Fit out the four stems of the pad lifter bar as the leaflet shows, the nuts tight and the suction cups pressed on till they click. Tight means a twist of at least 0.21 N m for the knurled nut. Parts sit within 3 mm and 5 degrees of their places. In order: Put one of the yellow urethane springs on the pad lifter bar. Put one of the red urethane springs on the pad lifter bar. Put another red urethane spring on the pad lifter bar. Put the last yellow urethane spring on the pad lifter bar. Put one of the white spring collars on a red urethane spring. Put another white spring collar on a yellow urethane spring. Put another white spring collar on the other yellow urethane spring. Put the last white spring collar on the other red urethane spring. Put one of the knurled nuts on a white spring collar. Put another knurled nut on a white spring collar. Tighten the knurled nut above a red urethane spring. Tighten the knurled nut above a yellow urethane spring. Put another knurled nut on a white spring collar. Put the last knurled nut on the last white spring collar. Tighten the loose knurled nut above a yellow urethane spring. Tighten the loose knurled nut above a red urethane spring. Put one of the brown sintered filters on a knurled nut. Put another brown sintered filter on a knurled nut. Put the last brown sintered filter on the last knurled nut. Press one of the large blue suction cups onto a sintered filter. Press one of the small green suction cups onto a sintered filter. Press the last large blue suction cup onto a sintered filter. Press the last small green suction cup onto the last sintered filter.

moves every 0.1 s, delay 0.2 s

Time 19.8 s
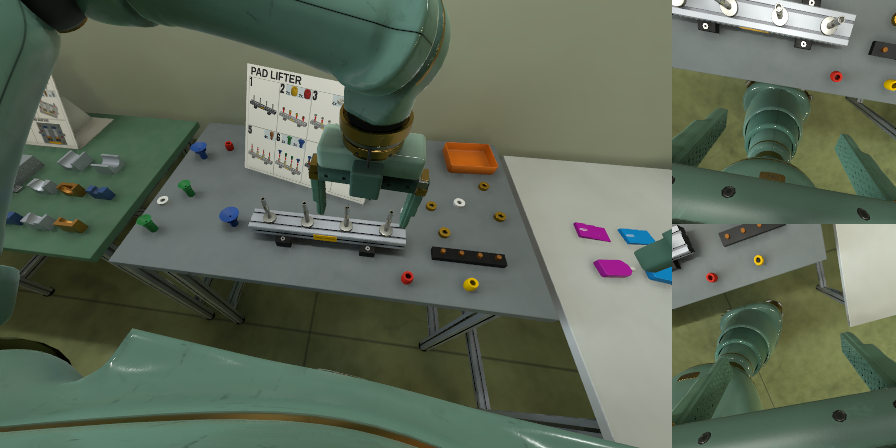C555 R585554269500600499598500480110e605478203 L509576302499600500598501481110e438511314

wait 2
R501499502501500500500
R504499505503499500500
R507499507506499499500
R510499510508498499500e503504493
R512498514510497499500e504505493
R514496517512497498500e506508492
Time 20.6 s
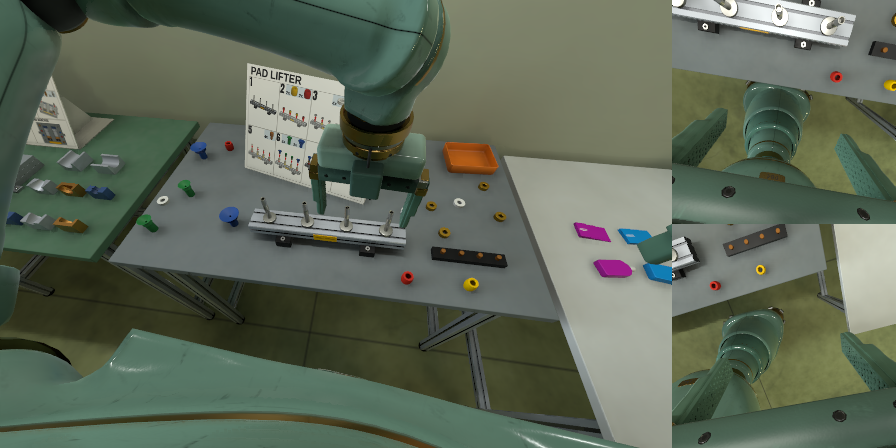C555 R586554271500600504598500481110e606479201 L509576302499600500598501481110e438511314

R517495520514496497500e508510490
R519494523516495496500e509512489
R521492525518494496500e510514488 L500499499
R523489527519493495500e511516487
R524486528521492493500e512518487
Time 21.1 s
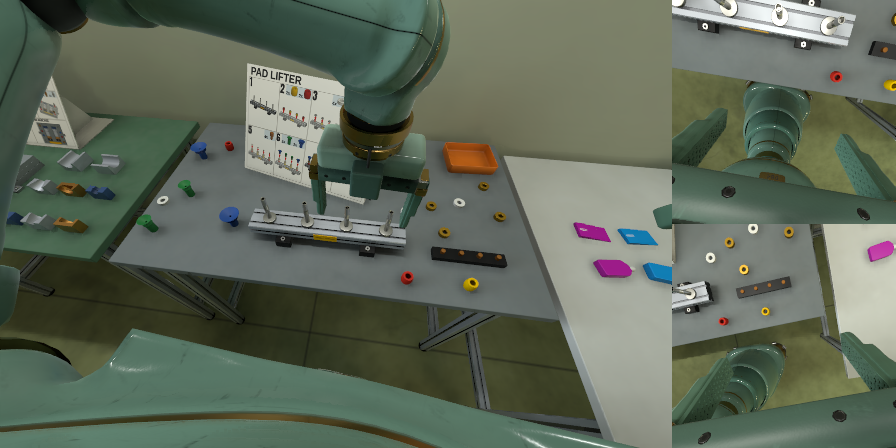C555 R596552282503596529599500489110e610483197 L509576302499600500598501481110e438511314

R524485528522491492500e513520487
R523482529524489491500e513522488
R522479529525488489500e514524489
R520476528525488487500e514526491
R516474527526486485500e514527493
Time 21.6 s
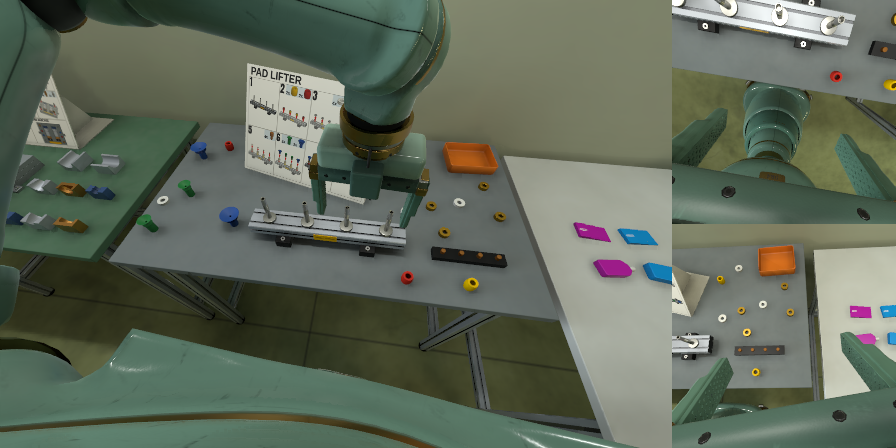C555 R607545296506579561599490503110e617494191 L509576302500600500598500481110e438511314

R511473525526485483500e514528495
R506472523527484481500e514530498
R499472520527483479500e514531500
R491473517527481477500e514532503
R484474513527480475500e514533506
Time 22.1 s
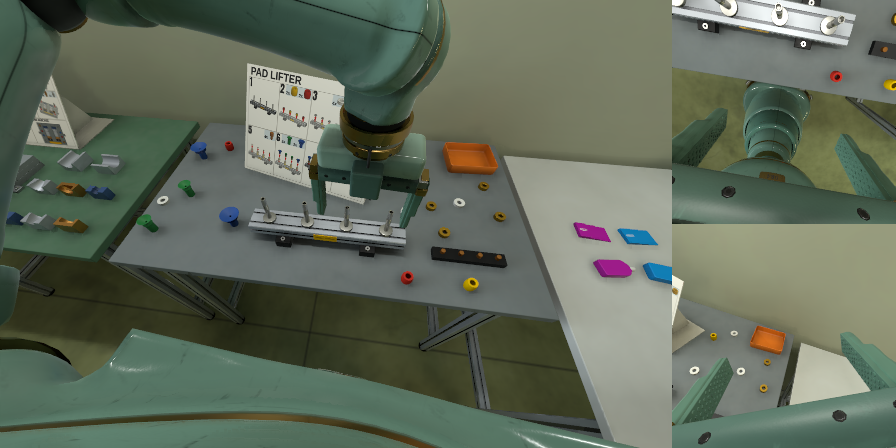C555 R615532310502541591589458517110e625508188 L509576302499600500598501481110e438511314

R478476509527481473500e513531509
R472477505528481469500
R467482500528481466500
R461487497528480464500
R456495493528479463500
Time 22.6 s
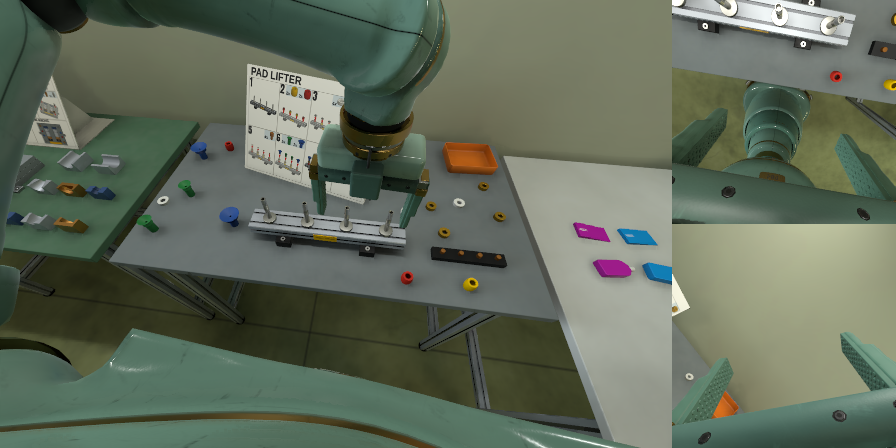C555 R605520317475499597551415512110e631524192 L509576302499600500598501481110e438511314

R453505490527479464500e508520521
R451513487527479463500e508520524
R451521485526478463500
R454530483526477462500
R459537483524476463500
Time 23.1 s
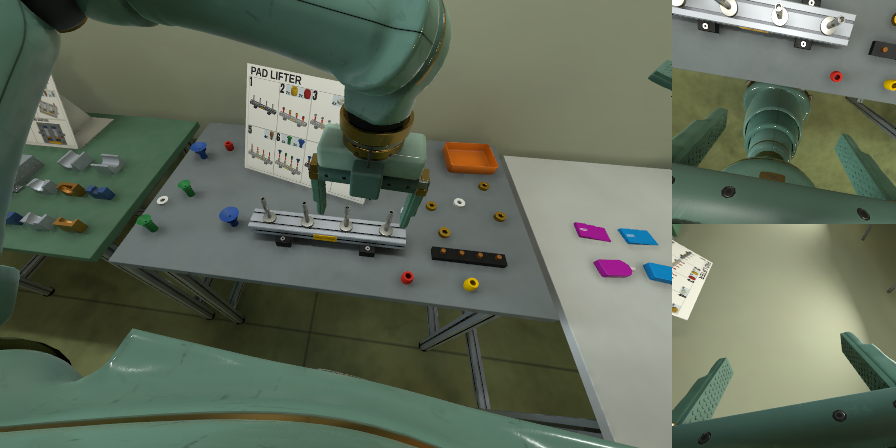C555 R579520312430486570483408465110e635535202 L509576302499600500598501481110e438511314

R465542483522476463500e502504528 Le500500499
R473547484521476464500e502500527
R480549484520476464500e500497527
R490550487517476465500e500496525
R498548490515477465500e498493526
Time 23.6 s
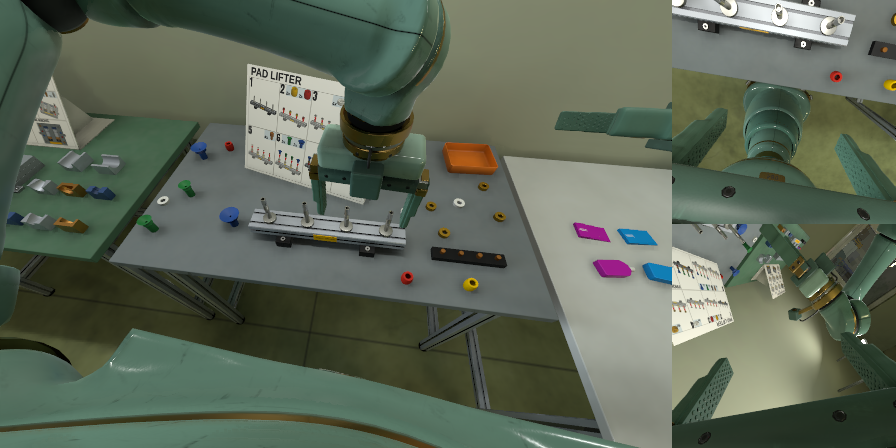C555 R560542303408521533461456419110e637539217 L509576302499600500598501481110e438511314

R506546493513478466500e497491526
R513542495511479467500e497490522
R519537498509480469500e496490522
R523531500508482470500e496488519
R526525502506484472500e496487517
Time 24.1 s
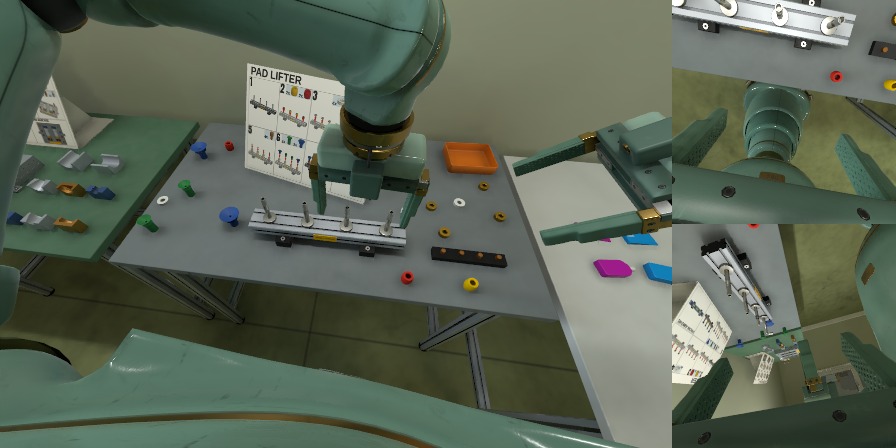C555 R562565299424564510483495402110e636536229 L509576302499600500598501481110e438511314

R528519504505486474500
R528514505504487476500
R527510505503489477500
R525505505502491480500
R523503505501493482500
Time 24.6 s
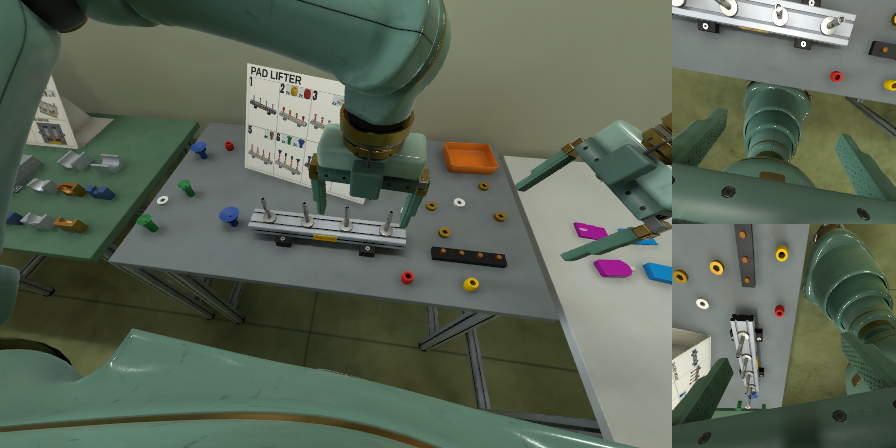C555 R577578300466594500517506402110e634530237 L509576302499600500598501481110e438511314

R520501504501494485500
R517499504501495488500
R514498503501496490500
R510498502501498492500
R506499501500499495500
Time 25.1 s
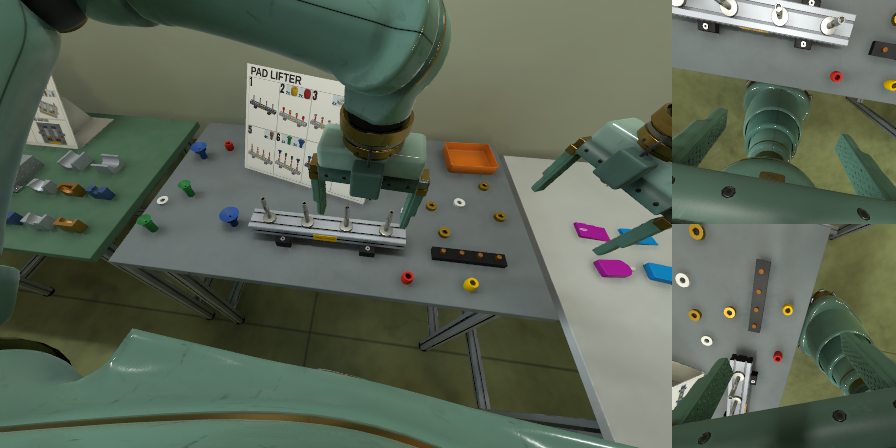C555 R589579303493600500530502405110e632525242 L509576302499600500598501481110e438511314

hold
R500499500500500499500
hold
R500500499
hold
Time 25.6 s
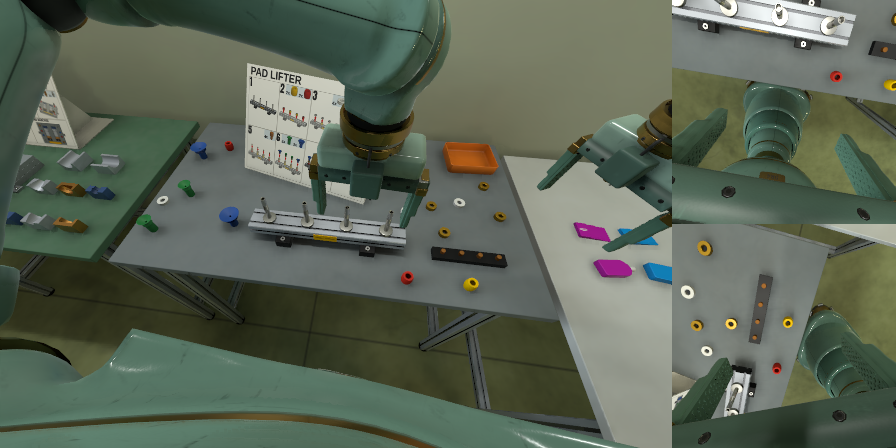C555 R591579303500600500532500405110e631523243 L509576302499600500598501481110e438511314

B501501500
B503506499
B507512497
B511519494
B515525493
B519531492
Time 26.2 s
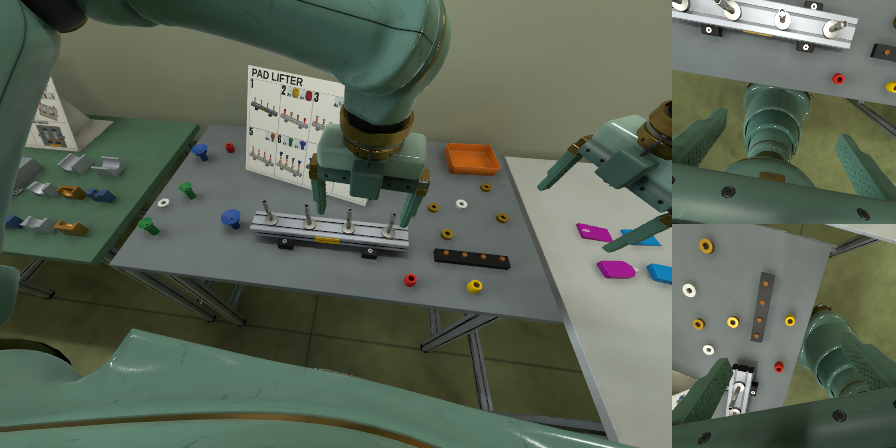C555 R591579303500600500532500405110e631524243 L509576302499600500598501481110e439511313

B522536490
B524540489
B525543489
B526545488
B527545488
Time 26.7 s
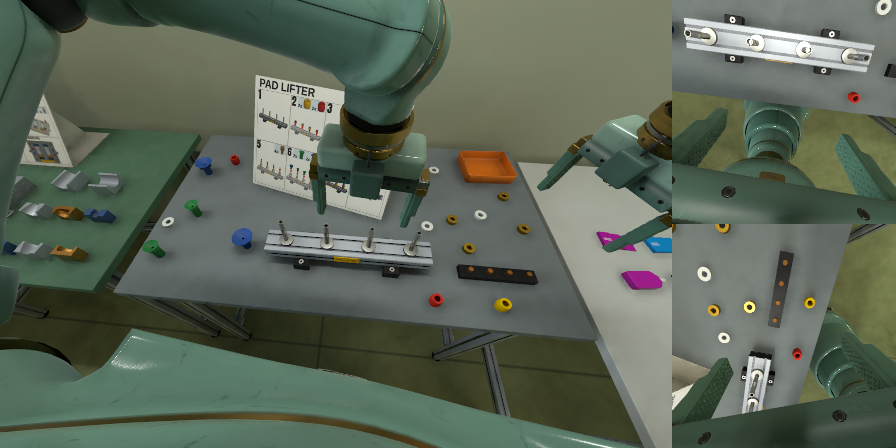C555 R591579303500600500532500405110e633523241 L509576302499600500598501481110e440511312

B527545488
B526543488
B525541489
B523538490
B519533491
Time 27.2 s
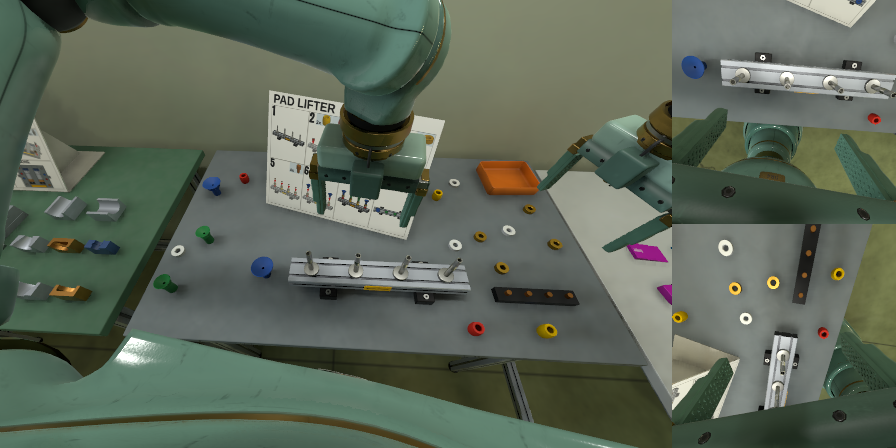C555 R591579303500600500532500405110e631523242 L509576302499600500598501481110e438511314

B516527493
B513521495
B509515496
B504508498
hold
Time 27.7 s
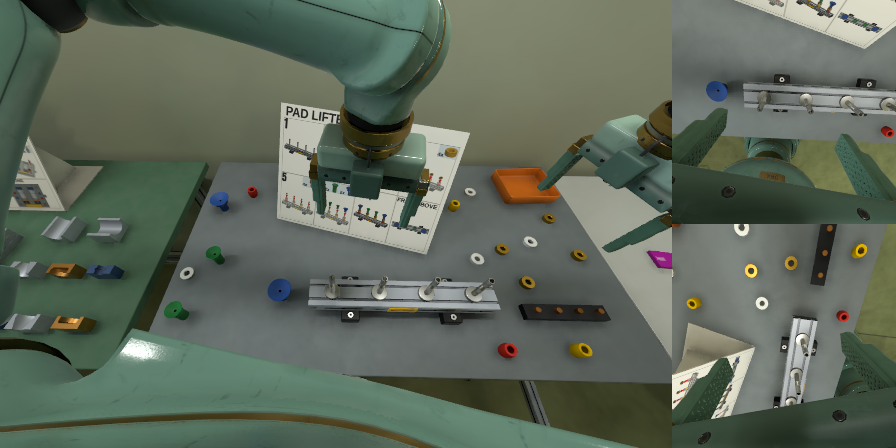C555 R591579303500600500532500405110e632523242 L509576302500600500598500481110e439511313

R501499498
hold
hold
hold
hold
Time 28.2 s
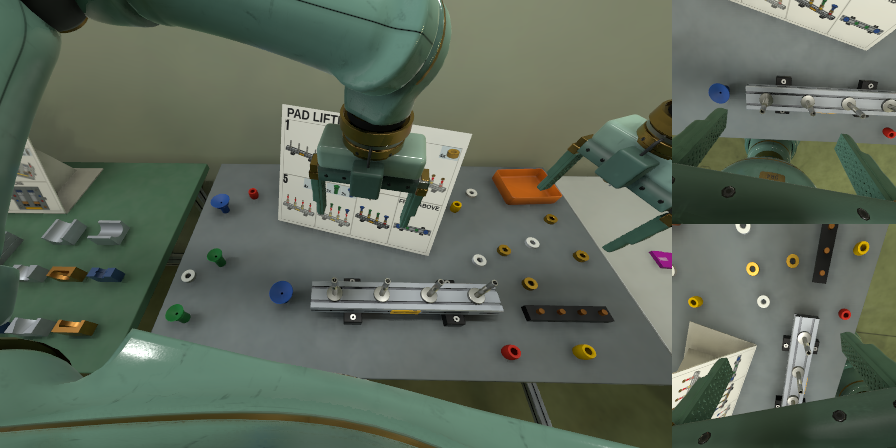C555 R591579303500600500532500405110e631523243 L509576302499600500598501481110e438511314

hold
hold
hold
R504506495500497500500
R510514489500495500460
R515523482500494500460
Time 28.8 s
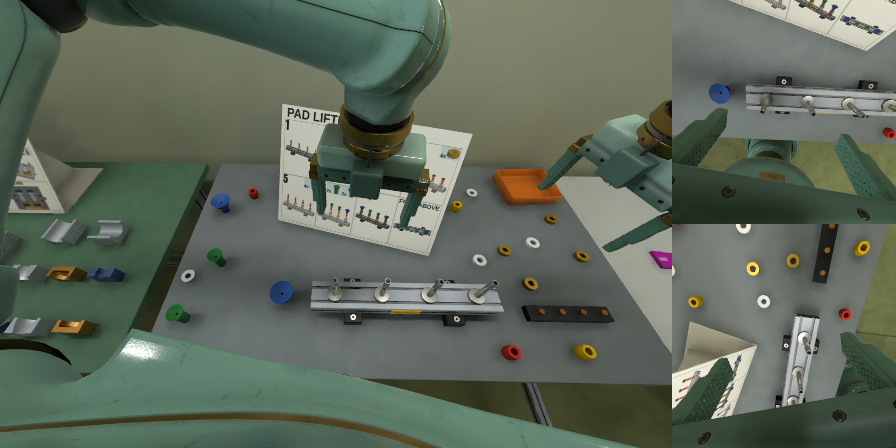C555 R591579303500600500532500405110e631523243 L509576302499600500598501481110e438511314

R519528478500493500460
R521531477500493500471
R522533476500494500500
R521533476500494500500
R522533475500493499500
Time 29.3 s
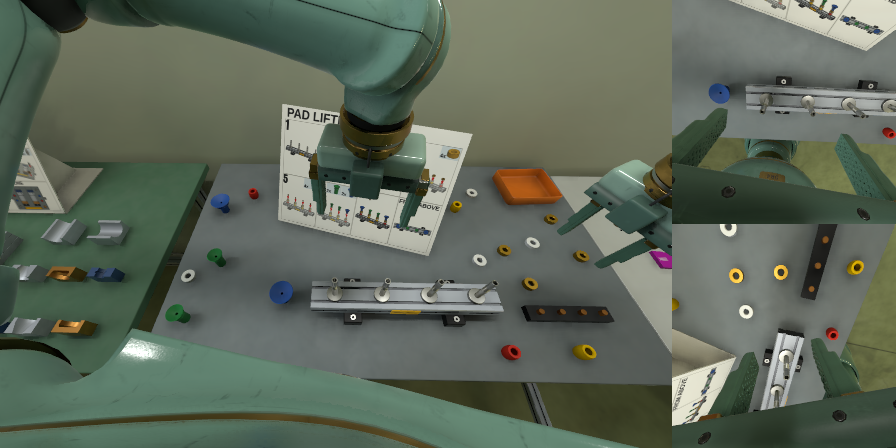C555 R599592294500600500542500409049e635531231 L509576302499600500598501481110e438511314

R522532476500493499500
R521532476500494500500
R521533476500494500500
R522533476500494500500
R522533477500494499500
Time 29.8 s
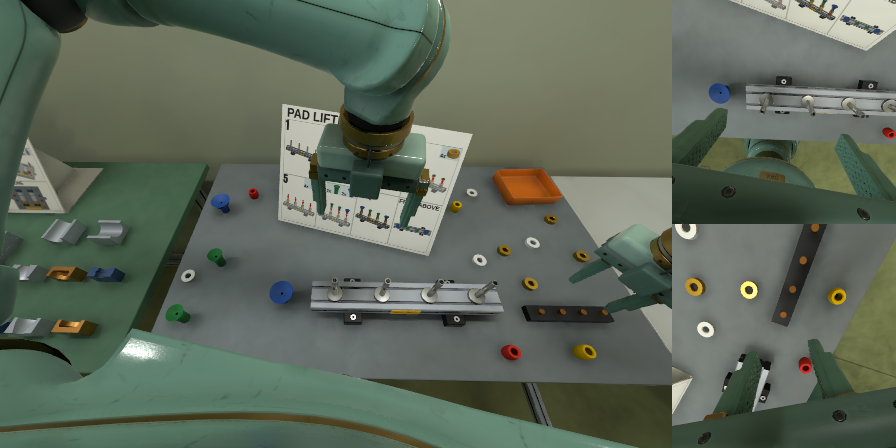C555 R611610281500600500553500415049e637539215 L509576302499600500598501481110e438511314

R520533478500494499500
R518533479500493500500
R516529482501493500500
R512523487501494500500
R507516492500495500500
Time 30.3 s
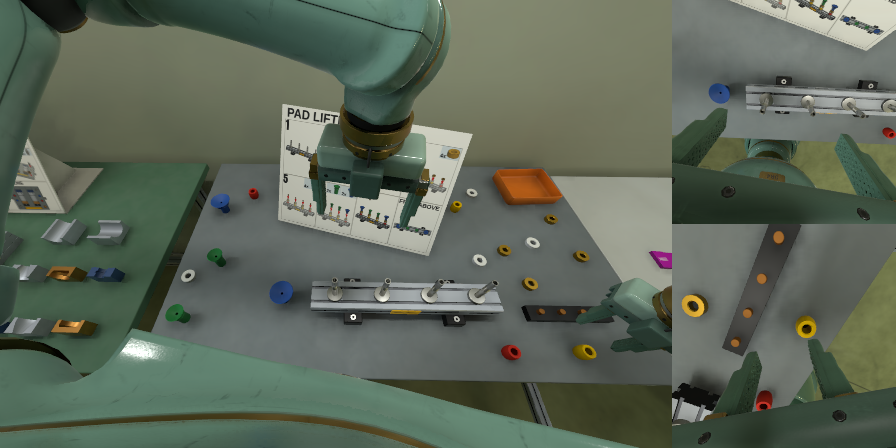C555 R622628269500600499563500422049e636543204 L509576302499600500598501481110e438511314

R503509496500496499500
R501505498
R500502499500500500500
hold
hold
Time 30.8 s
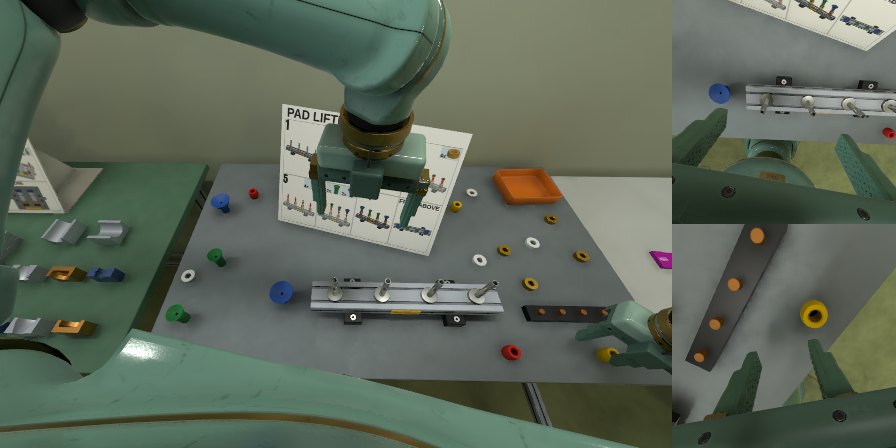C555 R626636264500600500569500428049e636543203 L509576302499600500598501481110e438511314

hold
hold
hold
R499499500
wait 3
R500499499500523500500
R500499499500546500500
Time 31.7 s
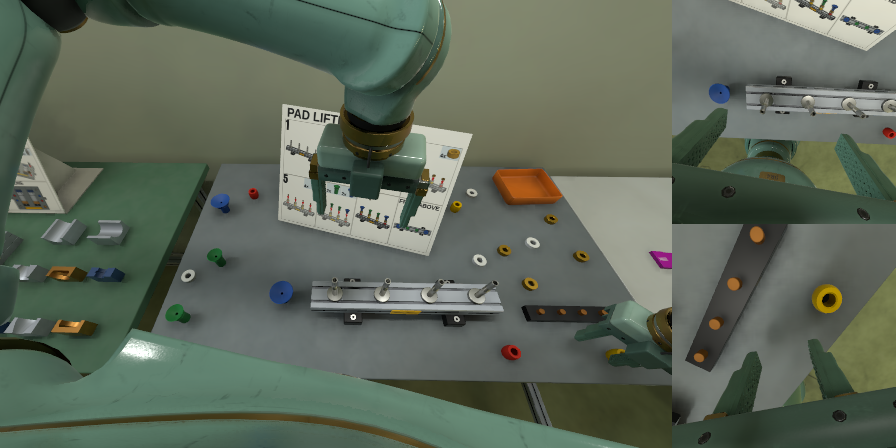C555 R626636264500600500569500428049e636543204 L509576302499600500598501481110e438511314

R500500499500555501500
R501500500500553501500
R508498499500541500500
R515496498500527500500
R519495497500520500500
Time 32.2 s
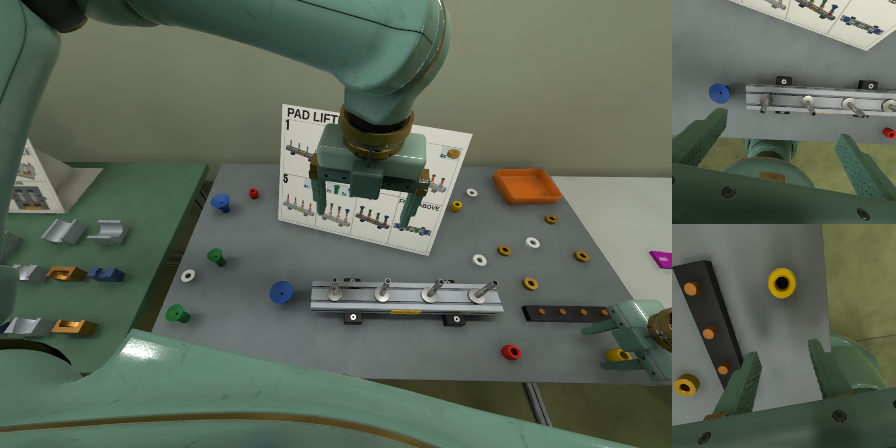C555 R626636264500600500495500400049e636543203 L509576302499600500598501481110e438511314

R520495497500518500500
R520497497500518500500
R519498497500519500500
R517501498500519500500
R515505498500517500500
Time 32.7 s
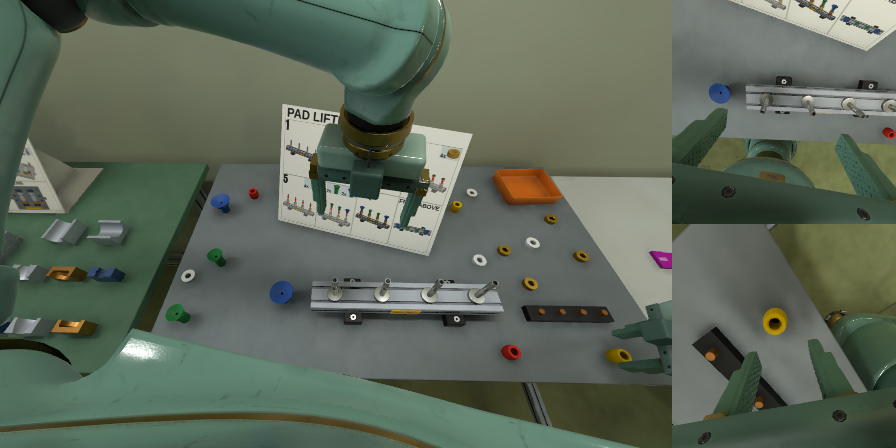C555 R637634263500600500458500409049e635543201 L509576302499600500598501481110e438511314

R509505499500510500500
R504504500
hold
hold
hold
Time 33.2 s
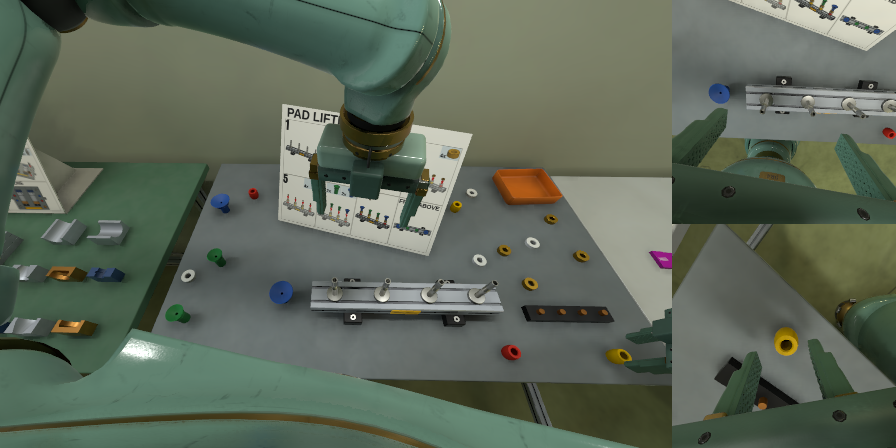C555 R642636262500600500441499419049e635543201 L509576302499600500598501481110e438511314

R499508498
R499516496
R500519497
R500516499
R499510499
R499504500501500499460
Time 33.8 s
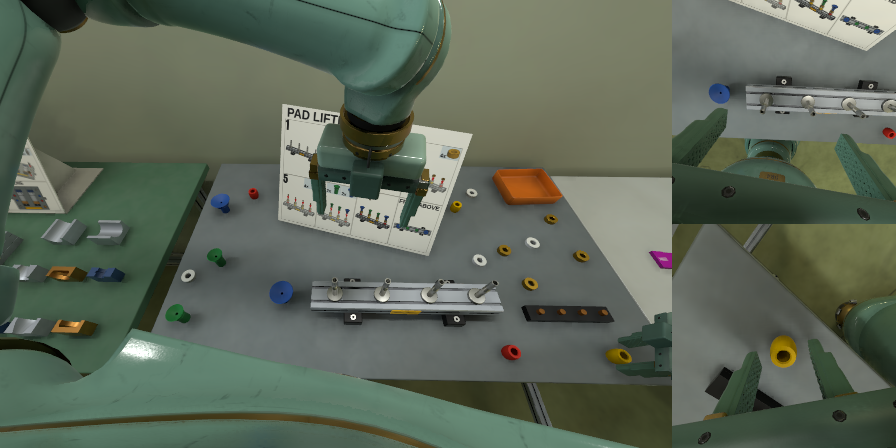C555 R642642261500600500441499419049e636543204 L509576302499600500598501481110e438511314

R500501500501501499460
R500501500500500500462
hold
hold
hold
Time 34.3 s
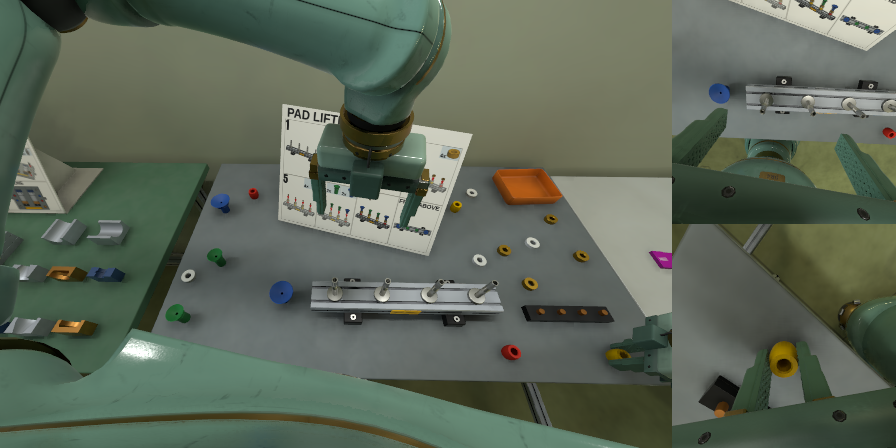C555 R642645261500600500441500420026e636544206 L509576302499600500598501481110e438511314

hold
R499491499 L492504503
R498480500500499500500 L482508506500499499460
R495468501500492500500 L472512510500499499460
R489460502500485500500 L465516513500499500460
R480457504500482500500 L460519516500498500479
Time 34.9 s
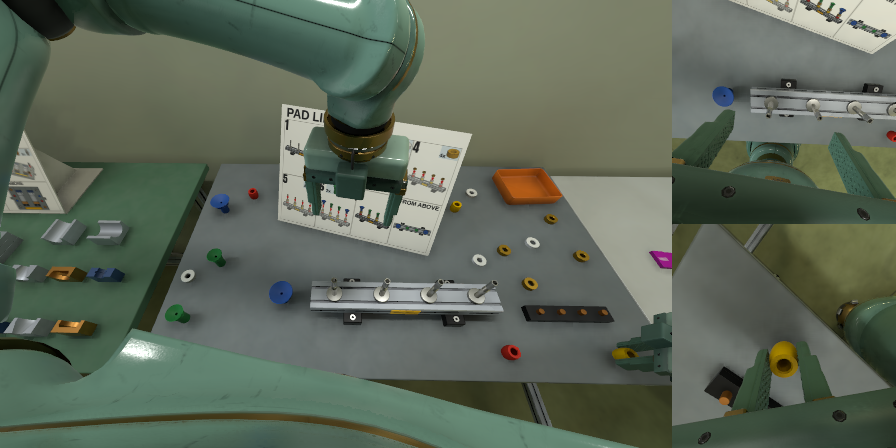C555 R641639261500600500442500418026e635543203 L504579304500600500598500482081e434513314

R471458507499481500500 L459520519
R462464510499481500500 L459520522
R455471512499481500500 L460520524500499501500
R450478513499481500500 L461519526
R448484513500481501500 L463518528501499500500
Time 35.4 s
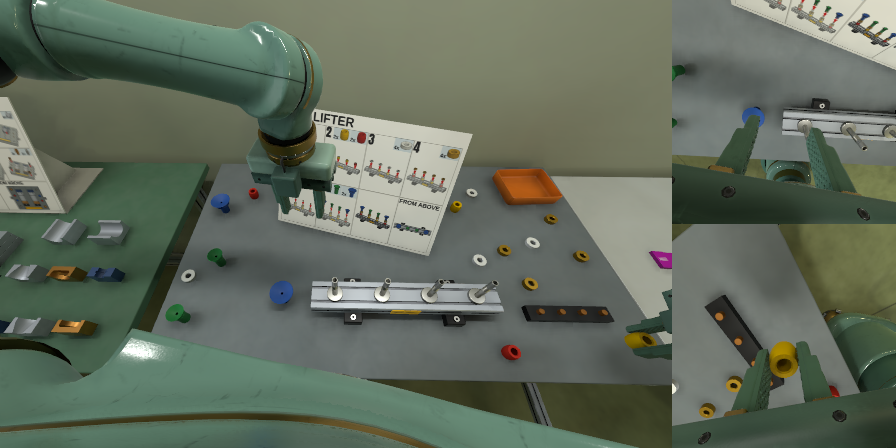C555 R630620265500600500469501405026e634541196 L485588313501600500599499483049e413522312

R447489514500481501500 L464518531501498500500
R446491514499481500500 L465518534
R446493514499481500500 L468517537
R446495514500481501500e500497551 L470516538500499501500
R447495514500481501500 L473515539501498500500
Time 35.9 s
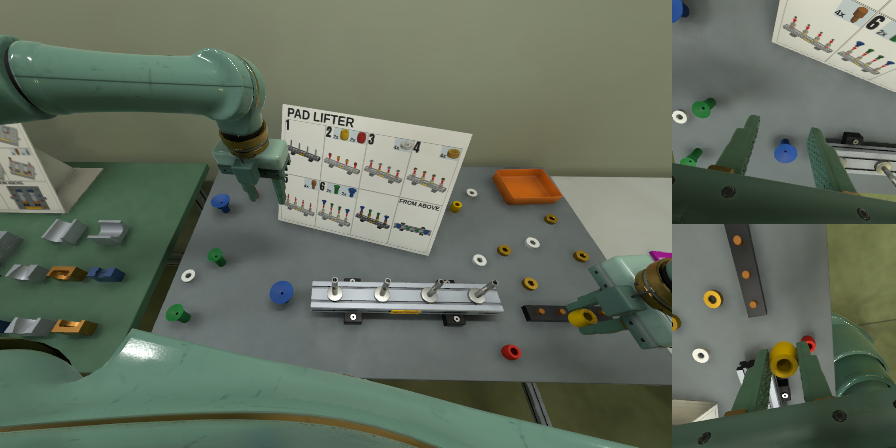C555 R599611273501600500508500400026e637541211 L463599331500600500599500486049e397532305

R447495514500481501500 L475515541501498500500
R446495514500481501500 L477516542
R446495514500481501500 L479517543501499500500
R446495514500481500500 L479520542
R446495514500481501500 L480524539501499500500
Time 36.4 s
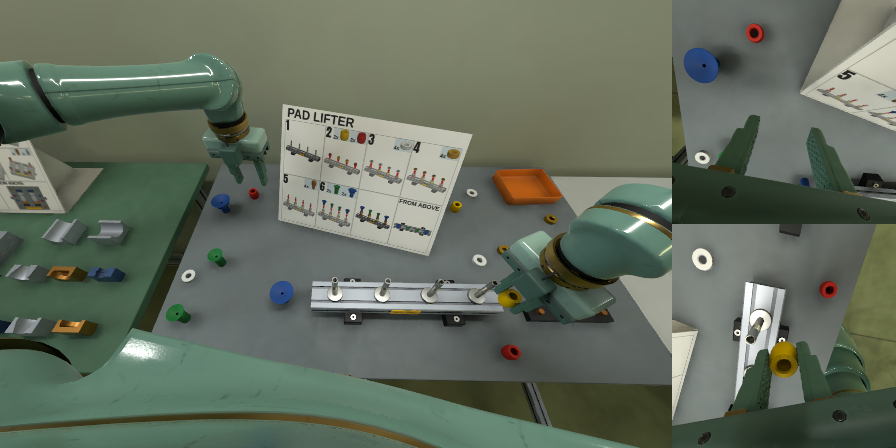C555 R574609280501600500539500408026e633541242 L450608350500600499599500488049e395539305

R446495514500481501500 L482531536501498500500
R447495514500481501500 L486535532
R450495513501481501500 L490536523501499500500
R454495512501481501500 L494534515
R462496510500481500500 L498526508502498500500
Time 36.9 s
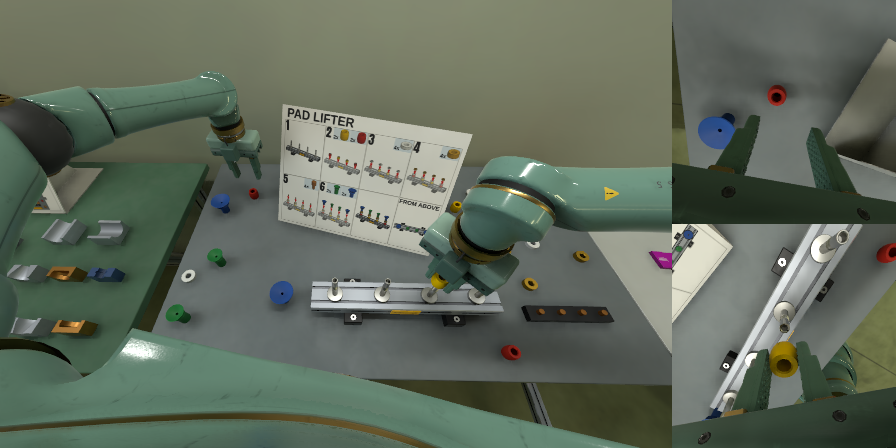C555 R542606288501600499571499429026e614540272 L438625371500600499600500490049e404548309

R470497508500481500500 L501519504
R480498505500481501500 L502512501
R488498503500483501500 L502506501
R494499501500489500500
R498499500
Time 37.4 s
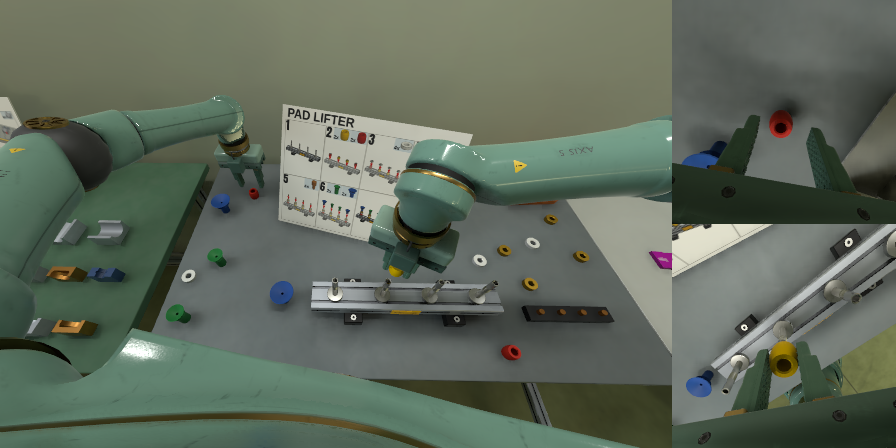C555 R526605293500600500591500458026e597537285 L437636374500600500600500492049e410556311

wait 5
R500500499
hold
hold
hold
R499506495 L498500496
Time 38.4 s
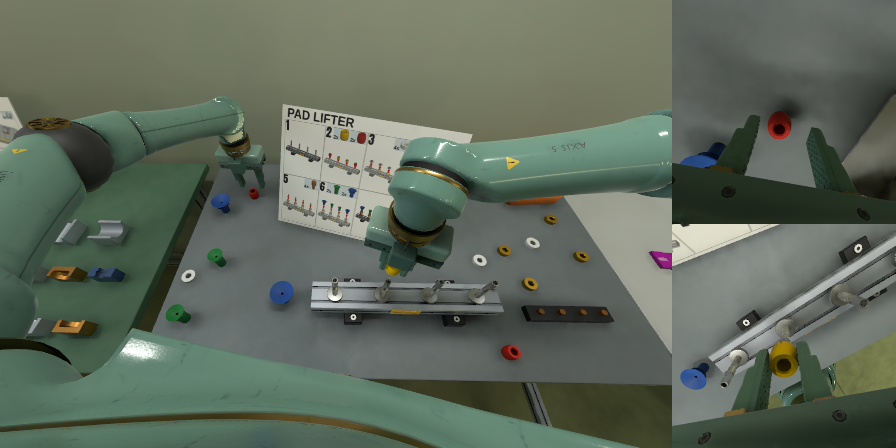C555 R525605293500600500593499464026e596536286 L437636374500600500600500492049e411557311

R497512492 L497502494
R497514492 L497509495
R498512495 L499515497
R500510498 L500517499
R500510500 L500516499
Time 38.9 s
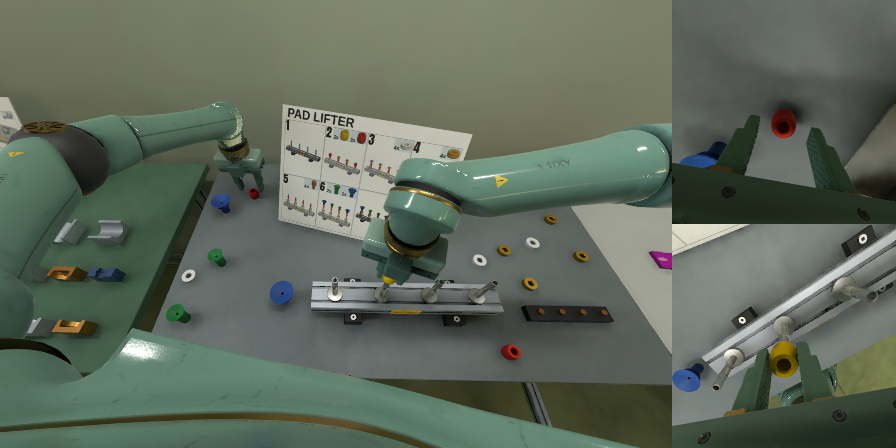C555 R524610290501600500593499464026e595539287 L436639373500600500600500492049e409557310

R500516500 L499510499
R500523499 L500505499500500500460
R500529500 L500501500500500500460
R500531500501500501500 L501500500500500500460
R500526500 L500500500500500500490
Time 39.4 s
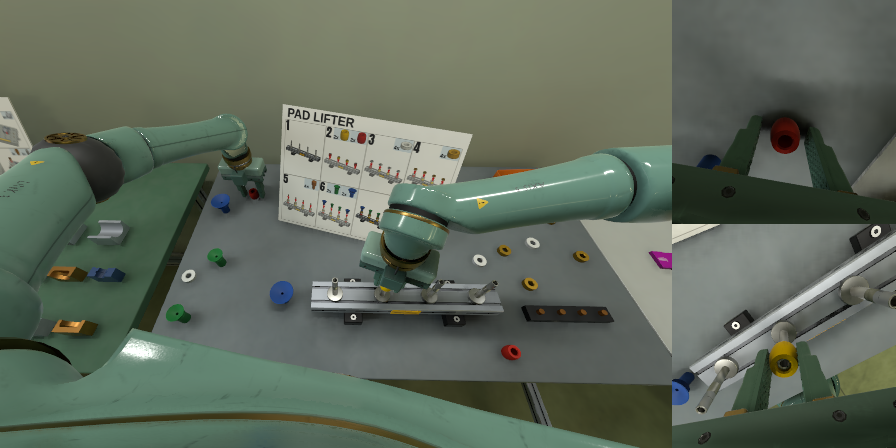C555 R524619290501600499593499464026e594544287 L436645372500600500600500492029e412561310

R500517499 L500500499500500500490
R500509499 L500500499500500500490
R500504500
R500501500
hold
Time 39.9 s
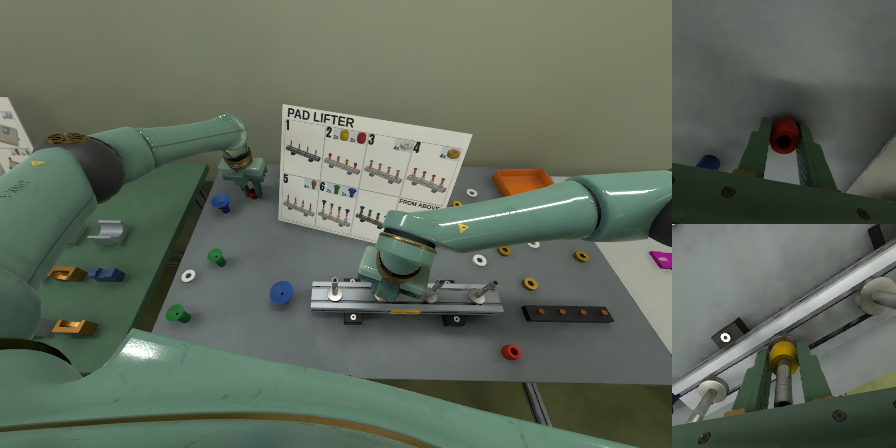C555 R524629290500600500593500464026e593552286 L436645372500600500600500492026e412561310

hold
R500500500500500500514
R500500500500500500513
hold
hold
R500494499 L499495498
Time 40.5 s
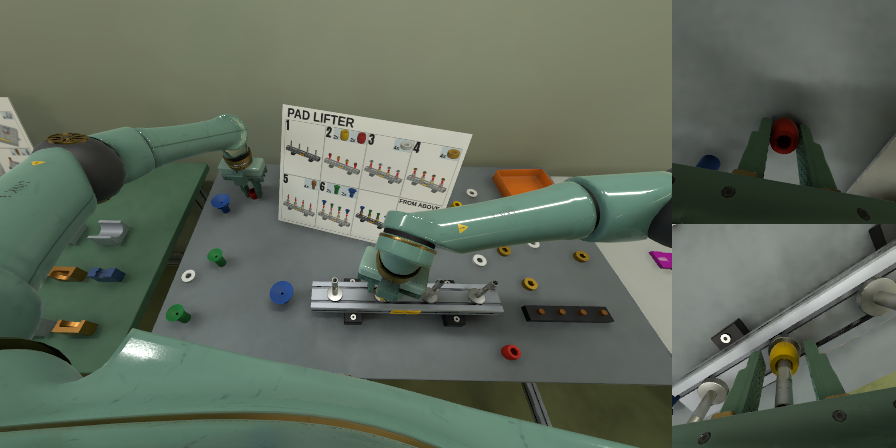C555 R524630290500600500593500464039e593552286 L436645372500600500600500492026e412561310

R500485499 L499486496
R500474499 L498476490
R501463499500498500500 L497470479500501500500
R503455499500497500510 L496467471500502499500
R505450499500496499500 L495466468499502499500
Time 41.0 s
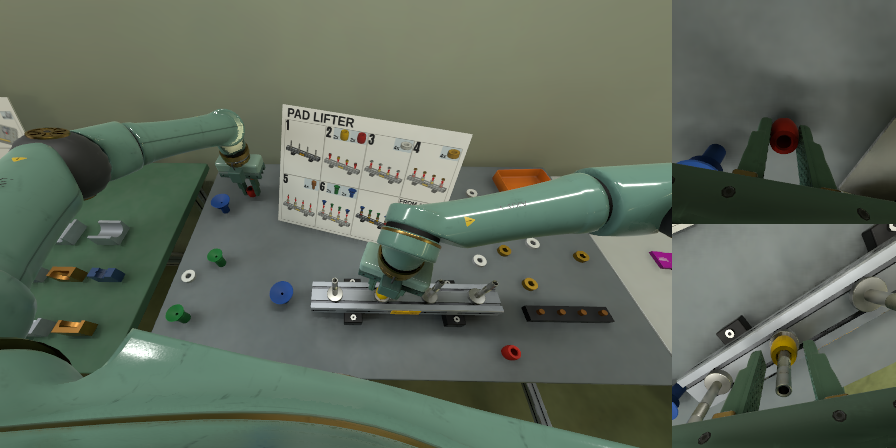C555 R524624290500600500593500464039e594548286 L436640370499600500600501492026e407558309

R511450499499496499500 L495466466499502500500
R520453499499496500500e521472485 L495466465499502500500
R532468498500497500500 L495467465499502500500e474480480
R542491497500497500500 L495467466499502500500
R547510497499496499500 L495467466499502501500
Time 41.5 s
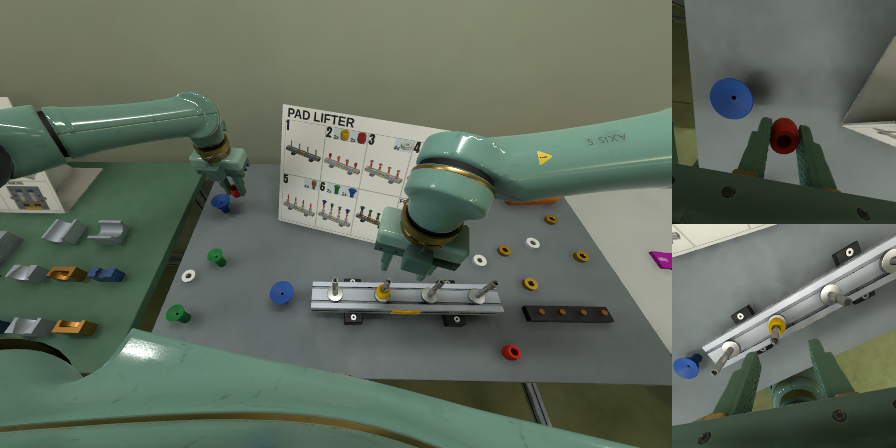C555 R529599290500600500595500470049e601531283 L433622354500600501599500488026e389547299

R548521495499496499500 L495467465499502501500
R545525491500497499500 L495468466498502500500
R544527487500497500500 L495468466499502500500
R542527482500497500500 L495471469499502500500
R542526478500497499500 L496476473499502500500
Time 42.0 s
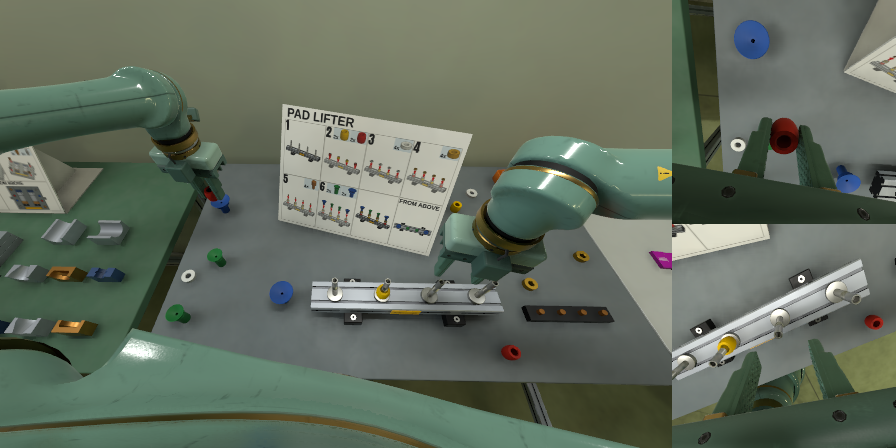C555 R553603288500600500597500476049e620532265 L431605336500600501599500485026e377539287

R540526475500496499500 L497482480499502500500
R537525473500497499500 L498489488499502501500
R535527471500497499500 L499494494
R533530472500497499500 L500497497499501500500
R529532475500496500500
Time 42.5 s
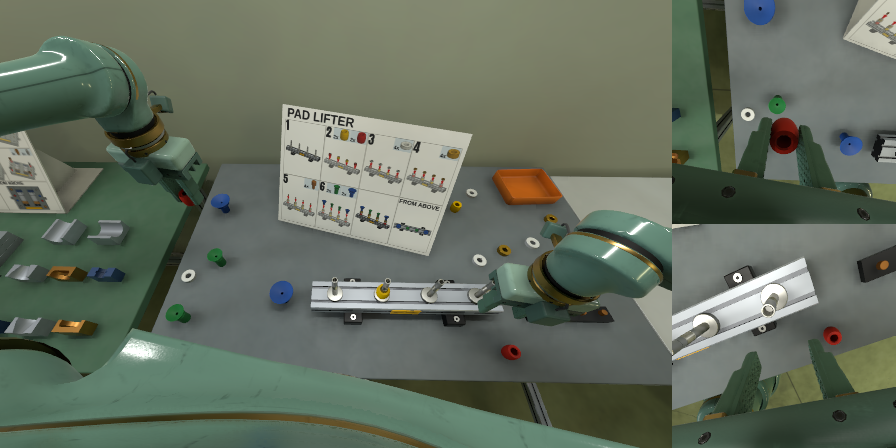C555 R572616277499600500598500482049e633539241 L429594324500600501598500482026e372537279

R522531481500496500500
R514527488500497499500 L500499500
R507521494500497499500
R503515498
R501508499500499500500
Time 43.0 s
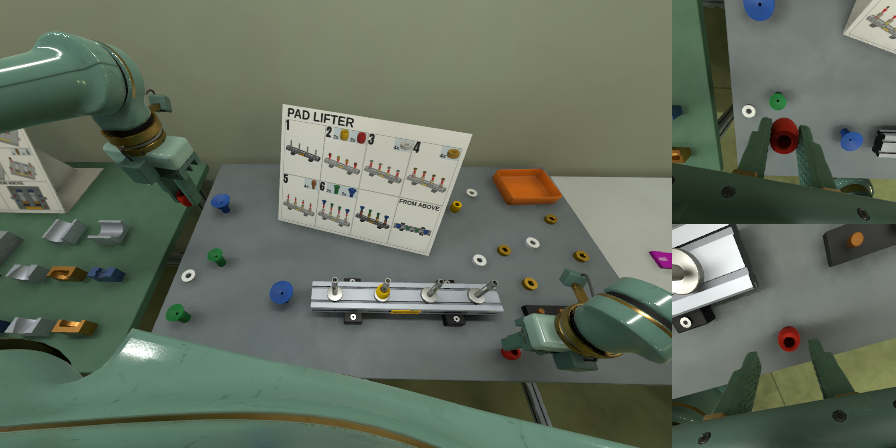C555 R588633264500600500599500489049e637544223 L429593323500600500598500481026e372537279

R500503499
R500501500
hold
hold
hold
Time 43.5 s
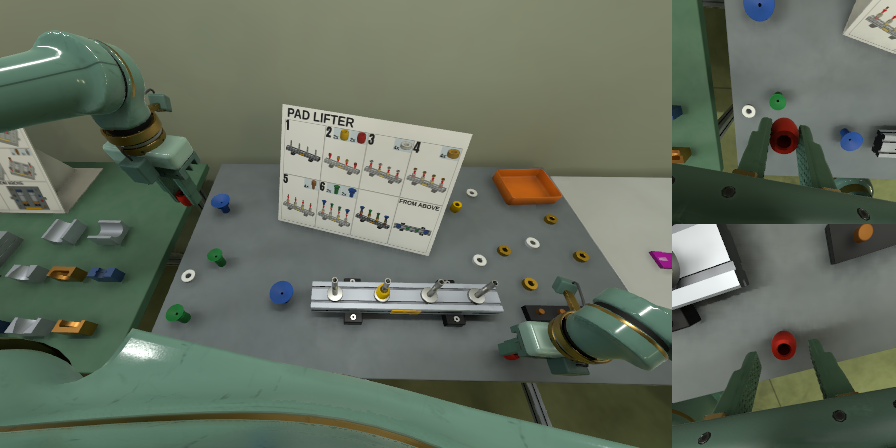C555 R589638263500600500600500492049e636546224 L429593323500600500598500481026e372537279

R500506500
R500513500
R500516499
R500513499
R500508499
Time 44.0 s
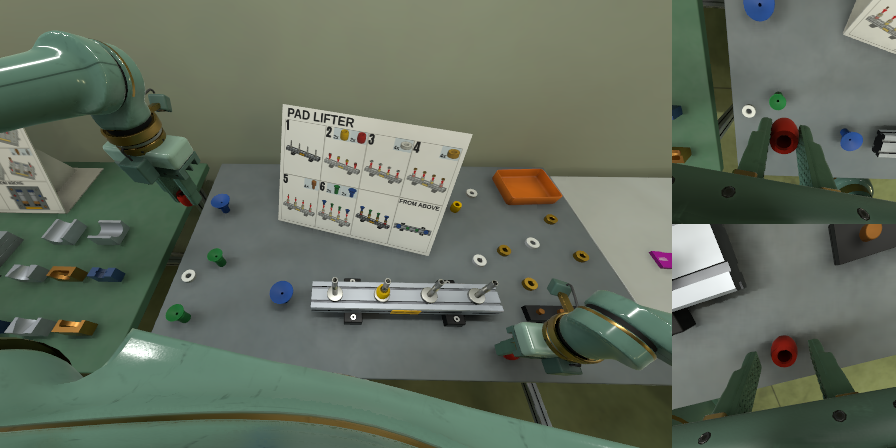C555 R589642264500600500600500491049e636547226 L429593323500600500598500480026e372537278

R500504500501500500460
R500501500500500500460
R500501500500500500462
hold
hold
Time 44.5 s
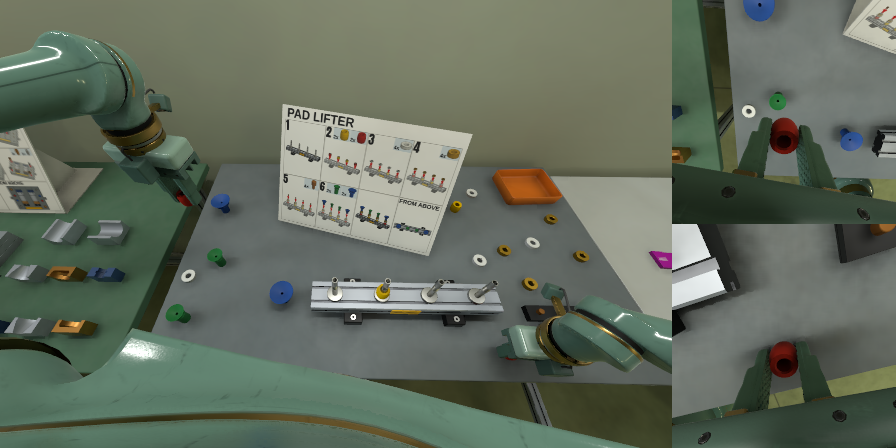C555 R589645263500600500600500491026e636548228 L429593323500600500598500480026e372537279

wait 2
R499491500
R499480501
R496469507500501500500
R493463513500502500500
R490460520500502500500
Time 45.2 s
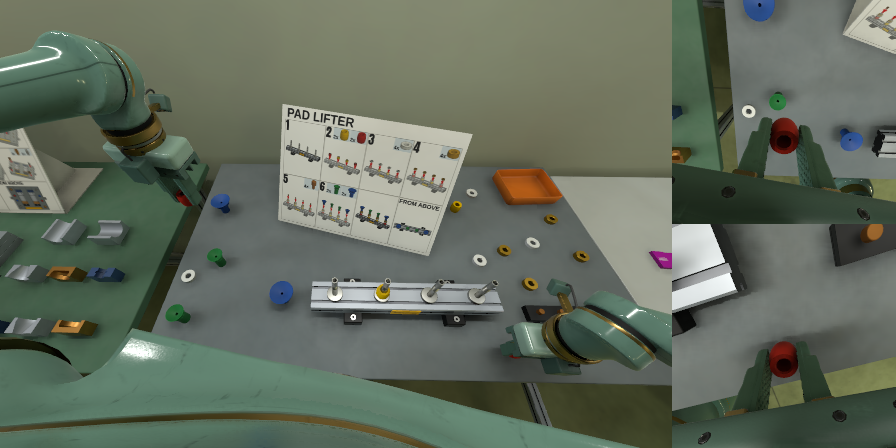C555 R588640264500600500600500491026e636547226 L429593323500600500598500481026e372537278

R487459524499502500500
R486460527499502500500
R485461530500502500500
R484463530500502500500
R485467528500502500500
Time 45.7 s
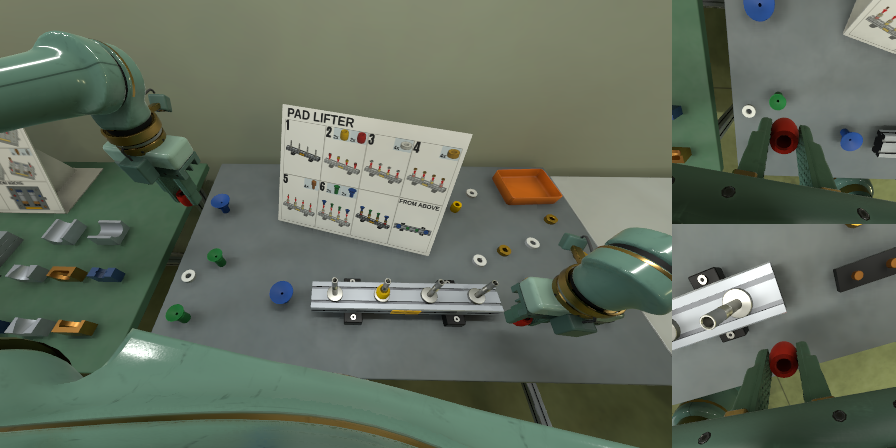C555 R582618276500600500599500487026e636541231 L429593323500600500598500481026e372537279

R487473525500503500500
R489481520
R493490514500502500500
R496498509500502500500
R498501504
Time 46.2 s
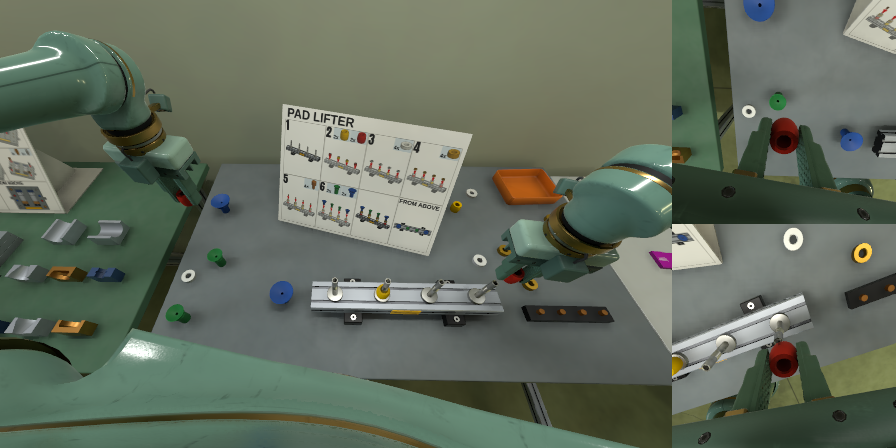C555 R575604290500600500599500483026e631534245 L429593323500600500598500480026e372537278

R499501501
hold
hold
hold
R500507496
R499514493
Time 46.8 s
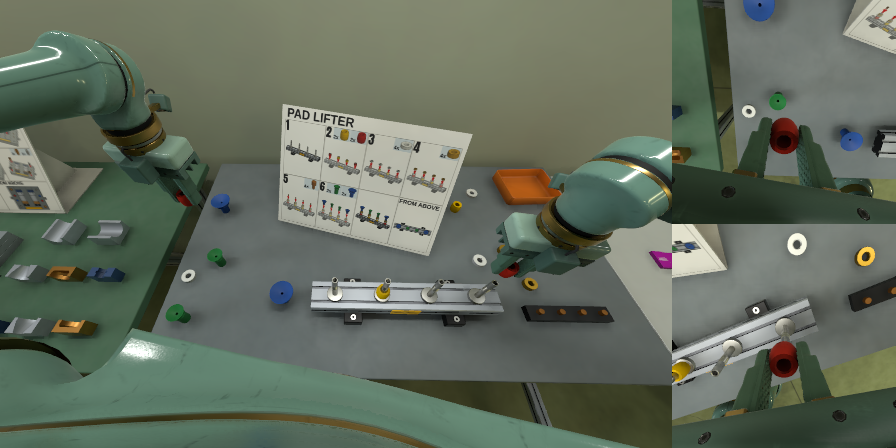C555 R575605291500600500598500482026e630534248 L429593323500600500598500481026e372537278

R499515493
R499512496
R499510498
R500511499
R500516500
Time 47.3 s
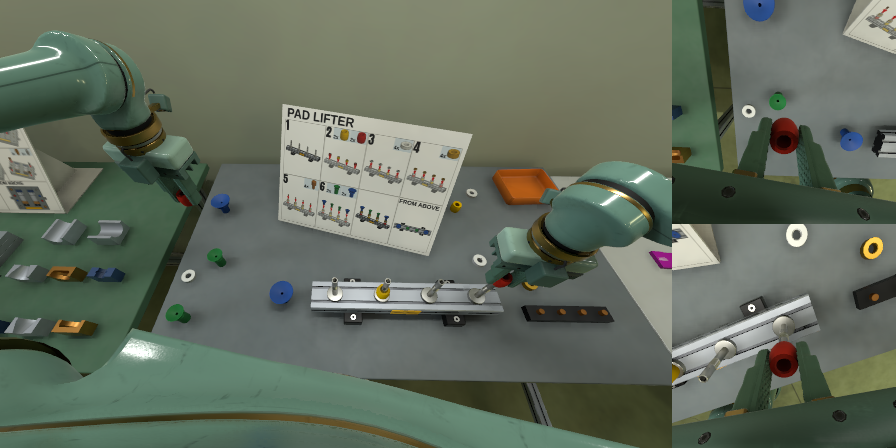C555 R574610289500600500598500482026e630537248 L429593323500600500598500481026e372537278

R500523500
R500529500
R500531500
R500525500
R500518500
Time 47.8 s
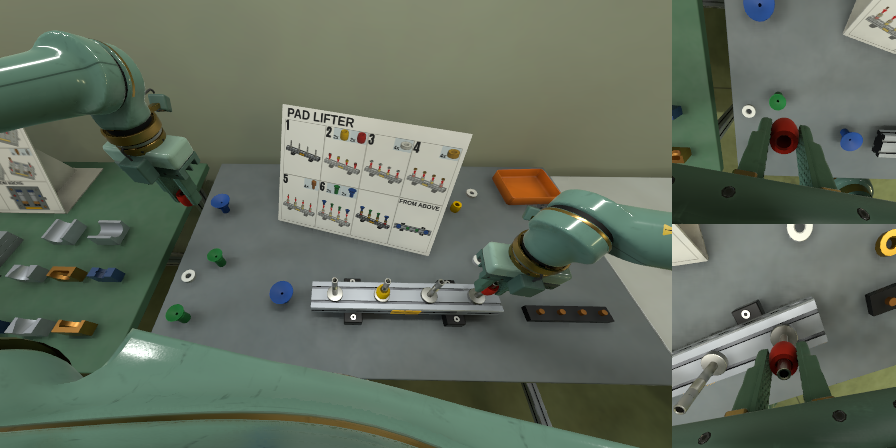C555 R574623289500600499598499482026e630542250 L429593323500600500598500481026e372537278

R500509499
R500504499
R500501500
hold
hold
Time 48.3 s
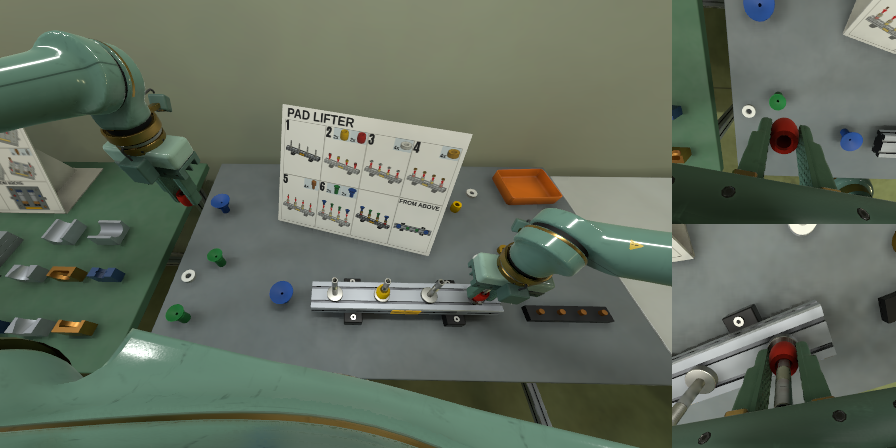C555 R574630289500600500598500482026e629546251 L429593323500600500598500481026e372537279

R500500500500501500514
hold
hold
hold
R500500500500512500500
R500500500500534501500
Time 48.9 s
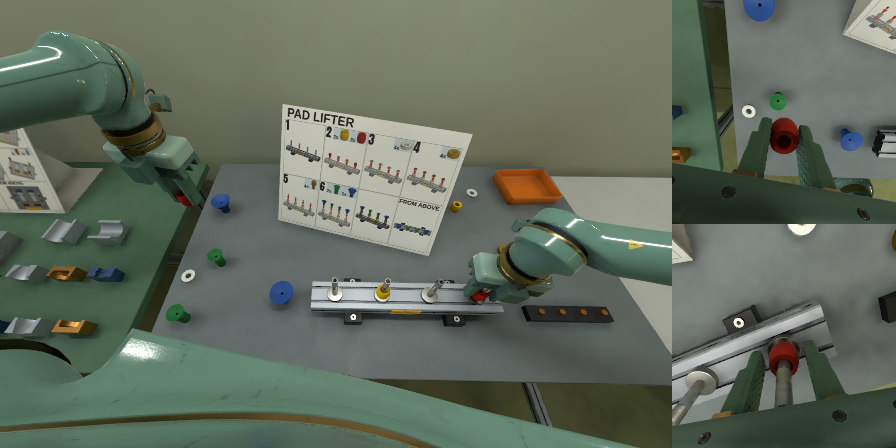C555 R574630289500600500598500481040e629546251 L429593323500600500598500481026e372537278

R500499499500550501500
R500499499500556500500
R500500499500555500500
R500500500500556500500
R501500500500556500500
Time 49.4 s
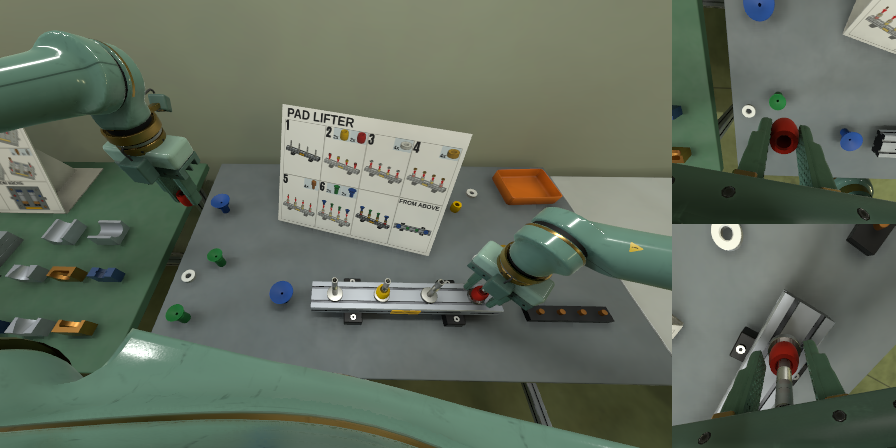C555 R574630289500600500559500419040e629550250 L429593323500600500598500481026e372537279

R500500499500556501500
R500500499501555501500
R500500500501556500500
R500494500500543500500
R499485500500521500500
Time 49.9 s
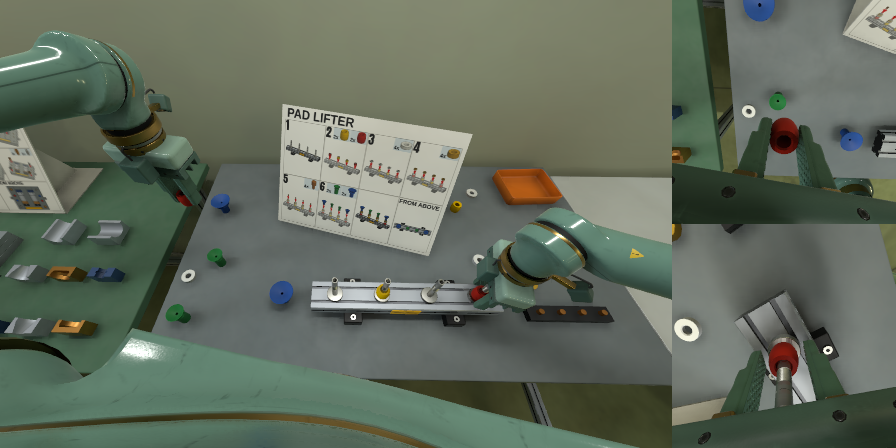C555 R574630289500600500460500408040e629555246 L429593323500600500598500480026e372537278

R505478495500509500500
R514474488500510500500
R524475490500514500509
R532481500500515500500
R535487515500515500500
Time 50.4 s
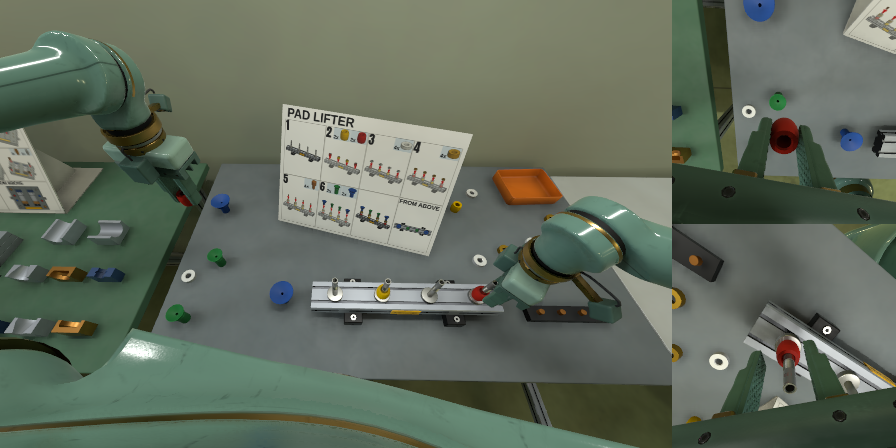C555 R577622287500600500430500429040e632553241 L429593323500600500598500480026e372537278

R533490528499516500500
R530492535499516500500e498494512
R527493538500516500500
R524493537501516500500
R522494535501516499500
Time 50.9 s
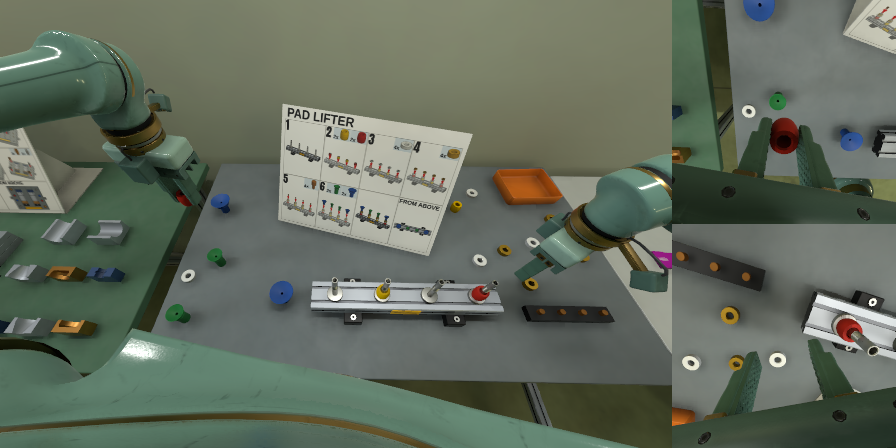C555 R595614298500600499411499455049e634548237 L429593323500600500598500481026e372537278

R518496529501515499500
R512497522500515500500
R507498514500512500500
R504498507501506499500
R502499503
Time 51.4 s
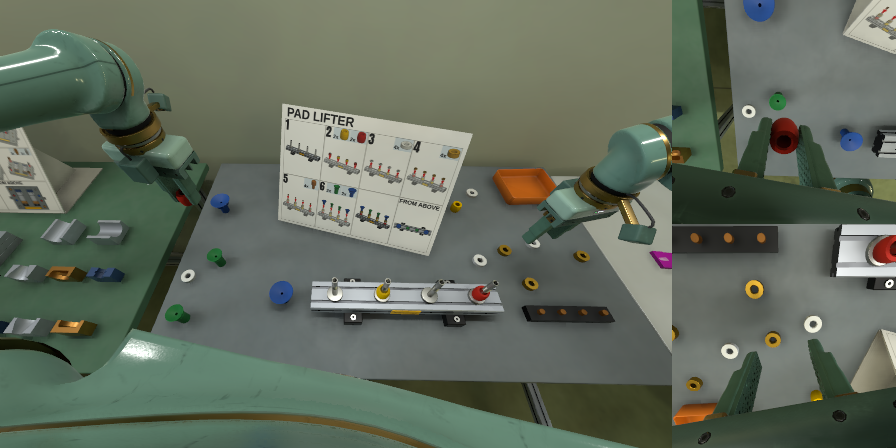C555 R605612314499600499402499482049e631548246 L429592323500600500598500481026e372537278

hold
hold
hold
B500498503
B499491513
B498481526
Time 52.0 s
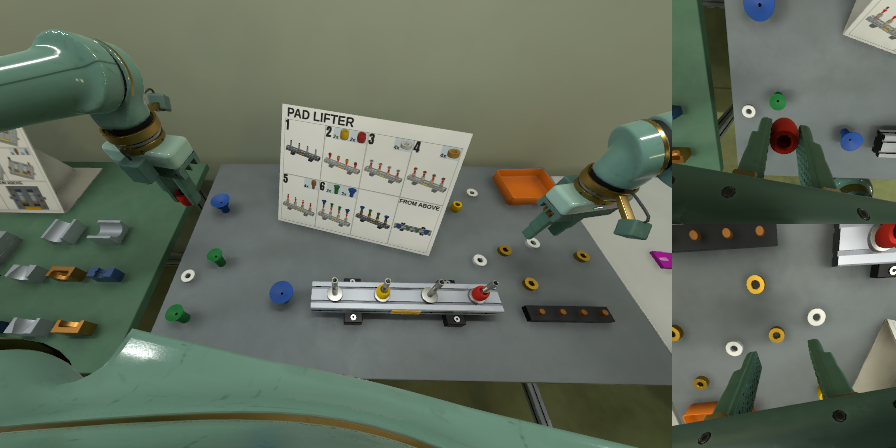C555 R606611315500600500401500485049e630548247 L429592323500600500598500481026e372537278

R502500499 B498472539
B498464550
B498457559
B497453566
B497450570
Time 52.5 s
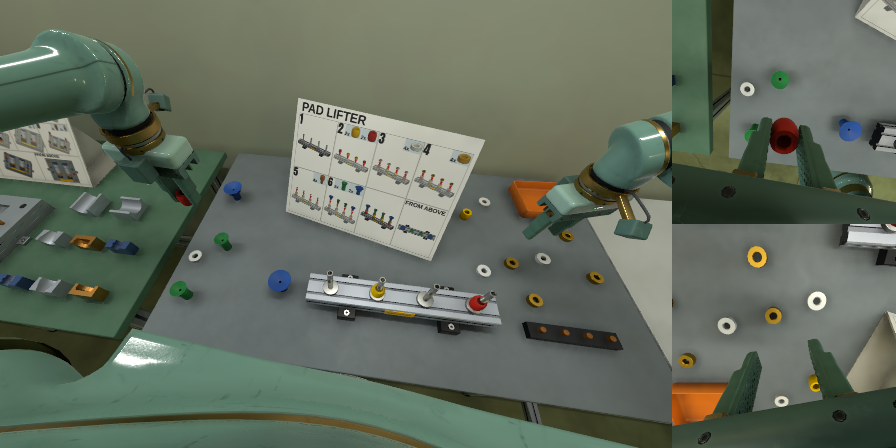C555 R606611315500600500401500485049e629548245 L429592323500600500598500481026e371537282

B498449571
B498451568
B498453564
L499500500 B498459556
B497467546
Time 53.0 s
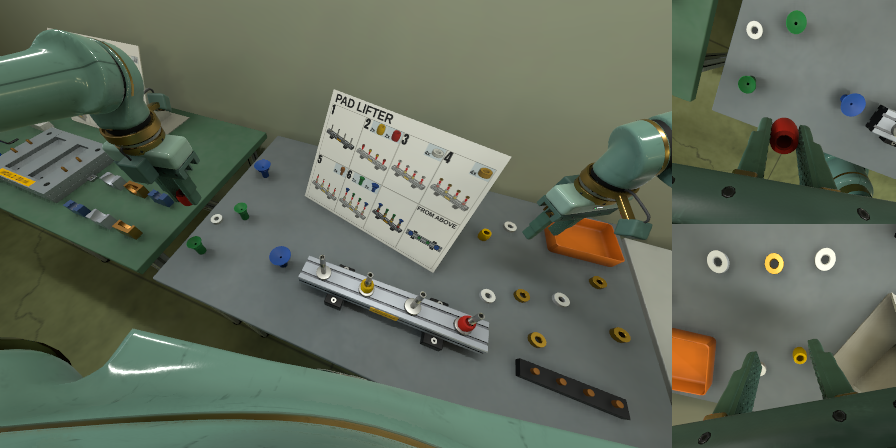C555 R606611315500600500401500485049e628548245 L429592323500600500598500480026e371537282

B498476533
B499486519
hold
hold
hold
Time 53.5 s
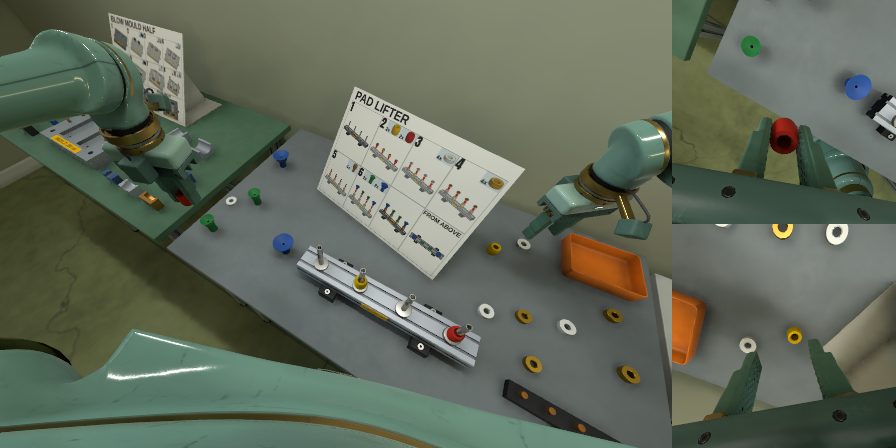C555 R606612315500600500401500485049e630548247 L429592323500600500598500481026e371537279

hold
hold
R499509503500498500500
R497518507500496500500
R496523509500495500500
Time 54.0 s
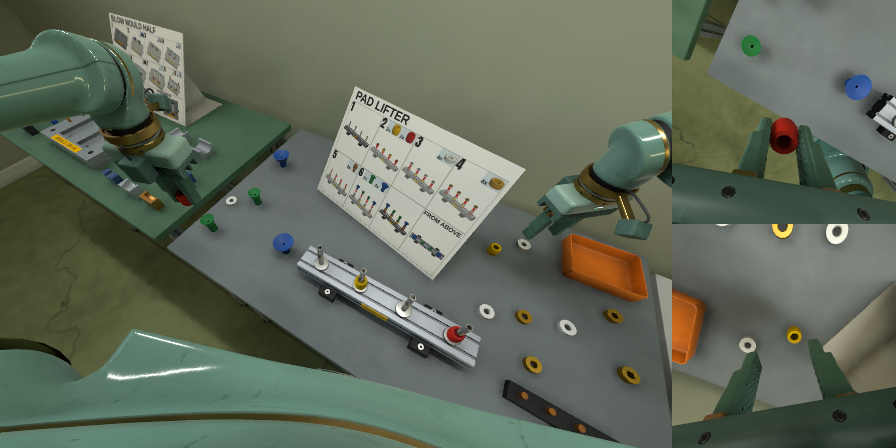C555 R606612315500600500401500485049e630548247 L429592323500600500598500481026e371537278

R496525509500495500500
R496526508500496500500
R496526508501496500500
R496526509501495500500
R497525508500495500500
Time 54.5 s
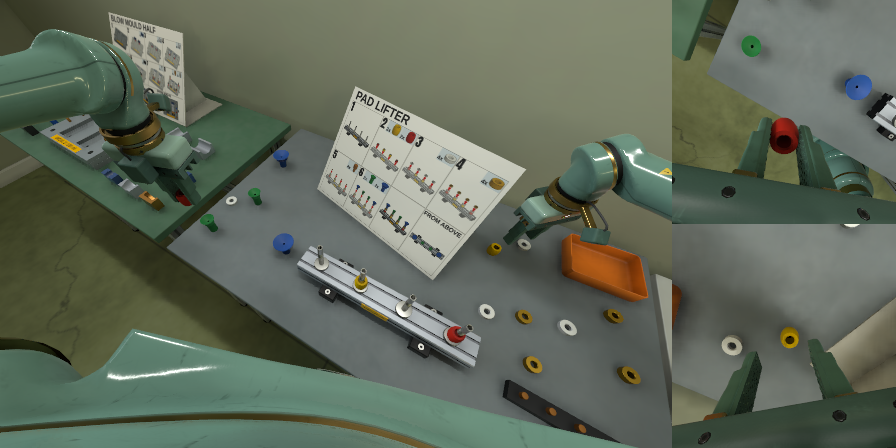C555 R604625320500600499403500476049e627554253 L429592323500600500598500481026e372537278

R497522506500496500500
R498518504501496500500
R499511502
R500506500
hold
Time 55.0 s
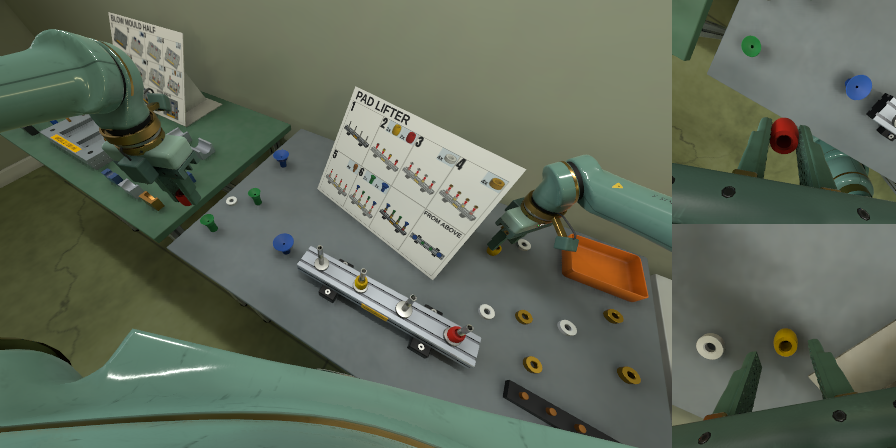C555 R602637323500600500405500468049e623560257 L429592323500600500598500480026e372537278

hold
R500499500
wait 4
R500499500
hold
hold
hold
R499507499
R498514498
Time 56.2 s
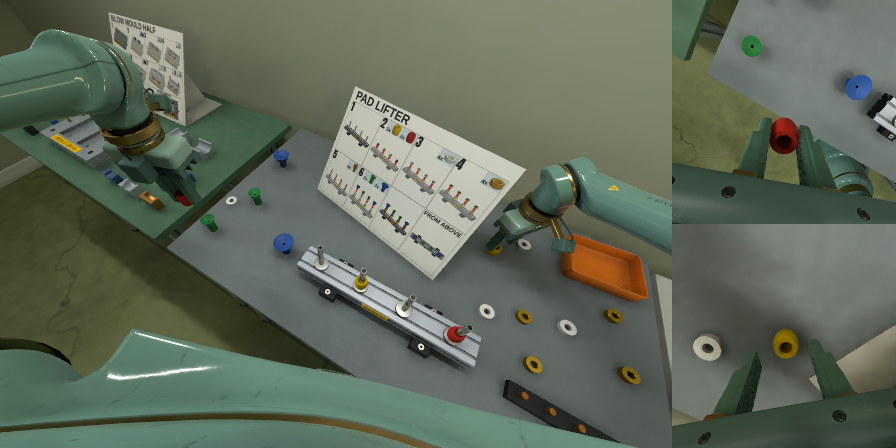C555 R602638323500600500405500468049e622560257 L429592323500600500598500481026e372537278

R499517498
R499515499
R500509500
R500504500500500500460
R500501500500500500460
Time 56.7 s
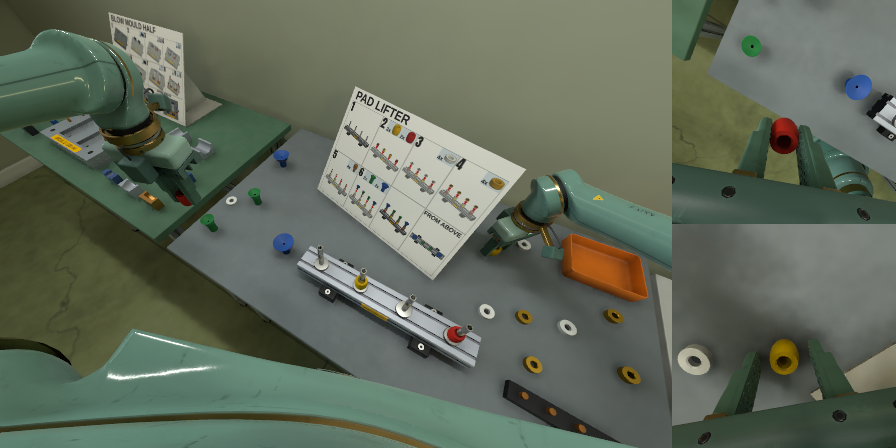C555 R602645323500600500405500468049e621564258 L429592323500600500598500481026e372537278

R500501499500500500462
hold
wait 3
R500491500 L509501498500502500500
R500479499500499500500 L520503495500504500500
R500467499500493500500 L531505493500505500500
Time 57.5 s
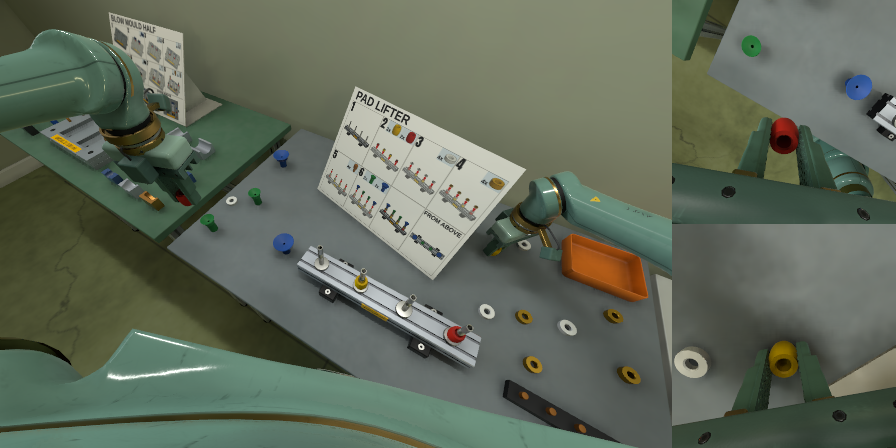C555 R602645323500600500405500468026e621564258 L429592323500600500598500481026e372537278

R500459499500486500500 L539507491500505500500
R499454498500483500500 L544508490500505500500
R496452496499482500500 L547508490500505499500
R494450493499482500500 L548508489500505499500
R492450491499483500500 L549509489500505499500
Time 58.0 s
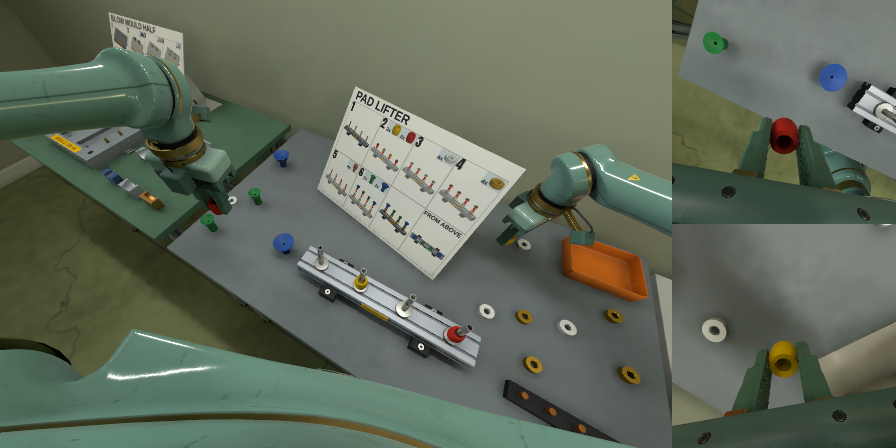C555 R602628323500600501412500453026e625555256 L446596320499600500596501472026e380536291

R488453487499483500500 L548509489500505499500
R483457481499482500500 L548508489500505499500
R477468474500482500500 L547508489501505499500
R471477469500482500500 L545508490501505499500
R467489466499482500500 L537506492500504499500
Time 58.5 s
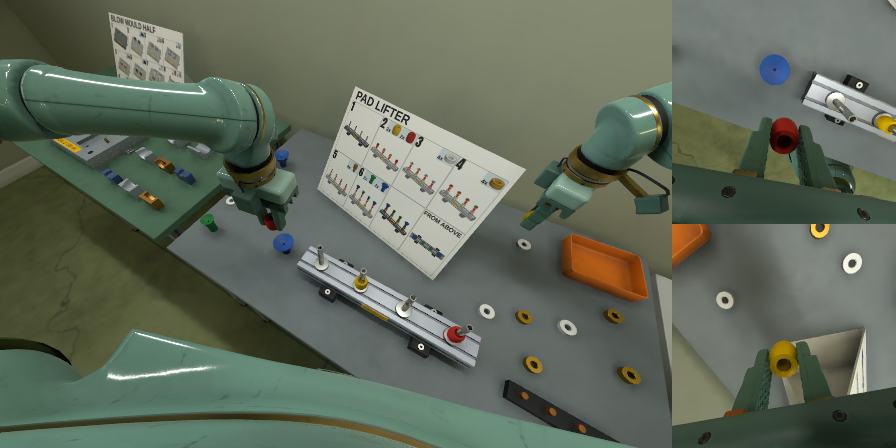C555 R596603317500600500432500427026e629543252 L472601314499600499593500463026e400537308

R464498465499483500500 L529504494500504499500
R461502466499483500500 L519503496500505499500
R459503469499483500500 L511502497500505500500
R456503472499482501500 L506501499
R455504476499482501500
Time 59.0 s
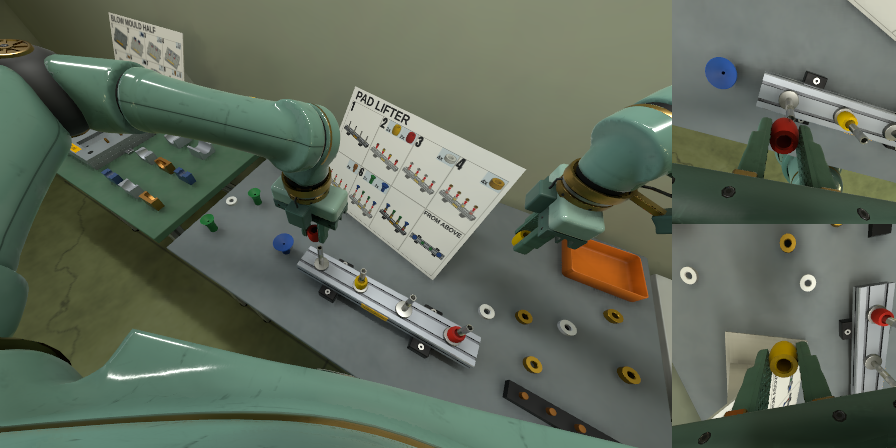C555 R579597300501600501458501409026e630540249 L490604310500600500589500455026e418538316

R453504480499482500500
R452503483499483500500
R453504485500483501500
R455506487500482501500
R462508490500482501500
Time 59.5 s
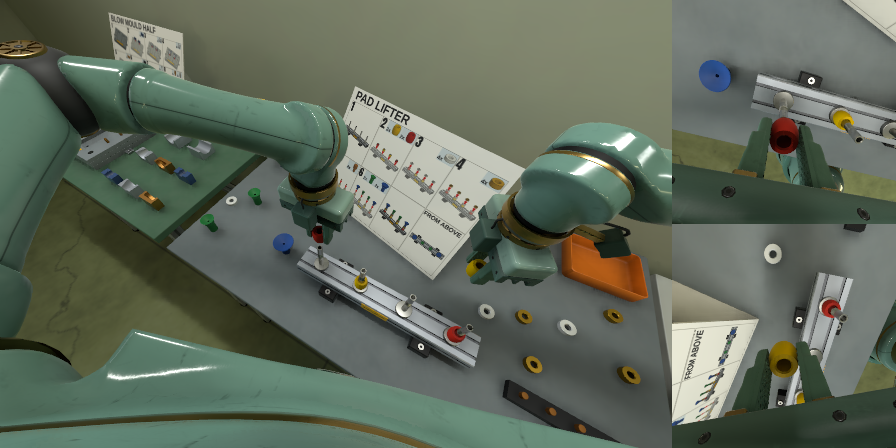C555 R555599288501600500490500401026e622542263 L492604310500600500588500453026e420538316

R471509492500483500500
R483508495500483500500
R492507498500484501500
R497505499500490501500
hold
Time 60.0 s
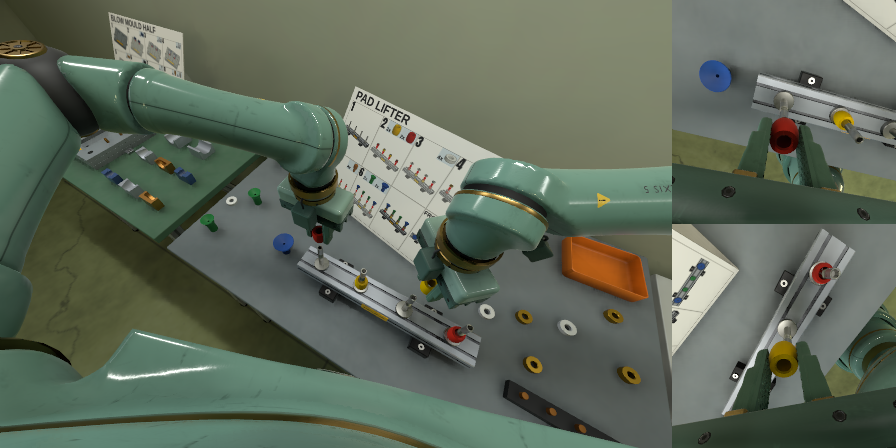C555 R538603283501600500522500403026e609544277 L492604310500600500588500453026e420538316

L500500499
hold
hold
hold
R496507498 L499506498
R492513497 L499513496
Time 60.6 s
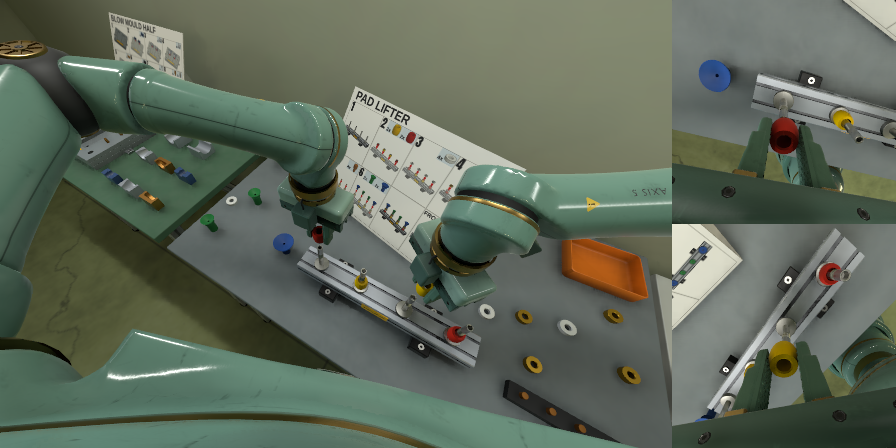C555 R537605283500600500531500405026e609544277 L492604310500600500588500453026e420538316

R493514498 L499514497
R496511499 L499512498
R499510498 L500510499
R500511499 L500510499
R500516500 L500516499
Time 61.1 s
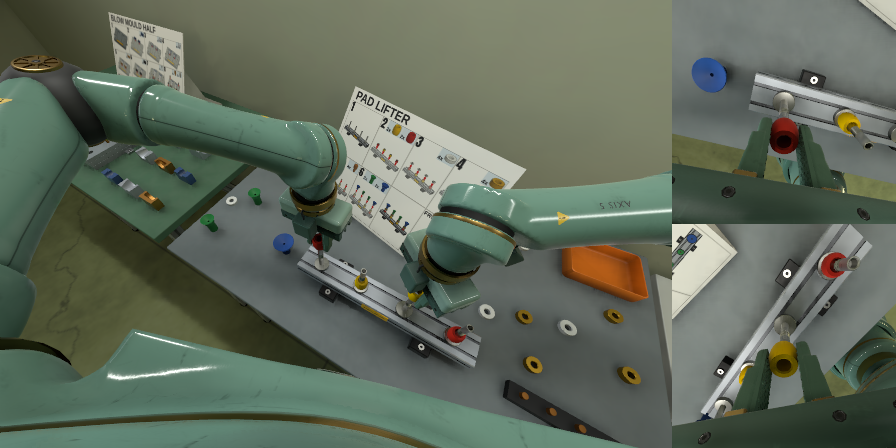C555 R534610282500600500531500405026e606548278 L491610309500600500588500453026e420542316

R500523500 L500523500
R500529500 L500529500500500499500
R500531500 L501531500
R500525500 L500525500
R500517500 L500517500
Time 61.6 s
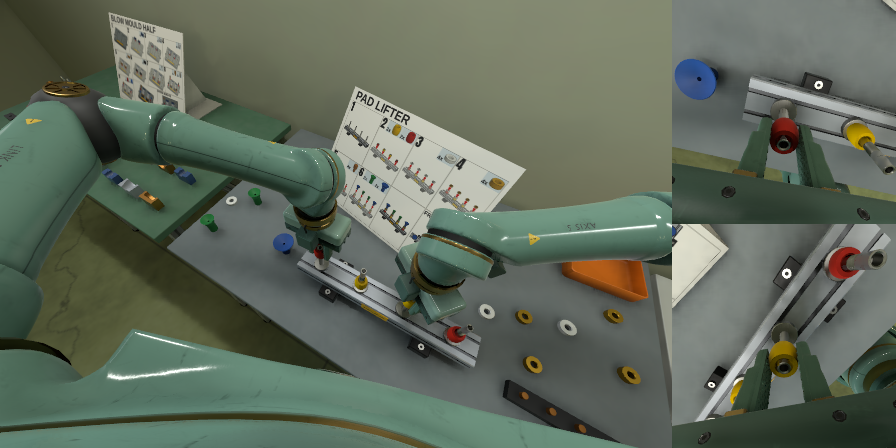C555 R534621282500600500531500405026e605554278 L491621309500600500588500453026e421550316

R500509500 L500509499
R500504500 L500504499
L500501500
hold
hold
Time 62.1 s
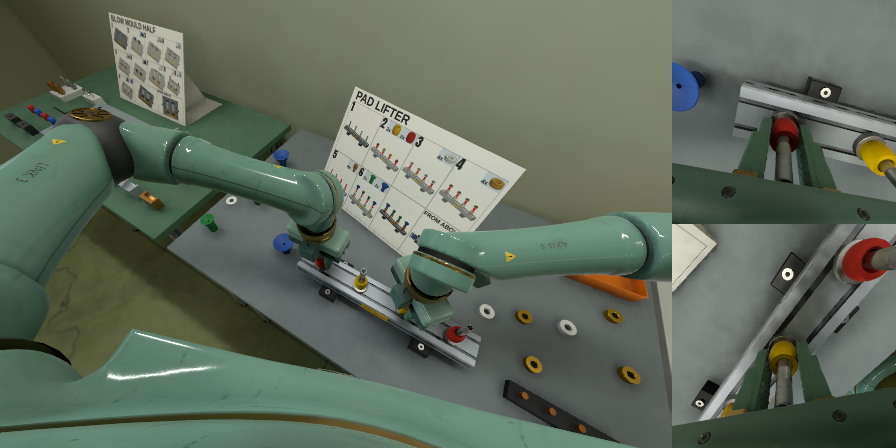C555 R534629282500600500531500405026e605559277 L491629309500600500588500453026e421556315

R500500500500500500515 L500500500500500500515
R500500500500500500513 L500500500500500500514
hold
hold
R500498499 L500498499
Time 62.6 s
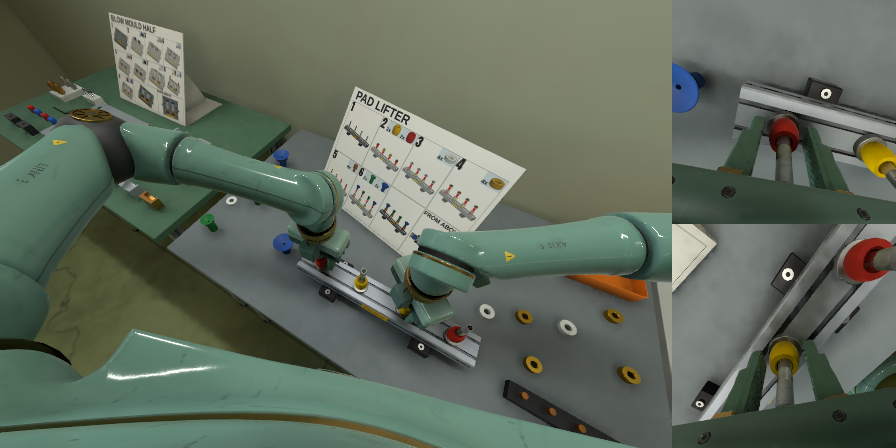C555 R534630282500600500531500405039e605559277 L491630309500600500588500453040e421556315

R500490499 L500490499
R502482500 L500479500
R514482503 L499468500
R528488507500499500515 L497460501500501501515
R541497511 L493455505
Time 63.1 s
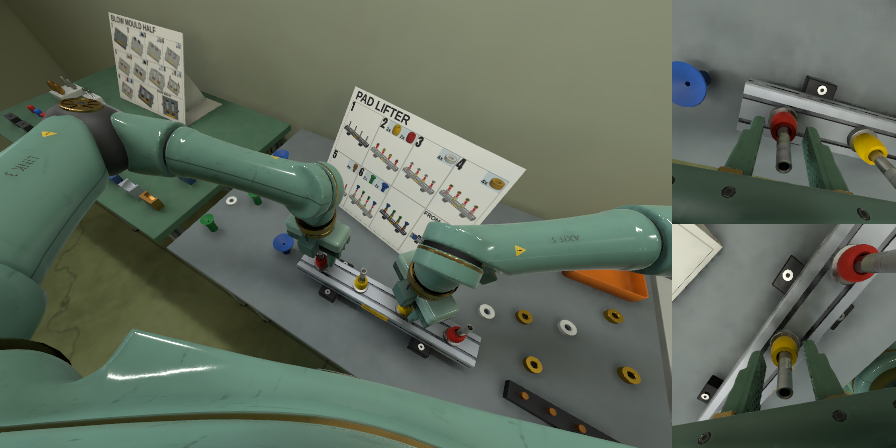C555 R535625282500600500531500405039e606557277 L491624309500600500588500453040e421553315

R549505513 L488455509e484472497
R553509515500499499500 L479461516
R553510517 L470472524500501500500
R552510519500499500500 L464487530
R550510521500499500500 L462501531
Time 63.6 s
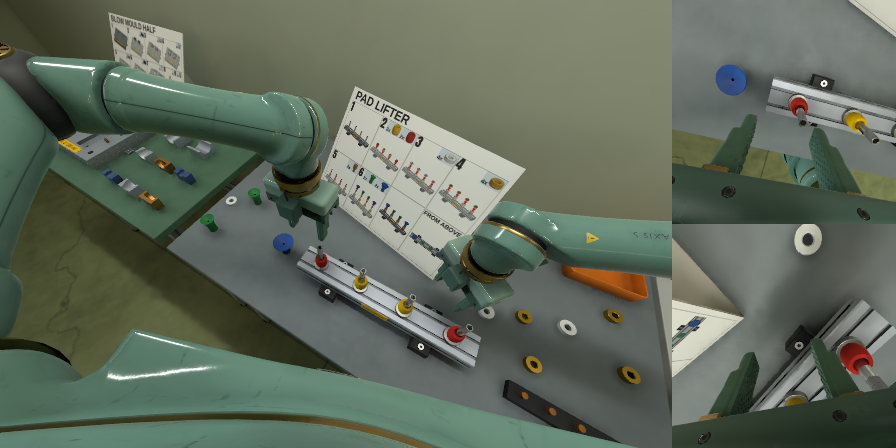C555 R559626289500600500533500406054e621550263 L484602315500600500588500452055e414538314

R550510525 L462512531
R549509526500499499500 L463518531
R548507528 L464522530
R547507529 L465524529
R546507530501499500500 L466525528501501500500
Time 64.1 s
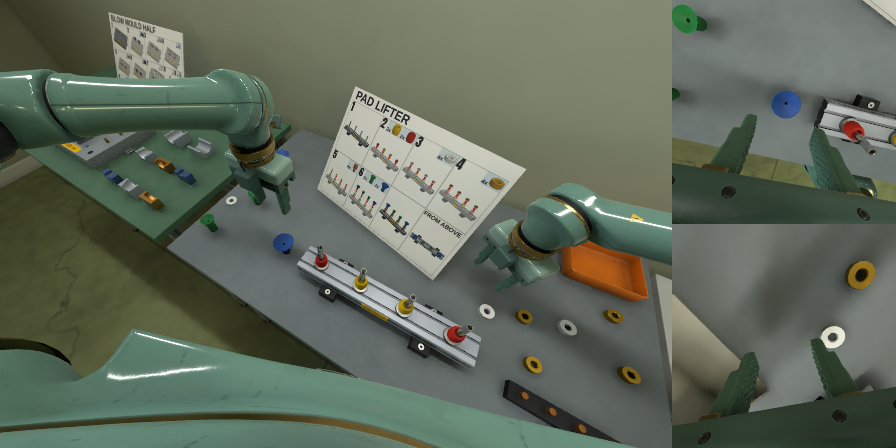C555 R584631300499600499534500406054e629548251 L466604329500600500588499452055e398541306

R546508531 L466525528
R544509531501499499500 L466524528
R543510531 L465525529
R537510527 L466526528
R531510522500499499500 L467526528501501500500
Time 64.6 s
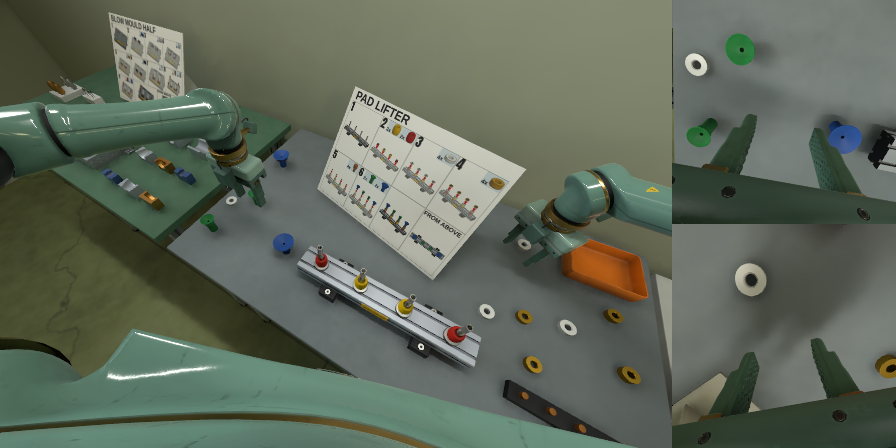C555 R611636318499600500536500407054e627550253 L446619346500600500587499451055e391548301

R522510515 L468526528
R513509510501499500500 L468526527
R506507505 L471525524
R502505502 L476523521
R500502501 L484519515501501501500
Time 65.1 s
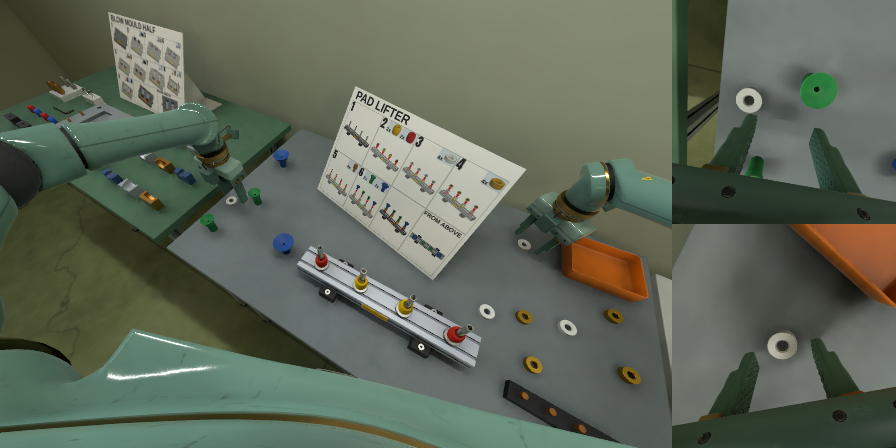C555 R624641327499600500537500407054e621554261 L429632359501600499587499450055e393555301

L490514509
L496508505
L498505502
hold
hold
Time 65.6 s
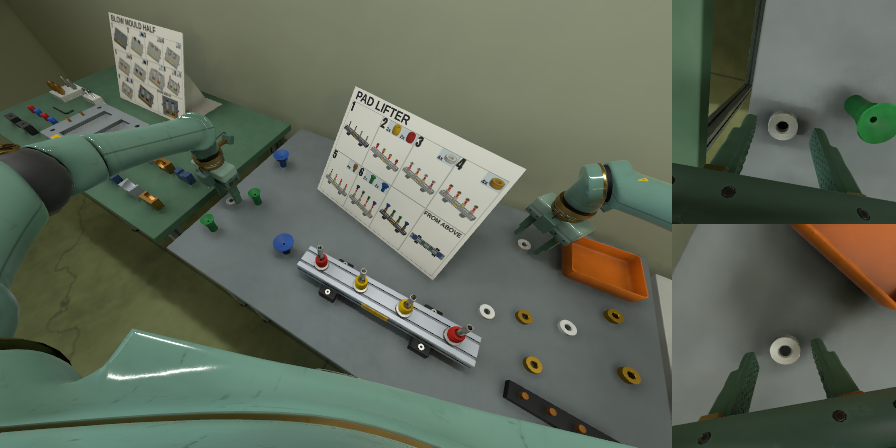C555 R625642328500600500537500407054e620555262 L421641367500600500586500449055e398560303

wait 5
L500499499
hold
hold
hold
R500504499 L499503499
R499507499 L498507498
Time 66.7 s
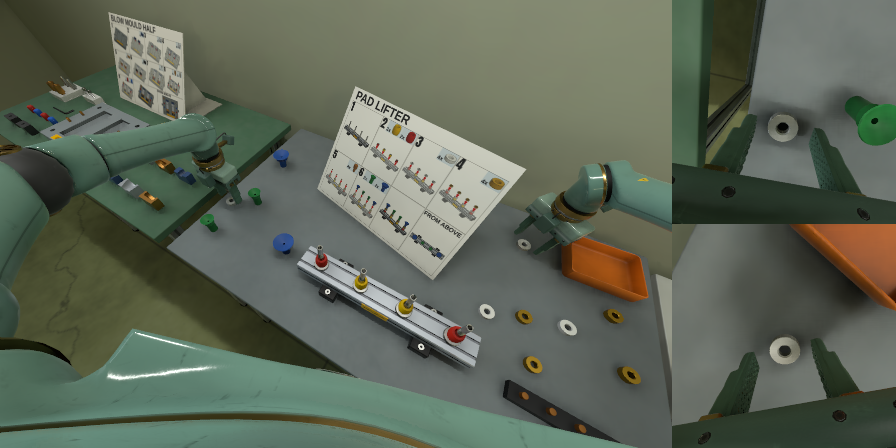C555 R625642328500600500537500407054e620555262 L421642367500600500586500449055e398560303

R499508499 L499508498
R500506499 L499507499
R500504499 L500504499
R500502500500500500460 L500502499500500500460
R500501500500500500460 L500501499500500500460
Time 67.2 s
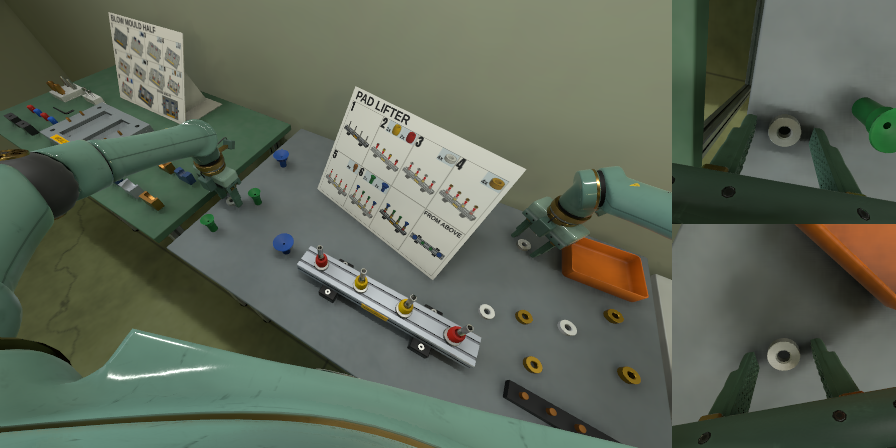C555 R624646327500600500537500407054e620557263 L420645366500600500586500449055e398562303

R500501499500500500460 L500501500500500500460
hold
hold
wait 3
R497493498 L502493497
R492485495500499500500 L507484494
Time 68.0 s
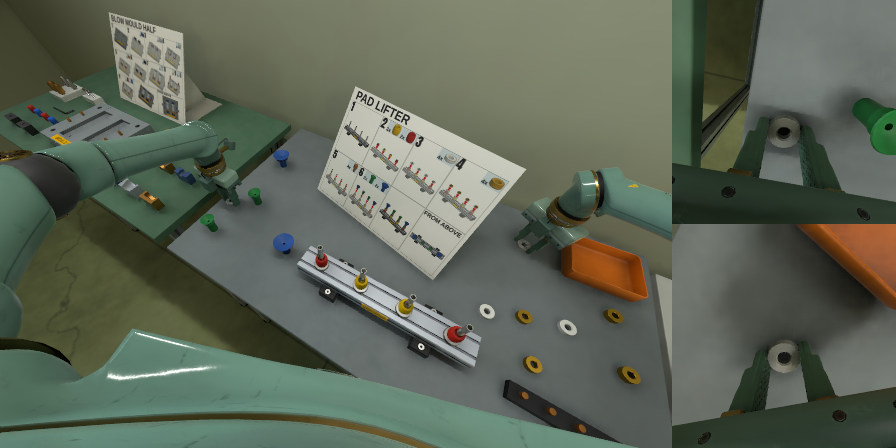C555 R624646327500600500537500407030e619558263 L420646366500600500586500449031e399562303

R482480487500497500500 L516478486
R472481479500494500500 L526478478
R465482475500492500500 L534478473
R461484473499492500500 L537479471e494487499
R459484472499492500500 L538479469e497487501
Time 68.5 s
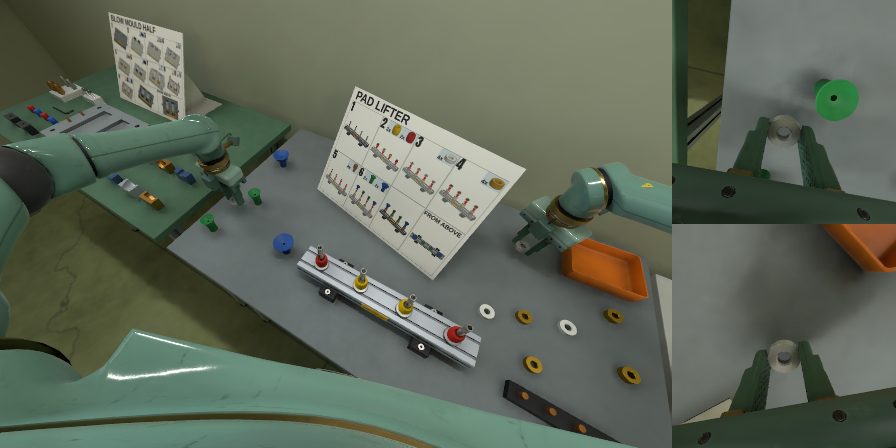C555 R615638321500600501543501410030e625552257 L429637360499600501586501449031e394558301

R459484472499493500500 L539479468
R459485472499493501500 L539479468499501499500
R459485473499492501500 L539480469
R457484475499492501500 L540480469
R457484476500492500500 L540480468
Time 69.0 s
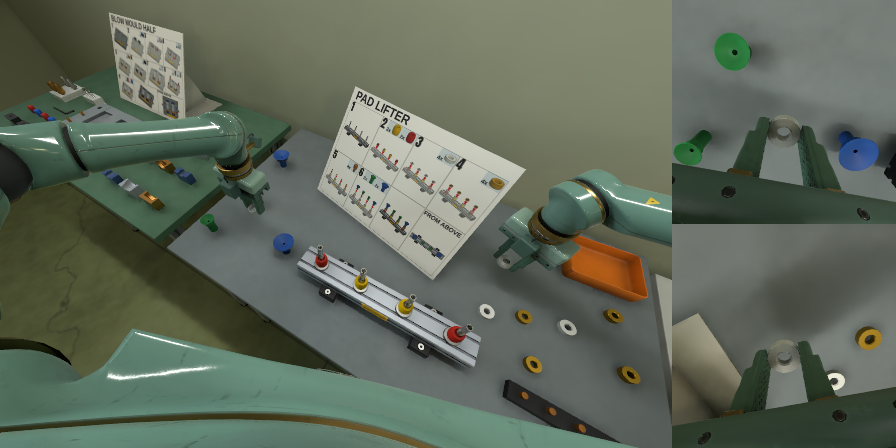C555 R594630307500600500555500417030e629547250 L449626344500600501586500449031e392553301

R456483478500492500500 L540480468
R456482479499492500500 L539480468
R455481481499492500500 L539481469
R456482483499493501500 L538481470499501500500
R455481484500492501500 L537481470
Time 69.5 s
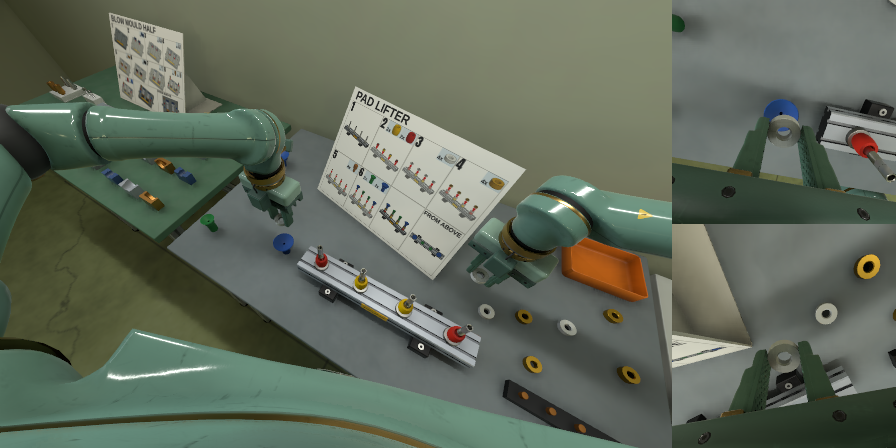C555 R571621295501600500567500426030e628544254 L470615327500600501586500449031e400548307

R455481485500492500500 L534483472
R456481486500492500500 L528486477
R459481488499493500500 L521489483
R466484490499493500500 L515492488
R473488493500492501500 L509495493
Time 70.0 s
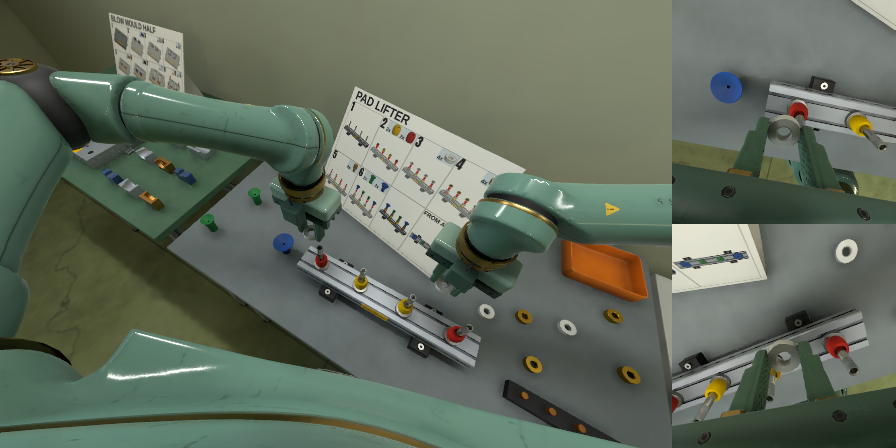C555 R549612288500600501576500435030e617542269 L487607314500600500585501448031e415542315

R482492496500492501500 L505498496
R489495497500493500500 L502499498
R494497499500496500500
hold
hold
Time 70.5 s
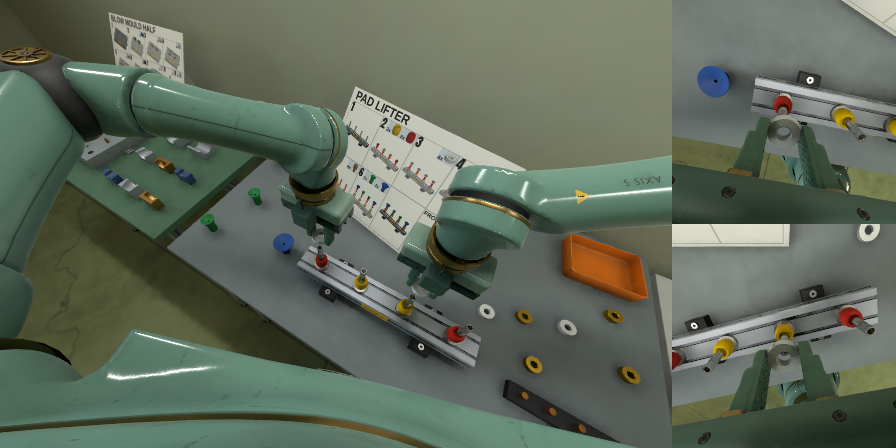C555 R536606284500600500585500447030e607539278 L492605310500600500585500448031e420540316

R500500499
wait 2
R498506497 L499506497
R497512494 L498513495
R497513495 L498514496
R498511497 L498512498
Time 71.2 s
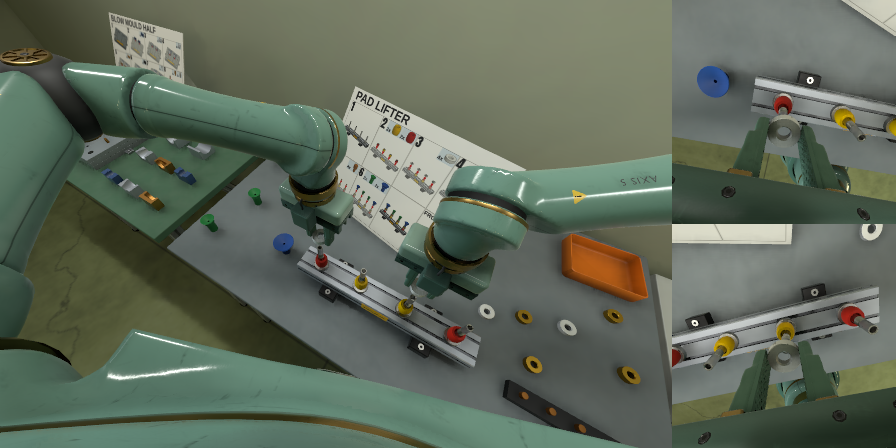C555 R535607284500600500585500447030e606539279 L492606310500600500585500448031e420541316

R499510498 L499511499
R500510499 L500510499
R500515500 L501515499
R500521500 L500521499
R500522500 L500522500
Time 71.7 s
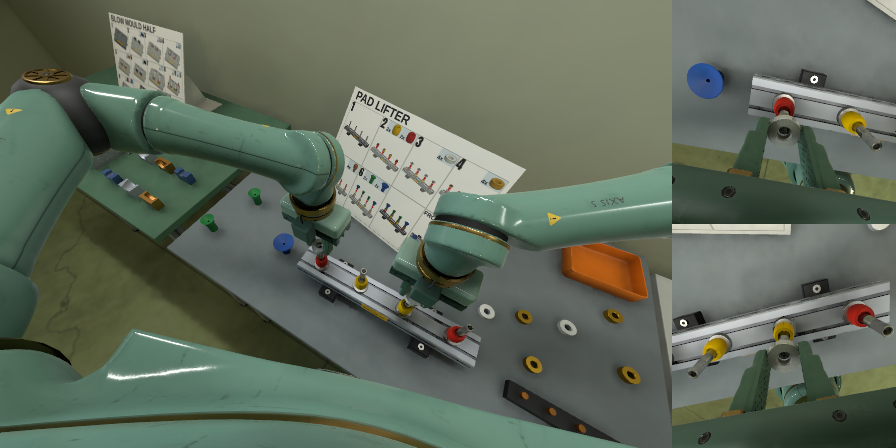C555 R535613282500600500585500447030e605543280 L491613309500600500585500448031e420545316

R500520499 L500519500
R500513499 L500513500
R500506499 L500506500
R500501500
L500500499
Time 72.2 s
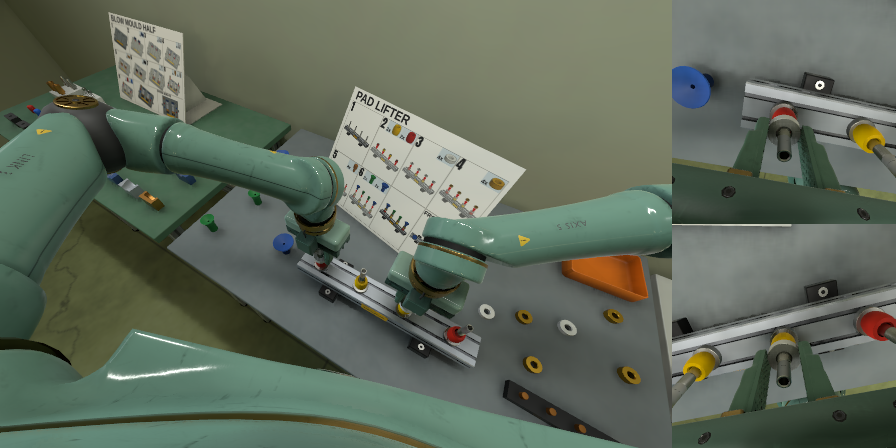C555 R535623282500600500585500447030e604550280 L491623309500600500585500448031e420552315

R500500500
hold
R500500500500500500514 L500499500500500500514
L500499500500500500513
hold
hold
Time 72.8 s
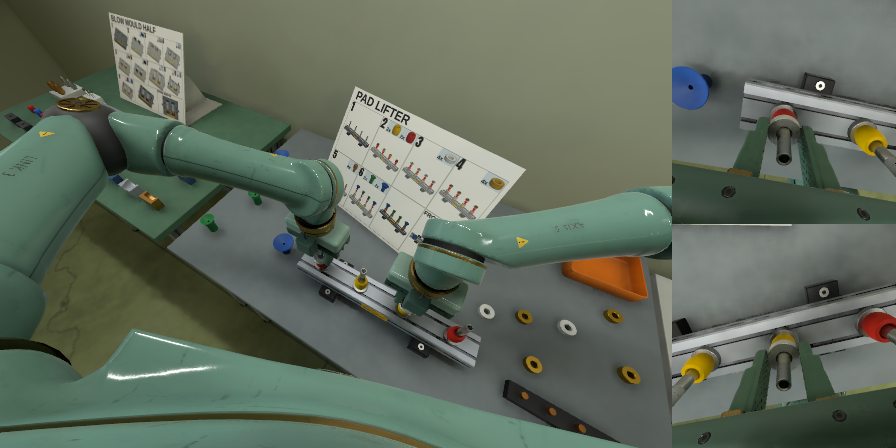C555 R535624282500600500585500447041e604550280 L491624309500600500585500448031e420553315

R500498500 L500498500
R502491501 L500490500
R507485503 L499481500
R520484509 L497472501500496500500
R531486516500499500510 L494467503500492500510
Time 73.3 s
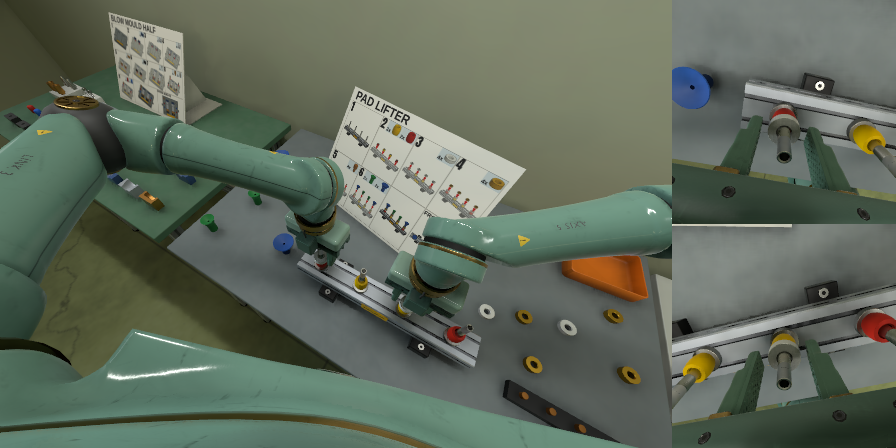C555 R535622283500600500585500447044e605549279 L491622309500600500585500448044e420551315

R538489520 L487469508500491500500
R540490521 L480475512499491501500
R540491522 L474485517499491501500
R539492521 L472496520500491500500
R538492520 L470504521500490500500
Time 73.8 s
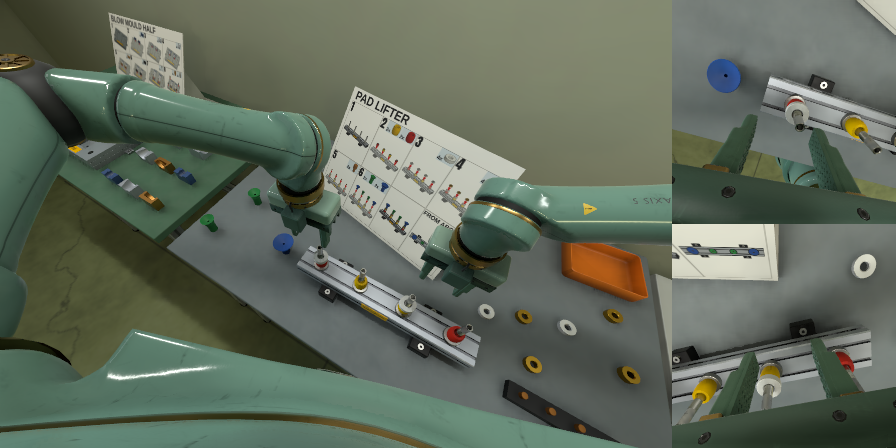C555 R551615291500600500585500448054e617541269 L485607312500600500591500459054e414540314

R533493517 L472508519500490500500
R526495513 L478511514500490501500
R517496510 L486511509500492501500
R510498506 L494508504500495500500
R505499503 L498505501
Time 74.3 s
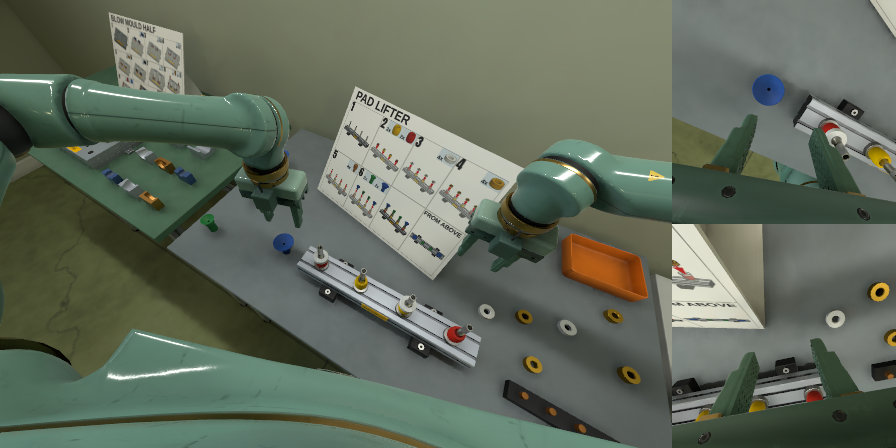C555 R570612301500600500585500448054e625537258 L471609322500600500597500476054e401541308

hold
R501499499
hold
hold
hold
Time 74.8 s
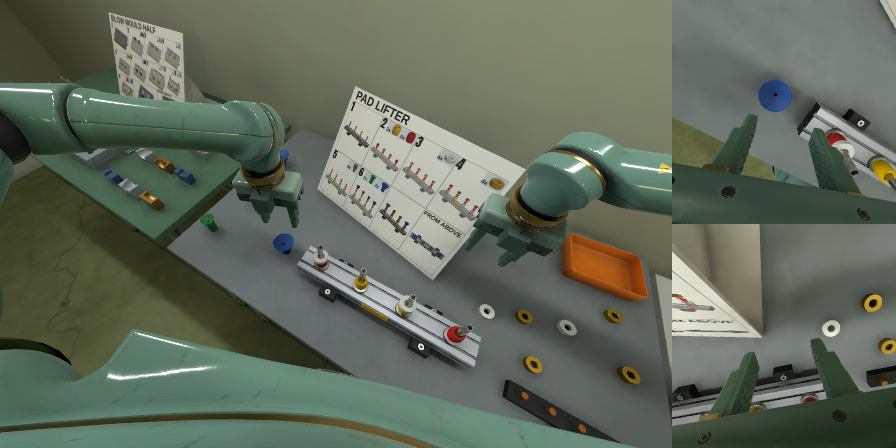C555 R573611303500600500585500448054e626536257 L470611324500600500598500480054e400542308

B498497491
B496493475
B493488459
R502500499 B490485445
B489483436
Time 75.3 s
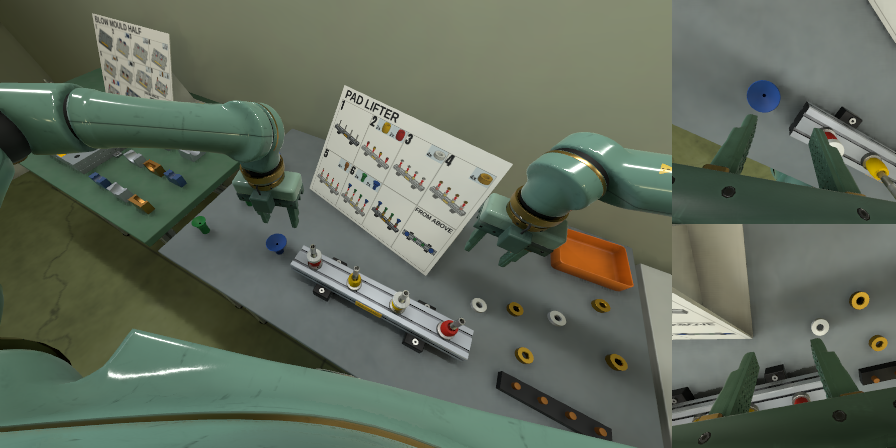C555 R573611303500600500585500448054e626536257 L470611323501600500598499480054e401542307

B488482434
B489483438
B490485445
B493489459
B496493476
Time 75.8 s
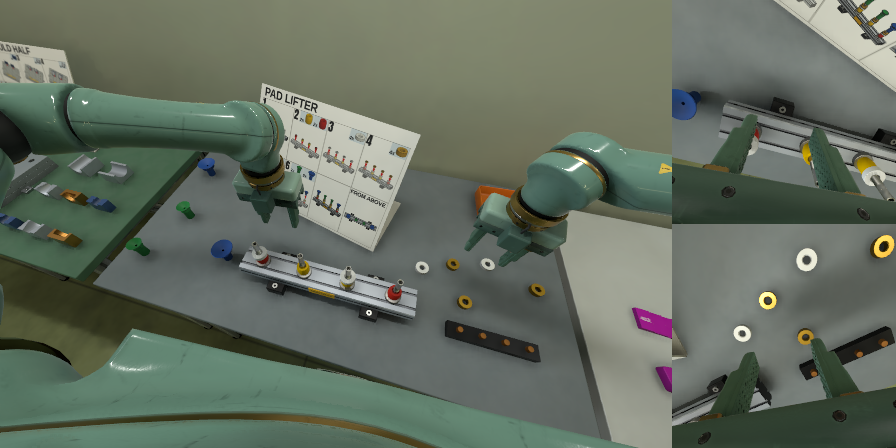C555 R573611303500600500585500448054e624536261 L469611324500600500598500480054e397542306

hold
hold
hold
hold
hold
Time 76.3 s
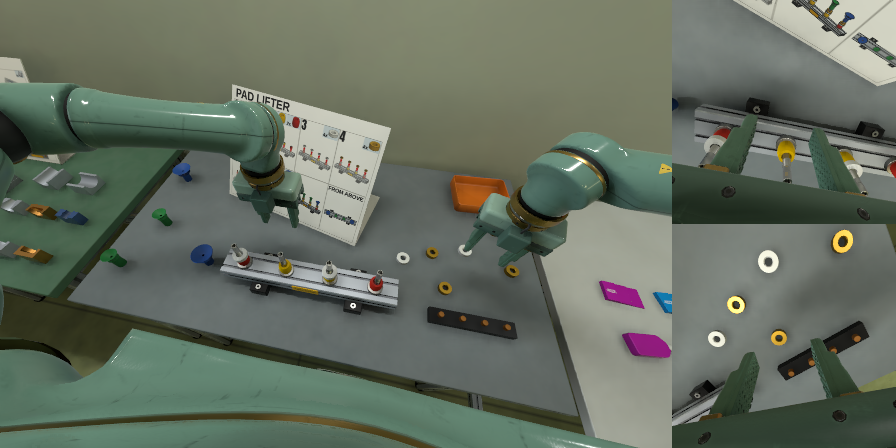C555 R573611303500600500585500448054e626536257 L470611323500600500598500480054e400542308

R503507505500499500500 L509503499
R506515512500498500500 L519507499
R511524518500498500500 L530511498
R514530523 L538513497
R515536526500498500500 L542514497
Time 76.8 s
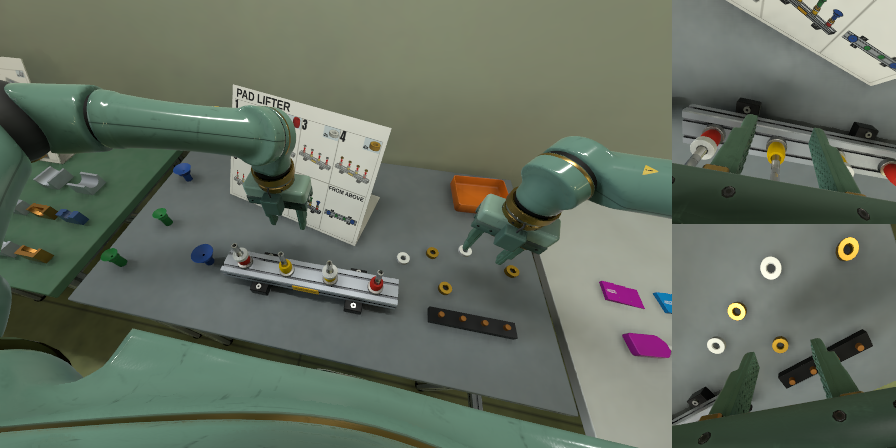C555 R575616306500600500586500449054e625538259 L475613323500600500598500480054e404543310

R516538527 L544515497
R514536525501498500500 L544516497
R512532521501498500500 L545516496
R508524514501498500500 L545516496
R505517509501498500500 L545516496
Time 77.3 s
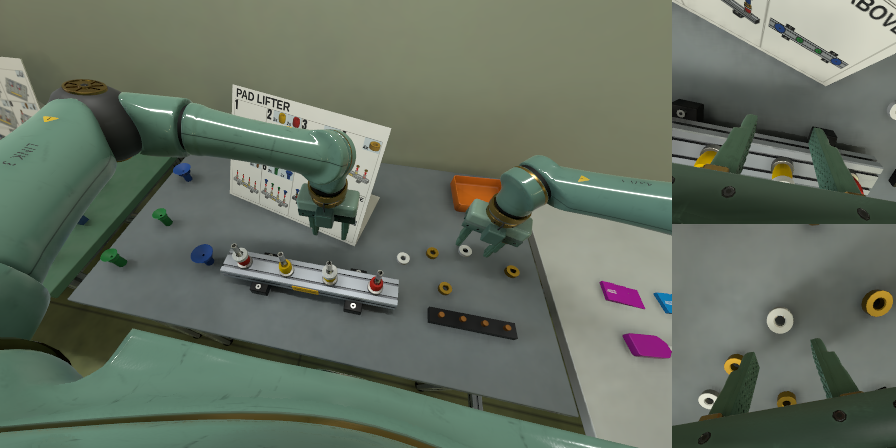C555 R582635320500600499588500452054e620547265 L498622322499600500598500480054e426548317

R503510504 L545517496
R501505502 L544517497
L544517497
L543518497
L539518497
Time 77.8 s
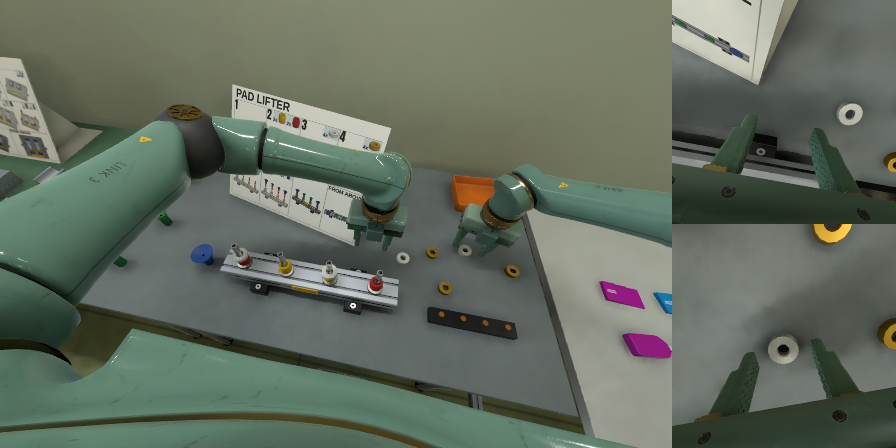C555 R584642323500600500589500454054e616552268 L522631320499600500598501480054e450555317

L535518498
L525515499
L516511499
L508507500
L503505500
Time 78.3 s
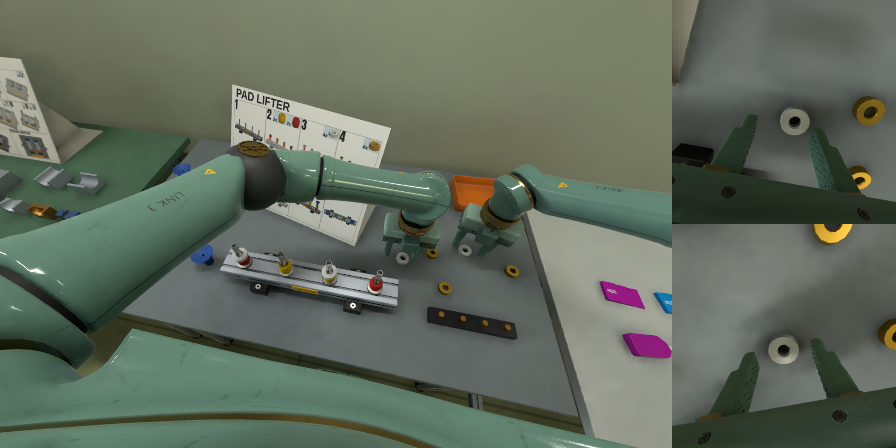C555 R584642323500600500589500454054e616552268 L540640319499600500598501480054e470563309

L501502500500500500500
R500500499
hold
hold
hold
hold
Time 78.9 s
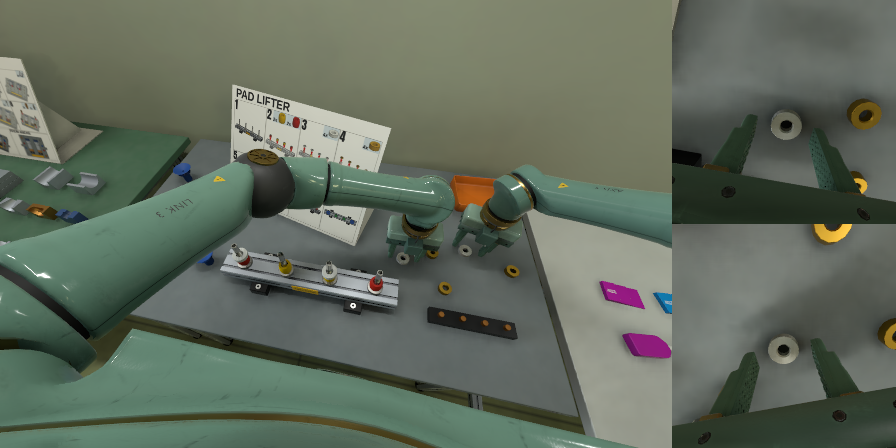C555 R584642323500600500589500454054e616552268 L541642319500600500598500480054e473565307

hold
R500499499
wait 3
R499504500 L501503500
R499507500 L502507500
R499508500 L502508500
R500507500 L500506500
L500504499
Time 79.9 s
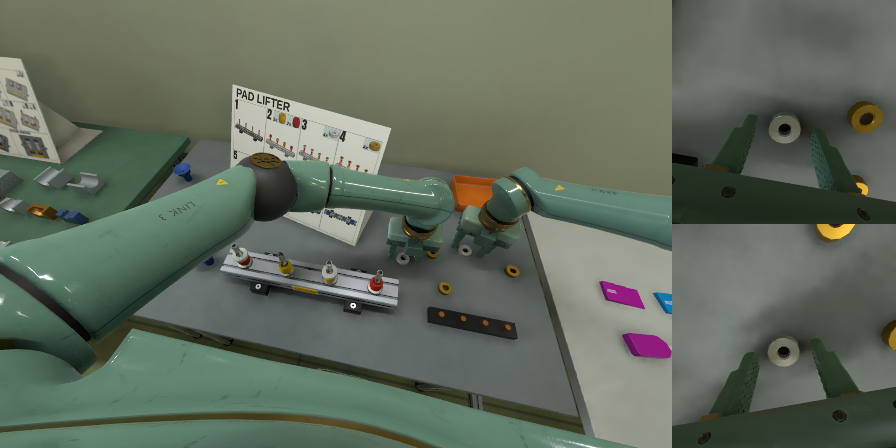C555 R584644323500600500589500454054e616553268 L542644319500600500598500480054e474566306

R500502499501500500460 L500502500500500500460
R500501500501500500460 L500501500500500500460
R500501500500500500460 L500501499500500500460
L500500499500500500490
L500500500500500500490
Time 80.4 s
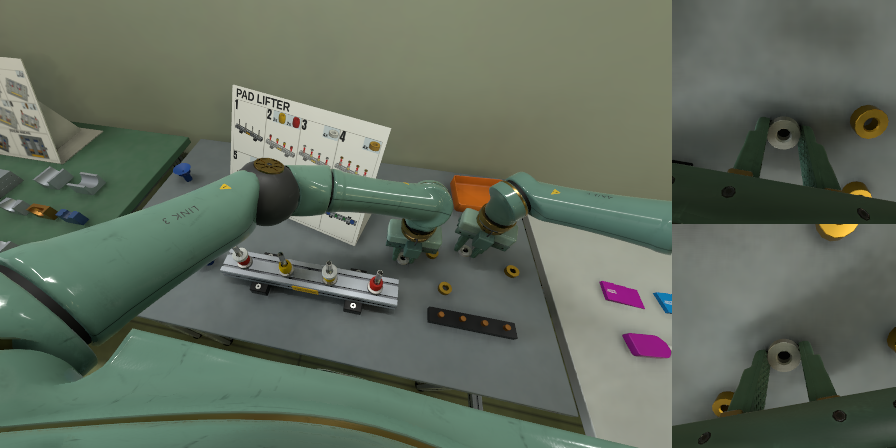C555 R584646323500600500589501454031e616555268 L542646319500600500598500480030e475567305

L500500500500500500490
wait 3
R497492498 L496492499
R492483496 L491483498
R482477492500499499500 L480477497
R471476487500497499500 L469476494500500500500
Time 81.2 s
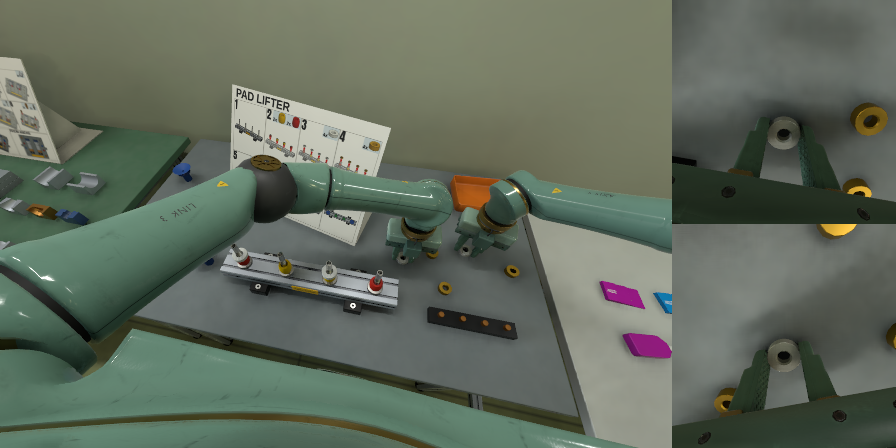C555 R584645323500600500589500454031e616554268 L541645319499600500598500480030e474567306

R461474483500496500500 L461476493
R456472481499496501500 L459477493
R455473480499496500500 L458478493
R455474480499496500500 L458478493
R454474480499496500500 L458478493
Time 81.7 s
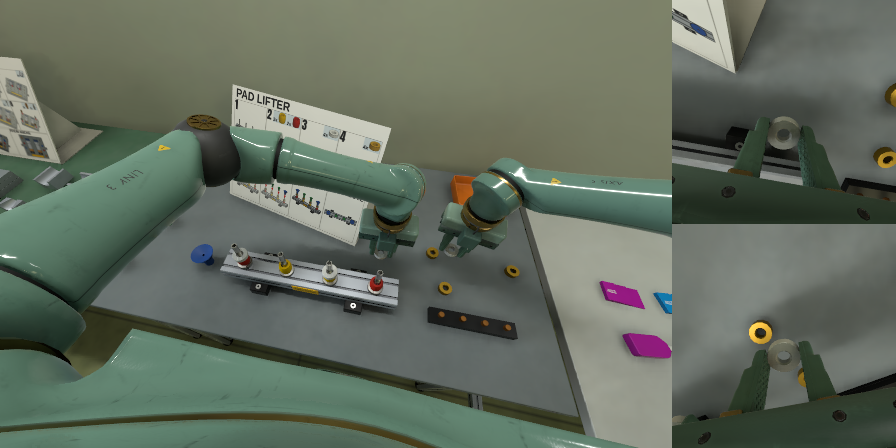C555 R565630315500600500591500459031e616547270 L523631316501600501598500480030e455558315

R454474480500496500500 L458479493
R454474480500497500500 L458480493
R455475481499497501500 L458480493
R457476481499496501500 L458479493
R462478483500496500500 L458479493500500501500
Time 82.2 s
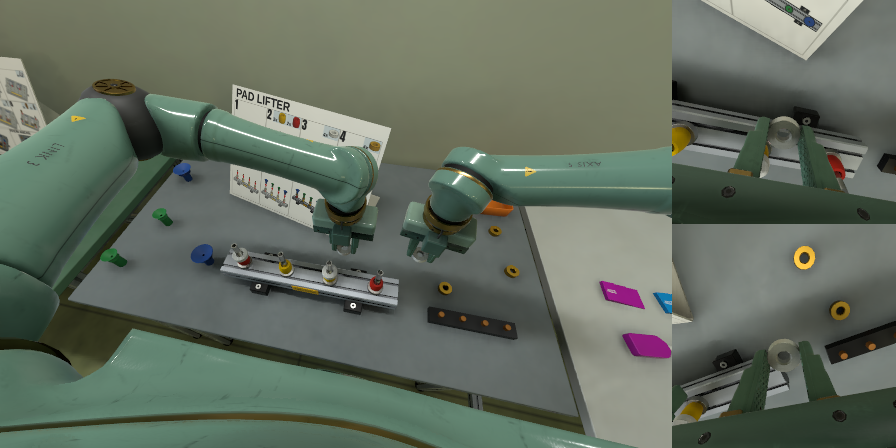C555 R541616305501600501594500465031e607541279 L501620313501600500598500480030e433548318

R468482485500496500500 L458479492
R475486489500496500500 L459480493
R483491493500496501500 L465483494
R490494495500497501500 L473487495
R496497497499498500500 L482491496
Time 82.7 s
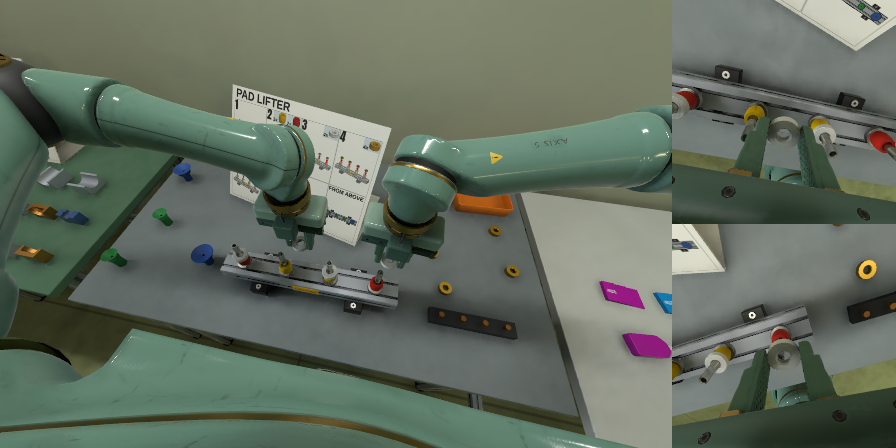C555 R523607297500600501596500472031e594536287 L480609309501600501598500480030e411540313

R499499499 L489494498
R500499500500500500500 L494497499
L497499500
L499499500
R500500500
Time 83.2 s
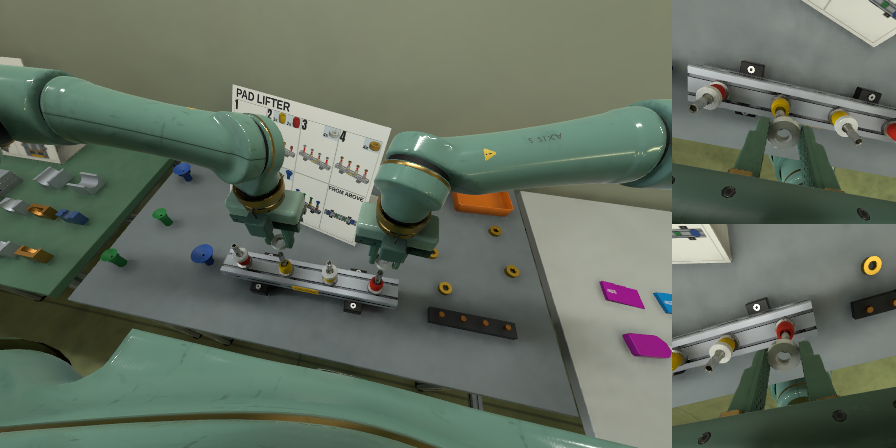C555 R522605296500600500597500475031e592535288 L472605308500600500598500480030e401537308

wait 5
L501500499
hold
hold
hold
R499506496 L498506496
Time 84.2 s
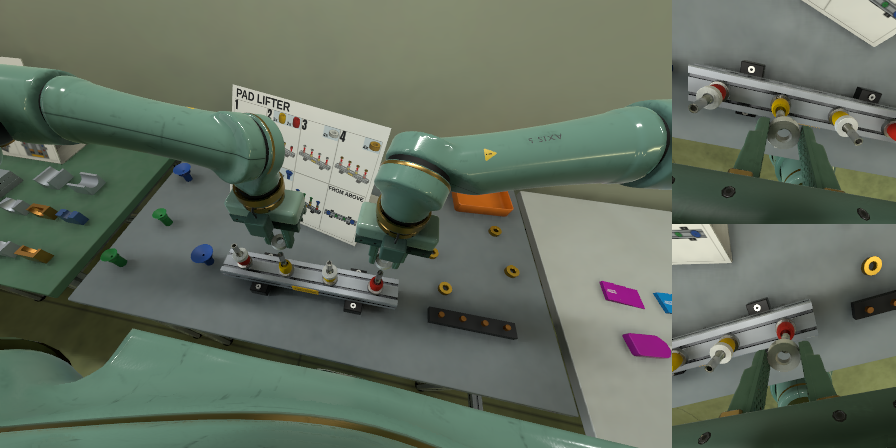C555 R521606297500600500597500475031e592535288 L473605308500600500598500480030e401536309

R498512493 L497512493
R498513493 L497514493
R499512496 L498512496
R500510498 L500510498
R500510499 L501510500
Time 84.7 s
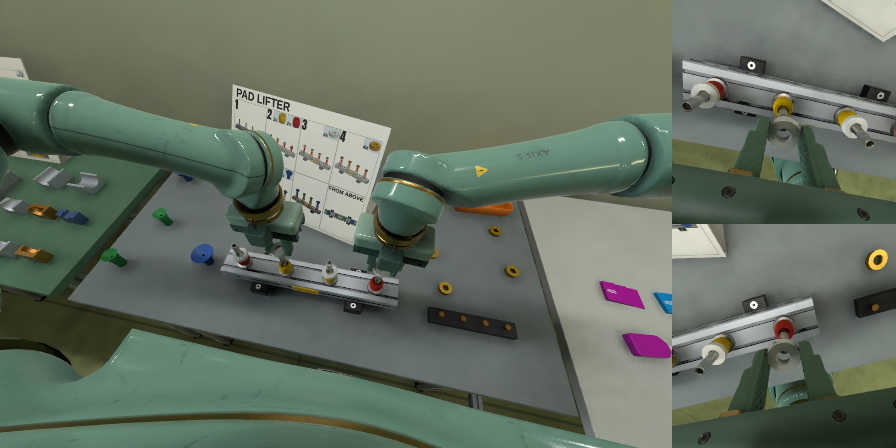C555 R521610294500600500597500474031e591538288 L471610305500600500598500480030e401539308

R500516500 L500515500
R500521500 L500520500
R500521500 L500522500
R500519500 L500520500
R500513500 L500513500
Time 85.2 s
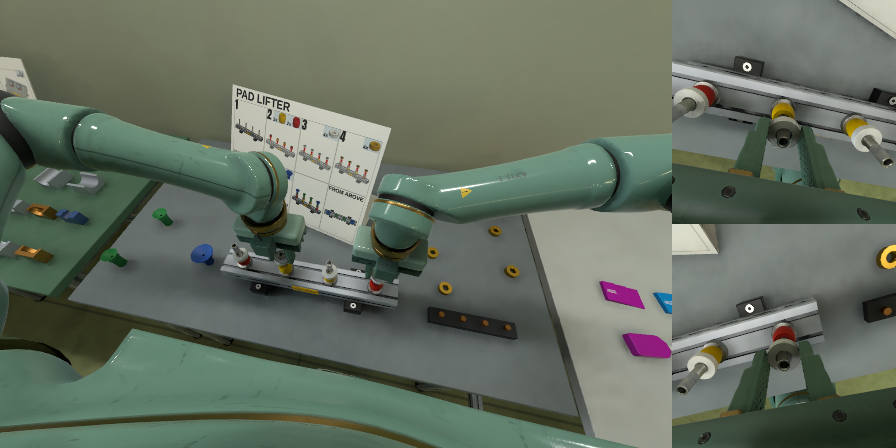C555 R521619294500600500597500475031e590542288 L472619305499600500598501480030e402544308

R500507499 L500506499
hold
hold
hold
R500500500500500500514 L500500500500500500514
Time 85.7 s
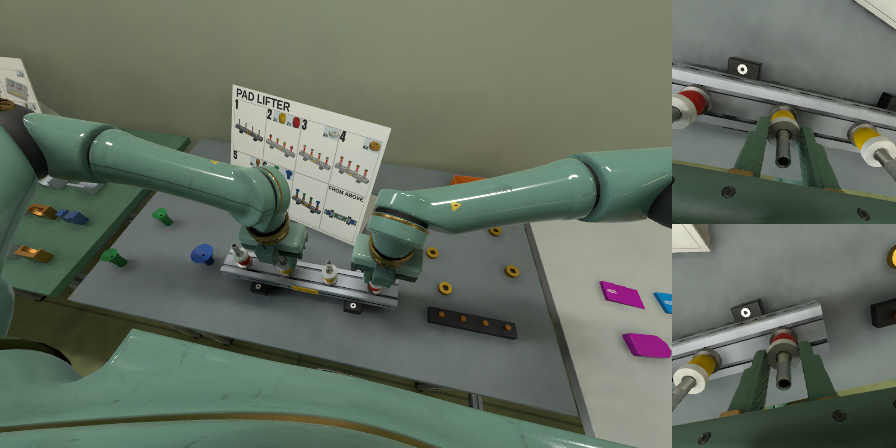C555 R521624294500600500597500475031e590546289 L471624305500600500598500480030e402549308

R500500500500500500513
hold
hold
R500498499 L500497499
R502491500 L500489499
R506483504e507492497 L499480500
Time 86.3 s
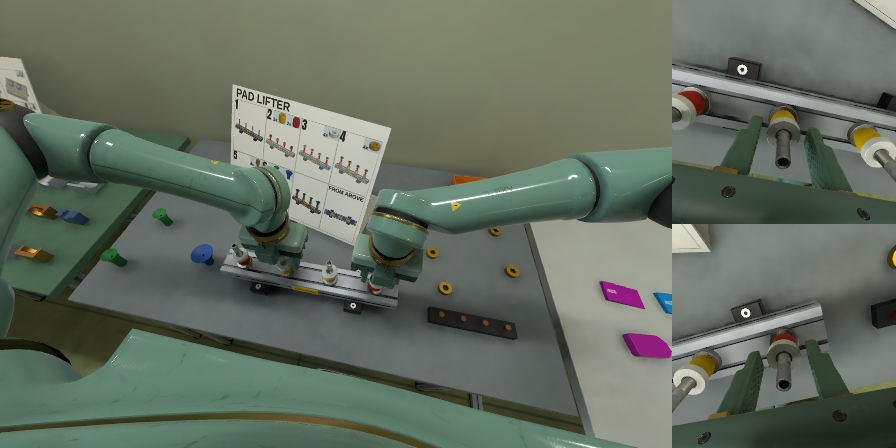C555 R521624294500600500597500475044e590546288 L471624305500600500598500480044e402549308

R516482513500504500500 L495470502
R528486521500508500508 L490461504500500500506
R539490525500509500500 L480458507
R546492524500509500500 L470459512
R549494518500510500500 L461466516
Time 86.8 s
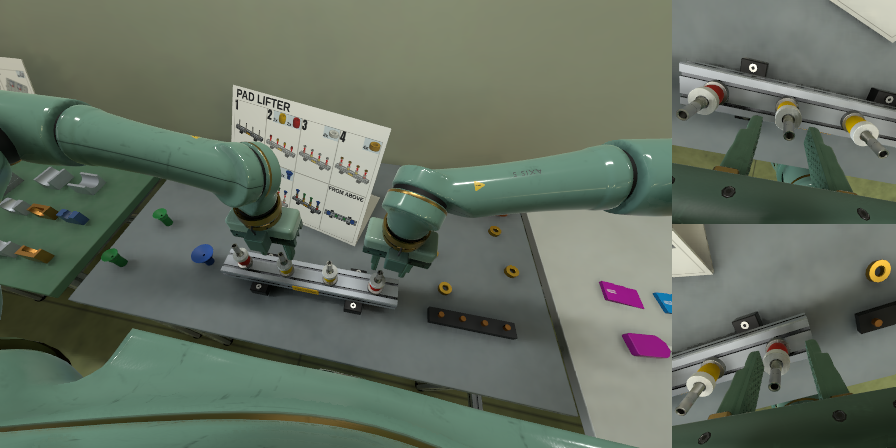C555 R528618300500600500595500469051e596542286 L469612306500600500598500480045e399541307

R552495512500510500500 L455473519
R554496508500510499500 L452481520
R555497505500509499500 L451488520500500501500
R555497503500509499500 L454493519
R555497502500510500500 L461496516
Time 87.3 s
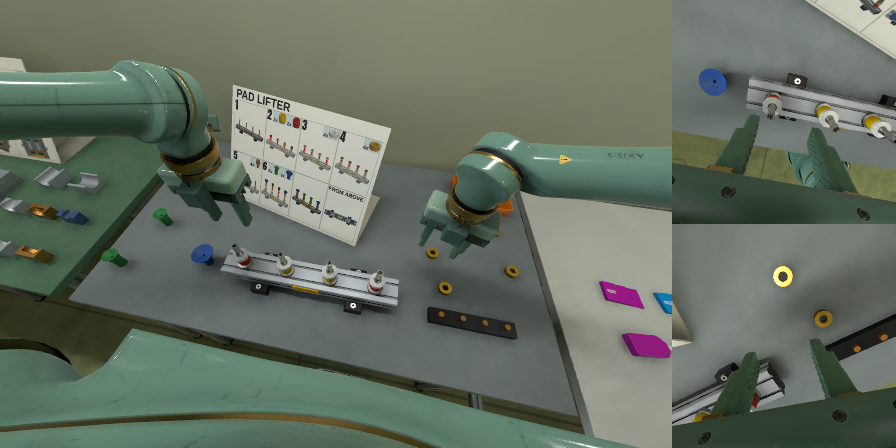C555 R552615308499600500589501454052e614539272 L451596314501600500598499480050e380534290

R554498501500510500500 L472498512
R555498500500509499500 L480499508
R555498499500509499500 L489500505
R555498499500510499500 L494500503
R555497499500510500500 L497500501
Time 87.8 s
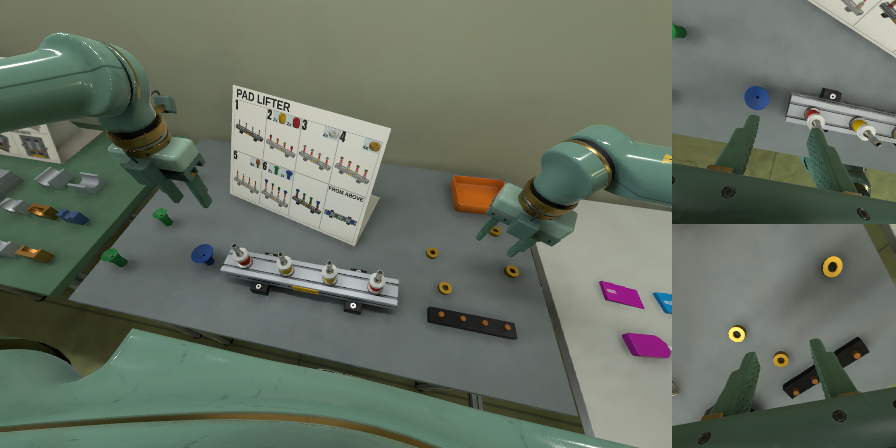C555 R581613310499600500579501439052e627537255 L431593322501600500598499480050e372536279

R555497499500509500500
R554497499500509499500
R553498499500510499500
R547498499500510499500
R541498500500509499500
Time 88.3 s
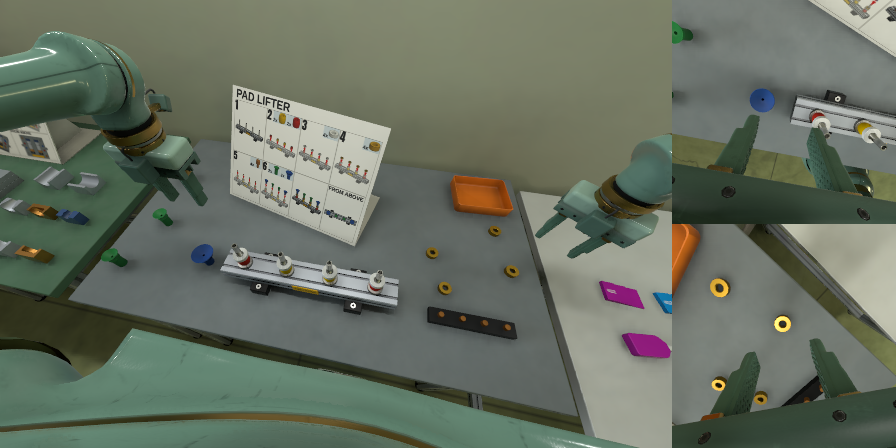C555 R614612309499600500566500425052e633537242 L429593323500600500598500480050e372536278

R530498500500509500500
R520499500500509500500
R512499500500506499500
R506500500
hold
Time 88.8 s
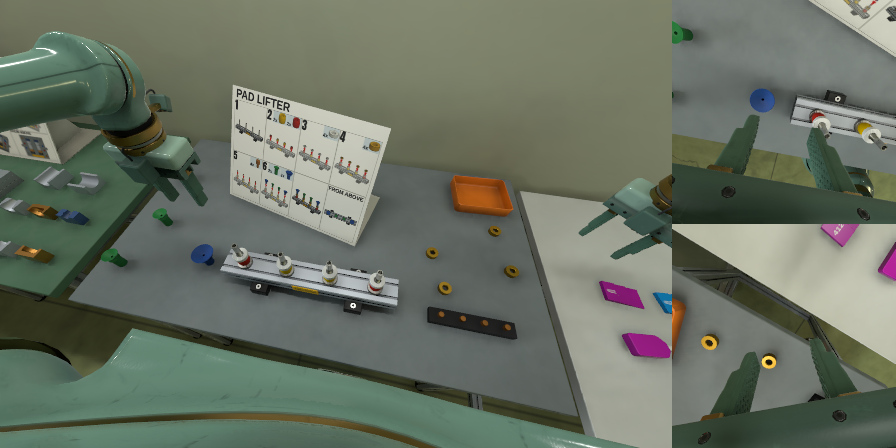C555 R633612309499600500553500415052e634538239 L429593323500600500598500480050e372536278

hold
hold
B500504504
B501514515
R498498500 B501527530
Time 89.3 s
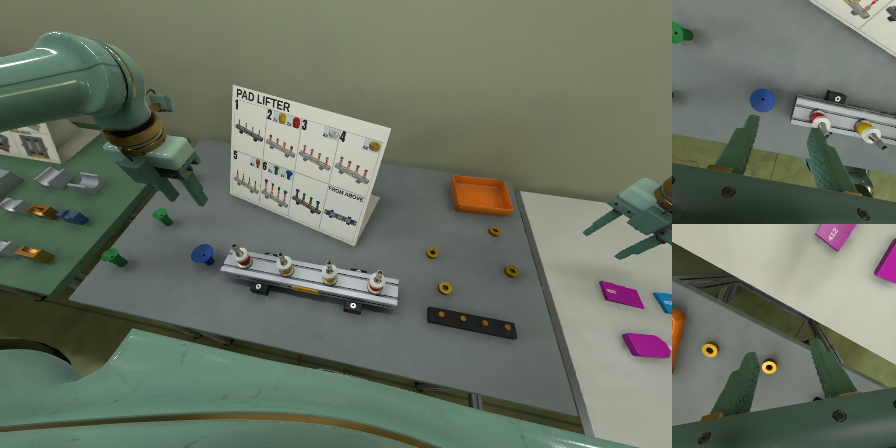C555 R635612309500600500550500414052e634538239 L429593323500600500598500480050e372536279

B500538541
B500542545
B501538542
B501528532
B501514516
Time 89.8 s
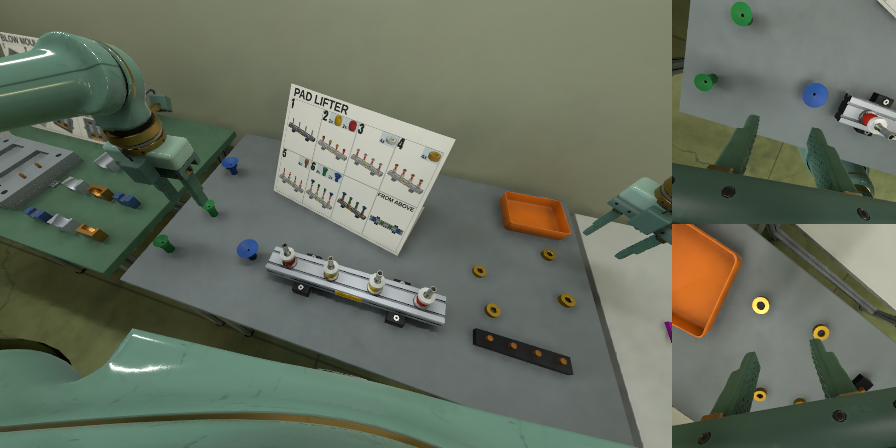C555 R635611309500600500550500414052e637538236 L429593323500600500598500480050e376536280

hold
hold
L501499499
hold
hold
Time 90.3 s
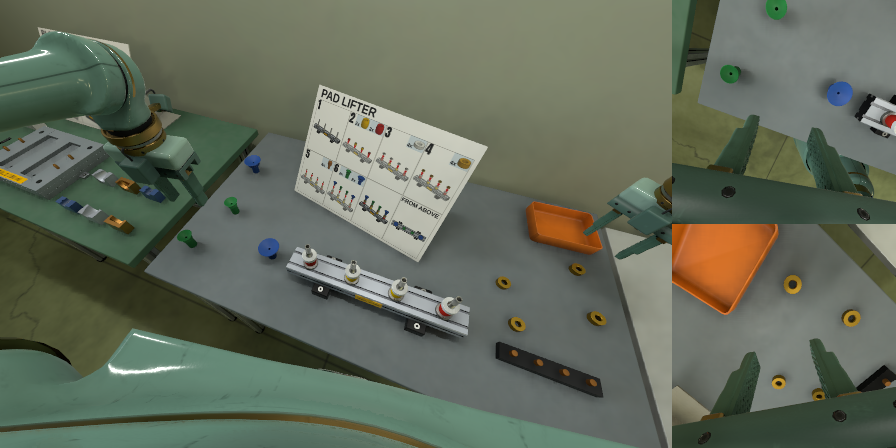C555 R635612309500600500550500414052e633538239 L429593323500600500598500480050e371536279

hold
hold
hold
hold
R500499500500523500500
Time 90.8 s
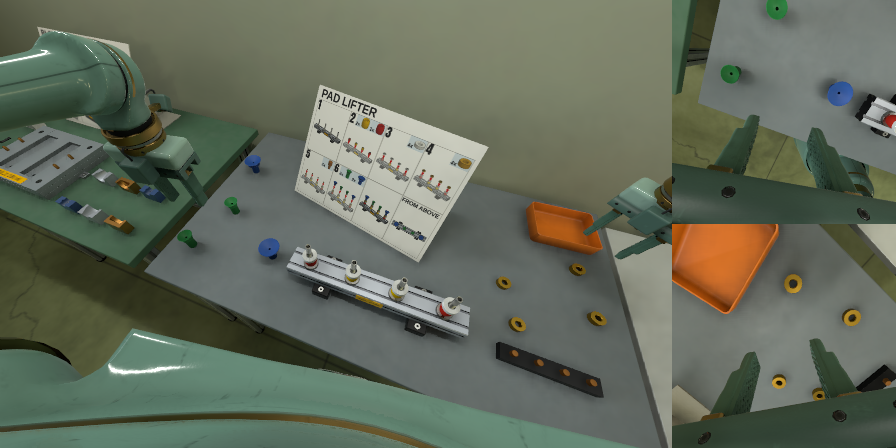C555 R635612309500600500550500414052e634538239 L429593323500600500598500480050e371536279

R500500500500546501500
R500500499500555501500
R501501499500554500500
R505508500500541500500
R509516500500527500500
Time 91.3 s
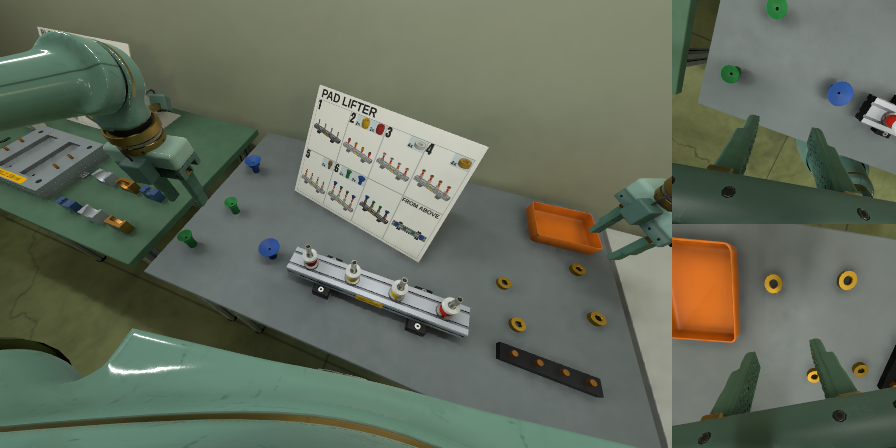C555 R635612309500600500499500400052e634539239 L429593323500600500598500480050e372536278

R512521501501520500500
R514523501501519500500
R514524501500519500500
R513524501500519500500
R513524501501519500500
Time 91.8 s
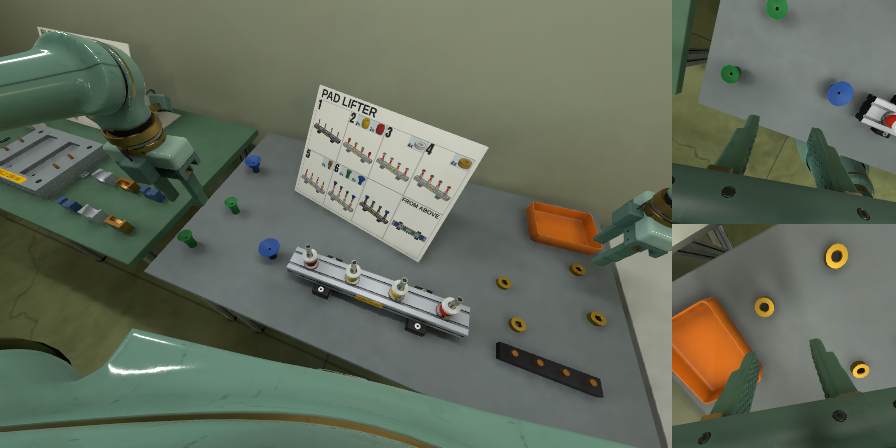C555 R640620309500600500446500416052e633543240 L429593323500600500598500480050e372536278

R513524501501518500500
R513524501500518500500
R512524501500519500500
R509520501500519500500
R507516500501518499500
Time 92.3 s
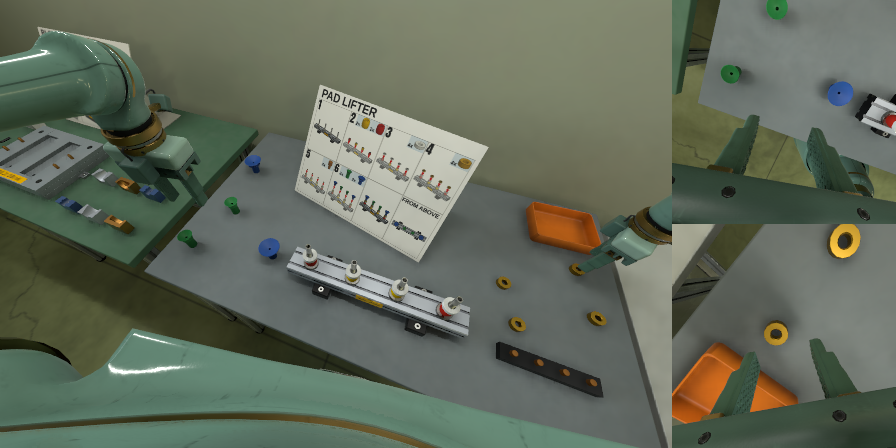C555 R648635310500600500418499443052e631550245 L429593323500600500598500480050e372536279

R504510500501511499500
R502506499
R500502500500500500500
hold
hold
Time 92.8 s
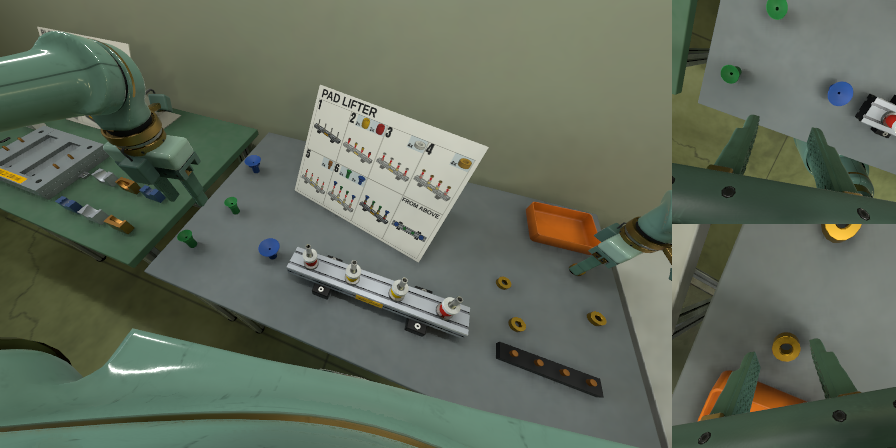C555 R650642310500600500408500461052e629555248 L429593323500600500598500480050e372536278

hold
R499504498
R498508498
R499509498
R500508499
R499505500
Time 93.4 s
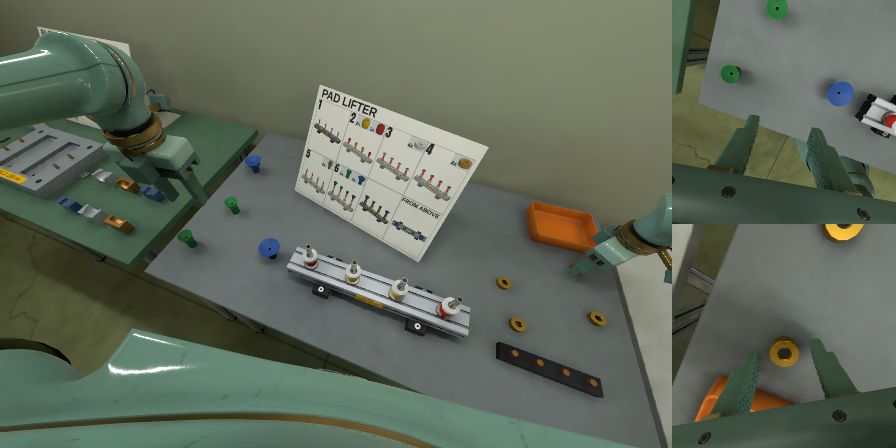C555 R650644309500600500408500461052e628556249 L429593323500600500598500480050e372536278

R499502500500500500460
R500501499500500500460
R500501499500500500465
hold
hold
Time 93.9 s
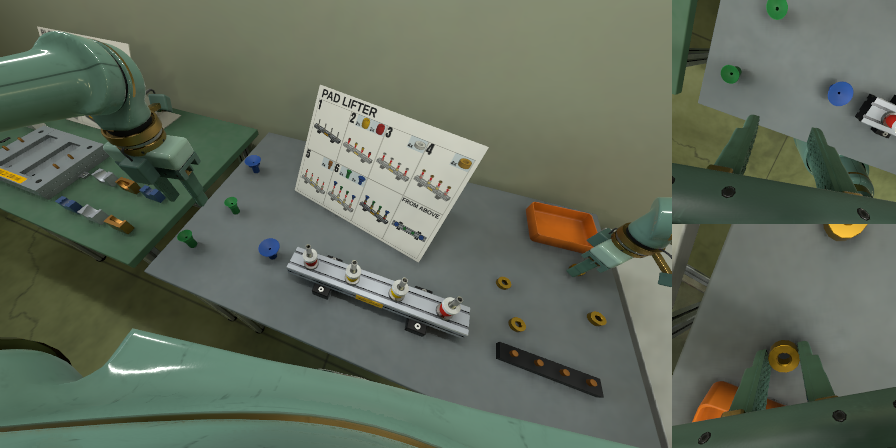C555 R650646309500600500408500461029e628557249 L429593323500600500598500480050e372536279

R497493499
R491486499500499500500
R477483500500492500500
R464483500500485500500
R454484500500481500500e505486494
R450486500500480500500
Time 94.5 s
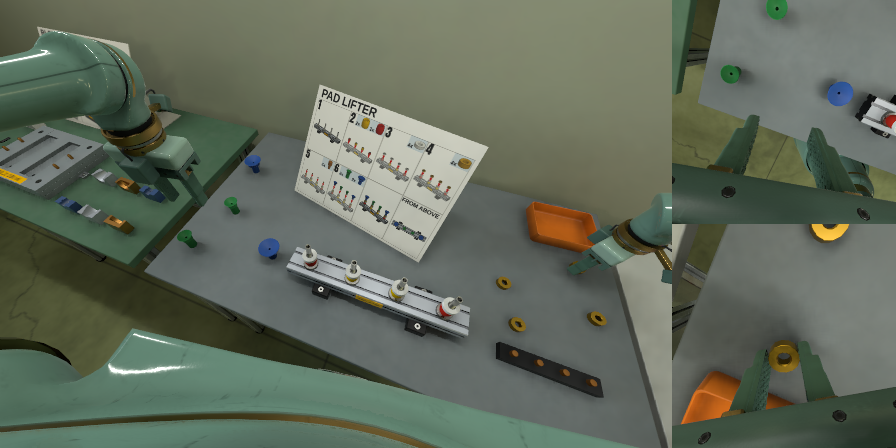C555 R645642309500600500410500457029e630554246 L429593323500600500598500480050e372536278

R448487500499480501500
R448487500499481501500
R447487500500481500500
R447488500500481500500
R447488500500481500500
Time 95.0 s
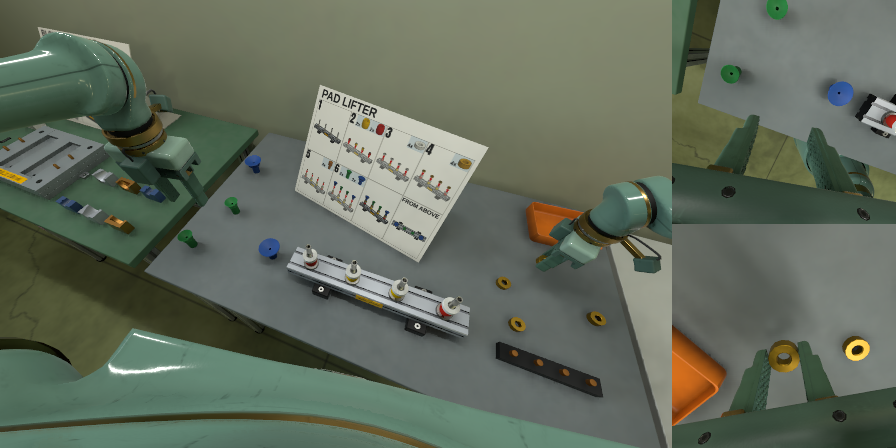C555 R619634310500600500431500428029e631549245 L429593323500600500598500480050e372536279

R447488500499481500500
R447488501499480501500
R448489500500481501500
R447488500500481500500e485493527
R448488500500481500500
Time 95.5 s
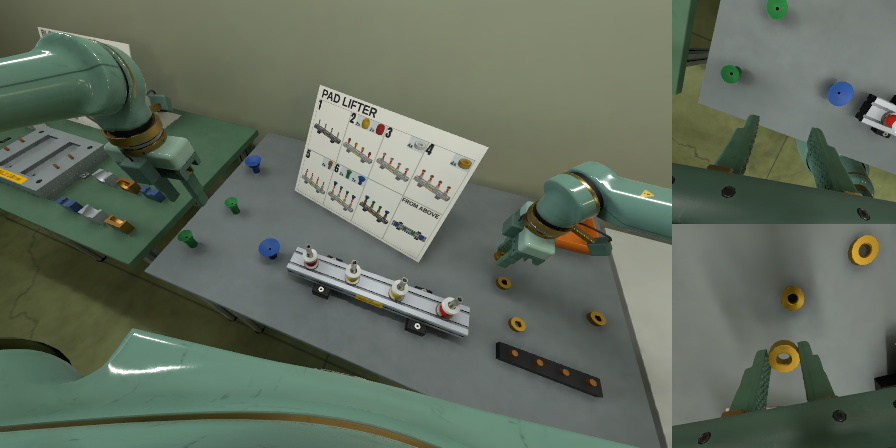C555 R594629310501600500457500410029e628547253 L429593323500600500598500480050e372536279

R448488500500480500500
R448489500500481500500
R448489500500481500500
R447488500499481501500
R448488500499481501500
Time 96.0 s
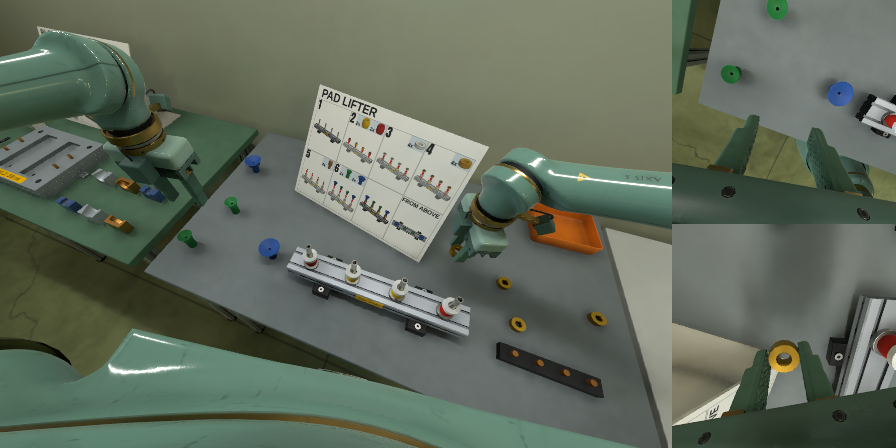C555 R563622310501600501496501400029e617544269 L429593323500600500598500480050e372536278

R448488500500481500500
R448488500501481500500
R448488500500481500500
R448488500500481501500
R448488500500481501500
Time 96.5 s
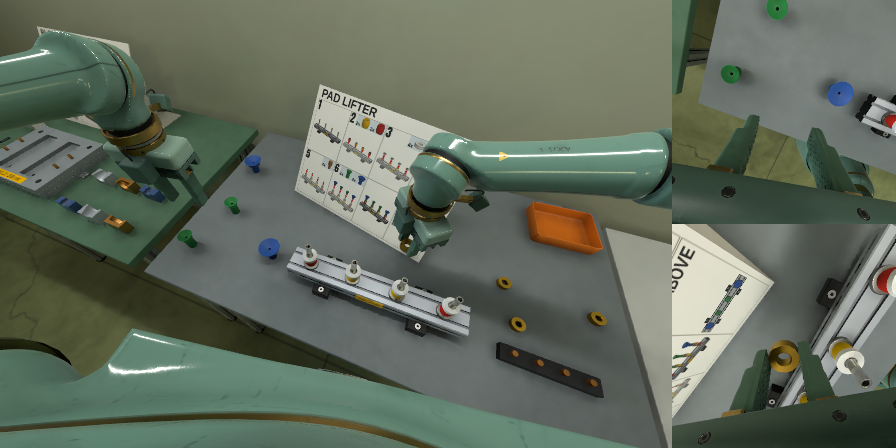C555 R534616311501600500531500405029e599540284 L429593323500600500598500480050e372536278

R448488500500481500500
R449488500500481500500
R451489500501481501500
R454490500501480501500
R463491500500481501500
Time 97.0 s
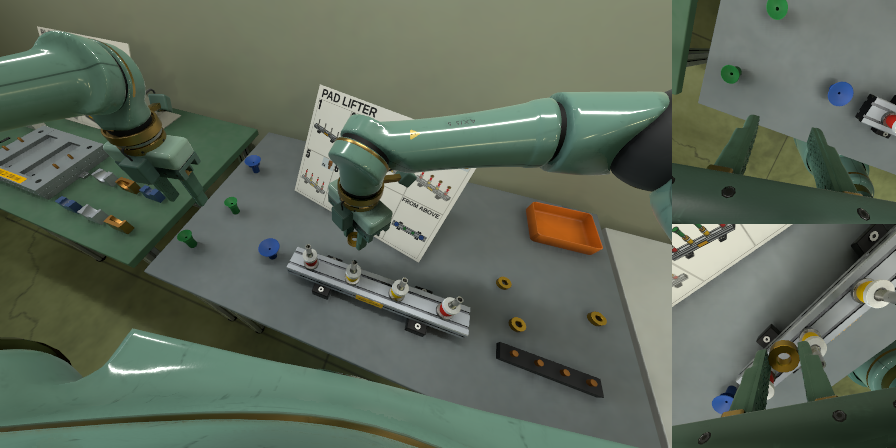C555 R507610311501600499562499422029e574536294 L429593323500600500598500480050e372536278

R471492500500481500500
R481495500500481500500
R488497499500482500500
R494498500501489501500
R498499500
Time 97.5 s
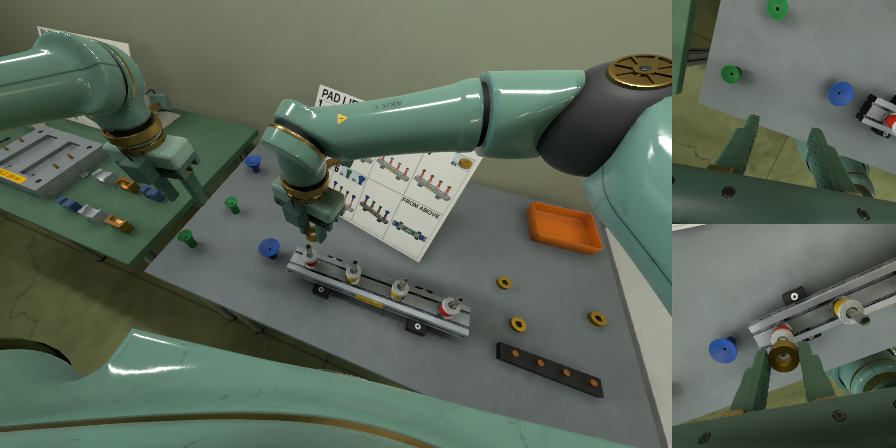C555 R488606311501600500586499449029e556533295 L429593323500600500598500480050e372536278

hold
R500500499500500500500
hold
R500499500
R500500499
R499506496
R498512493
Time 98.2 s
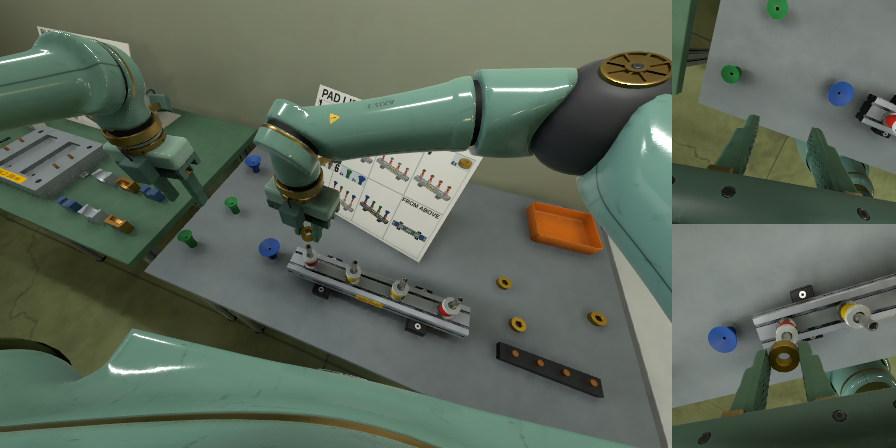C555 R486605311500600500591500458029e555533295 L429593323500600500598500480050e372536278

R498514494
R499512496
R500510498
R500510499
R500514500
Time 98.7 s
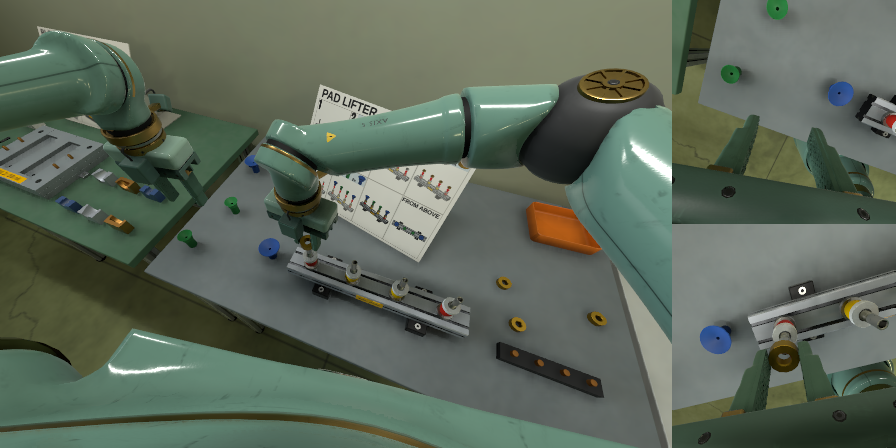C555 R486611309500600500591500458029e554536295 L429593323500600500598500480050e372536278

R500517500
R501515500
R501511500
R500506500
R500504500
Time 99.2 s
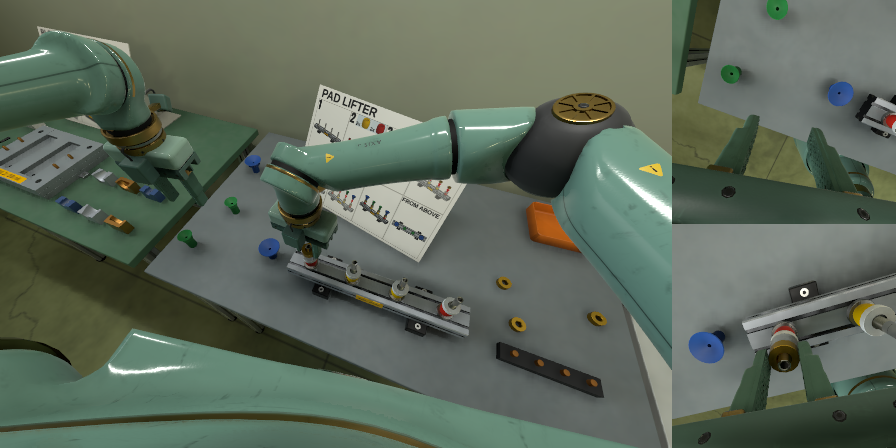C555 R486619309500600500591500458029e553541295 L429593323500600500598500480050e372536278

hold
hold
hold
R500501500500500500514
R500501500500500500513
hold
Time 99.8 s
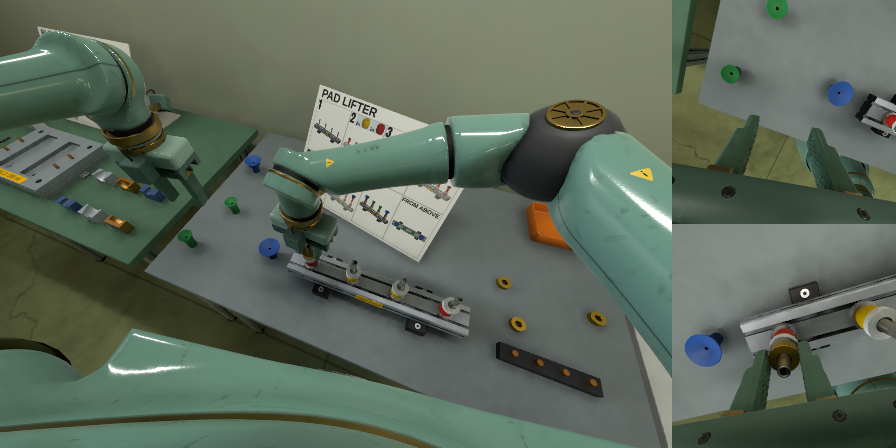C555 R486620309500600500591500458029e553542295 L429593323500600500598500480050e372536279

hold
R500494499e502500500
R501485499
R506476499
R515470499
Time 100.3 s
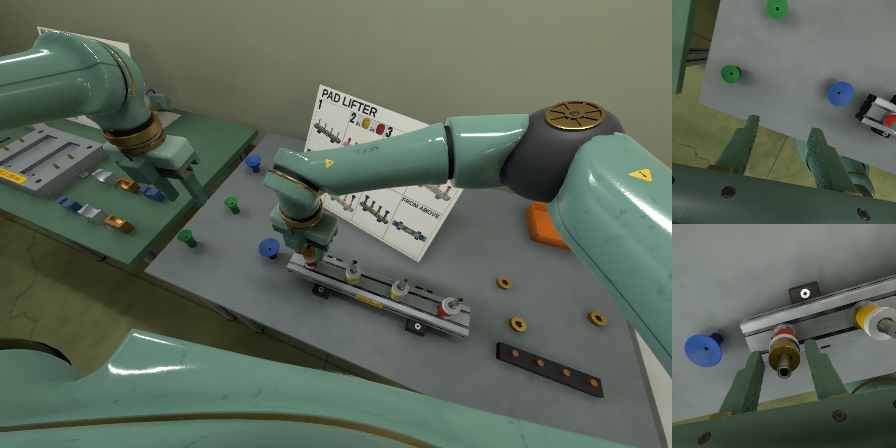C555 R486620309500600500591500458042e553542295 L429593323500600500598500480050e372536278

R528473498500500500510
R543483497
R551495496
R554504496
R553509496
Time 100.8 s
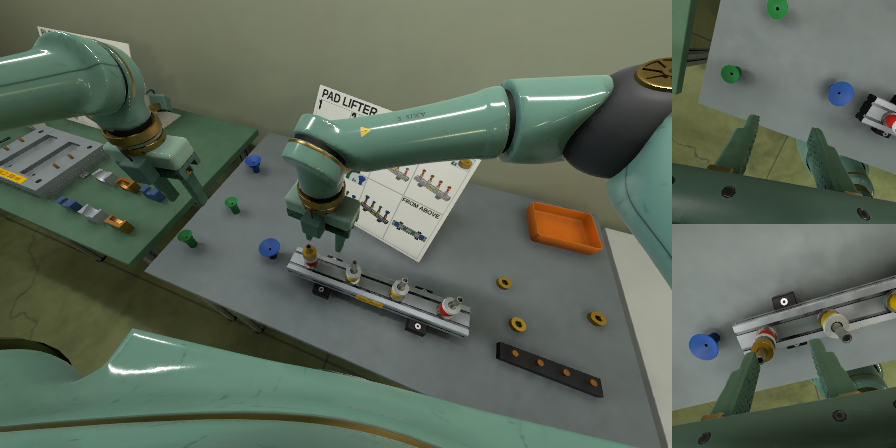C555 R497608308499600501591501458052e566533295 L429593323500600500598500480050e372536278

R552512496
R553515496e544507483
R552516496
R552517496500499499500
R552517496
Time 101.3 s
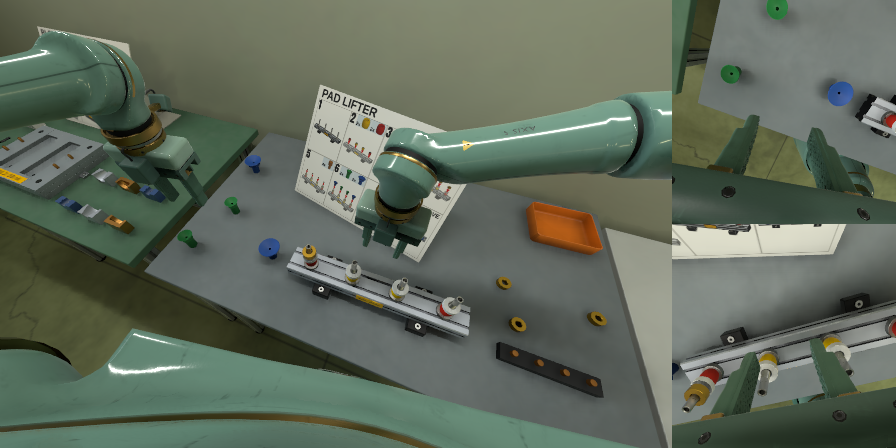C555 R525612306499600500591501458052e592534288 L429593323500600500598500480050e372536278

R551517496
R550516496
R551516497
R552517497
R551517496
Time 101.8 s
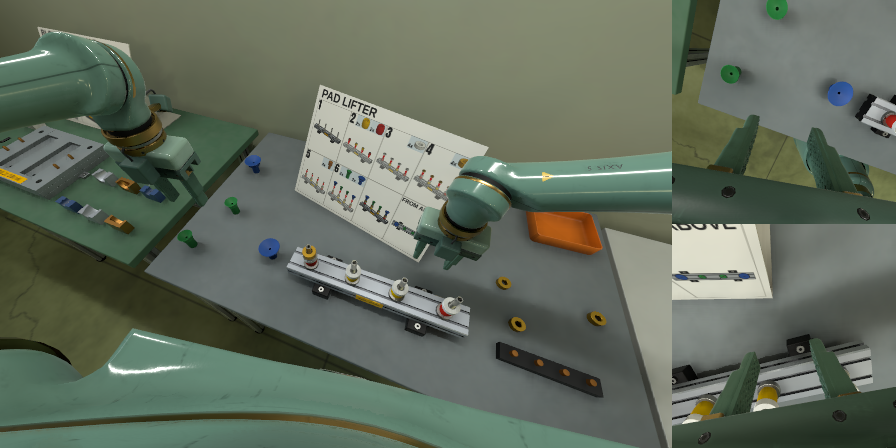C555 R550621304500600500591500459052e612537274 L429593323500600500598500480050e372536278

R550517496
R550517496
R550518497
R546519497
R539518497
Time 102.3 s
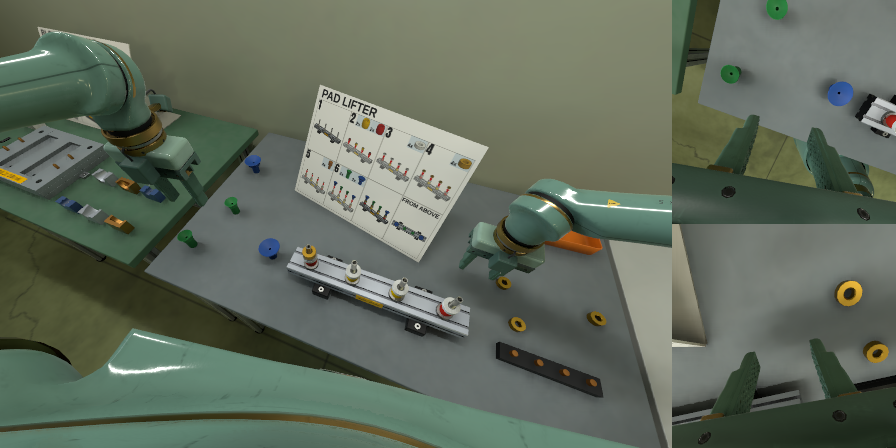C555 R580631302500600500591500459052e625540258 L429593323500600500598500480050e372536278

R531515498
R521512499
R512509499
R506506499
R502503500
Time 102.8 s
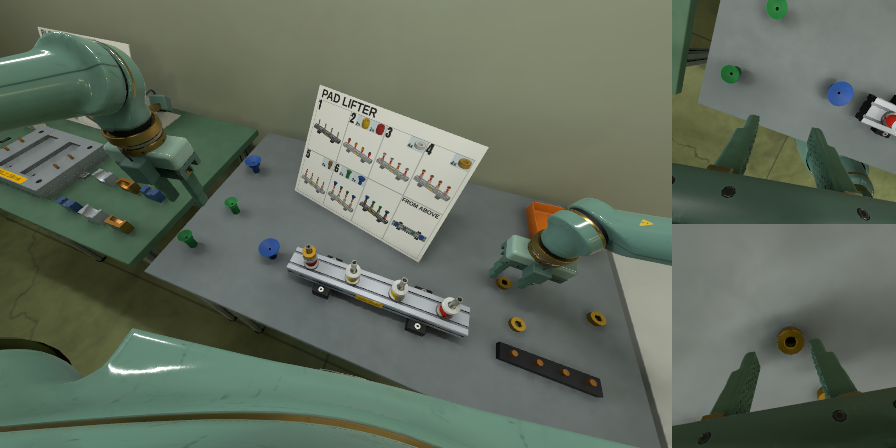C555 R599640301500600500591500459052e629543250 L429593323500600500598500480050e372536279

hold
hold
hold
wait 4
R499504500
R499508500
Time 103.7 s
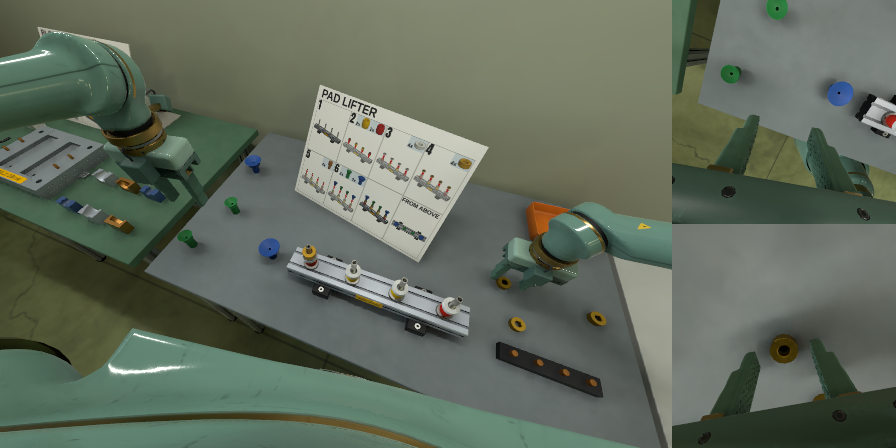C555 R601642301500600500591500459052e629544250 L429593323500600500598500480050e372536279

R500509500
R500507500
R500504499
R500502499500500500460
R500502499500500500460
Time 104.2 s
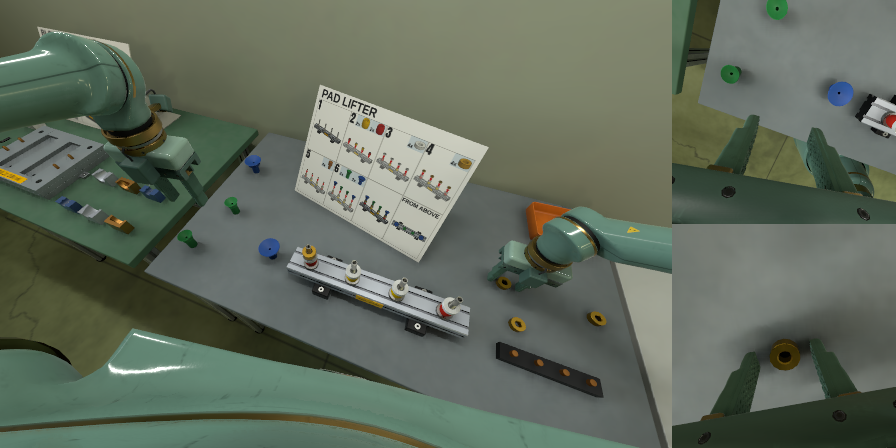C555 R601645301500600500591500459052e629546251 L429593323500600500598500480050e372536278

R500501500500500500465
hold
hold
R497493499 L509502497500501500500
R492484499 L519506495500503500496
R481477497500499500500 L530509493500503500500
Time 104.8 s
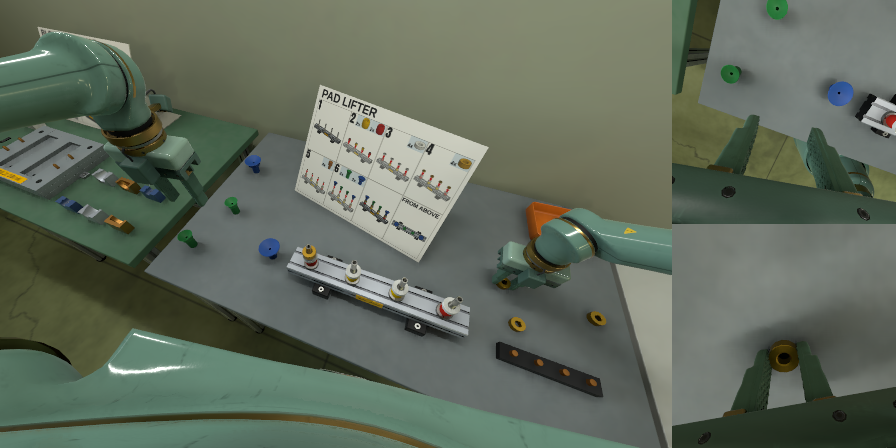C555 R601646301500600500591500459027e629546252 L429593323500600500598500480050e372536279

R469475496 L537511491500503500500
R459474495500499500500 L543512489500503500500
R454473494 L546513488500503499500
R451473493 L548514487500503499500
R451473493499499501500 L547514488500503499500
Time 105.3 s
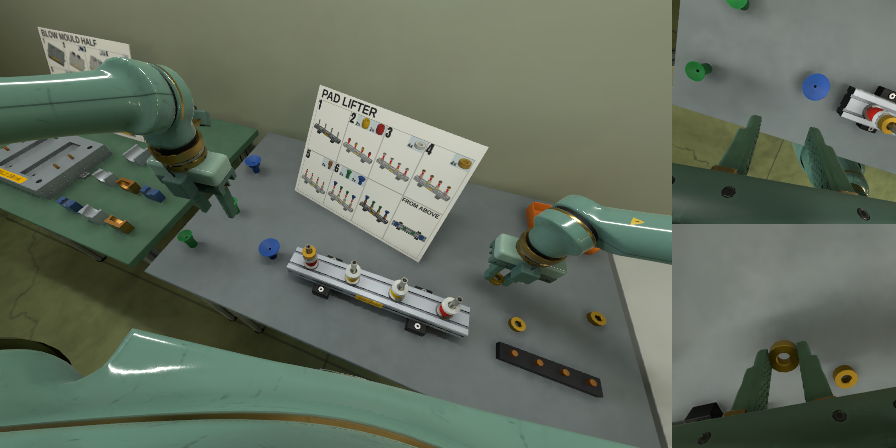C555 R588635300500600500592500460027e628541253 L445598319499600500597501475046e380536290

R450473493 L548514488500503499500
R450474494500499500500 L547514488500503499500
R451475494500499500500 L542512490500503499500
R451474494 L536510491500504499500
R454476493500498501500e471487527 L528508493500503499500
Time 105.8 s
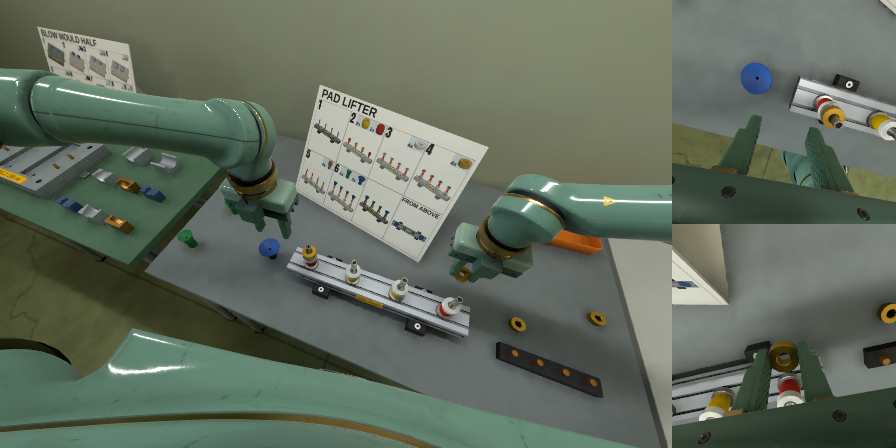C555 R561620296501600500592500461027e620536265 L471606313499600500595500470046e400538308

R458479494 L519505495500503499500
R465482495 L511503497
R473485496499499500500 L506501499
R482490497
R490494499500499500500
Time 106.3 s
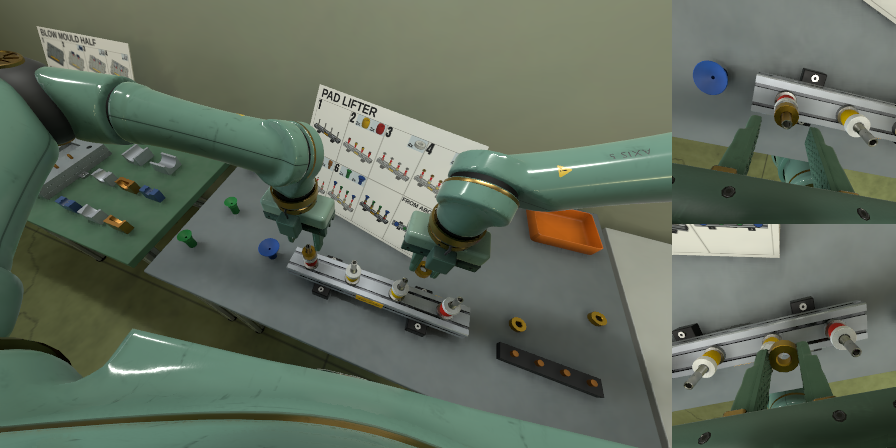C555 R538608294500600500593500463027e605530279 L485610310500600499593500464046e414540314

R495497499
R497498499
hold
hold
L500500499
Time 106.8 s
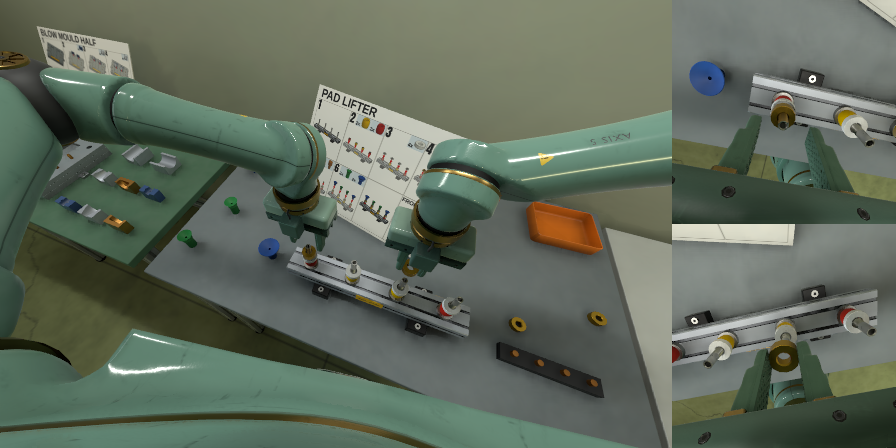C555 R533605293500600500593500464027e601528282 L485610310500600500593500464046e414540314

hold
R500501499 L500501499
R499507496 L500509499
R498513493 L500519499
R499514494 L500523500
R500512497 L500520500
R500509498 L499512500
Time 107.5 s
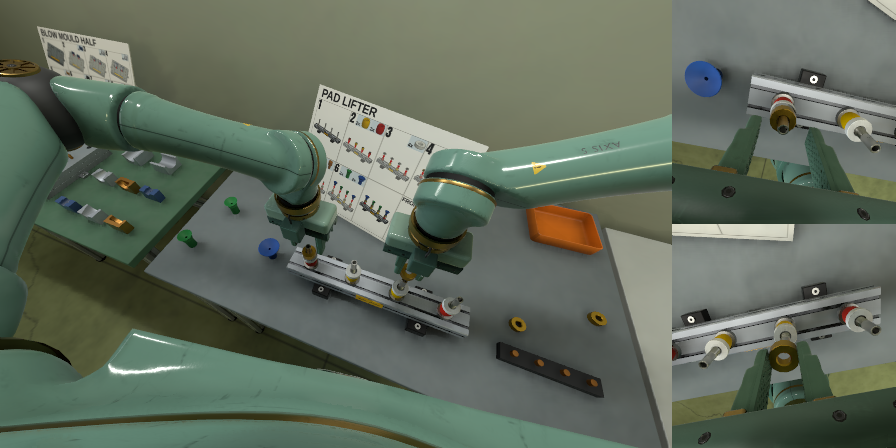C555 R532608292500600500593500464027e600530283 L485614309500600499593500464046e414543314

R499509499 L499505499501500500460
R499514499 L500501499501500500460
R500518500 L500501499500500500465
R501515500
R500511500
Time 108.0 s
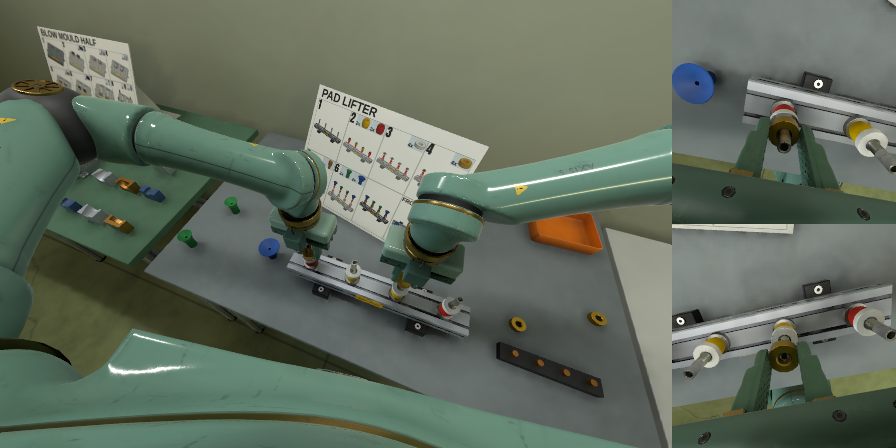C555 R532615291501600500593499464027e599534284 L485620310500600500593500464029e415547314

R500507500
R500504500
hold
hold
R500502501500522501500 L500501500500523500500
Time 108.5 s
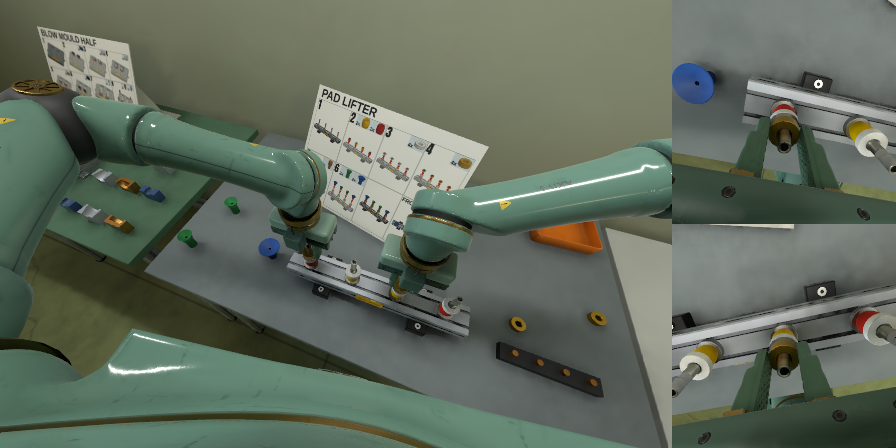C555 R532620291500600500593500465027e599538284 L485620310500600500593500464029e415547314

R500502501500544501500 L500501500500546500500
R500502501501553501500 L500501500500555500500
R500502501501554501500 L500501500501557500500
R500502501500554501500 L500501500501557500500
R500502501500554501500 L500501500501557500500
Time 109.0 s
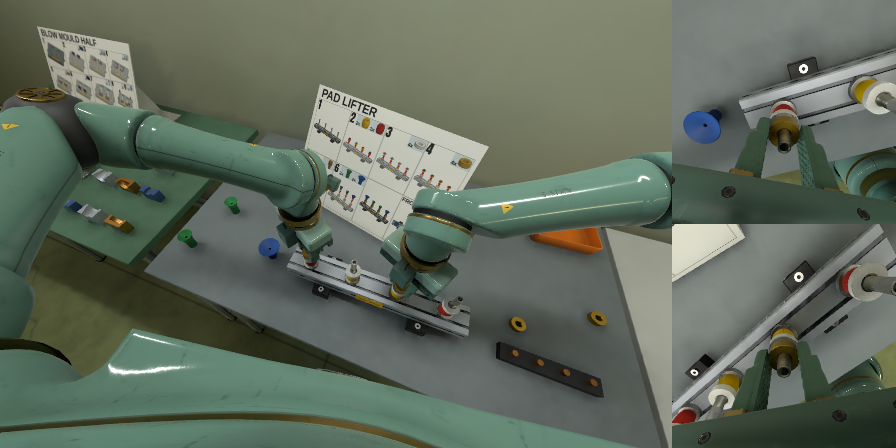C555 R532620291500600500557500418027e600542283 L485620310500600500554500416029e414549314

R500502501501553501500e504523493 L500501500501556500500
R500502501501553501500 L500501500501556500500
R500502501500554501500 L500501500501557500500
R500501501500554501500 L500501500501557500500
R500501501501554500500 L500501501501557500500
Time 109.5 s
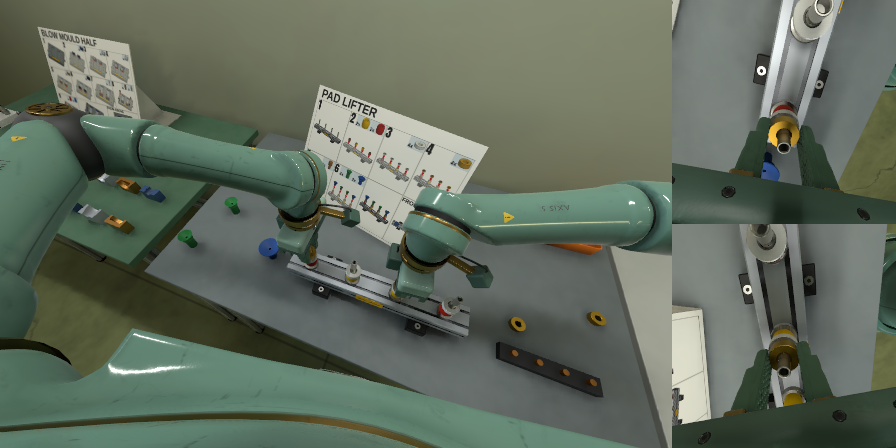C555 R532620291500600500463500407027e603553281 L485621310500600500455500411029e413553313

R500501501500554500500 L500501501501556500500e498511497
R500501501500554501500 L500500501501556500500
R500501501501554501500 L500500501501557500500
R501501501501553501500e500513494 L500500501501556500500
R501501501500554501500e500505497 L500500501501556500500
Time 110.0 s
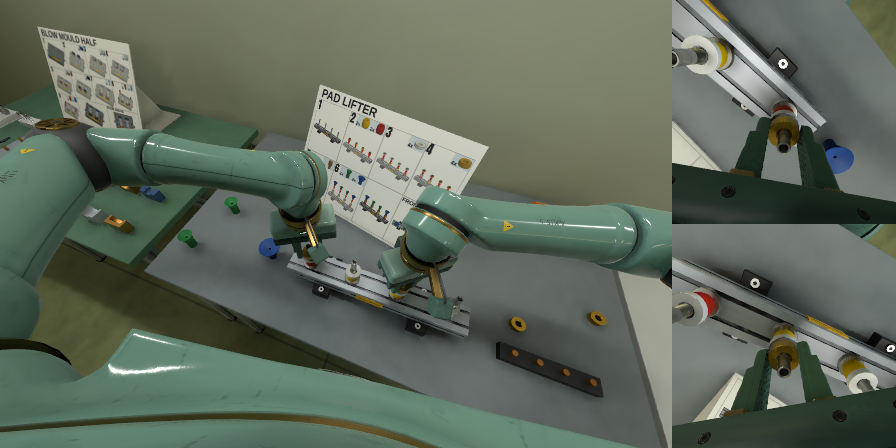C555 R532620290500600500402500480027e603563277 L485621309500600500400500495029e413557312

R501501501500554501500e500501499 L500500501501556500500
R501501501500554500500e500502499 L500500501501556500500
R501500501500553500500e500501499 L500500501501555500500
R501500501500553501500e500500500 L500500501501555500500
R501500501500554501500e501499500 L500500501501556500500
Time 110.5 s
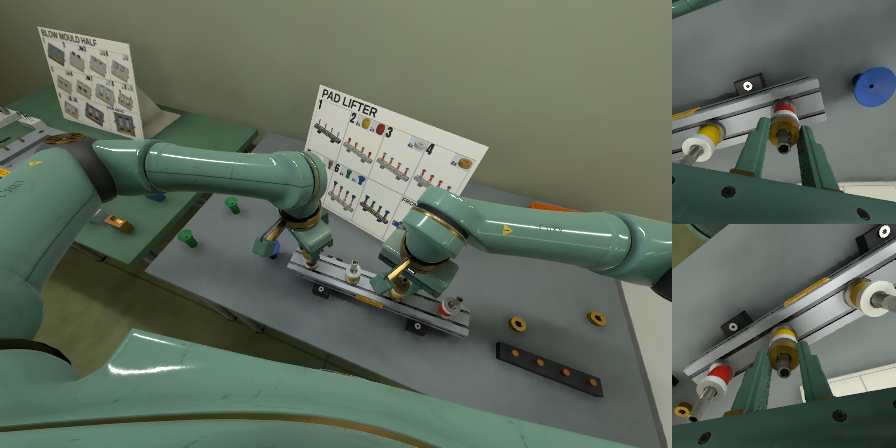C555 R532621290500600500430500571027e603566276 L485621309500600500445500584029e413562311

R501500501500551500500 L500500501501553500500
R501500501500542500500 L500500501501544500500
R501500501500532500500 L500500501501533500500
R501500501500527500500 L500500501501528500500
R501500501500525500500 L500500501501526500500e502524490
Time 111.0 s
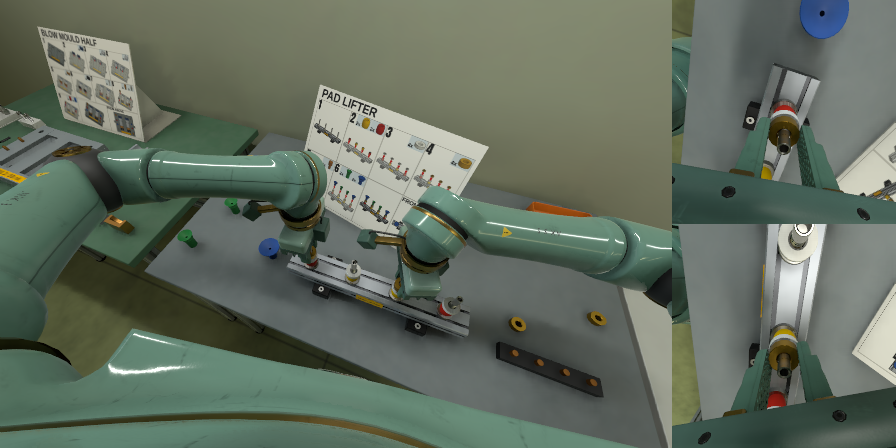C555 R532621291500600500509500600027e603568275 L485621309500600500533500594029e412566309

R501500501500517500500 L500500501501517500500e502531486
hold
L500501501500501500500
hold
hold
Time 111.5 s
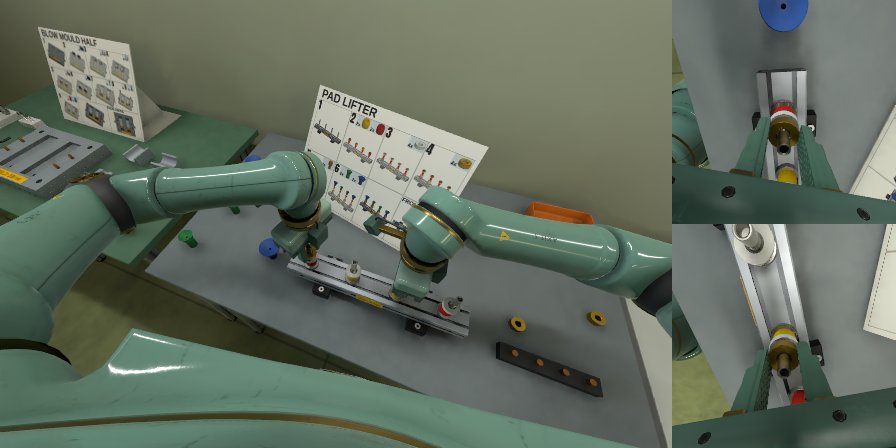C555 R532621291500600500538500593027e602572274 L485621310500600500560500580028e413574306

R501500501500478500514 L501501501500477500514
R501500501500455500511 L501501501500454500510
R501500501500445500500 L501500500500445499500
R500499500500444500500 L500499499500444499500e498493503
R499499499501445500500 L499499498499445500500
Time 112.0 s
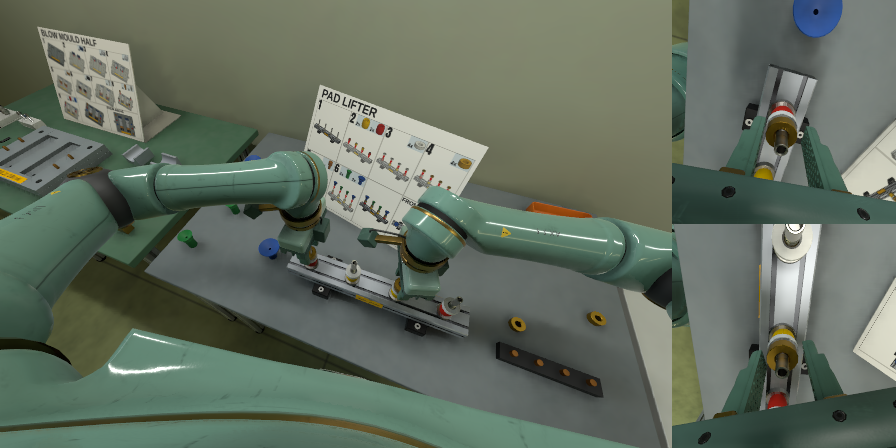C555 R532621291500600500496500600038e602569275 L485621310500600500522500598038e413572306

R500499499501446500500 L500499499499446500500
R500499499500445499500 L500500500500445500500
R500499500500445499500 L500500499500445500500
R500499500500445500500 L500499499499445500500e500494502
R500499499500445500500 L500499499499445500500
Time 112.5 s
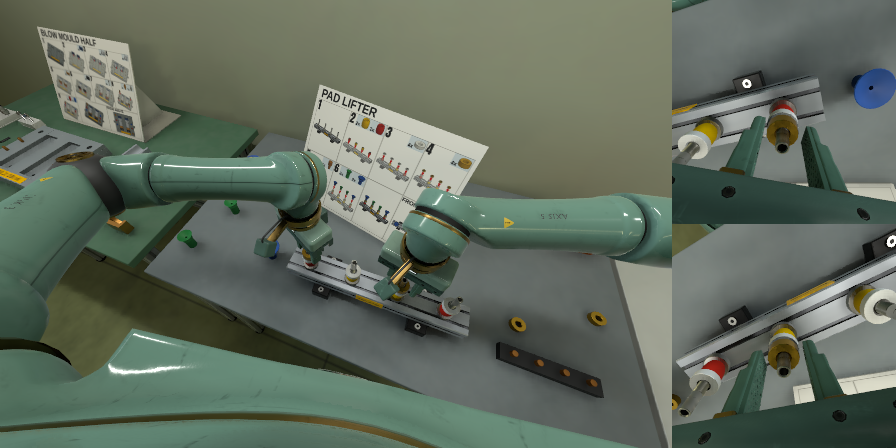C555 R532621291500600500417500556038e603558279 L485621310500600500435500576038e412567308

R500500499500445500500 L501499500500445500500
R500500500500446500500 L500500500500445500500
R500499500500445499500 L500500499499444500500
R500499500500445499500 L500500499499445500500
R499499499500445500500 L500499500500445500500
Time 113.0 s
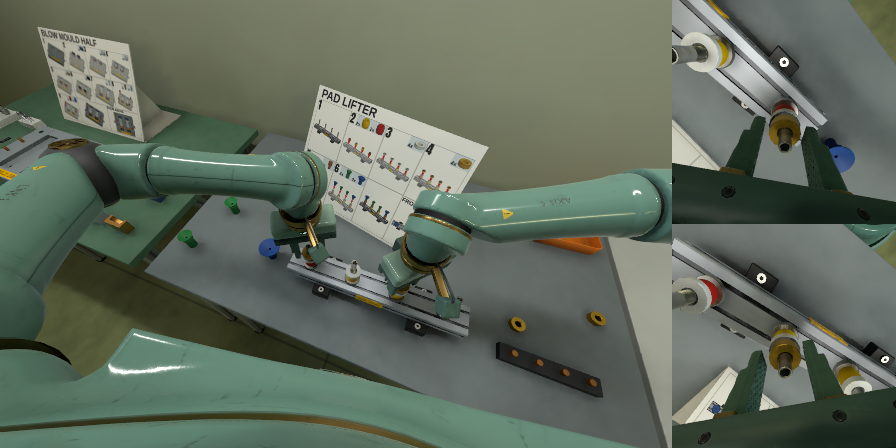C555 R532621291500600500409500459038e602548282 L485621310500600500401500484038e413563310

R500499499500445500500 L500499500500445500500e500495502
R500499500500445500500 L500499499499445500500
R500499500500445500500 L500500499499445500500
R500499500500445500500 L500500500500445500500
R500500499500445499500 L500499499500445500500
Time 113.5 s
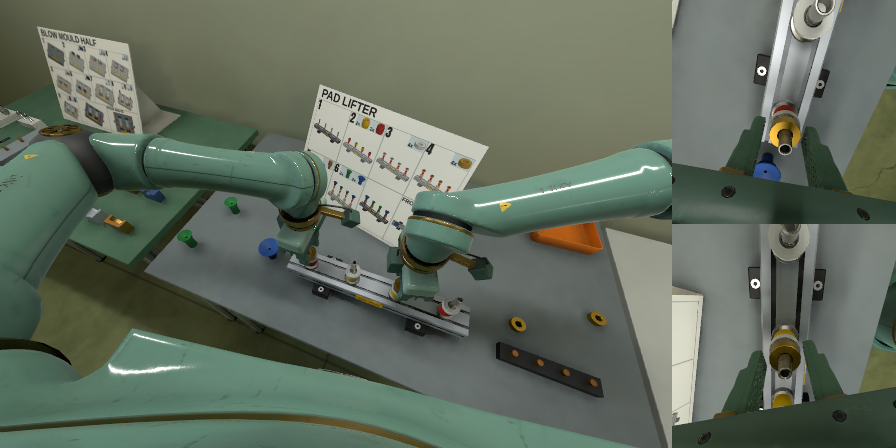C555 R532621291500600500498500400038e599538284 L485621310500600500473500404038e413559311

R500500499500445499500 L500499499499445500500
R500500500500444500500 L500500499499444500500
R500499500500445500500 L500500499499445500500e500496501
R500499500500445499500 L500499499500445500500
R499499499500445499500 L500499500500445500500
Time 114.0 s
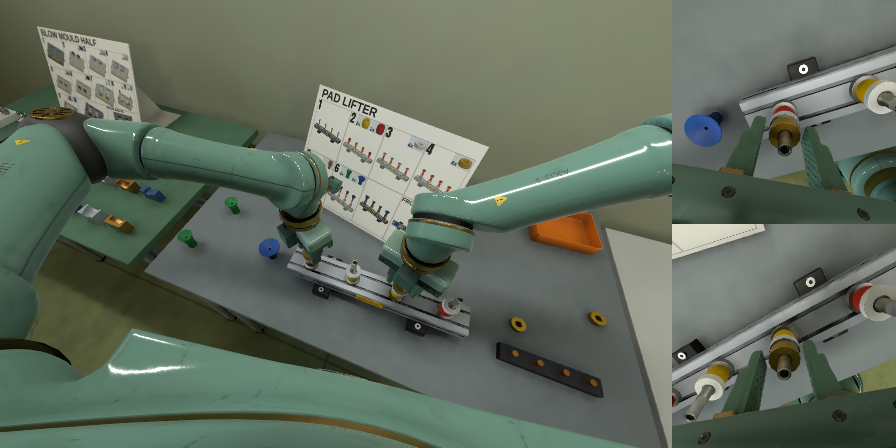C555 R532621291500600500585500447038e595529286 L485621310500600500569500427038e414554313

R500500499500445499500 L500499500500445499500
R500500499500445500500 L500500499499445499500
R500499500500449500500 L500499499499449500500
R500499500500468499500 L500500500500468500500
R500500500500492499462 L500500500500492500462
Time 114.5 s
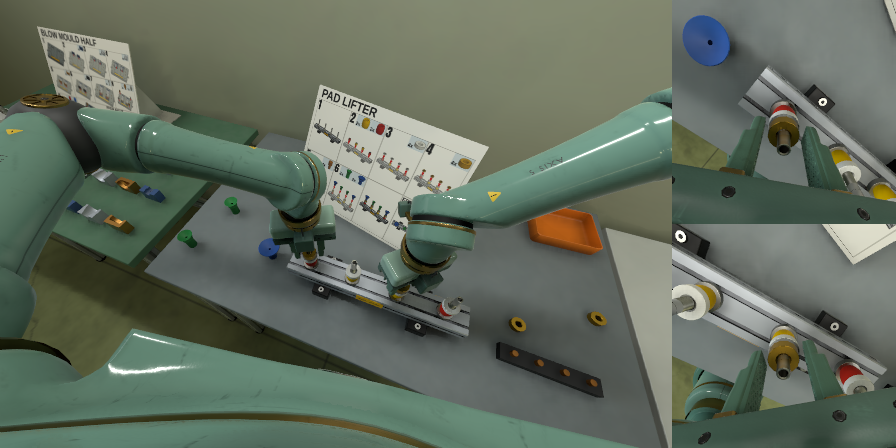C555 R532621291500600500593500537038e589521287 L485621310500600500599500511038e414550313

R500500500500522500500 L500500499500521500500
R500499499500544501500 L500499500500544500500e498509498
R501499500500553501500 L500499500501553500500
R500499500500555500500e509511499 L500499500501555500500
R500499500500556501500 L500499500501556500500
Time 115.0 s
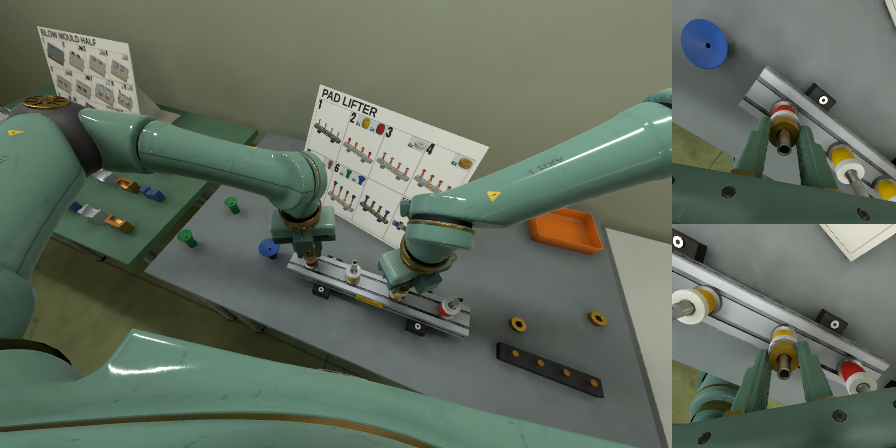C555 R532621291500600500597500523027e589521286 L485621309500600499600500497027e414551313

R500499500500556501500 L500499500501555500500
R500499500500556501500 L500499500501555500500
R500499500500555501500 L500499500501555500500
R500499500500555501500 L500499500501555500500
R500499500501556501500 L500499500501556500500e499510497
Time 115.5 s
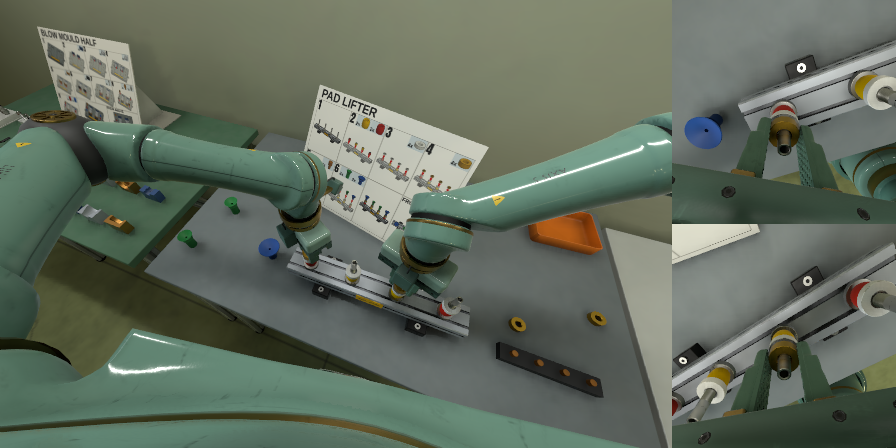C555 R532621291501600500570499428027e594529286 L485621309500600499549499413027e413555312

R500499500501555501500 L500499501501556500500
R499499501501555501500 L500499501501555499500
R499499501501556501500 L500499501502556499500
R499499501501555501500 L500499501502556499500
R500499501501554501500 L500499501501554499500
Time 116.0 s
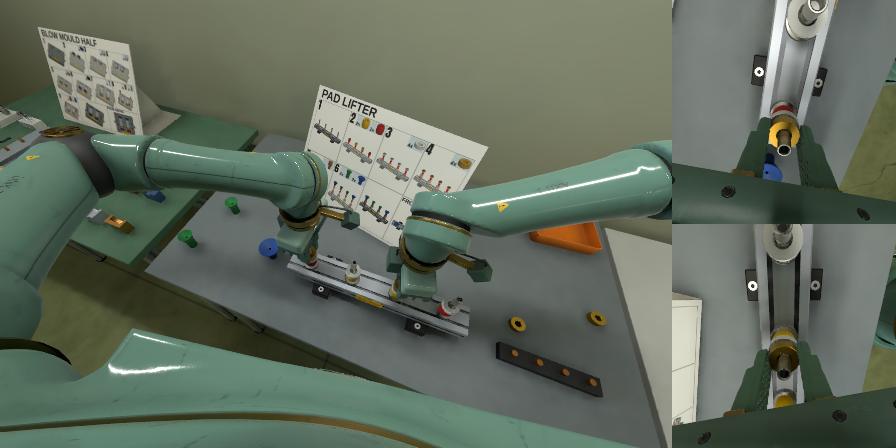C555 R532621291501600500474500403027e598538284 L485621309500600499450499413027e413560311

R500499501501555501500 L500499501501555500500
R500499502501556501500 L500499501501556499500e499510496
R500499502500556501500 L500499501501556499500
R500499502501555501500 L500499501502555499500
R500499502501554500500 L500499501501554499500
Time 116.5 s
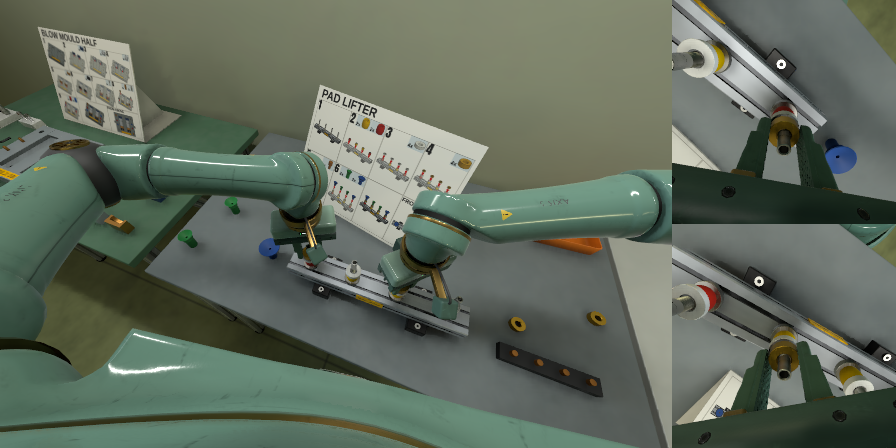C555 R532621290500600500404500473027e602548282 L485621309500600499400500498027e413564310

R500499502501555500500 L500499501501555500500
R501499502501555501500 L500499501501555500500e499510496
R501499502500556501500 L500499501501556500500
R501499502500555500500 L500499501501555500500
R501499502501555500500 L500499501501555499500
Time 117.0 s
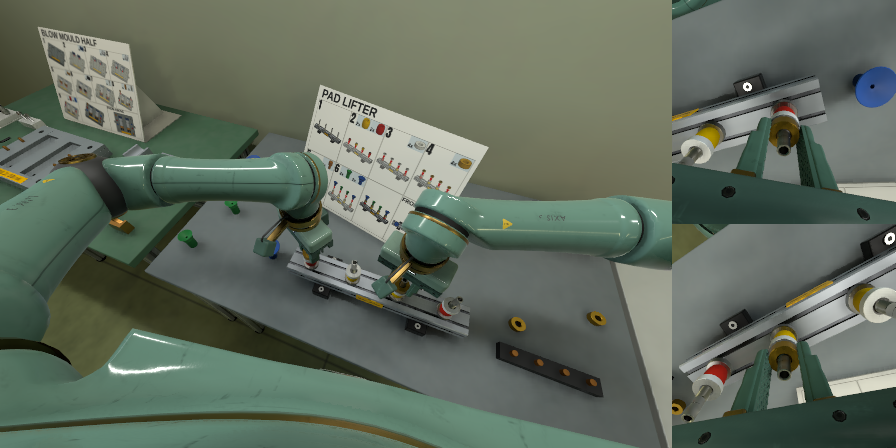C555 R532621290500600500427500568027e603559279 L485621309500600499447500585027e413568308

R501499502501556500500 L500499501501556499500
R501499502500555500500 L500499502501555500500
R501499501500551500500 L500499502501551500500e501512495
R501499501500532500500 L500499502501532500500
R501499501500512500500 L499499502501512500500
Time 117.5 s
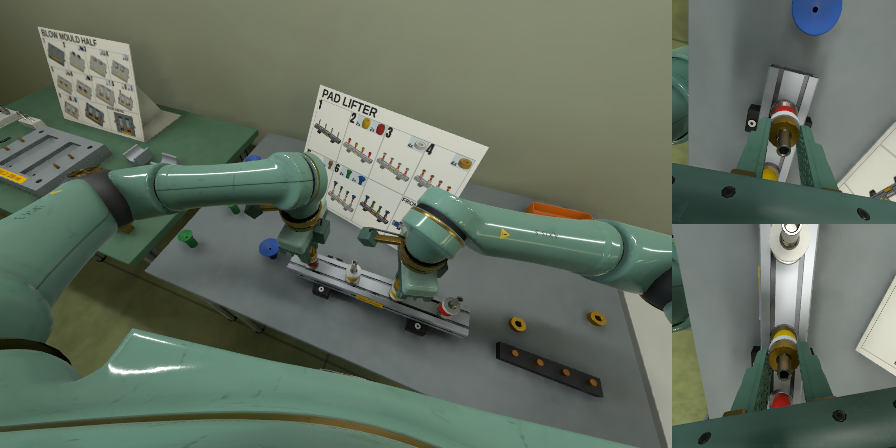C555 R532621291500600500520500598027e602570275 L485621309500600499544501590027e413572306

hold
hold
R501499501501476500515 L500499502501477500514
R501499501501453500511 L500499501501454500511
R501499501500444499500 L500499500500444500500
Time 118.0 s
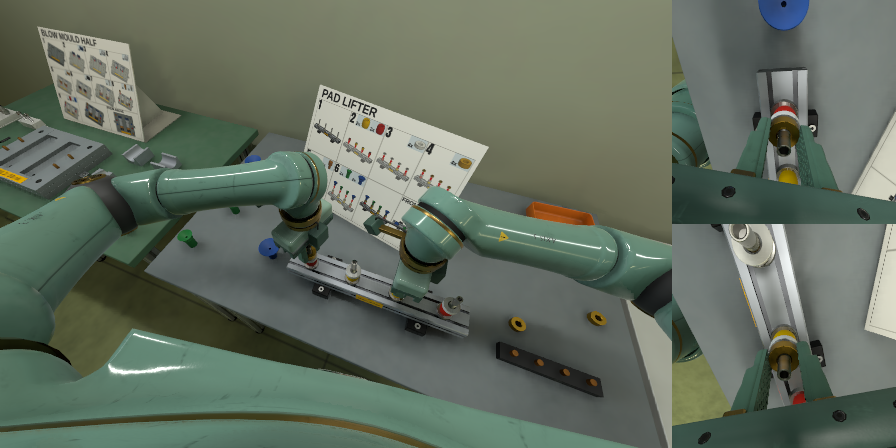C555 R532621291500600500535500593027e602572274 L485621309500600499558501581027e413575305

R500499499500444499500 L500500499500444500500e499493503
R500499499500444500500 L499500499500444500500
R500499499500445500500 L500499499500445500500
R500500499500445499500 L500499500499446500500
R500500499500445499500e498477508 L501499500499445499500
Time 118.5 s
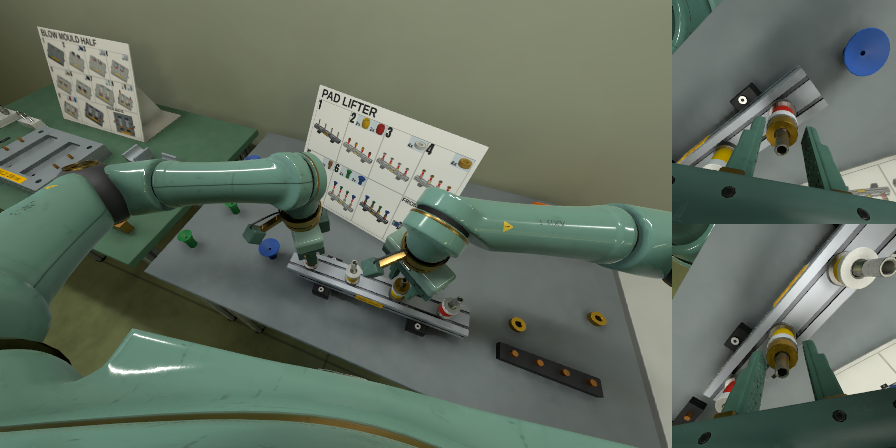C555 R532621291500600500439500579038e603562277 L485621310500600500461500592038e413570307

R499499499500445500500 L500500499500444500500
R499499500500445500500 L500499499500444500500
R500499500500445500500 L500499499500446500500e500495502
R501499500500445500500 L500500499499445500500
R500499499500445500500 L500500500499445500500
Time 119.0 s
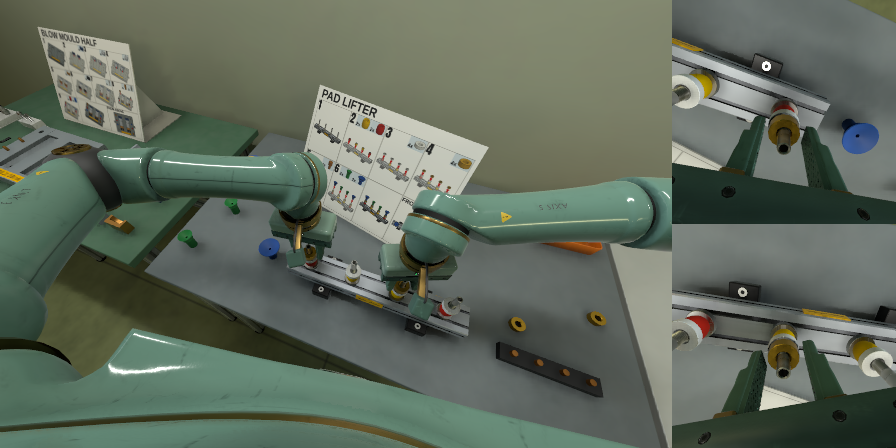C555 R532621291500600500401500488038e602551281 L485621310500600500401500514038e412565309

R500499499500446500500 L500499500500445500500
R500500499500445499500 L500499499500444500500
R500500499500445499500 L500499499499445500500
R500499500500445500500 L500499500499446500500
R500499500500445500500 L500499500499446500500e500495502
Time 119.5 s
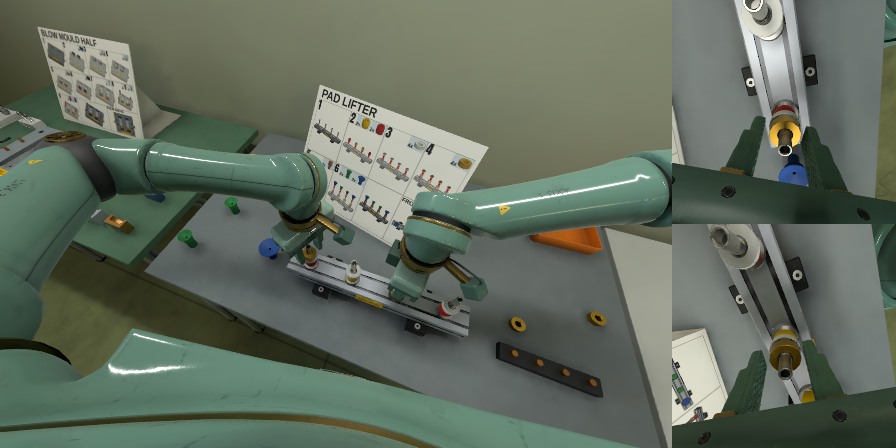C555 R532621291500600500450500413038e600541284 L485621310500600500430500429038e413561311

R500499499500445500500 L500500499499445500500
R499499499500445500500 L500500499500444500500
R500499500500446499500 L500499499500445500500
R500500500500446499500 L500499499499446500500
R500500500500445500500 L500500499499445500500
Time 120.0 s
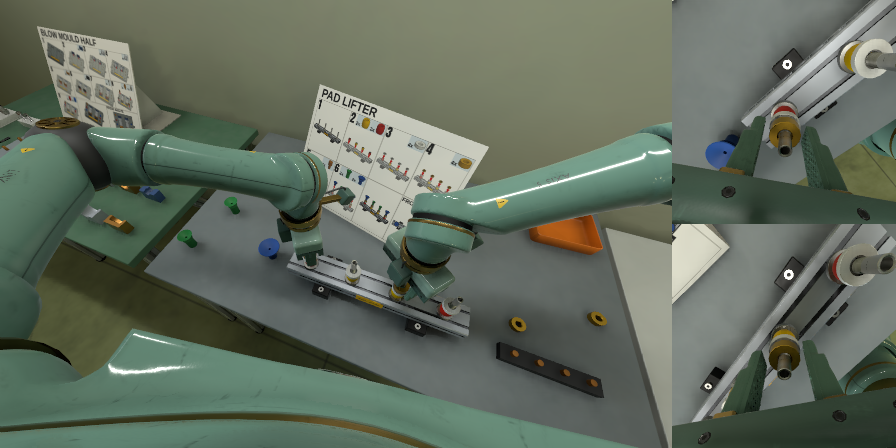C555 R532621291500600500557500418038e596532285 L485621309500600500534500406038e413557312

R500499500500445500500 L500499500500445500500e500495501
R500499499500444499500 L500499500500445500500
R500499499500445499500 L500499500499445500500
R500500499500445499500 L500500499499445499500
R500500500500449500500 L500500499500449500500
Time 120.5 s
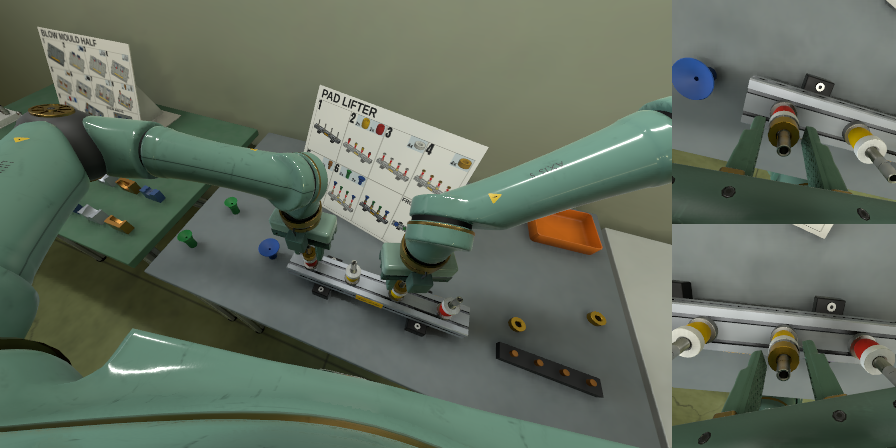C555 R532621291500600500600500507038e591524287 L485621310500600500598500480038e414553313

R500499500500468500500 L500499500500468500500
R500499500500492500462 L500499500500492500462
R500500500500521500500 L500500500500521500500
R500500500500544500500 L501500500501543500500
R500500500500554500500 L500500500501554500500e498509498
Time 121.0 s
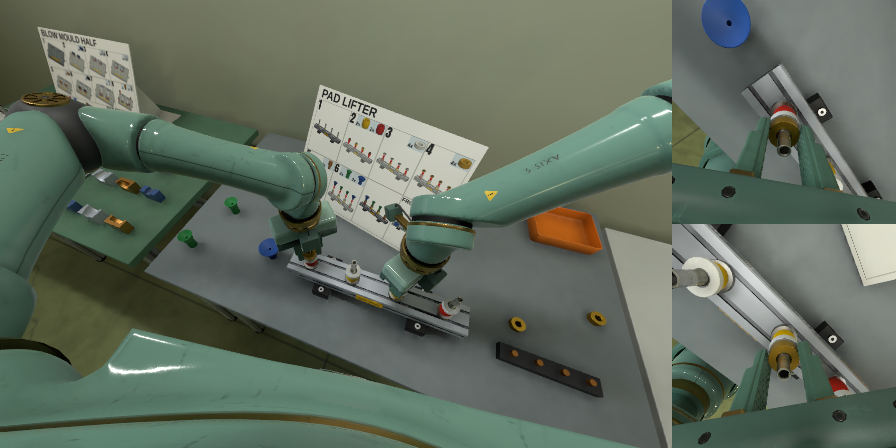C555 R532621291500600500582500557028e587519287 L485621310500600500594500533029e414550314

R500500500500556500500 L500500500500556500500
R500500500500556501500 L500500500500556500500
R500500500500555501500 L500500500501554499500
R500500500500556501500 L500500500501556499500
R500500500500556501500 L500500500501556500500e498510497
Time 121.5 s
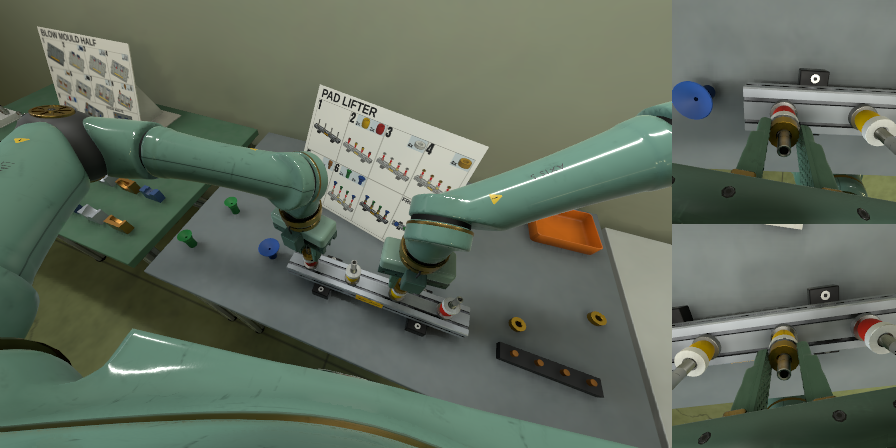C555 R532621291500600500593500462027e592526286 L485621310500600500580500440027e414554313

R500500500500554501500 L500500500501555500500
R500500500500555501500 L500500500501555500500
R500500501500555501500 L500500501501555500500
R500500501501556501500 L499500501501556500500
R500500501501556501500 L499500501502556500500
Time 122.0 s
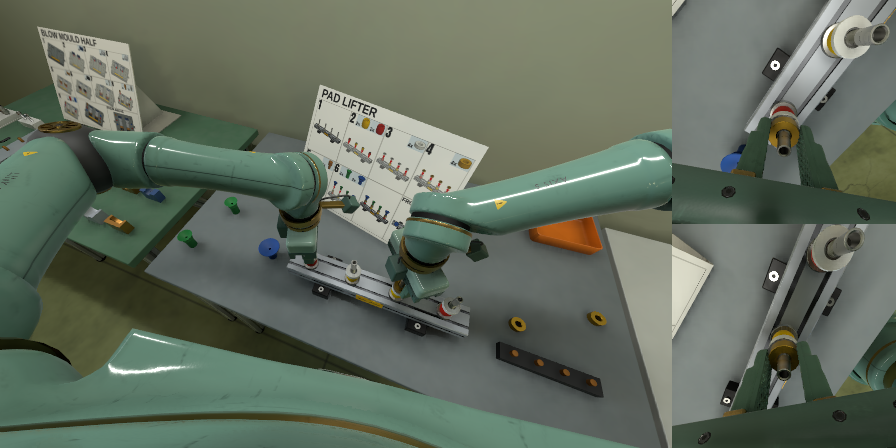C555 R532621291501600500526499403027e597534285 L485621309500600499500499400027e413558312

R500500501501555501500e506514496 L499500501502555499500e498510496
R500500501500555501500 L500500501501555499500
R500500501500555500500 L500500501501555500500
R500499501500556500500 L500500501502556500500
R500499501500555500500 L500500502502555499500
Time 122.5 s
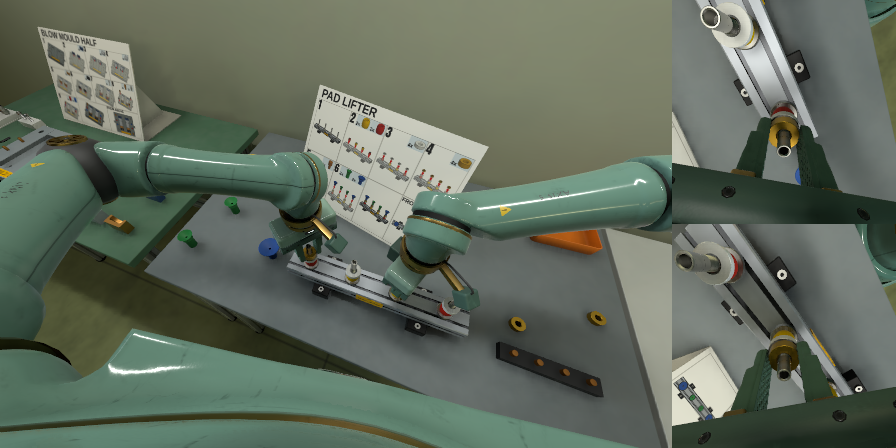C555 R532621291500600500423500436027e601543283 L485621309500600499409499458027e413562311

R500499501500556501500 L500500502501556499500e498511495
R500499502501555501500 L500500502501556499500
R500499502500555500500 L500499502501555499500
R501499502500555500500 L500499502501555499500
R501499502501555501500 L500499502501555499500
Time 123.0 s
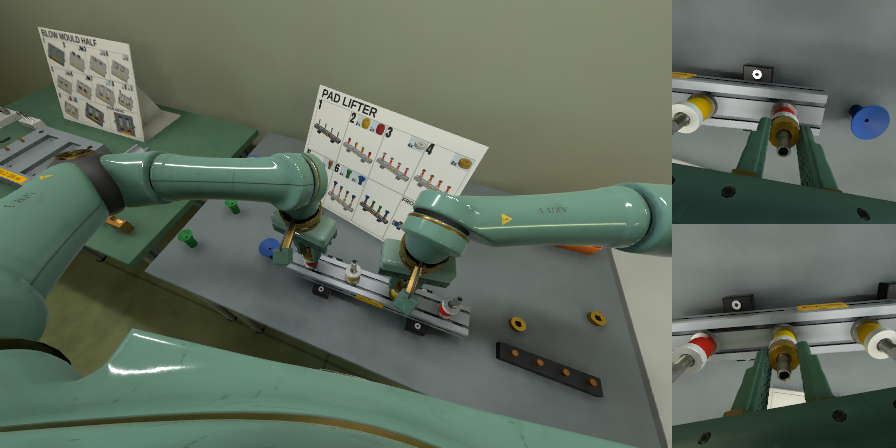C555 R532621291500600500405500532027e602554280 L485622309500600499417500556027e413567309

R501499502501555500500 L500499502501555499500e500511495
R501499501501556500500 L500499502502555500500
R501499501500555500500 L500499502502555500500
R501499501500554501500 L500499502501555500500
R501499501500551501500 L500499502501551500500e501512494
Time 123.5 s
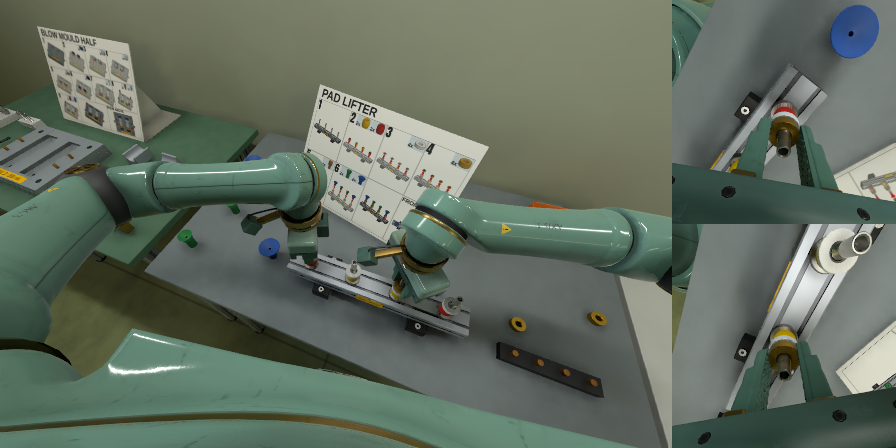C555 R532621290500600500480500598027e603564277 L485621309500600499505501600027e413571307

R501499501500533500500 L500499502501532500500
L500499501501512499500
hold
L500499501501500500500
hold
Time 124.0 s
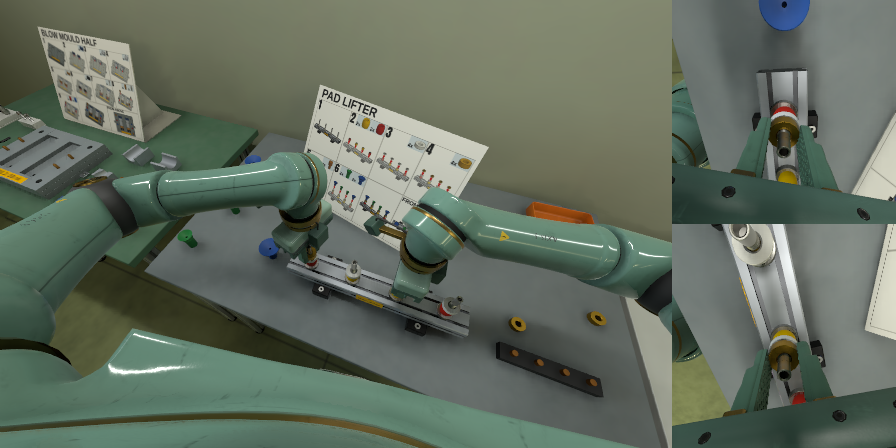C555 R532621291500600500538500592027e602572274 L485622309500600499560501580027e413575305

R501499501500496500515 L500499501501496500515
R501499501500478500511 L500499501501478500511
R501500501500458499500 L500500501500458500500
R500500499501448499500 L500500500500448500500
R499499499500447500500 L500499499500448500500
R499499499500447500500 L500499499500448500500e499494503
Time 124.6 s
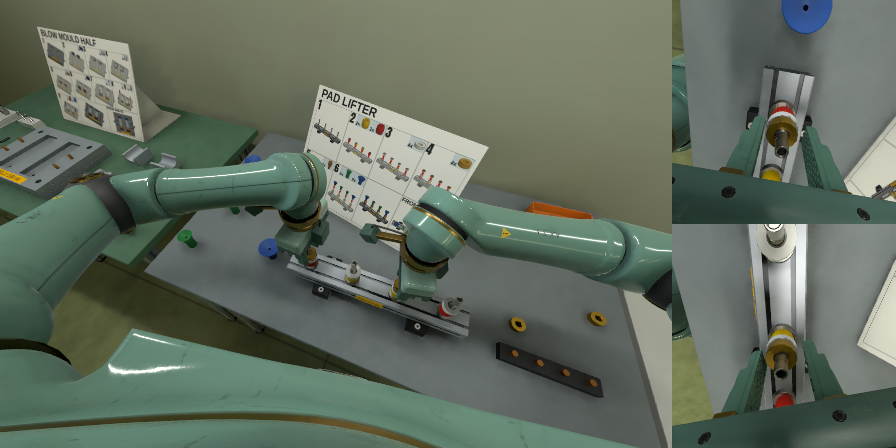C555 R532621291500600500518500598038e603568275 L485622309500600500542500591038e413574305

R500499500500447500500 L500500499499447500500
R500499499500448500500 L500499499499447500500
R500499499500448500500 L500499499500448500500
R499499500500448500500 L500499500500448500500
R499499500501447500500 L500500500500447500500
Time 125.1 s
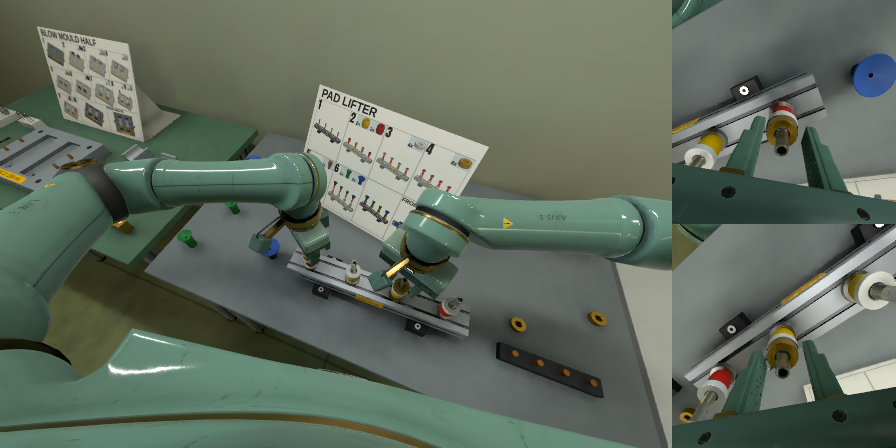C555 R532621291500600500421500561038e603558279 L485622309500600499439500579038e412569307

R500499500501448500500 L500500500500448500500e500495502
R500499499500448499500 L500499499500448500500
R500499499500448499500 L500499499499448499500
R500500500500448500500 L500499500499448499500
R500500500500448500500 L500499499499447500500
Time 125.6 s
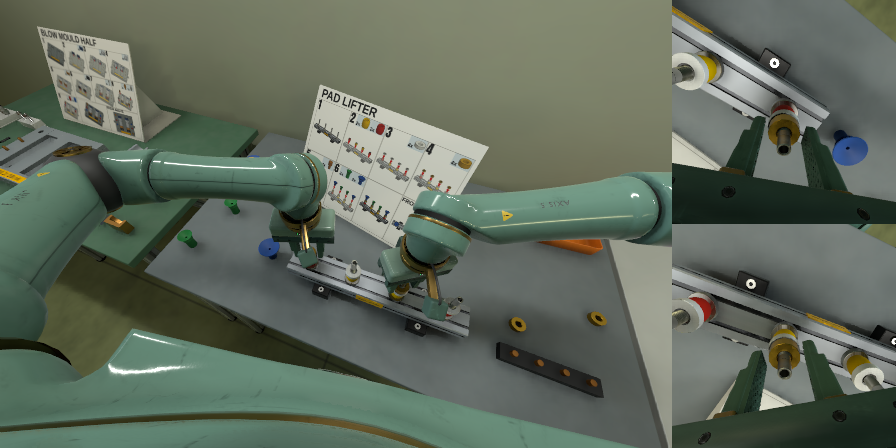C555 R532621291500600500405500468038e602548282 L485622310500600500400500494038e412565309

R500499500500447500500 L500500499499447501500
R500499500500447500500 L500500499499447500500e501495502
R500499499500448500500 L500499500500448500500
R500499499500447499500 L500499500500447500500
R500499499500448499500 L501499499499448500500
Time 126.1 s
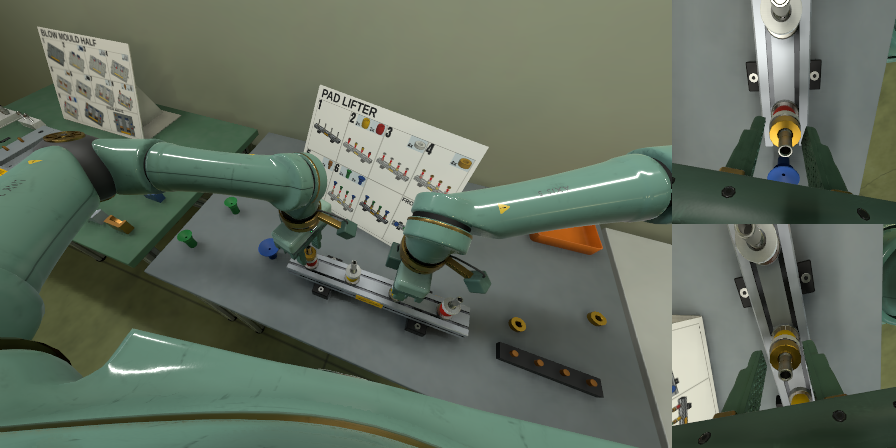C555 R532621291500600500464500407038e599539284 L485622310500600500441500419038e412561311

R500500500500447500500 L500500499499447500500
R500500500500448500500 L500500500499448500500
R500499500500447500500 L500499500500447500500e500496501
R500499499500451499500 L500499499500451500500
R500499499500469499500 L500500499500469500500
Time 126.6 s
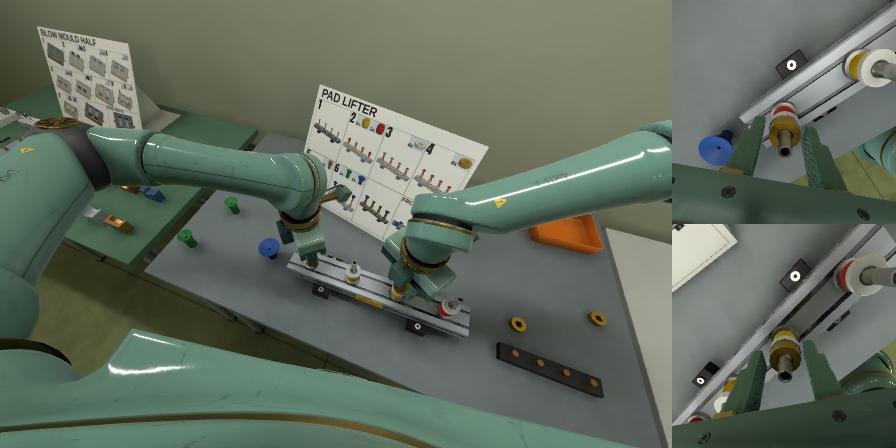C555 R532621291500600500565500424038e595530286 L485622310500600500543500410038e413556312

R500500500500492500462 L500500499500492500462
R500500500500521500500 L500499500500521500500
R500500500500543500500 L500499500500543500500
R500500500500553501500 L500499500500553500500
R500500500500555501500 L500499500501555500500
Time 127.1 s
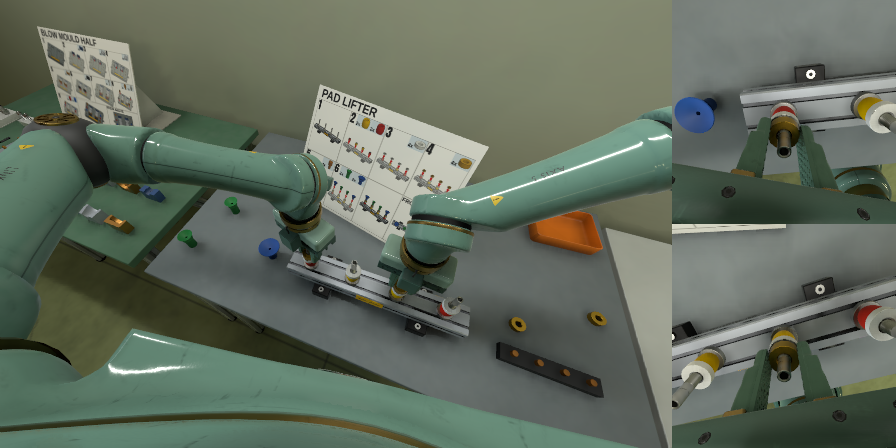C555 R532621291500600500587500450027e593527286 L485622309500600500571500429027e413556312

R499500500500555501500e508515497 L500499500501554500500
R499500500500555501500 L500499501501554500500
R499500500500554501500 L500499501501554500500
R499499501500554501500 L500499501501554500500e498510497
R499499501500555501500 L500499501501556499500
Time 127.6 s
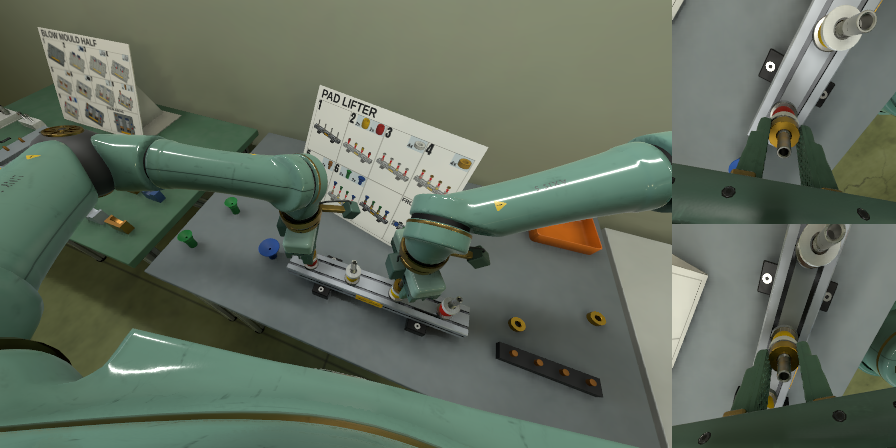C555 R532622291501600500514500401027e597536285 L485622309500600500488499401027e413560311

R499499501500555501500 L500499501501556499500
R499499501501554501500 L500499501501554499500
R500499502501555501500 L500499501502555499500
R500499502501555501500 L500499501502555499500
R500499502501555501500 L500499501501555499500e499510496
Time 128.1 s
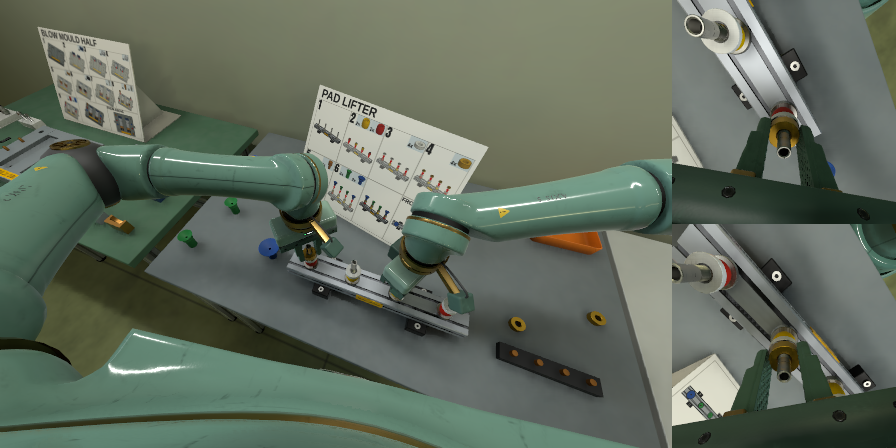C555 R532622290501600499424500435027e601546283 L485622309499600499410499457027e413564310

R500499502501555501500 L500499501501555500500
R500499502500551501500 L500499502501552500500
R501499502501533501500 L500499501501534500500
R501499502501513500500 L499499500500514499500
hold
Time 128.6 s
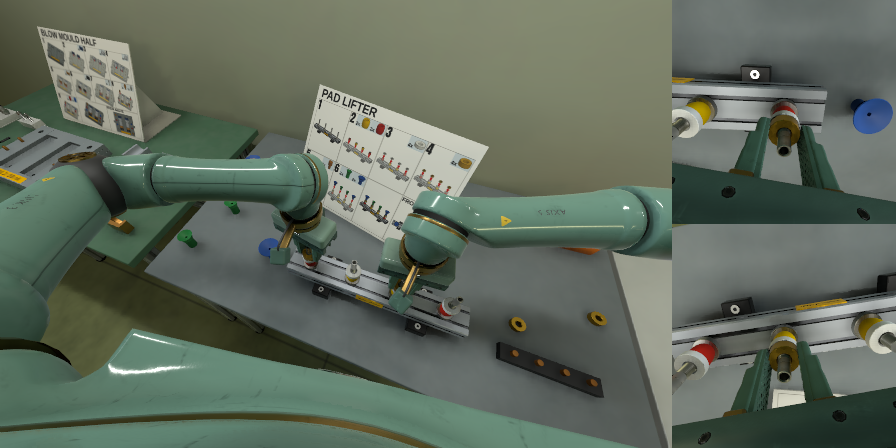C555 R532622290500600500405500530027e603556280 L485622309499600500415500553029e413568308

hold
R501499502501510500500 L499500500500515501500
R501499502501518500500 L499500500501528501500
R501499502500514500500 L499500501501521500500
L499500501500508500500
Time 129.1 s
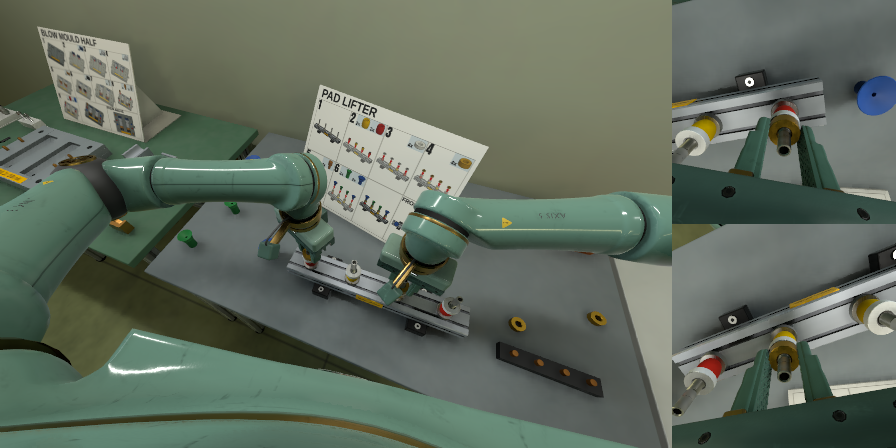C555 R532622290500600500415500553027e603558279 L485622310500600500434500575030e413569308

hold
hold
L499500501501515500500
L499500501501528500500
L498500501500521500500
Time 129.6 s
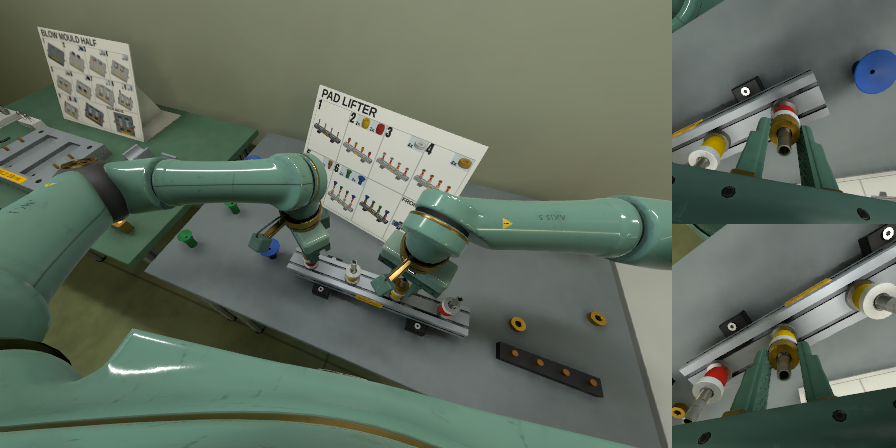C555 R532622291500600499422500562028e603559279 L485622309500600500450500587028e413569308

L498500501500509501500
L499500501
Le500503498
hold
hold
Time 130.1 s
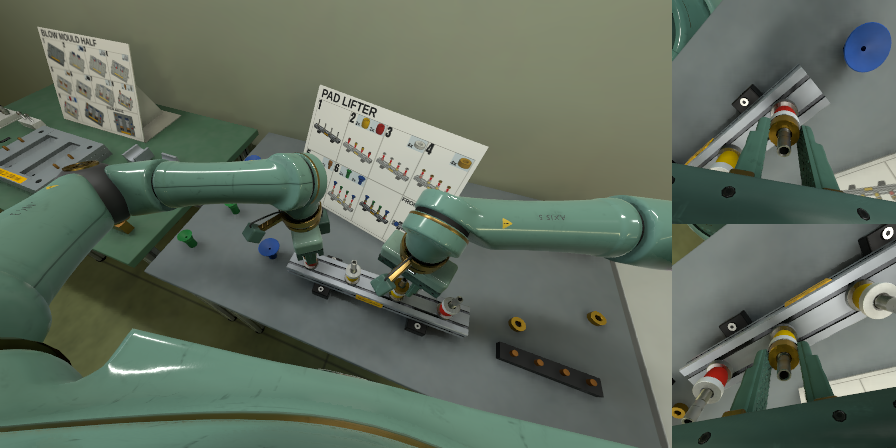C555 R532622291500600499422500562028e603559279 L485622309500600499475501597029e413570307

R500499501501500499514 L499500501501500500515
L499500501501500500513
R500499500500500500500
hold
R500499499 L500498499
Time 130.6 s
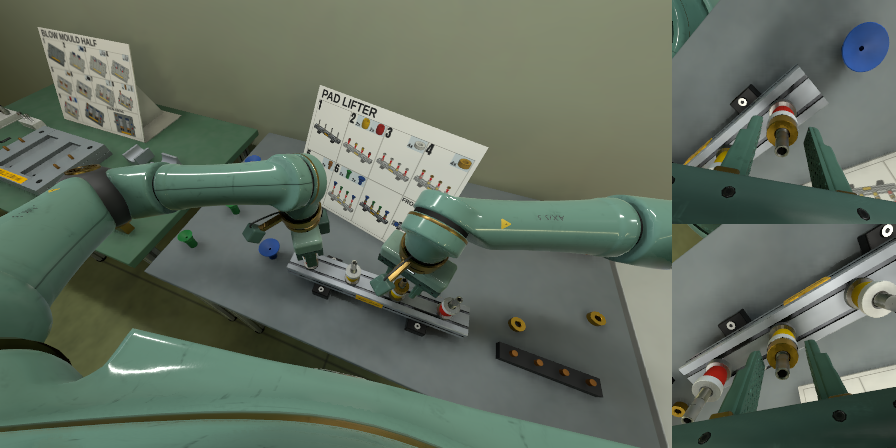C555 R532622291500600500422500563042e603559279 L485622310500600500475500597042e413572306

R501491501 L500490500
R505483503500499500500 L499481501500499500500
R516482511500493500500 L496476505500493500500
R526484519500486500509 L493476511500487500510
R531486524500483500500 L490480518499484500500
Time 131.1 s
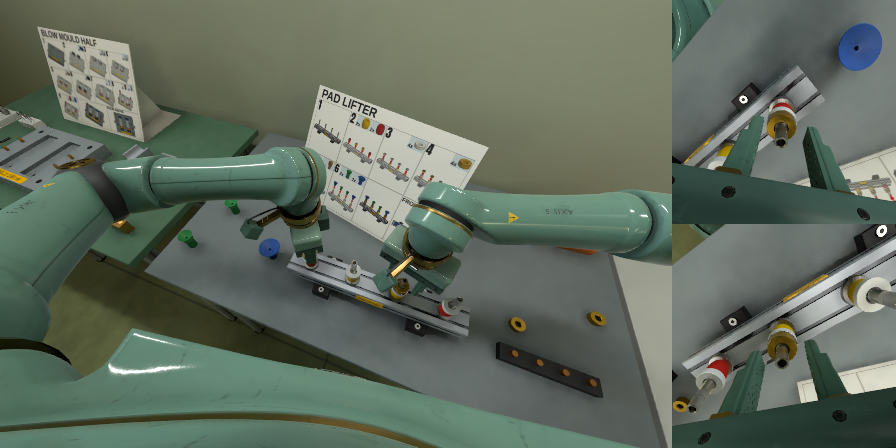C555 R533618291500600500422500562042e604556278 L485618310500600500475500597042e412569308

R533488525500482500500 L487485523499483500500
R533490525500482499500 L485491526500483500500
R532490525501483499500 L485495526500483500500
R533490525501483500500 L484498527500483500500
R533490525500483500500 L485501526500484500500
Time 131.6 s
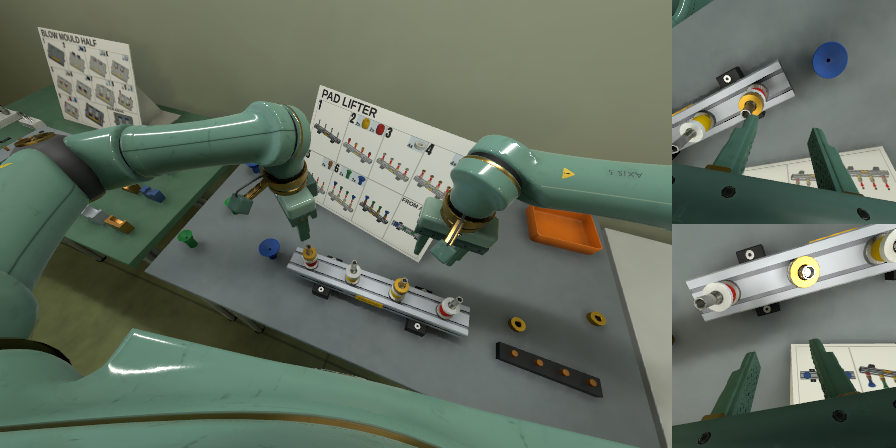C555 R549611304500600500407500537051e613546272 L479609320500600500449500586052e407560309

R533491525500482499500 L488505520500483500500
R533491526500482499500 L492508514500484500500
R533492526501482500500 L496507507501490501500
R533494525501483500500 L499505502
R534496525500483499500
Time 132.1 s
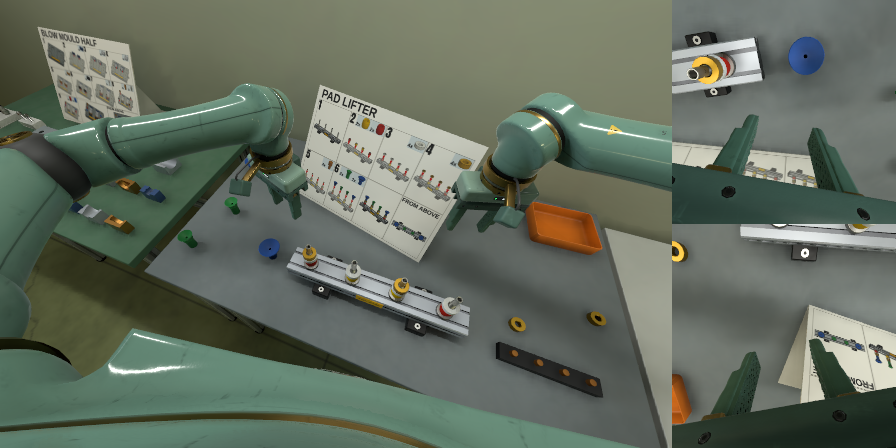C555 R565607316500600500400500508051e618540268 L473610331501600499427501568052e404559307

R533499525500482499500
R530504524501482500500
R527509521501483500500
R519512514501483499500
R510513508501484499500
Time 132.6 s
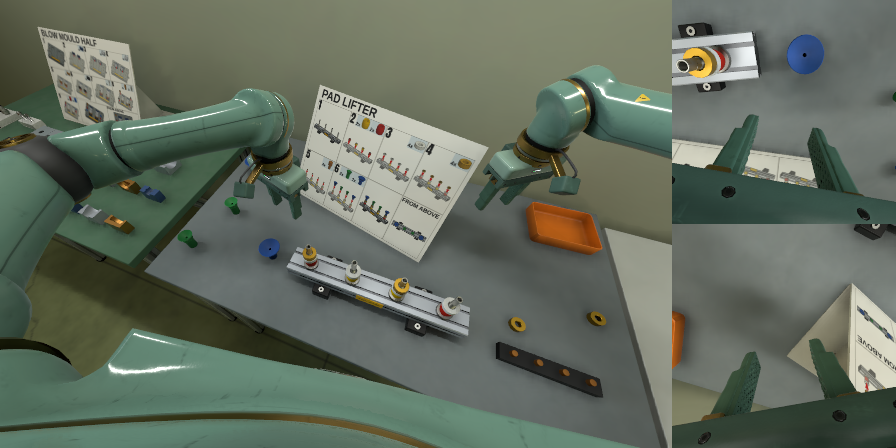C555 R584606331499600500404499472051e618538268 L472612332500600500423500564052e404559307

R504510503500489499500
R501506501
hold
hold
hold
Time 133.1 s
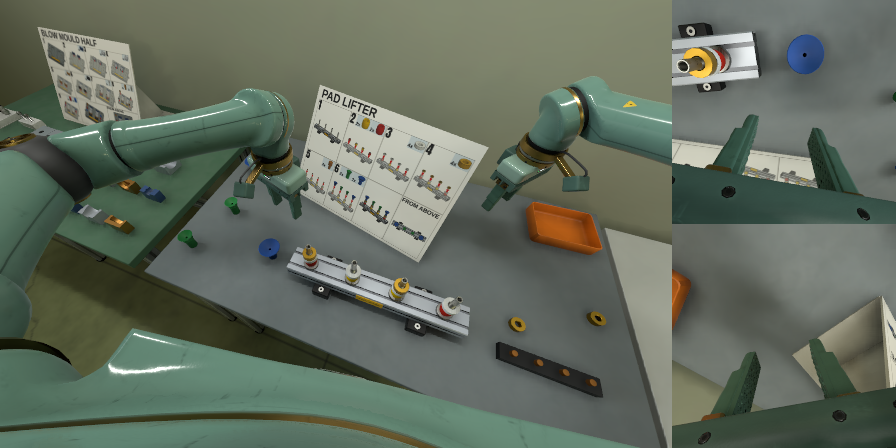C555 R590611336500600499412500452051e616540270 L472612332500600500423500564052e404559307

hold
hold
L499499500
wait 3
B499498496
B495491484
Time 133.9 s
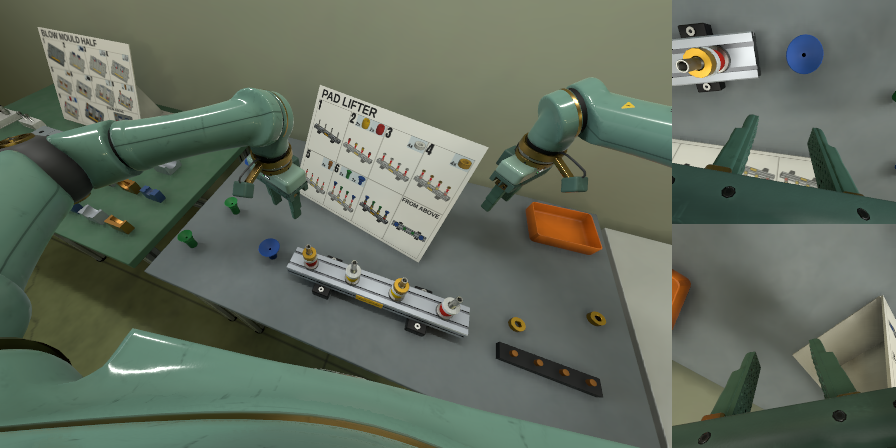C555 R590612336500600500412500452051e616540270 L472612333500600500423500564052e404559307

B490481467
L503498497500500500500 B486472452
R504500497 B483466442
B480463435
B479463435
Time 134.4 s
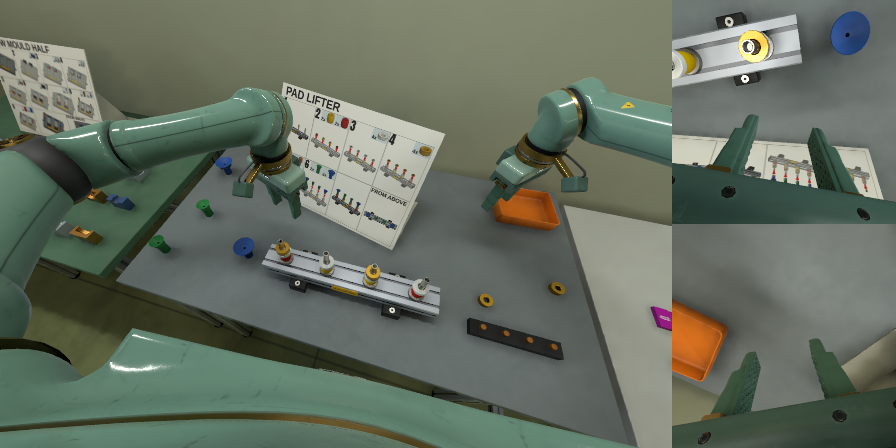C555 R590612336501600500412500452051e613540274 L472612333500600500423500564052e400559306

B481465440
L499500499 B485470448
B489479463
R497499501500500500500 B494488480
hold
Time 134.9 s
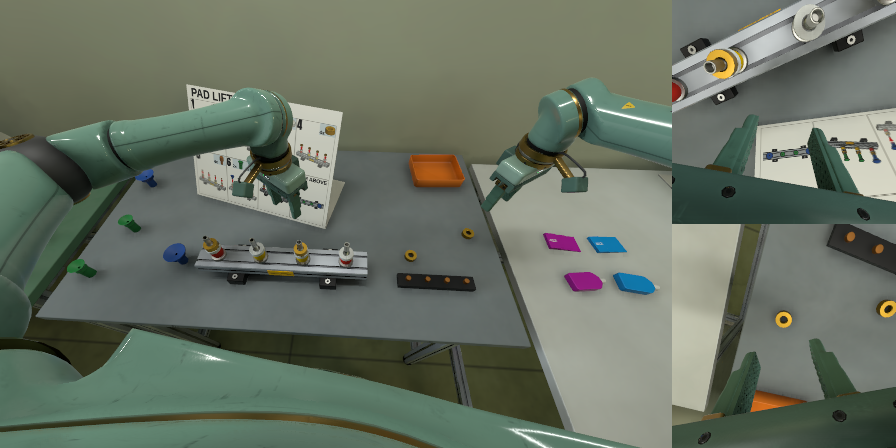C555 R590612336500600500412500452051e613540273 L471612333500600500423500564052e400559307

R497499501
hold
hold
hold
hold
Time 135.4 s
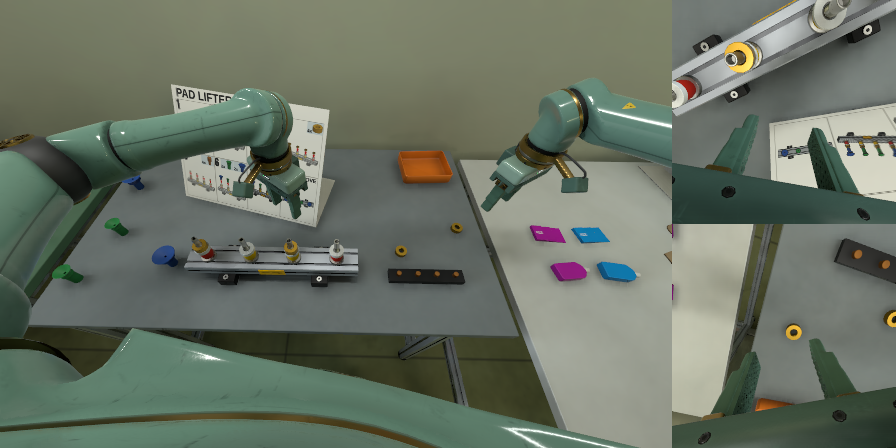C555 R590612335500600500412500452051e616540270 L472612332500600500423500564052e404559307

hold
hold
hold
R498509501500506500500 L509503498500496500500
R495519504500512500500 L519507497500492500500
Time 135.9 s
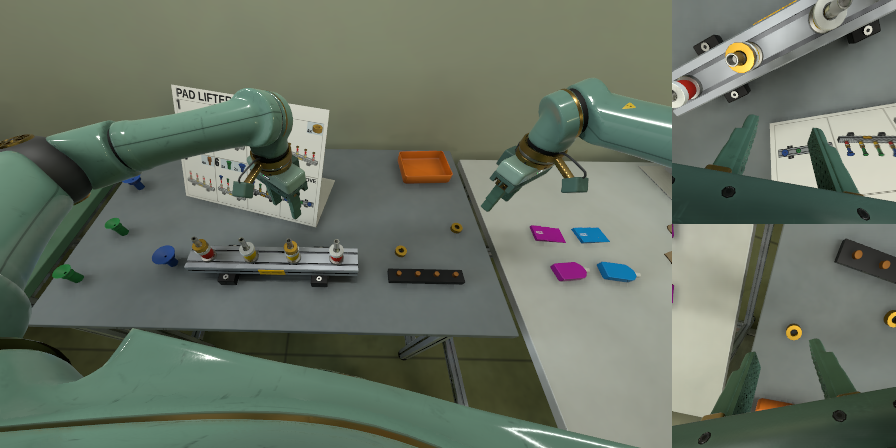C555 R590612336500600500412500452051e616540270 L472612333500600500423500564052e404559307

R494527506500514500500 L530510497500490500500
R494530506500514500500 L538512496500490500500
R493531506500514500500 L542514494500490500500
R493531506501514500500 L543515494500490500500
R493531506501513500500 L542515494500490499500
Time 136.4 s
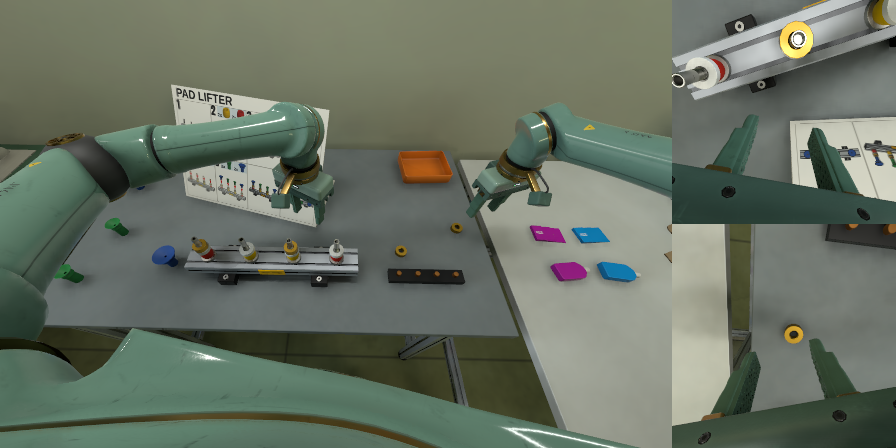C555 R587624338500600499404500472051e613546273 L486617331500600500414500551052e414562311

R494531505500513500500 L543515494501490499500
R495525504500514500500 L543515494501491499500
R497519503501513500500 L544516493500491500500
R499511501501508500500 L543516493500490500500
R499505500 L543516494500490499500
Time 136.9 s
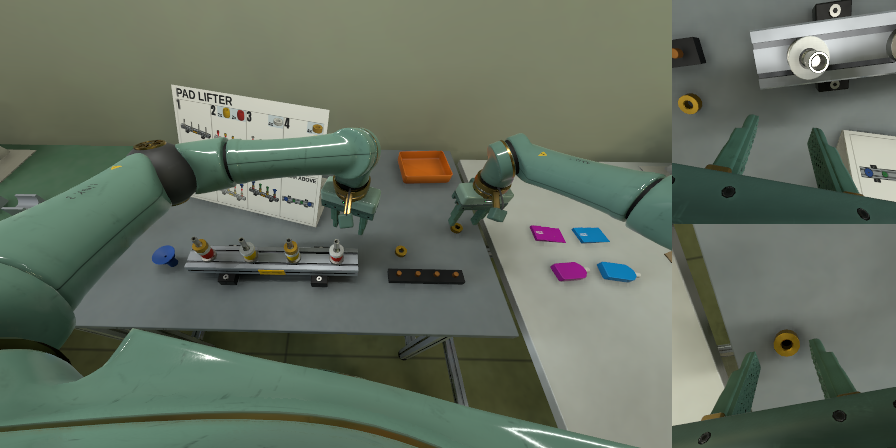C555 R584639341500600499400500495051e606557277 L507625328500600500407500536052e436567314

L542517495500490499500
L542518495501490499500
L539518494501490499500
L534517495501490499500
L525515496500490500500
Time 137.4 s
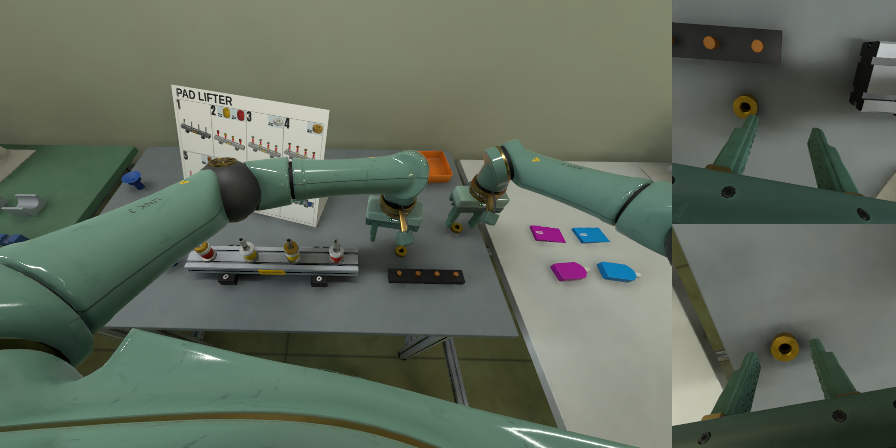C555 R584642341500600500400500502051e604559277 L532635325500600500401500517052e459571310

R500500500 L516512498500491500500
L508508499501495499500
L503505500501498499500
L501502500
hold
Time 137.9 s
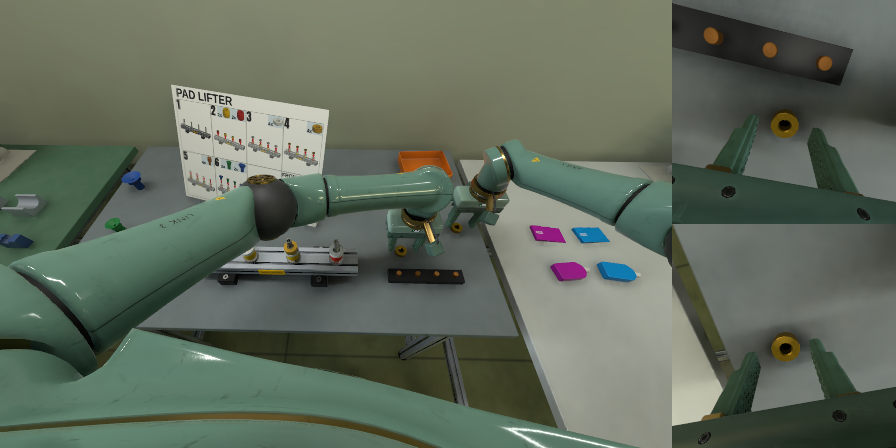C555 R584642341500600500400500502051e604559277 L542641324500600500400500503052e473573303

hold
hold
R499504499 L498504499
R498508498 L497508499
R498509499 L498509500
R500507500 L499507500
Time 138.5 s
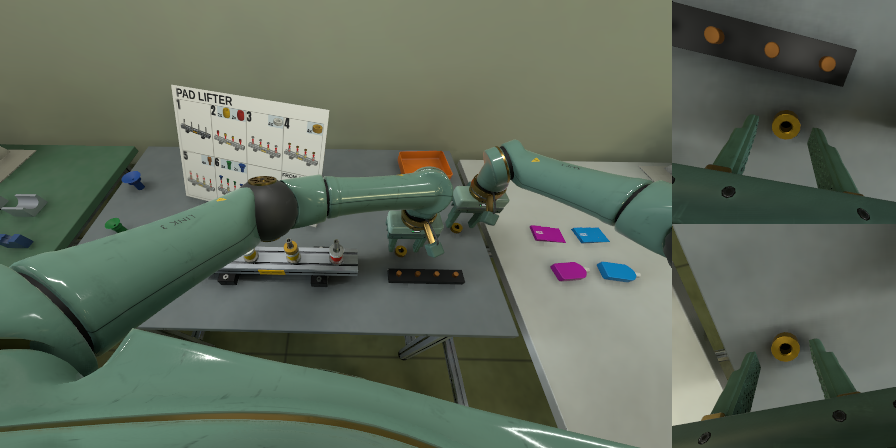C555 R584643341500600500400500502051e604560277 L542642324500600500400500502052e474574302

R500505500 L500505499
R499502499500500500460 L500503499500500500460
R499501499500500500460 L500501500500500500460
R500501500500500500460 L500501500500500500460
R500501500500500500490
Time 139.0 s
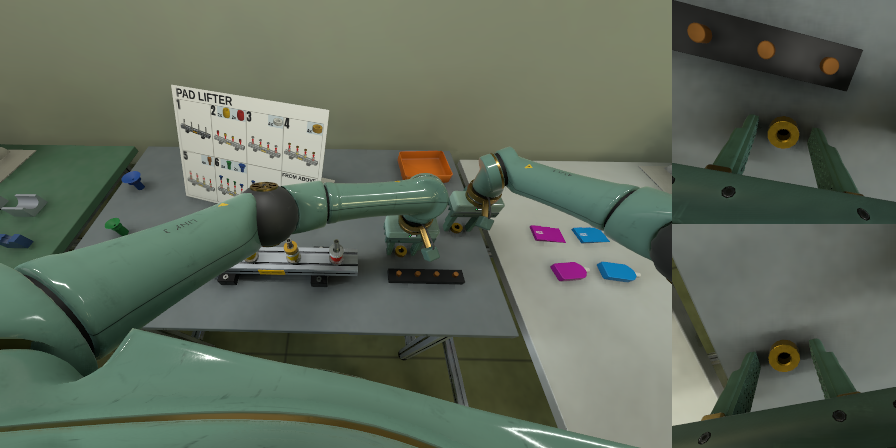C555 R584646341500600500400500502047e603562278 L541646324500600500400500502041e474575301

R500501500500500500490
R500501500500500500490
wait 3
R497493498 L498491500
R492484496 L494481501
R480478492 L484473504
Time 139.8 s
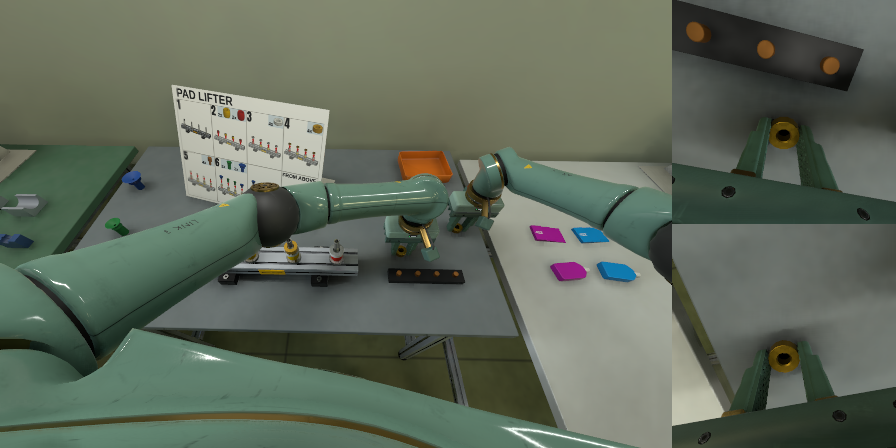C555 R584646341500600500400500502029e603562278 L541646324500600500400500502027e474575301

R469478487 L474469507
R460478484 L466468509
R457479483 L462470509
R455479482 L459472505
R454479482 L456474501
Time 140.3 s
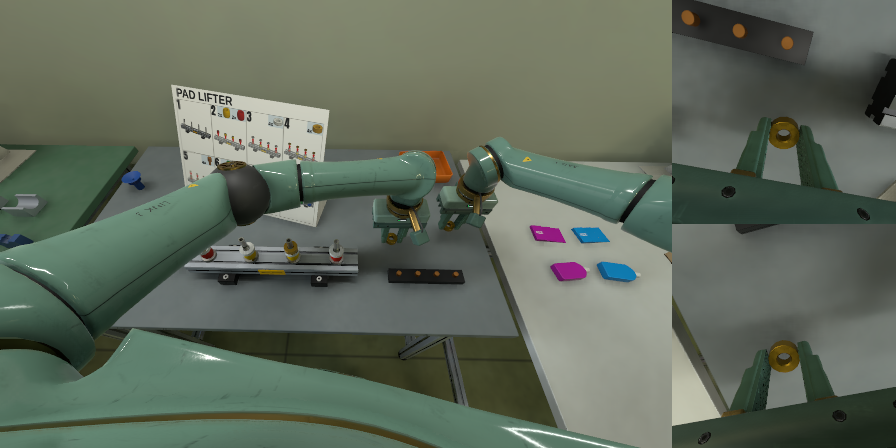C555 R571636336500600500400500502029e606556277 L531633327500600500400500502027e461571309

R454480482499499500500 L454477497500499501500
R454480482 L453479495
R454481482 L453481492
R454481482500499501500 L453482490
R454480481 L453484488
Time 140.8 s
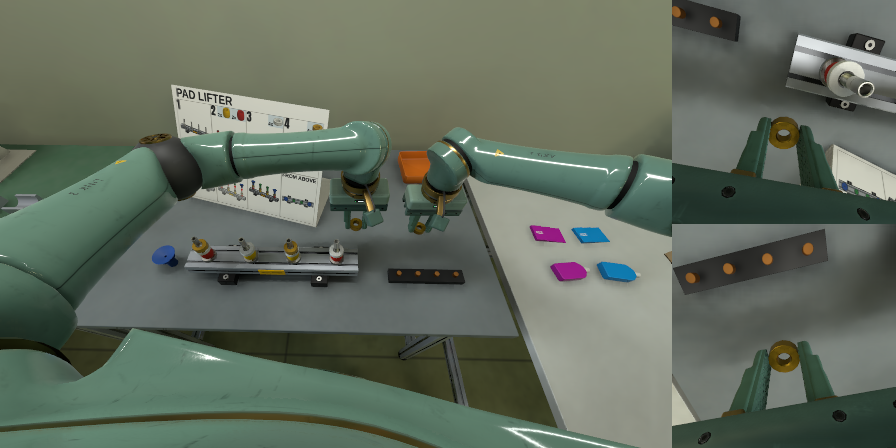C555 R547626327501600500400501501029e600551282 L508620327501600501400501501027e436564315

R455480481 L453485487
R455480482 L452486486
R455481483 L452486486
R456482482 L452486486500499501500
R460483483500499500500 L453488486
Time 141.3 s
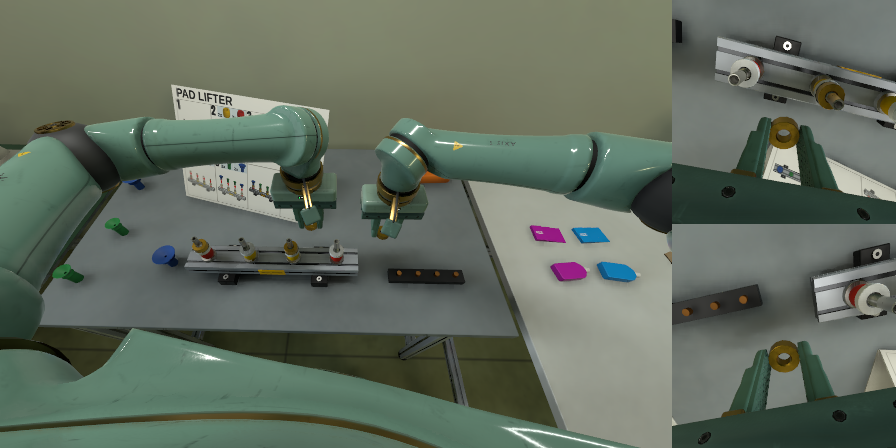C555 R523615318500600500400500501029e588548289 L483611321501600500400501501027e411557311

R467485486 L454489486
R474488489 L456491486
R482492493 L463495488
R490495496 L472498491
R495498498 L481501494499499501500
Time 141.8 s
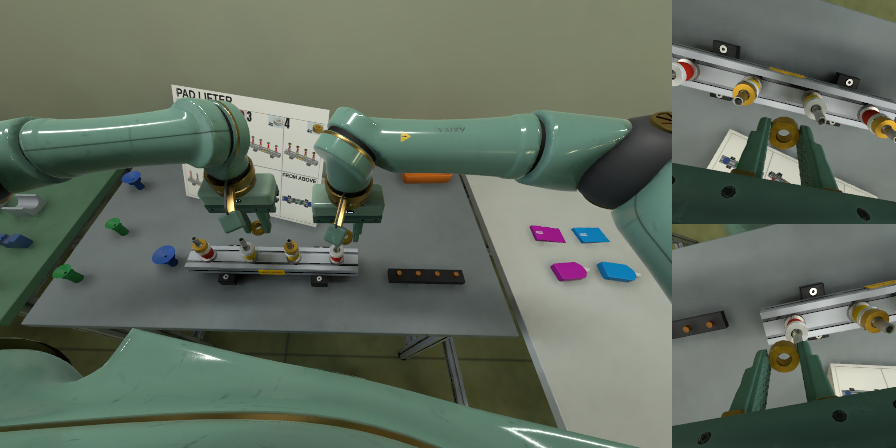C555 R504607310500600500400500500029e573544294 L461605315500600501400500500027e388551297

R498499499 L489503497
hold
L499501499
hold
hold
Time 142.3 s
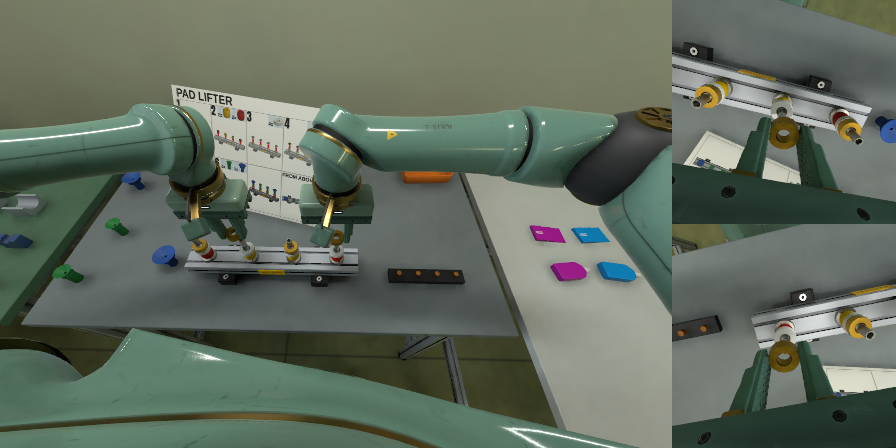C555 R500606309500600500400500500029e571544294 L449605311500600500400500499027e380550290

hold
hold
hold
R501499499
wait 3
R500506504 L500507503
R500513508 L500513506
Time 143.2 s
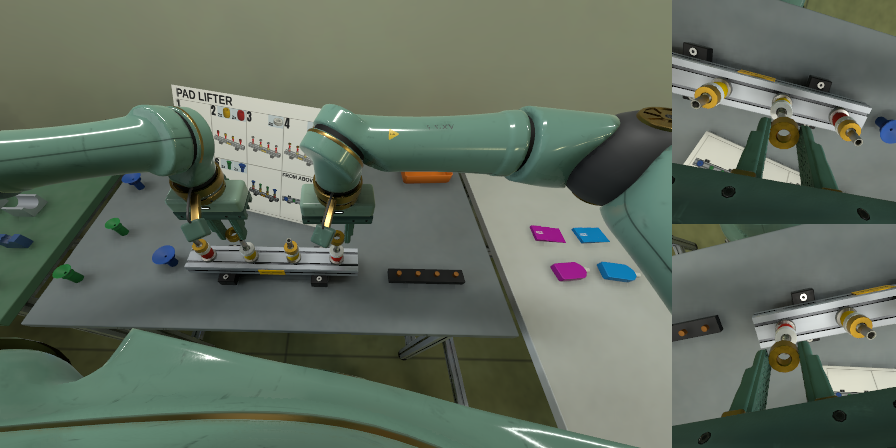C555 R500606309500600500400500500029e571544294 L449606311500600500400500499027e380550290

R500515507 L501514506
R500512504 L501512503
R500509501 L500510501
R500509500 L500509499
R500514500 L500513500
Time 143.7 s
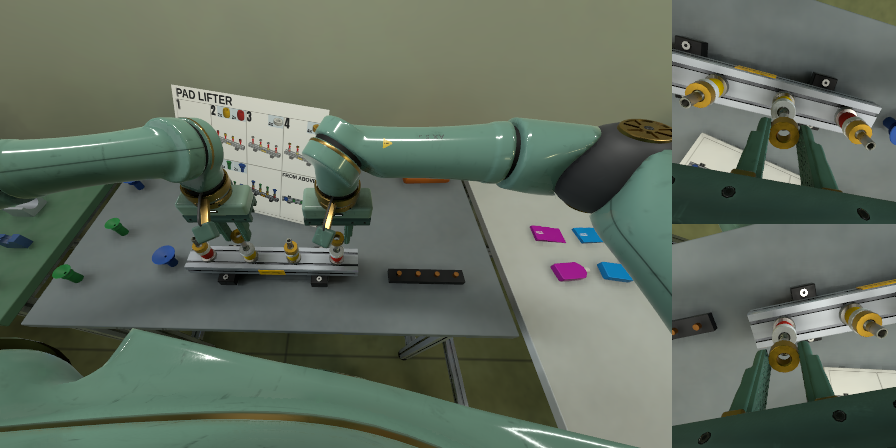C555 R500611311500600500400500500029e570547294 L449611313499600500400499499027e381553290

R500518500 L500517500
R500516499 L500516500
R500511499 L500511499
R500506500 L500506499
R500504500 L500504500
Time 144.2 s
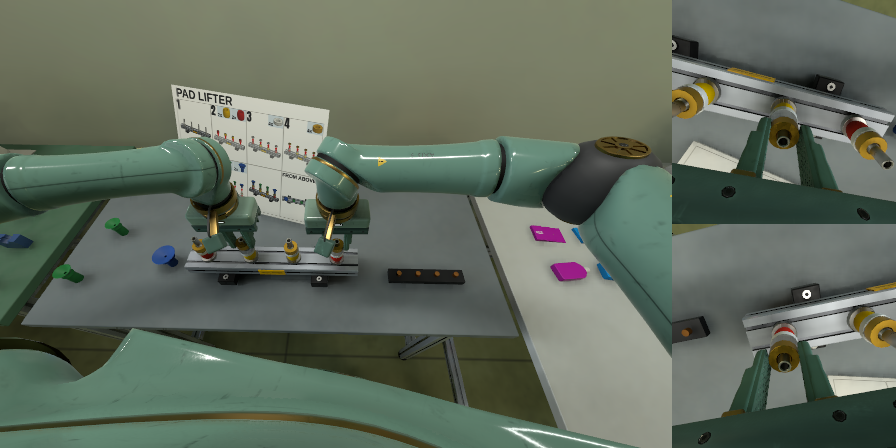C555 R500619311500600500400500500029e569551293 L449619313499600500400499500027e382556290

hold
hold
R500502499500522500500 L500502500500518500500
R500502499499545500500 L500501500500537500500
R500502499499555501500 L500501500500545500500
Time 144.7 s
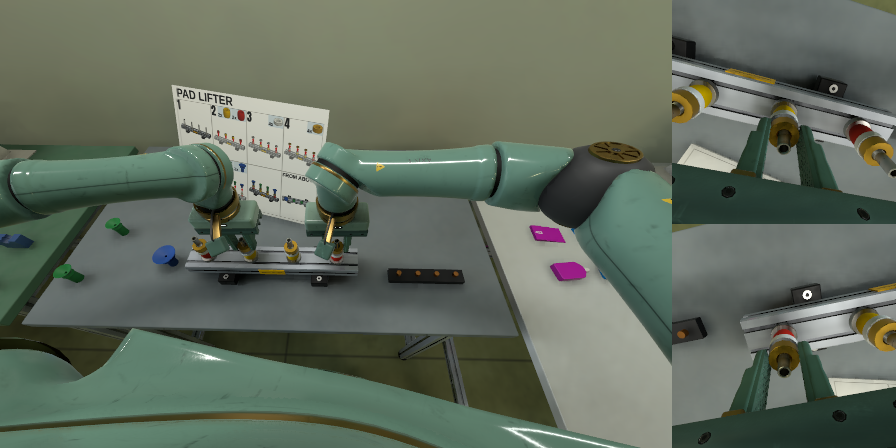C555 R500621312500600500400500500029e569552294 L449621314500600500400500500027e382557290

R500502499500555501500e501520495 L500501500501545500500
R501501500500554501500 L500501500501544500500
R501501500499555501500 L500501500500545500500
R501501499499556501500e500511497 L500501500500545500500
R501501499499555500500 L500501500500545500500
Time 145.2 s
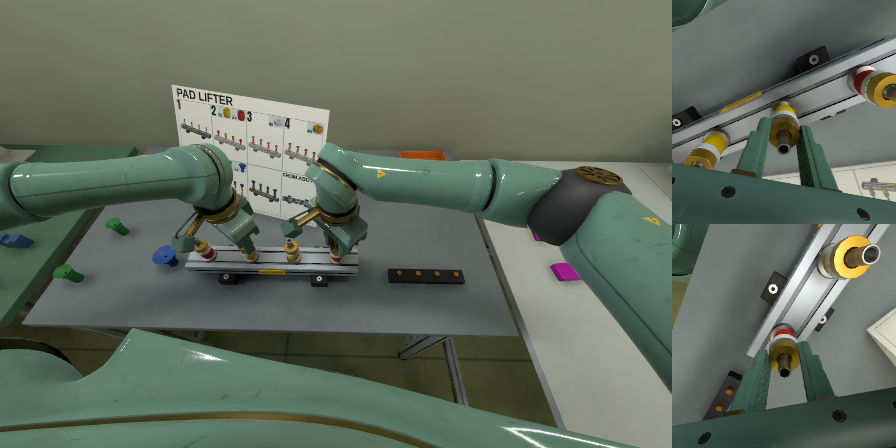C555 R500621312500600501432500573029e569560292 L450621313500600500422500562027e382558289

R501500499499555500500 L500500500501545501500
R501500499499552500500 L501500500501542501500
R501500499500533501500 L501500500500527500500
R501500499500513501500
hold
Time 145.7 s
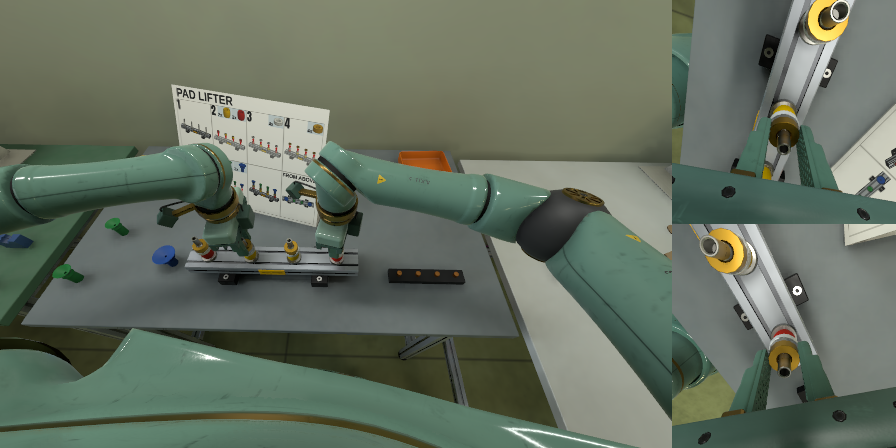C555 R500621312500600500534500594029e569567290 L450621313500600500500500600027e382560288

hold
R501500499499477499514 L501500500500477500514
R501500499499454499509 L501500500500454500511
R501500499500445499500 L500500500500446500500
R500499499500445500500 L500500499500445500500
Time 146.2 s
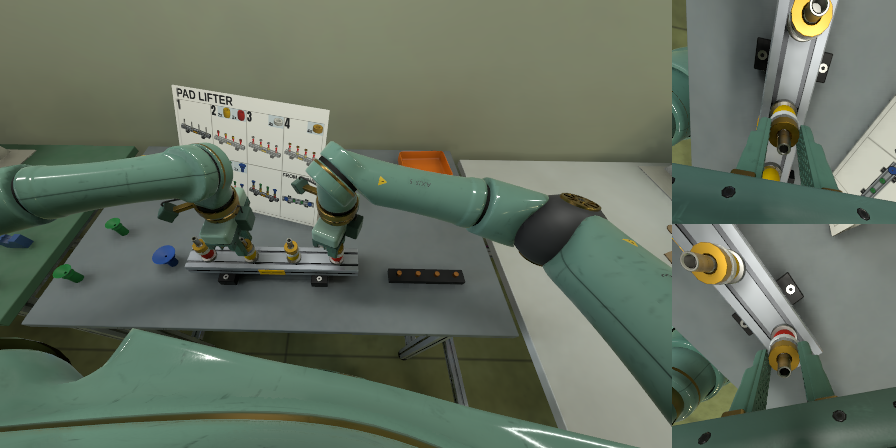C555 R500621312500600500533500595029e569567290 L450621314500600500496500600038e382560289

R500499499500445500500 L500499499500445499500
R500499499500446500500 L500499499500445499500
R500499499500445500500 L500500499500445500500
R500500500500444500500 L500500499499444500500
R500500500500445500500 L500499500499445500500
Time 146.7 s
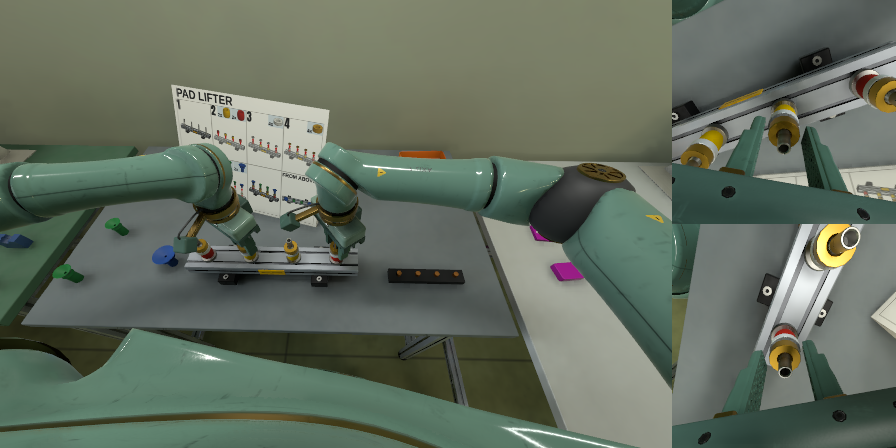C555 R500621311500600500437500577038e569557292 L450621314500600500413500549038e381558289

R500499499500445500500 L500500500500445500500
R500499499501445500500 L500500499500445500500
R500499500501445500500 L500499499500444499500
R501499500500446500500 L500499500500445499500
R501500500500445499500 L500500500499445500500
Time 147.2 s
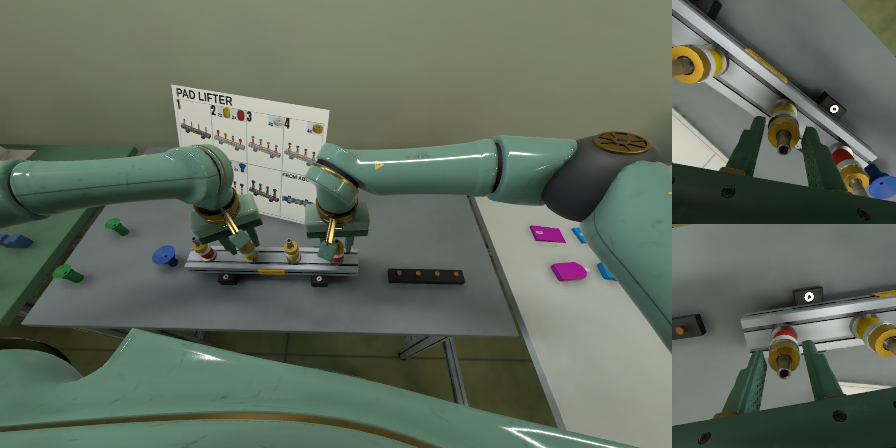C555 R500621311500600500401500485038e568549294 L449621313500600500413500450038e382557289

R500500500500444499500 L501500499499445500500
R500499500500446500500e498492501 L501500499500446500500
R500499499500445500500 L500499499500445500500
R501500499500445500500 L500499500499445500500
R500500500500444500500 L500499500499444499500
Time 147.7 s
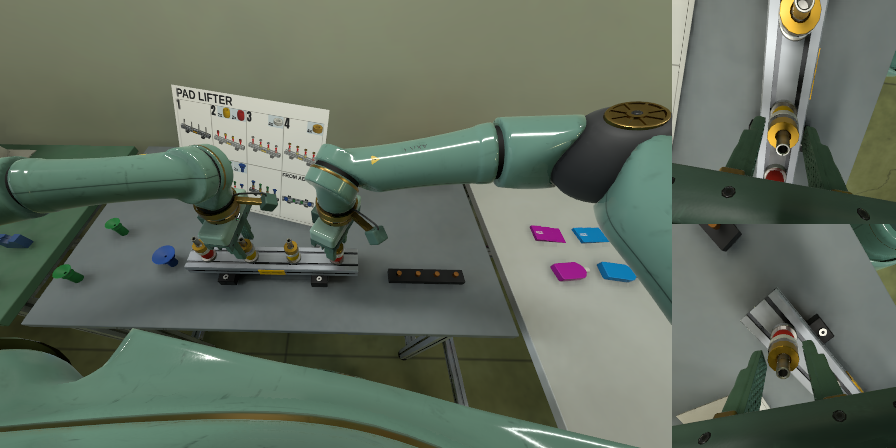C555 R500621312500600500462500408038e567542295 L450621313500600500498500400038e382556290

R500499500500445500500 L500500499500445499500
R500499500500446500500 L500500499500445500500
R500499500500445500500 L501500500499444500500
R500500500500444499500 L501499500499445500500
R500500500500445499500 L500499500500446500500
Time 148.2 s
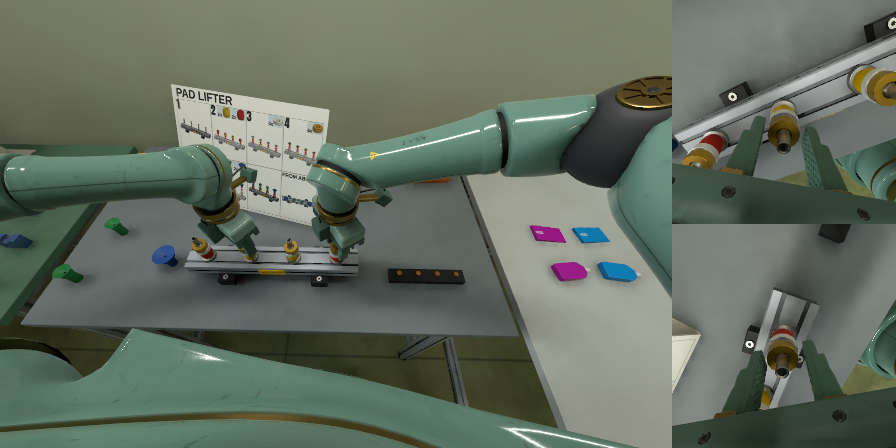C555 R500621312500600500550500414038e565537295 L449621313500600500578500438038e382555290

R499499499500445500500 L500500499500445499500
R500499499500445500500 L500500499500445499500
R500500500500445500500 L500499500500445500500
R500500500500449500500 L500499500500449500500
R500499500500468500500 L500500500500468500500
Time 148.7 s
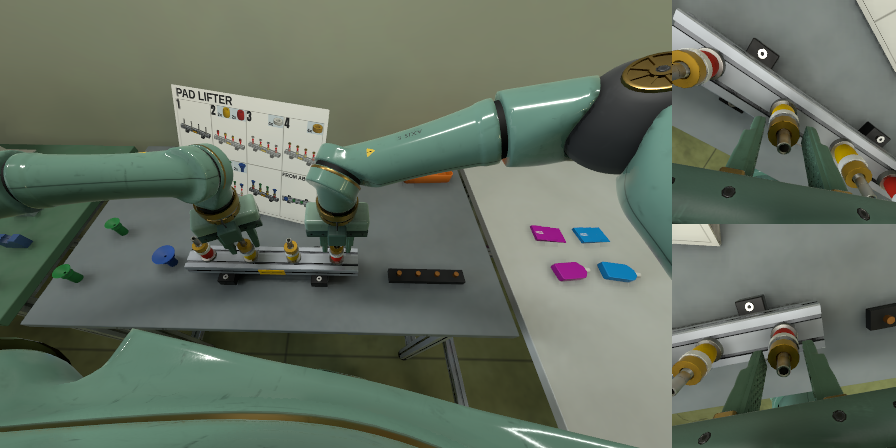C555 R500621312500600500600500499038e563532295 L450621313500600500593500536038e382553291

R500499499500492500462 L500500499500492500462
R500500499500521500500 L500499499500521500500e500497500
R500500500500544500500 L500499500500543500500
R500500499500554500500e503510501 L500499500500554500500
R500500499500555500500 L500499500500555500500
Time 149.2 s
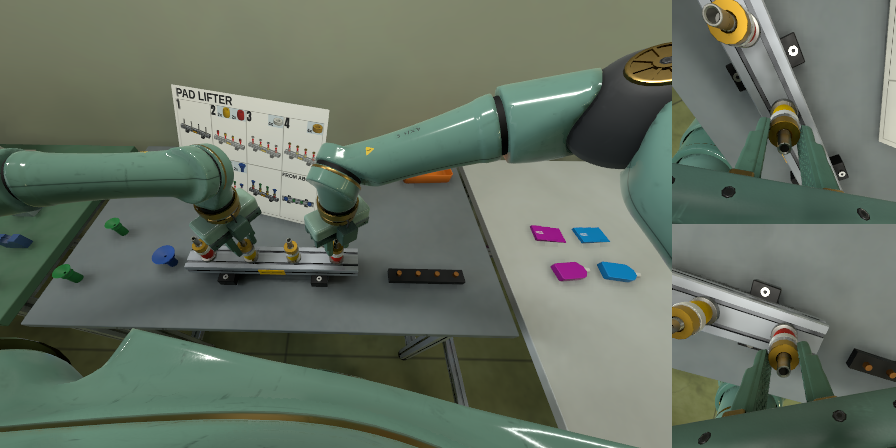C555 R500621312500600500590500544028e562531295 L450621313500600500568500573029e382553291

R500500499500555500500 L500499500501555500500
R501500500500556501500 L501499500501556500500
R501500500500555501500 L501500499501555500500
R501500499500556501500 L501500499501555500500
R501500499500555500500 L500500499501555500500
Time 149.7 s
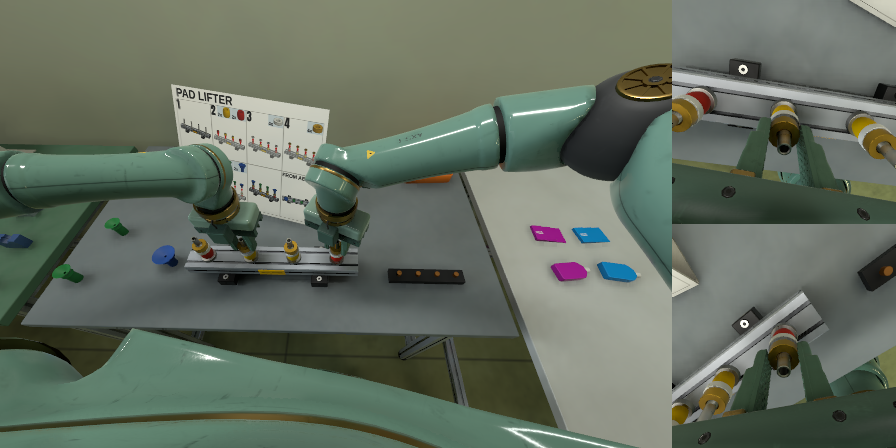C555 R500621312500600500585500447028e564535295 L450621313500600500598500481028e382554291

R501500499500555500500 L500500499500556501500
R501500499500556501500 L500500499501556501500
R501500499500556501500 L501499499501555500500
R501500499500555500500 L500499499501555501500
R501500498499555500500e504513499 L500499499501555501500
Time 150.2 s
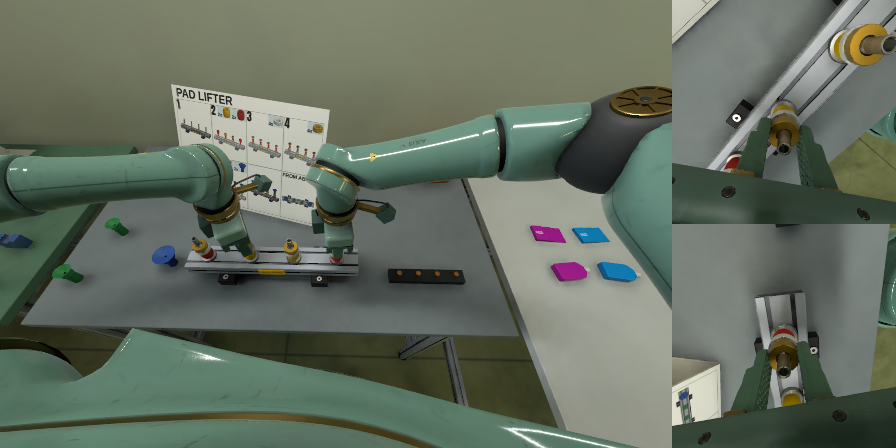C555 R500621312500600500498500400027e566540295 L450621313500600500534500406027e382555290

R501500498500555501500 L500499499501555500500
R501500498500555501500 L500499499501555500500
R501500498499555501500 L500499499501555500500
R501500498499555500500 L500499499501555500500
R501500498499555500500 L500499499502555500500
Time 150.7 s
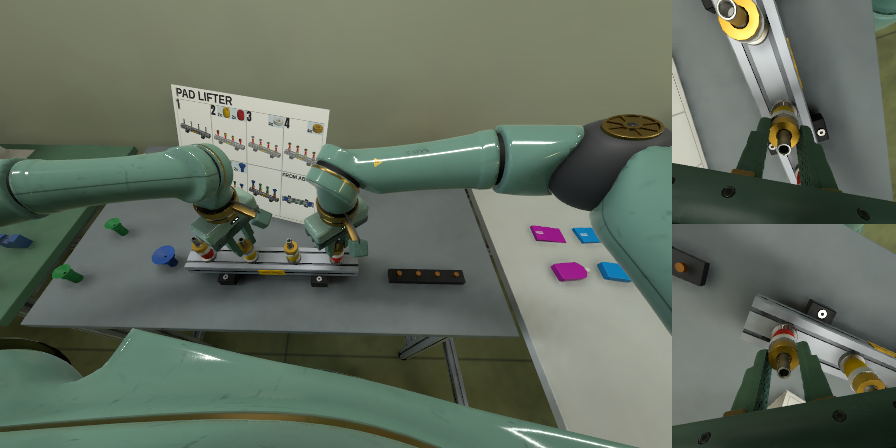C555 R500621312500600501413500451027e568546294 L450621313500600499437499422027e382557289

R500500498499554501500e503518497 L500499499502554500500e499499499
R500500498499555501500 L500499499501555500500
R500500498500556501500 L500499499501556500500
R500500498500555501500 L500499499501555500500
R500500499500555501500 L500499499501555500500
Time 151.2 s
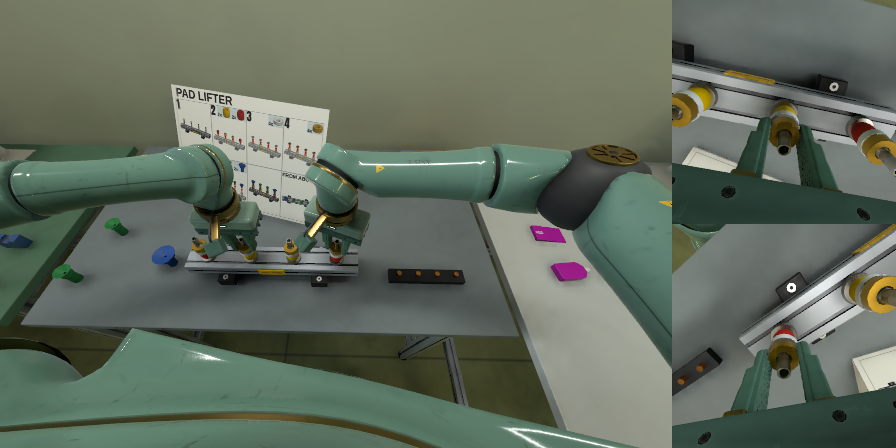C555 R500621312500600500413500549027e569554293 L450621313500600500401500514027e382558289

R500499499500555501500 L500499499501555500500
R500499499500555501500 L500499500501555501500
R500499499500555501500 L500499500501555501500
R500499499500551501500 L500499500501551501500
R500499499500533501500 L500499500501533500500
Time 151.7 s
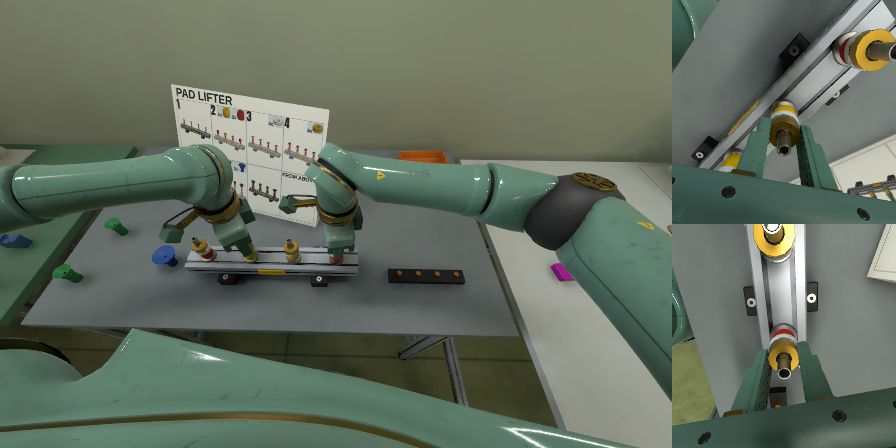C555 R500621312501600500497500600027e569562291 L450621313500600500460500592027e382559288

L500499500501512500500
hold
hold
hold
R500499499500477500514 L500499500500477500515
R500499499500454500511 L500499500500454500511
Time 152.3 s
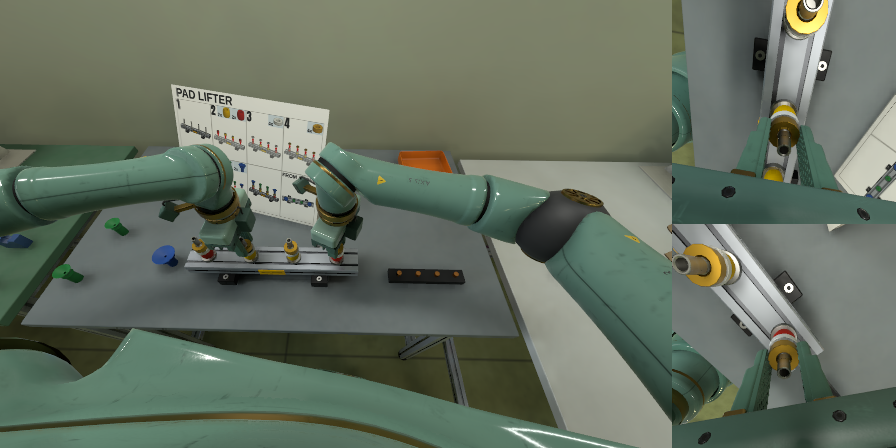C555 R500621312500600500545500590027e569566290 L450621313500600499509501600027e382560288

R500499499500446500500 L500500499500445500500
R500500500500445500500e501487503 L500500499500444500500
R500500500500445500500 L500500499500445500500
R500500499500444500500 L500499499500445500500
R500499499500445500500 L500499499500445500500
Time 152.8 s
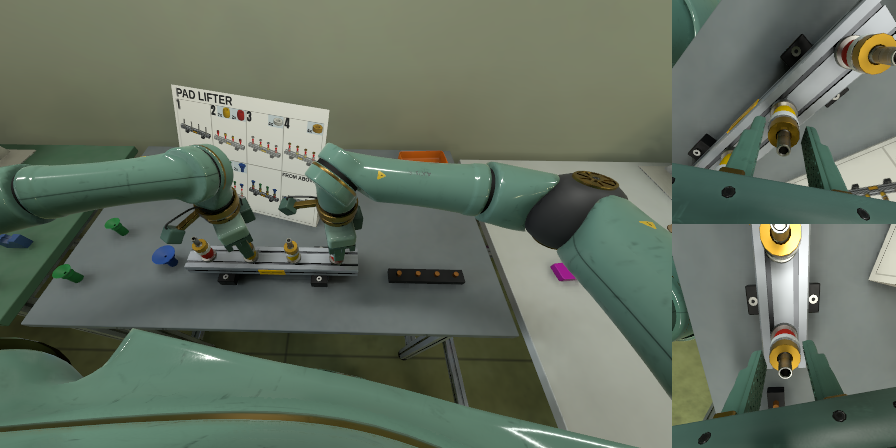C555 R500621312500600500473500596038e569560292 L450622313500600500440500580038e382559289

R500499500500445500500 L500499500500445500500
R500499499500445500500 L500500500500445500500
R500499499501444500500 L500500499500444499500
R500499499501444500500 L500500499500444499500
R500499500500445500500 L500499499499445500500
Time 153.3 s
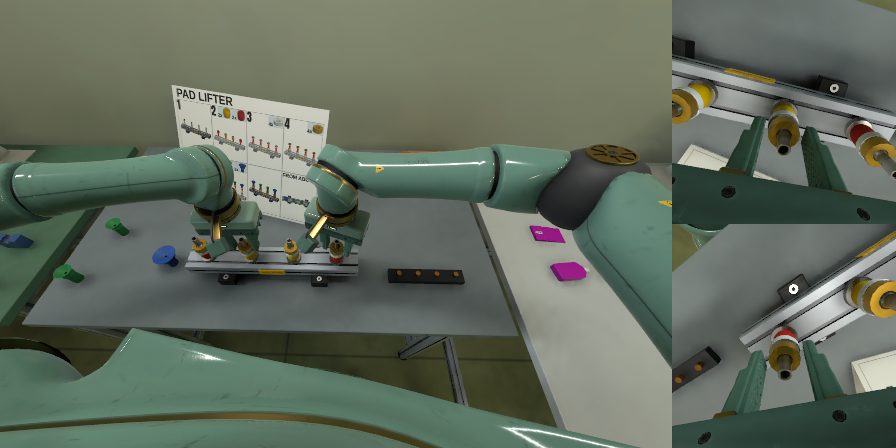C555 R500622312500600500404500526038e569552293 L449622314500600500401500490038e382558289

R501499500500445499500 L500499500499445500500
R501500500500446500500 L501500500500445500500
R500500500500445500500 L500500499500445500500
R500499500500444500500 L500499499499445499500
R500499499500444500500 L500499500499444499500
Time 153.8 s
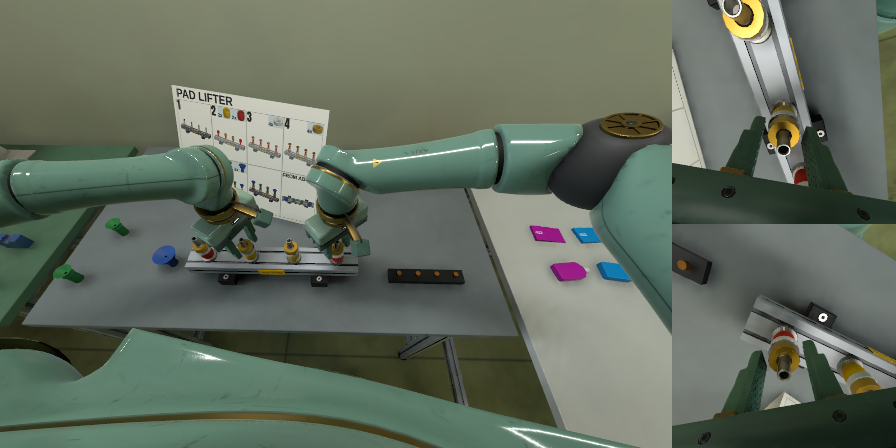C555 R500622311500600500428500431038e567545295 L450622313500600500458500409038e382557290

R500499500500446500500e497493501 L500500500500445500500
R500500500500445500500 L501500499500445500500
R500500500500445500500 L501499499499445500500
R500499500500445500500 L500499500499445499500e500495501
R500499500501445500500 L500500500500445499500
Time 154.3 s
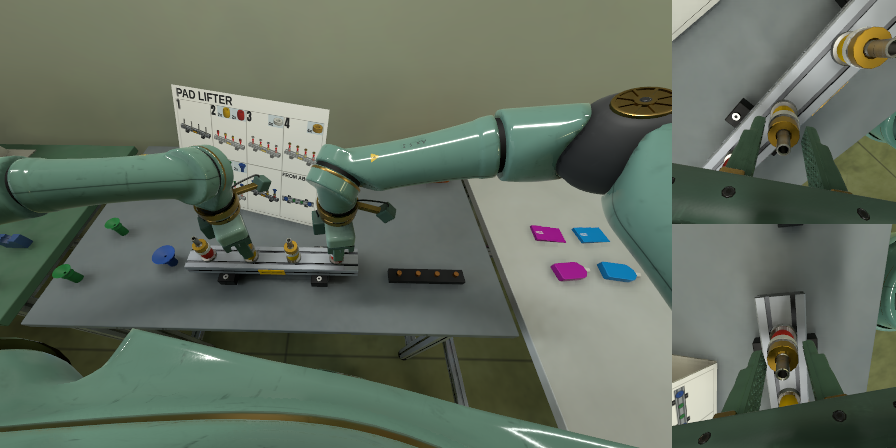C555 R500621312500600500522500402038e565539295 L450621313500600500556500417038e382556290

R500499499501445500500 L500499500500445500500
R500500499500445499500 L500499499499445500500
R500500500500445499500 L500499500499445500500
R500499500500445499500 L500500500500445500500
R500499500500444500500 L501500499500444500500
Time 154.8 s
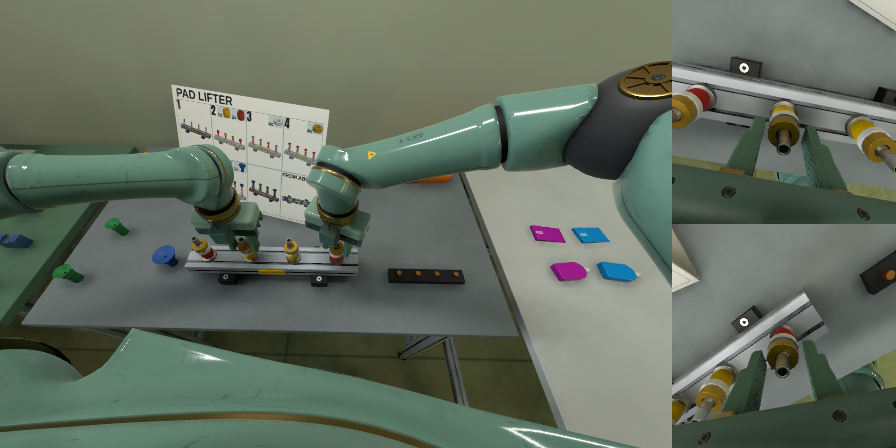C555 R500621312500600500595500469038e563534295 L450621313500600500600500505038e382554291

R500500499500448500500 L500499499500448499500
R500500499500468500500 L500499500500467499500
R500499500500492500462 L500500500500492500462
R500499500500521500500 L500500499500521500500
R500499500500543500500 L500500499500544500500
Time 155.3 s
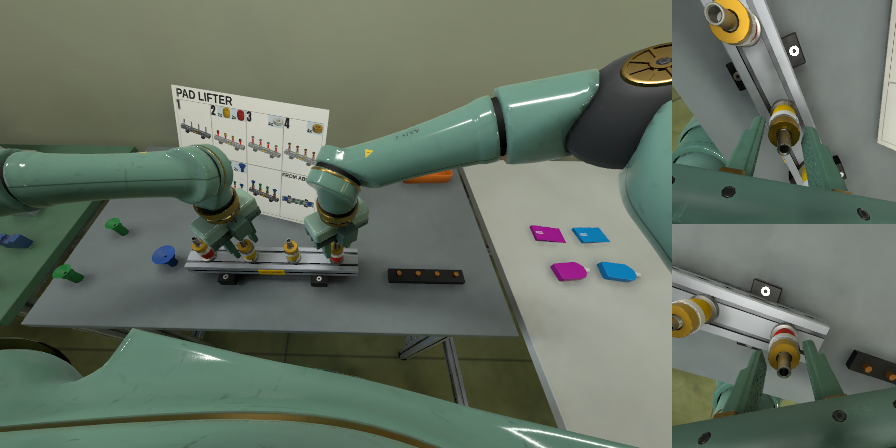C555 R500621312500600500585500552038e562531295 L449621313500600500561500579038e382553291

R500499500500554500500 L500500499501554500500
R500499500500556500500e506508500 L500500500501555500500
R501499499500555500500 L500500500500555501500
R501500499500554501500 L501500499500555501500
R501500499500555501500 L501500499501555500500
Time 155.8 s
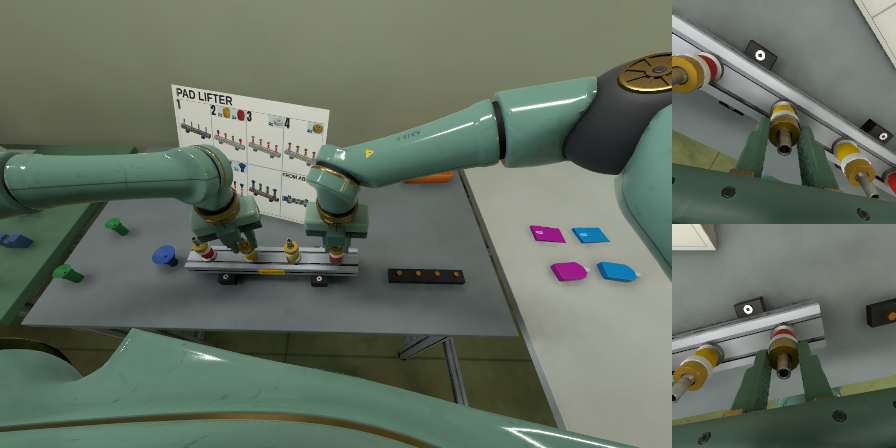C555 R500621312500600500599500484028e563534295 L450622313500600500598500522029e382554290

R501500499500556501500 L501500499501556500500
R501500499500555501500 L500500499501555500500
R501500499500555501500 L500500499501554500500
R501500499500555501500 L500500499501555501500
R501499499500554500500 L500500499501555501500e500499501
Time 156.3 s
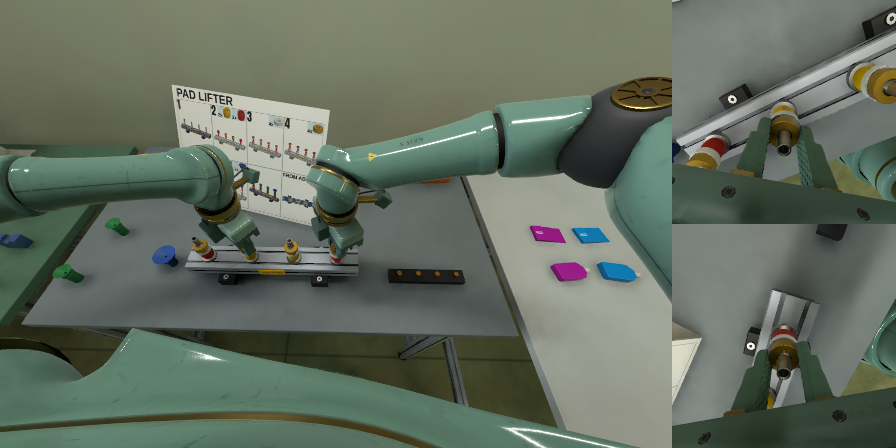C555 R500621312500600500538500408027e565538295 L450622313500600500569500427027e382556290

R501499499500555500500 L500500499501555500500
R501499498500555501500 L500500499501554500500
R501499498500555500500e506515498 L500500499501555501500
R501499498500555500500 L500500499501555501500
R501499498500555501500 L500500499501555500500
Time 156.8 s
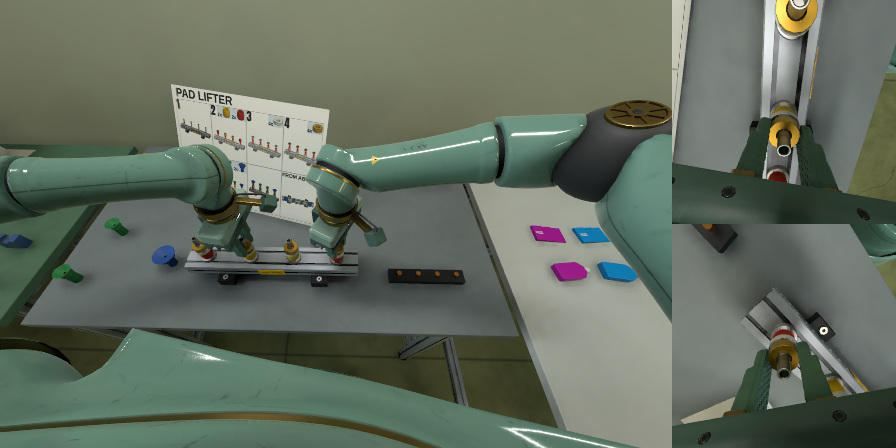C555 R500621312500600500440500420027e567543294 L450621313500600499474499403027e382556290

R501499498499555501500 L500500499501555500500
R501499498499556501500 L500500499501556500500
R500499498499555500500 L500500499501555500500
R500499498499555501500 L500500499501555500500
R500499498500556501500 L500500499501556500500
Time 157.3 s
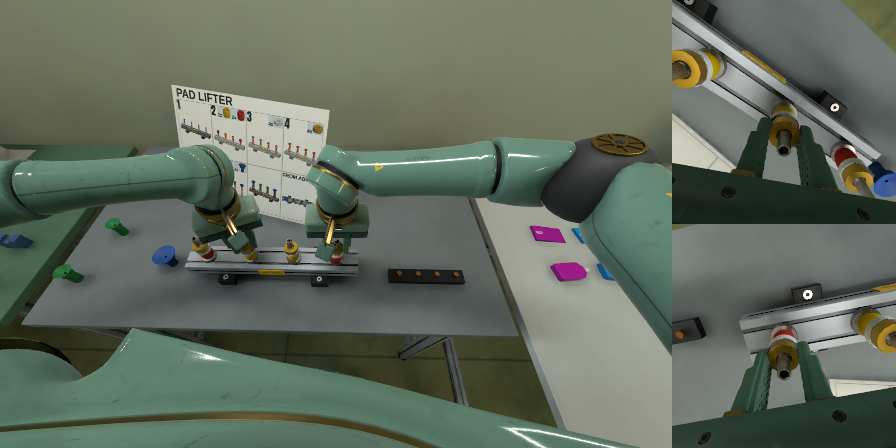C555 R500622312500600500400500510027e569551293 L450622313500600499404500473027e382557289

R500499499500555501500 L500499499501555500500
R500499499500554501500 L500499499501555500500
R500499499500555501500 L500499500501556500500
R500499499500556501500 L500499500501555500500
R500499499500556501500 L500499500501555500500
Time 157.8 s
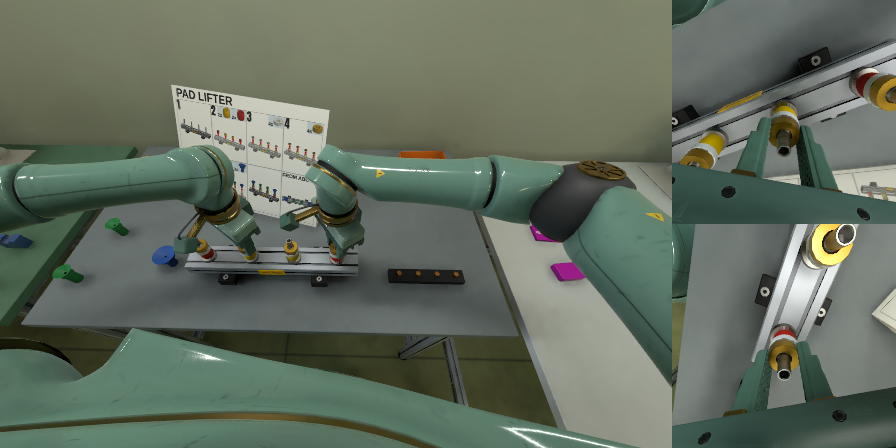C555 R500622312500600500448500585027e569559292 L450622313500600499420500560027e382559289

R500499499500552501500 L500499500501552500500
R500499499500531501500 L500499500501532500500
R500499499500511501500 L500499500501512500500
hold
hold
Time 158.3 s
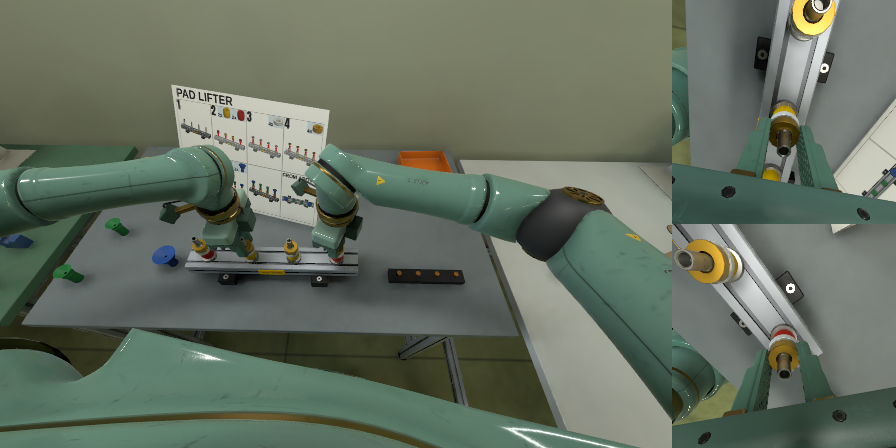C555 R500622312501600500541500591027e569566290 L450622313500600499505501600027e382560288

R500499499500477500514 L500499500501477500515
R500499499500454500511 L500499500501454500511
R500500499500446500500 L500500499500445500500
R500500499500445500500 L500500499500445499500
R500499500500445500500 L500500499500445499500
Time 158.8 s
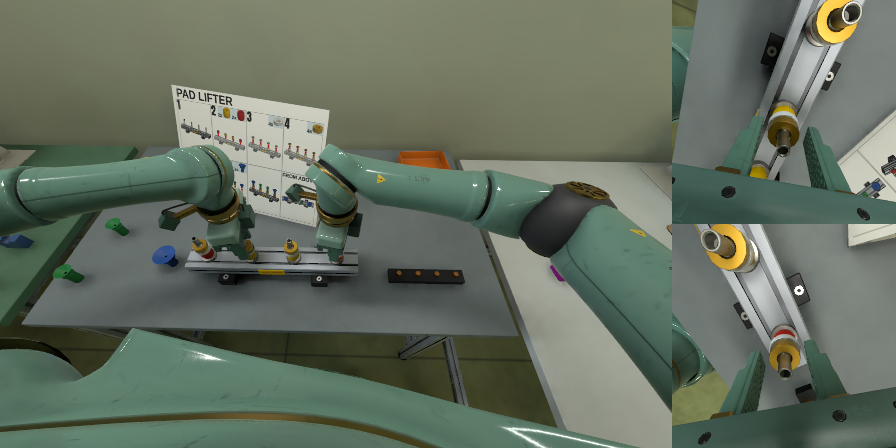C555 R500622312500600500513500599038e569563291 L450622314500600500476500597038e382560289

R500499499500444500500e499487504 L500499499500444500500
R500499499500446499500 L500499500500446500500
R500499499500446499500 L500499500500446500500
R500499500500445500500 L500500499499444500500
R500500500500444500500 L500500499499444500500
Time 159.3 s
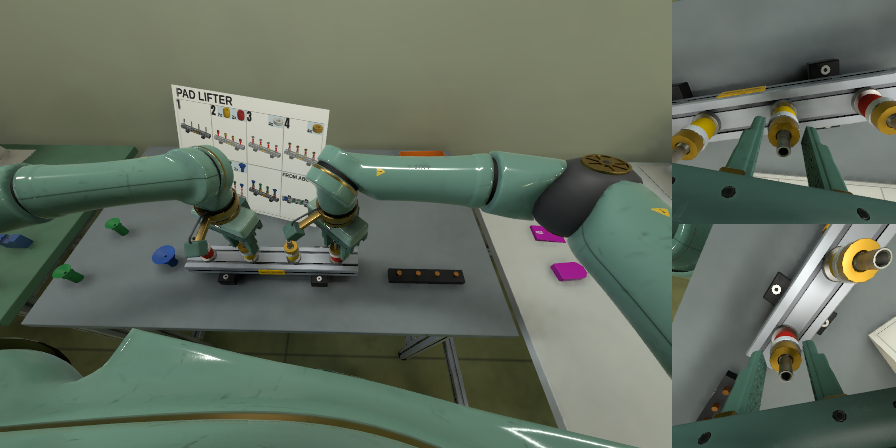C555 R500622311500600500422500563038e569555293 L450622313500600500405500530038e382559289

R501499500500444500500 L500499500500445500500
R501499500500445500500 L500499500500445500500
R500499499500445500500 L500500499500445499500
R500499499500445500500 L501500499500444499500
R500500499500445500500 L500499499499444500500
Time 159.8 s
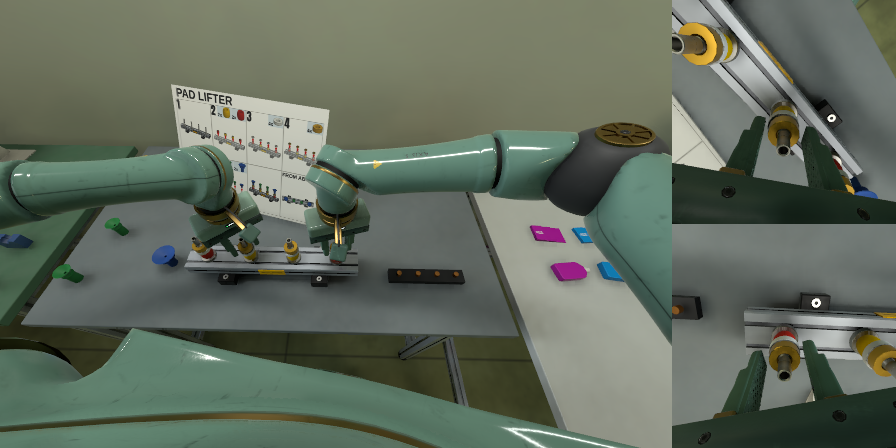C555 R500621312500600500406500465038e568547294 L449622313500600500425500434038e382557289

R500500500500445500500 L500499500499446500500
R500499500500445500500 L500500500500446500500e500494502
R500499500500446500500 L501500499500445500500
R501499500500445500500 L501499499500445499500
R501500500500445500500 L500499500499445499500
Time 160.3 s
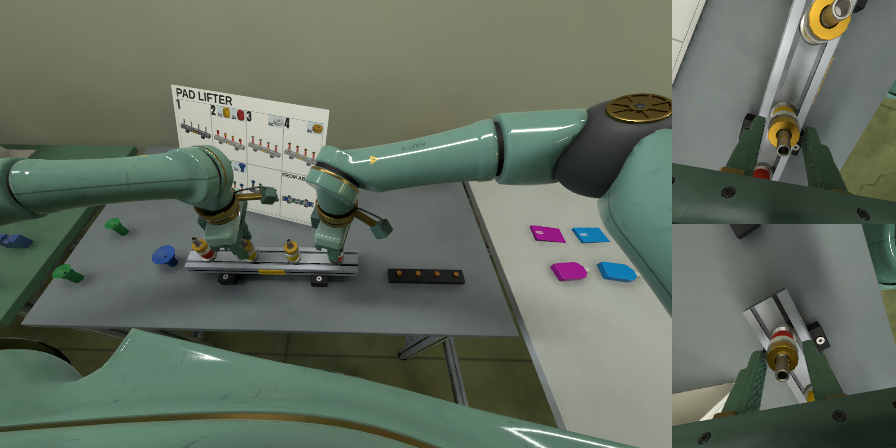C555 R500622311500600500482500402038e566540295 L449622313500600500518500402038e382556290

R500500500500445500500 L500499500499445500500
R499500499500445500500 L500500499499444500500
R500499500500445500500 L500500499500445500500
R500499500500445500500 L500499500500445499500
R500499500500445499500 L501499500500445499500
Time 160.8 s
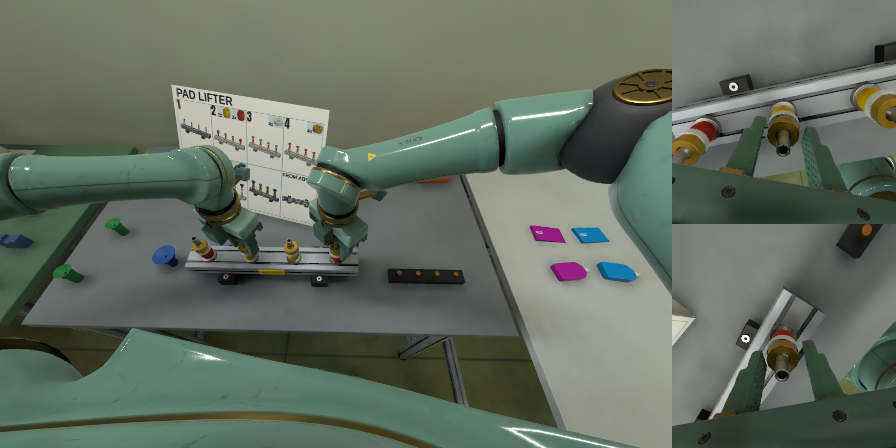C555 R500622312500600500575500433038e564535295 L450622313500600500594500465038e382554291

R500499500501445499500 L500500500499445500500
R500500499500445500500 L500500499499445500500
R500500499500449500500 L500499499500449500500
R500499500500467500500 L500499500500467500500
R500499500500492500462 L500500500500492500462
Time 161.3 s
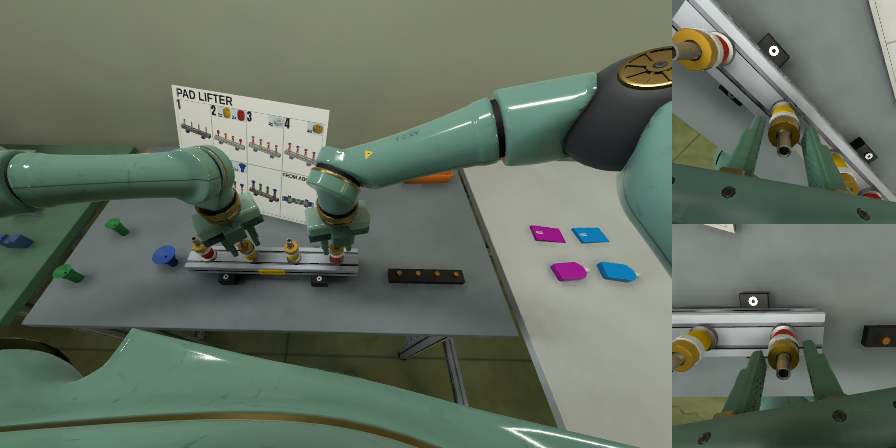C555 R500622312500600500596500529038e562532295 L450622313500600499579500562038e382553291

R500500499500521500500e501506501 L500500499500521500500
R500500499500544500500 L500500499501544500500
R500500499500554500500 L501499499501554500500
R500500499500556500500 L500499499501556500500
R500500500500556501500 L500500500500556500500
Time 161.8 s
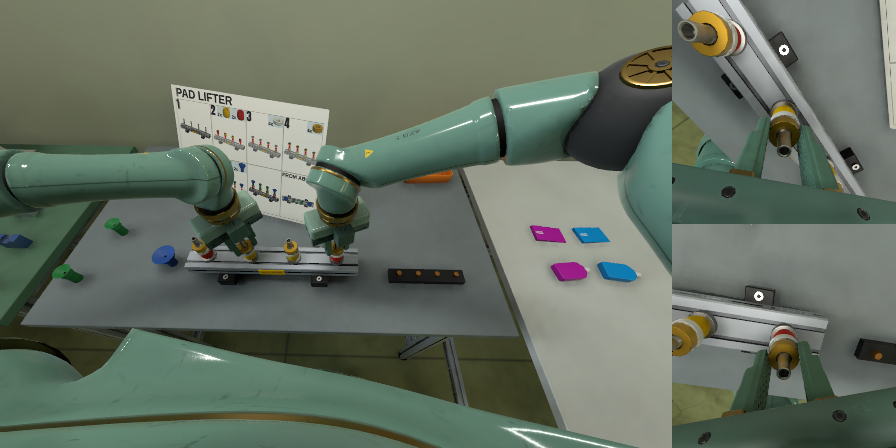C555 R500621312500600500593500536029e562532295 L449622313500600500574500567029e382553291

R501500500500555501500 L500500500500555500500
R501500500500555501500 L501500500500555500500
R501500499500556501500 L501499500501556501500
R501500499500555501500 L501499500501555500500
R501500499500556501500 L501499500501555500500
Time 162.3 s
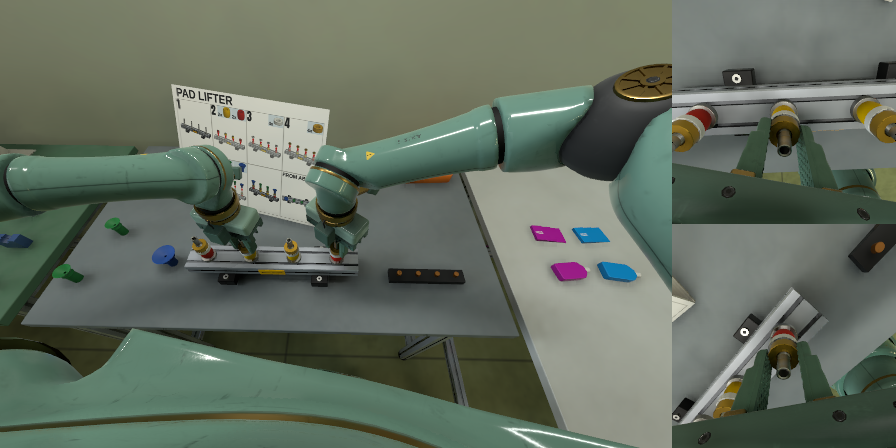C555 R500621312500600500572500430027e564535295 L450622313500600500592500461027e382555290

R501500499500555501500e507513499 L501499499501555500500e500499500
R502500499500555501500 L501499499501555500500
R502500498500555501500 L501499499501555500500
R502500498500555500500 L501499499501555500500
R502500498499555500500 L501499499502555500500
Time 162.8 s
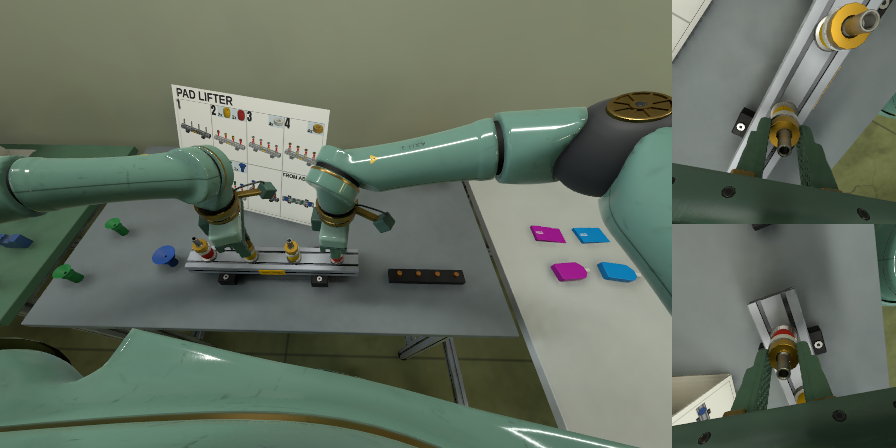C555 R500622312500600500477500403027e566541295 L450622313500600499515499401027e382556290

R501500498499555500500 L501499499502555500500
R501500498499555500500 L501499499501555500500
R501500498499555501500 L501499499501555500500
R501500498500555501500 L501499499501555500500
R501500498500555501500 L500499499501555500500
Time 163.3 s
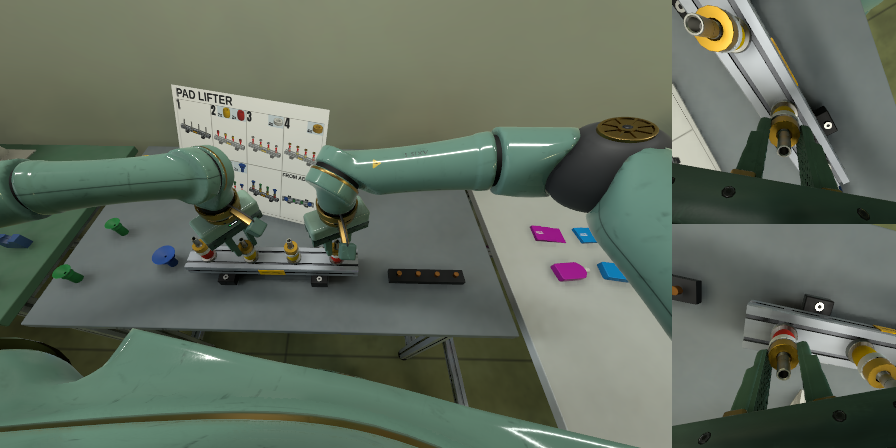C555 R500622312500600500405500469027e568547294 L450622313500600499423499437027e382557289

R500500498500555501500e503517497 L500499499501555500500
R500500498499555501500 L500499499501555500500
R500500498500556501500 L500499499501556500500
R500500498500555501500 L500499499501555500500
R500500498500555501500 L500499499501555500500
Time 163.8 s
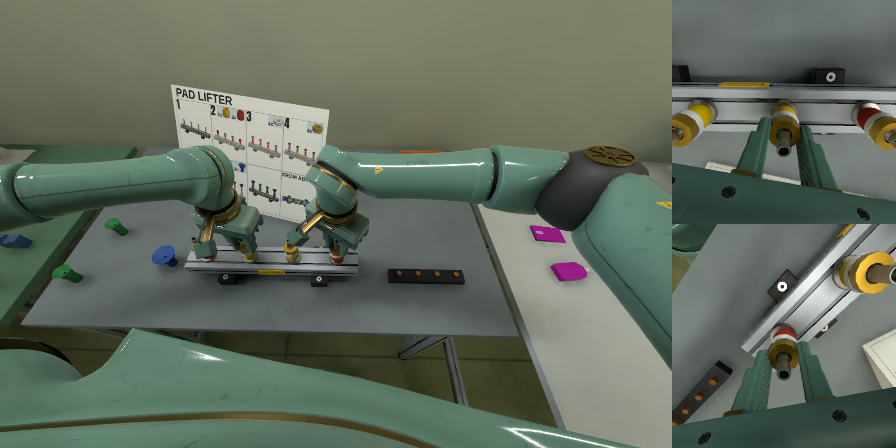C555 R500622312501600500418500557027e569554293 L450622313500600500403500523027e382559289

R500500498500555501500 L500499499501555500500
R500500499500554501500 L500499499501555500500
R500500499500551501500 L499499499501551500500
R500500499500532501500 L499499500501532501500
R500499499500512501500 L499499500501512501500
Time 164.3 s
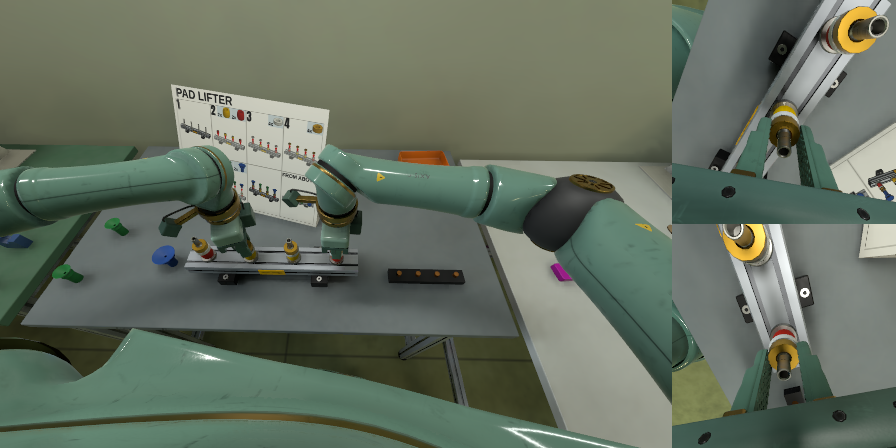C555 R500622312501600500517500599027e569563291 L450622313500600499480501598027e382560288

hold
hold
hold
hold
R500499499500480500515 L499499500500480500514
R500499499500461500511 L499499500500461500511
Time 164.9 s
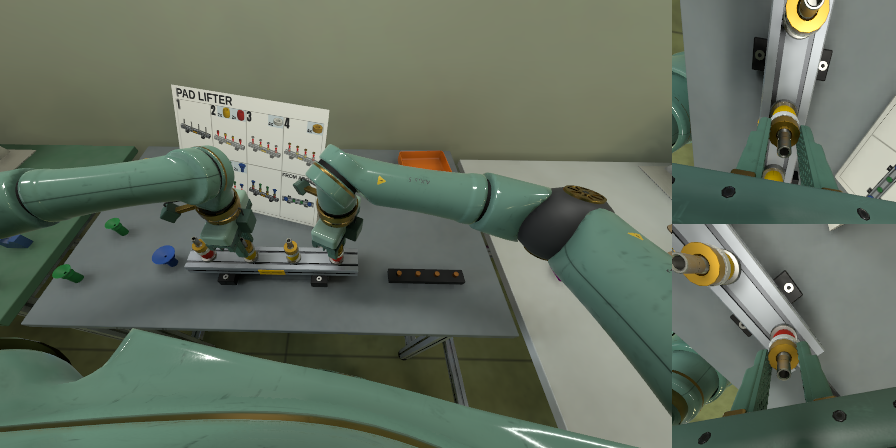C555 R500622312500600500545500590027e569565290 L450622313500600500509500600027e382561288

R499500499500454500500e500490503 L499499499500453500500
R500500500500453500500 L500500499500453500500
R500499500500453500500 L501500500500453500500
R500499500500454500500 L501499500500453500500
R500499499500453500500 L500499499500453500500
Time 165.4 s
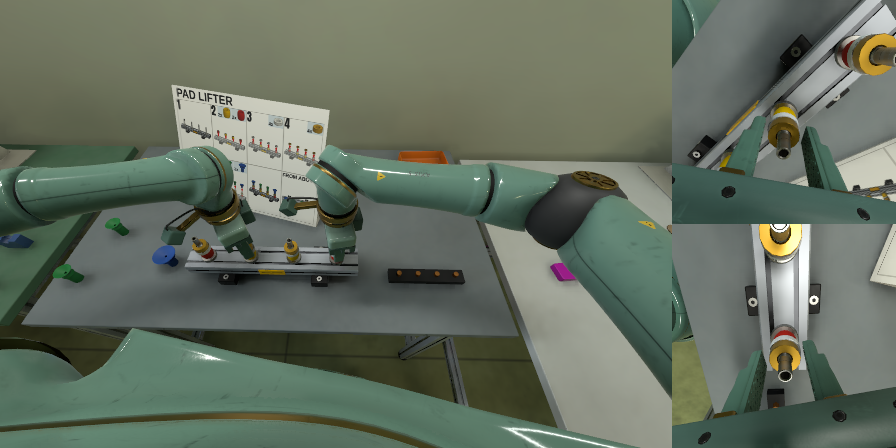C555 R500622312500600500475500597038e569561291 L449622313500600500442500581038e382560288

R500499499501454500500 L499500499500454500500
R500499499501453500500 L500500500500453500500
R500500499500453499500 L500499500500453500500
R500500500500453499500 L500499499500453500500
R500499500500457500500 L500500499499457500500e500494503
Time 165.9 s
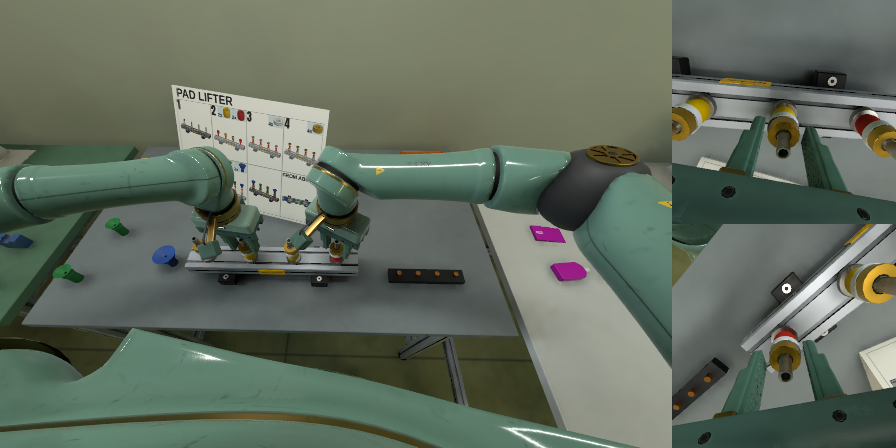C555 R500622312500600500410500543038e569553293 L450622314500600500400500507038e382559289

R500499500500473500500 L500500500500473499500
R501499500500493500462 L500499500500493500462
R500499499500512500500 L500499499500515500500
R500500499500525501500 L500499499500532500500
R500500499500530501500 L500499499500540500500
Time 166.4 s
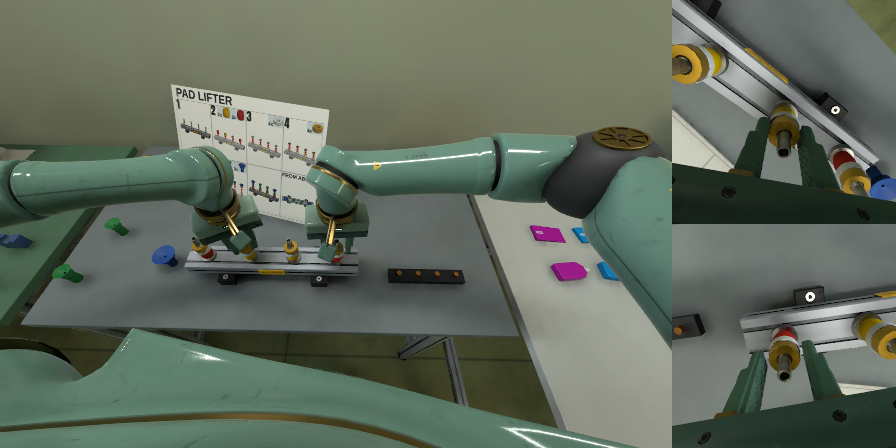C555 R500622312500600500400500494037e568549294 L449622313500600500409500459029e382557289

R500500499500529500500 L500499499500539500500
R500500500500518500500 L500499499501524500500
hold
R501500499500501500500
hold
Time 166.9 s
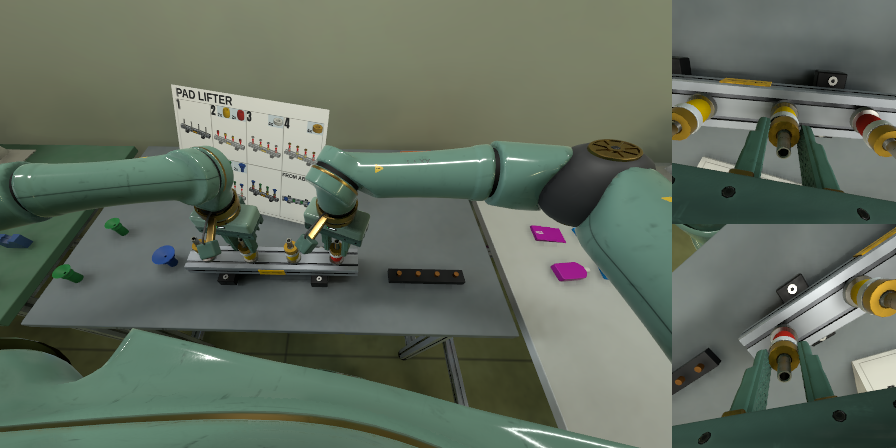C555 R500622312500600500408500538028e569552293 L450622313500600500401500517029e382558289

R501500499500502500500 L500499499500502500500
R500500499500515500500 L500499499500515501500
R500500499500527500500 L500499499500527501500
R501500500500520500500 L500499499500520500500
L500499499500508500500
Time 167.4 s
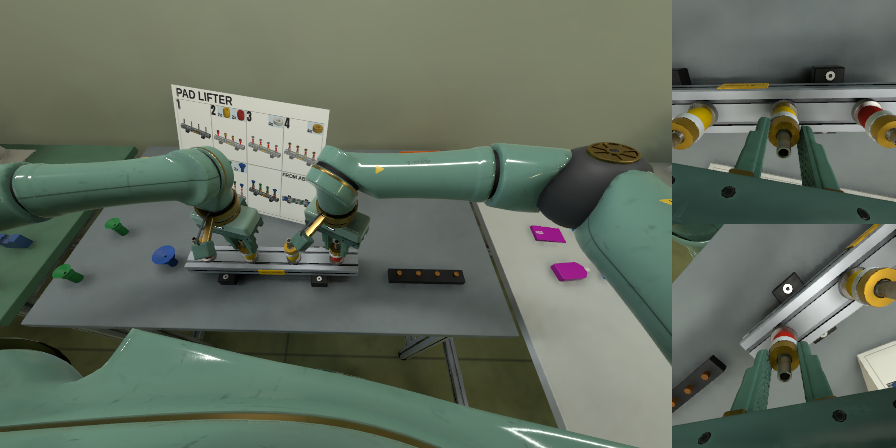C555 R500622311500600500415500552027e569553293 L450622313500600500405500532029e382558289

R501500499500503500500
hold
hold
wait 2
L500499500500516500500
L500499500500529500500
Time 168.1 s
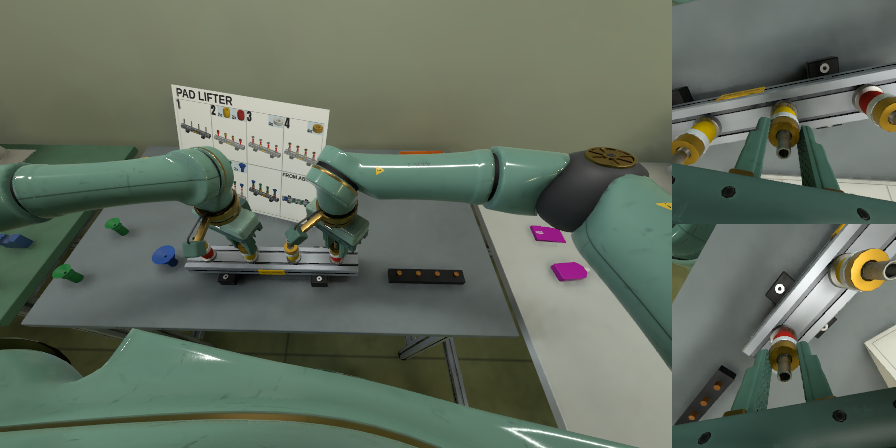C555 R500622311500600500422500562027e569554293 L450622313500600500410500543029e382558289

L500499499500522501500
hold
L500499500500501500500
hold
hold
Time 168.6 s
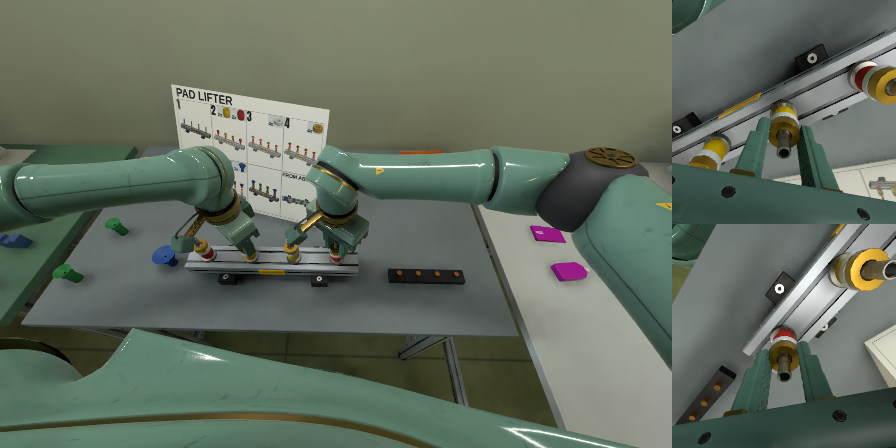C555 R500622311500600500422500563027e569554293 L450622313500600500425500566028e382559289

L500499500501515500500
L500499500501528500500
L500499499500521500500
L500499499500509500500
hold
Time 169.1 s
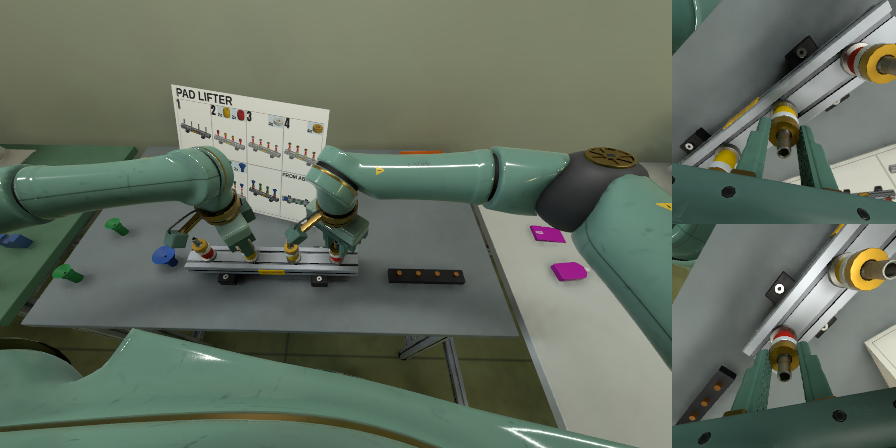C555 R500622312500600500422500563027e569554293 L450622313500600500443500582028e382559289

hold
hold
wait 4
L501499499500511500500
L501499499500519501500
L501499499500515501500
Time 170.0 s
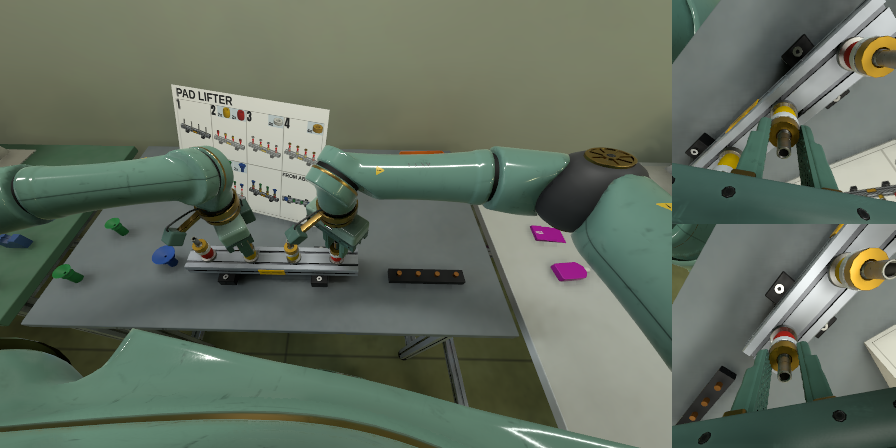C555 R500622311500600500422500563027e569554293 L450622313500600500446500584027e382559288

L501499499500506500500
hold
hold
R501500499500499500515 L501499499500501500515
L501499499500501500513
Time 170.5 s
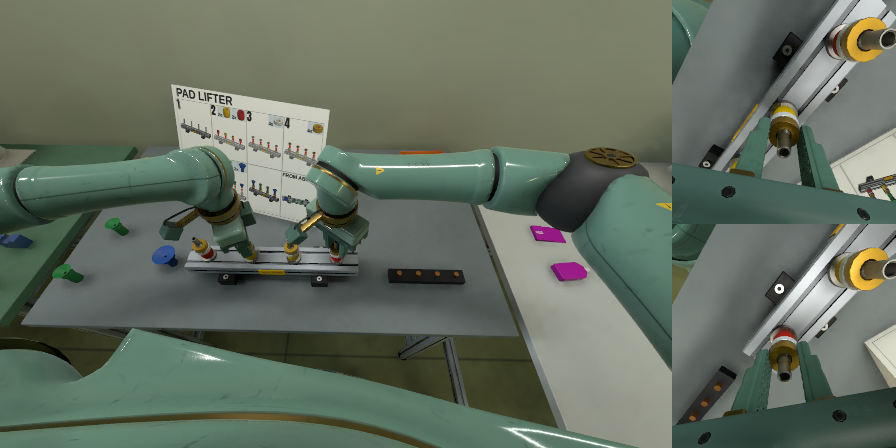C555 R500622311500600500422500563027e569554293 L450622313500600500461500592029e382559289

R500499500500500500500
hold
R500494500 L500495500
R501485499 L501485499
R505475498500495500500 L509478498500497500500
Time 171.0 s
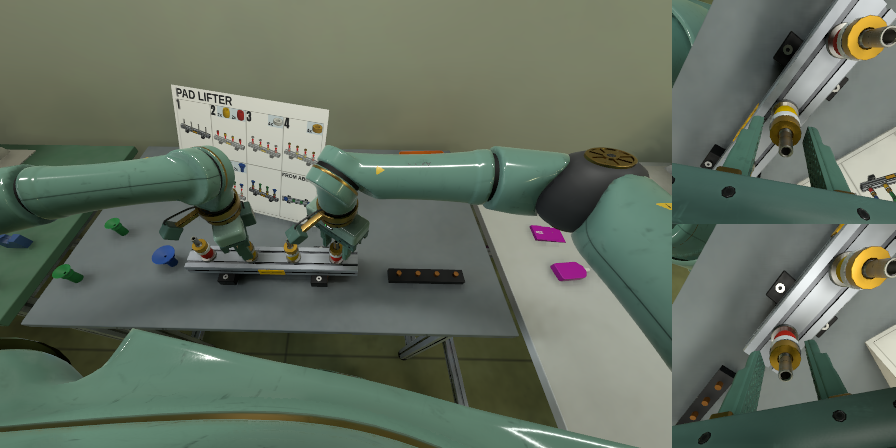C555 R500622312500600500422500563042e569554293 L450622313500600500462500593041e382559289

R512468496500488500500 L523477497500491500500
R524466495500483500508 L537481497500487500489
R535470492500481500500 L548485496500485500500
R543475490500481499500 L554489495499485500500
R547481489499481499500 L555492494499485500500
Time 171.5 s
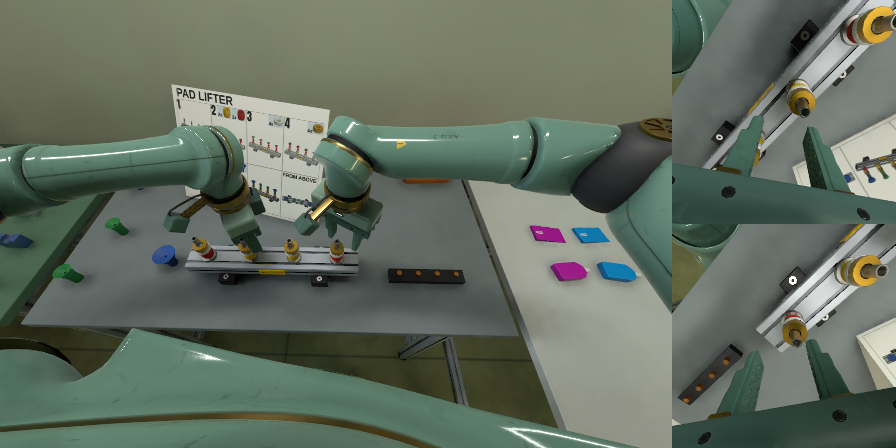C555 R506609310500600501414499550050e576544293 L459612313500600500452500588040e388557296

R548486489499481499500 L554494494500485500500
R549490489499480500500 L554496495500486499500
R551492488500480500500 L556497495500486499500
R551495488500481499500 L556499494500485499500
R551496488499481499500 L555502494500485499500
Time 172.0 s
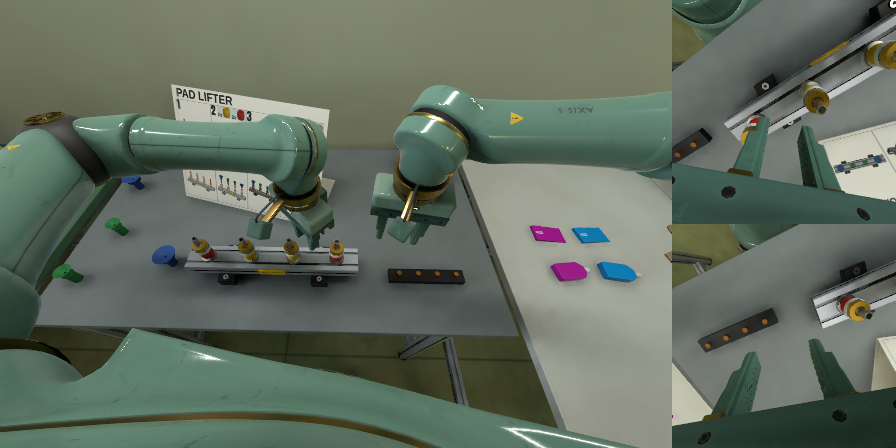C555 R530599305500600500401499516050e599534284 L488608310499600500430500571030e416555313

R551496489499481499500 L555506495500485499500
R551496489500481499500 L554511496500485499500
R551496488500481499500 L551518495500485499500
R550496488499480499500 L545527495500486499500
R551496489499480499500 L539537497500485499500
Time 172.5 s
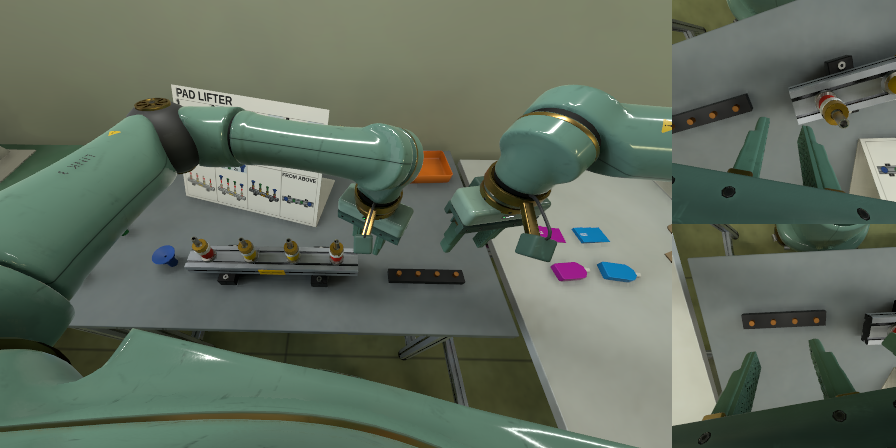C555 R557596299500600501402500481050e620530265 L518611308499600500413499549030e446554317

R550496489500481499500 L529541498500485499500
R551496489500481499500 L518541499501485499500
R548496489500481499500 L509534499501485499500e507524488
R542497490499481499500 L503525499500486499500
R534497492499481499500 L500516501500489499500
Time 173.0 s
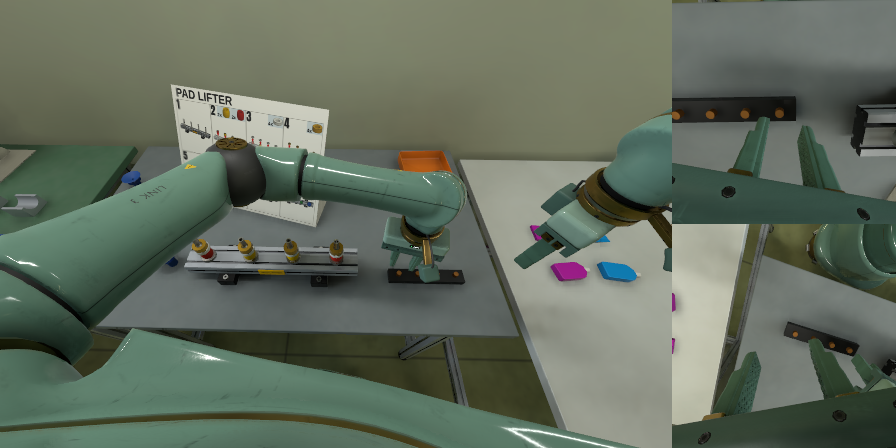C555 R584594293500600501415500447050e633530240 L536629306499600500403499524030e464565310

R526498495500481499500 L499510501
R517499497500485499500 L500505500
R509499498
R504499499
R501500499500500500500
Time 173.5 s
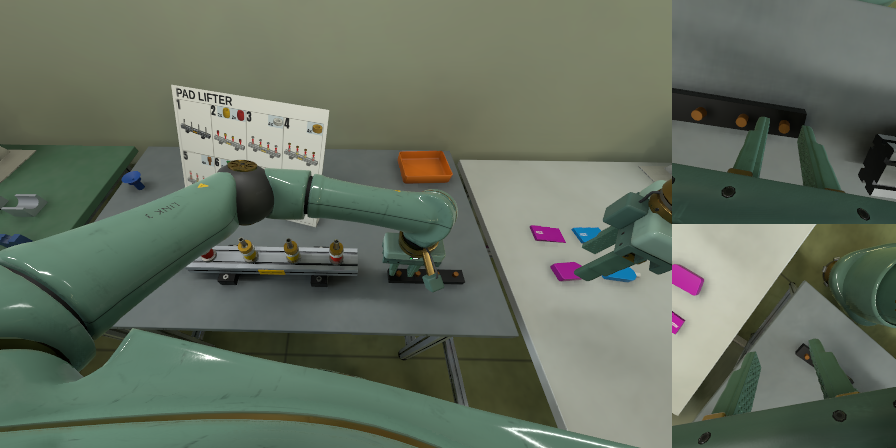C555 R600593290500600500437500422050e636532227 L537638306500600500400500508030e465571308

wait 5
L499500500
hold
L499500500
L499499500500499500500
hold
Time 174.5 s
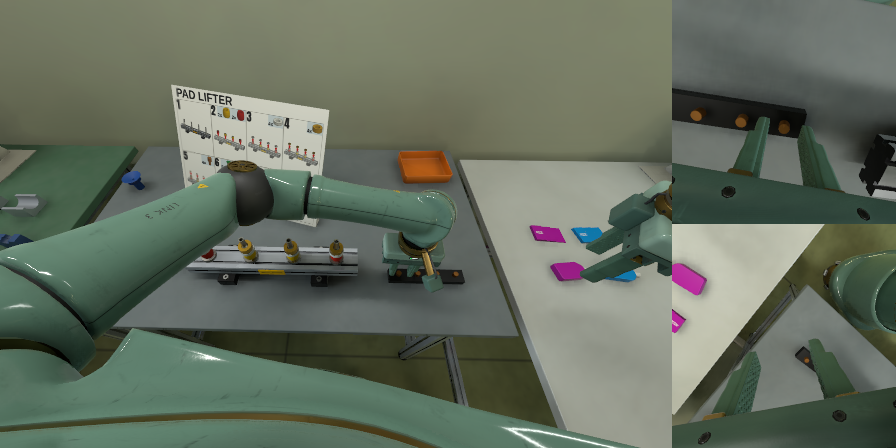C555 R601593290500600500438500421050e636532226 L537638306500600500400500509030e465571308

L500500500
L500504501
L500507501
L500508501
L500506500
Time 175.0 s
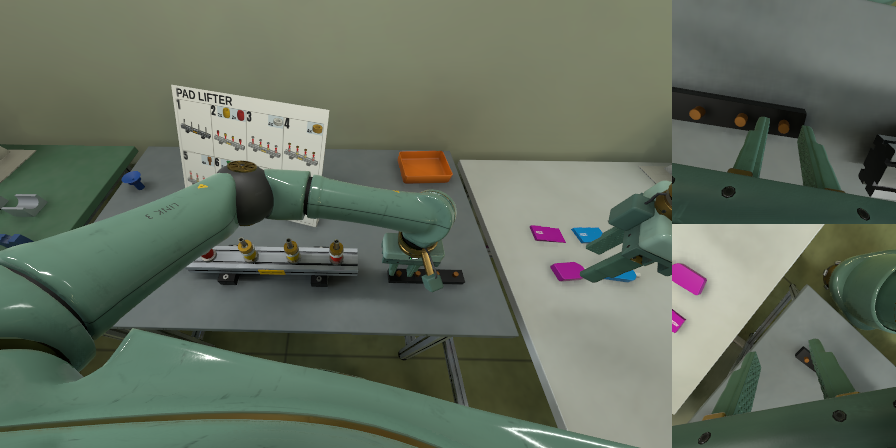C555 R601593290500600500438500421050e636532226 L537638306500600500400500508030e465571308

L500504500
L499502500500500500470
L499501499
L500501499
hold
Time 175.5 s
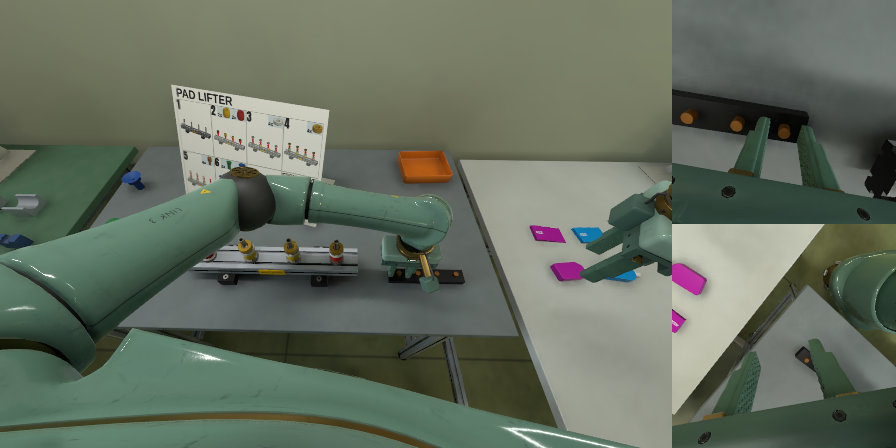C555 R601593290500600500438500421050e636532226 L537642307500600500400500508016e465573307

hold
L500497500
L500493500
L499488500
L498483499
L497474500
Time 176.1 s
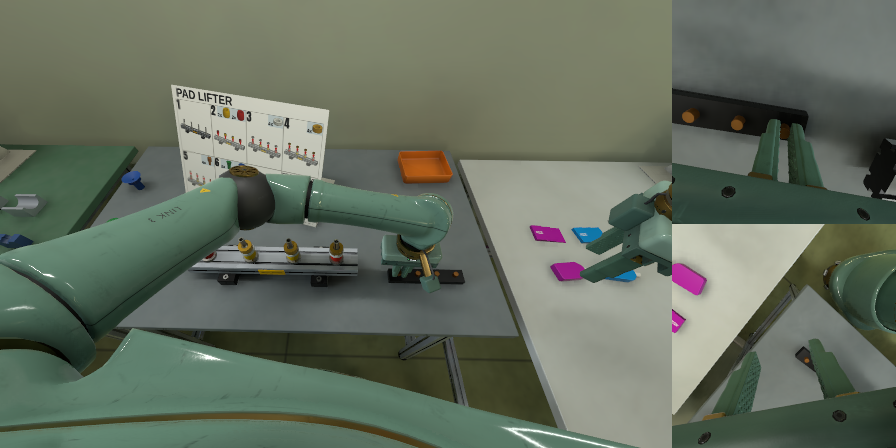C555 R601593290500600500438500421050e636532226 L537641307500600500400500508010e465572307

L493466500500500500500
L484460501
L475458501
L465461502
L458467502500499501500
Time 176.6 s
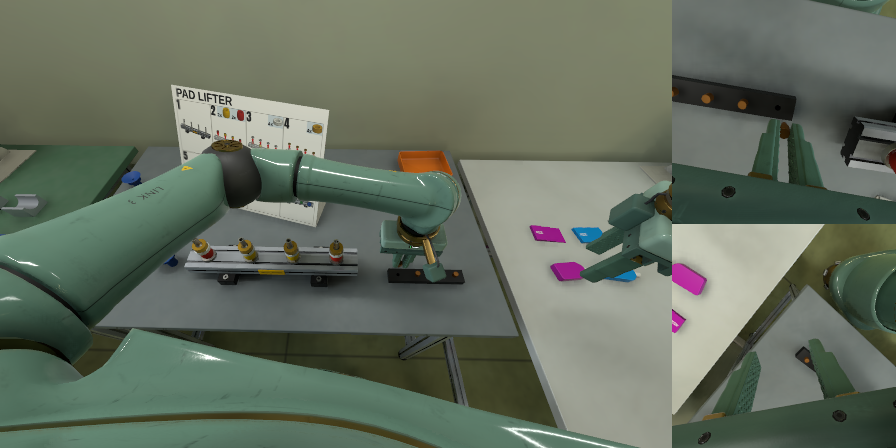C555 R601593290500600500438500421050e636532226 L534628307500600500400500508010e461563312

L454474502
L451479503
L448484503
L447487503
L446490503499499501500
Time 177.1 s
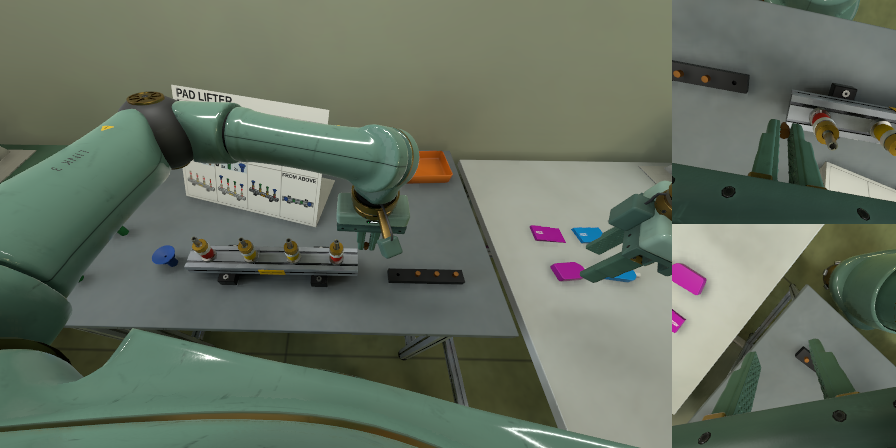C555 R601593290500600500438500421050e636532226 L514610308501600501400501507010e439551318

L447492503
L453494502500499501500
L460495502
L471497502
L480498501
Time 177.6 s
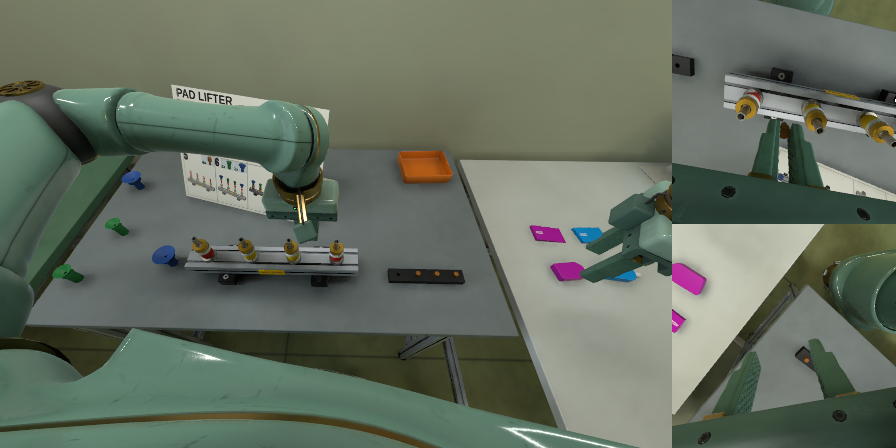C555 R601593290500600500438500421050e636532226 L484604310501600500400501505010e411547313

L488498501500499501500
L494499501
L497500500
hold
hold
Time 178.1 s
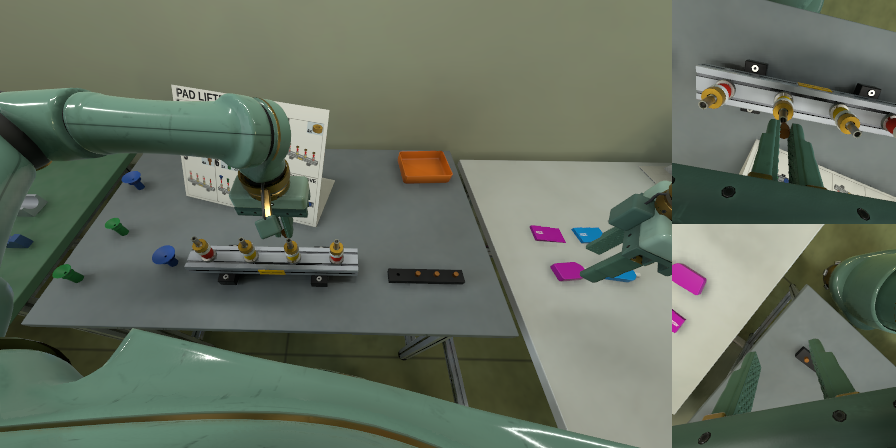C555 R601593290500600500438500421050e636532226 L475602311500600500400500504010e402546309

hold
L501506503
L501512507
L501514506
L500512503e500512498
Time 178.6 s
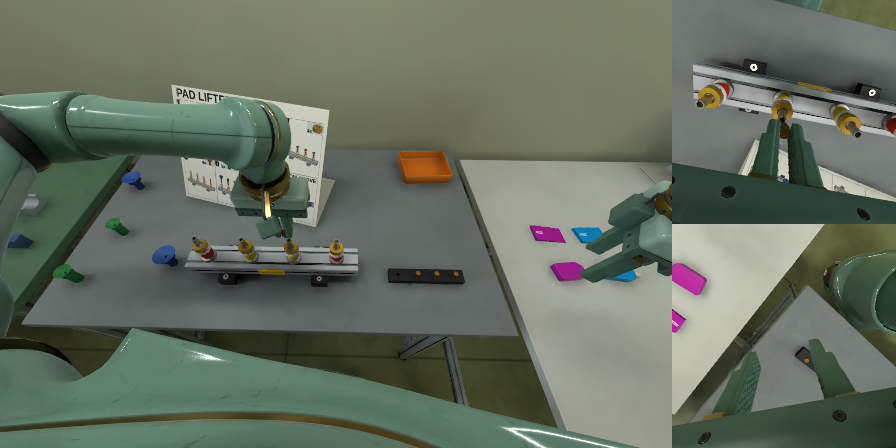C555 R601593290500600500438500421050e636532226 L474604311500600500400500504010e402546309

L500509501
L500507500
L500507500
L500506500
L500505500
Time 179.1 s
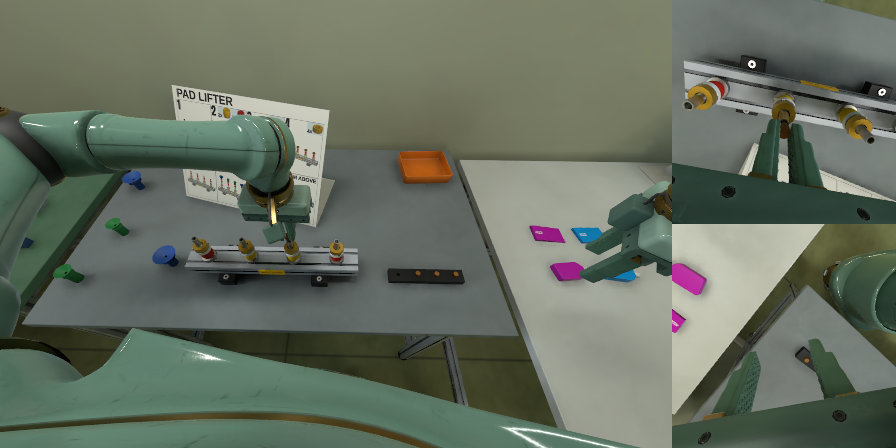C555 R601593290500600500438500421050e636532226 L475610313499600500400499504010e402551308

L500504499
hold
L500501500
hold
hold
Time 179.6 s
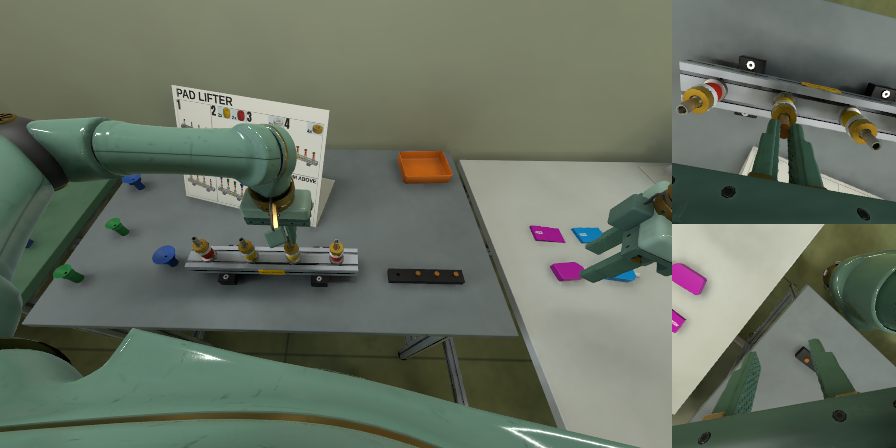C555 R601593290500600500438500421050e636532226 L475613313500600500400500504010e402553308

L500499500500500499516
hold
L500500499500500500500
L500500499
L500498500
L501490500
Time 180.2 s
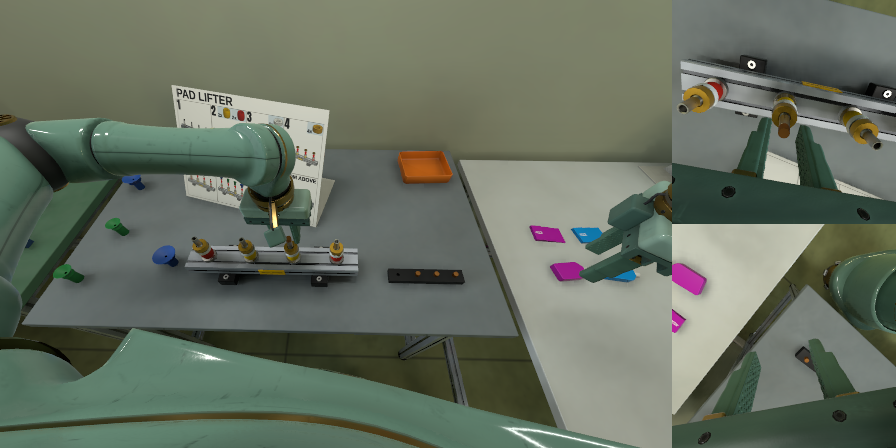C555 R601593290500600500438500421050e636532226 L475613313500600500400500504026e402553308

L504483499
L518482497
L534486496500499500504
R501500500 L545493495
L548500495
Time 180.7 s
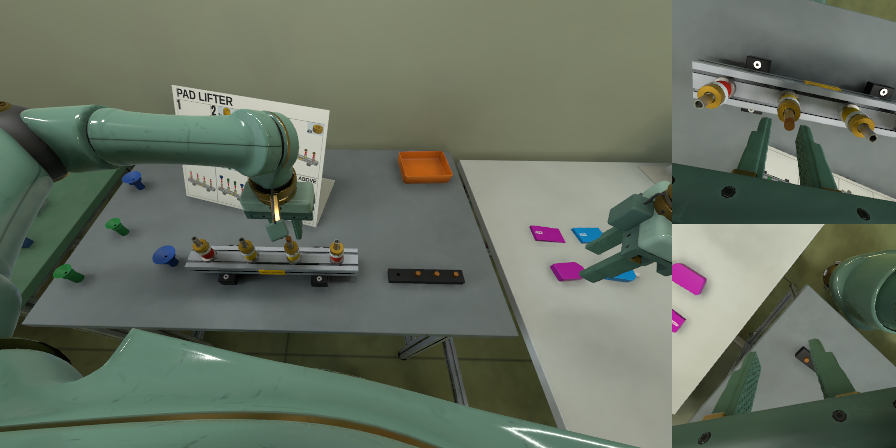C555 R601593290500600500438500421050e636532226 L476608313500600500400500504026e405550310

L550505494
L550507494499499500500
L550509494
L550510495500499499500
L550513495e548515496
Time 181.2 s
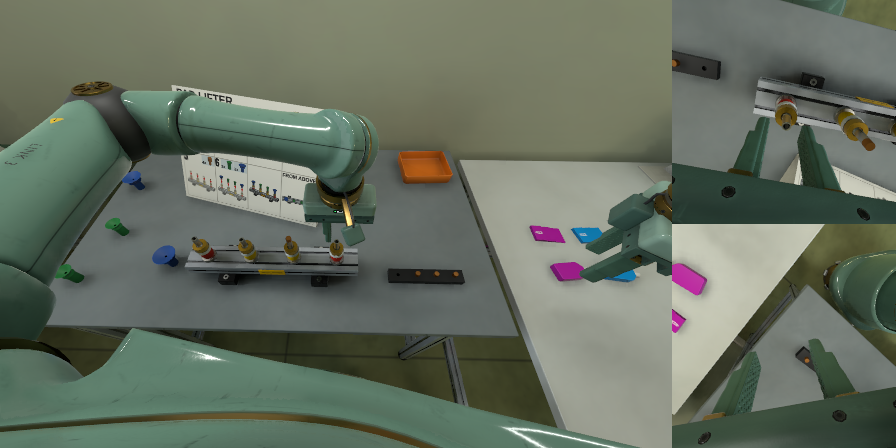C555 R601593290500600500438500421050e636532226 L501607311499600500400499503030e432549318

L549515495
L547519495
L545522496501499499500
L541528496
L537533496
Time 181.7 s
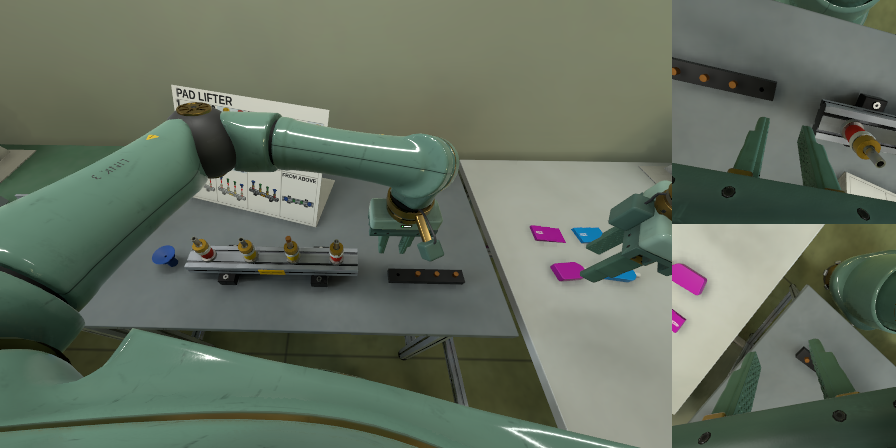C555 R601593290500600500438500421050e636532226 L527614308499600500400499502030e458555315

L528535497500499499500
L518534498
L509528499
L504521500
L501513501
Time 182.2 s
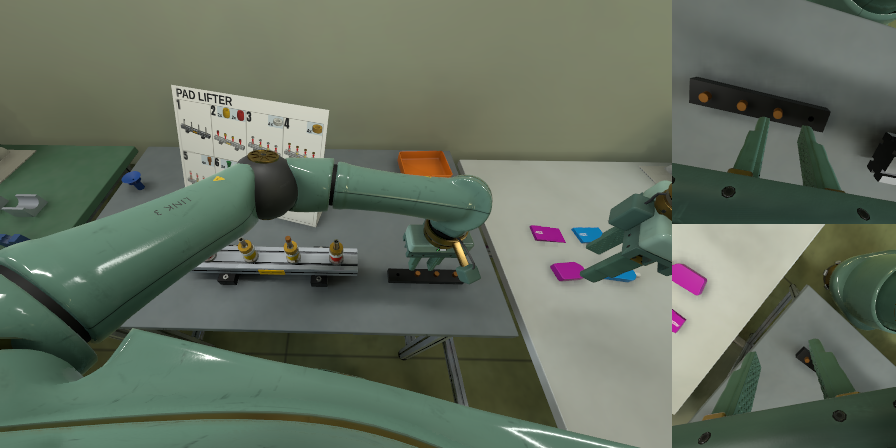C555 R601593290500600500438500421050e636532226 L546630306499600499400499500030e475566305

L500507500
hold
hold
hold
L499504501
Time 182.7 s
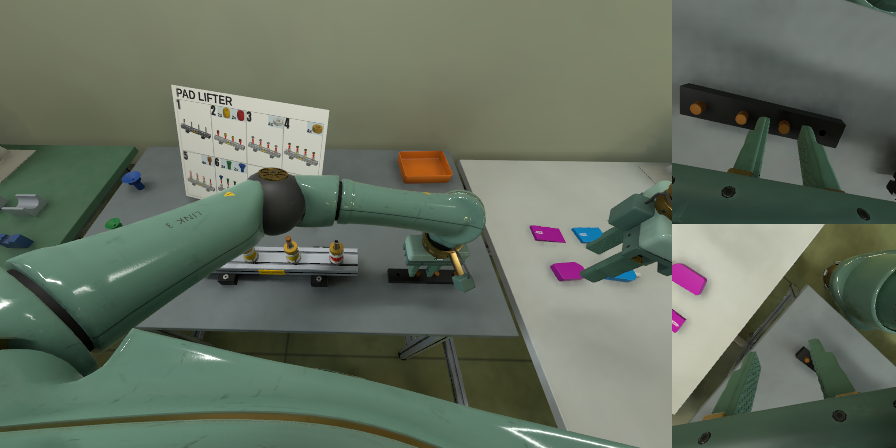C555 R601593290500600500438500421050e636532226 L548638306499600500400499500030e477570303

L499507502
L499508502
L500506501
L500504499
L500502499500499499470
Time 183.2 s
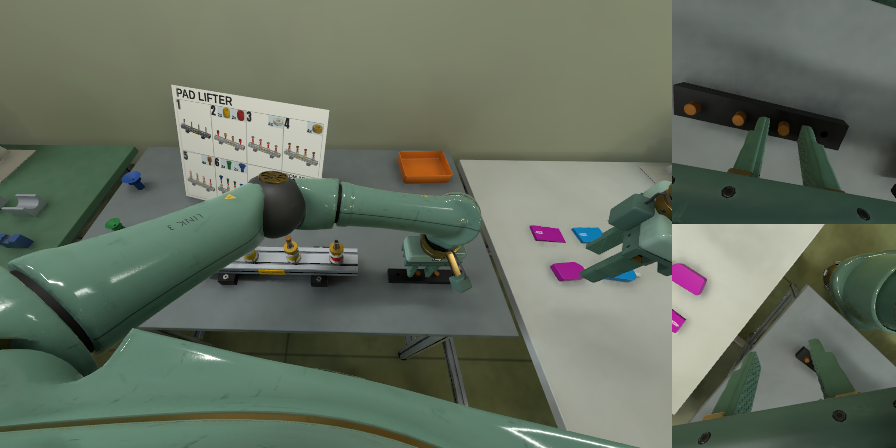C555 R601593290500600500438500421050e636532226 L548640307499600500400499500030e477571302

L500501500
L499501500500500500500
hold
hold
R493506502500507500500 L500497500
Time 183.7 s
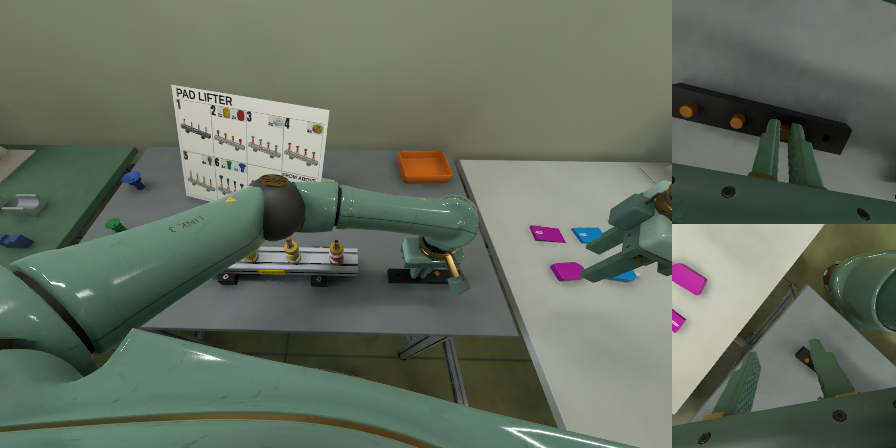C555 R601593290500600500438500421050e636532226 L548642307500600500400500500010e477572302

R485513505500514500480 L499494500
R477521509500517500500 L497489499
R471527511500517500500 L493486498
R466532512500517500500 L483484495
R462535514501517500500 L471485492
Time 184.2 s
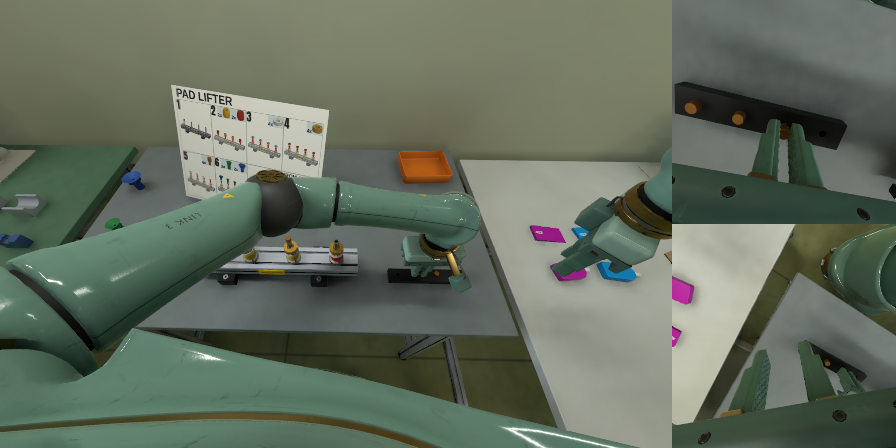C555 R594600292500600500424500435030e635533232 L547639306500600500400500500010e476571303

R461537514501517501500 L460486489
R461538514501517501500 L454485487
R462538514501517501500e477522540 L452486485
R463538514501517501500e476523537 L450487485
R468534512501516500500 L450488486
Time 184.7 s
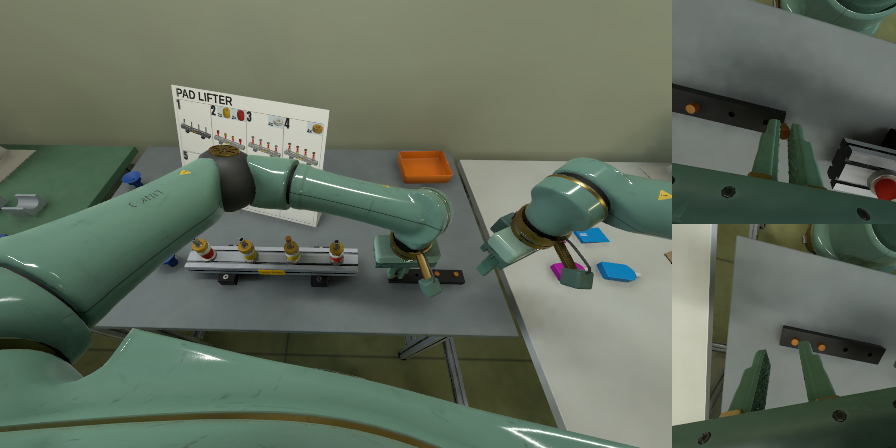C555 R577618299500600500409500459030e628540253 L532631302501600500400501500010e460567311

R474530509501517500500 L450488487500500501500
R482522506501517501500 L450488488
R489516504500516501500 L450488491
R495510503500510500500 L449487494
R498505501 L450487497
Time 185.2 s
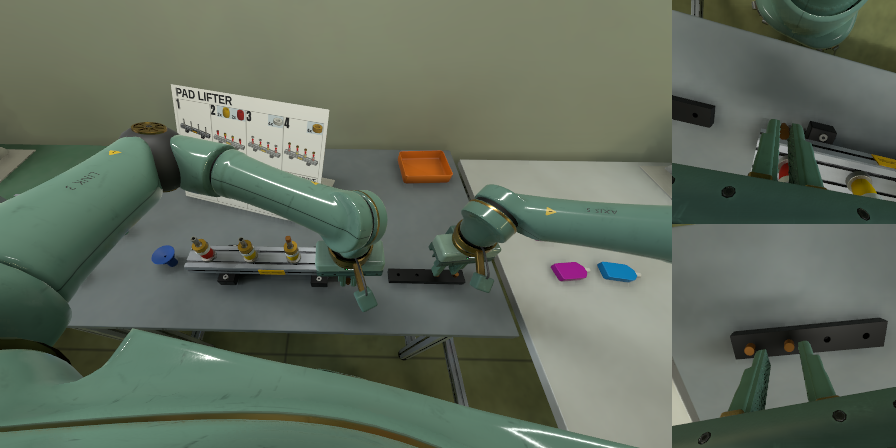C555 R561635304500600500401500490030e617552267 L506624295501600501400501500010e436561316

R499502500 L449487500
L449487503
L450487506
L450487508
L451487511
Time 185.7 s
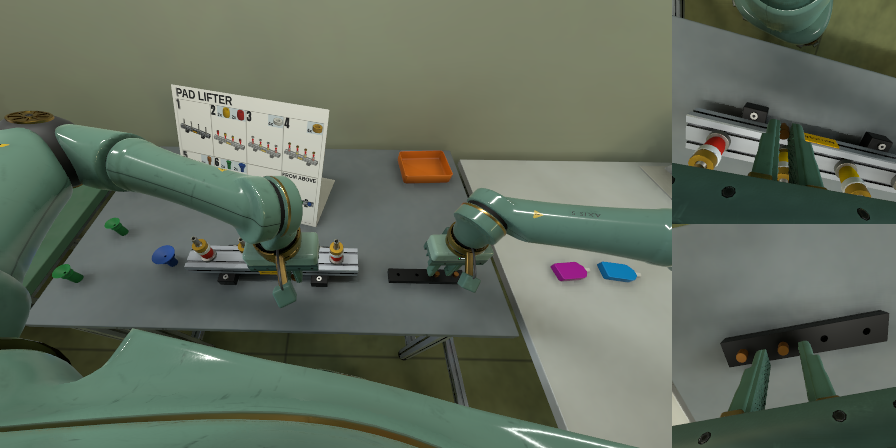C555 R560638305500600499400500498030e615554269 L476617294501600500400501500010e408554310

L450486514
L451487516
L452487517500500501500
L453487519
L454487519501500501500
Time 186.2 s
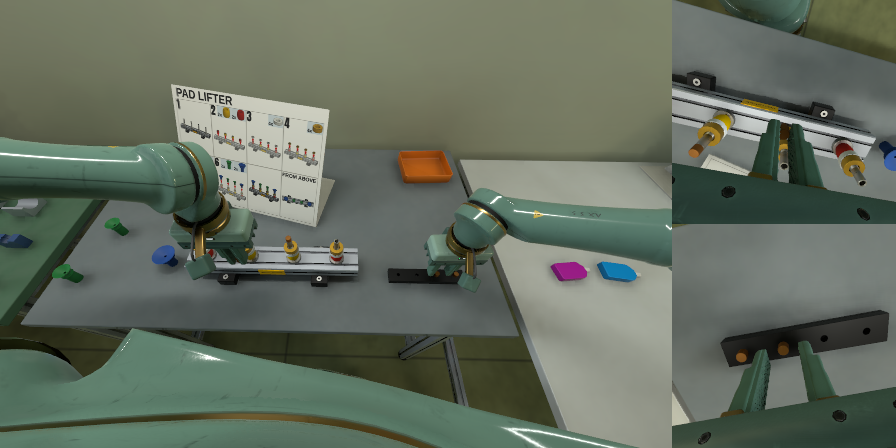C555 R560638305500600500400500498030e616554269 L450610301501600500400501500010e381546291

L459488518
L465490515
L474492512
L483495508
L490497504
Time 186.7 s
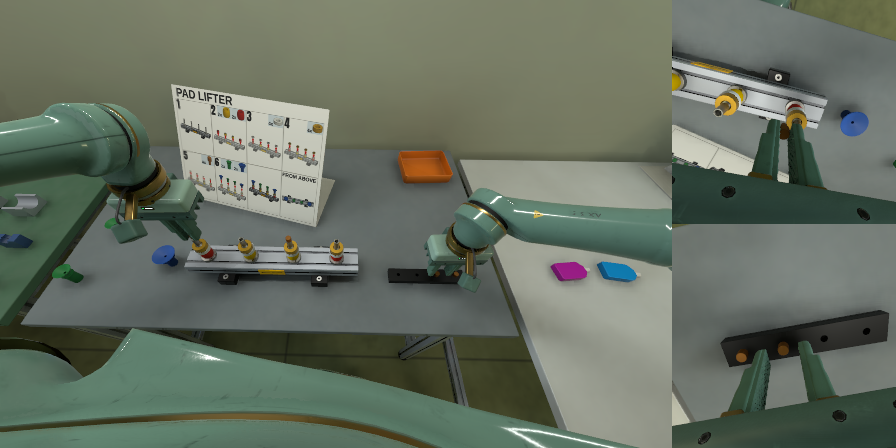C555 R560638305500600500400500498030e616554269 L428604310501600500400501500010e368542271

L495498502
L498499501
hold
hold
hold
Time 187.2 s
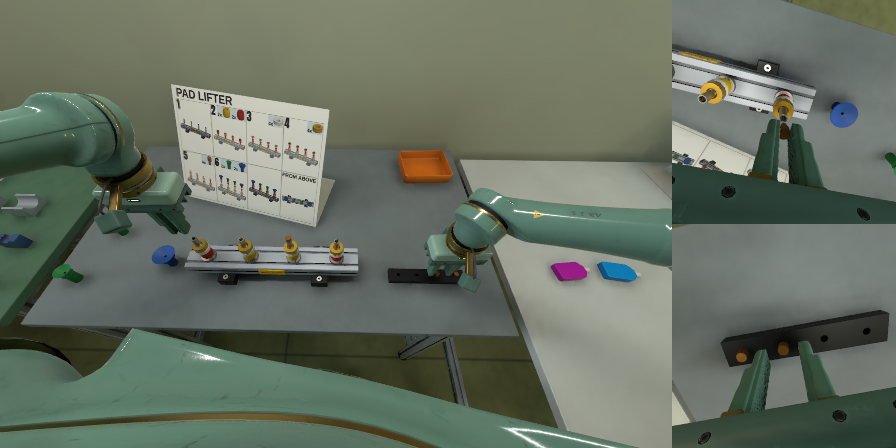C555 R560638305500600500400500498030e615554269 L424602312500600500400500500010e367541268

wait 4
R500504499
R500507499
R501508499
R501507499
R500504499
R500502500501500500470
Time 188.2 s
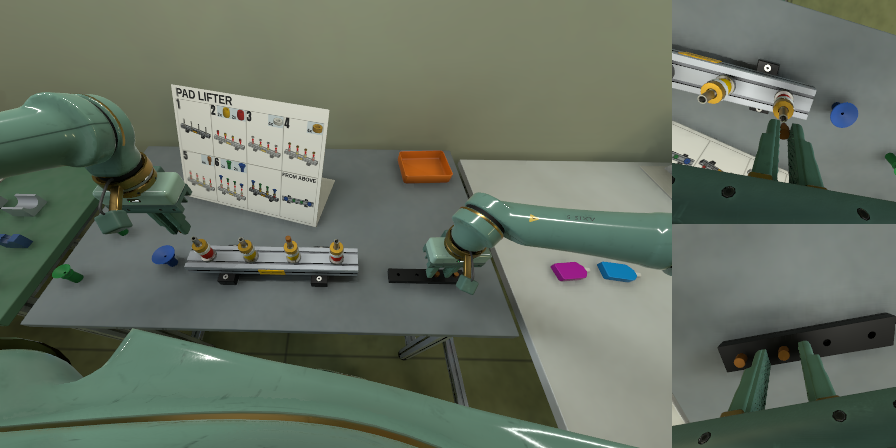C555 R560640305500600500400500498030e615556269 L424602312500600500400500500010e367541268

R500501500
R500501500
hold
hold
hold
hold
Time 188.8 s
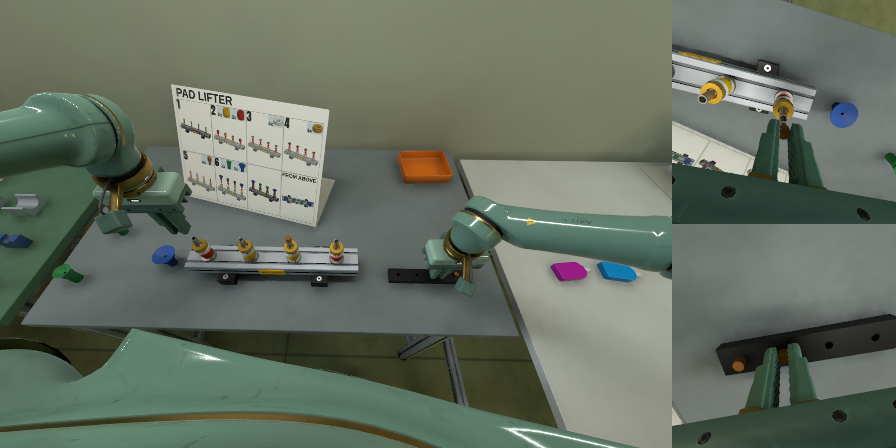C555 R560642305500600500400500498010e615557269 L424602312500600500400500500010e367541268

R500497500
R499493499
R498489499
R495485500 L500499499
R485481501
R474479501
R463475502
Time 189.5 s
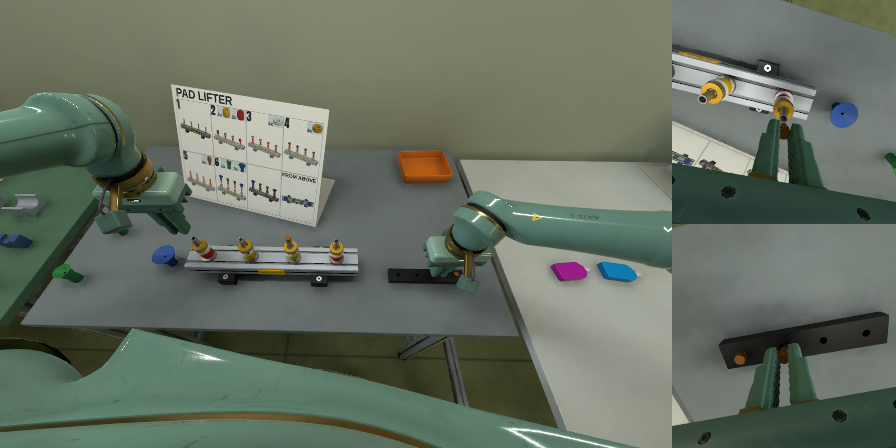C555 R559638305500600500400500498010e615554269 L424602312500600500400500500010e367541268

R455472502
R452472502
R453473503
R452473503
R451473502
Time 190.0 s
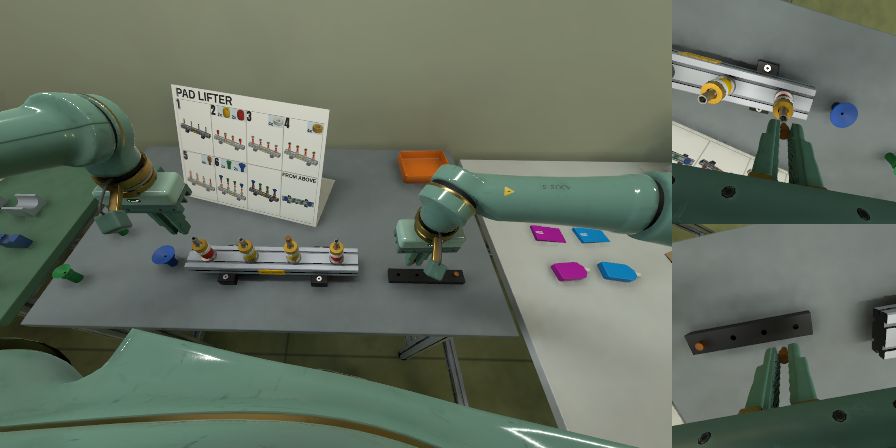C555 R542626306500600501400500498010e604550280 L425602312500600500400500500010e367541268

R451473502
R452474502
R458477502500501500500
R466481502
R475486502500500501500
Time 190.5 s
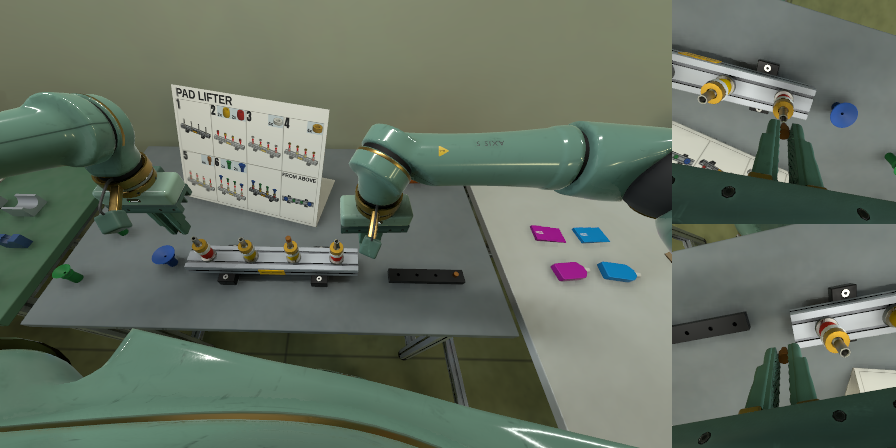C555 R516611308500600500400500498010e583544291 L425602312500600500400500500010e367541268

R482490501
R491494500
R496497500
R498499500
hold
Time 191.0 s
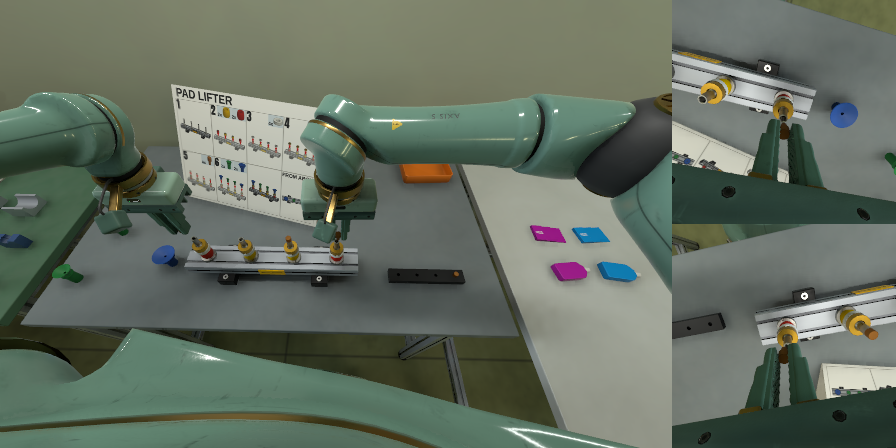C555 R501603309500600500400500499010e571540294 L425602312500600500400500500010e367541268

hold
hold
R501506504 L501506502
R501513508 L500513504
R500514507 L500514504
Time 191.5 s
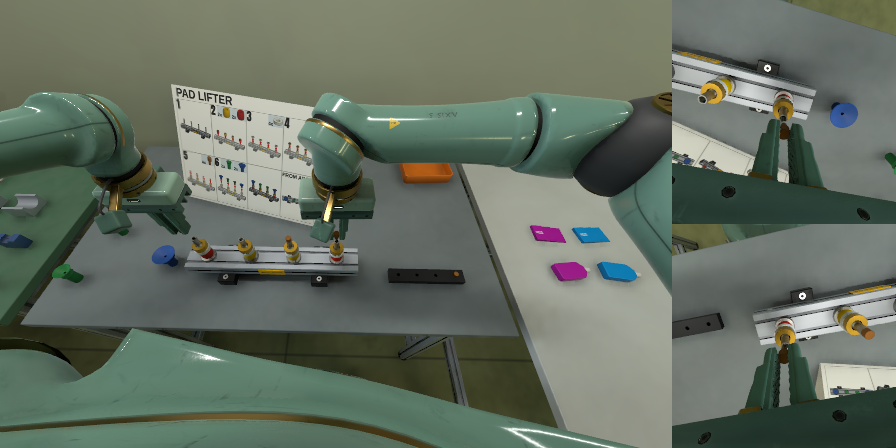C555 R500603309500600500400500499010e571540294 L425603312500600500400500500010e367541268

R500512504 L500511502
R500509501 L500509500
R500507500 L500508500
R500507500 L500507500
R500507500 L500506500
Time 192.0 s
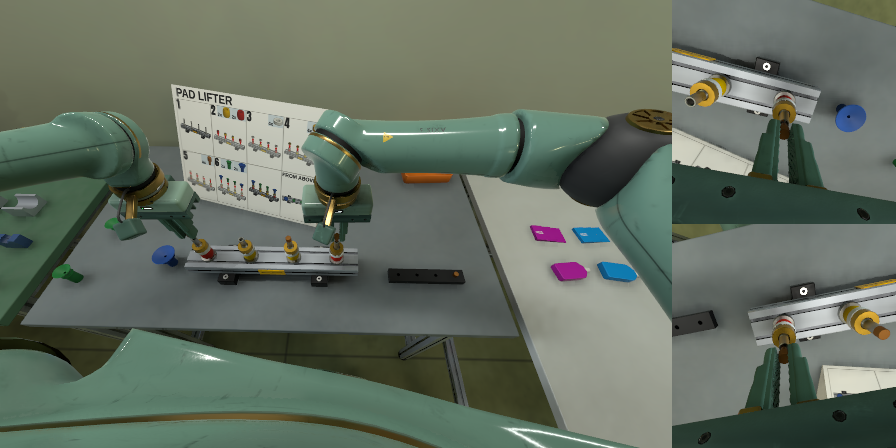C555 R500609312500600500400500499010e570544294 L424609314500600500400500500010e368542270

R500506499 L500505500
R500504499 L500504500
hold
hold
hold
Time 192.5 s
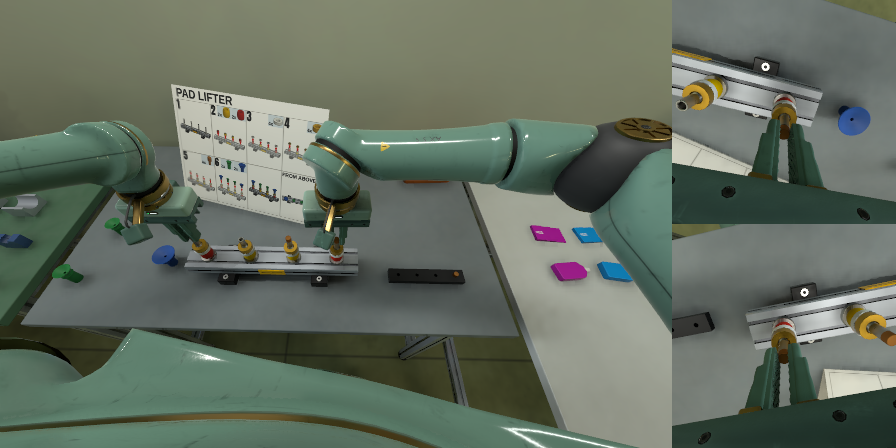C555 R500613312500600500400500499010e570546294 L424612314500600500400500500010e368543270

R500500500500500500516 L500500499500500500516
hold
hold
hold
R502496499 L501494500
R504488499 L501486501
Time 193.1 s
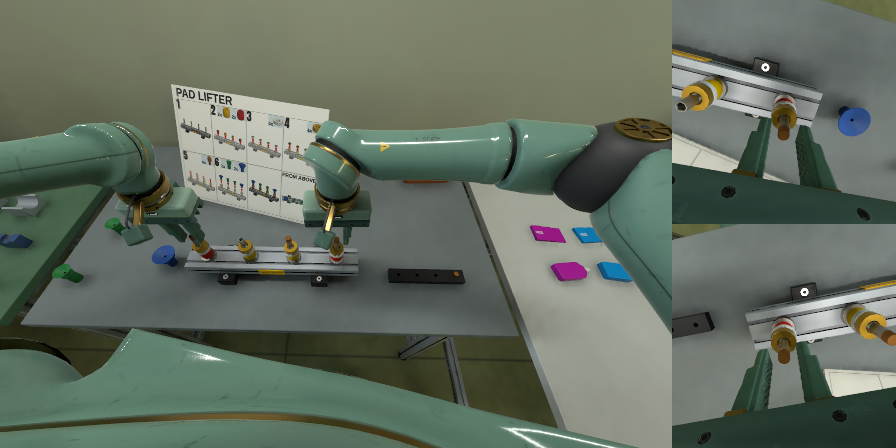C555 R500613312500600500400500499026e569546294 L424613314500600500400500500026e368543270

R515485498500496500500 L502481503500496500500
R530490495500489500500 L503481505500488500500
R541495494500484500504 L505481508500483500500
R546498494500482500500 L506482510499482500500
R546500494500481499500 L506483510499481500524
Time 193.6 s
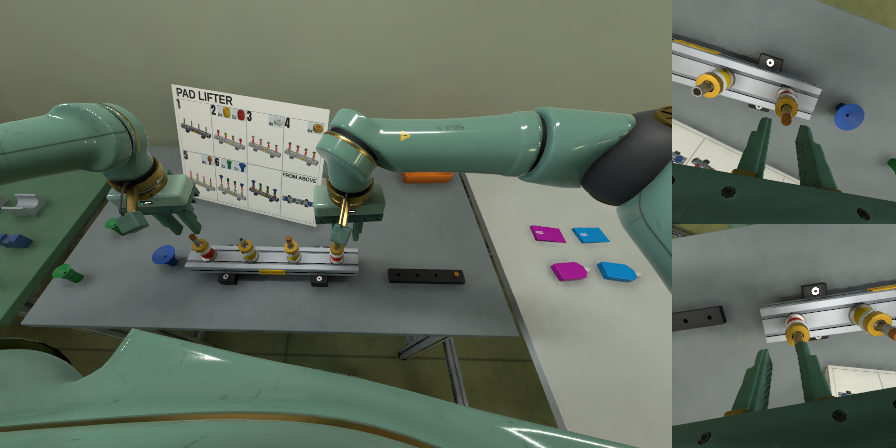C555 R507608311500600500400500491026e577542293 L425606315500600500400500492026e368542271

R546501493499481499500 L506483510500481500500
R546501493499481499500 L506483510500481500500
R547501493500482499500 L506484510500482500500
R546502494500482500500 L505488508500486501500
R546502494500482500500 L503493504500493501500
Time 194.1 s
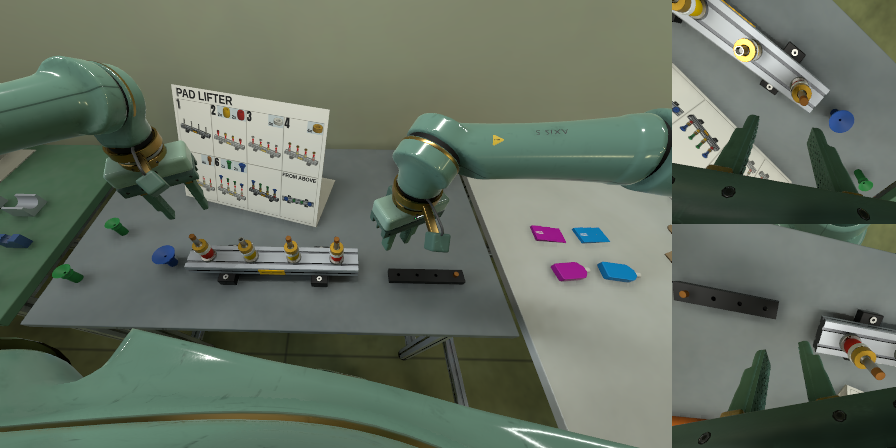C555 R531608308500600500409500458030e598538284 L428596321501600500409500458050e371541276

R546502493500481499500 L501497501
R545501493500481499500
R545502494499482499500
R546502494499482499500
R547502494500481499500
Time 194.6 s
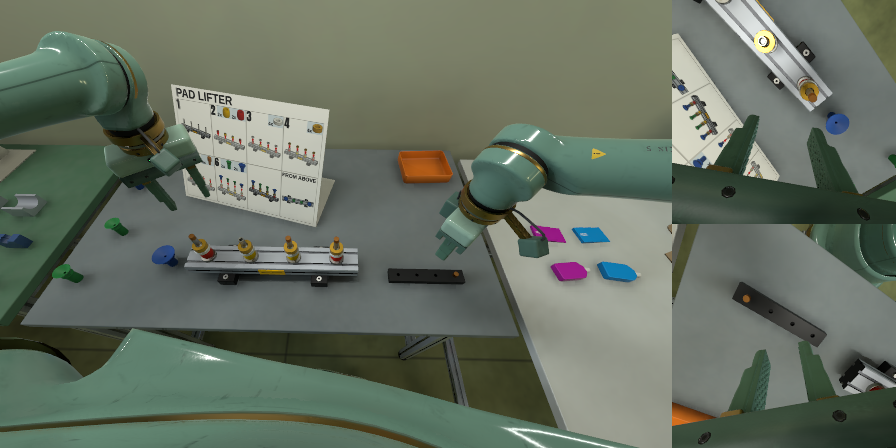C555 R554609304500600501427500432030e617535269 L430593323500600500416500446050e372540279

R546501494500481500500 L500499500
R546502494500482500500
R545502494500482499500
R544502494500481499500
R540501495500481499500
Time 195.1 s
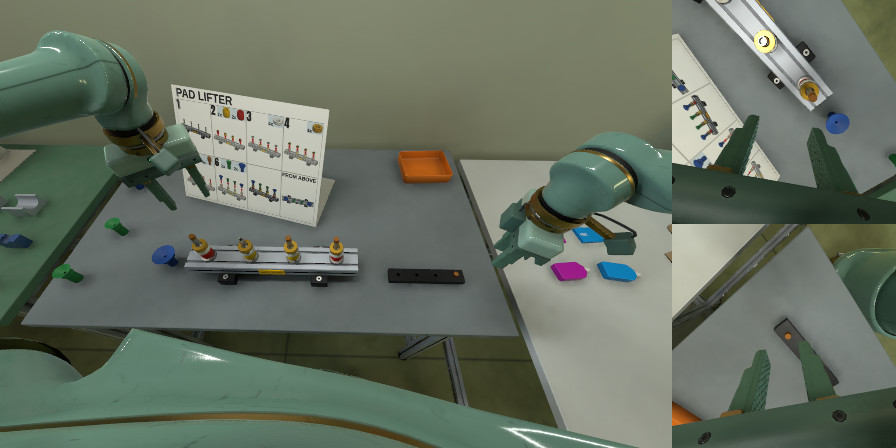C555 R581610301499600500457500410030e629533251 L430593323500600500416500446050e372540279

R534501495500482499500
R525501496500482499500
R516501498500486499500
R508500499500493499500
R504499500
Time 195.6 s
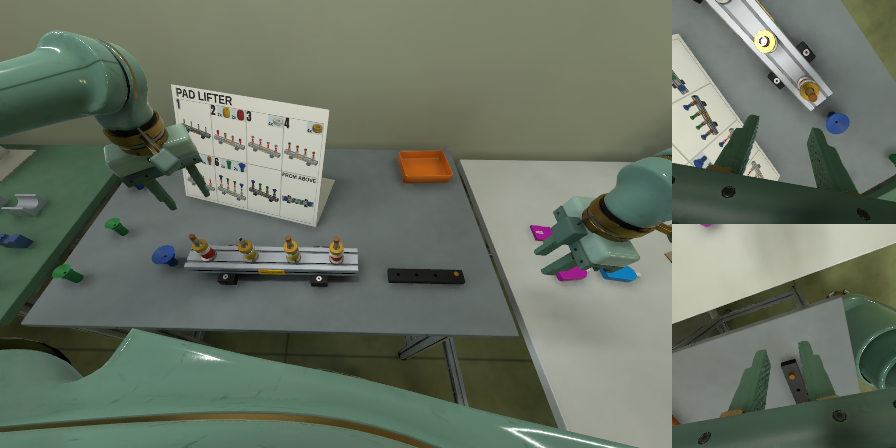C555 R601611298500600500491500400030e634534238 L430593323500600500416500446050e372540279

R501499500500500500500
hold
R500500499
hold
B500503500
B501511500
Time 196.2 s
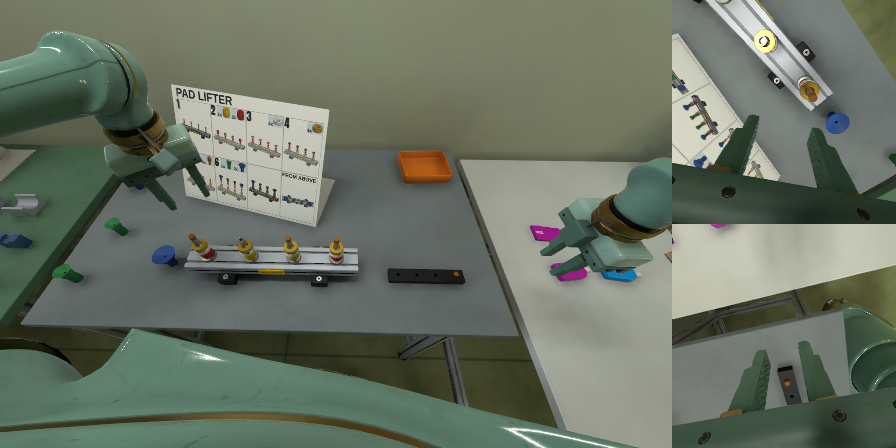C555 R603612298500600500497500400030e634534237 L430593323500600500416500446050e372540279

B503523499
L497501501500500499500 B504535499
B505544499
B506550499
B507553498
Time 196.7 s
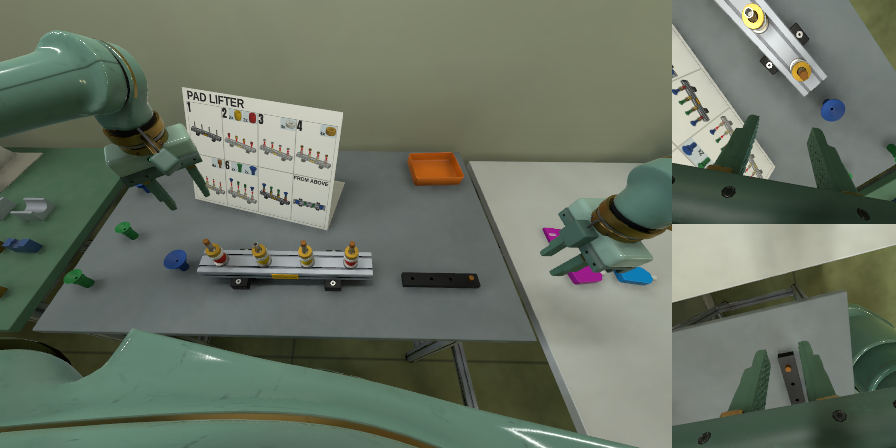C555 R603612298500600500497500400030e636534236 L430593323500600500416500446050e374540279

B507554498
B506550499
B505542499
B504533499
B502522499
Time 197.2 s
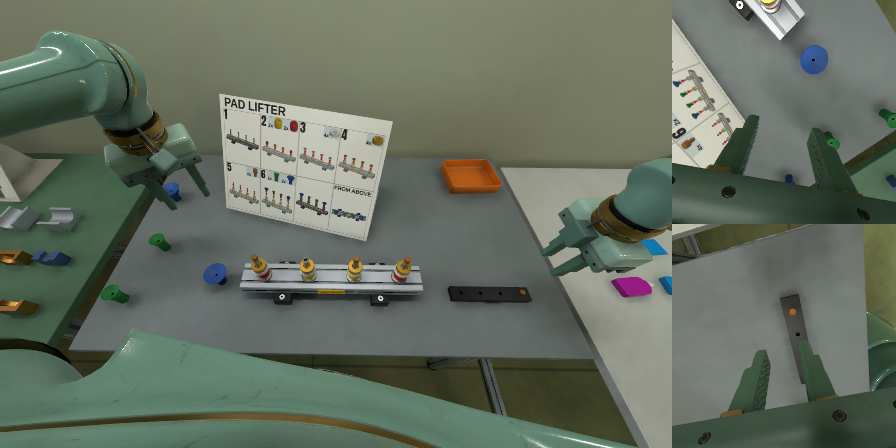C555 R603611298500600500497500400030e637534235 L430593323500600500416500446050e375540278

B501510500
hold
hold
hold
hold
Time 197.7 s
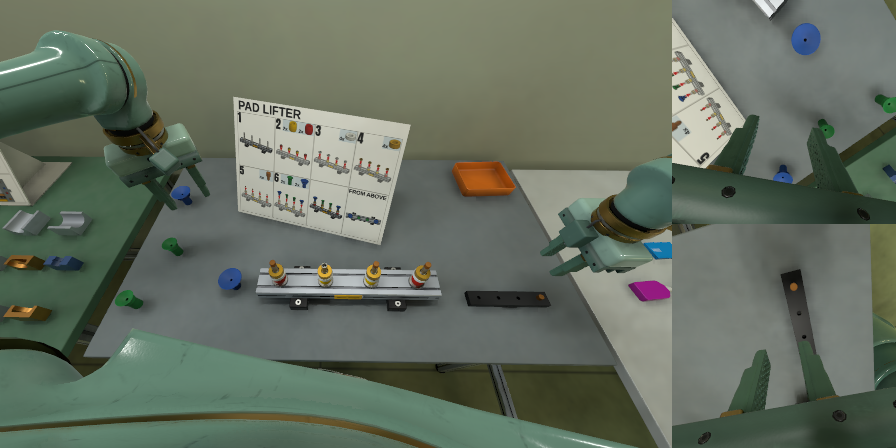C555 R603612298500600500497500400030e634534237 L430593323500600500416500446050e372540279

R504508497500493500500
R509516494500485500500
R511520493500483500500
R511519494500483500500
R510519494500482499500
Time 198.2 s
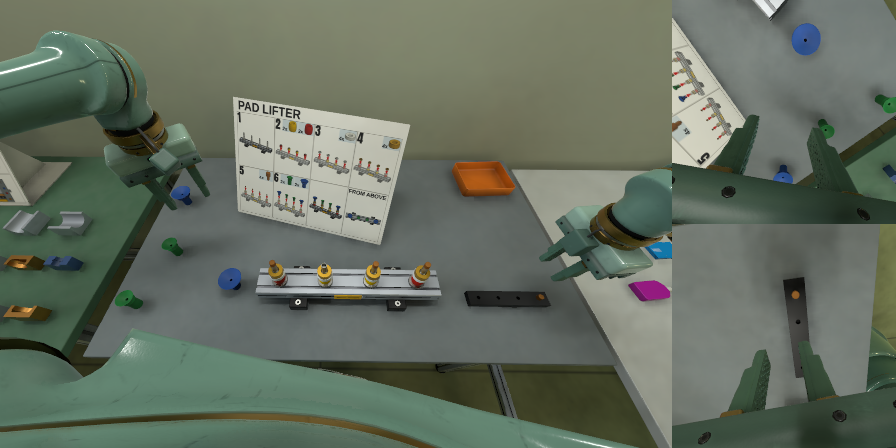C555 R605616297500600500511500401030e634535236 L430593323500600500416500446050e372540279

R510520493500482499500
R510520494500483500500
R510520494500483500500
R509519495501483500500e501510495
R508519495501483500500e501508496
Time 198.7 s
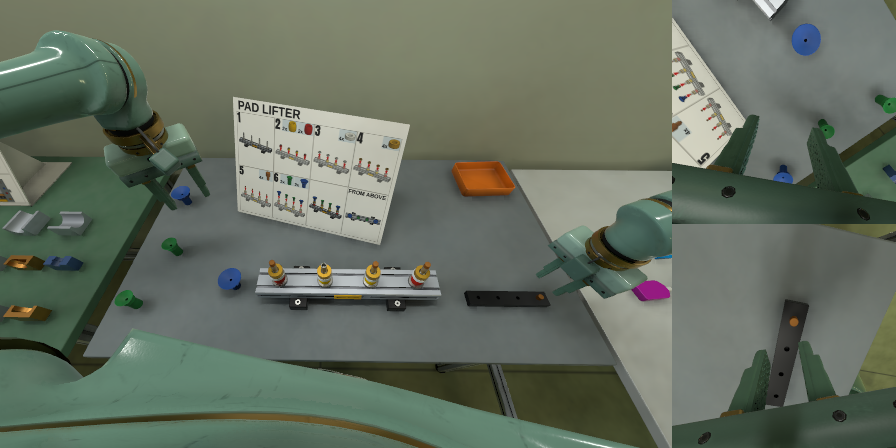C555 R611627293500600500542500409030e635538234 L430593323500600500416500446050e372540279

R507518495500483500500e500505500
R505516497500484499500
R503511498500490499500
R501506499
hold
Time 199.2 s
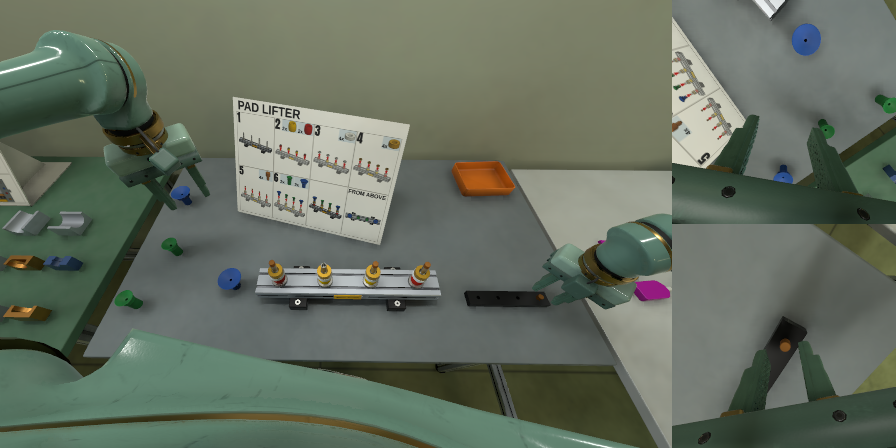C555 R615637291500600500568500426030e635542234 L430593323500600500416500446050e372540279

hold
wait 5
R500503500
R500507500
R500508500
R500506500
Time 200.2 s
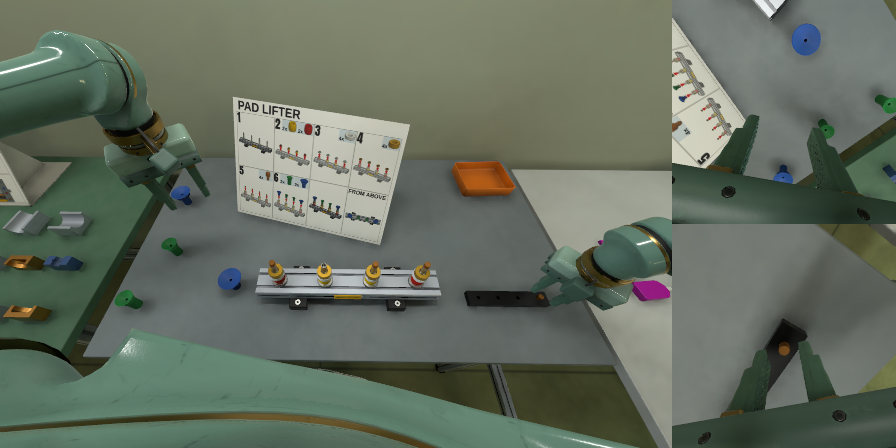C555 R615638291500600500568500427030e635543235 L430593323500600500416500446050e372540279

R500504500
R500502499500500500470
R500501499
R500501500
R500501500
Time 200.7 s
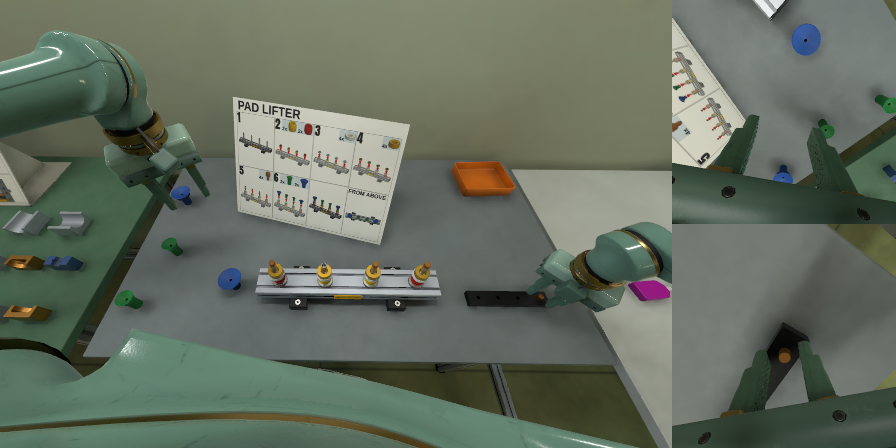C555 R615641291500600500568500427029e635544236 L430593323500600500416500446050e372540279

hold
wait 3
R500498500 L494504506
R500494500 L488510513500499500524
R498488501 L481516520
R494485502500499500500 L475520524500499500500
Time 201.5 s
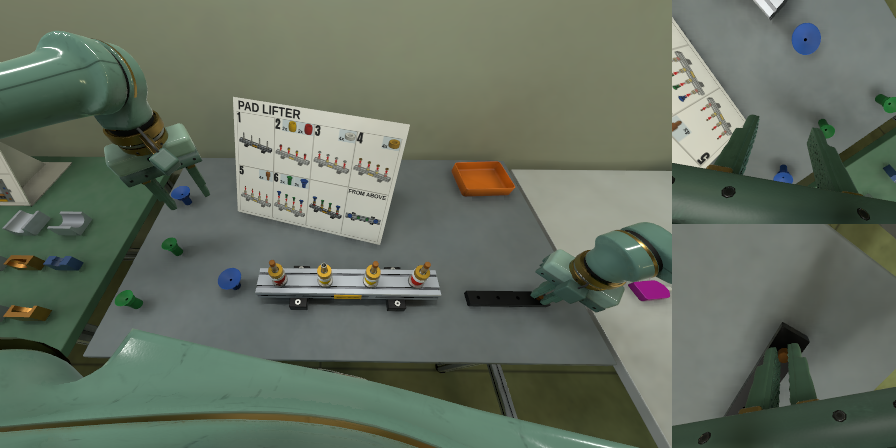C555 R615641291500600500568500427010e634544236 L429593324500600500416500446050e372540279

R485484507500497500500 L471523529
R474485512500494500500 L469525532501499500500
R462484517500492500500 L468527534501499500500
R454483521500492500500 L467527534501499500500
R451483522500493500500 L468527533501499500500
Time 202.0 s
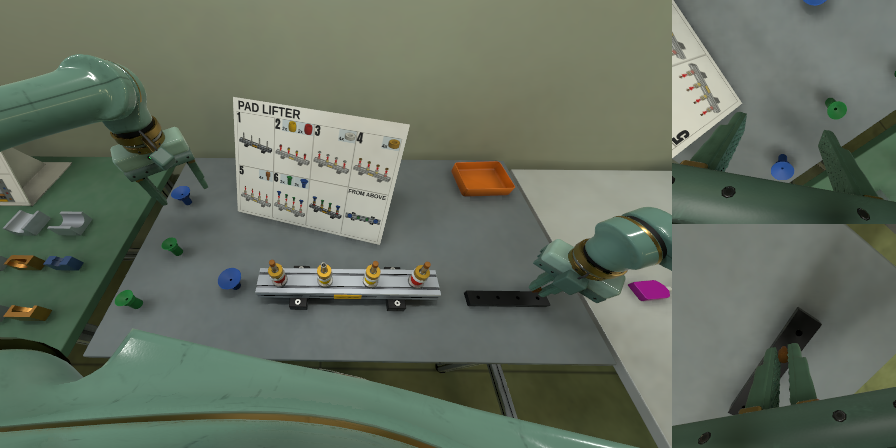C555 R609634294500600500572500430010e634542238 L416605338500600499417500445074e372543280

R450484522500493501500 L468528533
R450485520500492501500e479491539 L468528532501499501500
R449485518500492500500 L469529532
R448484515500492500500 L472527529501499500500
R447485511500493501500 L477524523
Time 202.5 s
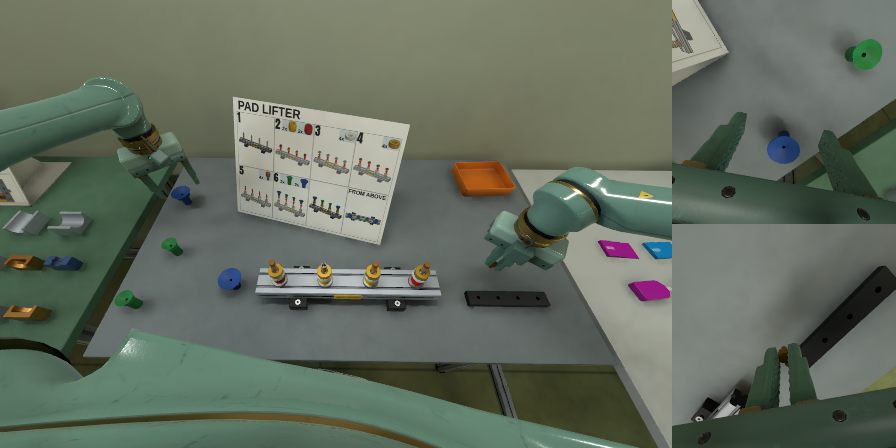C555 R583626306500600500581500441010e626538257 L398620355500600499418500443074e378549288

R446485506500493501500 L484519516502499501500
R447485502500492500500 L491514510502499501500
R446485500500492500500 L495509506
R445486497500492501500 L498505503
R446486494500493501500
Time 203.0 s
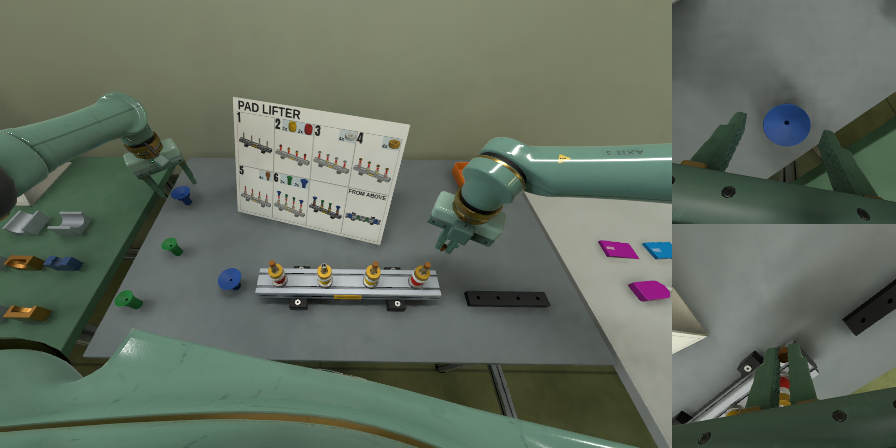C555 R554618311501600500588499453010e611535275 L388632366500600500418500442074e388556296

R446486492500493500500
R447487490500492500500
R447487488500492501500
R447487487500492501500
R448487487500493501500
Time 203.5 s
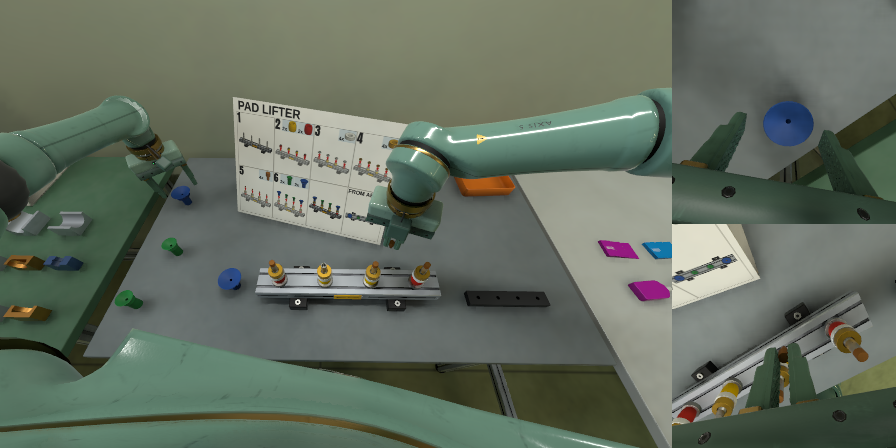C555 R525610308501600500594499466010e590532288 L387633367500600500419500442074e389557297

R454489488500493500500
R462491490500492500500
R473493493500492501500
R483495495500493501500
R490497497500492501500
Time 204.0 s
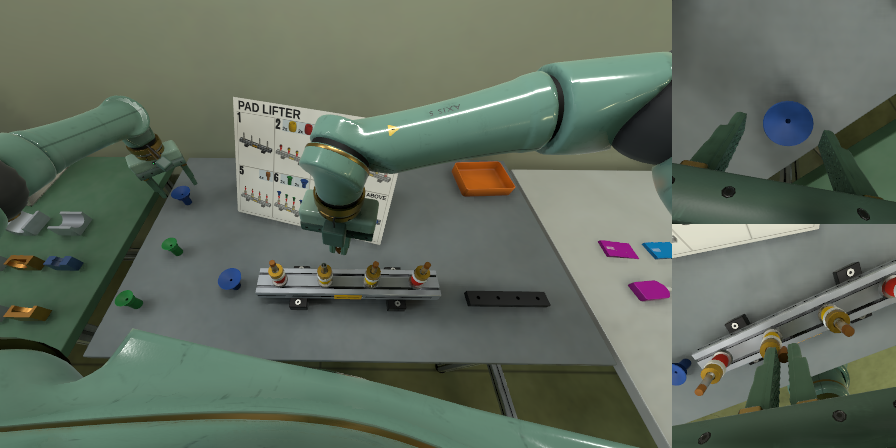C555 R501605302501600500598499478010e568529294 L387633367500600500419500442074e389557297

R495498499500493500500
R498499499500496500500
hold
hold
hold
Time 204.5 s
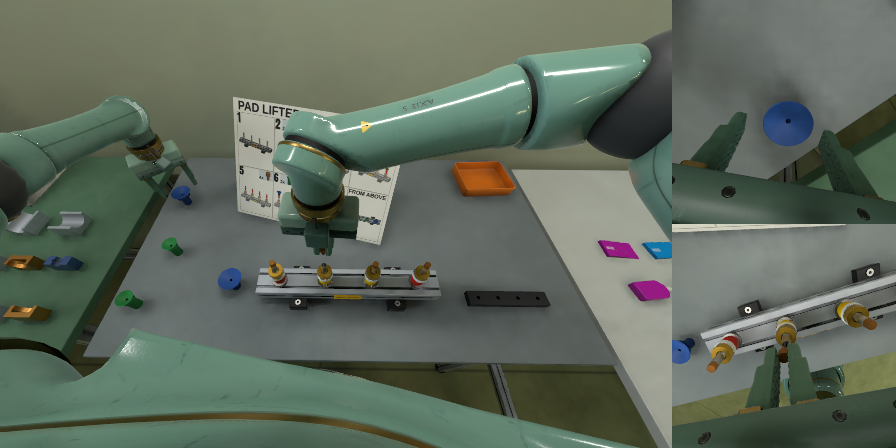C555 R494603301500600500600500492010e563528294 L387633367500600500419500442074e389557297

R500499500
hold
L499499500
hold
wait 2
R500506495 L500505497
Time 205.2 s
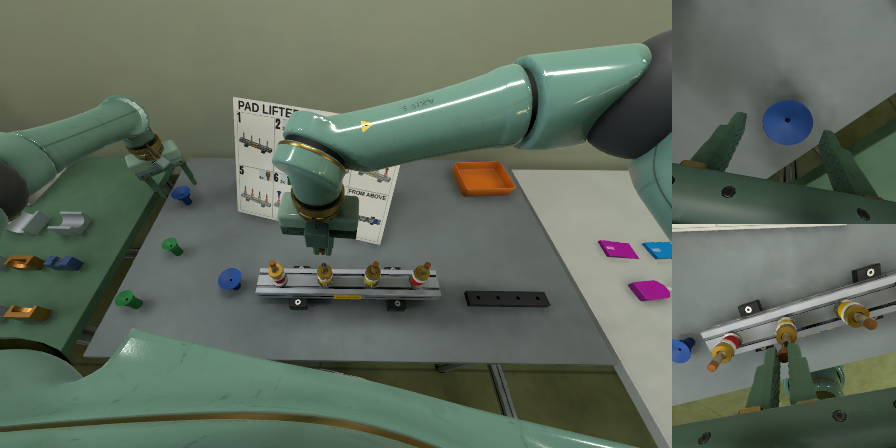C555 R494603301500600500600500492010e563528294 L387633367500600500419500442074e389557297

R500512492 L500510495
R500513493 L500511496
R500511496 L500508499500499500500
R500509498 L500505499
R500508499 L500503499500500500460
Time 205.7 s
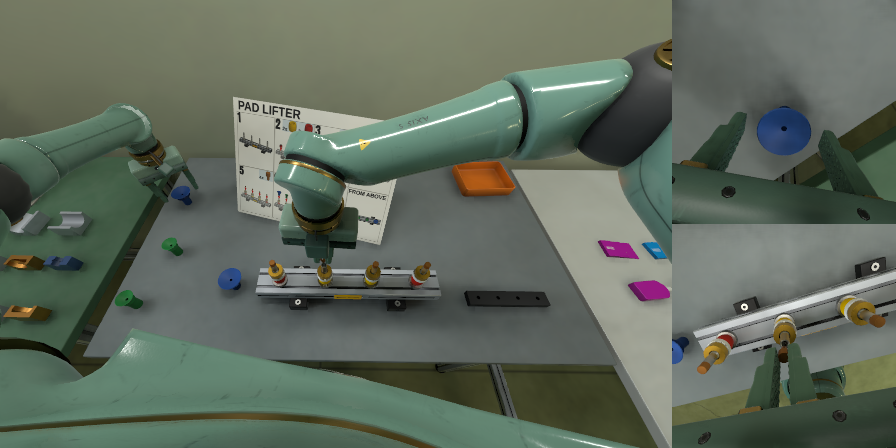C555 R494607299500600500600500492010e563530295 L387637366500600500419500442074e389559297

R500507499 L500502500500500500460
R500507499 L500501500500500500460
R500506500 L501500500500500500490
R500504500 L500501500500500500490
R500502500 L500501500500500500490
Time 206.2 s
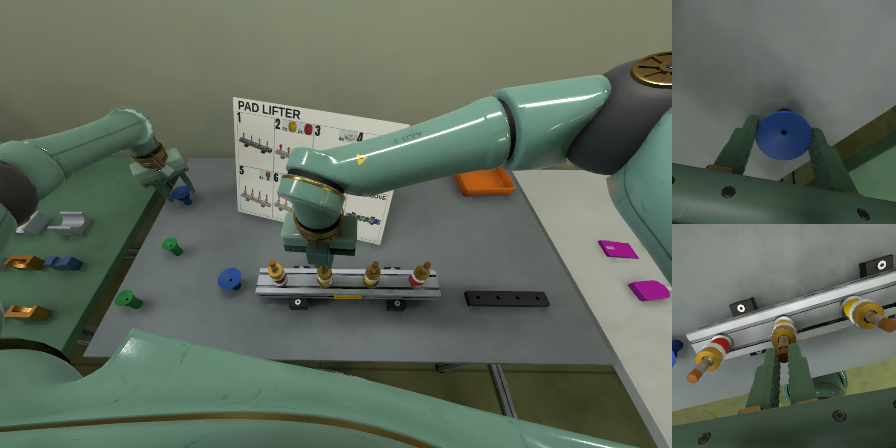C555 R494612298500600500600500492010e562533295 L387638366500600500419500441051e390560297

hold
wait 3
R500500500500500500516
hold
hold
hold
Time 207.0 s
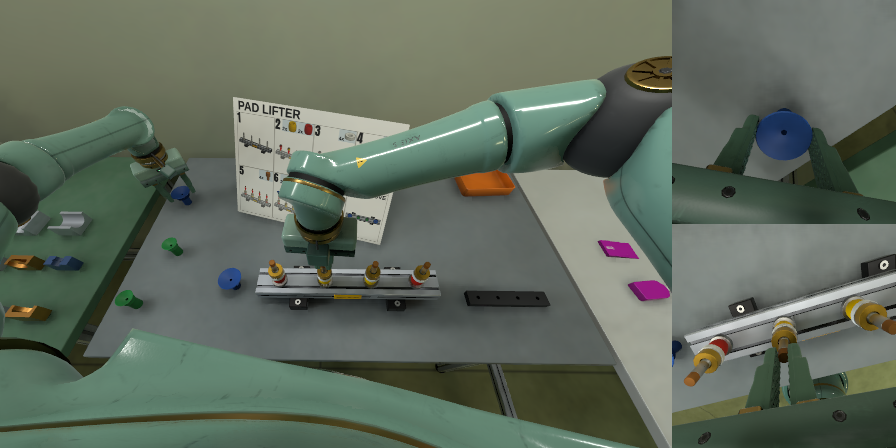C555 R494612298500600500600500492015e562534295 L387638366500600500419500441051e390560297

R502495500 L502496499
R505488499 L505489497e492490496
R514484498500501500500 L514483493500496500500
R529485496500504500500 L527482487500489500500
R543488495500506500524e544491492 L538483483500483499500
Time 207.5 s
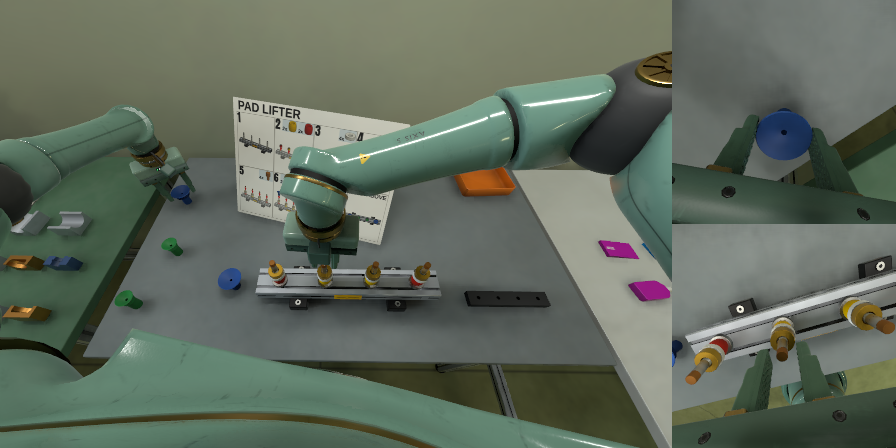C555 R495610298500600500600500492026e564532294 L388636365500600500419500442051e389558296

R552489495500507500500e550494488 L544485481499481499500
R555490495500507499500 L547486480499481499500
R555492495500507499500 L547487479499482500500
R555492495500507500500 L546486479499482499500
R556492494499507500500 L546488479499481499500e504492505
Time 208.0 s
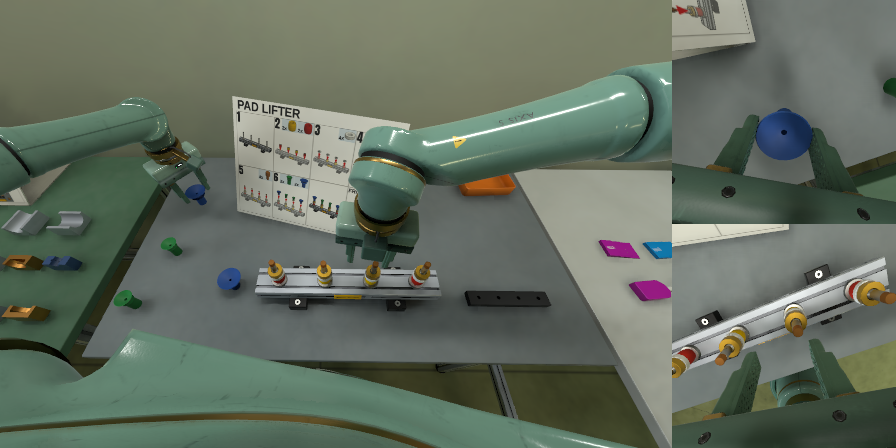C555 R517603296500600500598500482050e586527289 L407628357500600501439501421051e382552291

R556493494499507499500 L546488480499481500500
R556493495500507499500 L547488480499481500500
R555493495500507499500 L547489479499482499500
R556492495499507499500 L547488479499482499500
R556493495499507499500 L547488479499481500500
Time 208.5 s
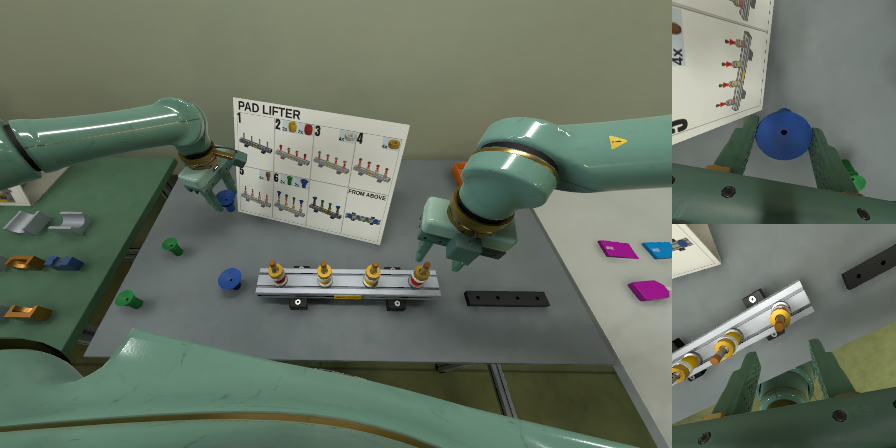C555 R546600294499600500595501469050e612524272 L432622347500600500469500405051e384549295

R556493495500507499500 L546489480499481500500
R557493495500507499500 L546489480499481500500
R556493495500507499500 L546488480500482499500
R552493495500507499500 L545489480500482499500
R545494495499507499500 L546489480499481500500
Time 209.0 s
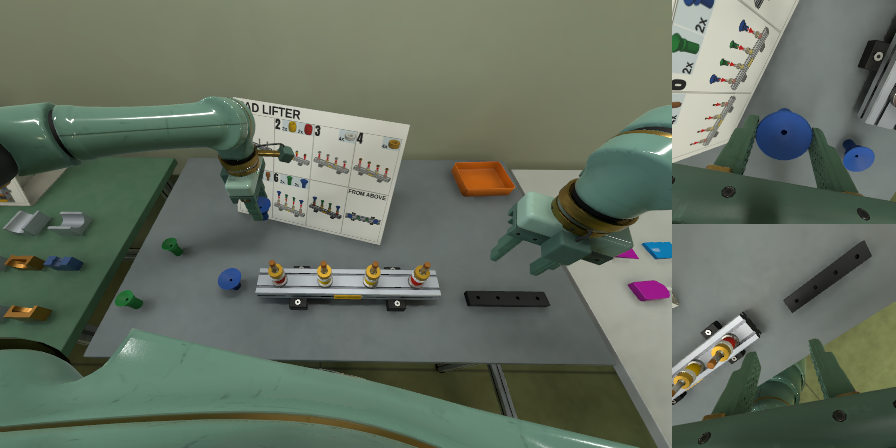C555 R573596291499600500591501458050e630525245 L455617337500600500501500400051e394547303

R535496497499507499500 L546488480499481500500
R526497499500508499500 L546488480499482500500
R517497499500506499500 L546488479500482499500
R510498499 L545489479500481499500
L545489480499481499500
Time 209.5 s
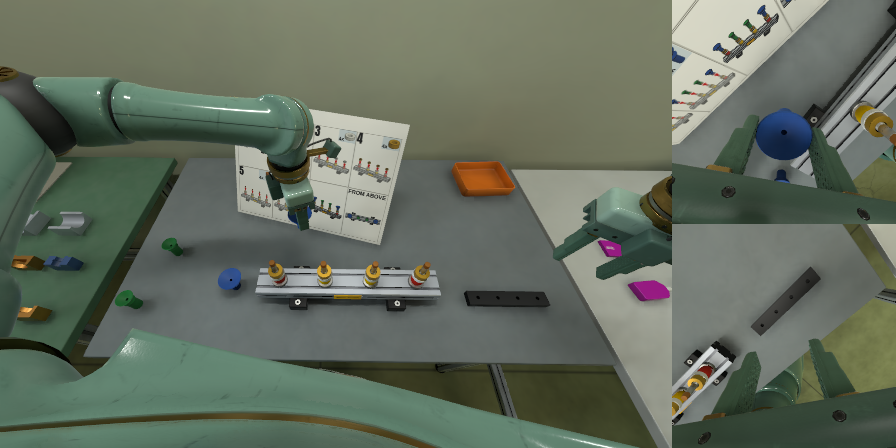C555 R596593289499600500585501447050e635529228 L480611326500600500534500406051e412542314

R501500499 L546488480499481500500
L546488480500481500500
L546488480500482499500
L546488480500482499500
R500499500 L545489480500482499500
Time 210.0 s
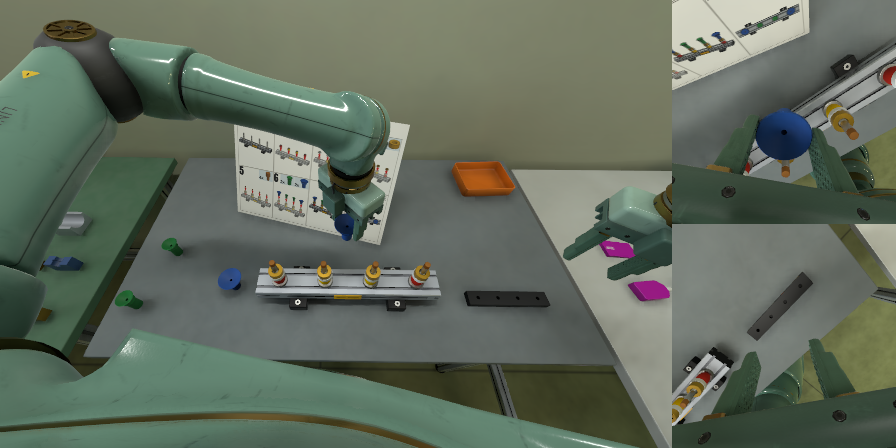C555 R600593289500600500583500444050e636529226 L507604315499600500568501426051e437534319

L545489480500482500500
L543489481499482500500
L538490483499481499500
L530492486500481499500
L521494490500482499500
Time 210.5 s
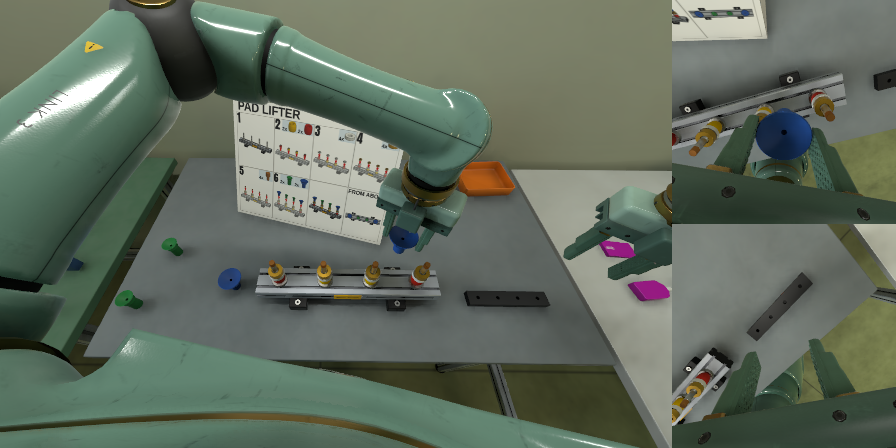C555 R600593289500600500583500444050e636529227 L529599305499600500587501450051e462526315

L514496494500482499500
L508498497500486500500
L503499499500493500500
L501499499
hold
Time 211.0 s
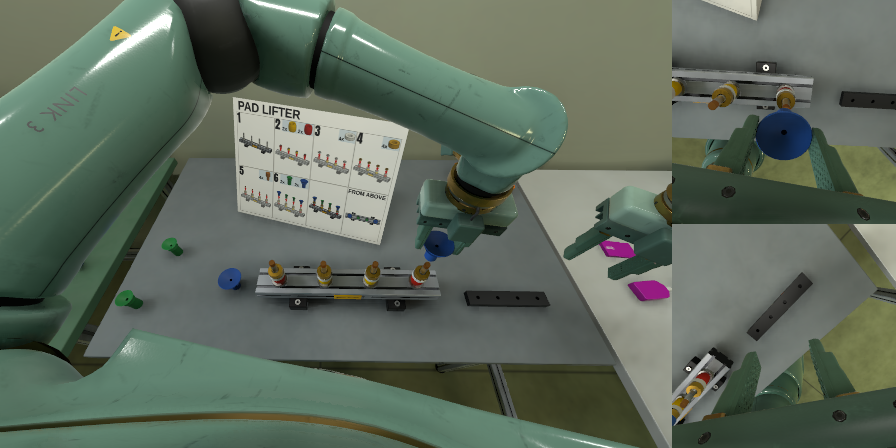C555 R600593289500600500583500444050e636529227 L543595300500600500599500484051e473522309

hold
hold
L499506498
L500513497
L500515497
L500512498
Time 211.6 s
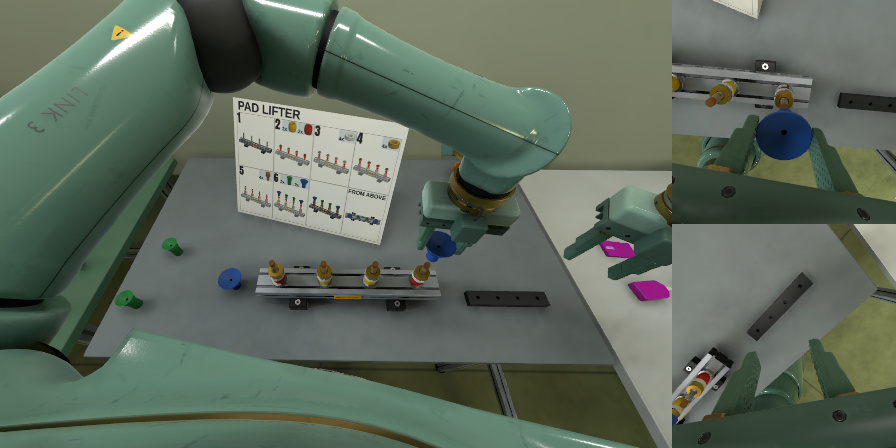C555 R600593289500600500583500444050e636529226 L543596299500600500599500486051e473522309

L499510499
L500509500
L500511500
L500512499
L500511499
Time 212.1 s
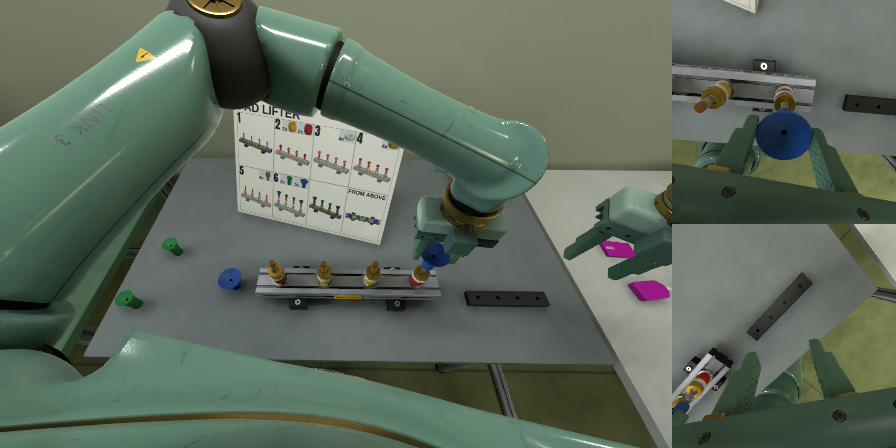C555 R600593289500600500583500444050e636529226 L543603299500600500599500485051e475526310

L500508499
L500507499
L500505499
L500505499
hold
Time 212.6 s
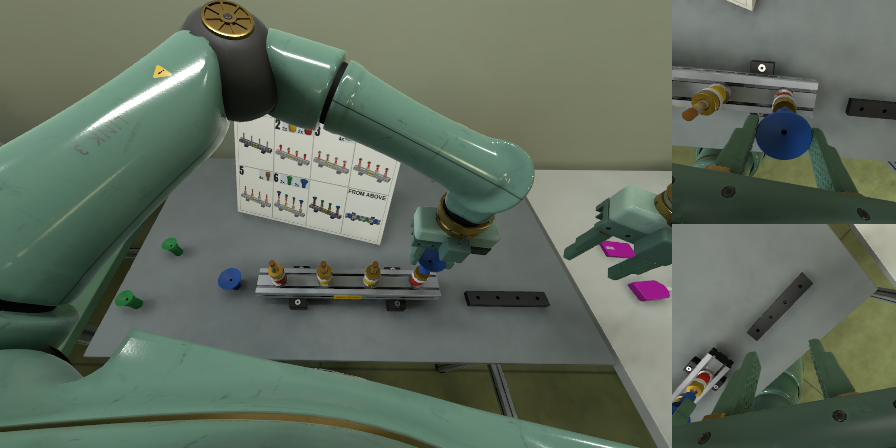C555 R600593289500600500583500444050e636529226 L543608299500600500599500485051e476529310

R500500500
hold
hold
L499501499
L499499499
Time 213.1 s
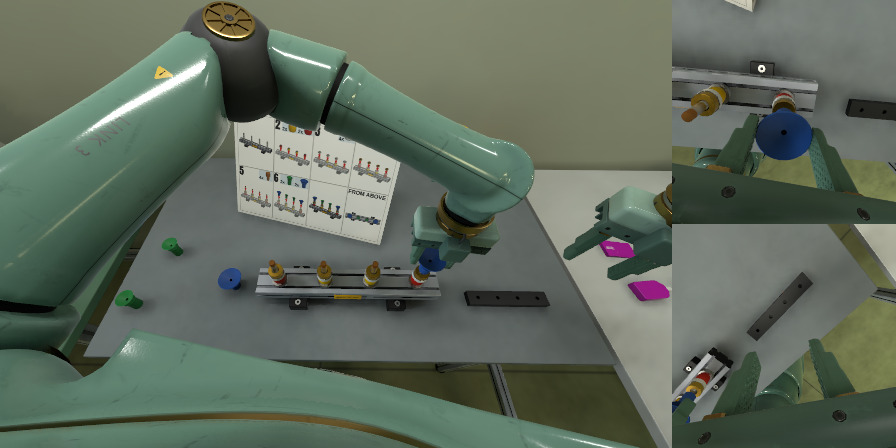C555 R600593289500600500583500444050e636529227 L543608299500600500599500485051e476529310

L499498499
hold
hold
L499498499500500500514
hold
hold
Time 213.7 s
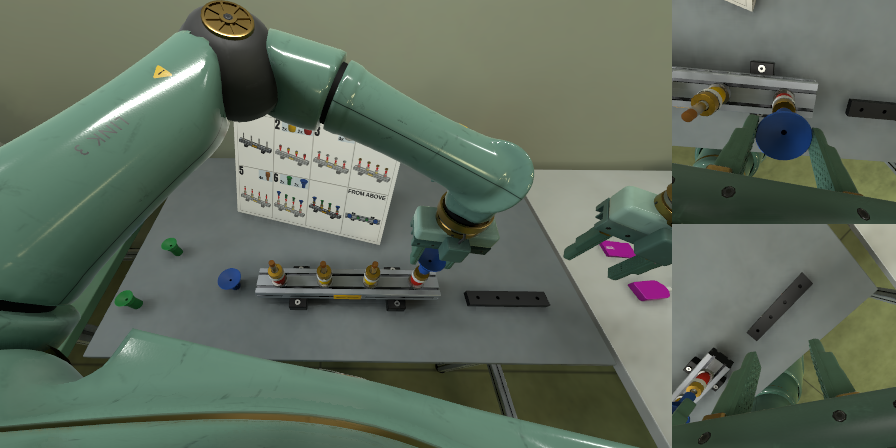C555 R600593289500600500583500444050e636529226 L543608299500600500599500486051e475529310

hold
L500494500
L499485500
L490480501
L475482504
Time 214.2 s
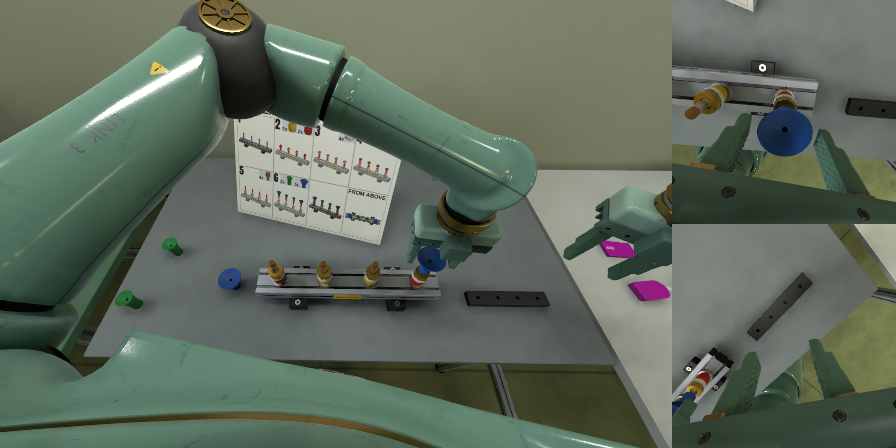C555 R600593289500600500583500444050e636529226 L543606299500600500599500485065e475528310

L461488507500499500493
L451496509
L446503509
L444508509e446504511
L444510509500499500500e446505507
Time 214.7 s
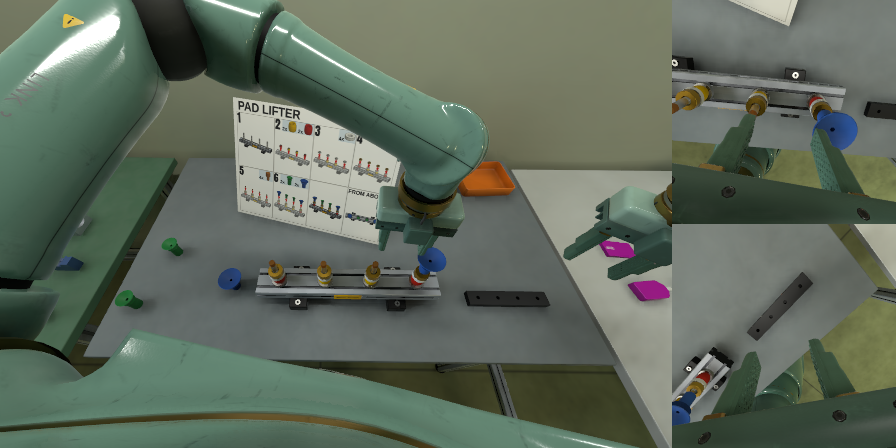C555 R600593289500600500583500444050e636529226 L528600301500600501599500486058e461521314

L444511509e445506503
L444512509
L446513509499499501500
L446512509
L445513509500499501500
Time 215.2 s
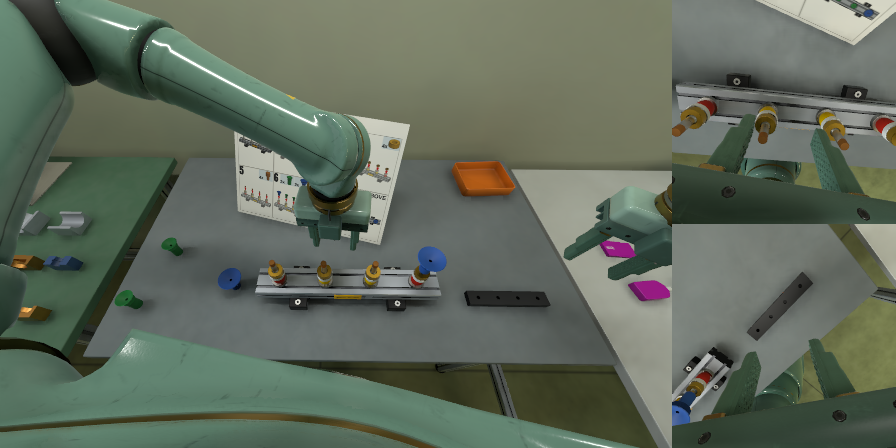C555 R600593289500600500583500444050e636529226 L499605306501600500599499487058e431524317

L446513509
L446512510
L446512510500499501500
L446513509
L445513509
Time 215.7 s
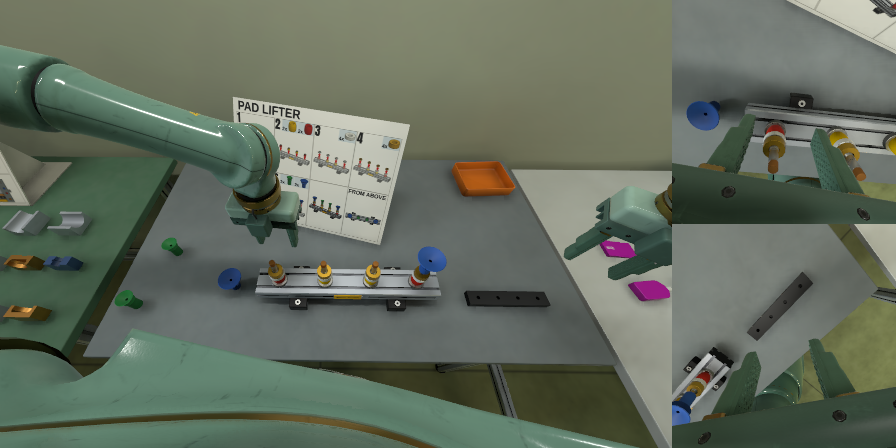C555 R600593289500600500583500444050e636529226 L467612312501600500599499489058e402529308

L446512510501499501500
L446512510
L446513510
L446513510500499501500
L445513510
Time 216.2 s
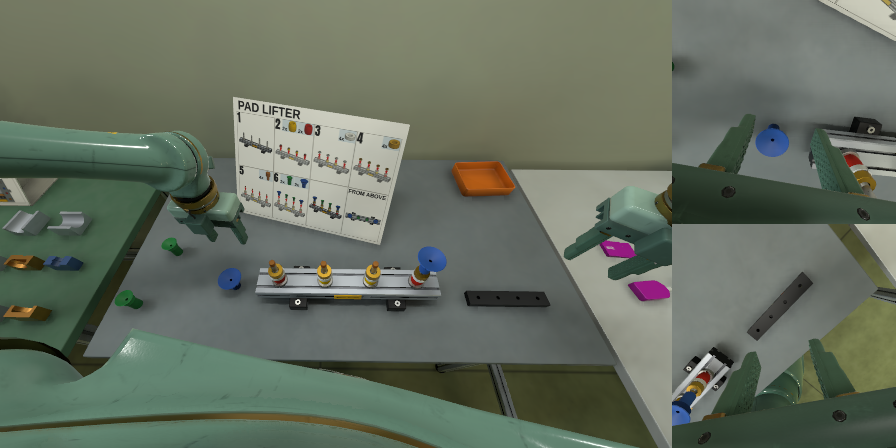C555 R600593289500600500583500444050e636529226 L438619317501600500599499490058e379536289

L446514510
L447515510
L451514509500499500500
L457514508
L467513506501499501500
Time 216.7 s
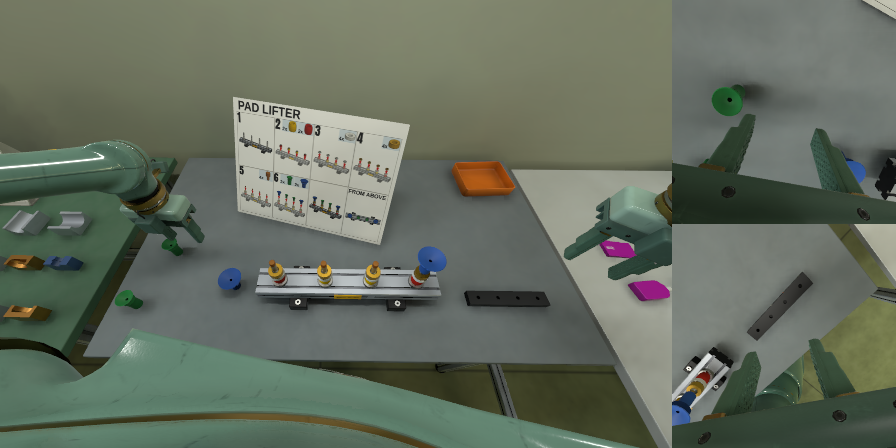C555 R600593289500600500583500444050e636529226 L409626322501600499600499491058e368541272

L479511504501499501500
L488508502
L494505501
L498503500
L500501500
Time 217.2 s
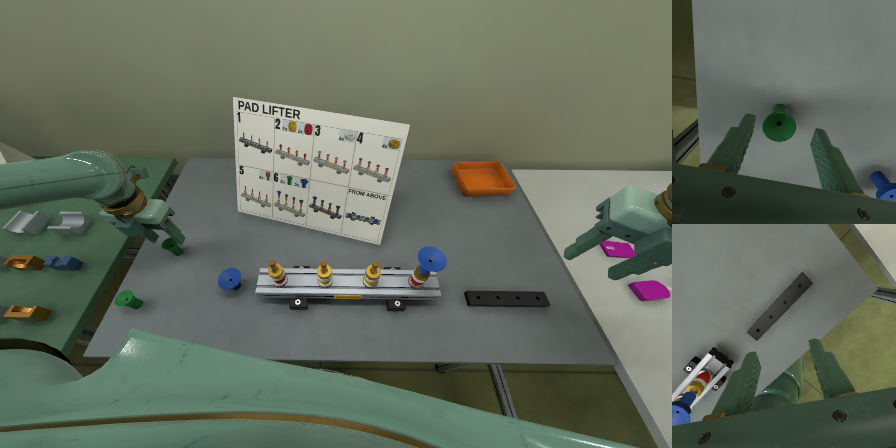C555 R600593289500600500583500444050e636529226 L396632324501600500600499492058e367542267

hold
hold
L499504499
L498509497
L498511497
L499510499
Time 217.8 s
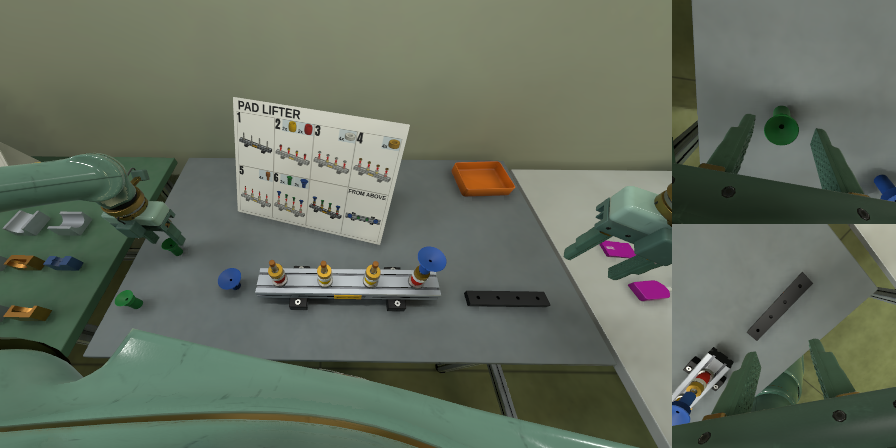C555 R600593289500600500583500444050e636529226 L395634324500600500600500492058e367543268

L500506500
L501503500500500500460
L500501499500500500460
L500501499500500500460
hold
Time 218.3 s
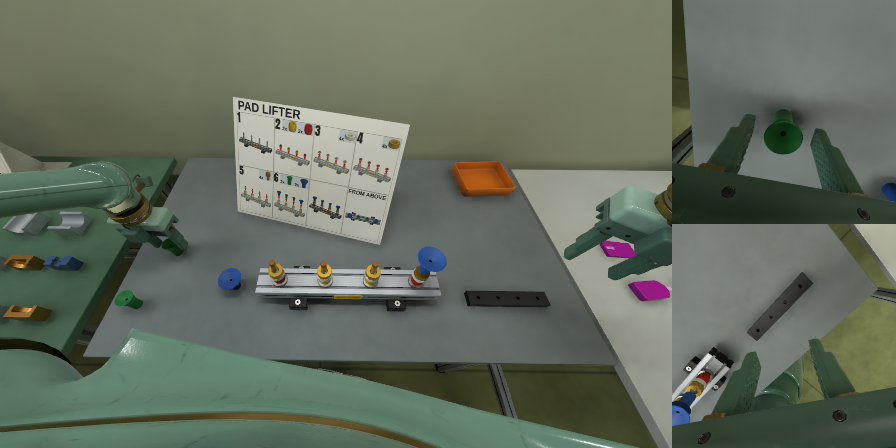C555 R600593289500600500583500444050e636529226 L395638324500600500600500492058e367543269

hold
hold
L500499500500500500466
hold
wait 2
L503491499
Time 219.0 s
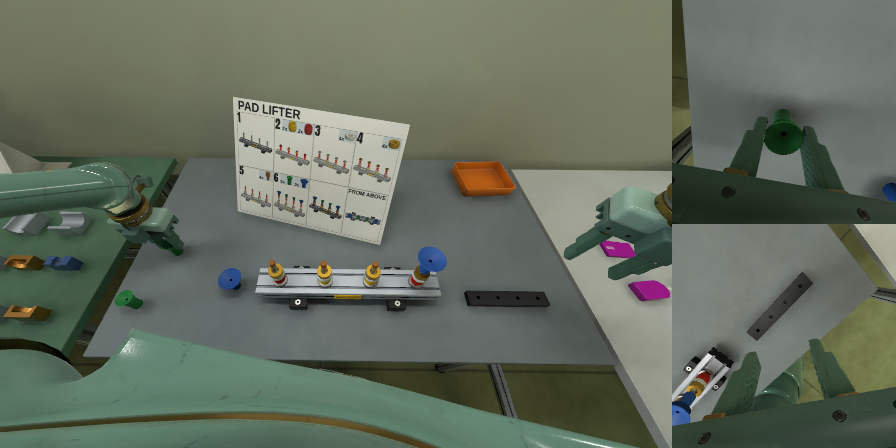C555 R600593289500600500583500444050e636529226 L395638324500600500600500492034e367543270

L508483498
L520480494
L533480492
L541480490
L545480489
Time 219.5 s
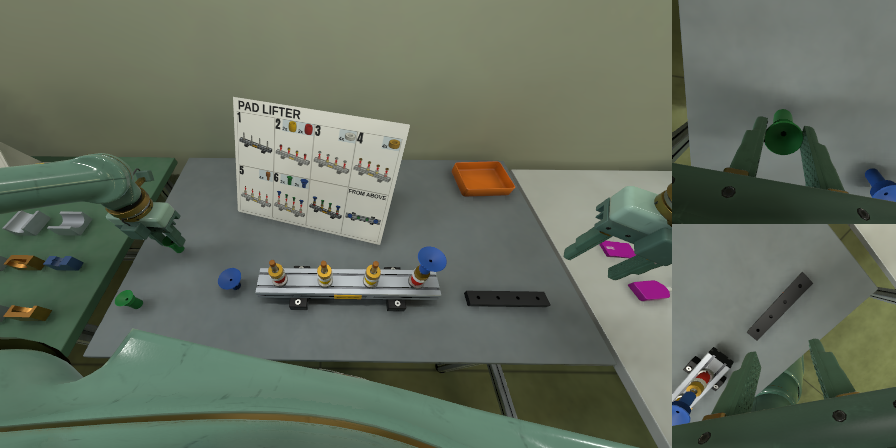C555 R600593289500600500583500444050e636529227 L401632322500600500600500492034e367543268

L546480488
L547480488
L547481488e514493527
L547482488e518491531
L546482489e520489532
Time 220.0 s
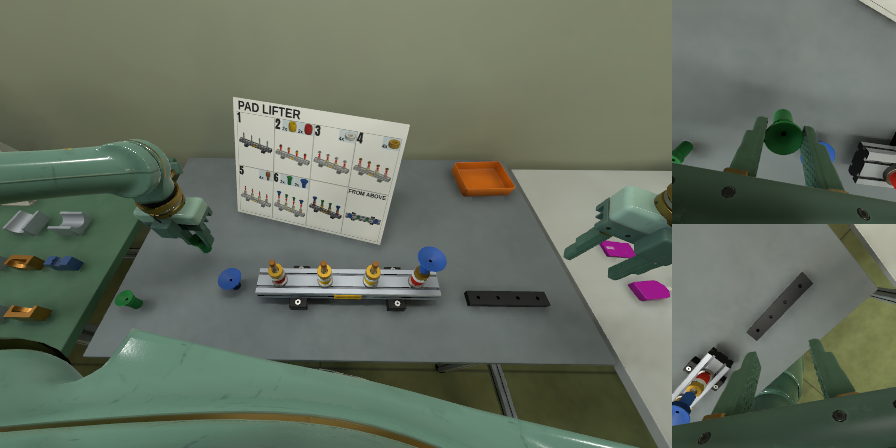C555 R600593289500600500583500444050e636529227 L423622317500600500600500492034e370541275

L546482489e525489534
L547482488e529488535
L547482488e534487535
L547481488e539484534
L546481488
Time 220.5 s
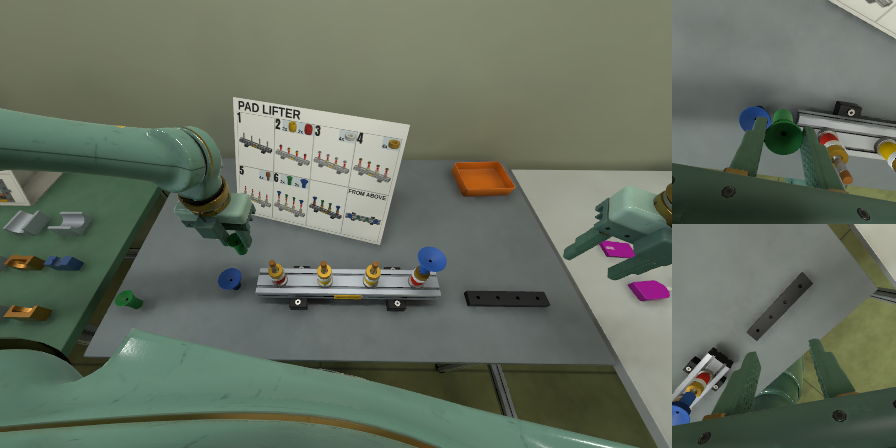C555 R600593289500600500583500444050e636529227 L449612311500600500600500492034e382535293

L546481489
L546482489
L546483489
L542484489499500500500
L535486491
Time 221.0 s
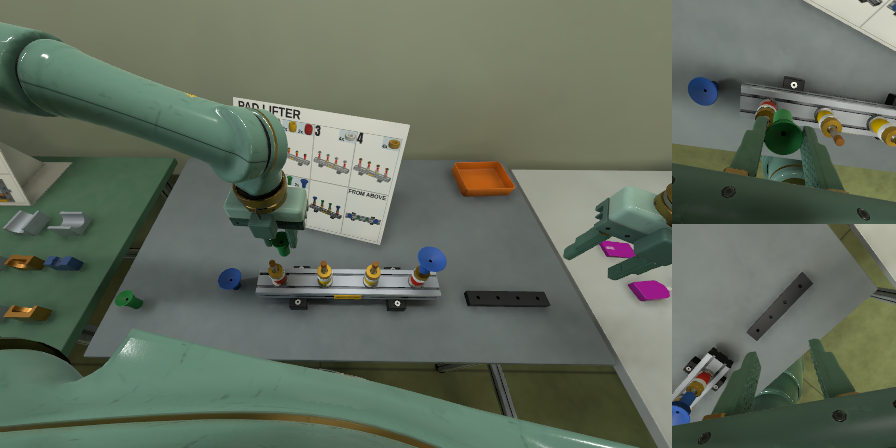C555 R600593289500600500583500444050e636529227 L476601305500600501600500492034e405526309

L527489493
L518492496
L510496498
L505498499
hold
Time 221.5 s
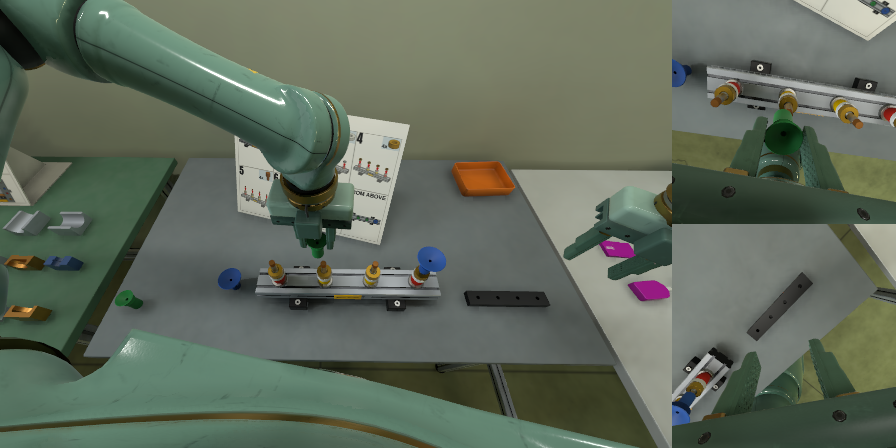C555 R600593289500600500583500444050e636529227 L492596301500600500600501492034e423519314

L501499499
hold
hold
hold
L500507498
L501513496
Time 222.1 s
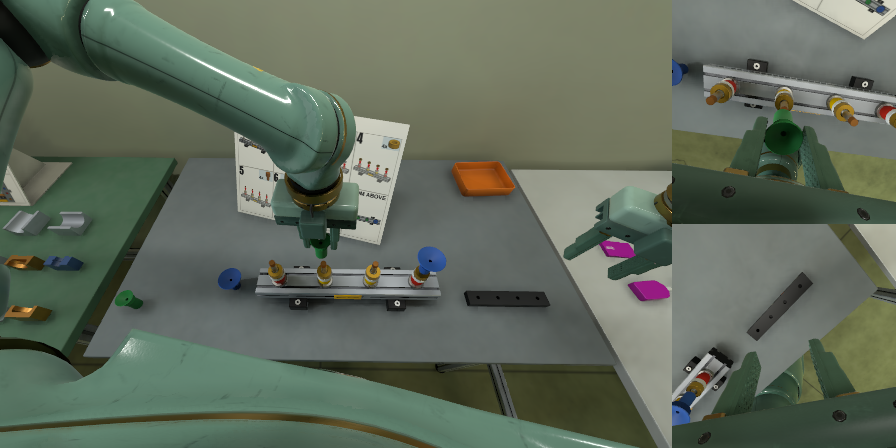C555 R600593289500600500583500444050e636529226 L493595301500600500600500492034e425518315

L502514496
L501512498
L500511499
L500510500
L500510500
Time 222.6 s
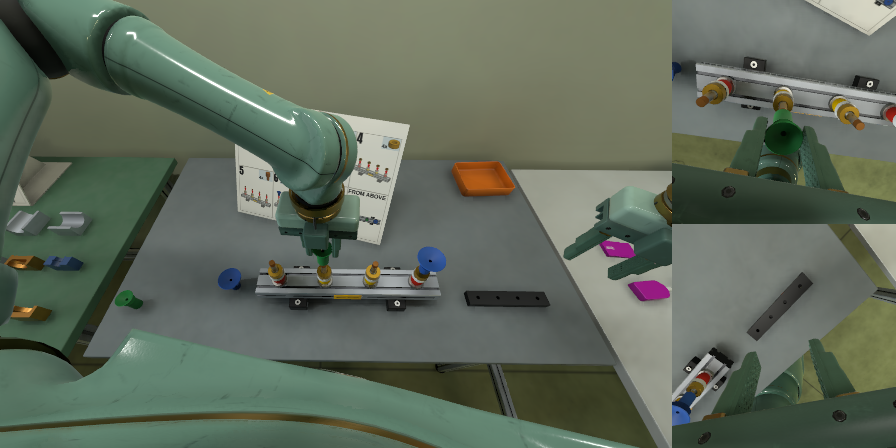C555 R600593289500600500583500444050e636529226 L493601300500600500600500492034e427522316

L499512499
L499511499
L499508499
L500506500
L499505500
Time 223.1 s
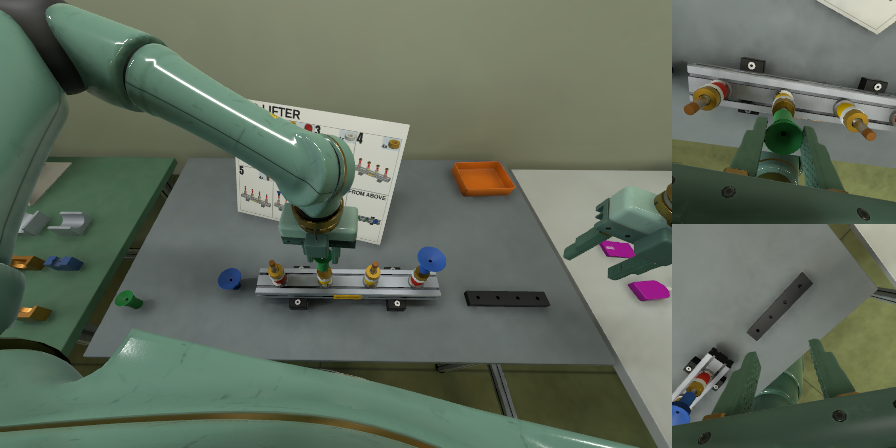C555 R600593289500600500583500444050e636529226 L493607300500600500600500492034e428526317

L499504500
L499504500500501500500
hold
hold
L499501500500500500500
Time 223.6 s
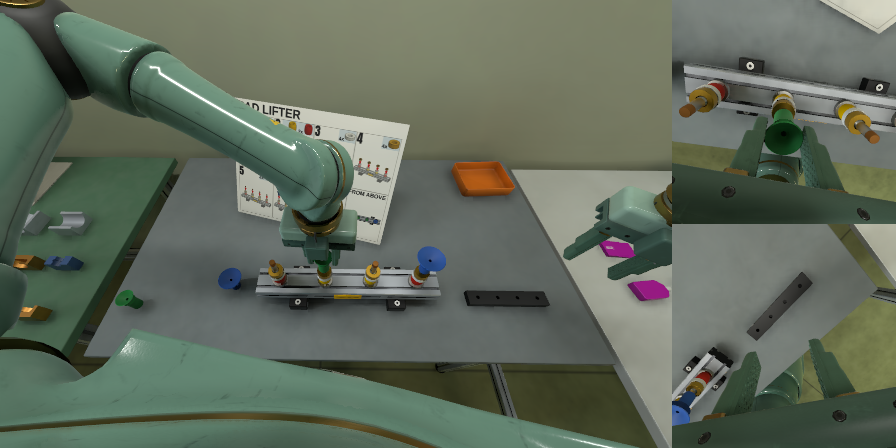C555 R600593289500600500583500444050e636529227 L493608300500600500600500492034e428527317

L499498500
hold
hold
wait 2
L500498500500500500514
hold
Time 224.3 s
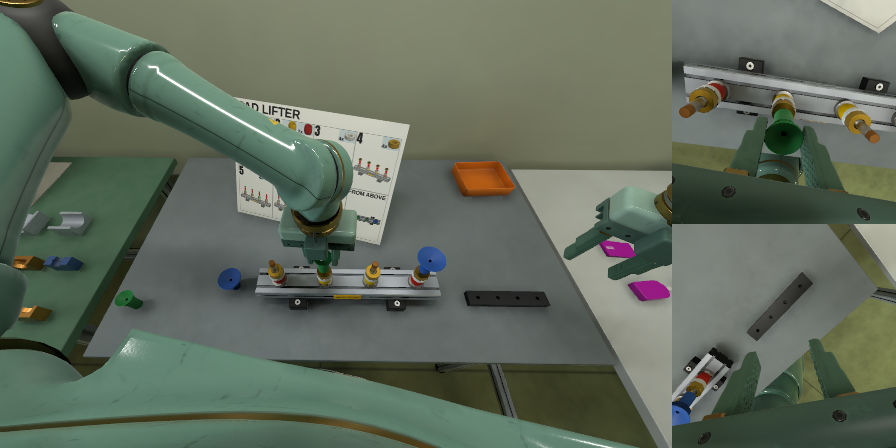C555 R600593289500600500583500444050e636529226 L493608300500600500600500492034e427527317

hold
hold
L499494500
L498485500
L488482500
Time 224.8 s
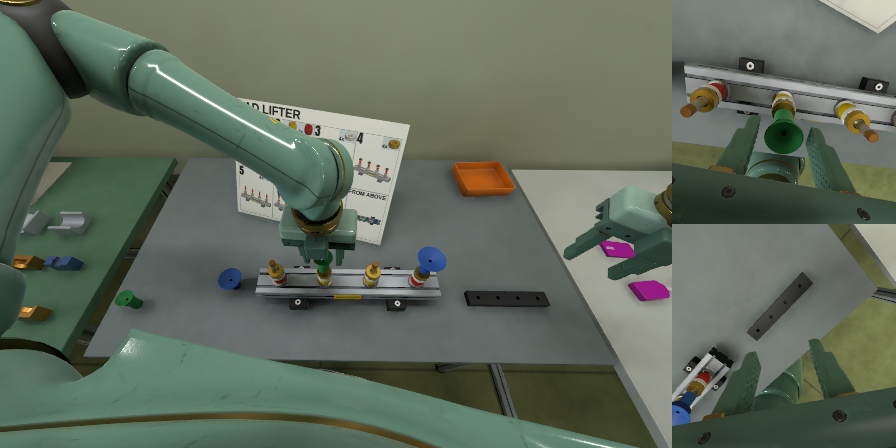C555 R600593289500600500583500444050e636529226 L493608300500600500600500492048e427527317

L472487500
L459493501500500500526e455501487
L453497501
L451499502
L451500502
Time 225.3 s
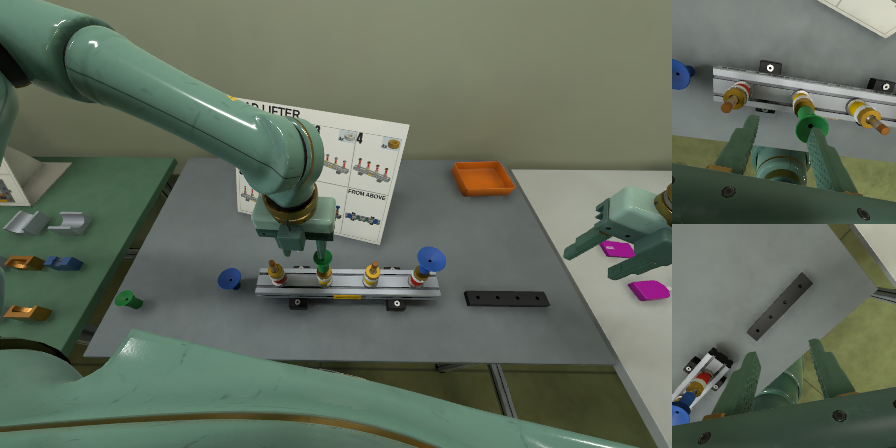C555 R600593289500600500583500444050e636529226 L483601300501600500600499492065e415523313

L451504501
L452509501
L454516502
L459524502500499501500
L465532502
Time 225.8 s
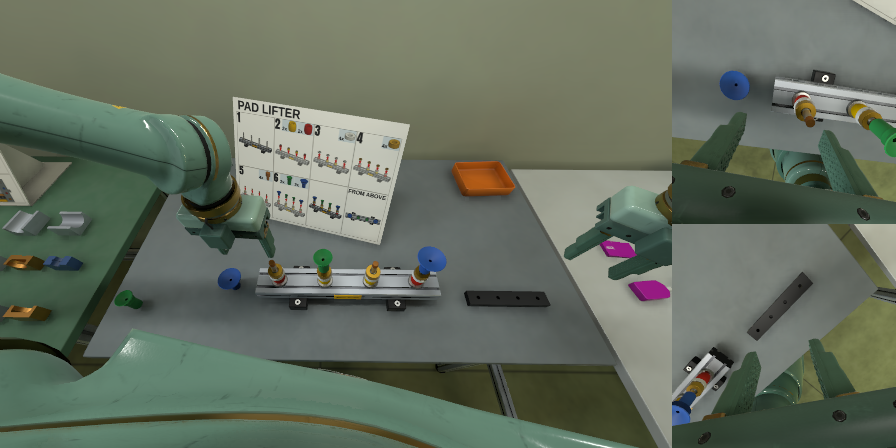C555 R600593289500600500583500444050e636529226 L457603301501600500600499492074e386529297

L473539501
L482541501
L489540500
L494533500
L497524500
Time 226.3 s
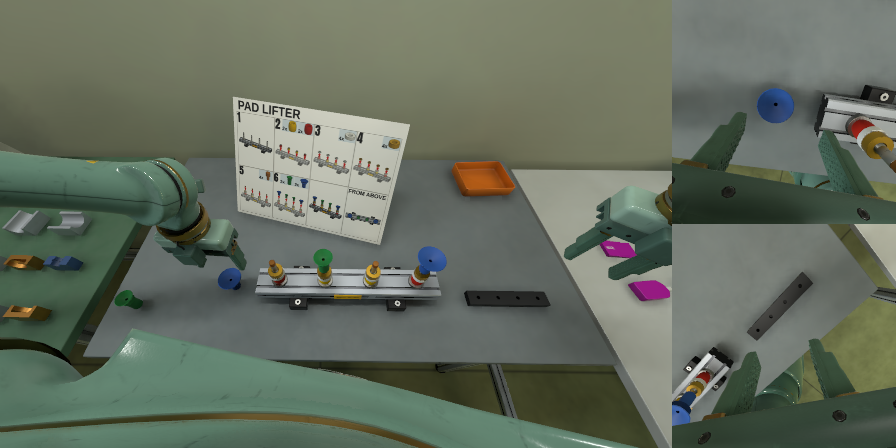C555 R600593289500600500583500444050e636529226 L441620302501600499600499492074e375540284

L499515500
L500508500
L500504500
hold
hold
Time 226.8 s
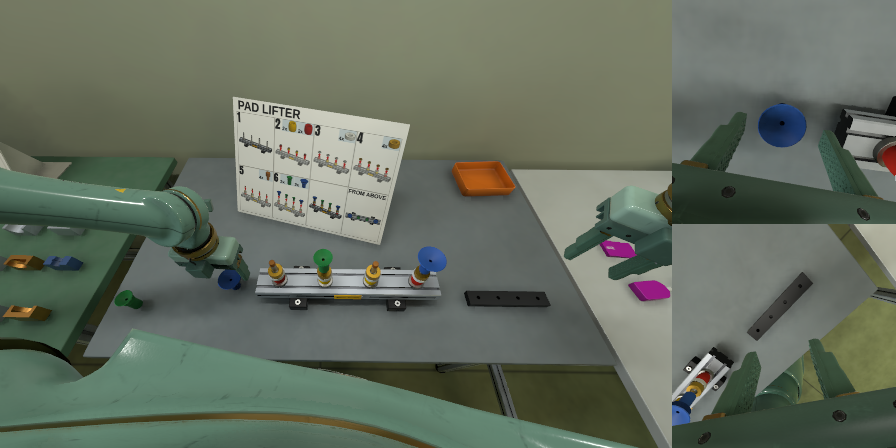C555 R600593289500600500583500444050e636529226 L439632302500600500600500492074e376544285

hold
L499505499
L498510498
L499511498
L500509498
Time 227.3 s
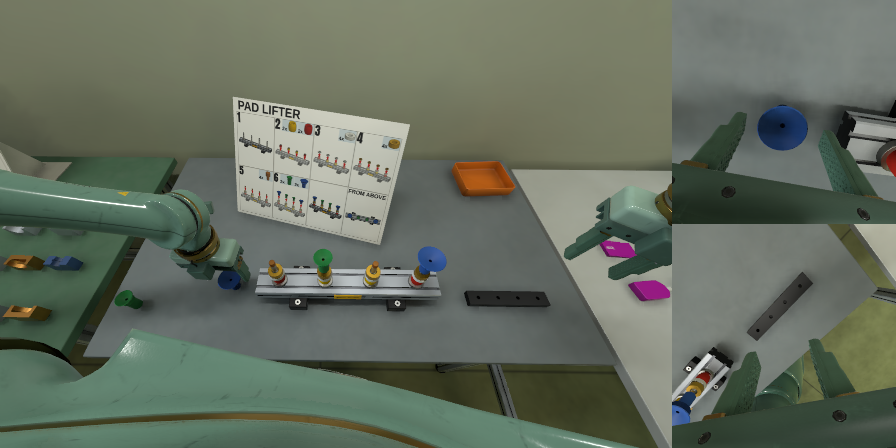C555 R600593289500600500583500444050e636529226 L438634302500600500600500492074e376545286

L500506499
L500503500500499500460
L500501500500499500460
L500501500500500500460
L500501500500500500490
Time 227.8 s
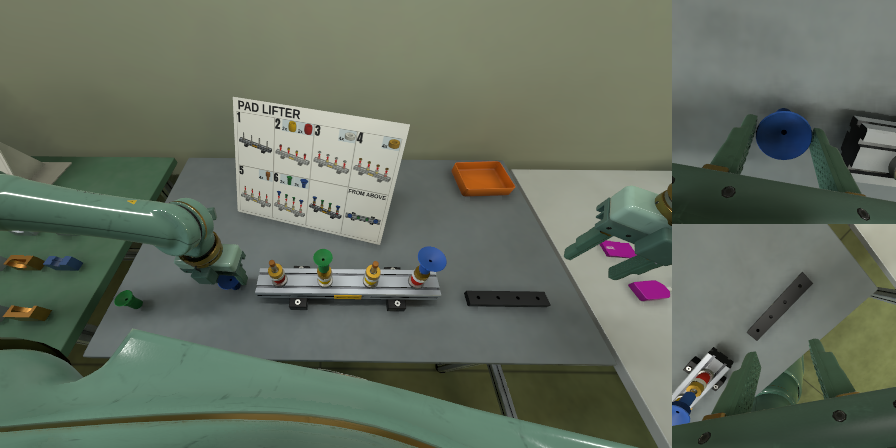C555 R600593289500600500583500444050e636529226 L438638301500600500600500493054e377547287

L500501500500500500490
L499501500500500500490
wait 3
L500491500
L501480500
L505469499
L511462499500500500500
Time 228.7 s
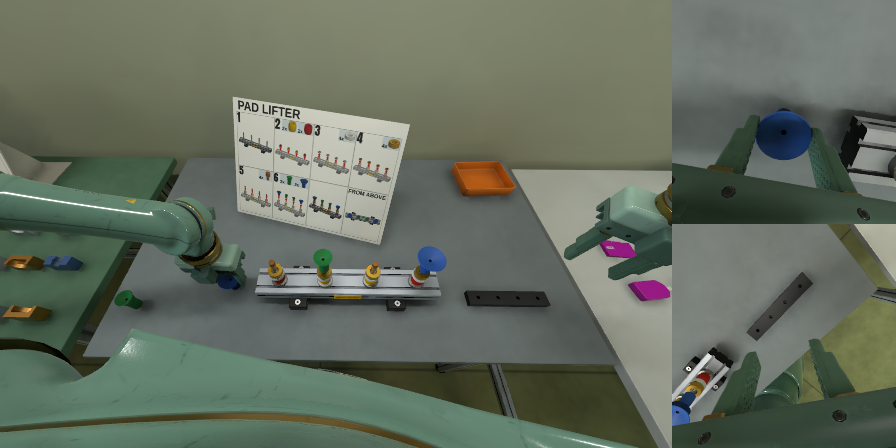C555 R600593289500600500583500444050e636529226 L438638301500600499600500493050e377546286

L518458500
L525458500
L529459500
L532461500
L534464500500499500500
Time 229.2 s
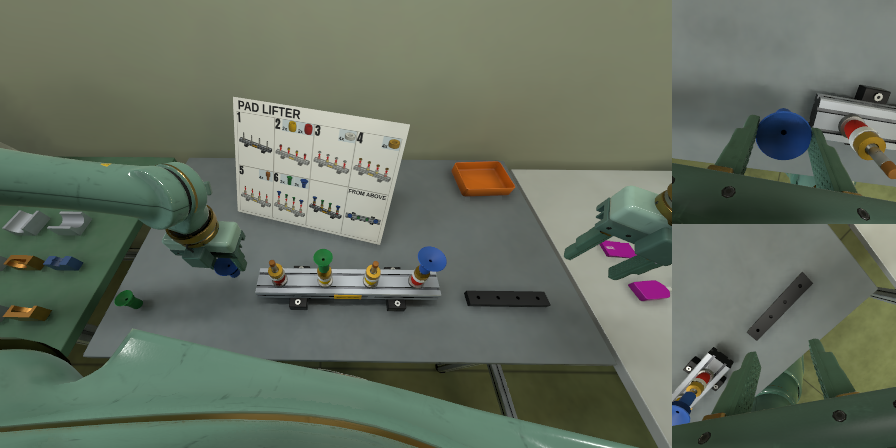C555 R600593289500600500583500444050e636529226 L446617301500600500600500494050e378539288

L534468500e531472526
L529474500
L523480500
L515487500
L509492500500499500500
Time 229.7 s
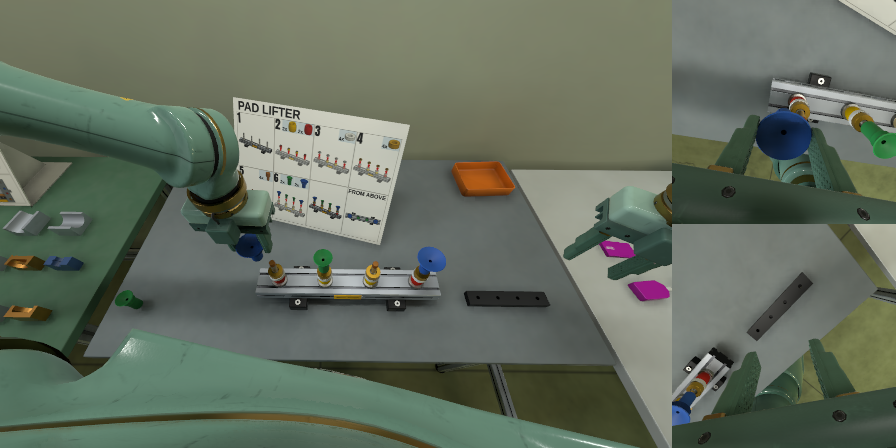C555 R600593289500600500583500444050e636529227 L463599302500600500600500495050e392526301

L505496500
L502498500
hold
hold
hold
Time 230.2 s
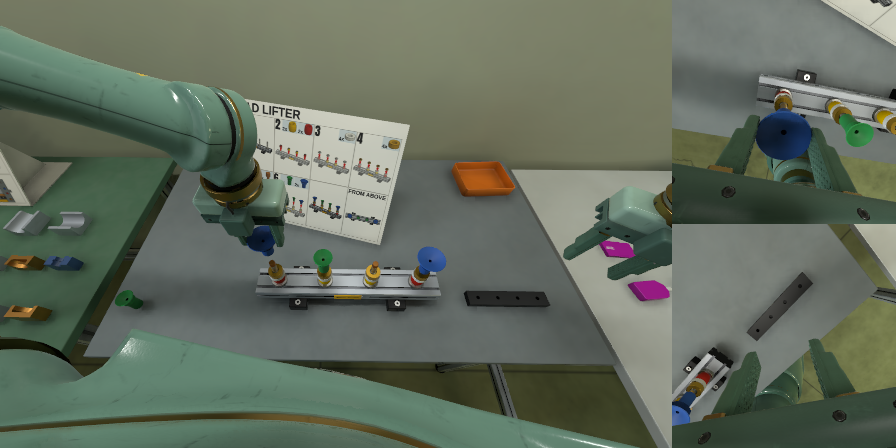C555 R600593289500600500583500444050e636529227 L468595302500600500600500496050e397522304

L500507496
L501513493
L501514493
L500511496
L500510498
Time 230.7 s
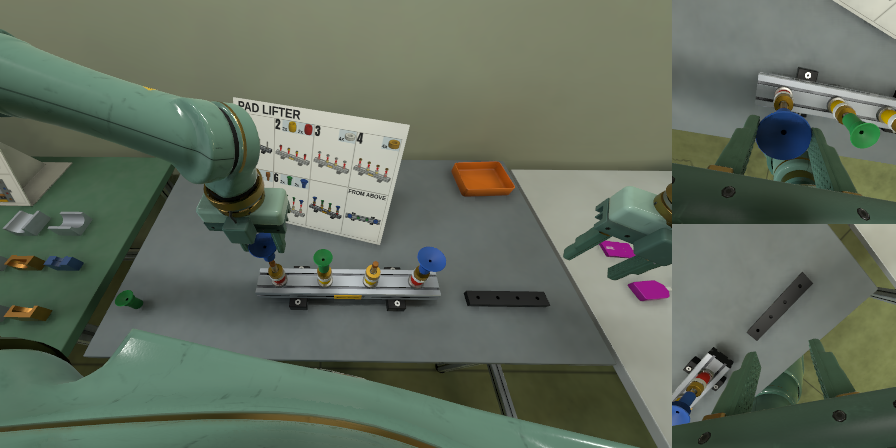C555 R600593289500600500583500444050e636529227 L468599300500600500600500495050e398524305

L500509499
L500511500
L500512500
L499511500
L499508500
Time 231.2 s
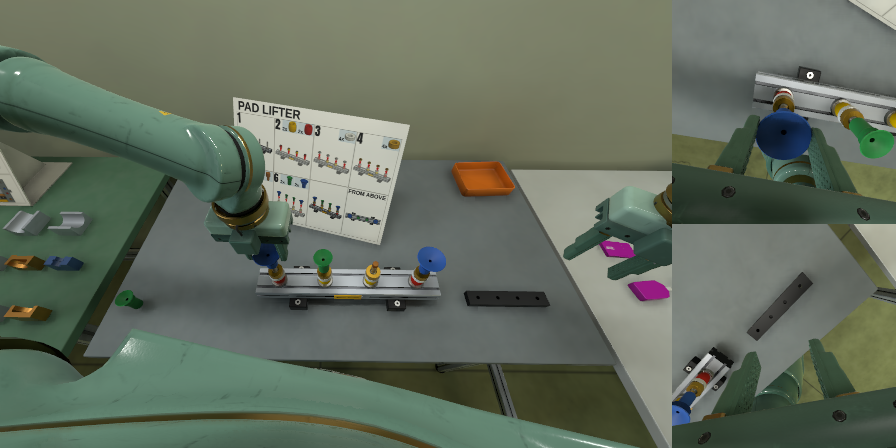C555 R600593289500600500583500444050e636529227 L468605300500600500600500495050e399528306

L500506500
L500506500
L500504500500500500500
hold
hold
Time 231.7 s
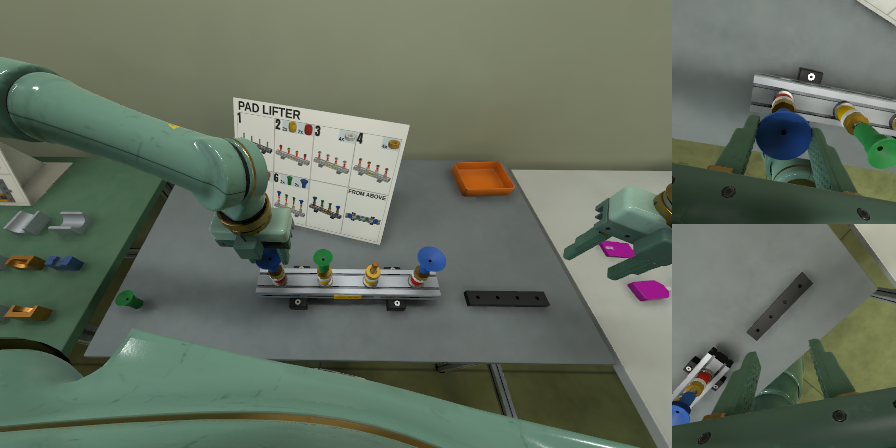C555 R600593289500600500583500444050e636529227 L468608300500600500600500495050e399531307

L499501499
L499499499
L500498499
hold
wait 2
L500498499500500500515
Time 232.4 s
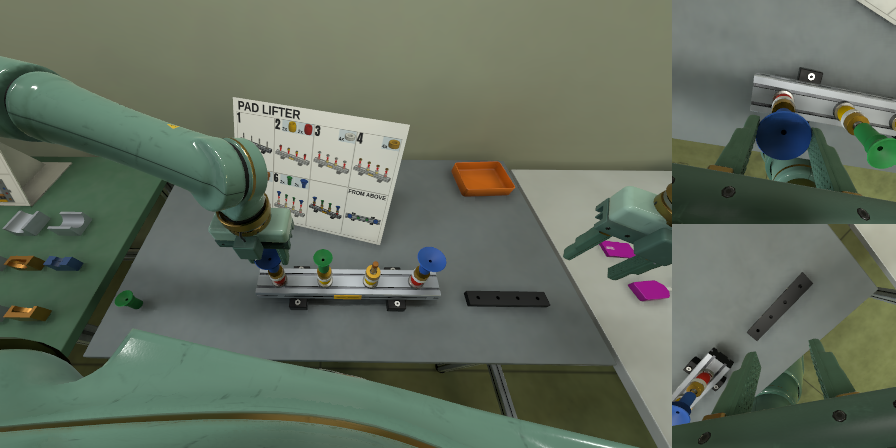C555 R600593289500600500583500444050e636529226 L468608300500600500600500496049e400530307

hold
hold
hold
L499495500
L499486500
L492480501
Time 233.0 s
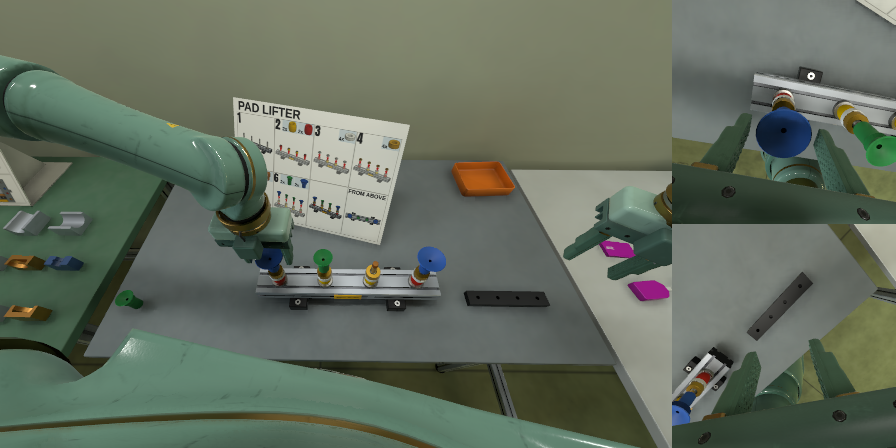C555 R600593289500600500583500444050e636529227 L468607300500600500600500495064e399530307

L479480504
L465488507500500500494
L456500508
L453509508
L452514508
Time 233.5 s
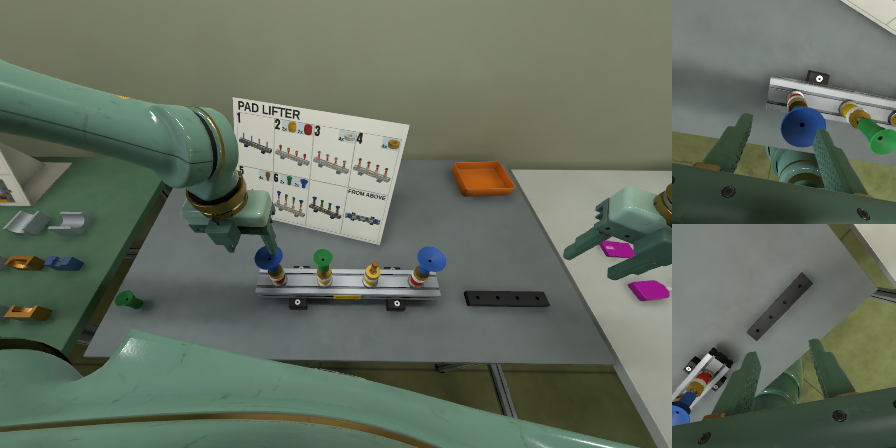C555 R600593289500600500583500444050e636529226 L460599302500600500600500496058e389527299

L451516506
L451516502
L451516499
L451516496
L452516492
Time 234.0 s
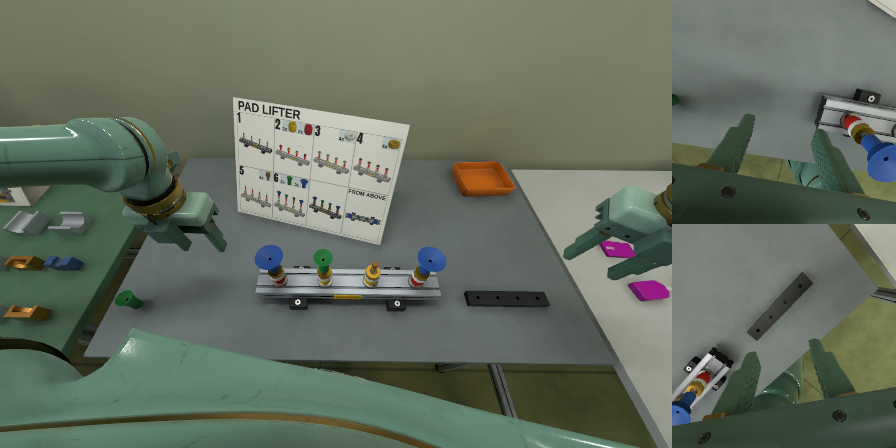C555 R600593289500600500583500444050e636529226 L434606305501600500600499496058e369537274

L452515489e490516446
L453515487e494516447
L453516485e498513449
L454518484e502512454
L456520483e504511457
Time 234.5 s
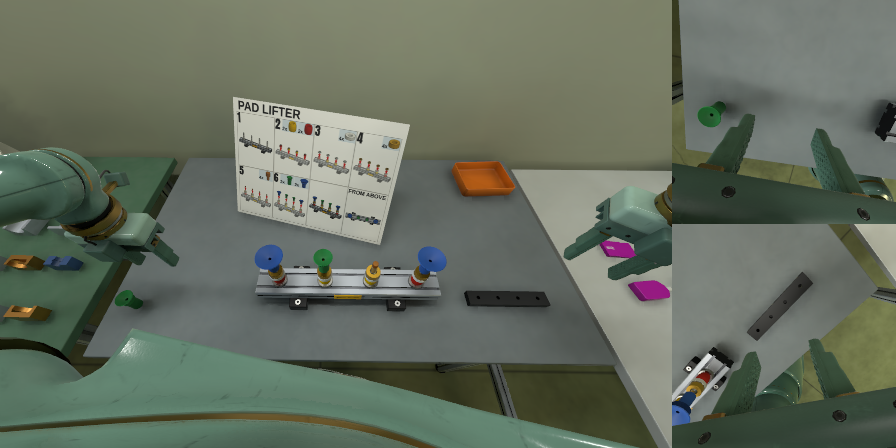C555 R600593289500600500583500444050e636529226 L411613301501600500600499495058e362546245

L461523486e505510468
L469526489e505510480
L479525493501500501500e503506487
L489520496e502505494
L495514498e500501500
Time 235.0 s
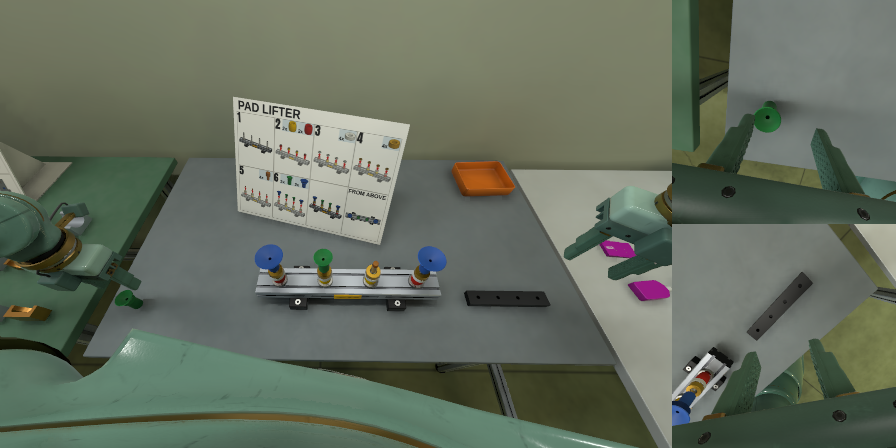C555 R600593289500600500583500444050e636529227 L387626292501600499600499495058e364552226

L498508500e499498503
L500504499e499497502
L500501500
L500499500500500500500
hold
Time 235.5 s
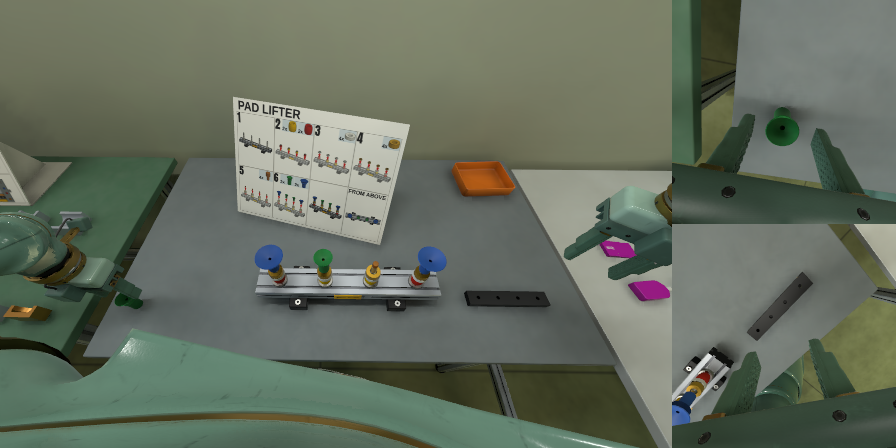C555 R600593289500600500583500444050e636529226 L384633291500600500600500495058e364552225

L500500500
L500503499
L499508496
L499510495e499496501
L500510497e498494505
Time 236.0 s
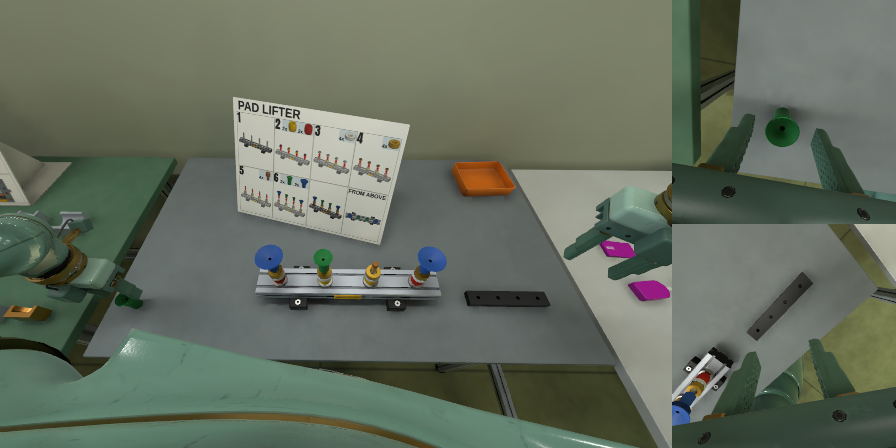C555 R600593289500600500583500444050e636529226 L384634291500600500600500495058e364552226

L500508499e498494508
Le498493506
L500502499500500500460
L500501500500500500460e499496506
L500501500500500500460e499496505
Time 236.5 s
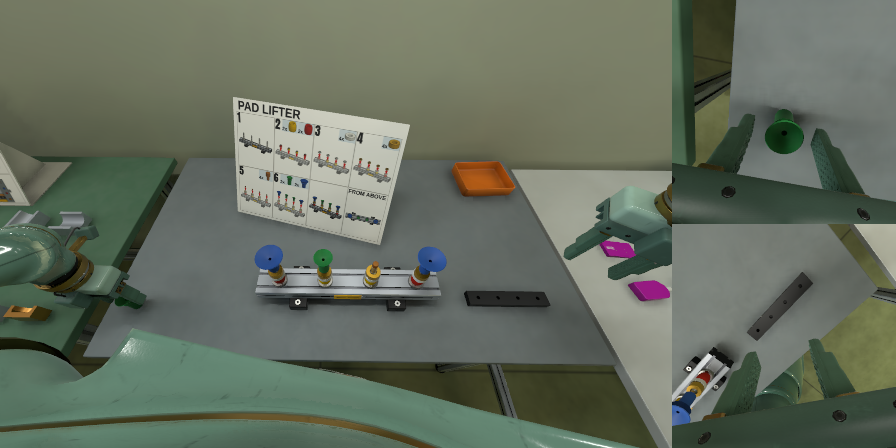C555 R600593289500600500583500444050e636530226 L384638289500600500600500495058e364550228

L500501500500500500490e499497501
L500501500500500500490
L500501500500500500490
hold
hold
hold
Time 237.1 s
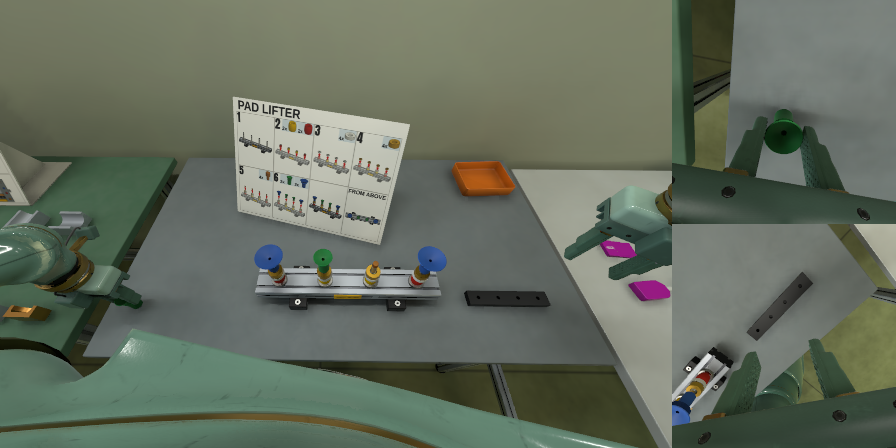C555 R600593289500600500583500444050e636529226 L384638289500600500600500495035e363548230

L503492501e499495501
L508484503e498490504
L520481508
L532482513
L541482518
L546482520
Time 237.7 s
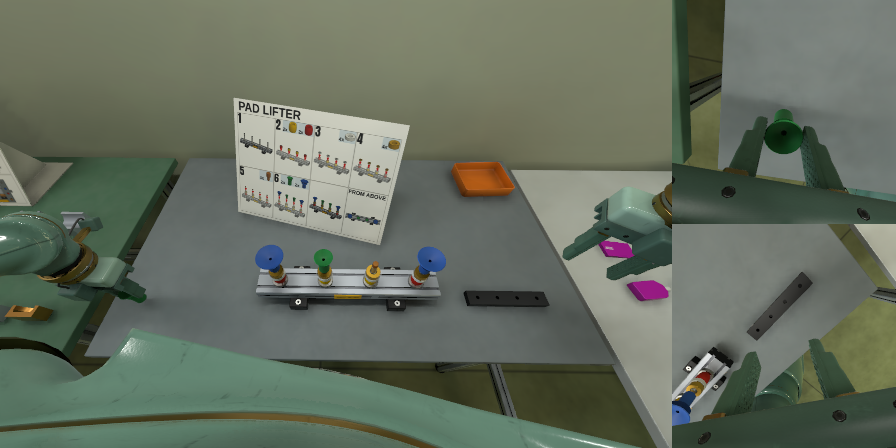C555 R600593289500600500583500444050e636529227 L390633292500600500600500495035e363546232

L548482521500501499500
L549482521
L549482521500501499500
L550482521
L551482519500501500500
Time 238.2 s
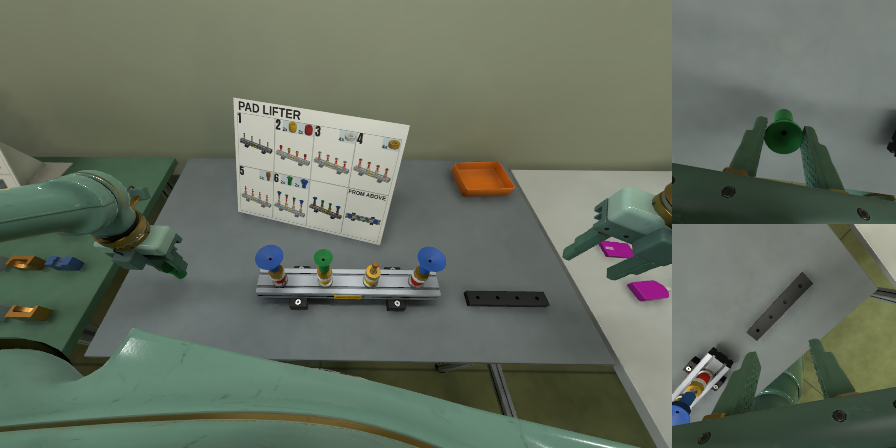C555 R600593289500600500583500444050e636529227 L415623304500600500600500494035e363543255

L550483517
L551482514e530486552
L552481512500501499500
L552481509
L552481505
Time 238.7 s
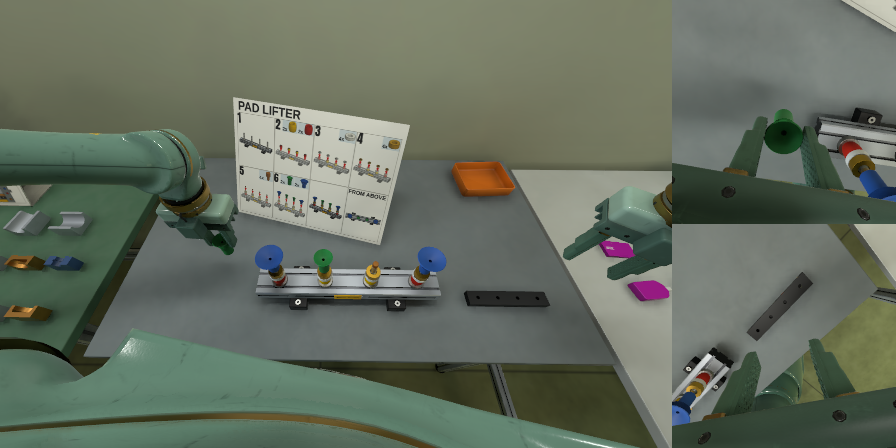C555 R600593289500600500583500444050e636529227 L443613313499600500600501493035e376538285

L552480501
L552480498
L552480495499501499500
L552479491
L551479487
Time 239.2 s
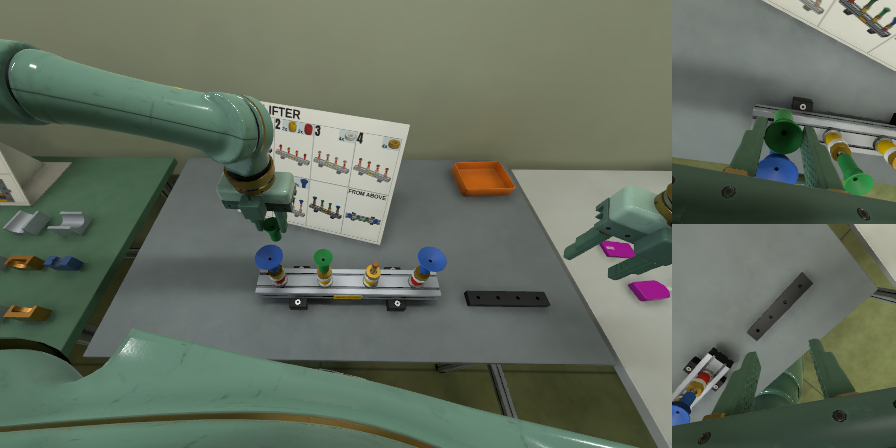C555 R600593289500600500583500444050e636529227 L471603315500600500600500493035e399529306

L551480484500501500500
L550482483
L549485482
L547489483
L543495485
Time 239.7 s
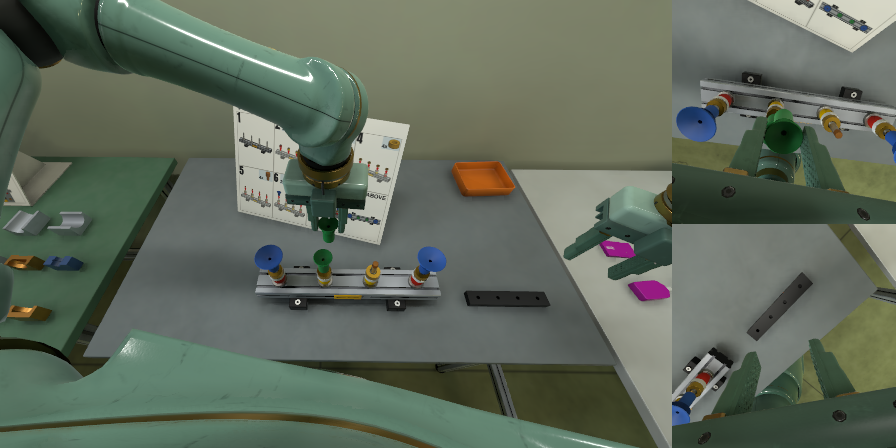C555 R600593289500600500583500444050e636529227 L499592307499600500600501491035e427519315

L534503488500501499500
L525509491
L513511496
L505510499
L500506499
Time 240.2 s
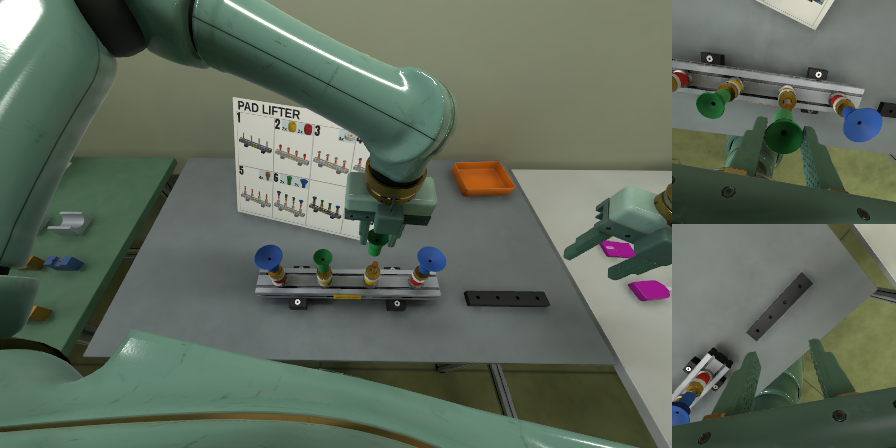C555 R600593289500600500583500444050e636529227 L517593301500600500600500490035e449516315

hold
L500500500
L500500500
hold
hold
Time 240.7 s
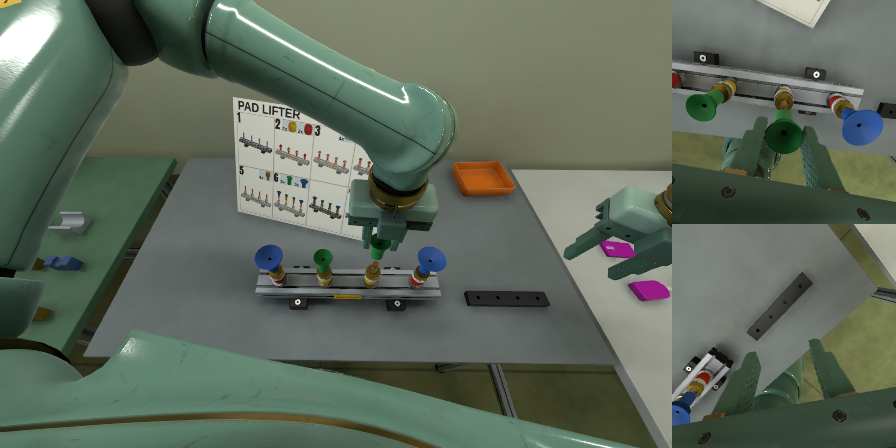C555 R600593289500600500583500444050e636529226 L518595301500600500600500490035e450518315

L500506498
L500513497
L501514497
L500512498e500512503
L500510499
L500509500
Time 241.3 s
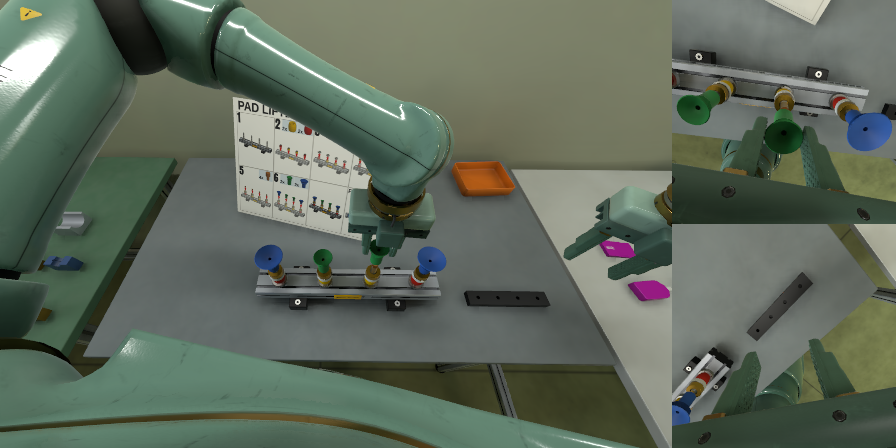C555 R600593289500600500583500444050e636529226 L518600300500600500600500490035e451521316

L500510500
L500512499
L500511499
L500509499
L500507499
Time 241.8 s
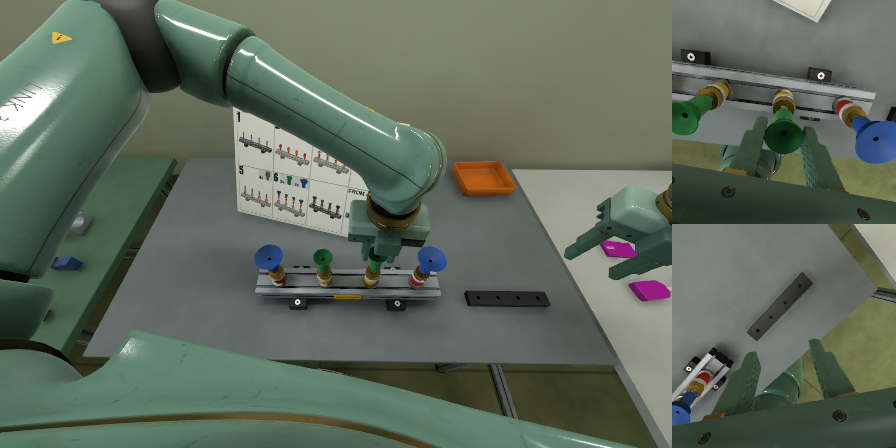C555 R600593289500600500583500444050e636529226 L518605299500600500600500490035e452526317

L499505499
L500504500
hold
hold
L500501500
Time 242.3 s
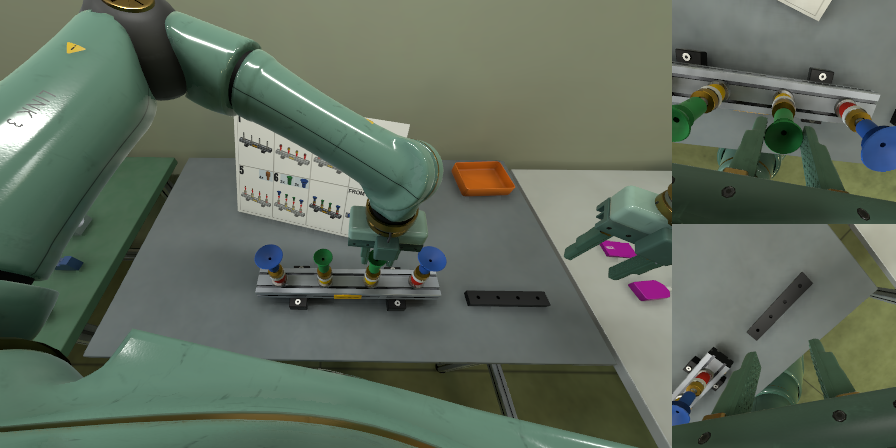C555 R600593289500600500583500444050e636529227 L519608299500600500600500490035e453527317

L500499500
L500498500
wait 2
L500498500500500500515
L500498500500500500513
hold
L499499499
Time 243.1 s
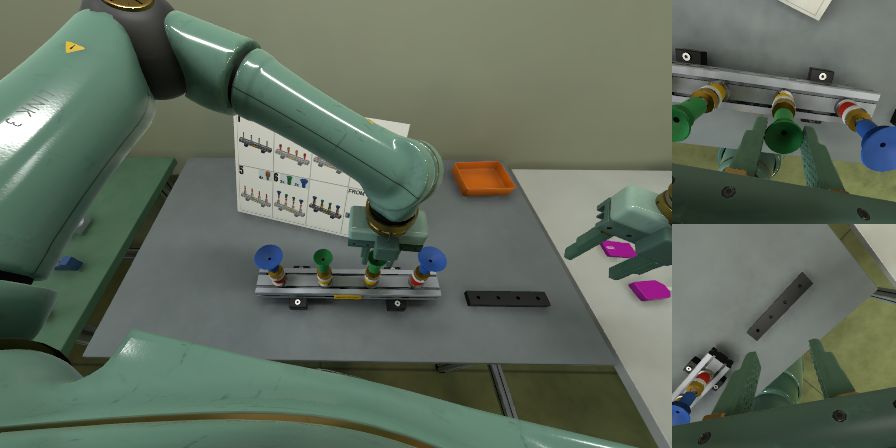C555 R600592289500600500583500444050e636529226 L518608299500600500600500490039e453527317

L499495499
L498486500
L488482501500501500500
L472484504
L460488506500501500503
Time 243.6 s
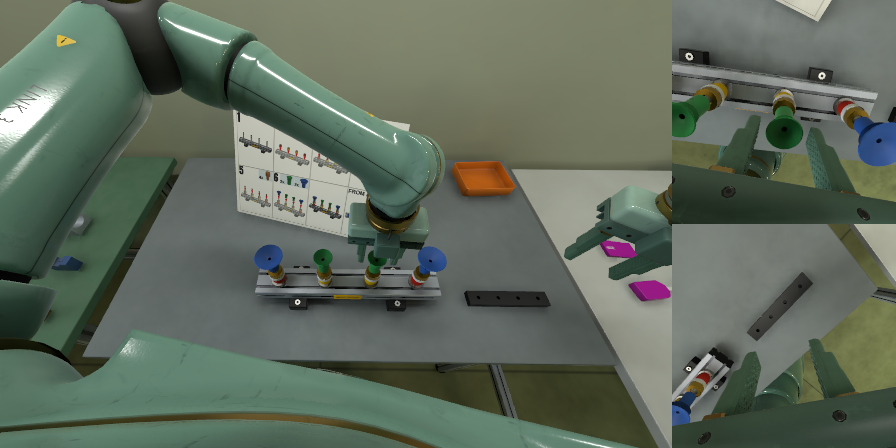C555 R600593289500600500583500444050e636529226 L518605299500600500600500490048e452525317

L455491507500502500500
L454493507
L454494507500502501500
L453494507
L453495507500501501500e450503486
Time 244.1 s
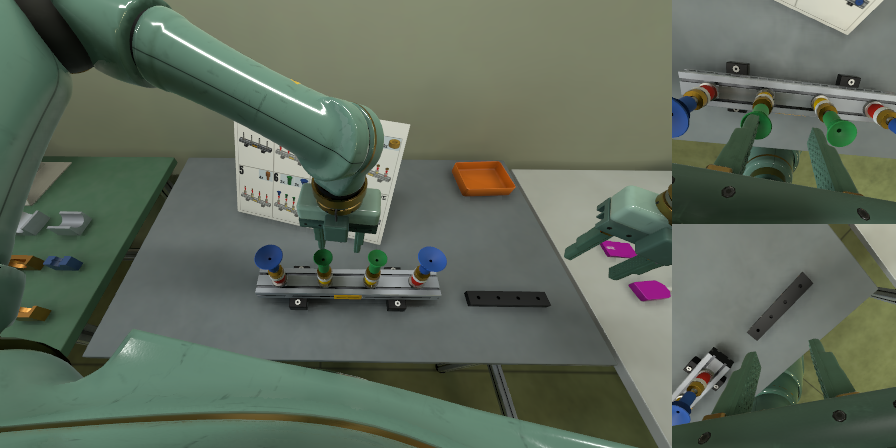C555 R600593289500600500583500444050e636529226 L499598302501600500599499488051e431520316

L453495507500502500500e449507482
L453495507
L453495507500502501500
L453496507
L455496508500501501500
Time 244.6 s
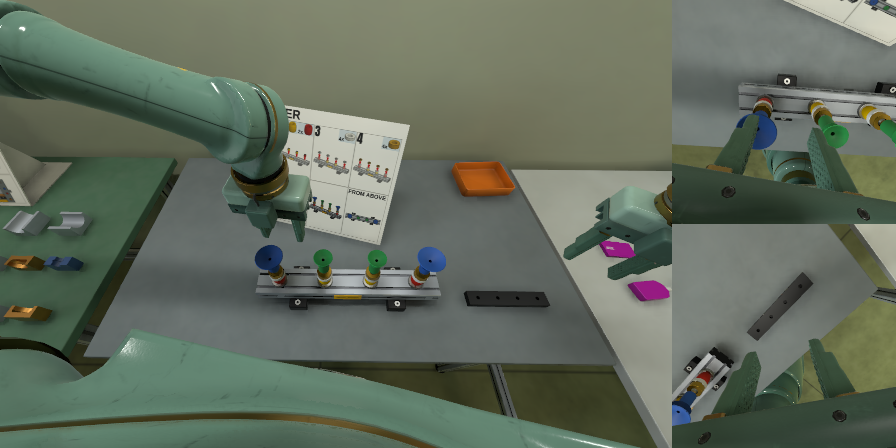C555 R600593289500600500583500444050e636529226 L476596306501600500599499485051e403522307

L458496507500502501500
L465496505
L475497504500501501500
L484499503500501501500
L491499502
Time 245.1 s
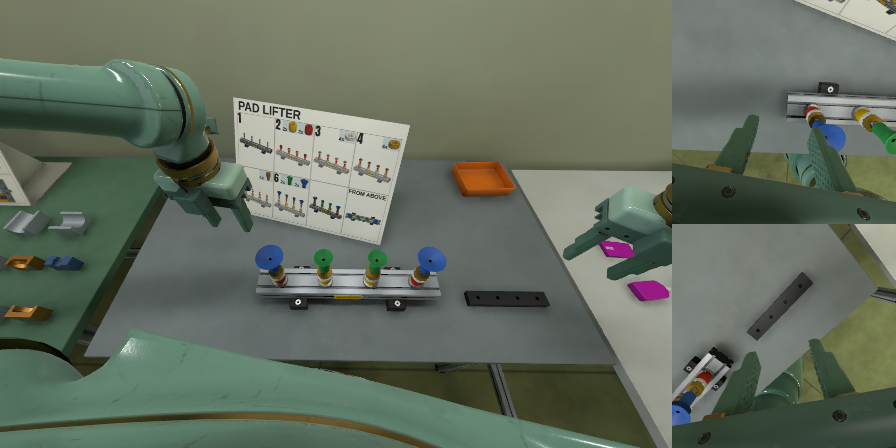C555 R600593289500600500583500444050e636529227 L451594310501600500598499482051e382527291

L496499501
L498500500
hold
hold
hold
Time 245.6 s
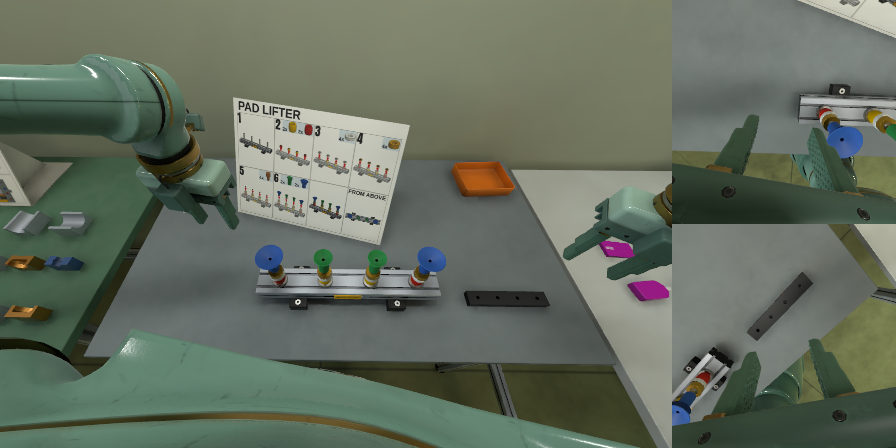C555 R600593289500600500583500444050e636529227 L447593311500600500598500481051e378528287

hold
hold
hold
hold
hold
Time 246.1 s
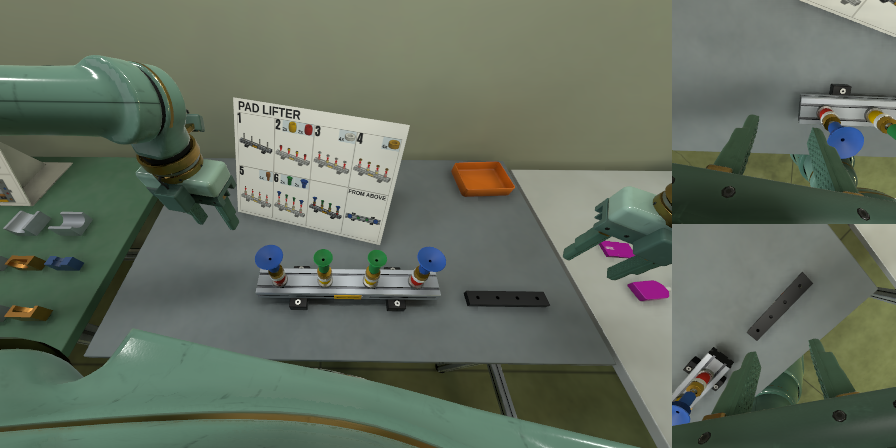C555 R600593289500600500583500444050e636529227 L446593311500600500598500481051e378528287

hold
hold
hold
hold
hold
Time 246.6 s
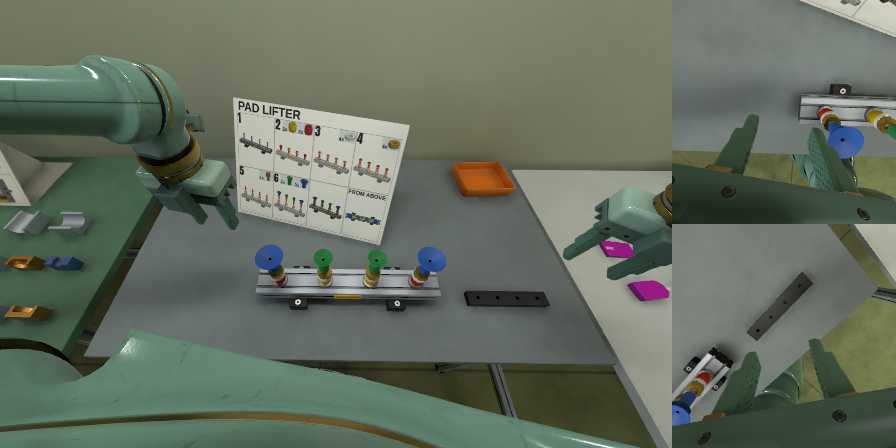C555 R600593289500600500583500444050e636529227 L446593311500600500598500481051e378528287

done
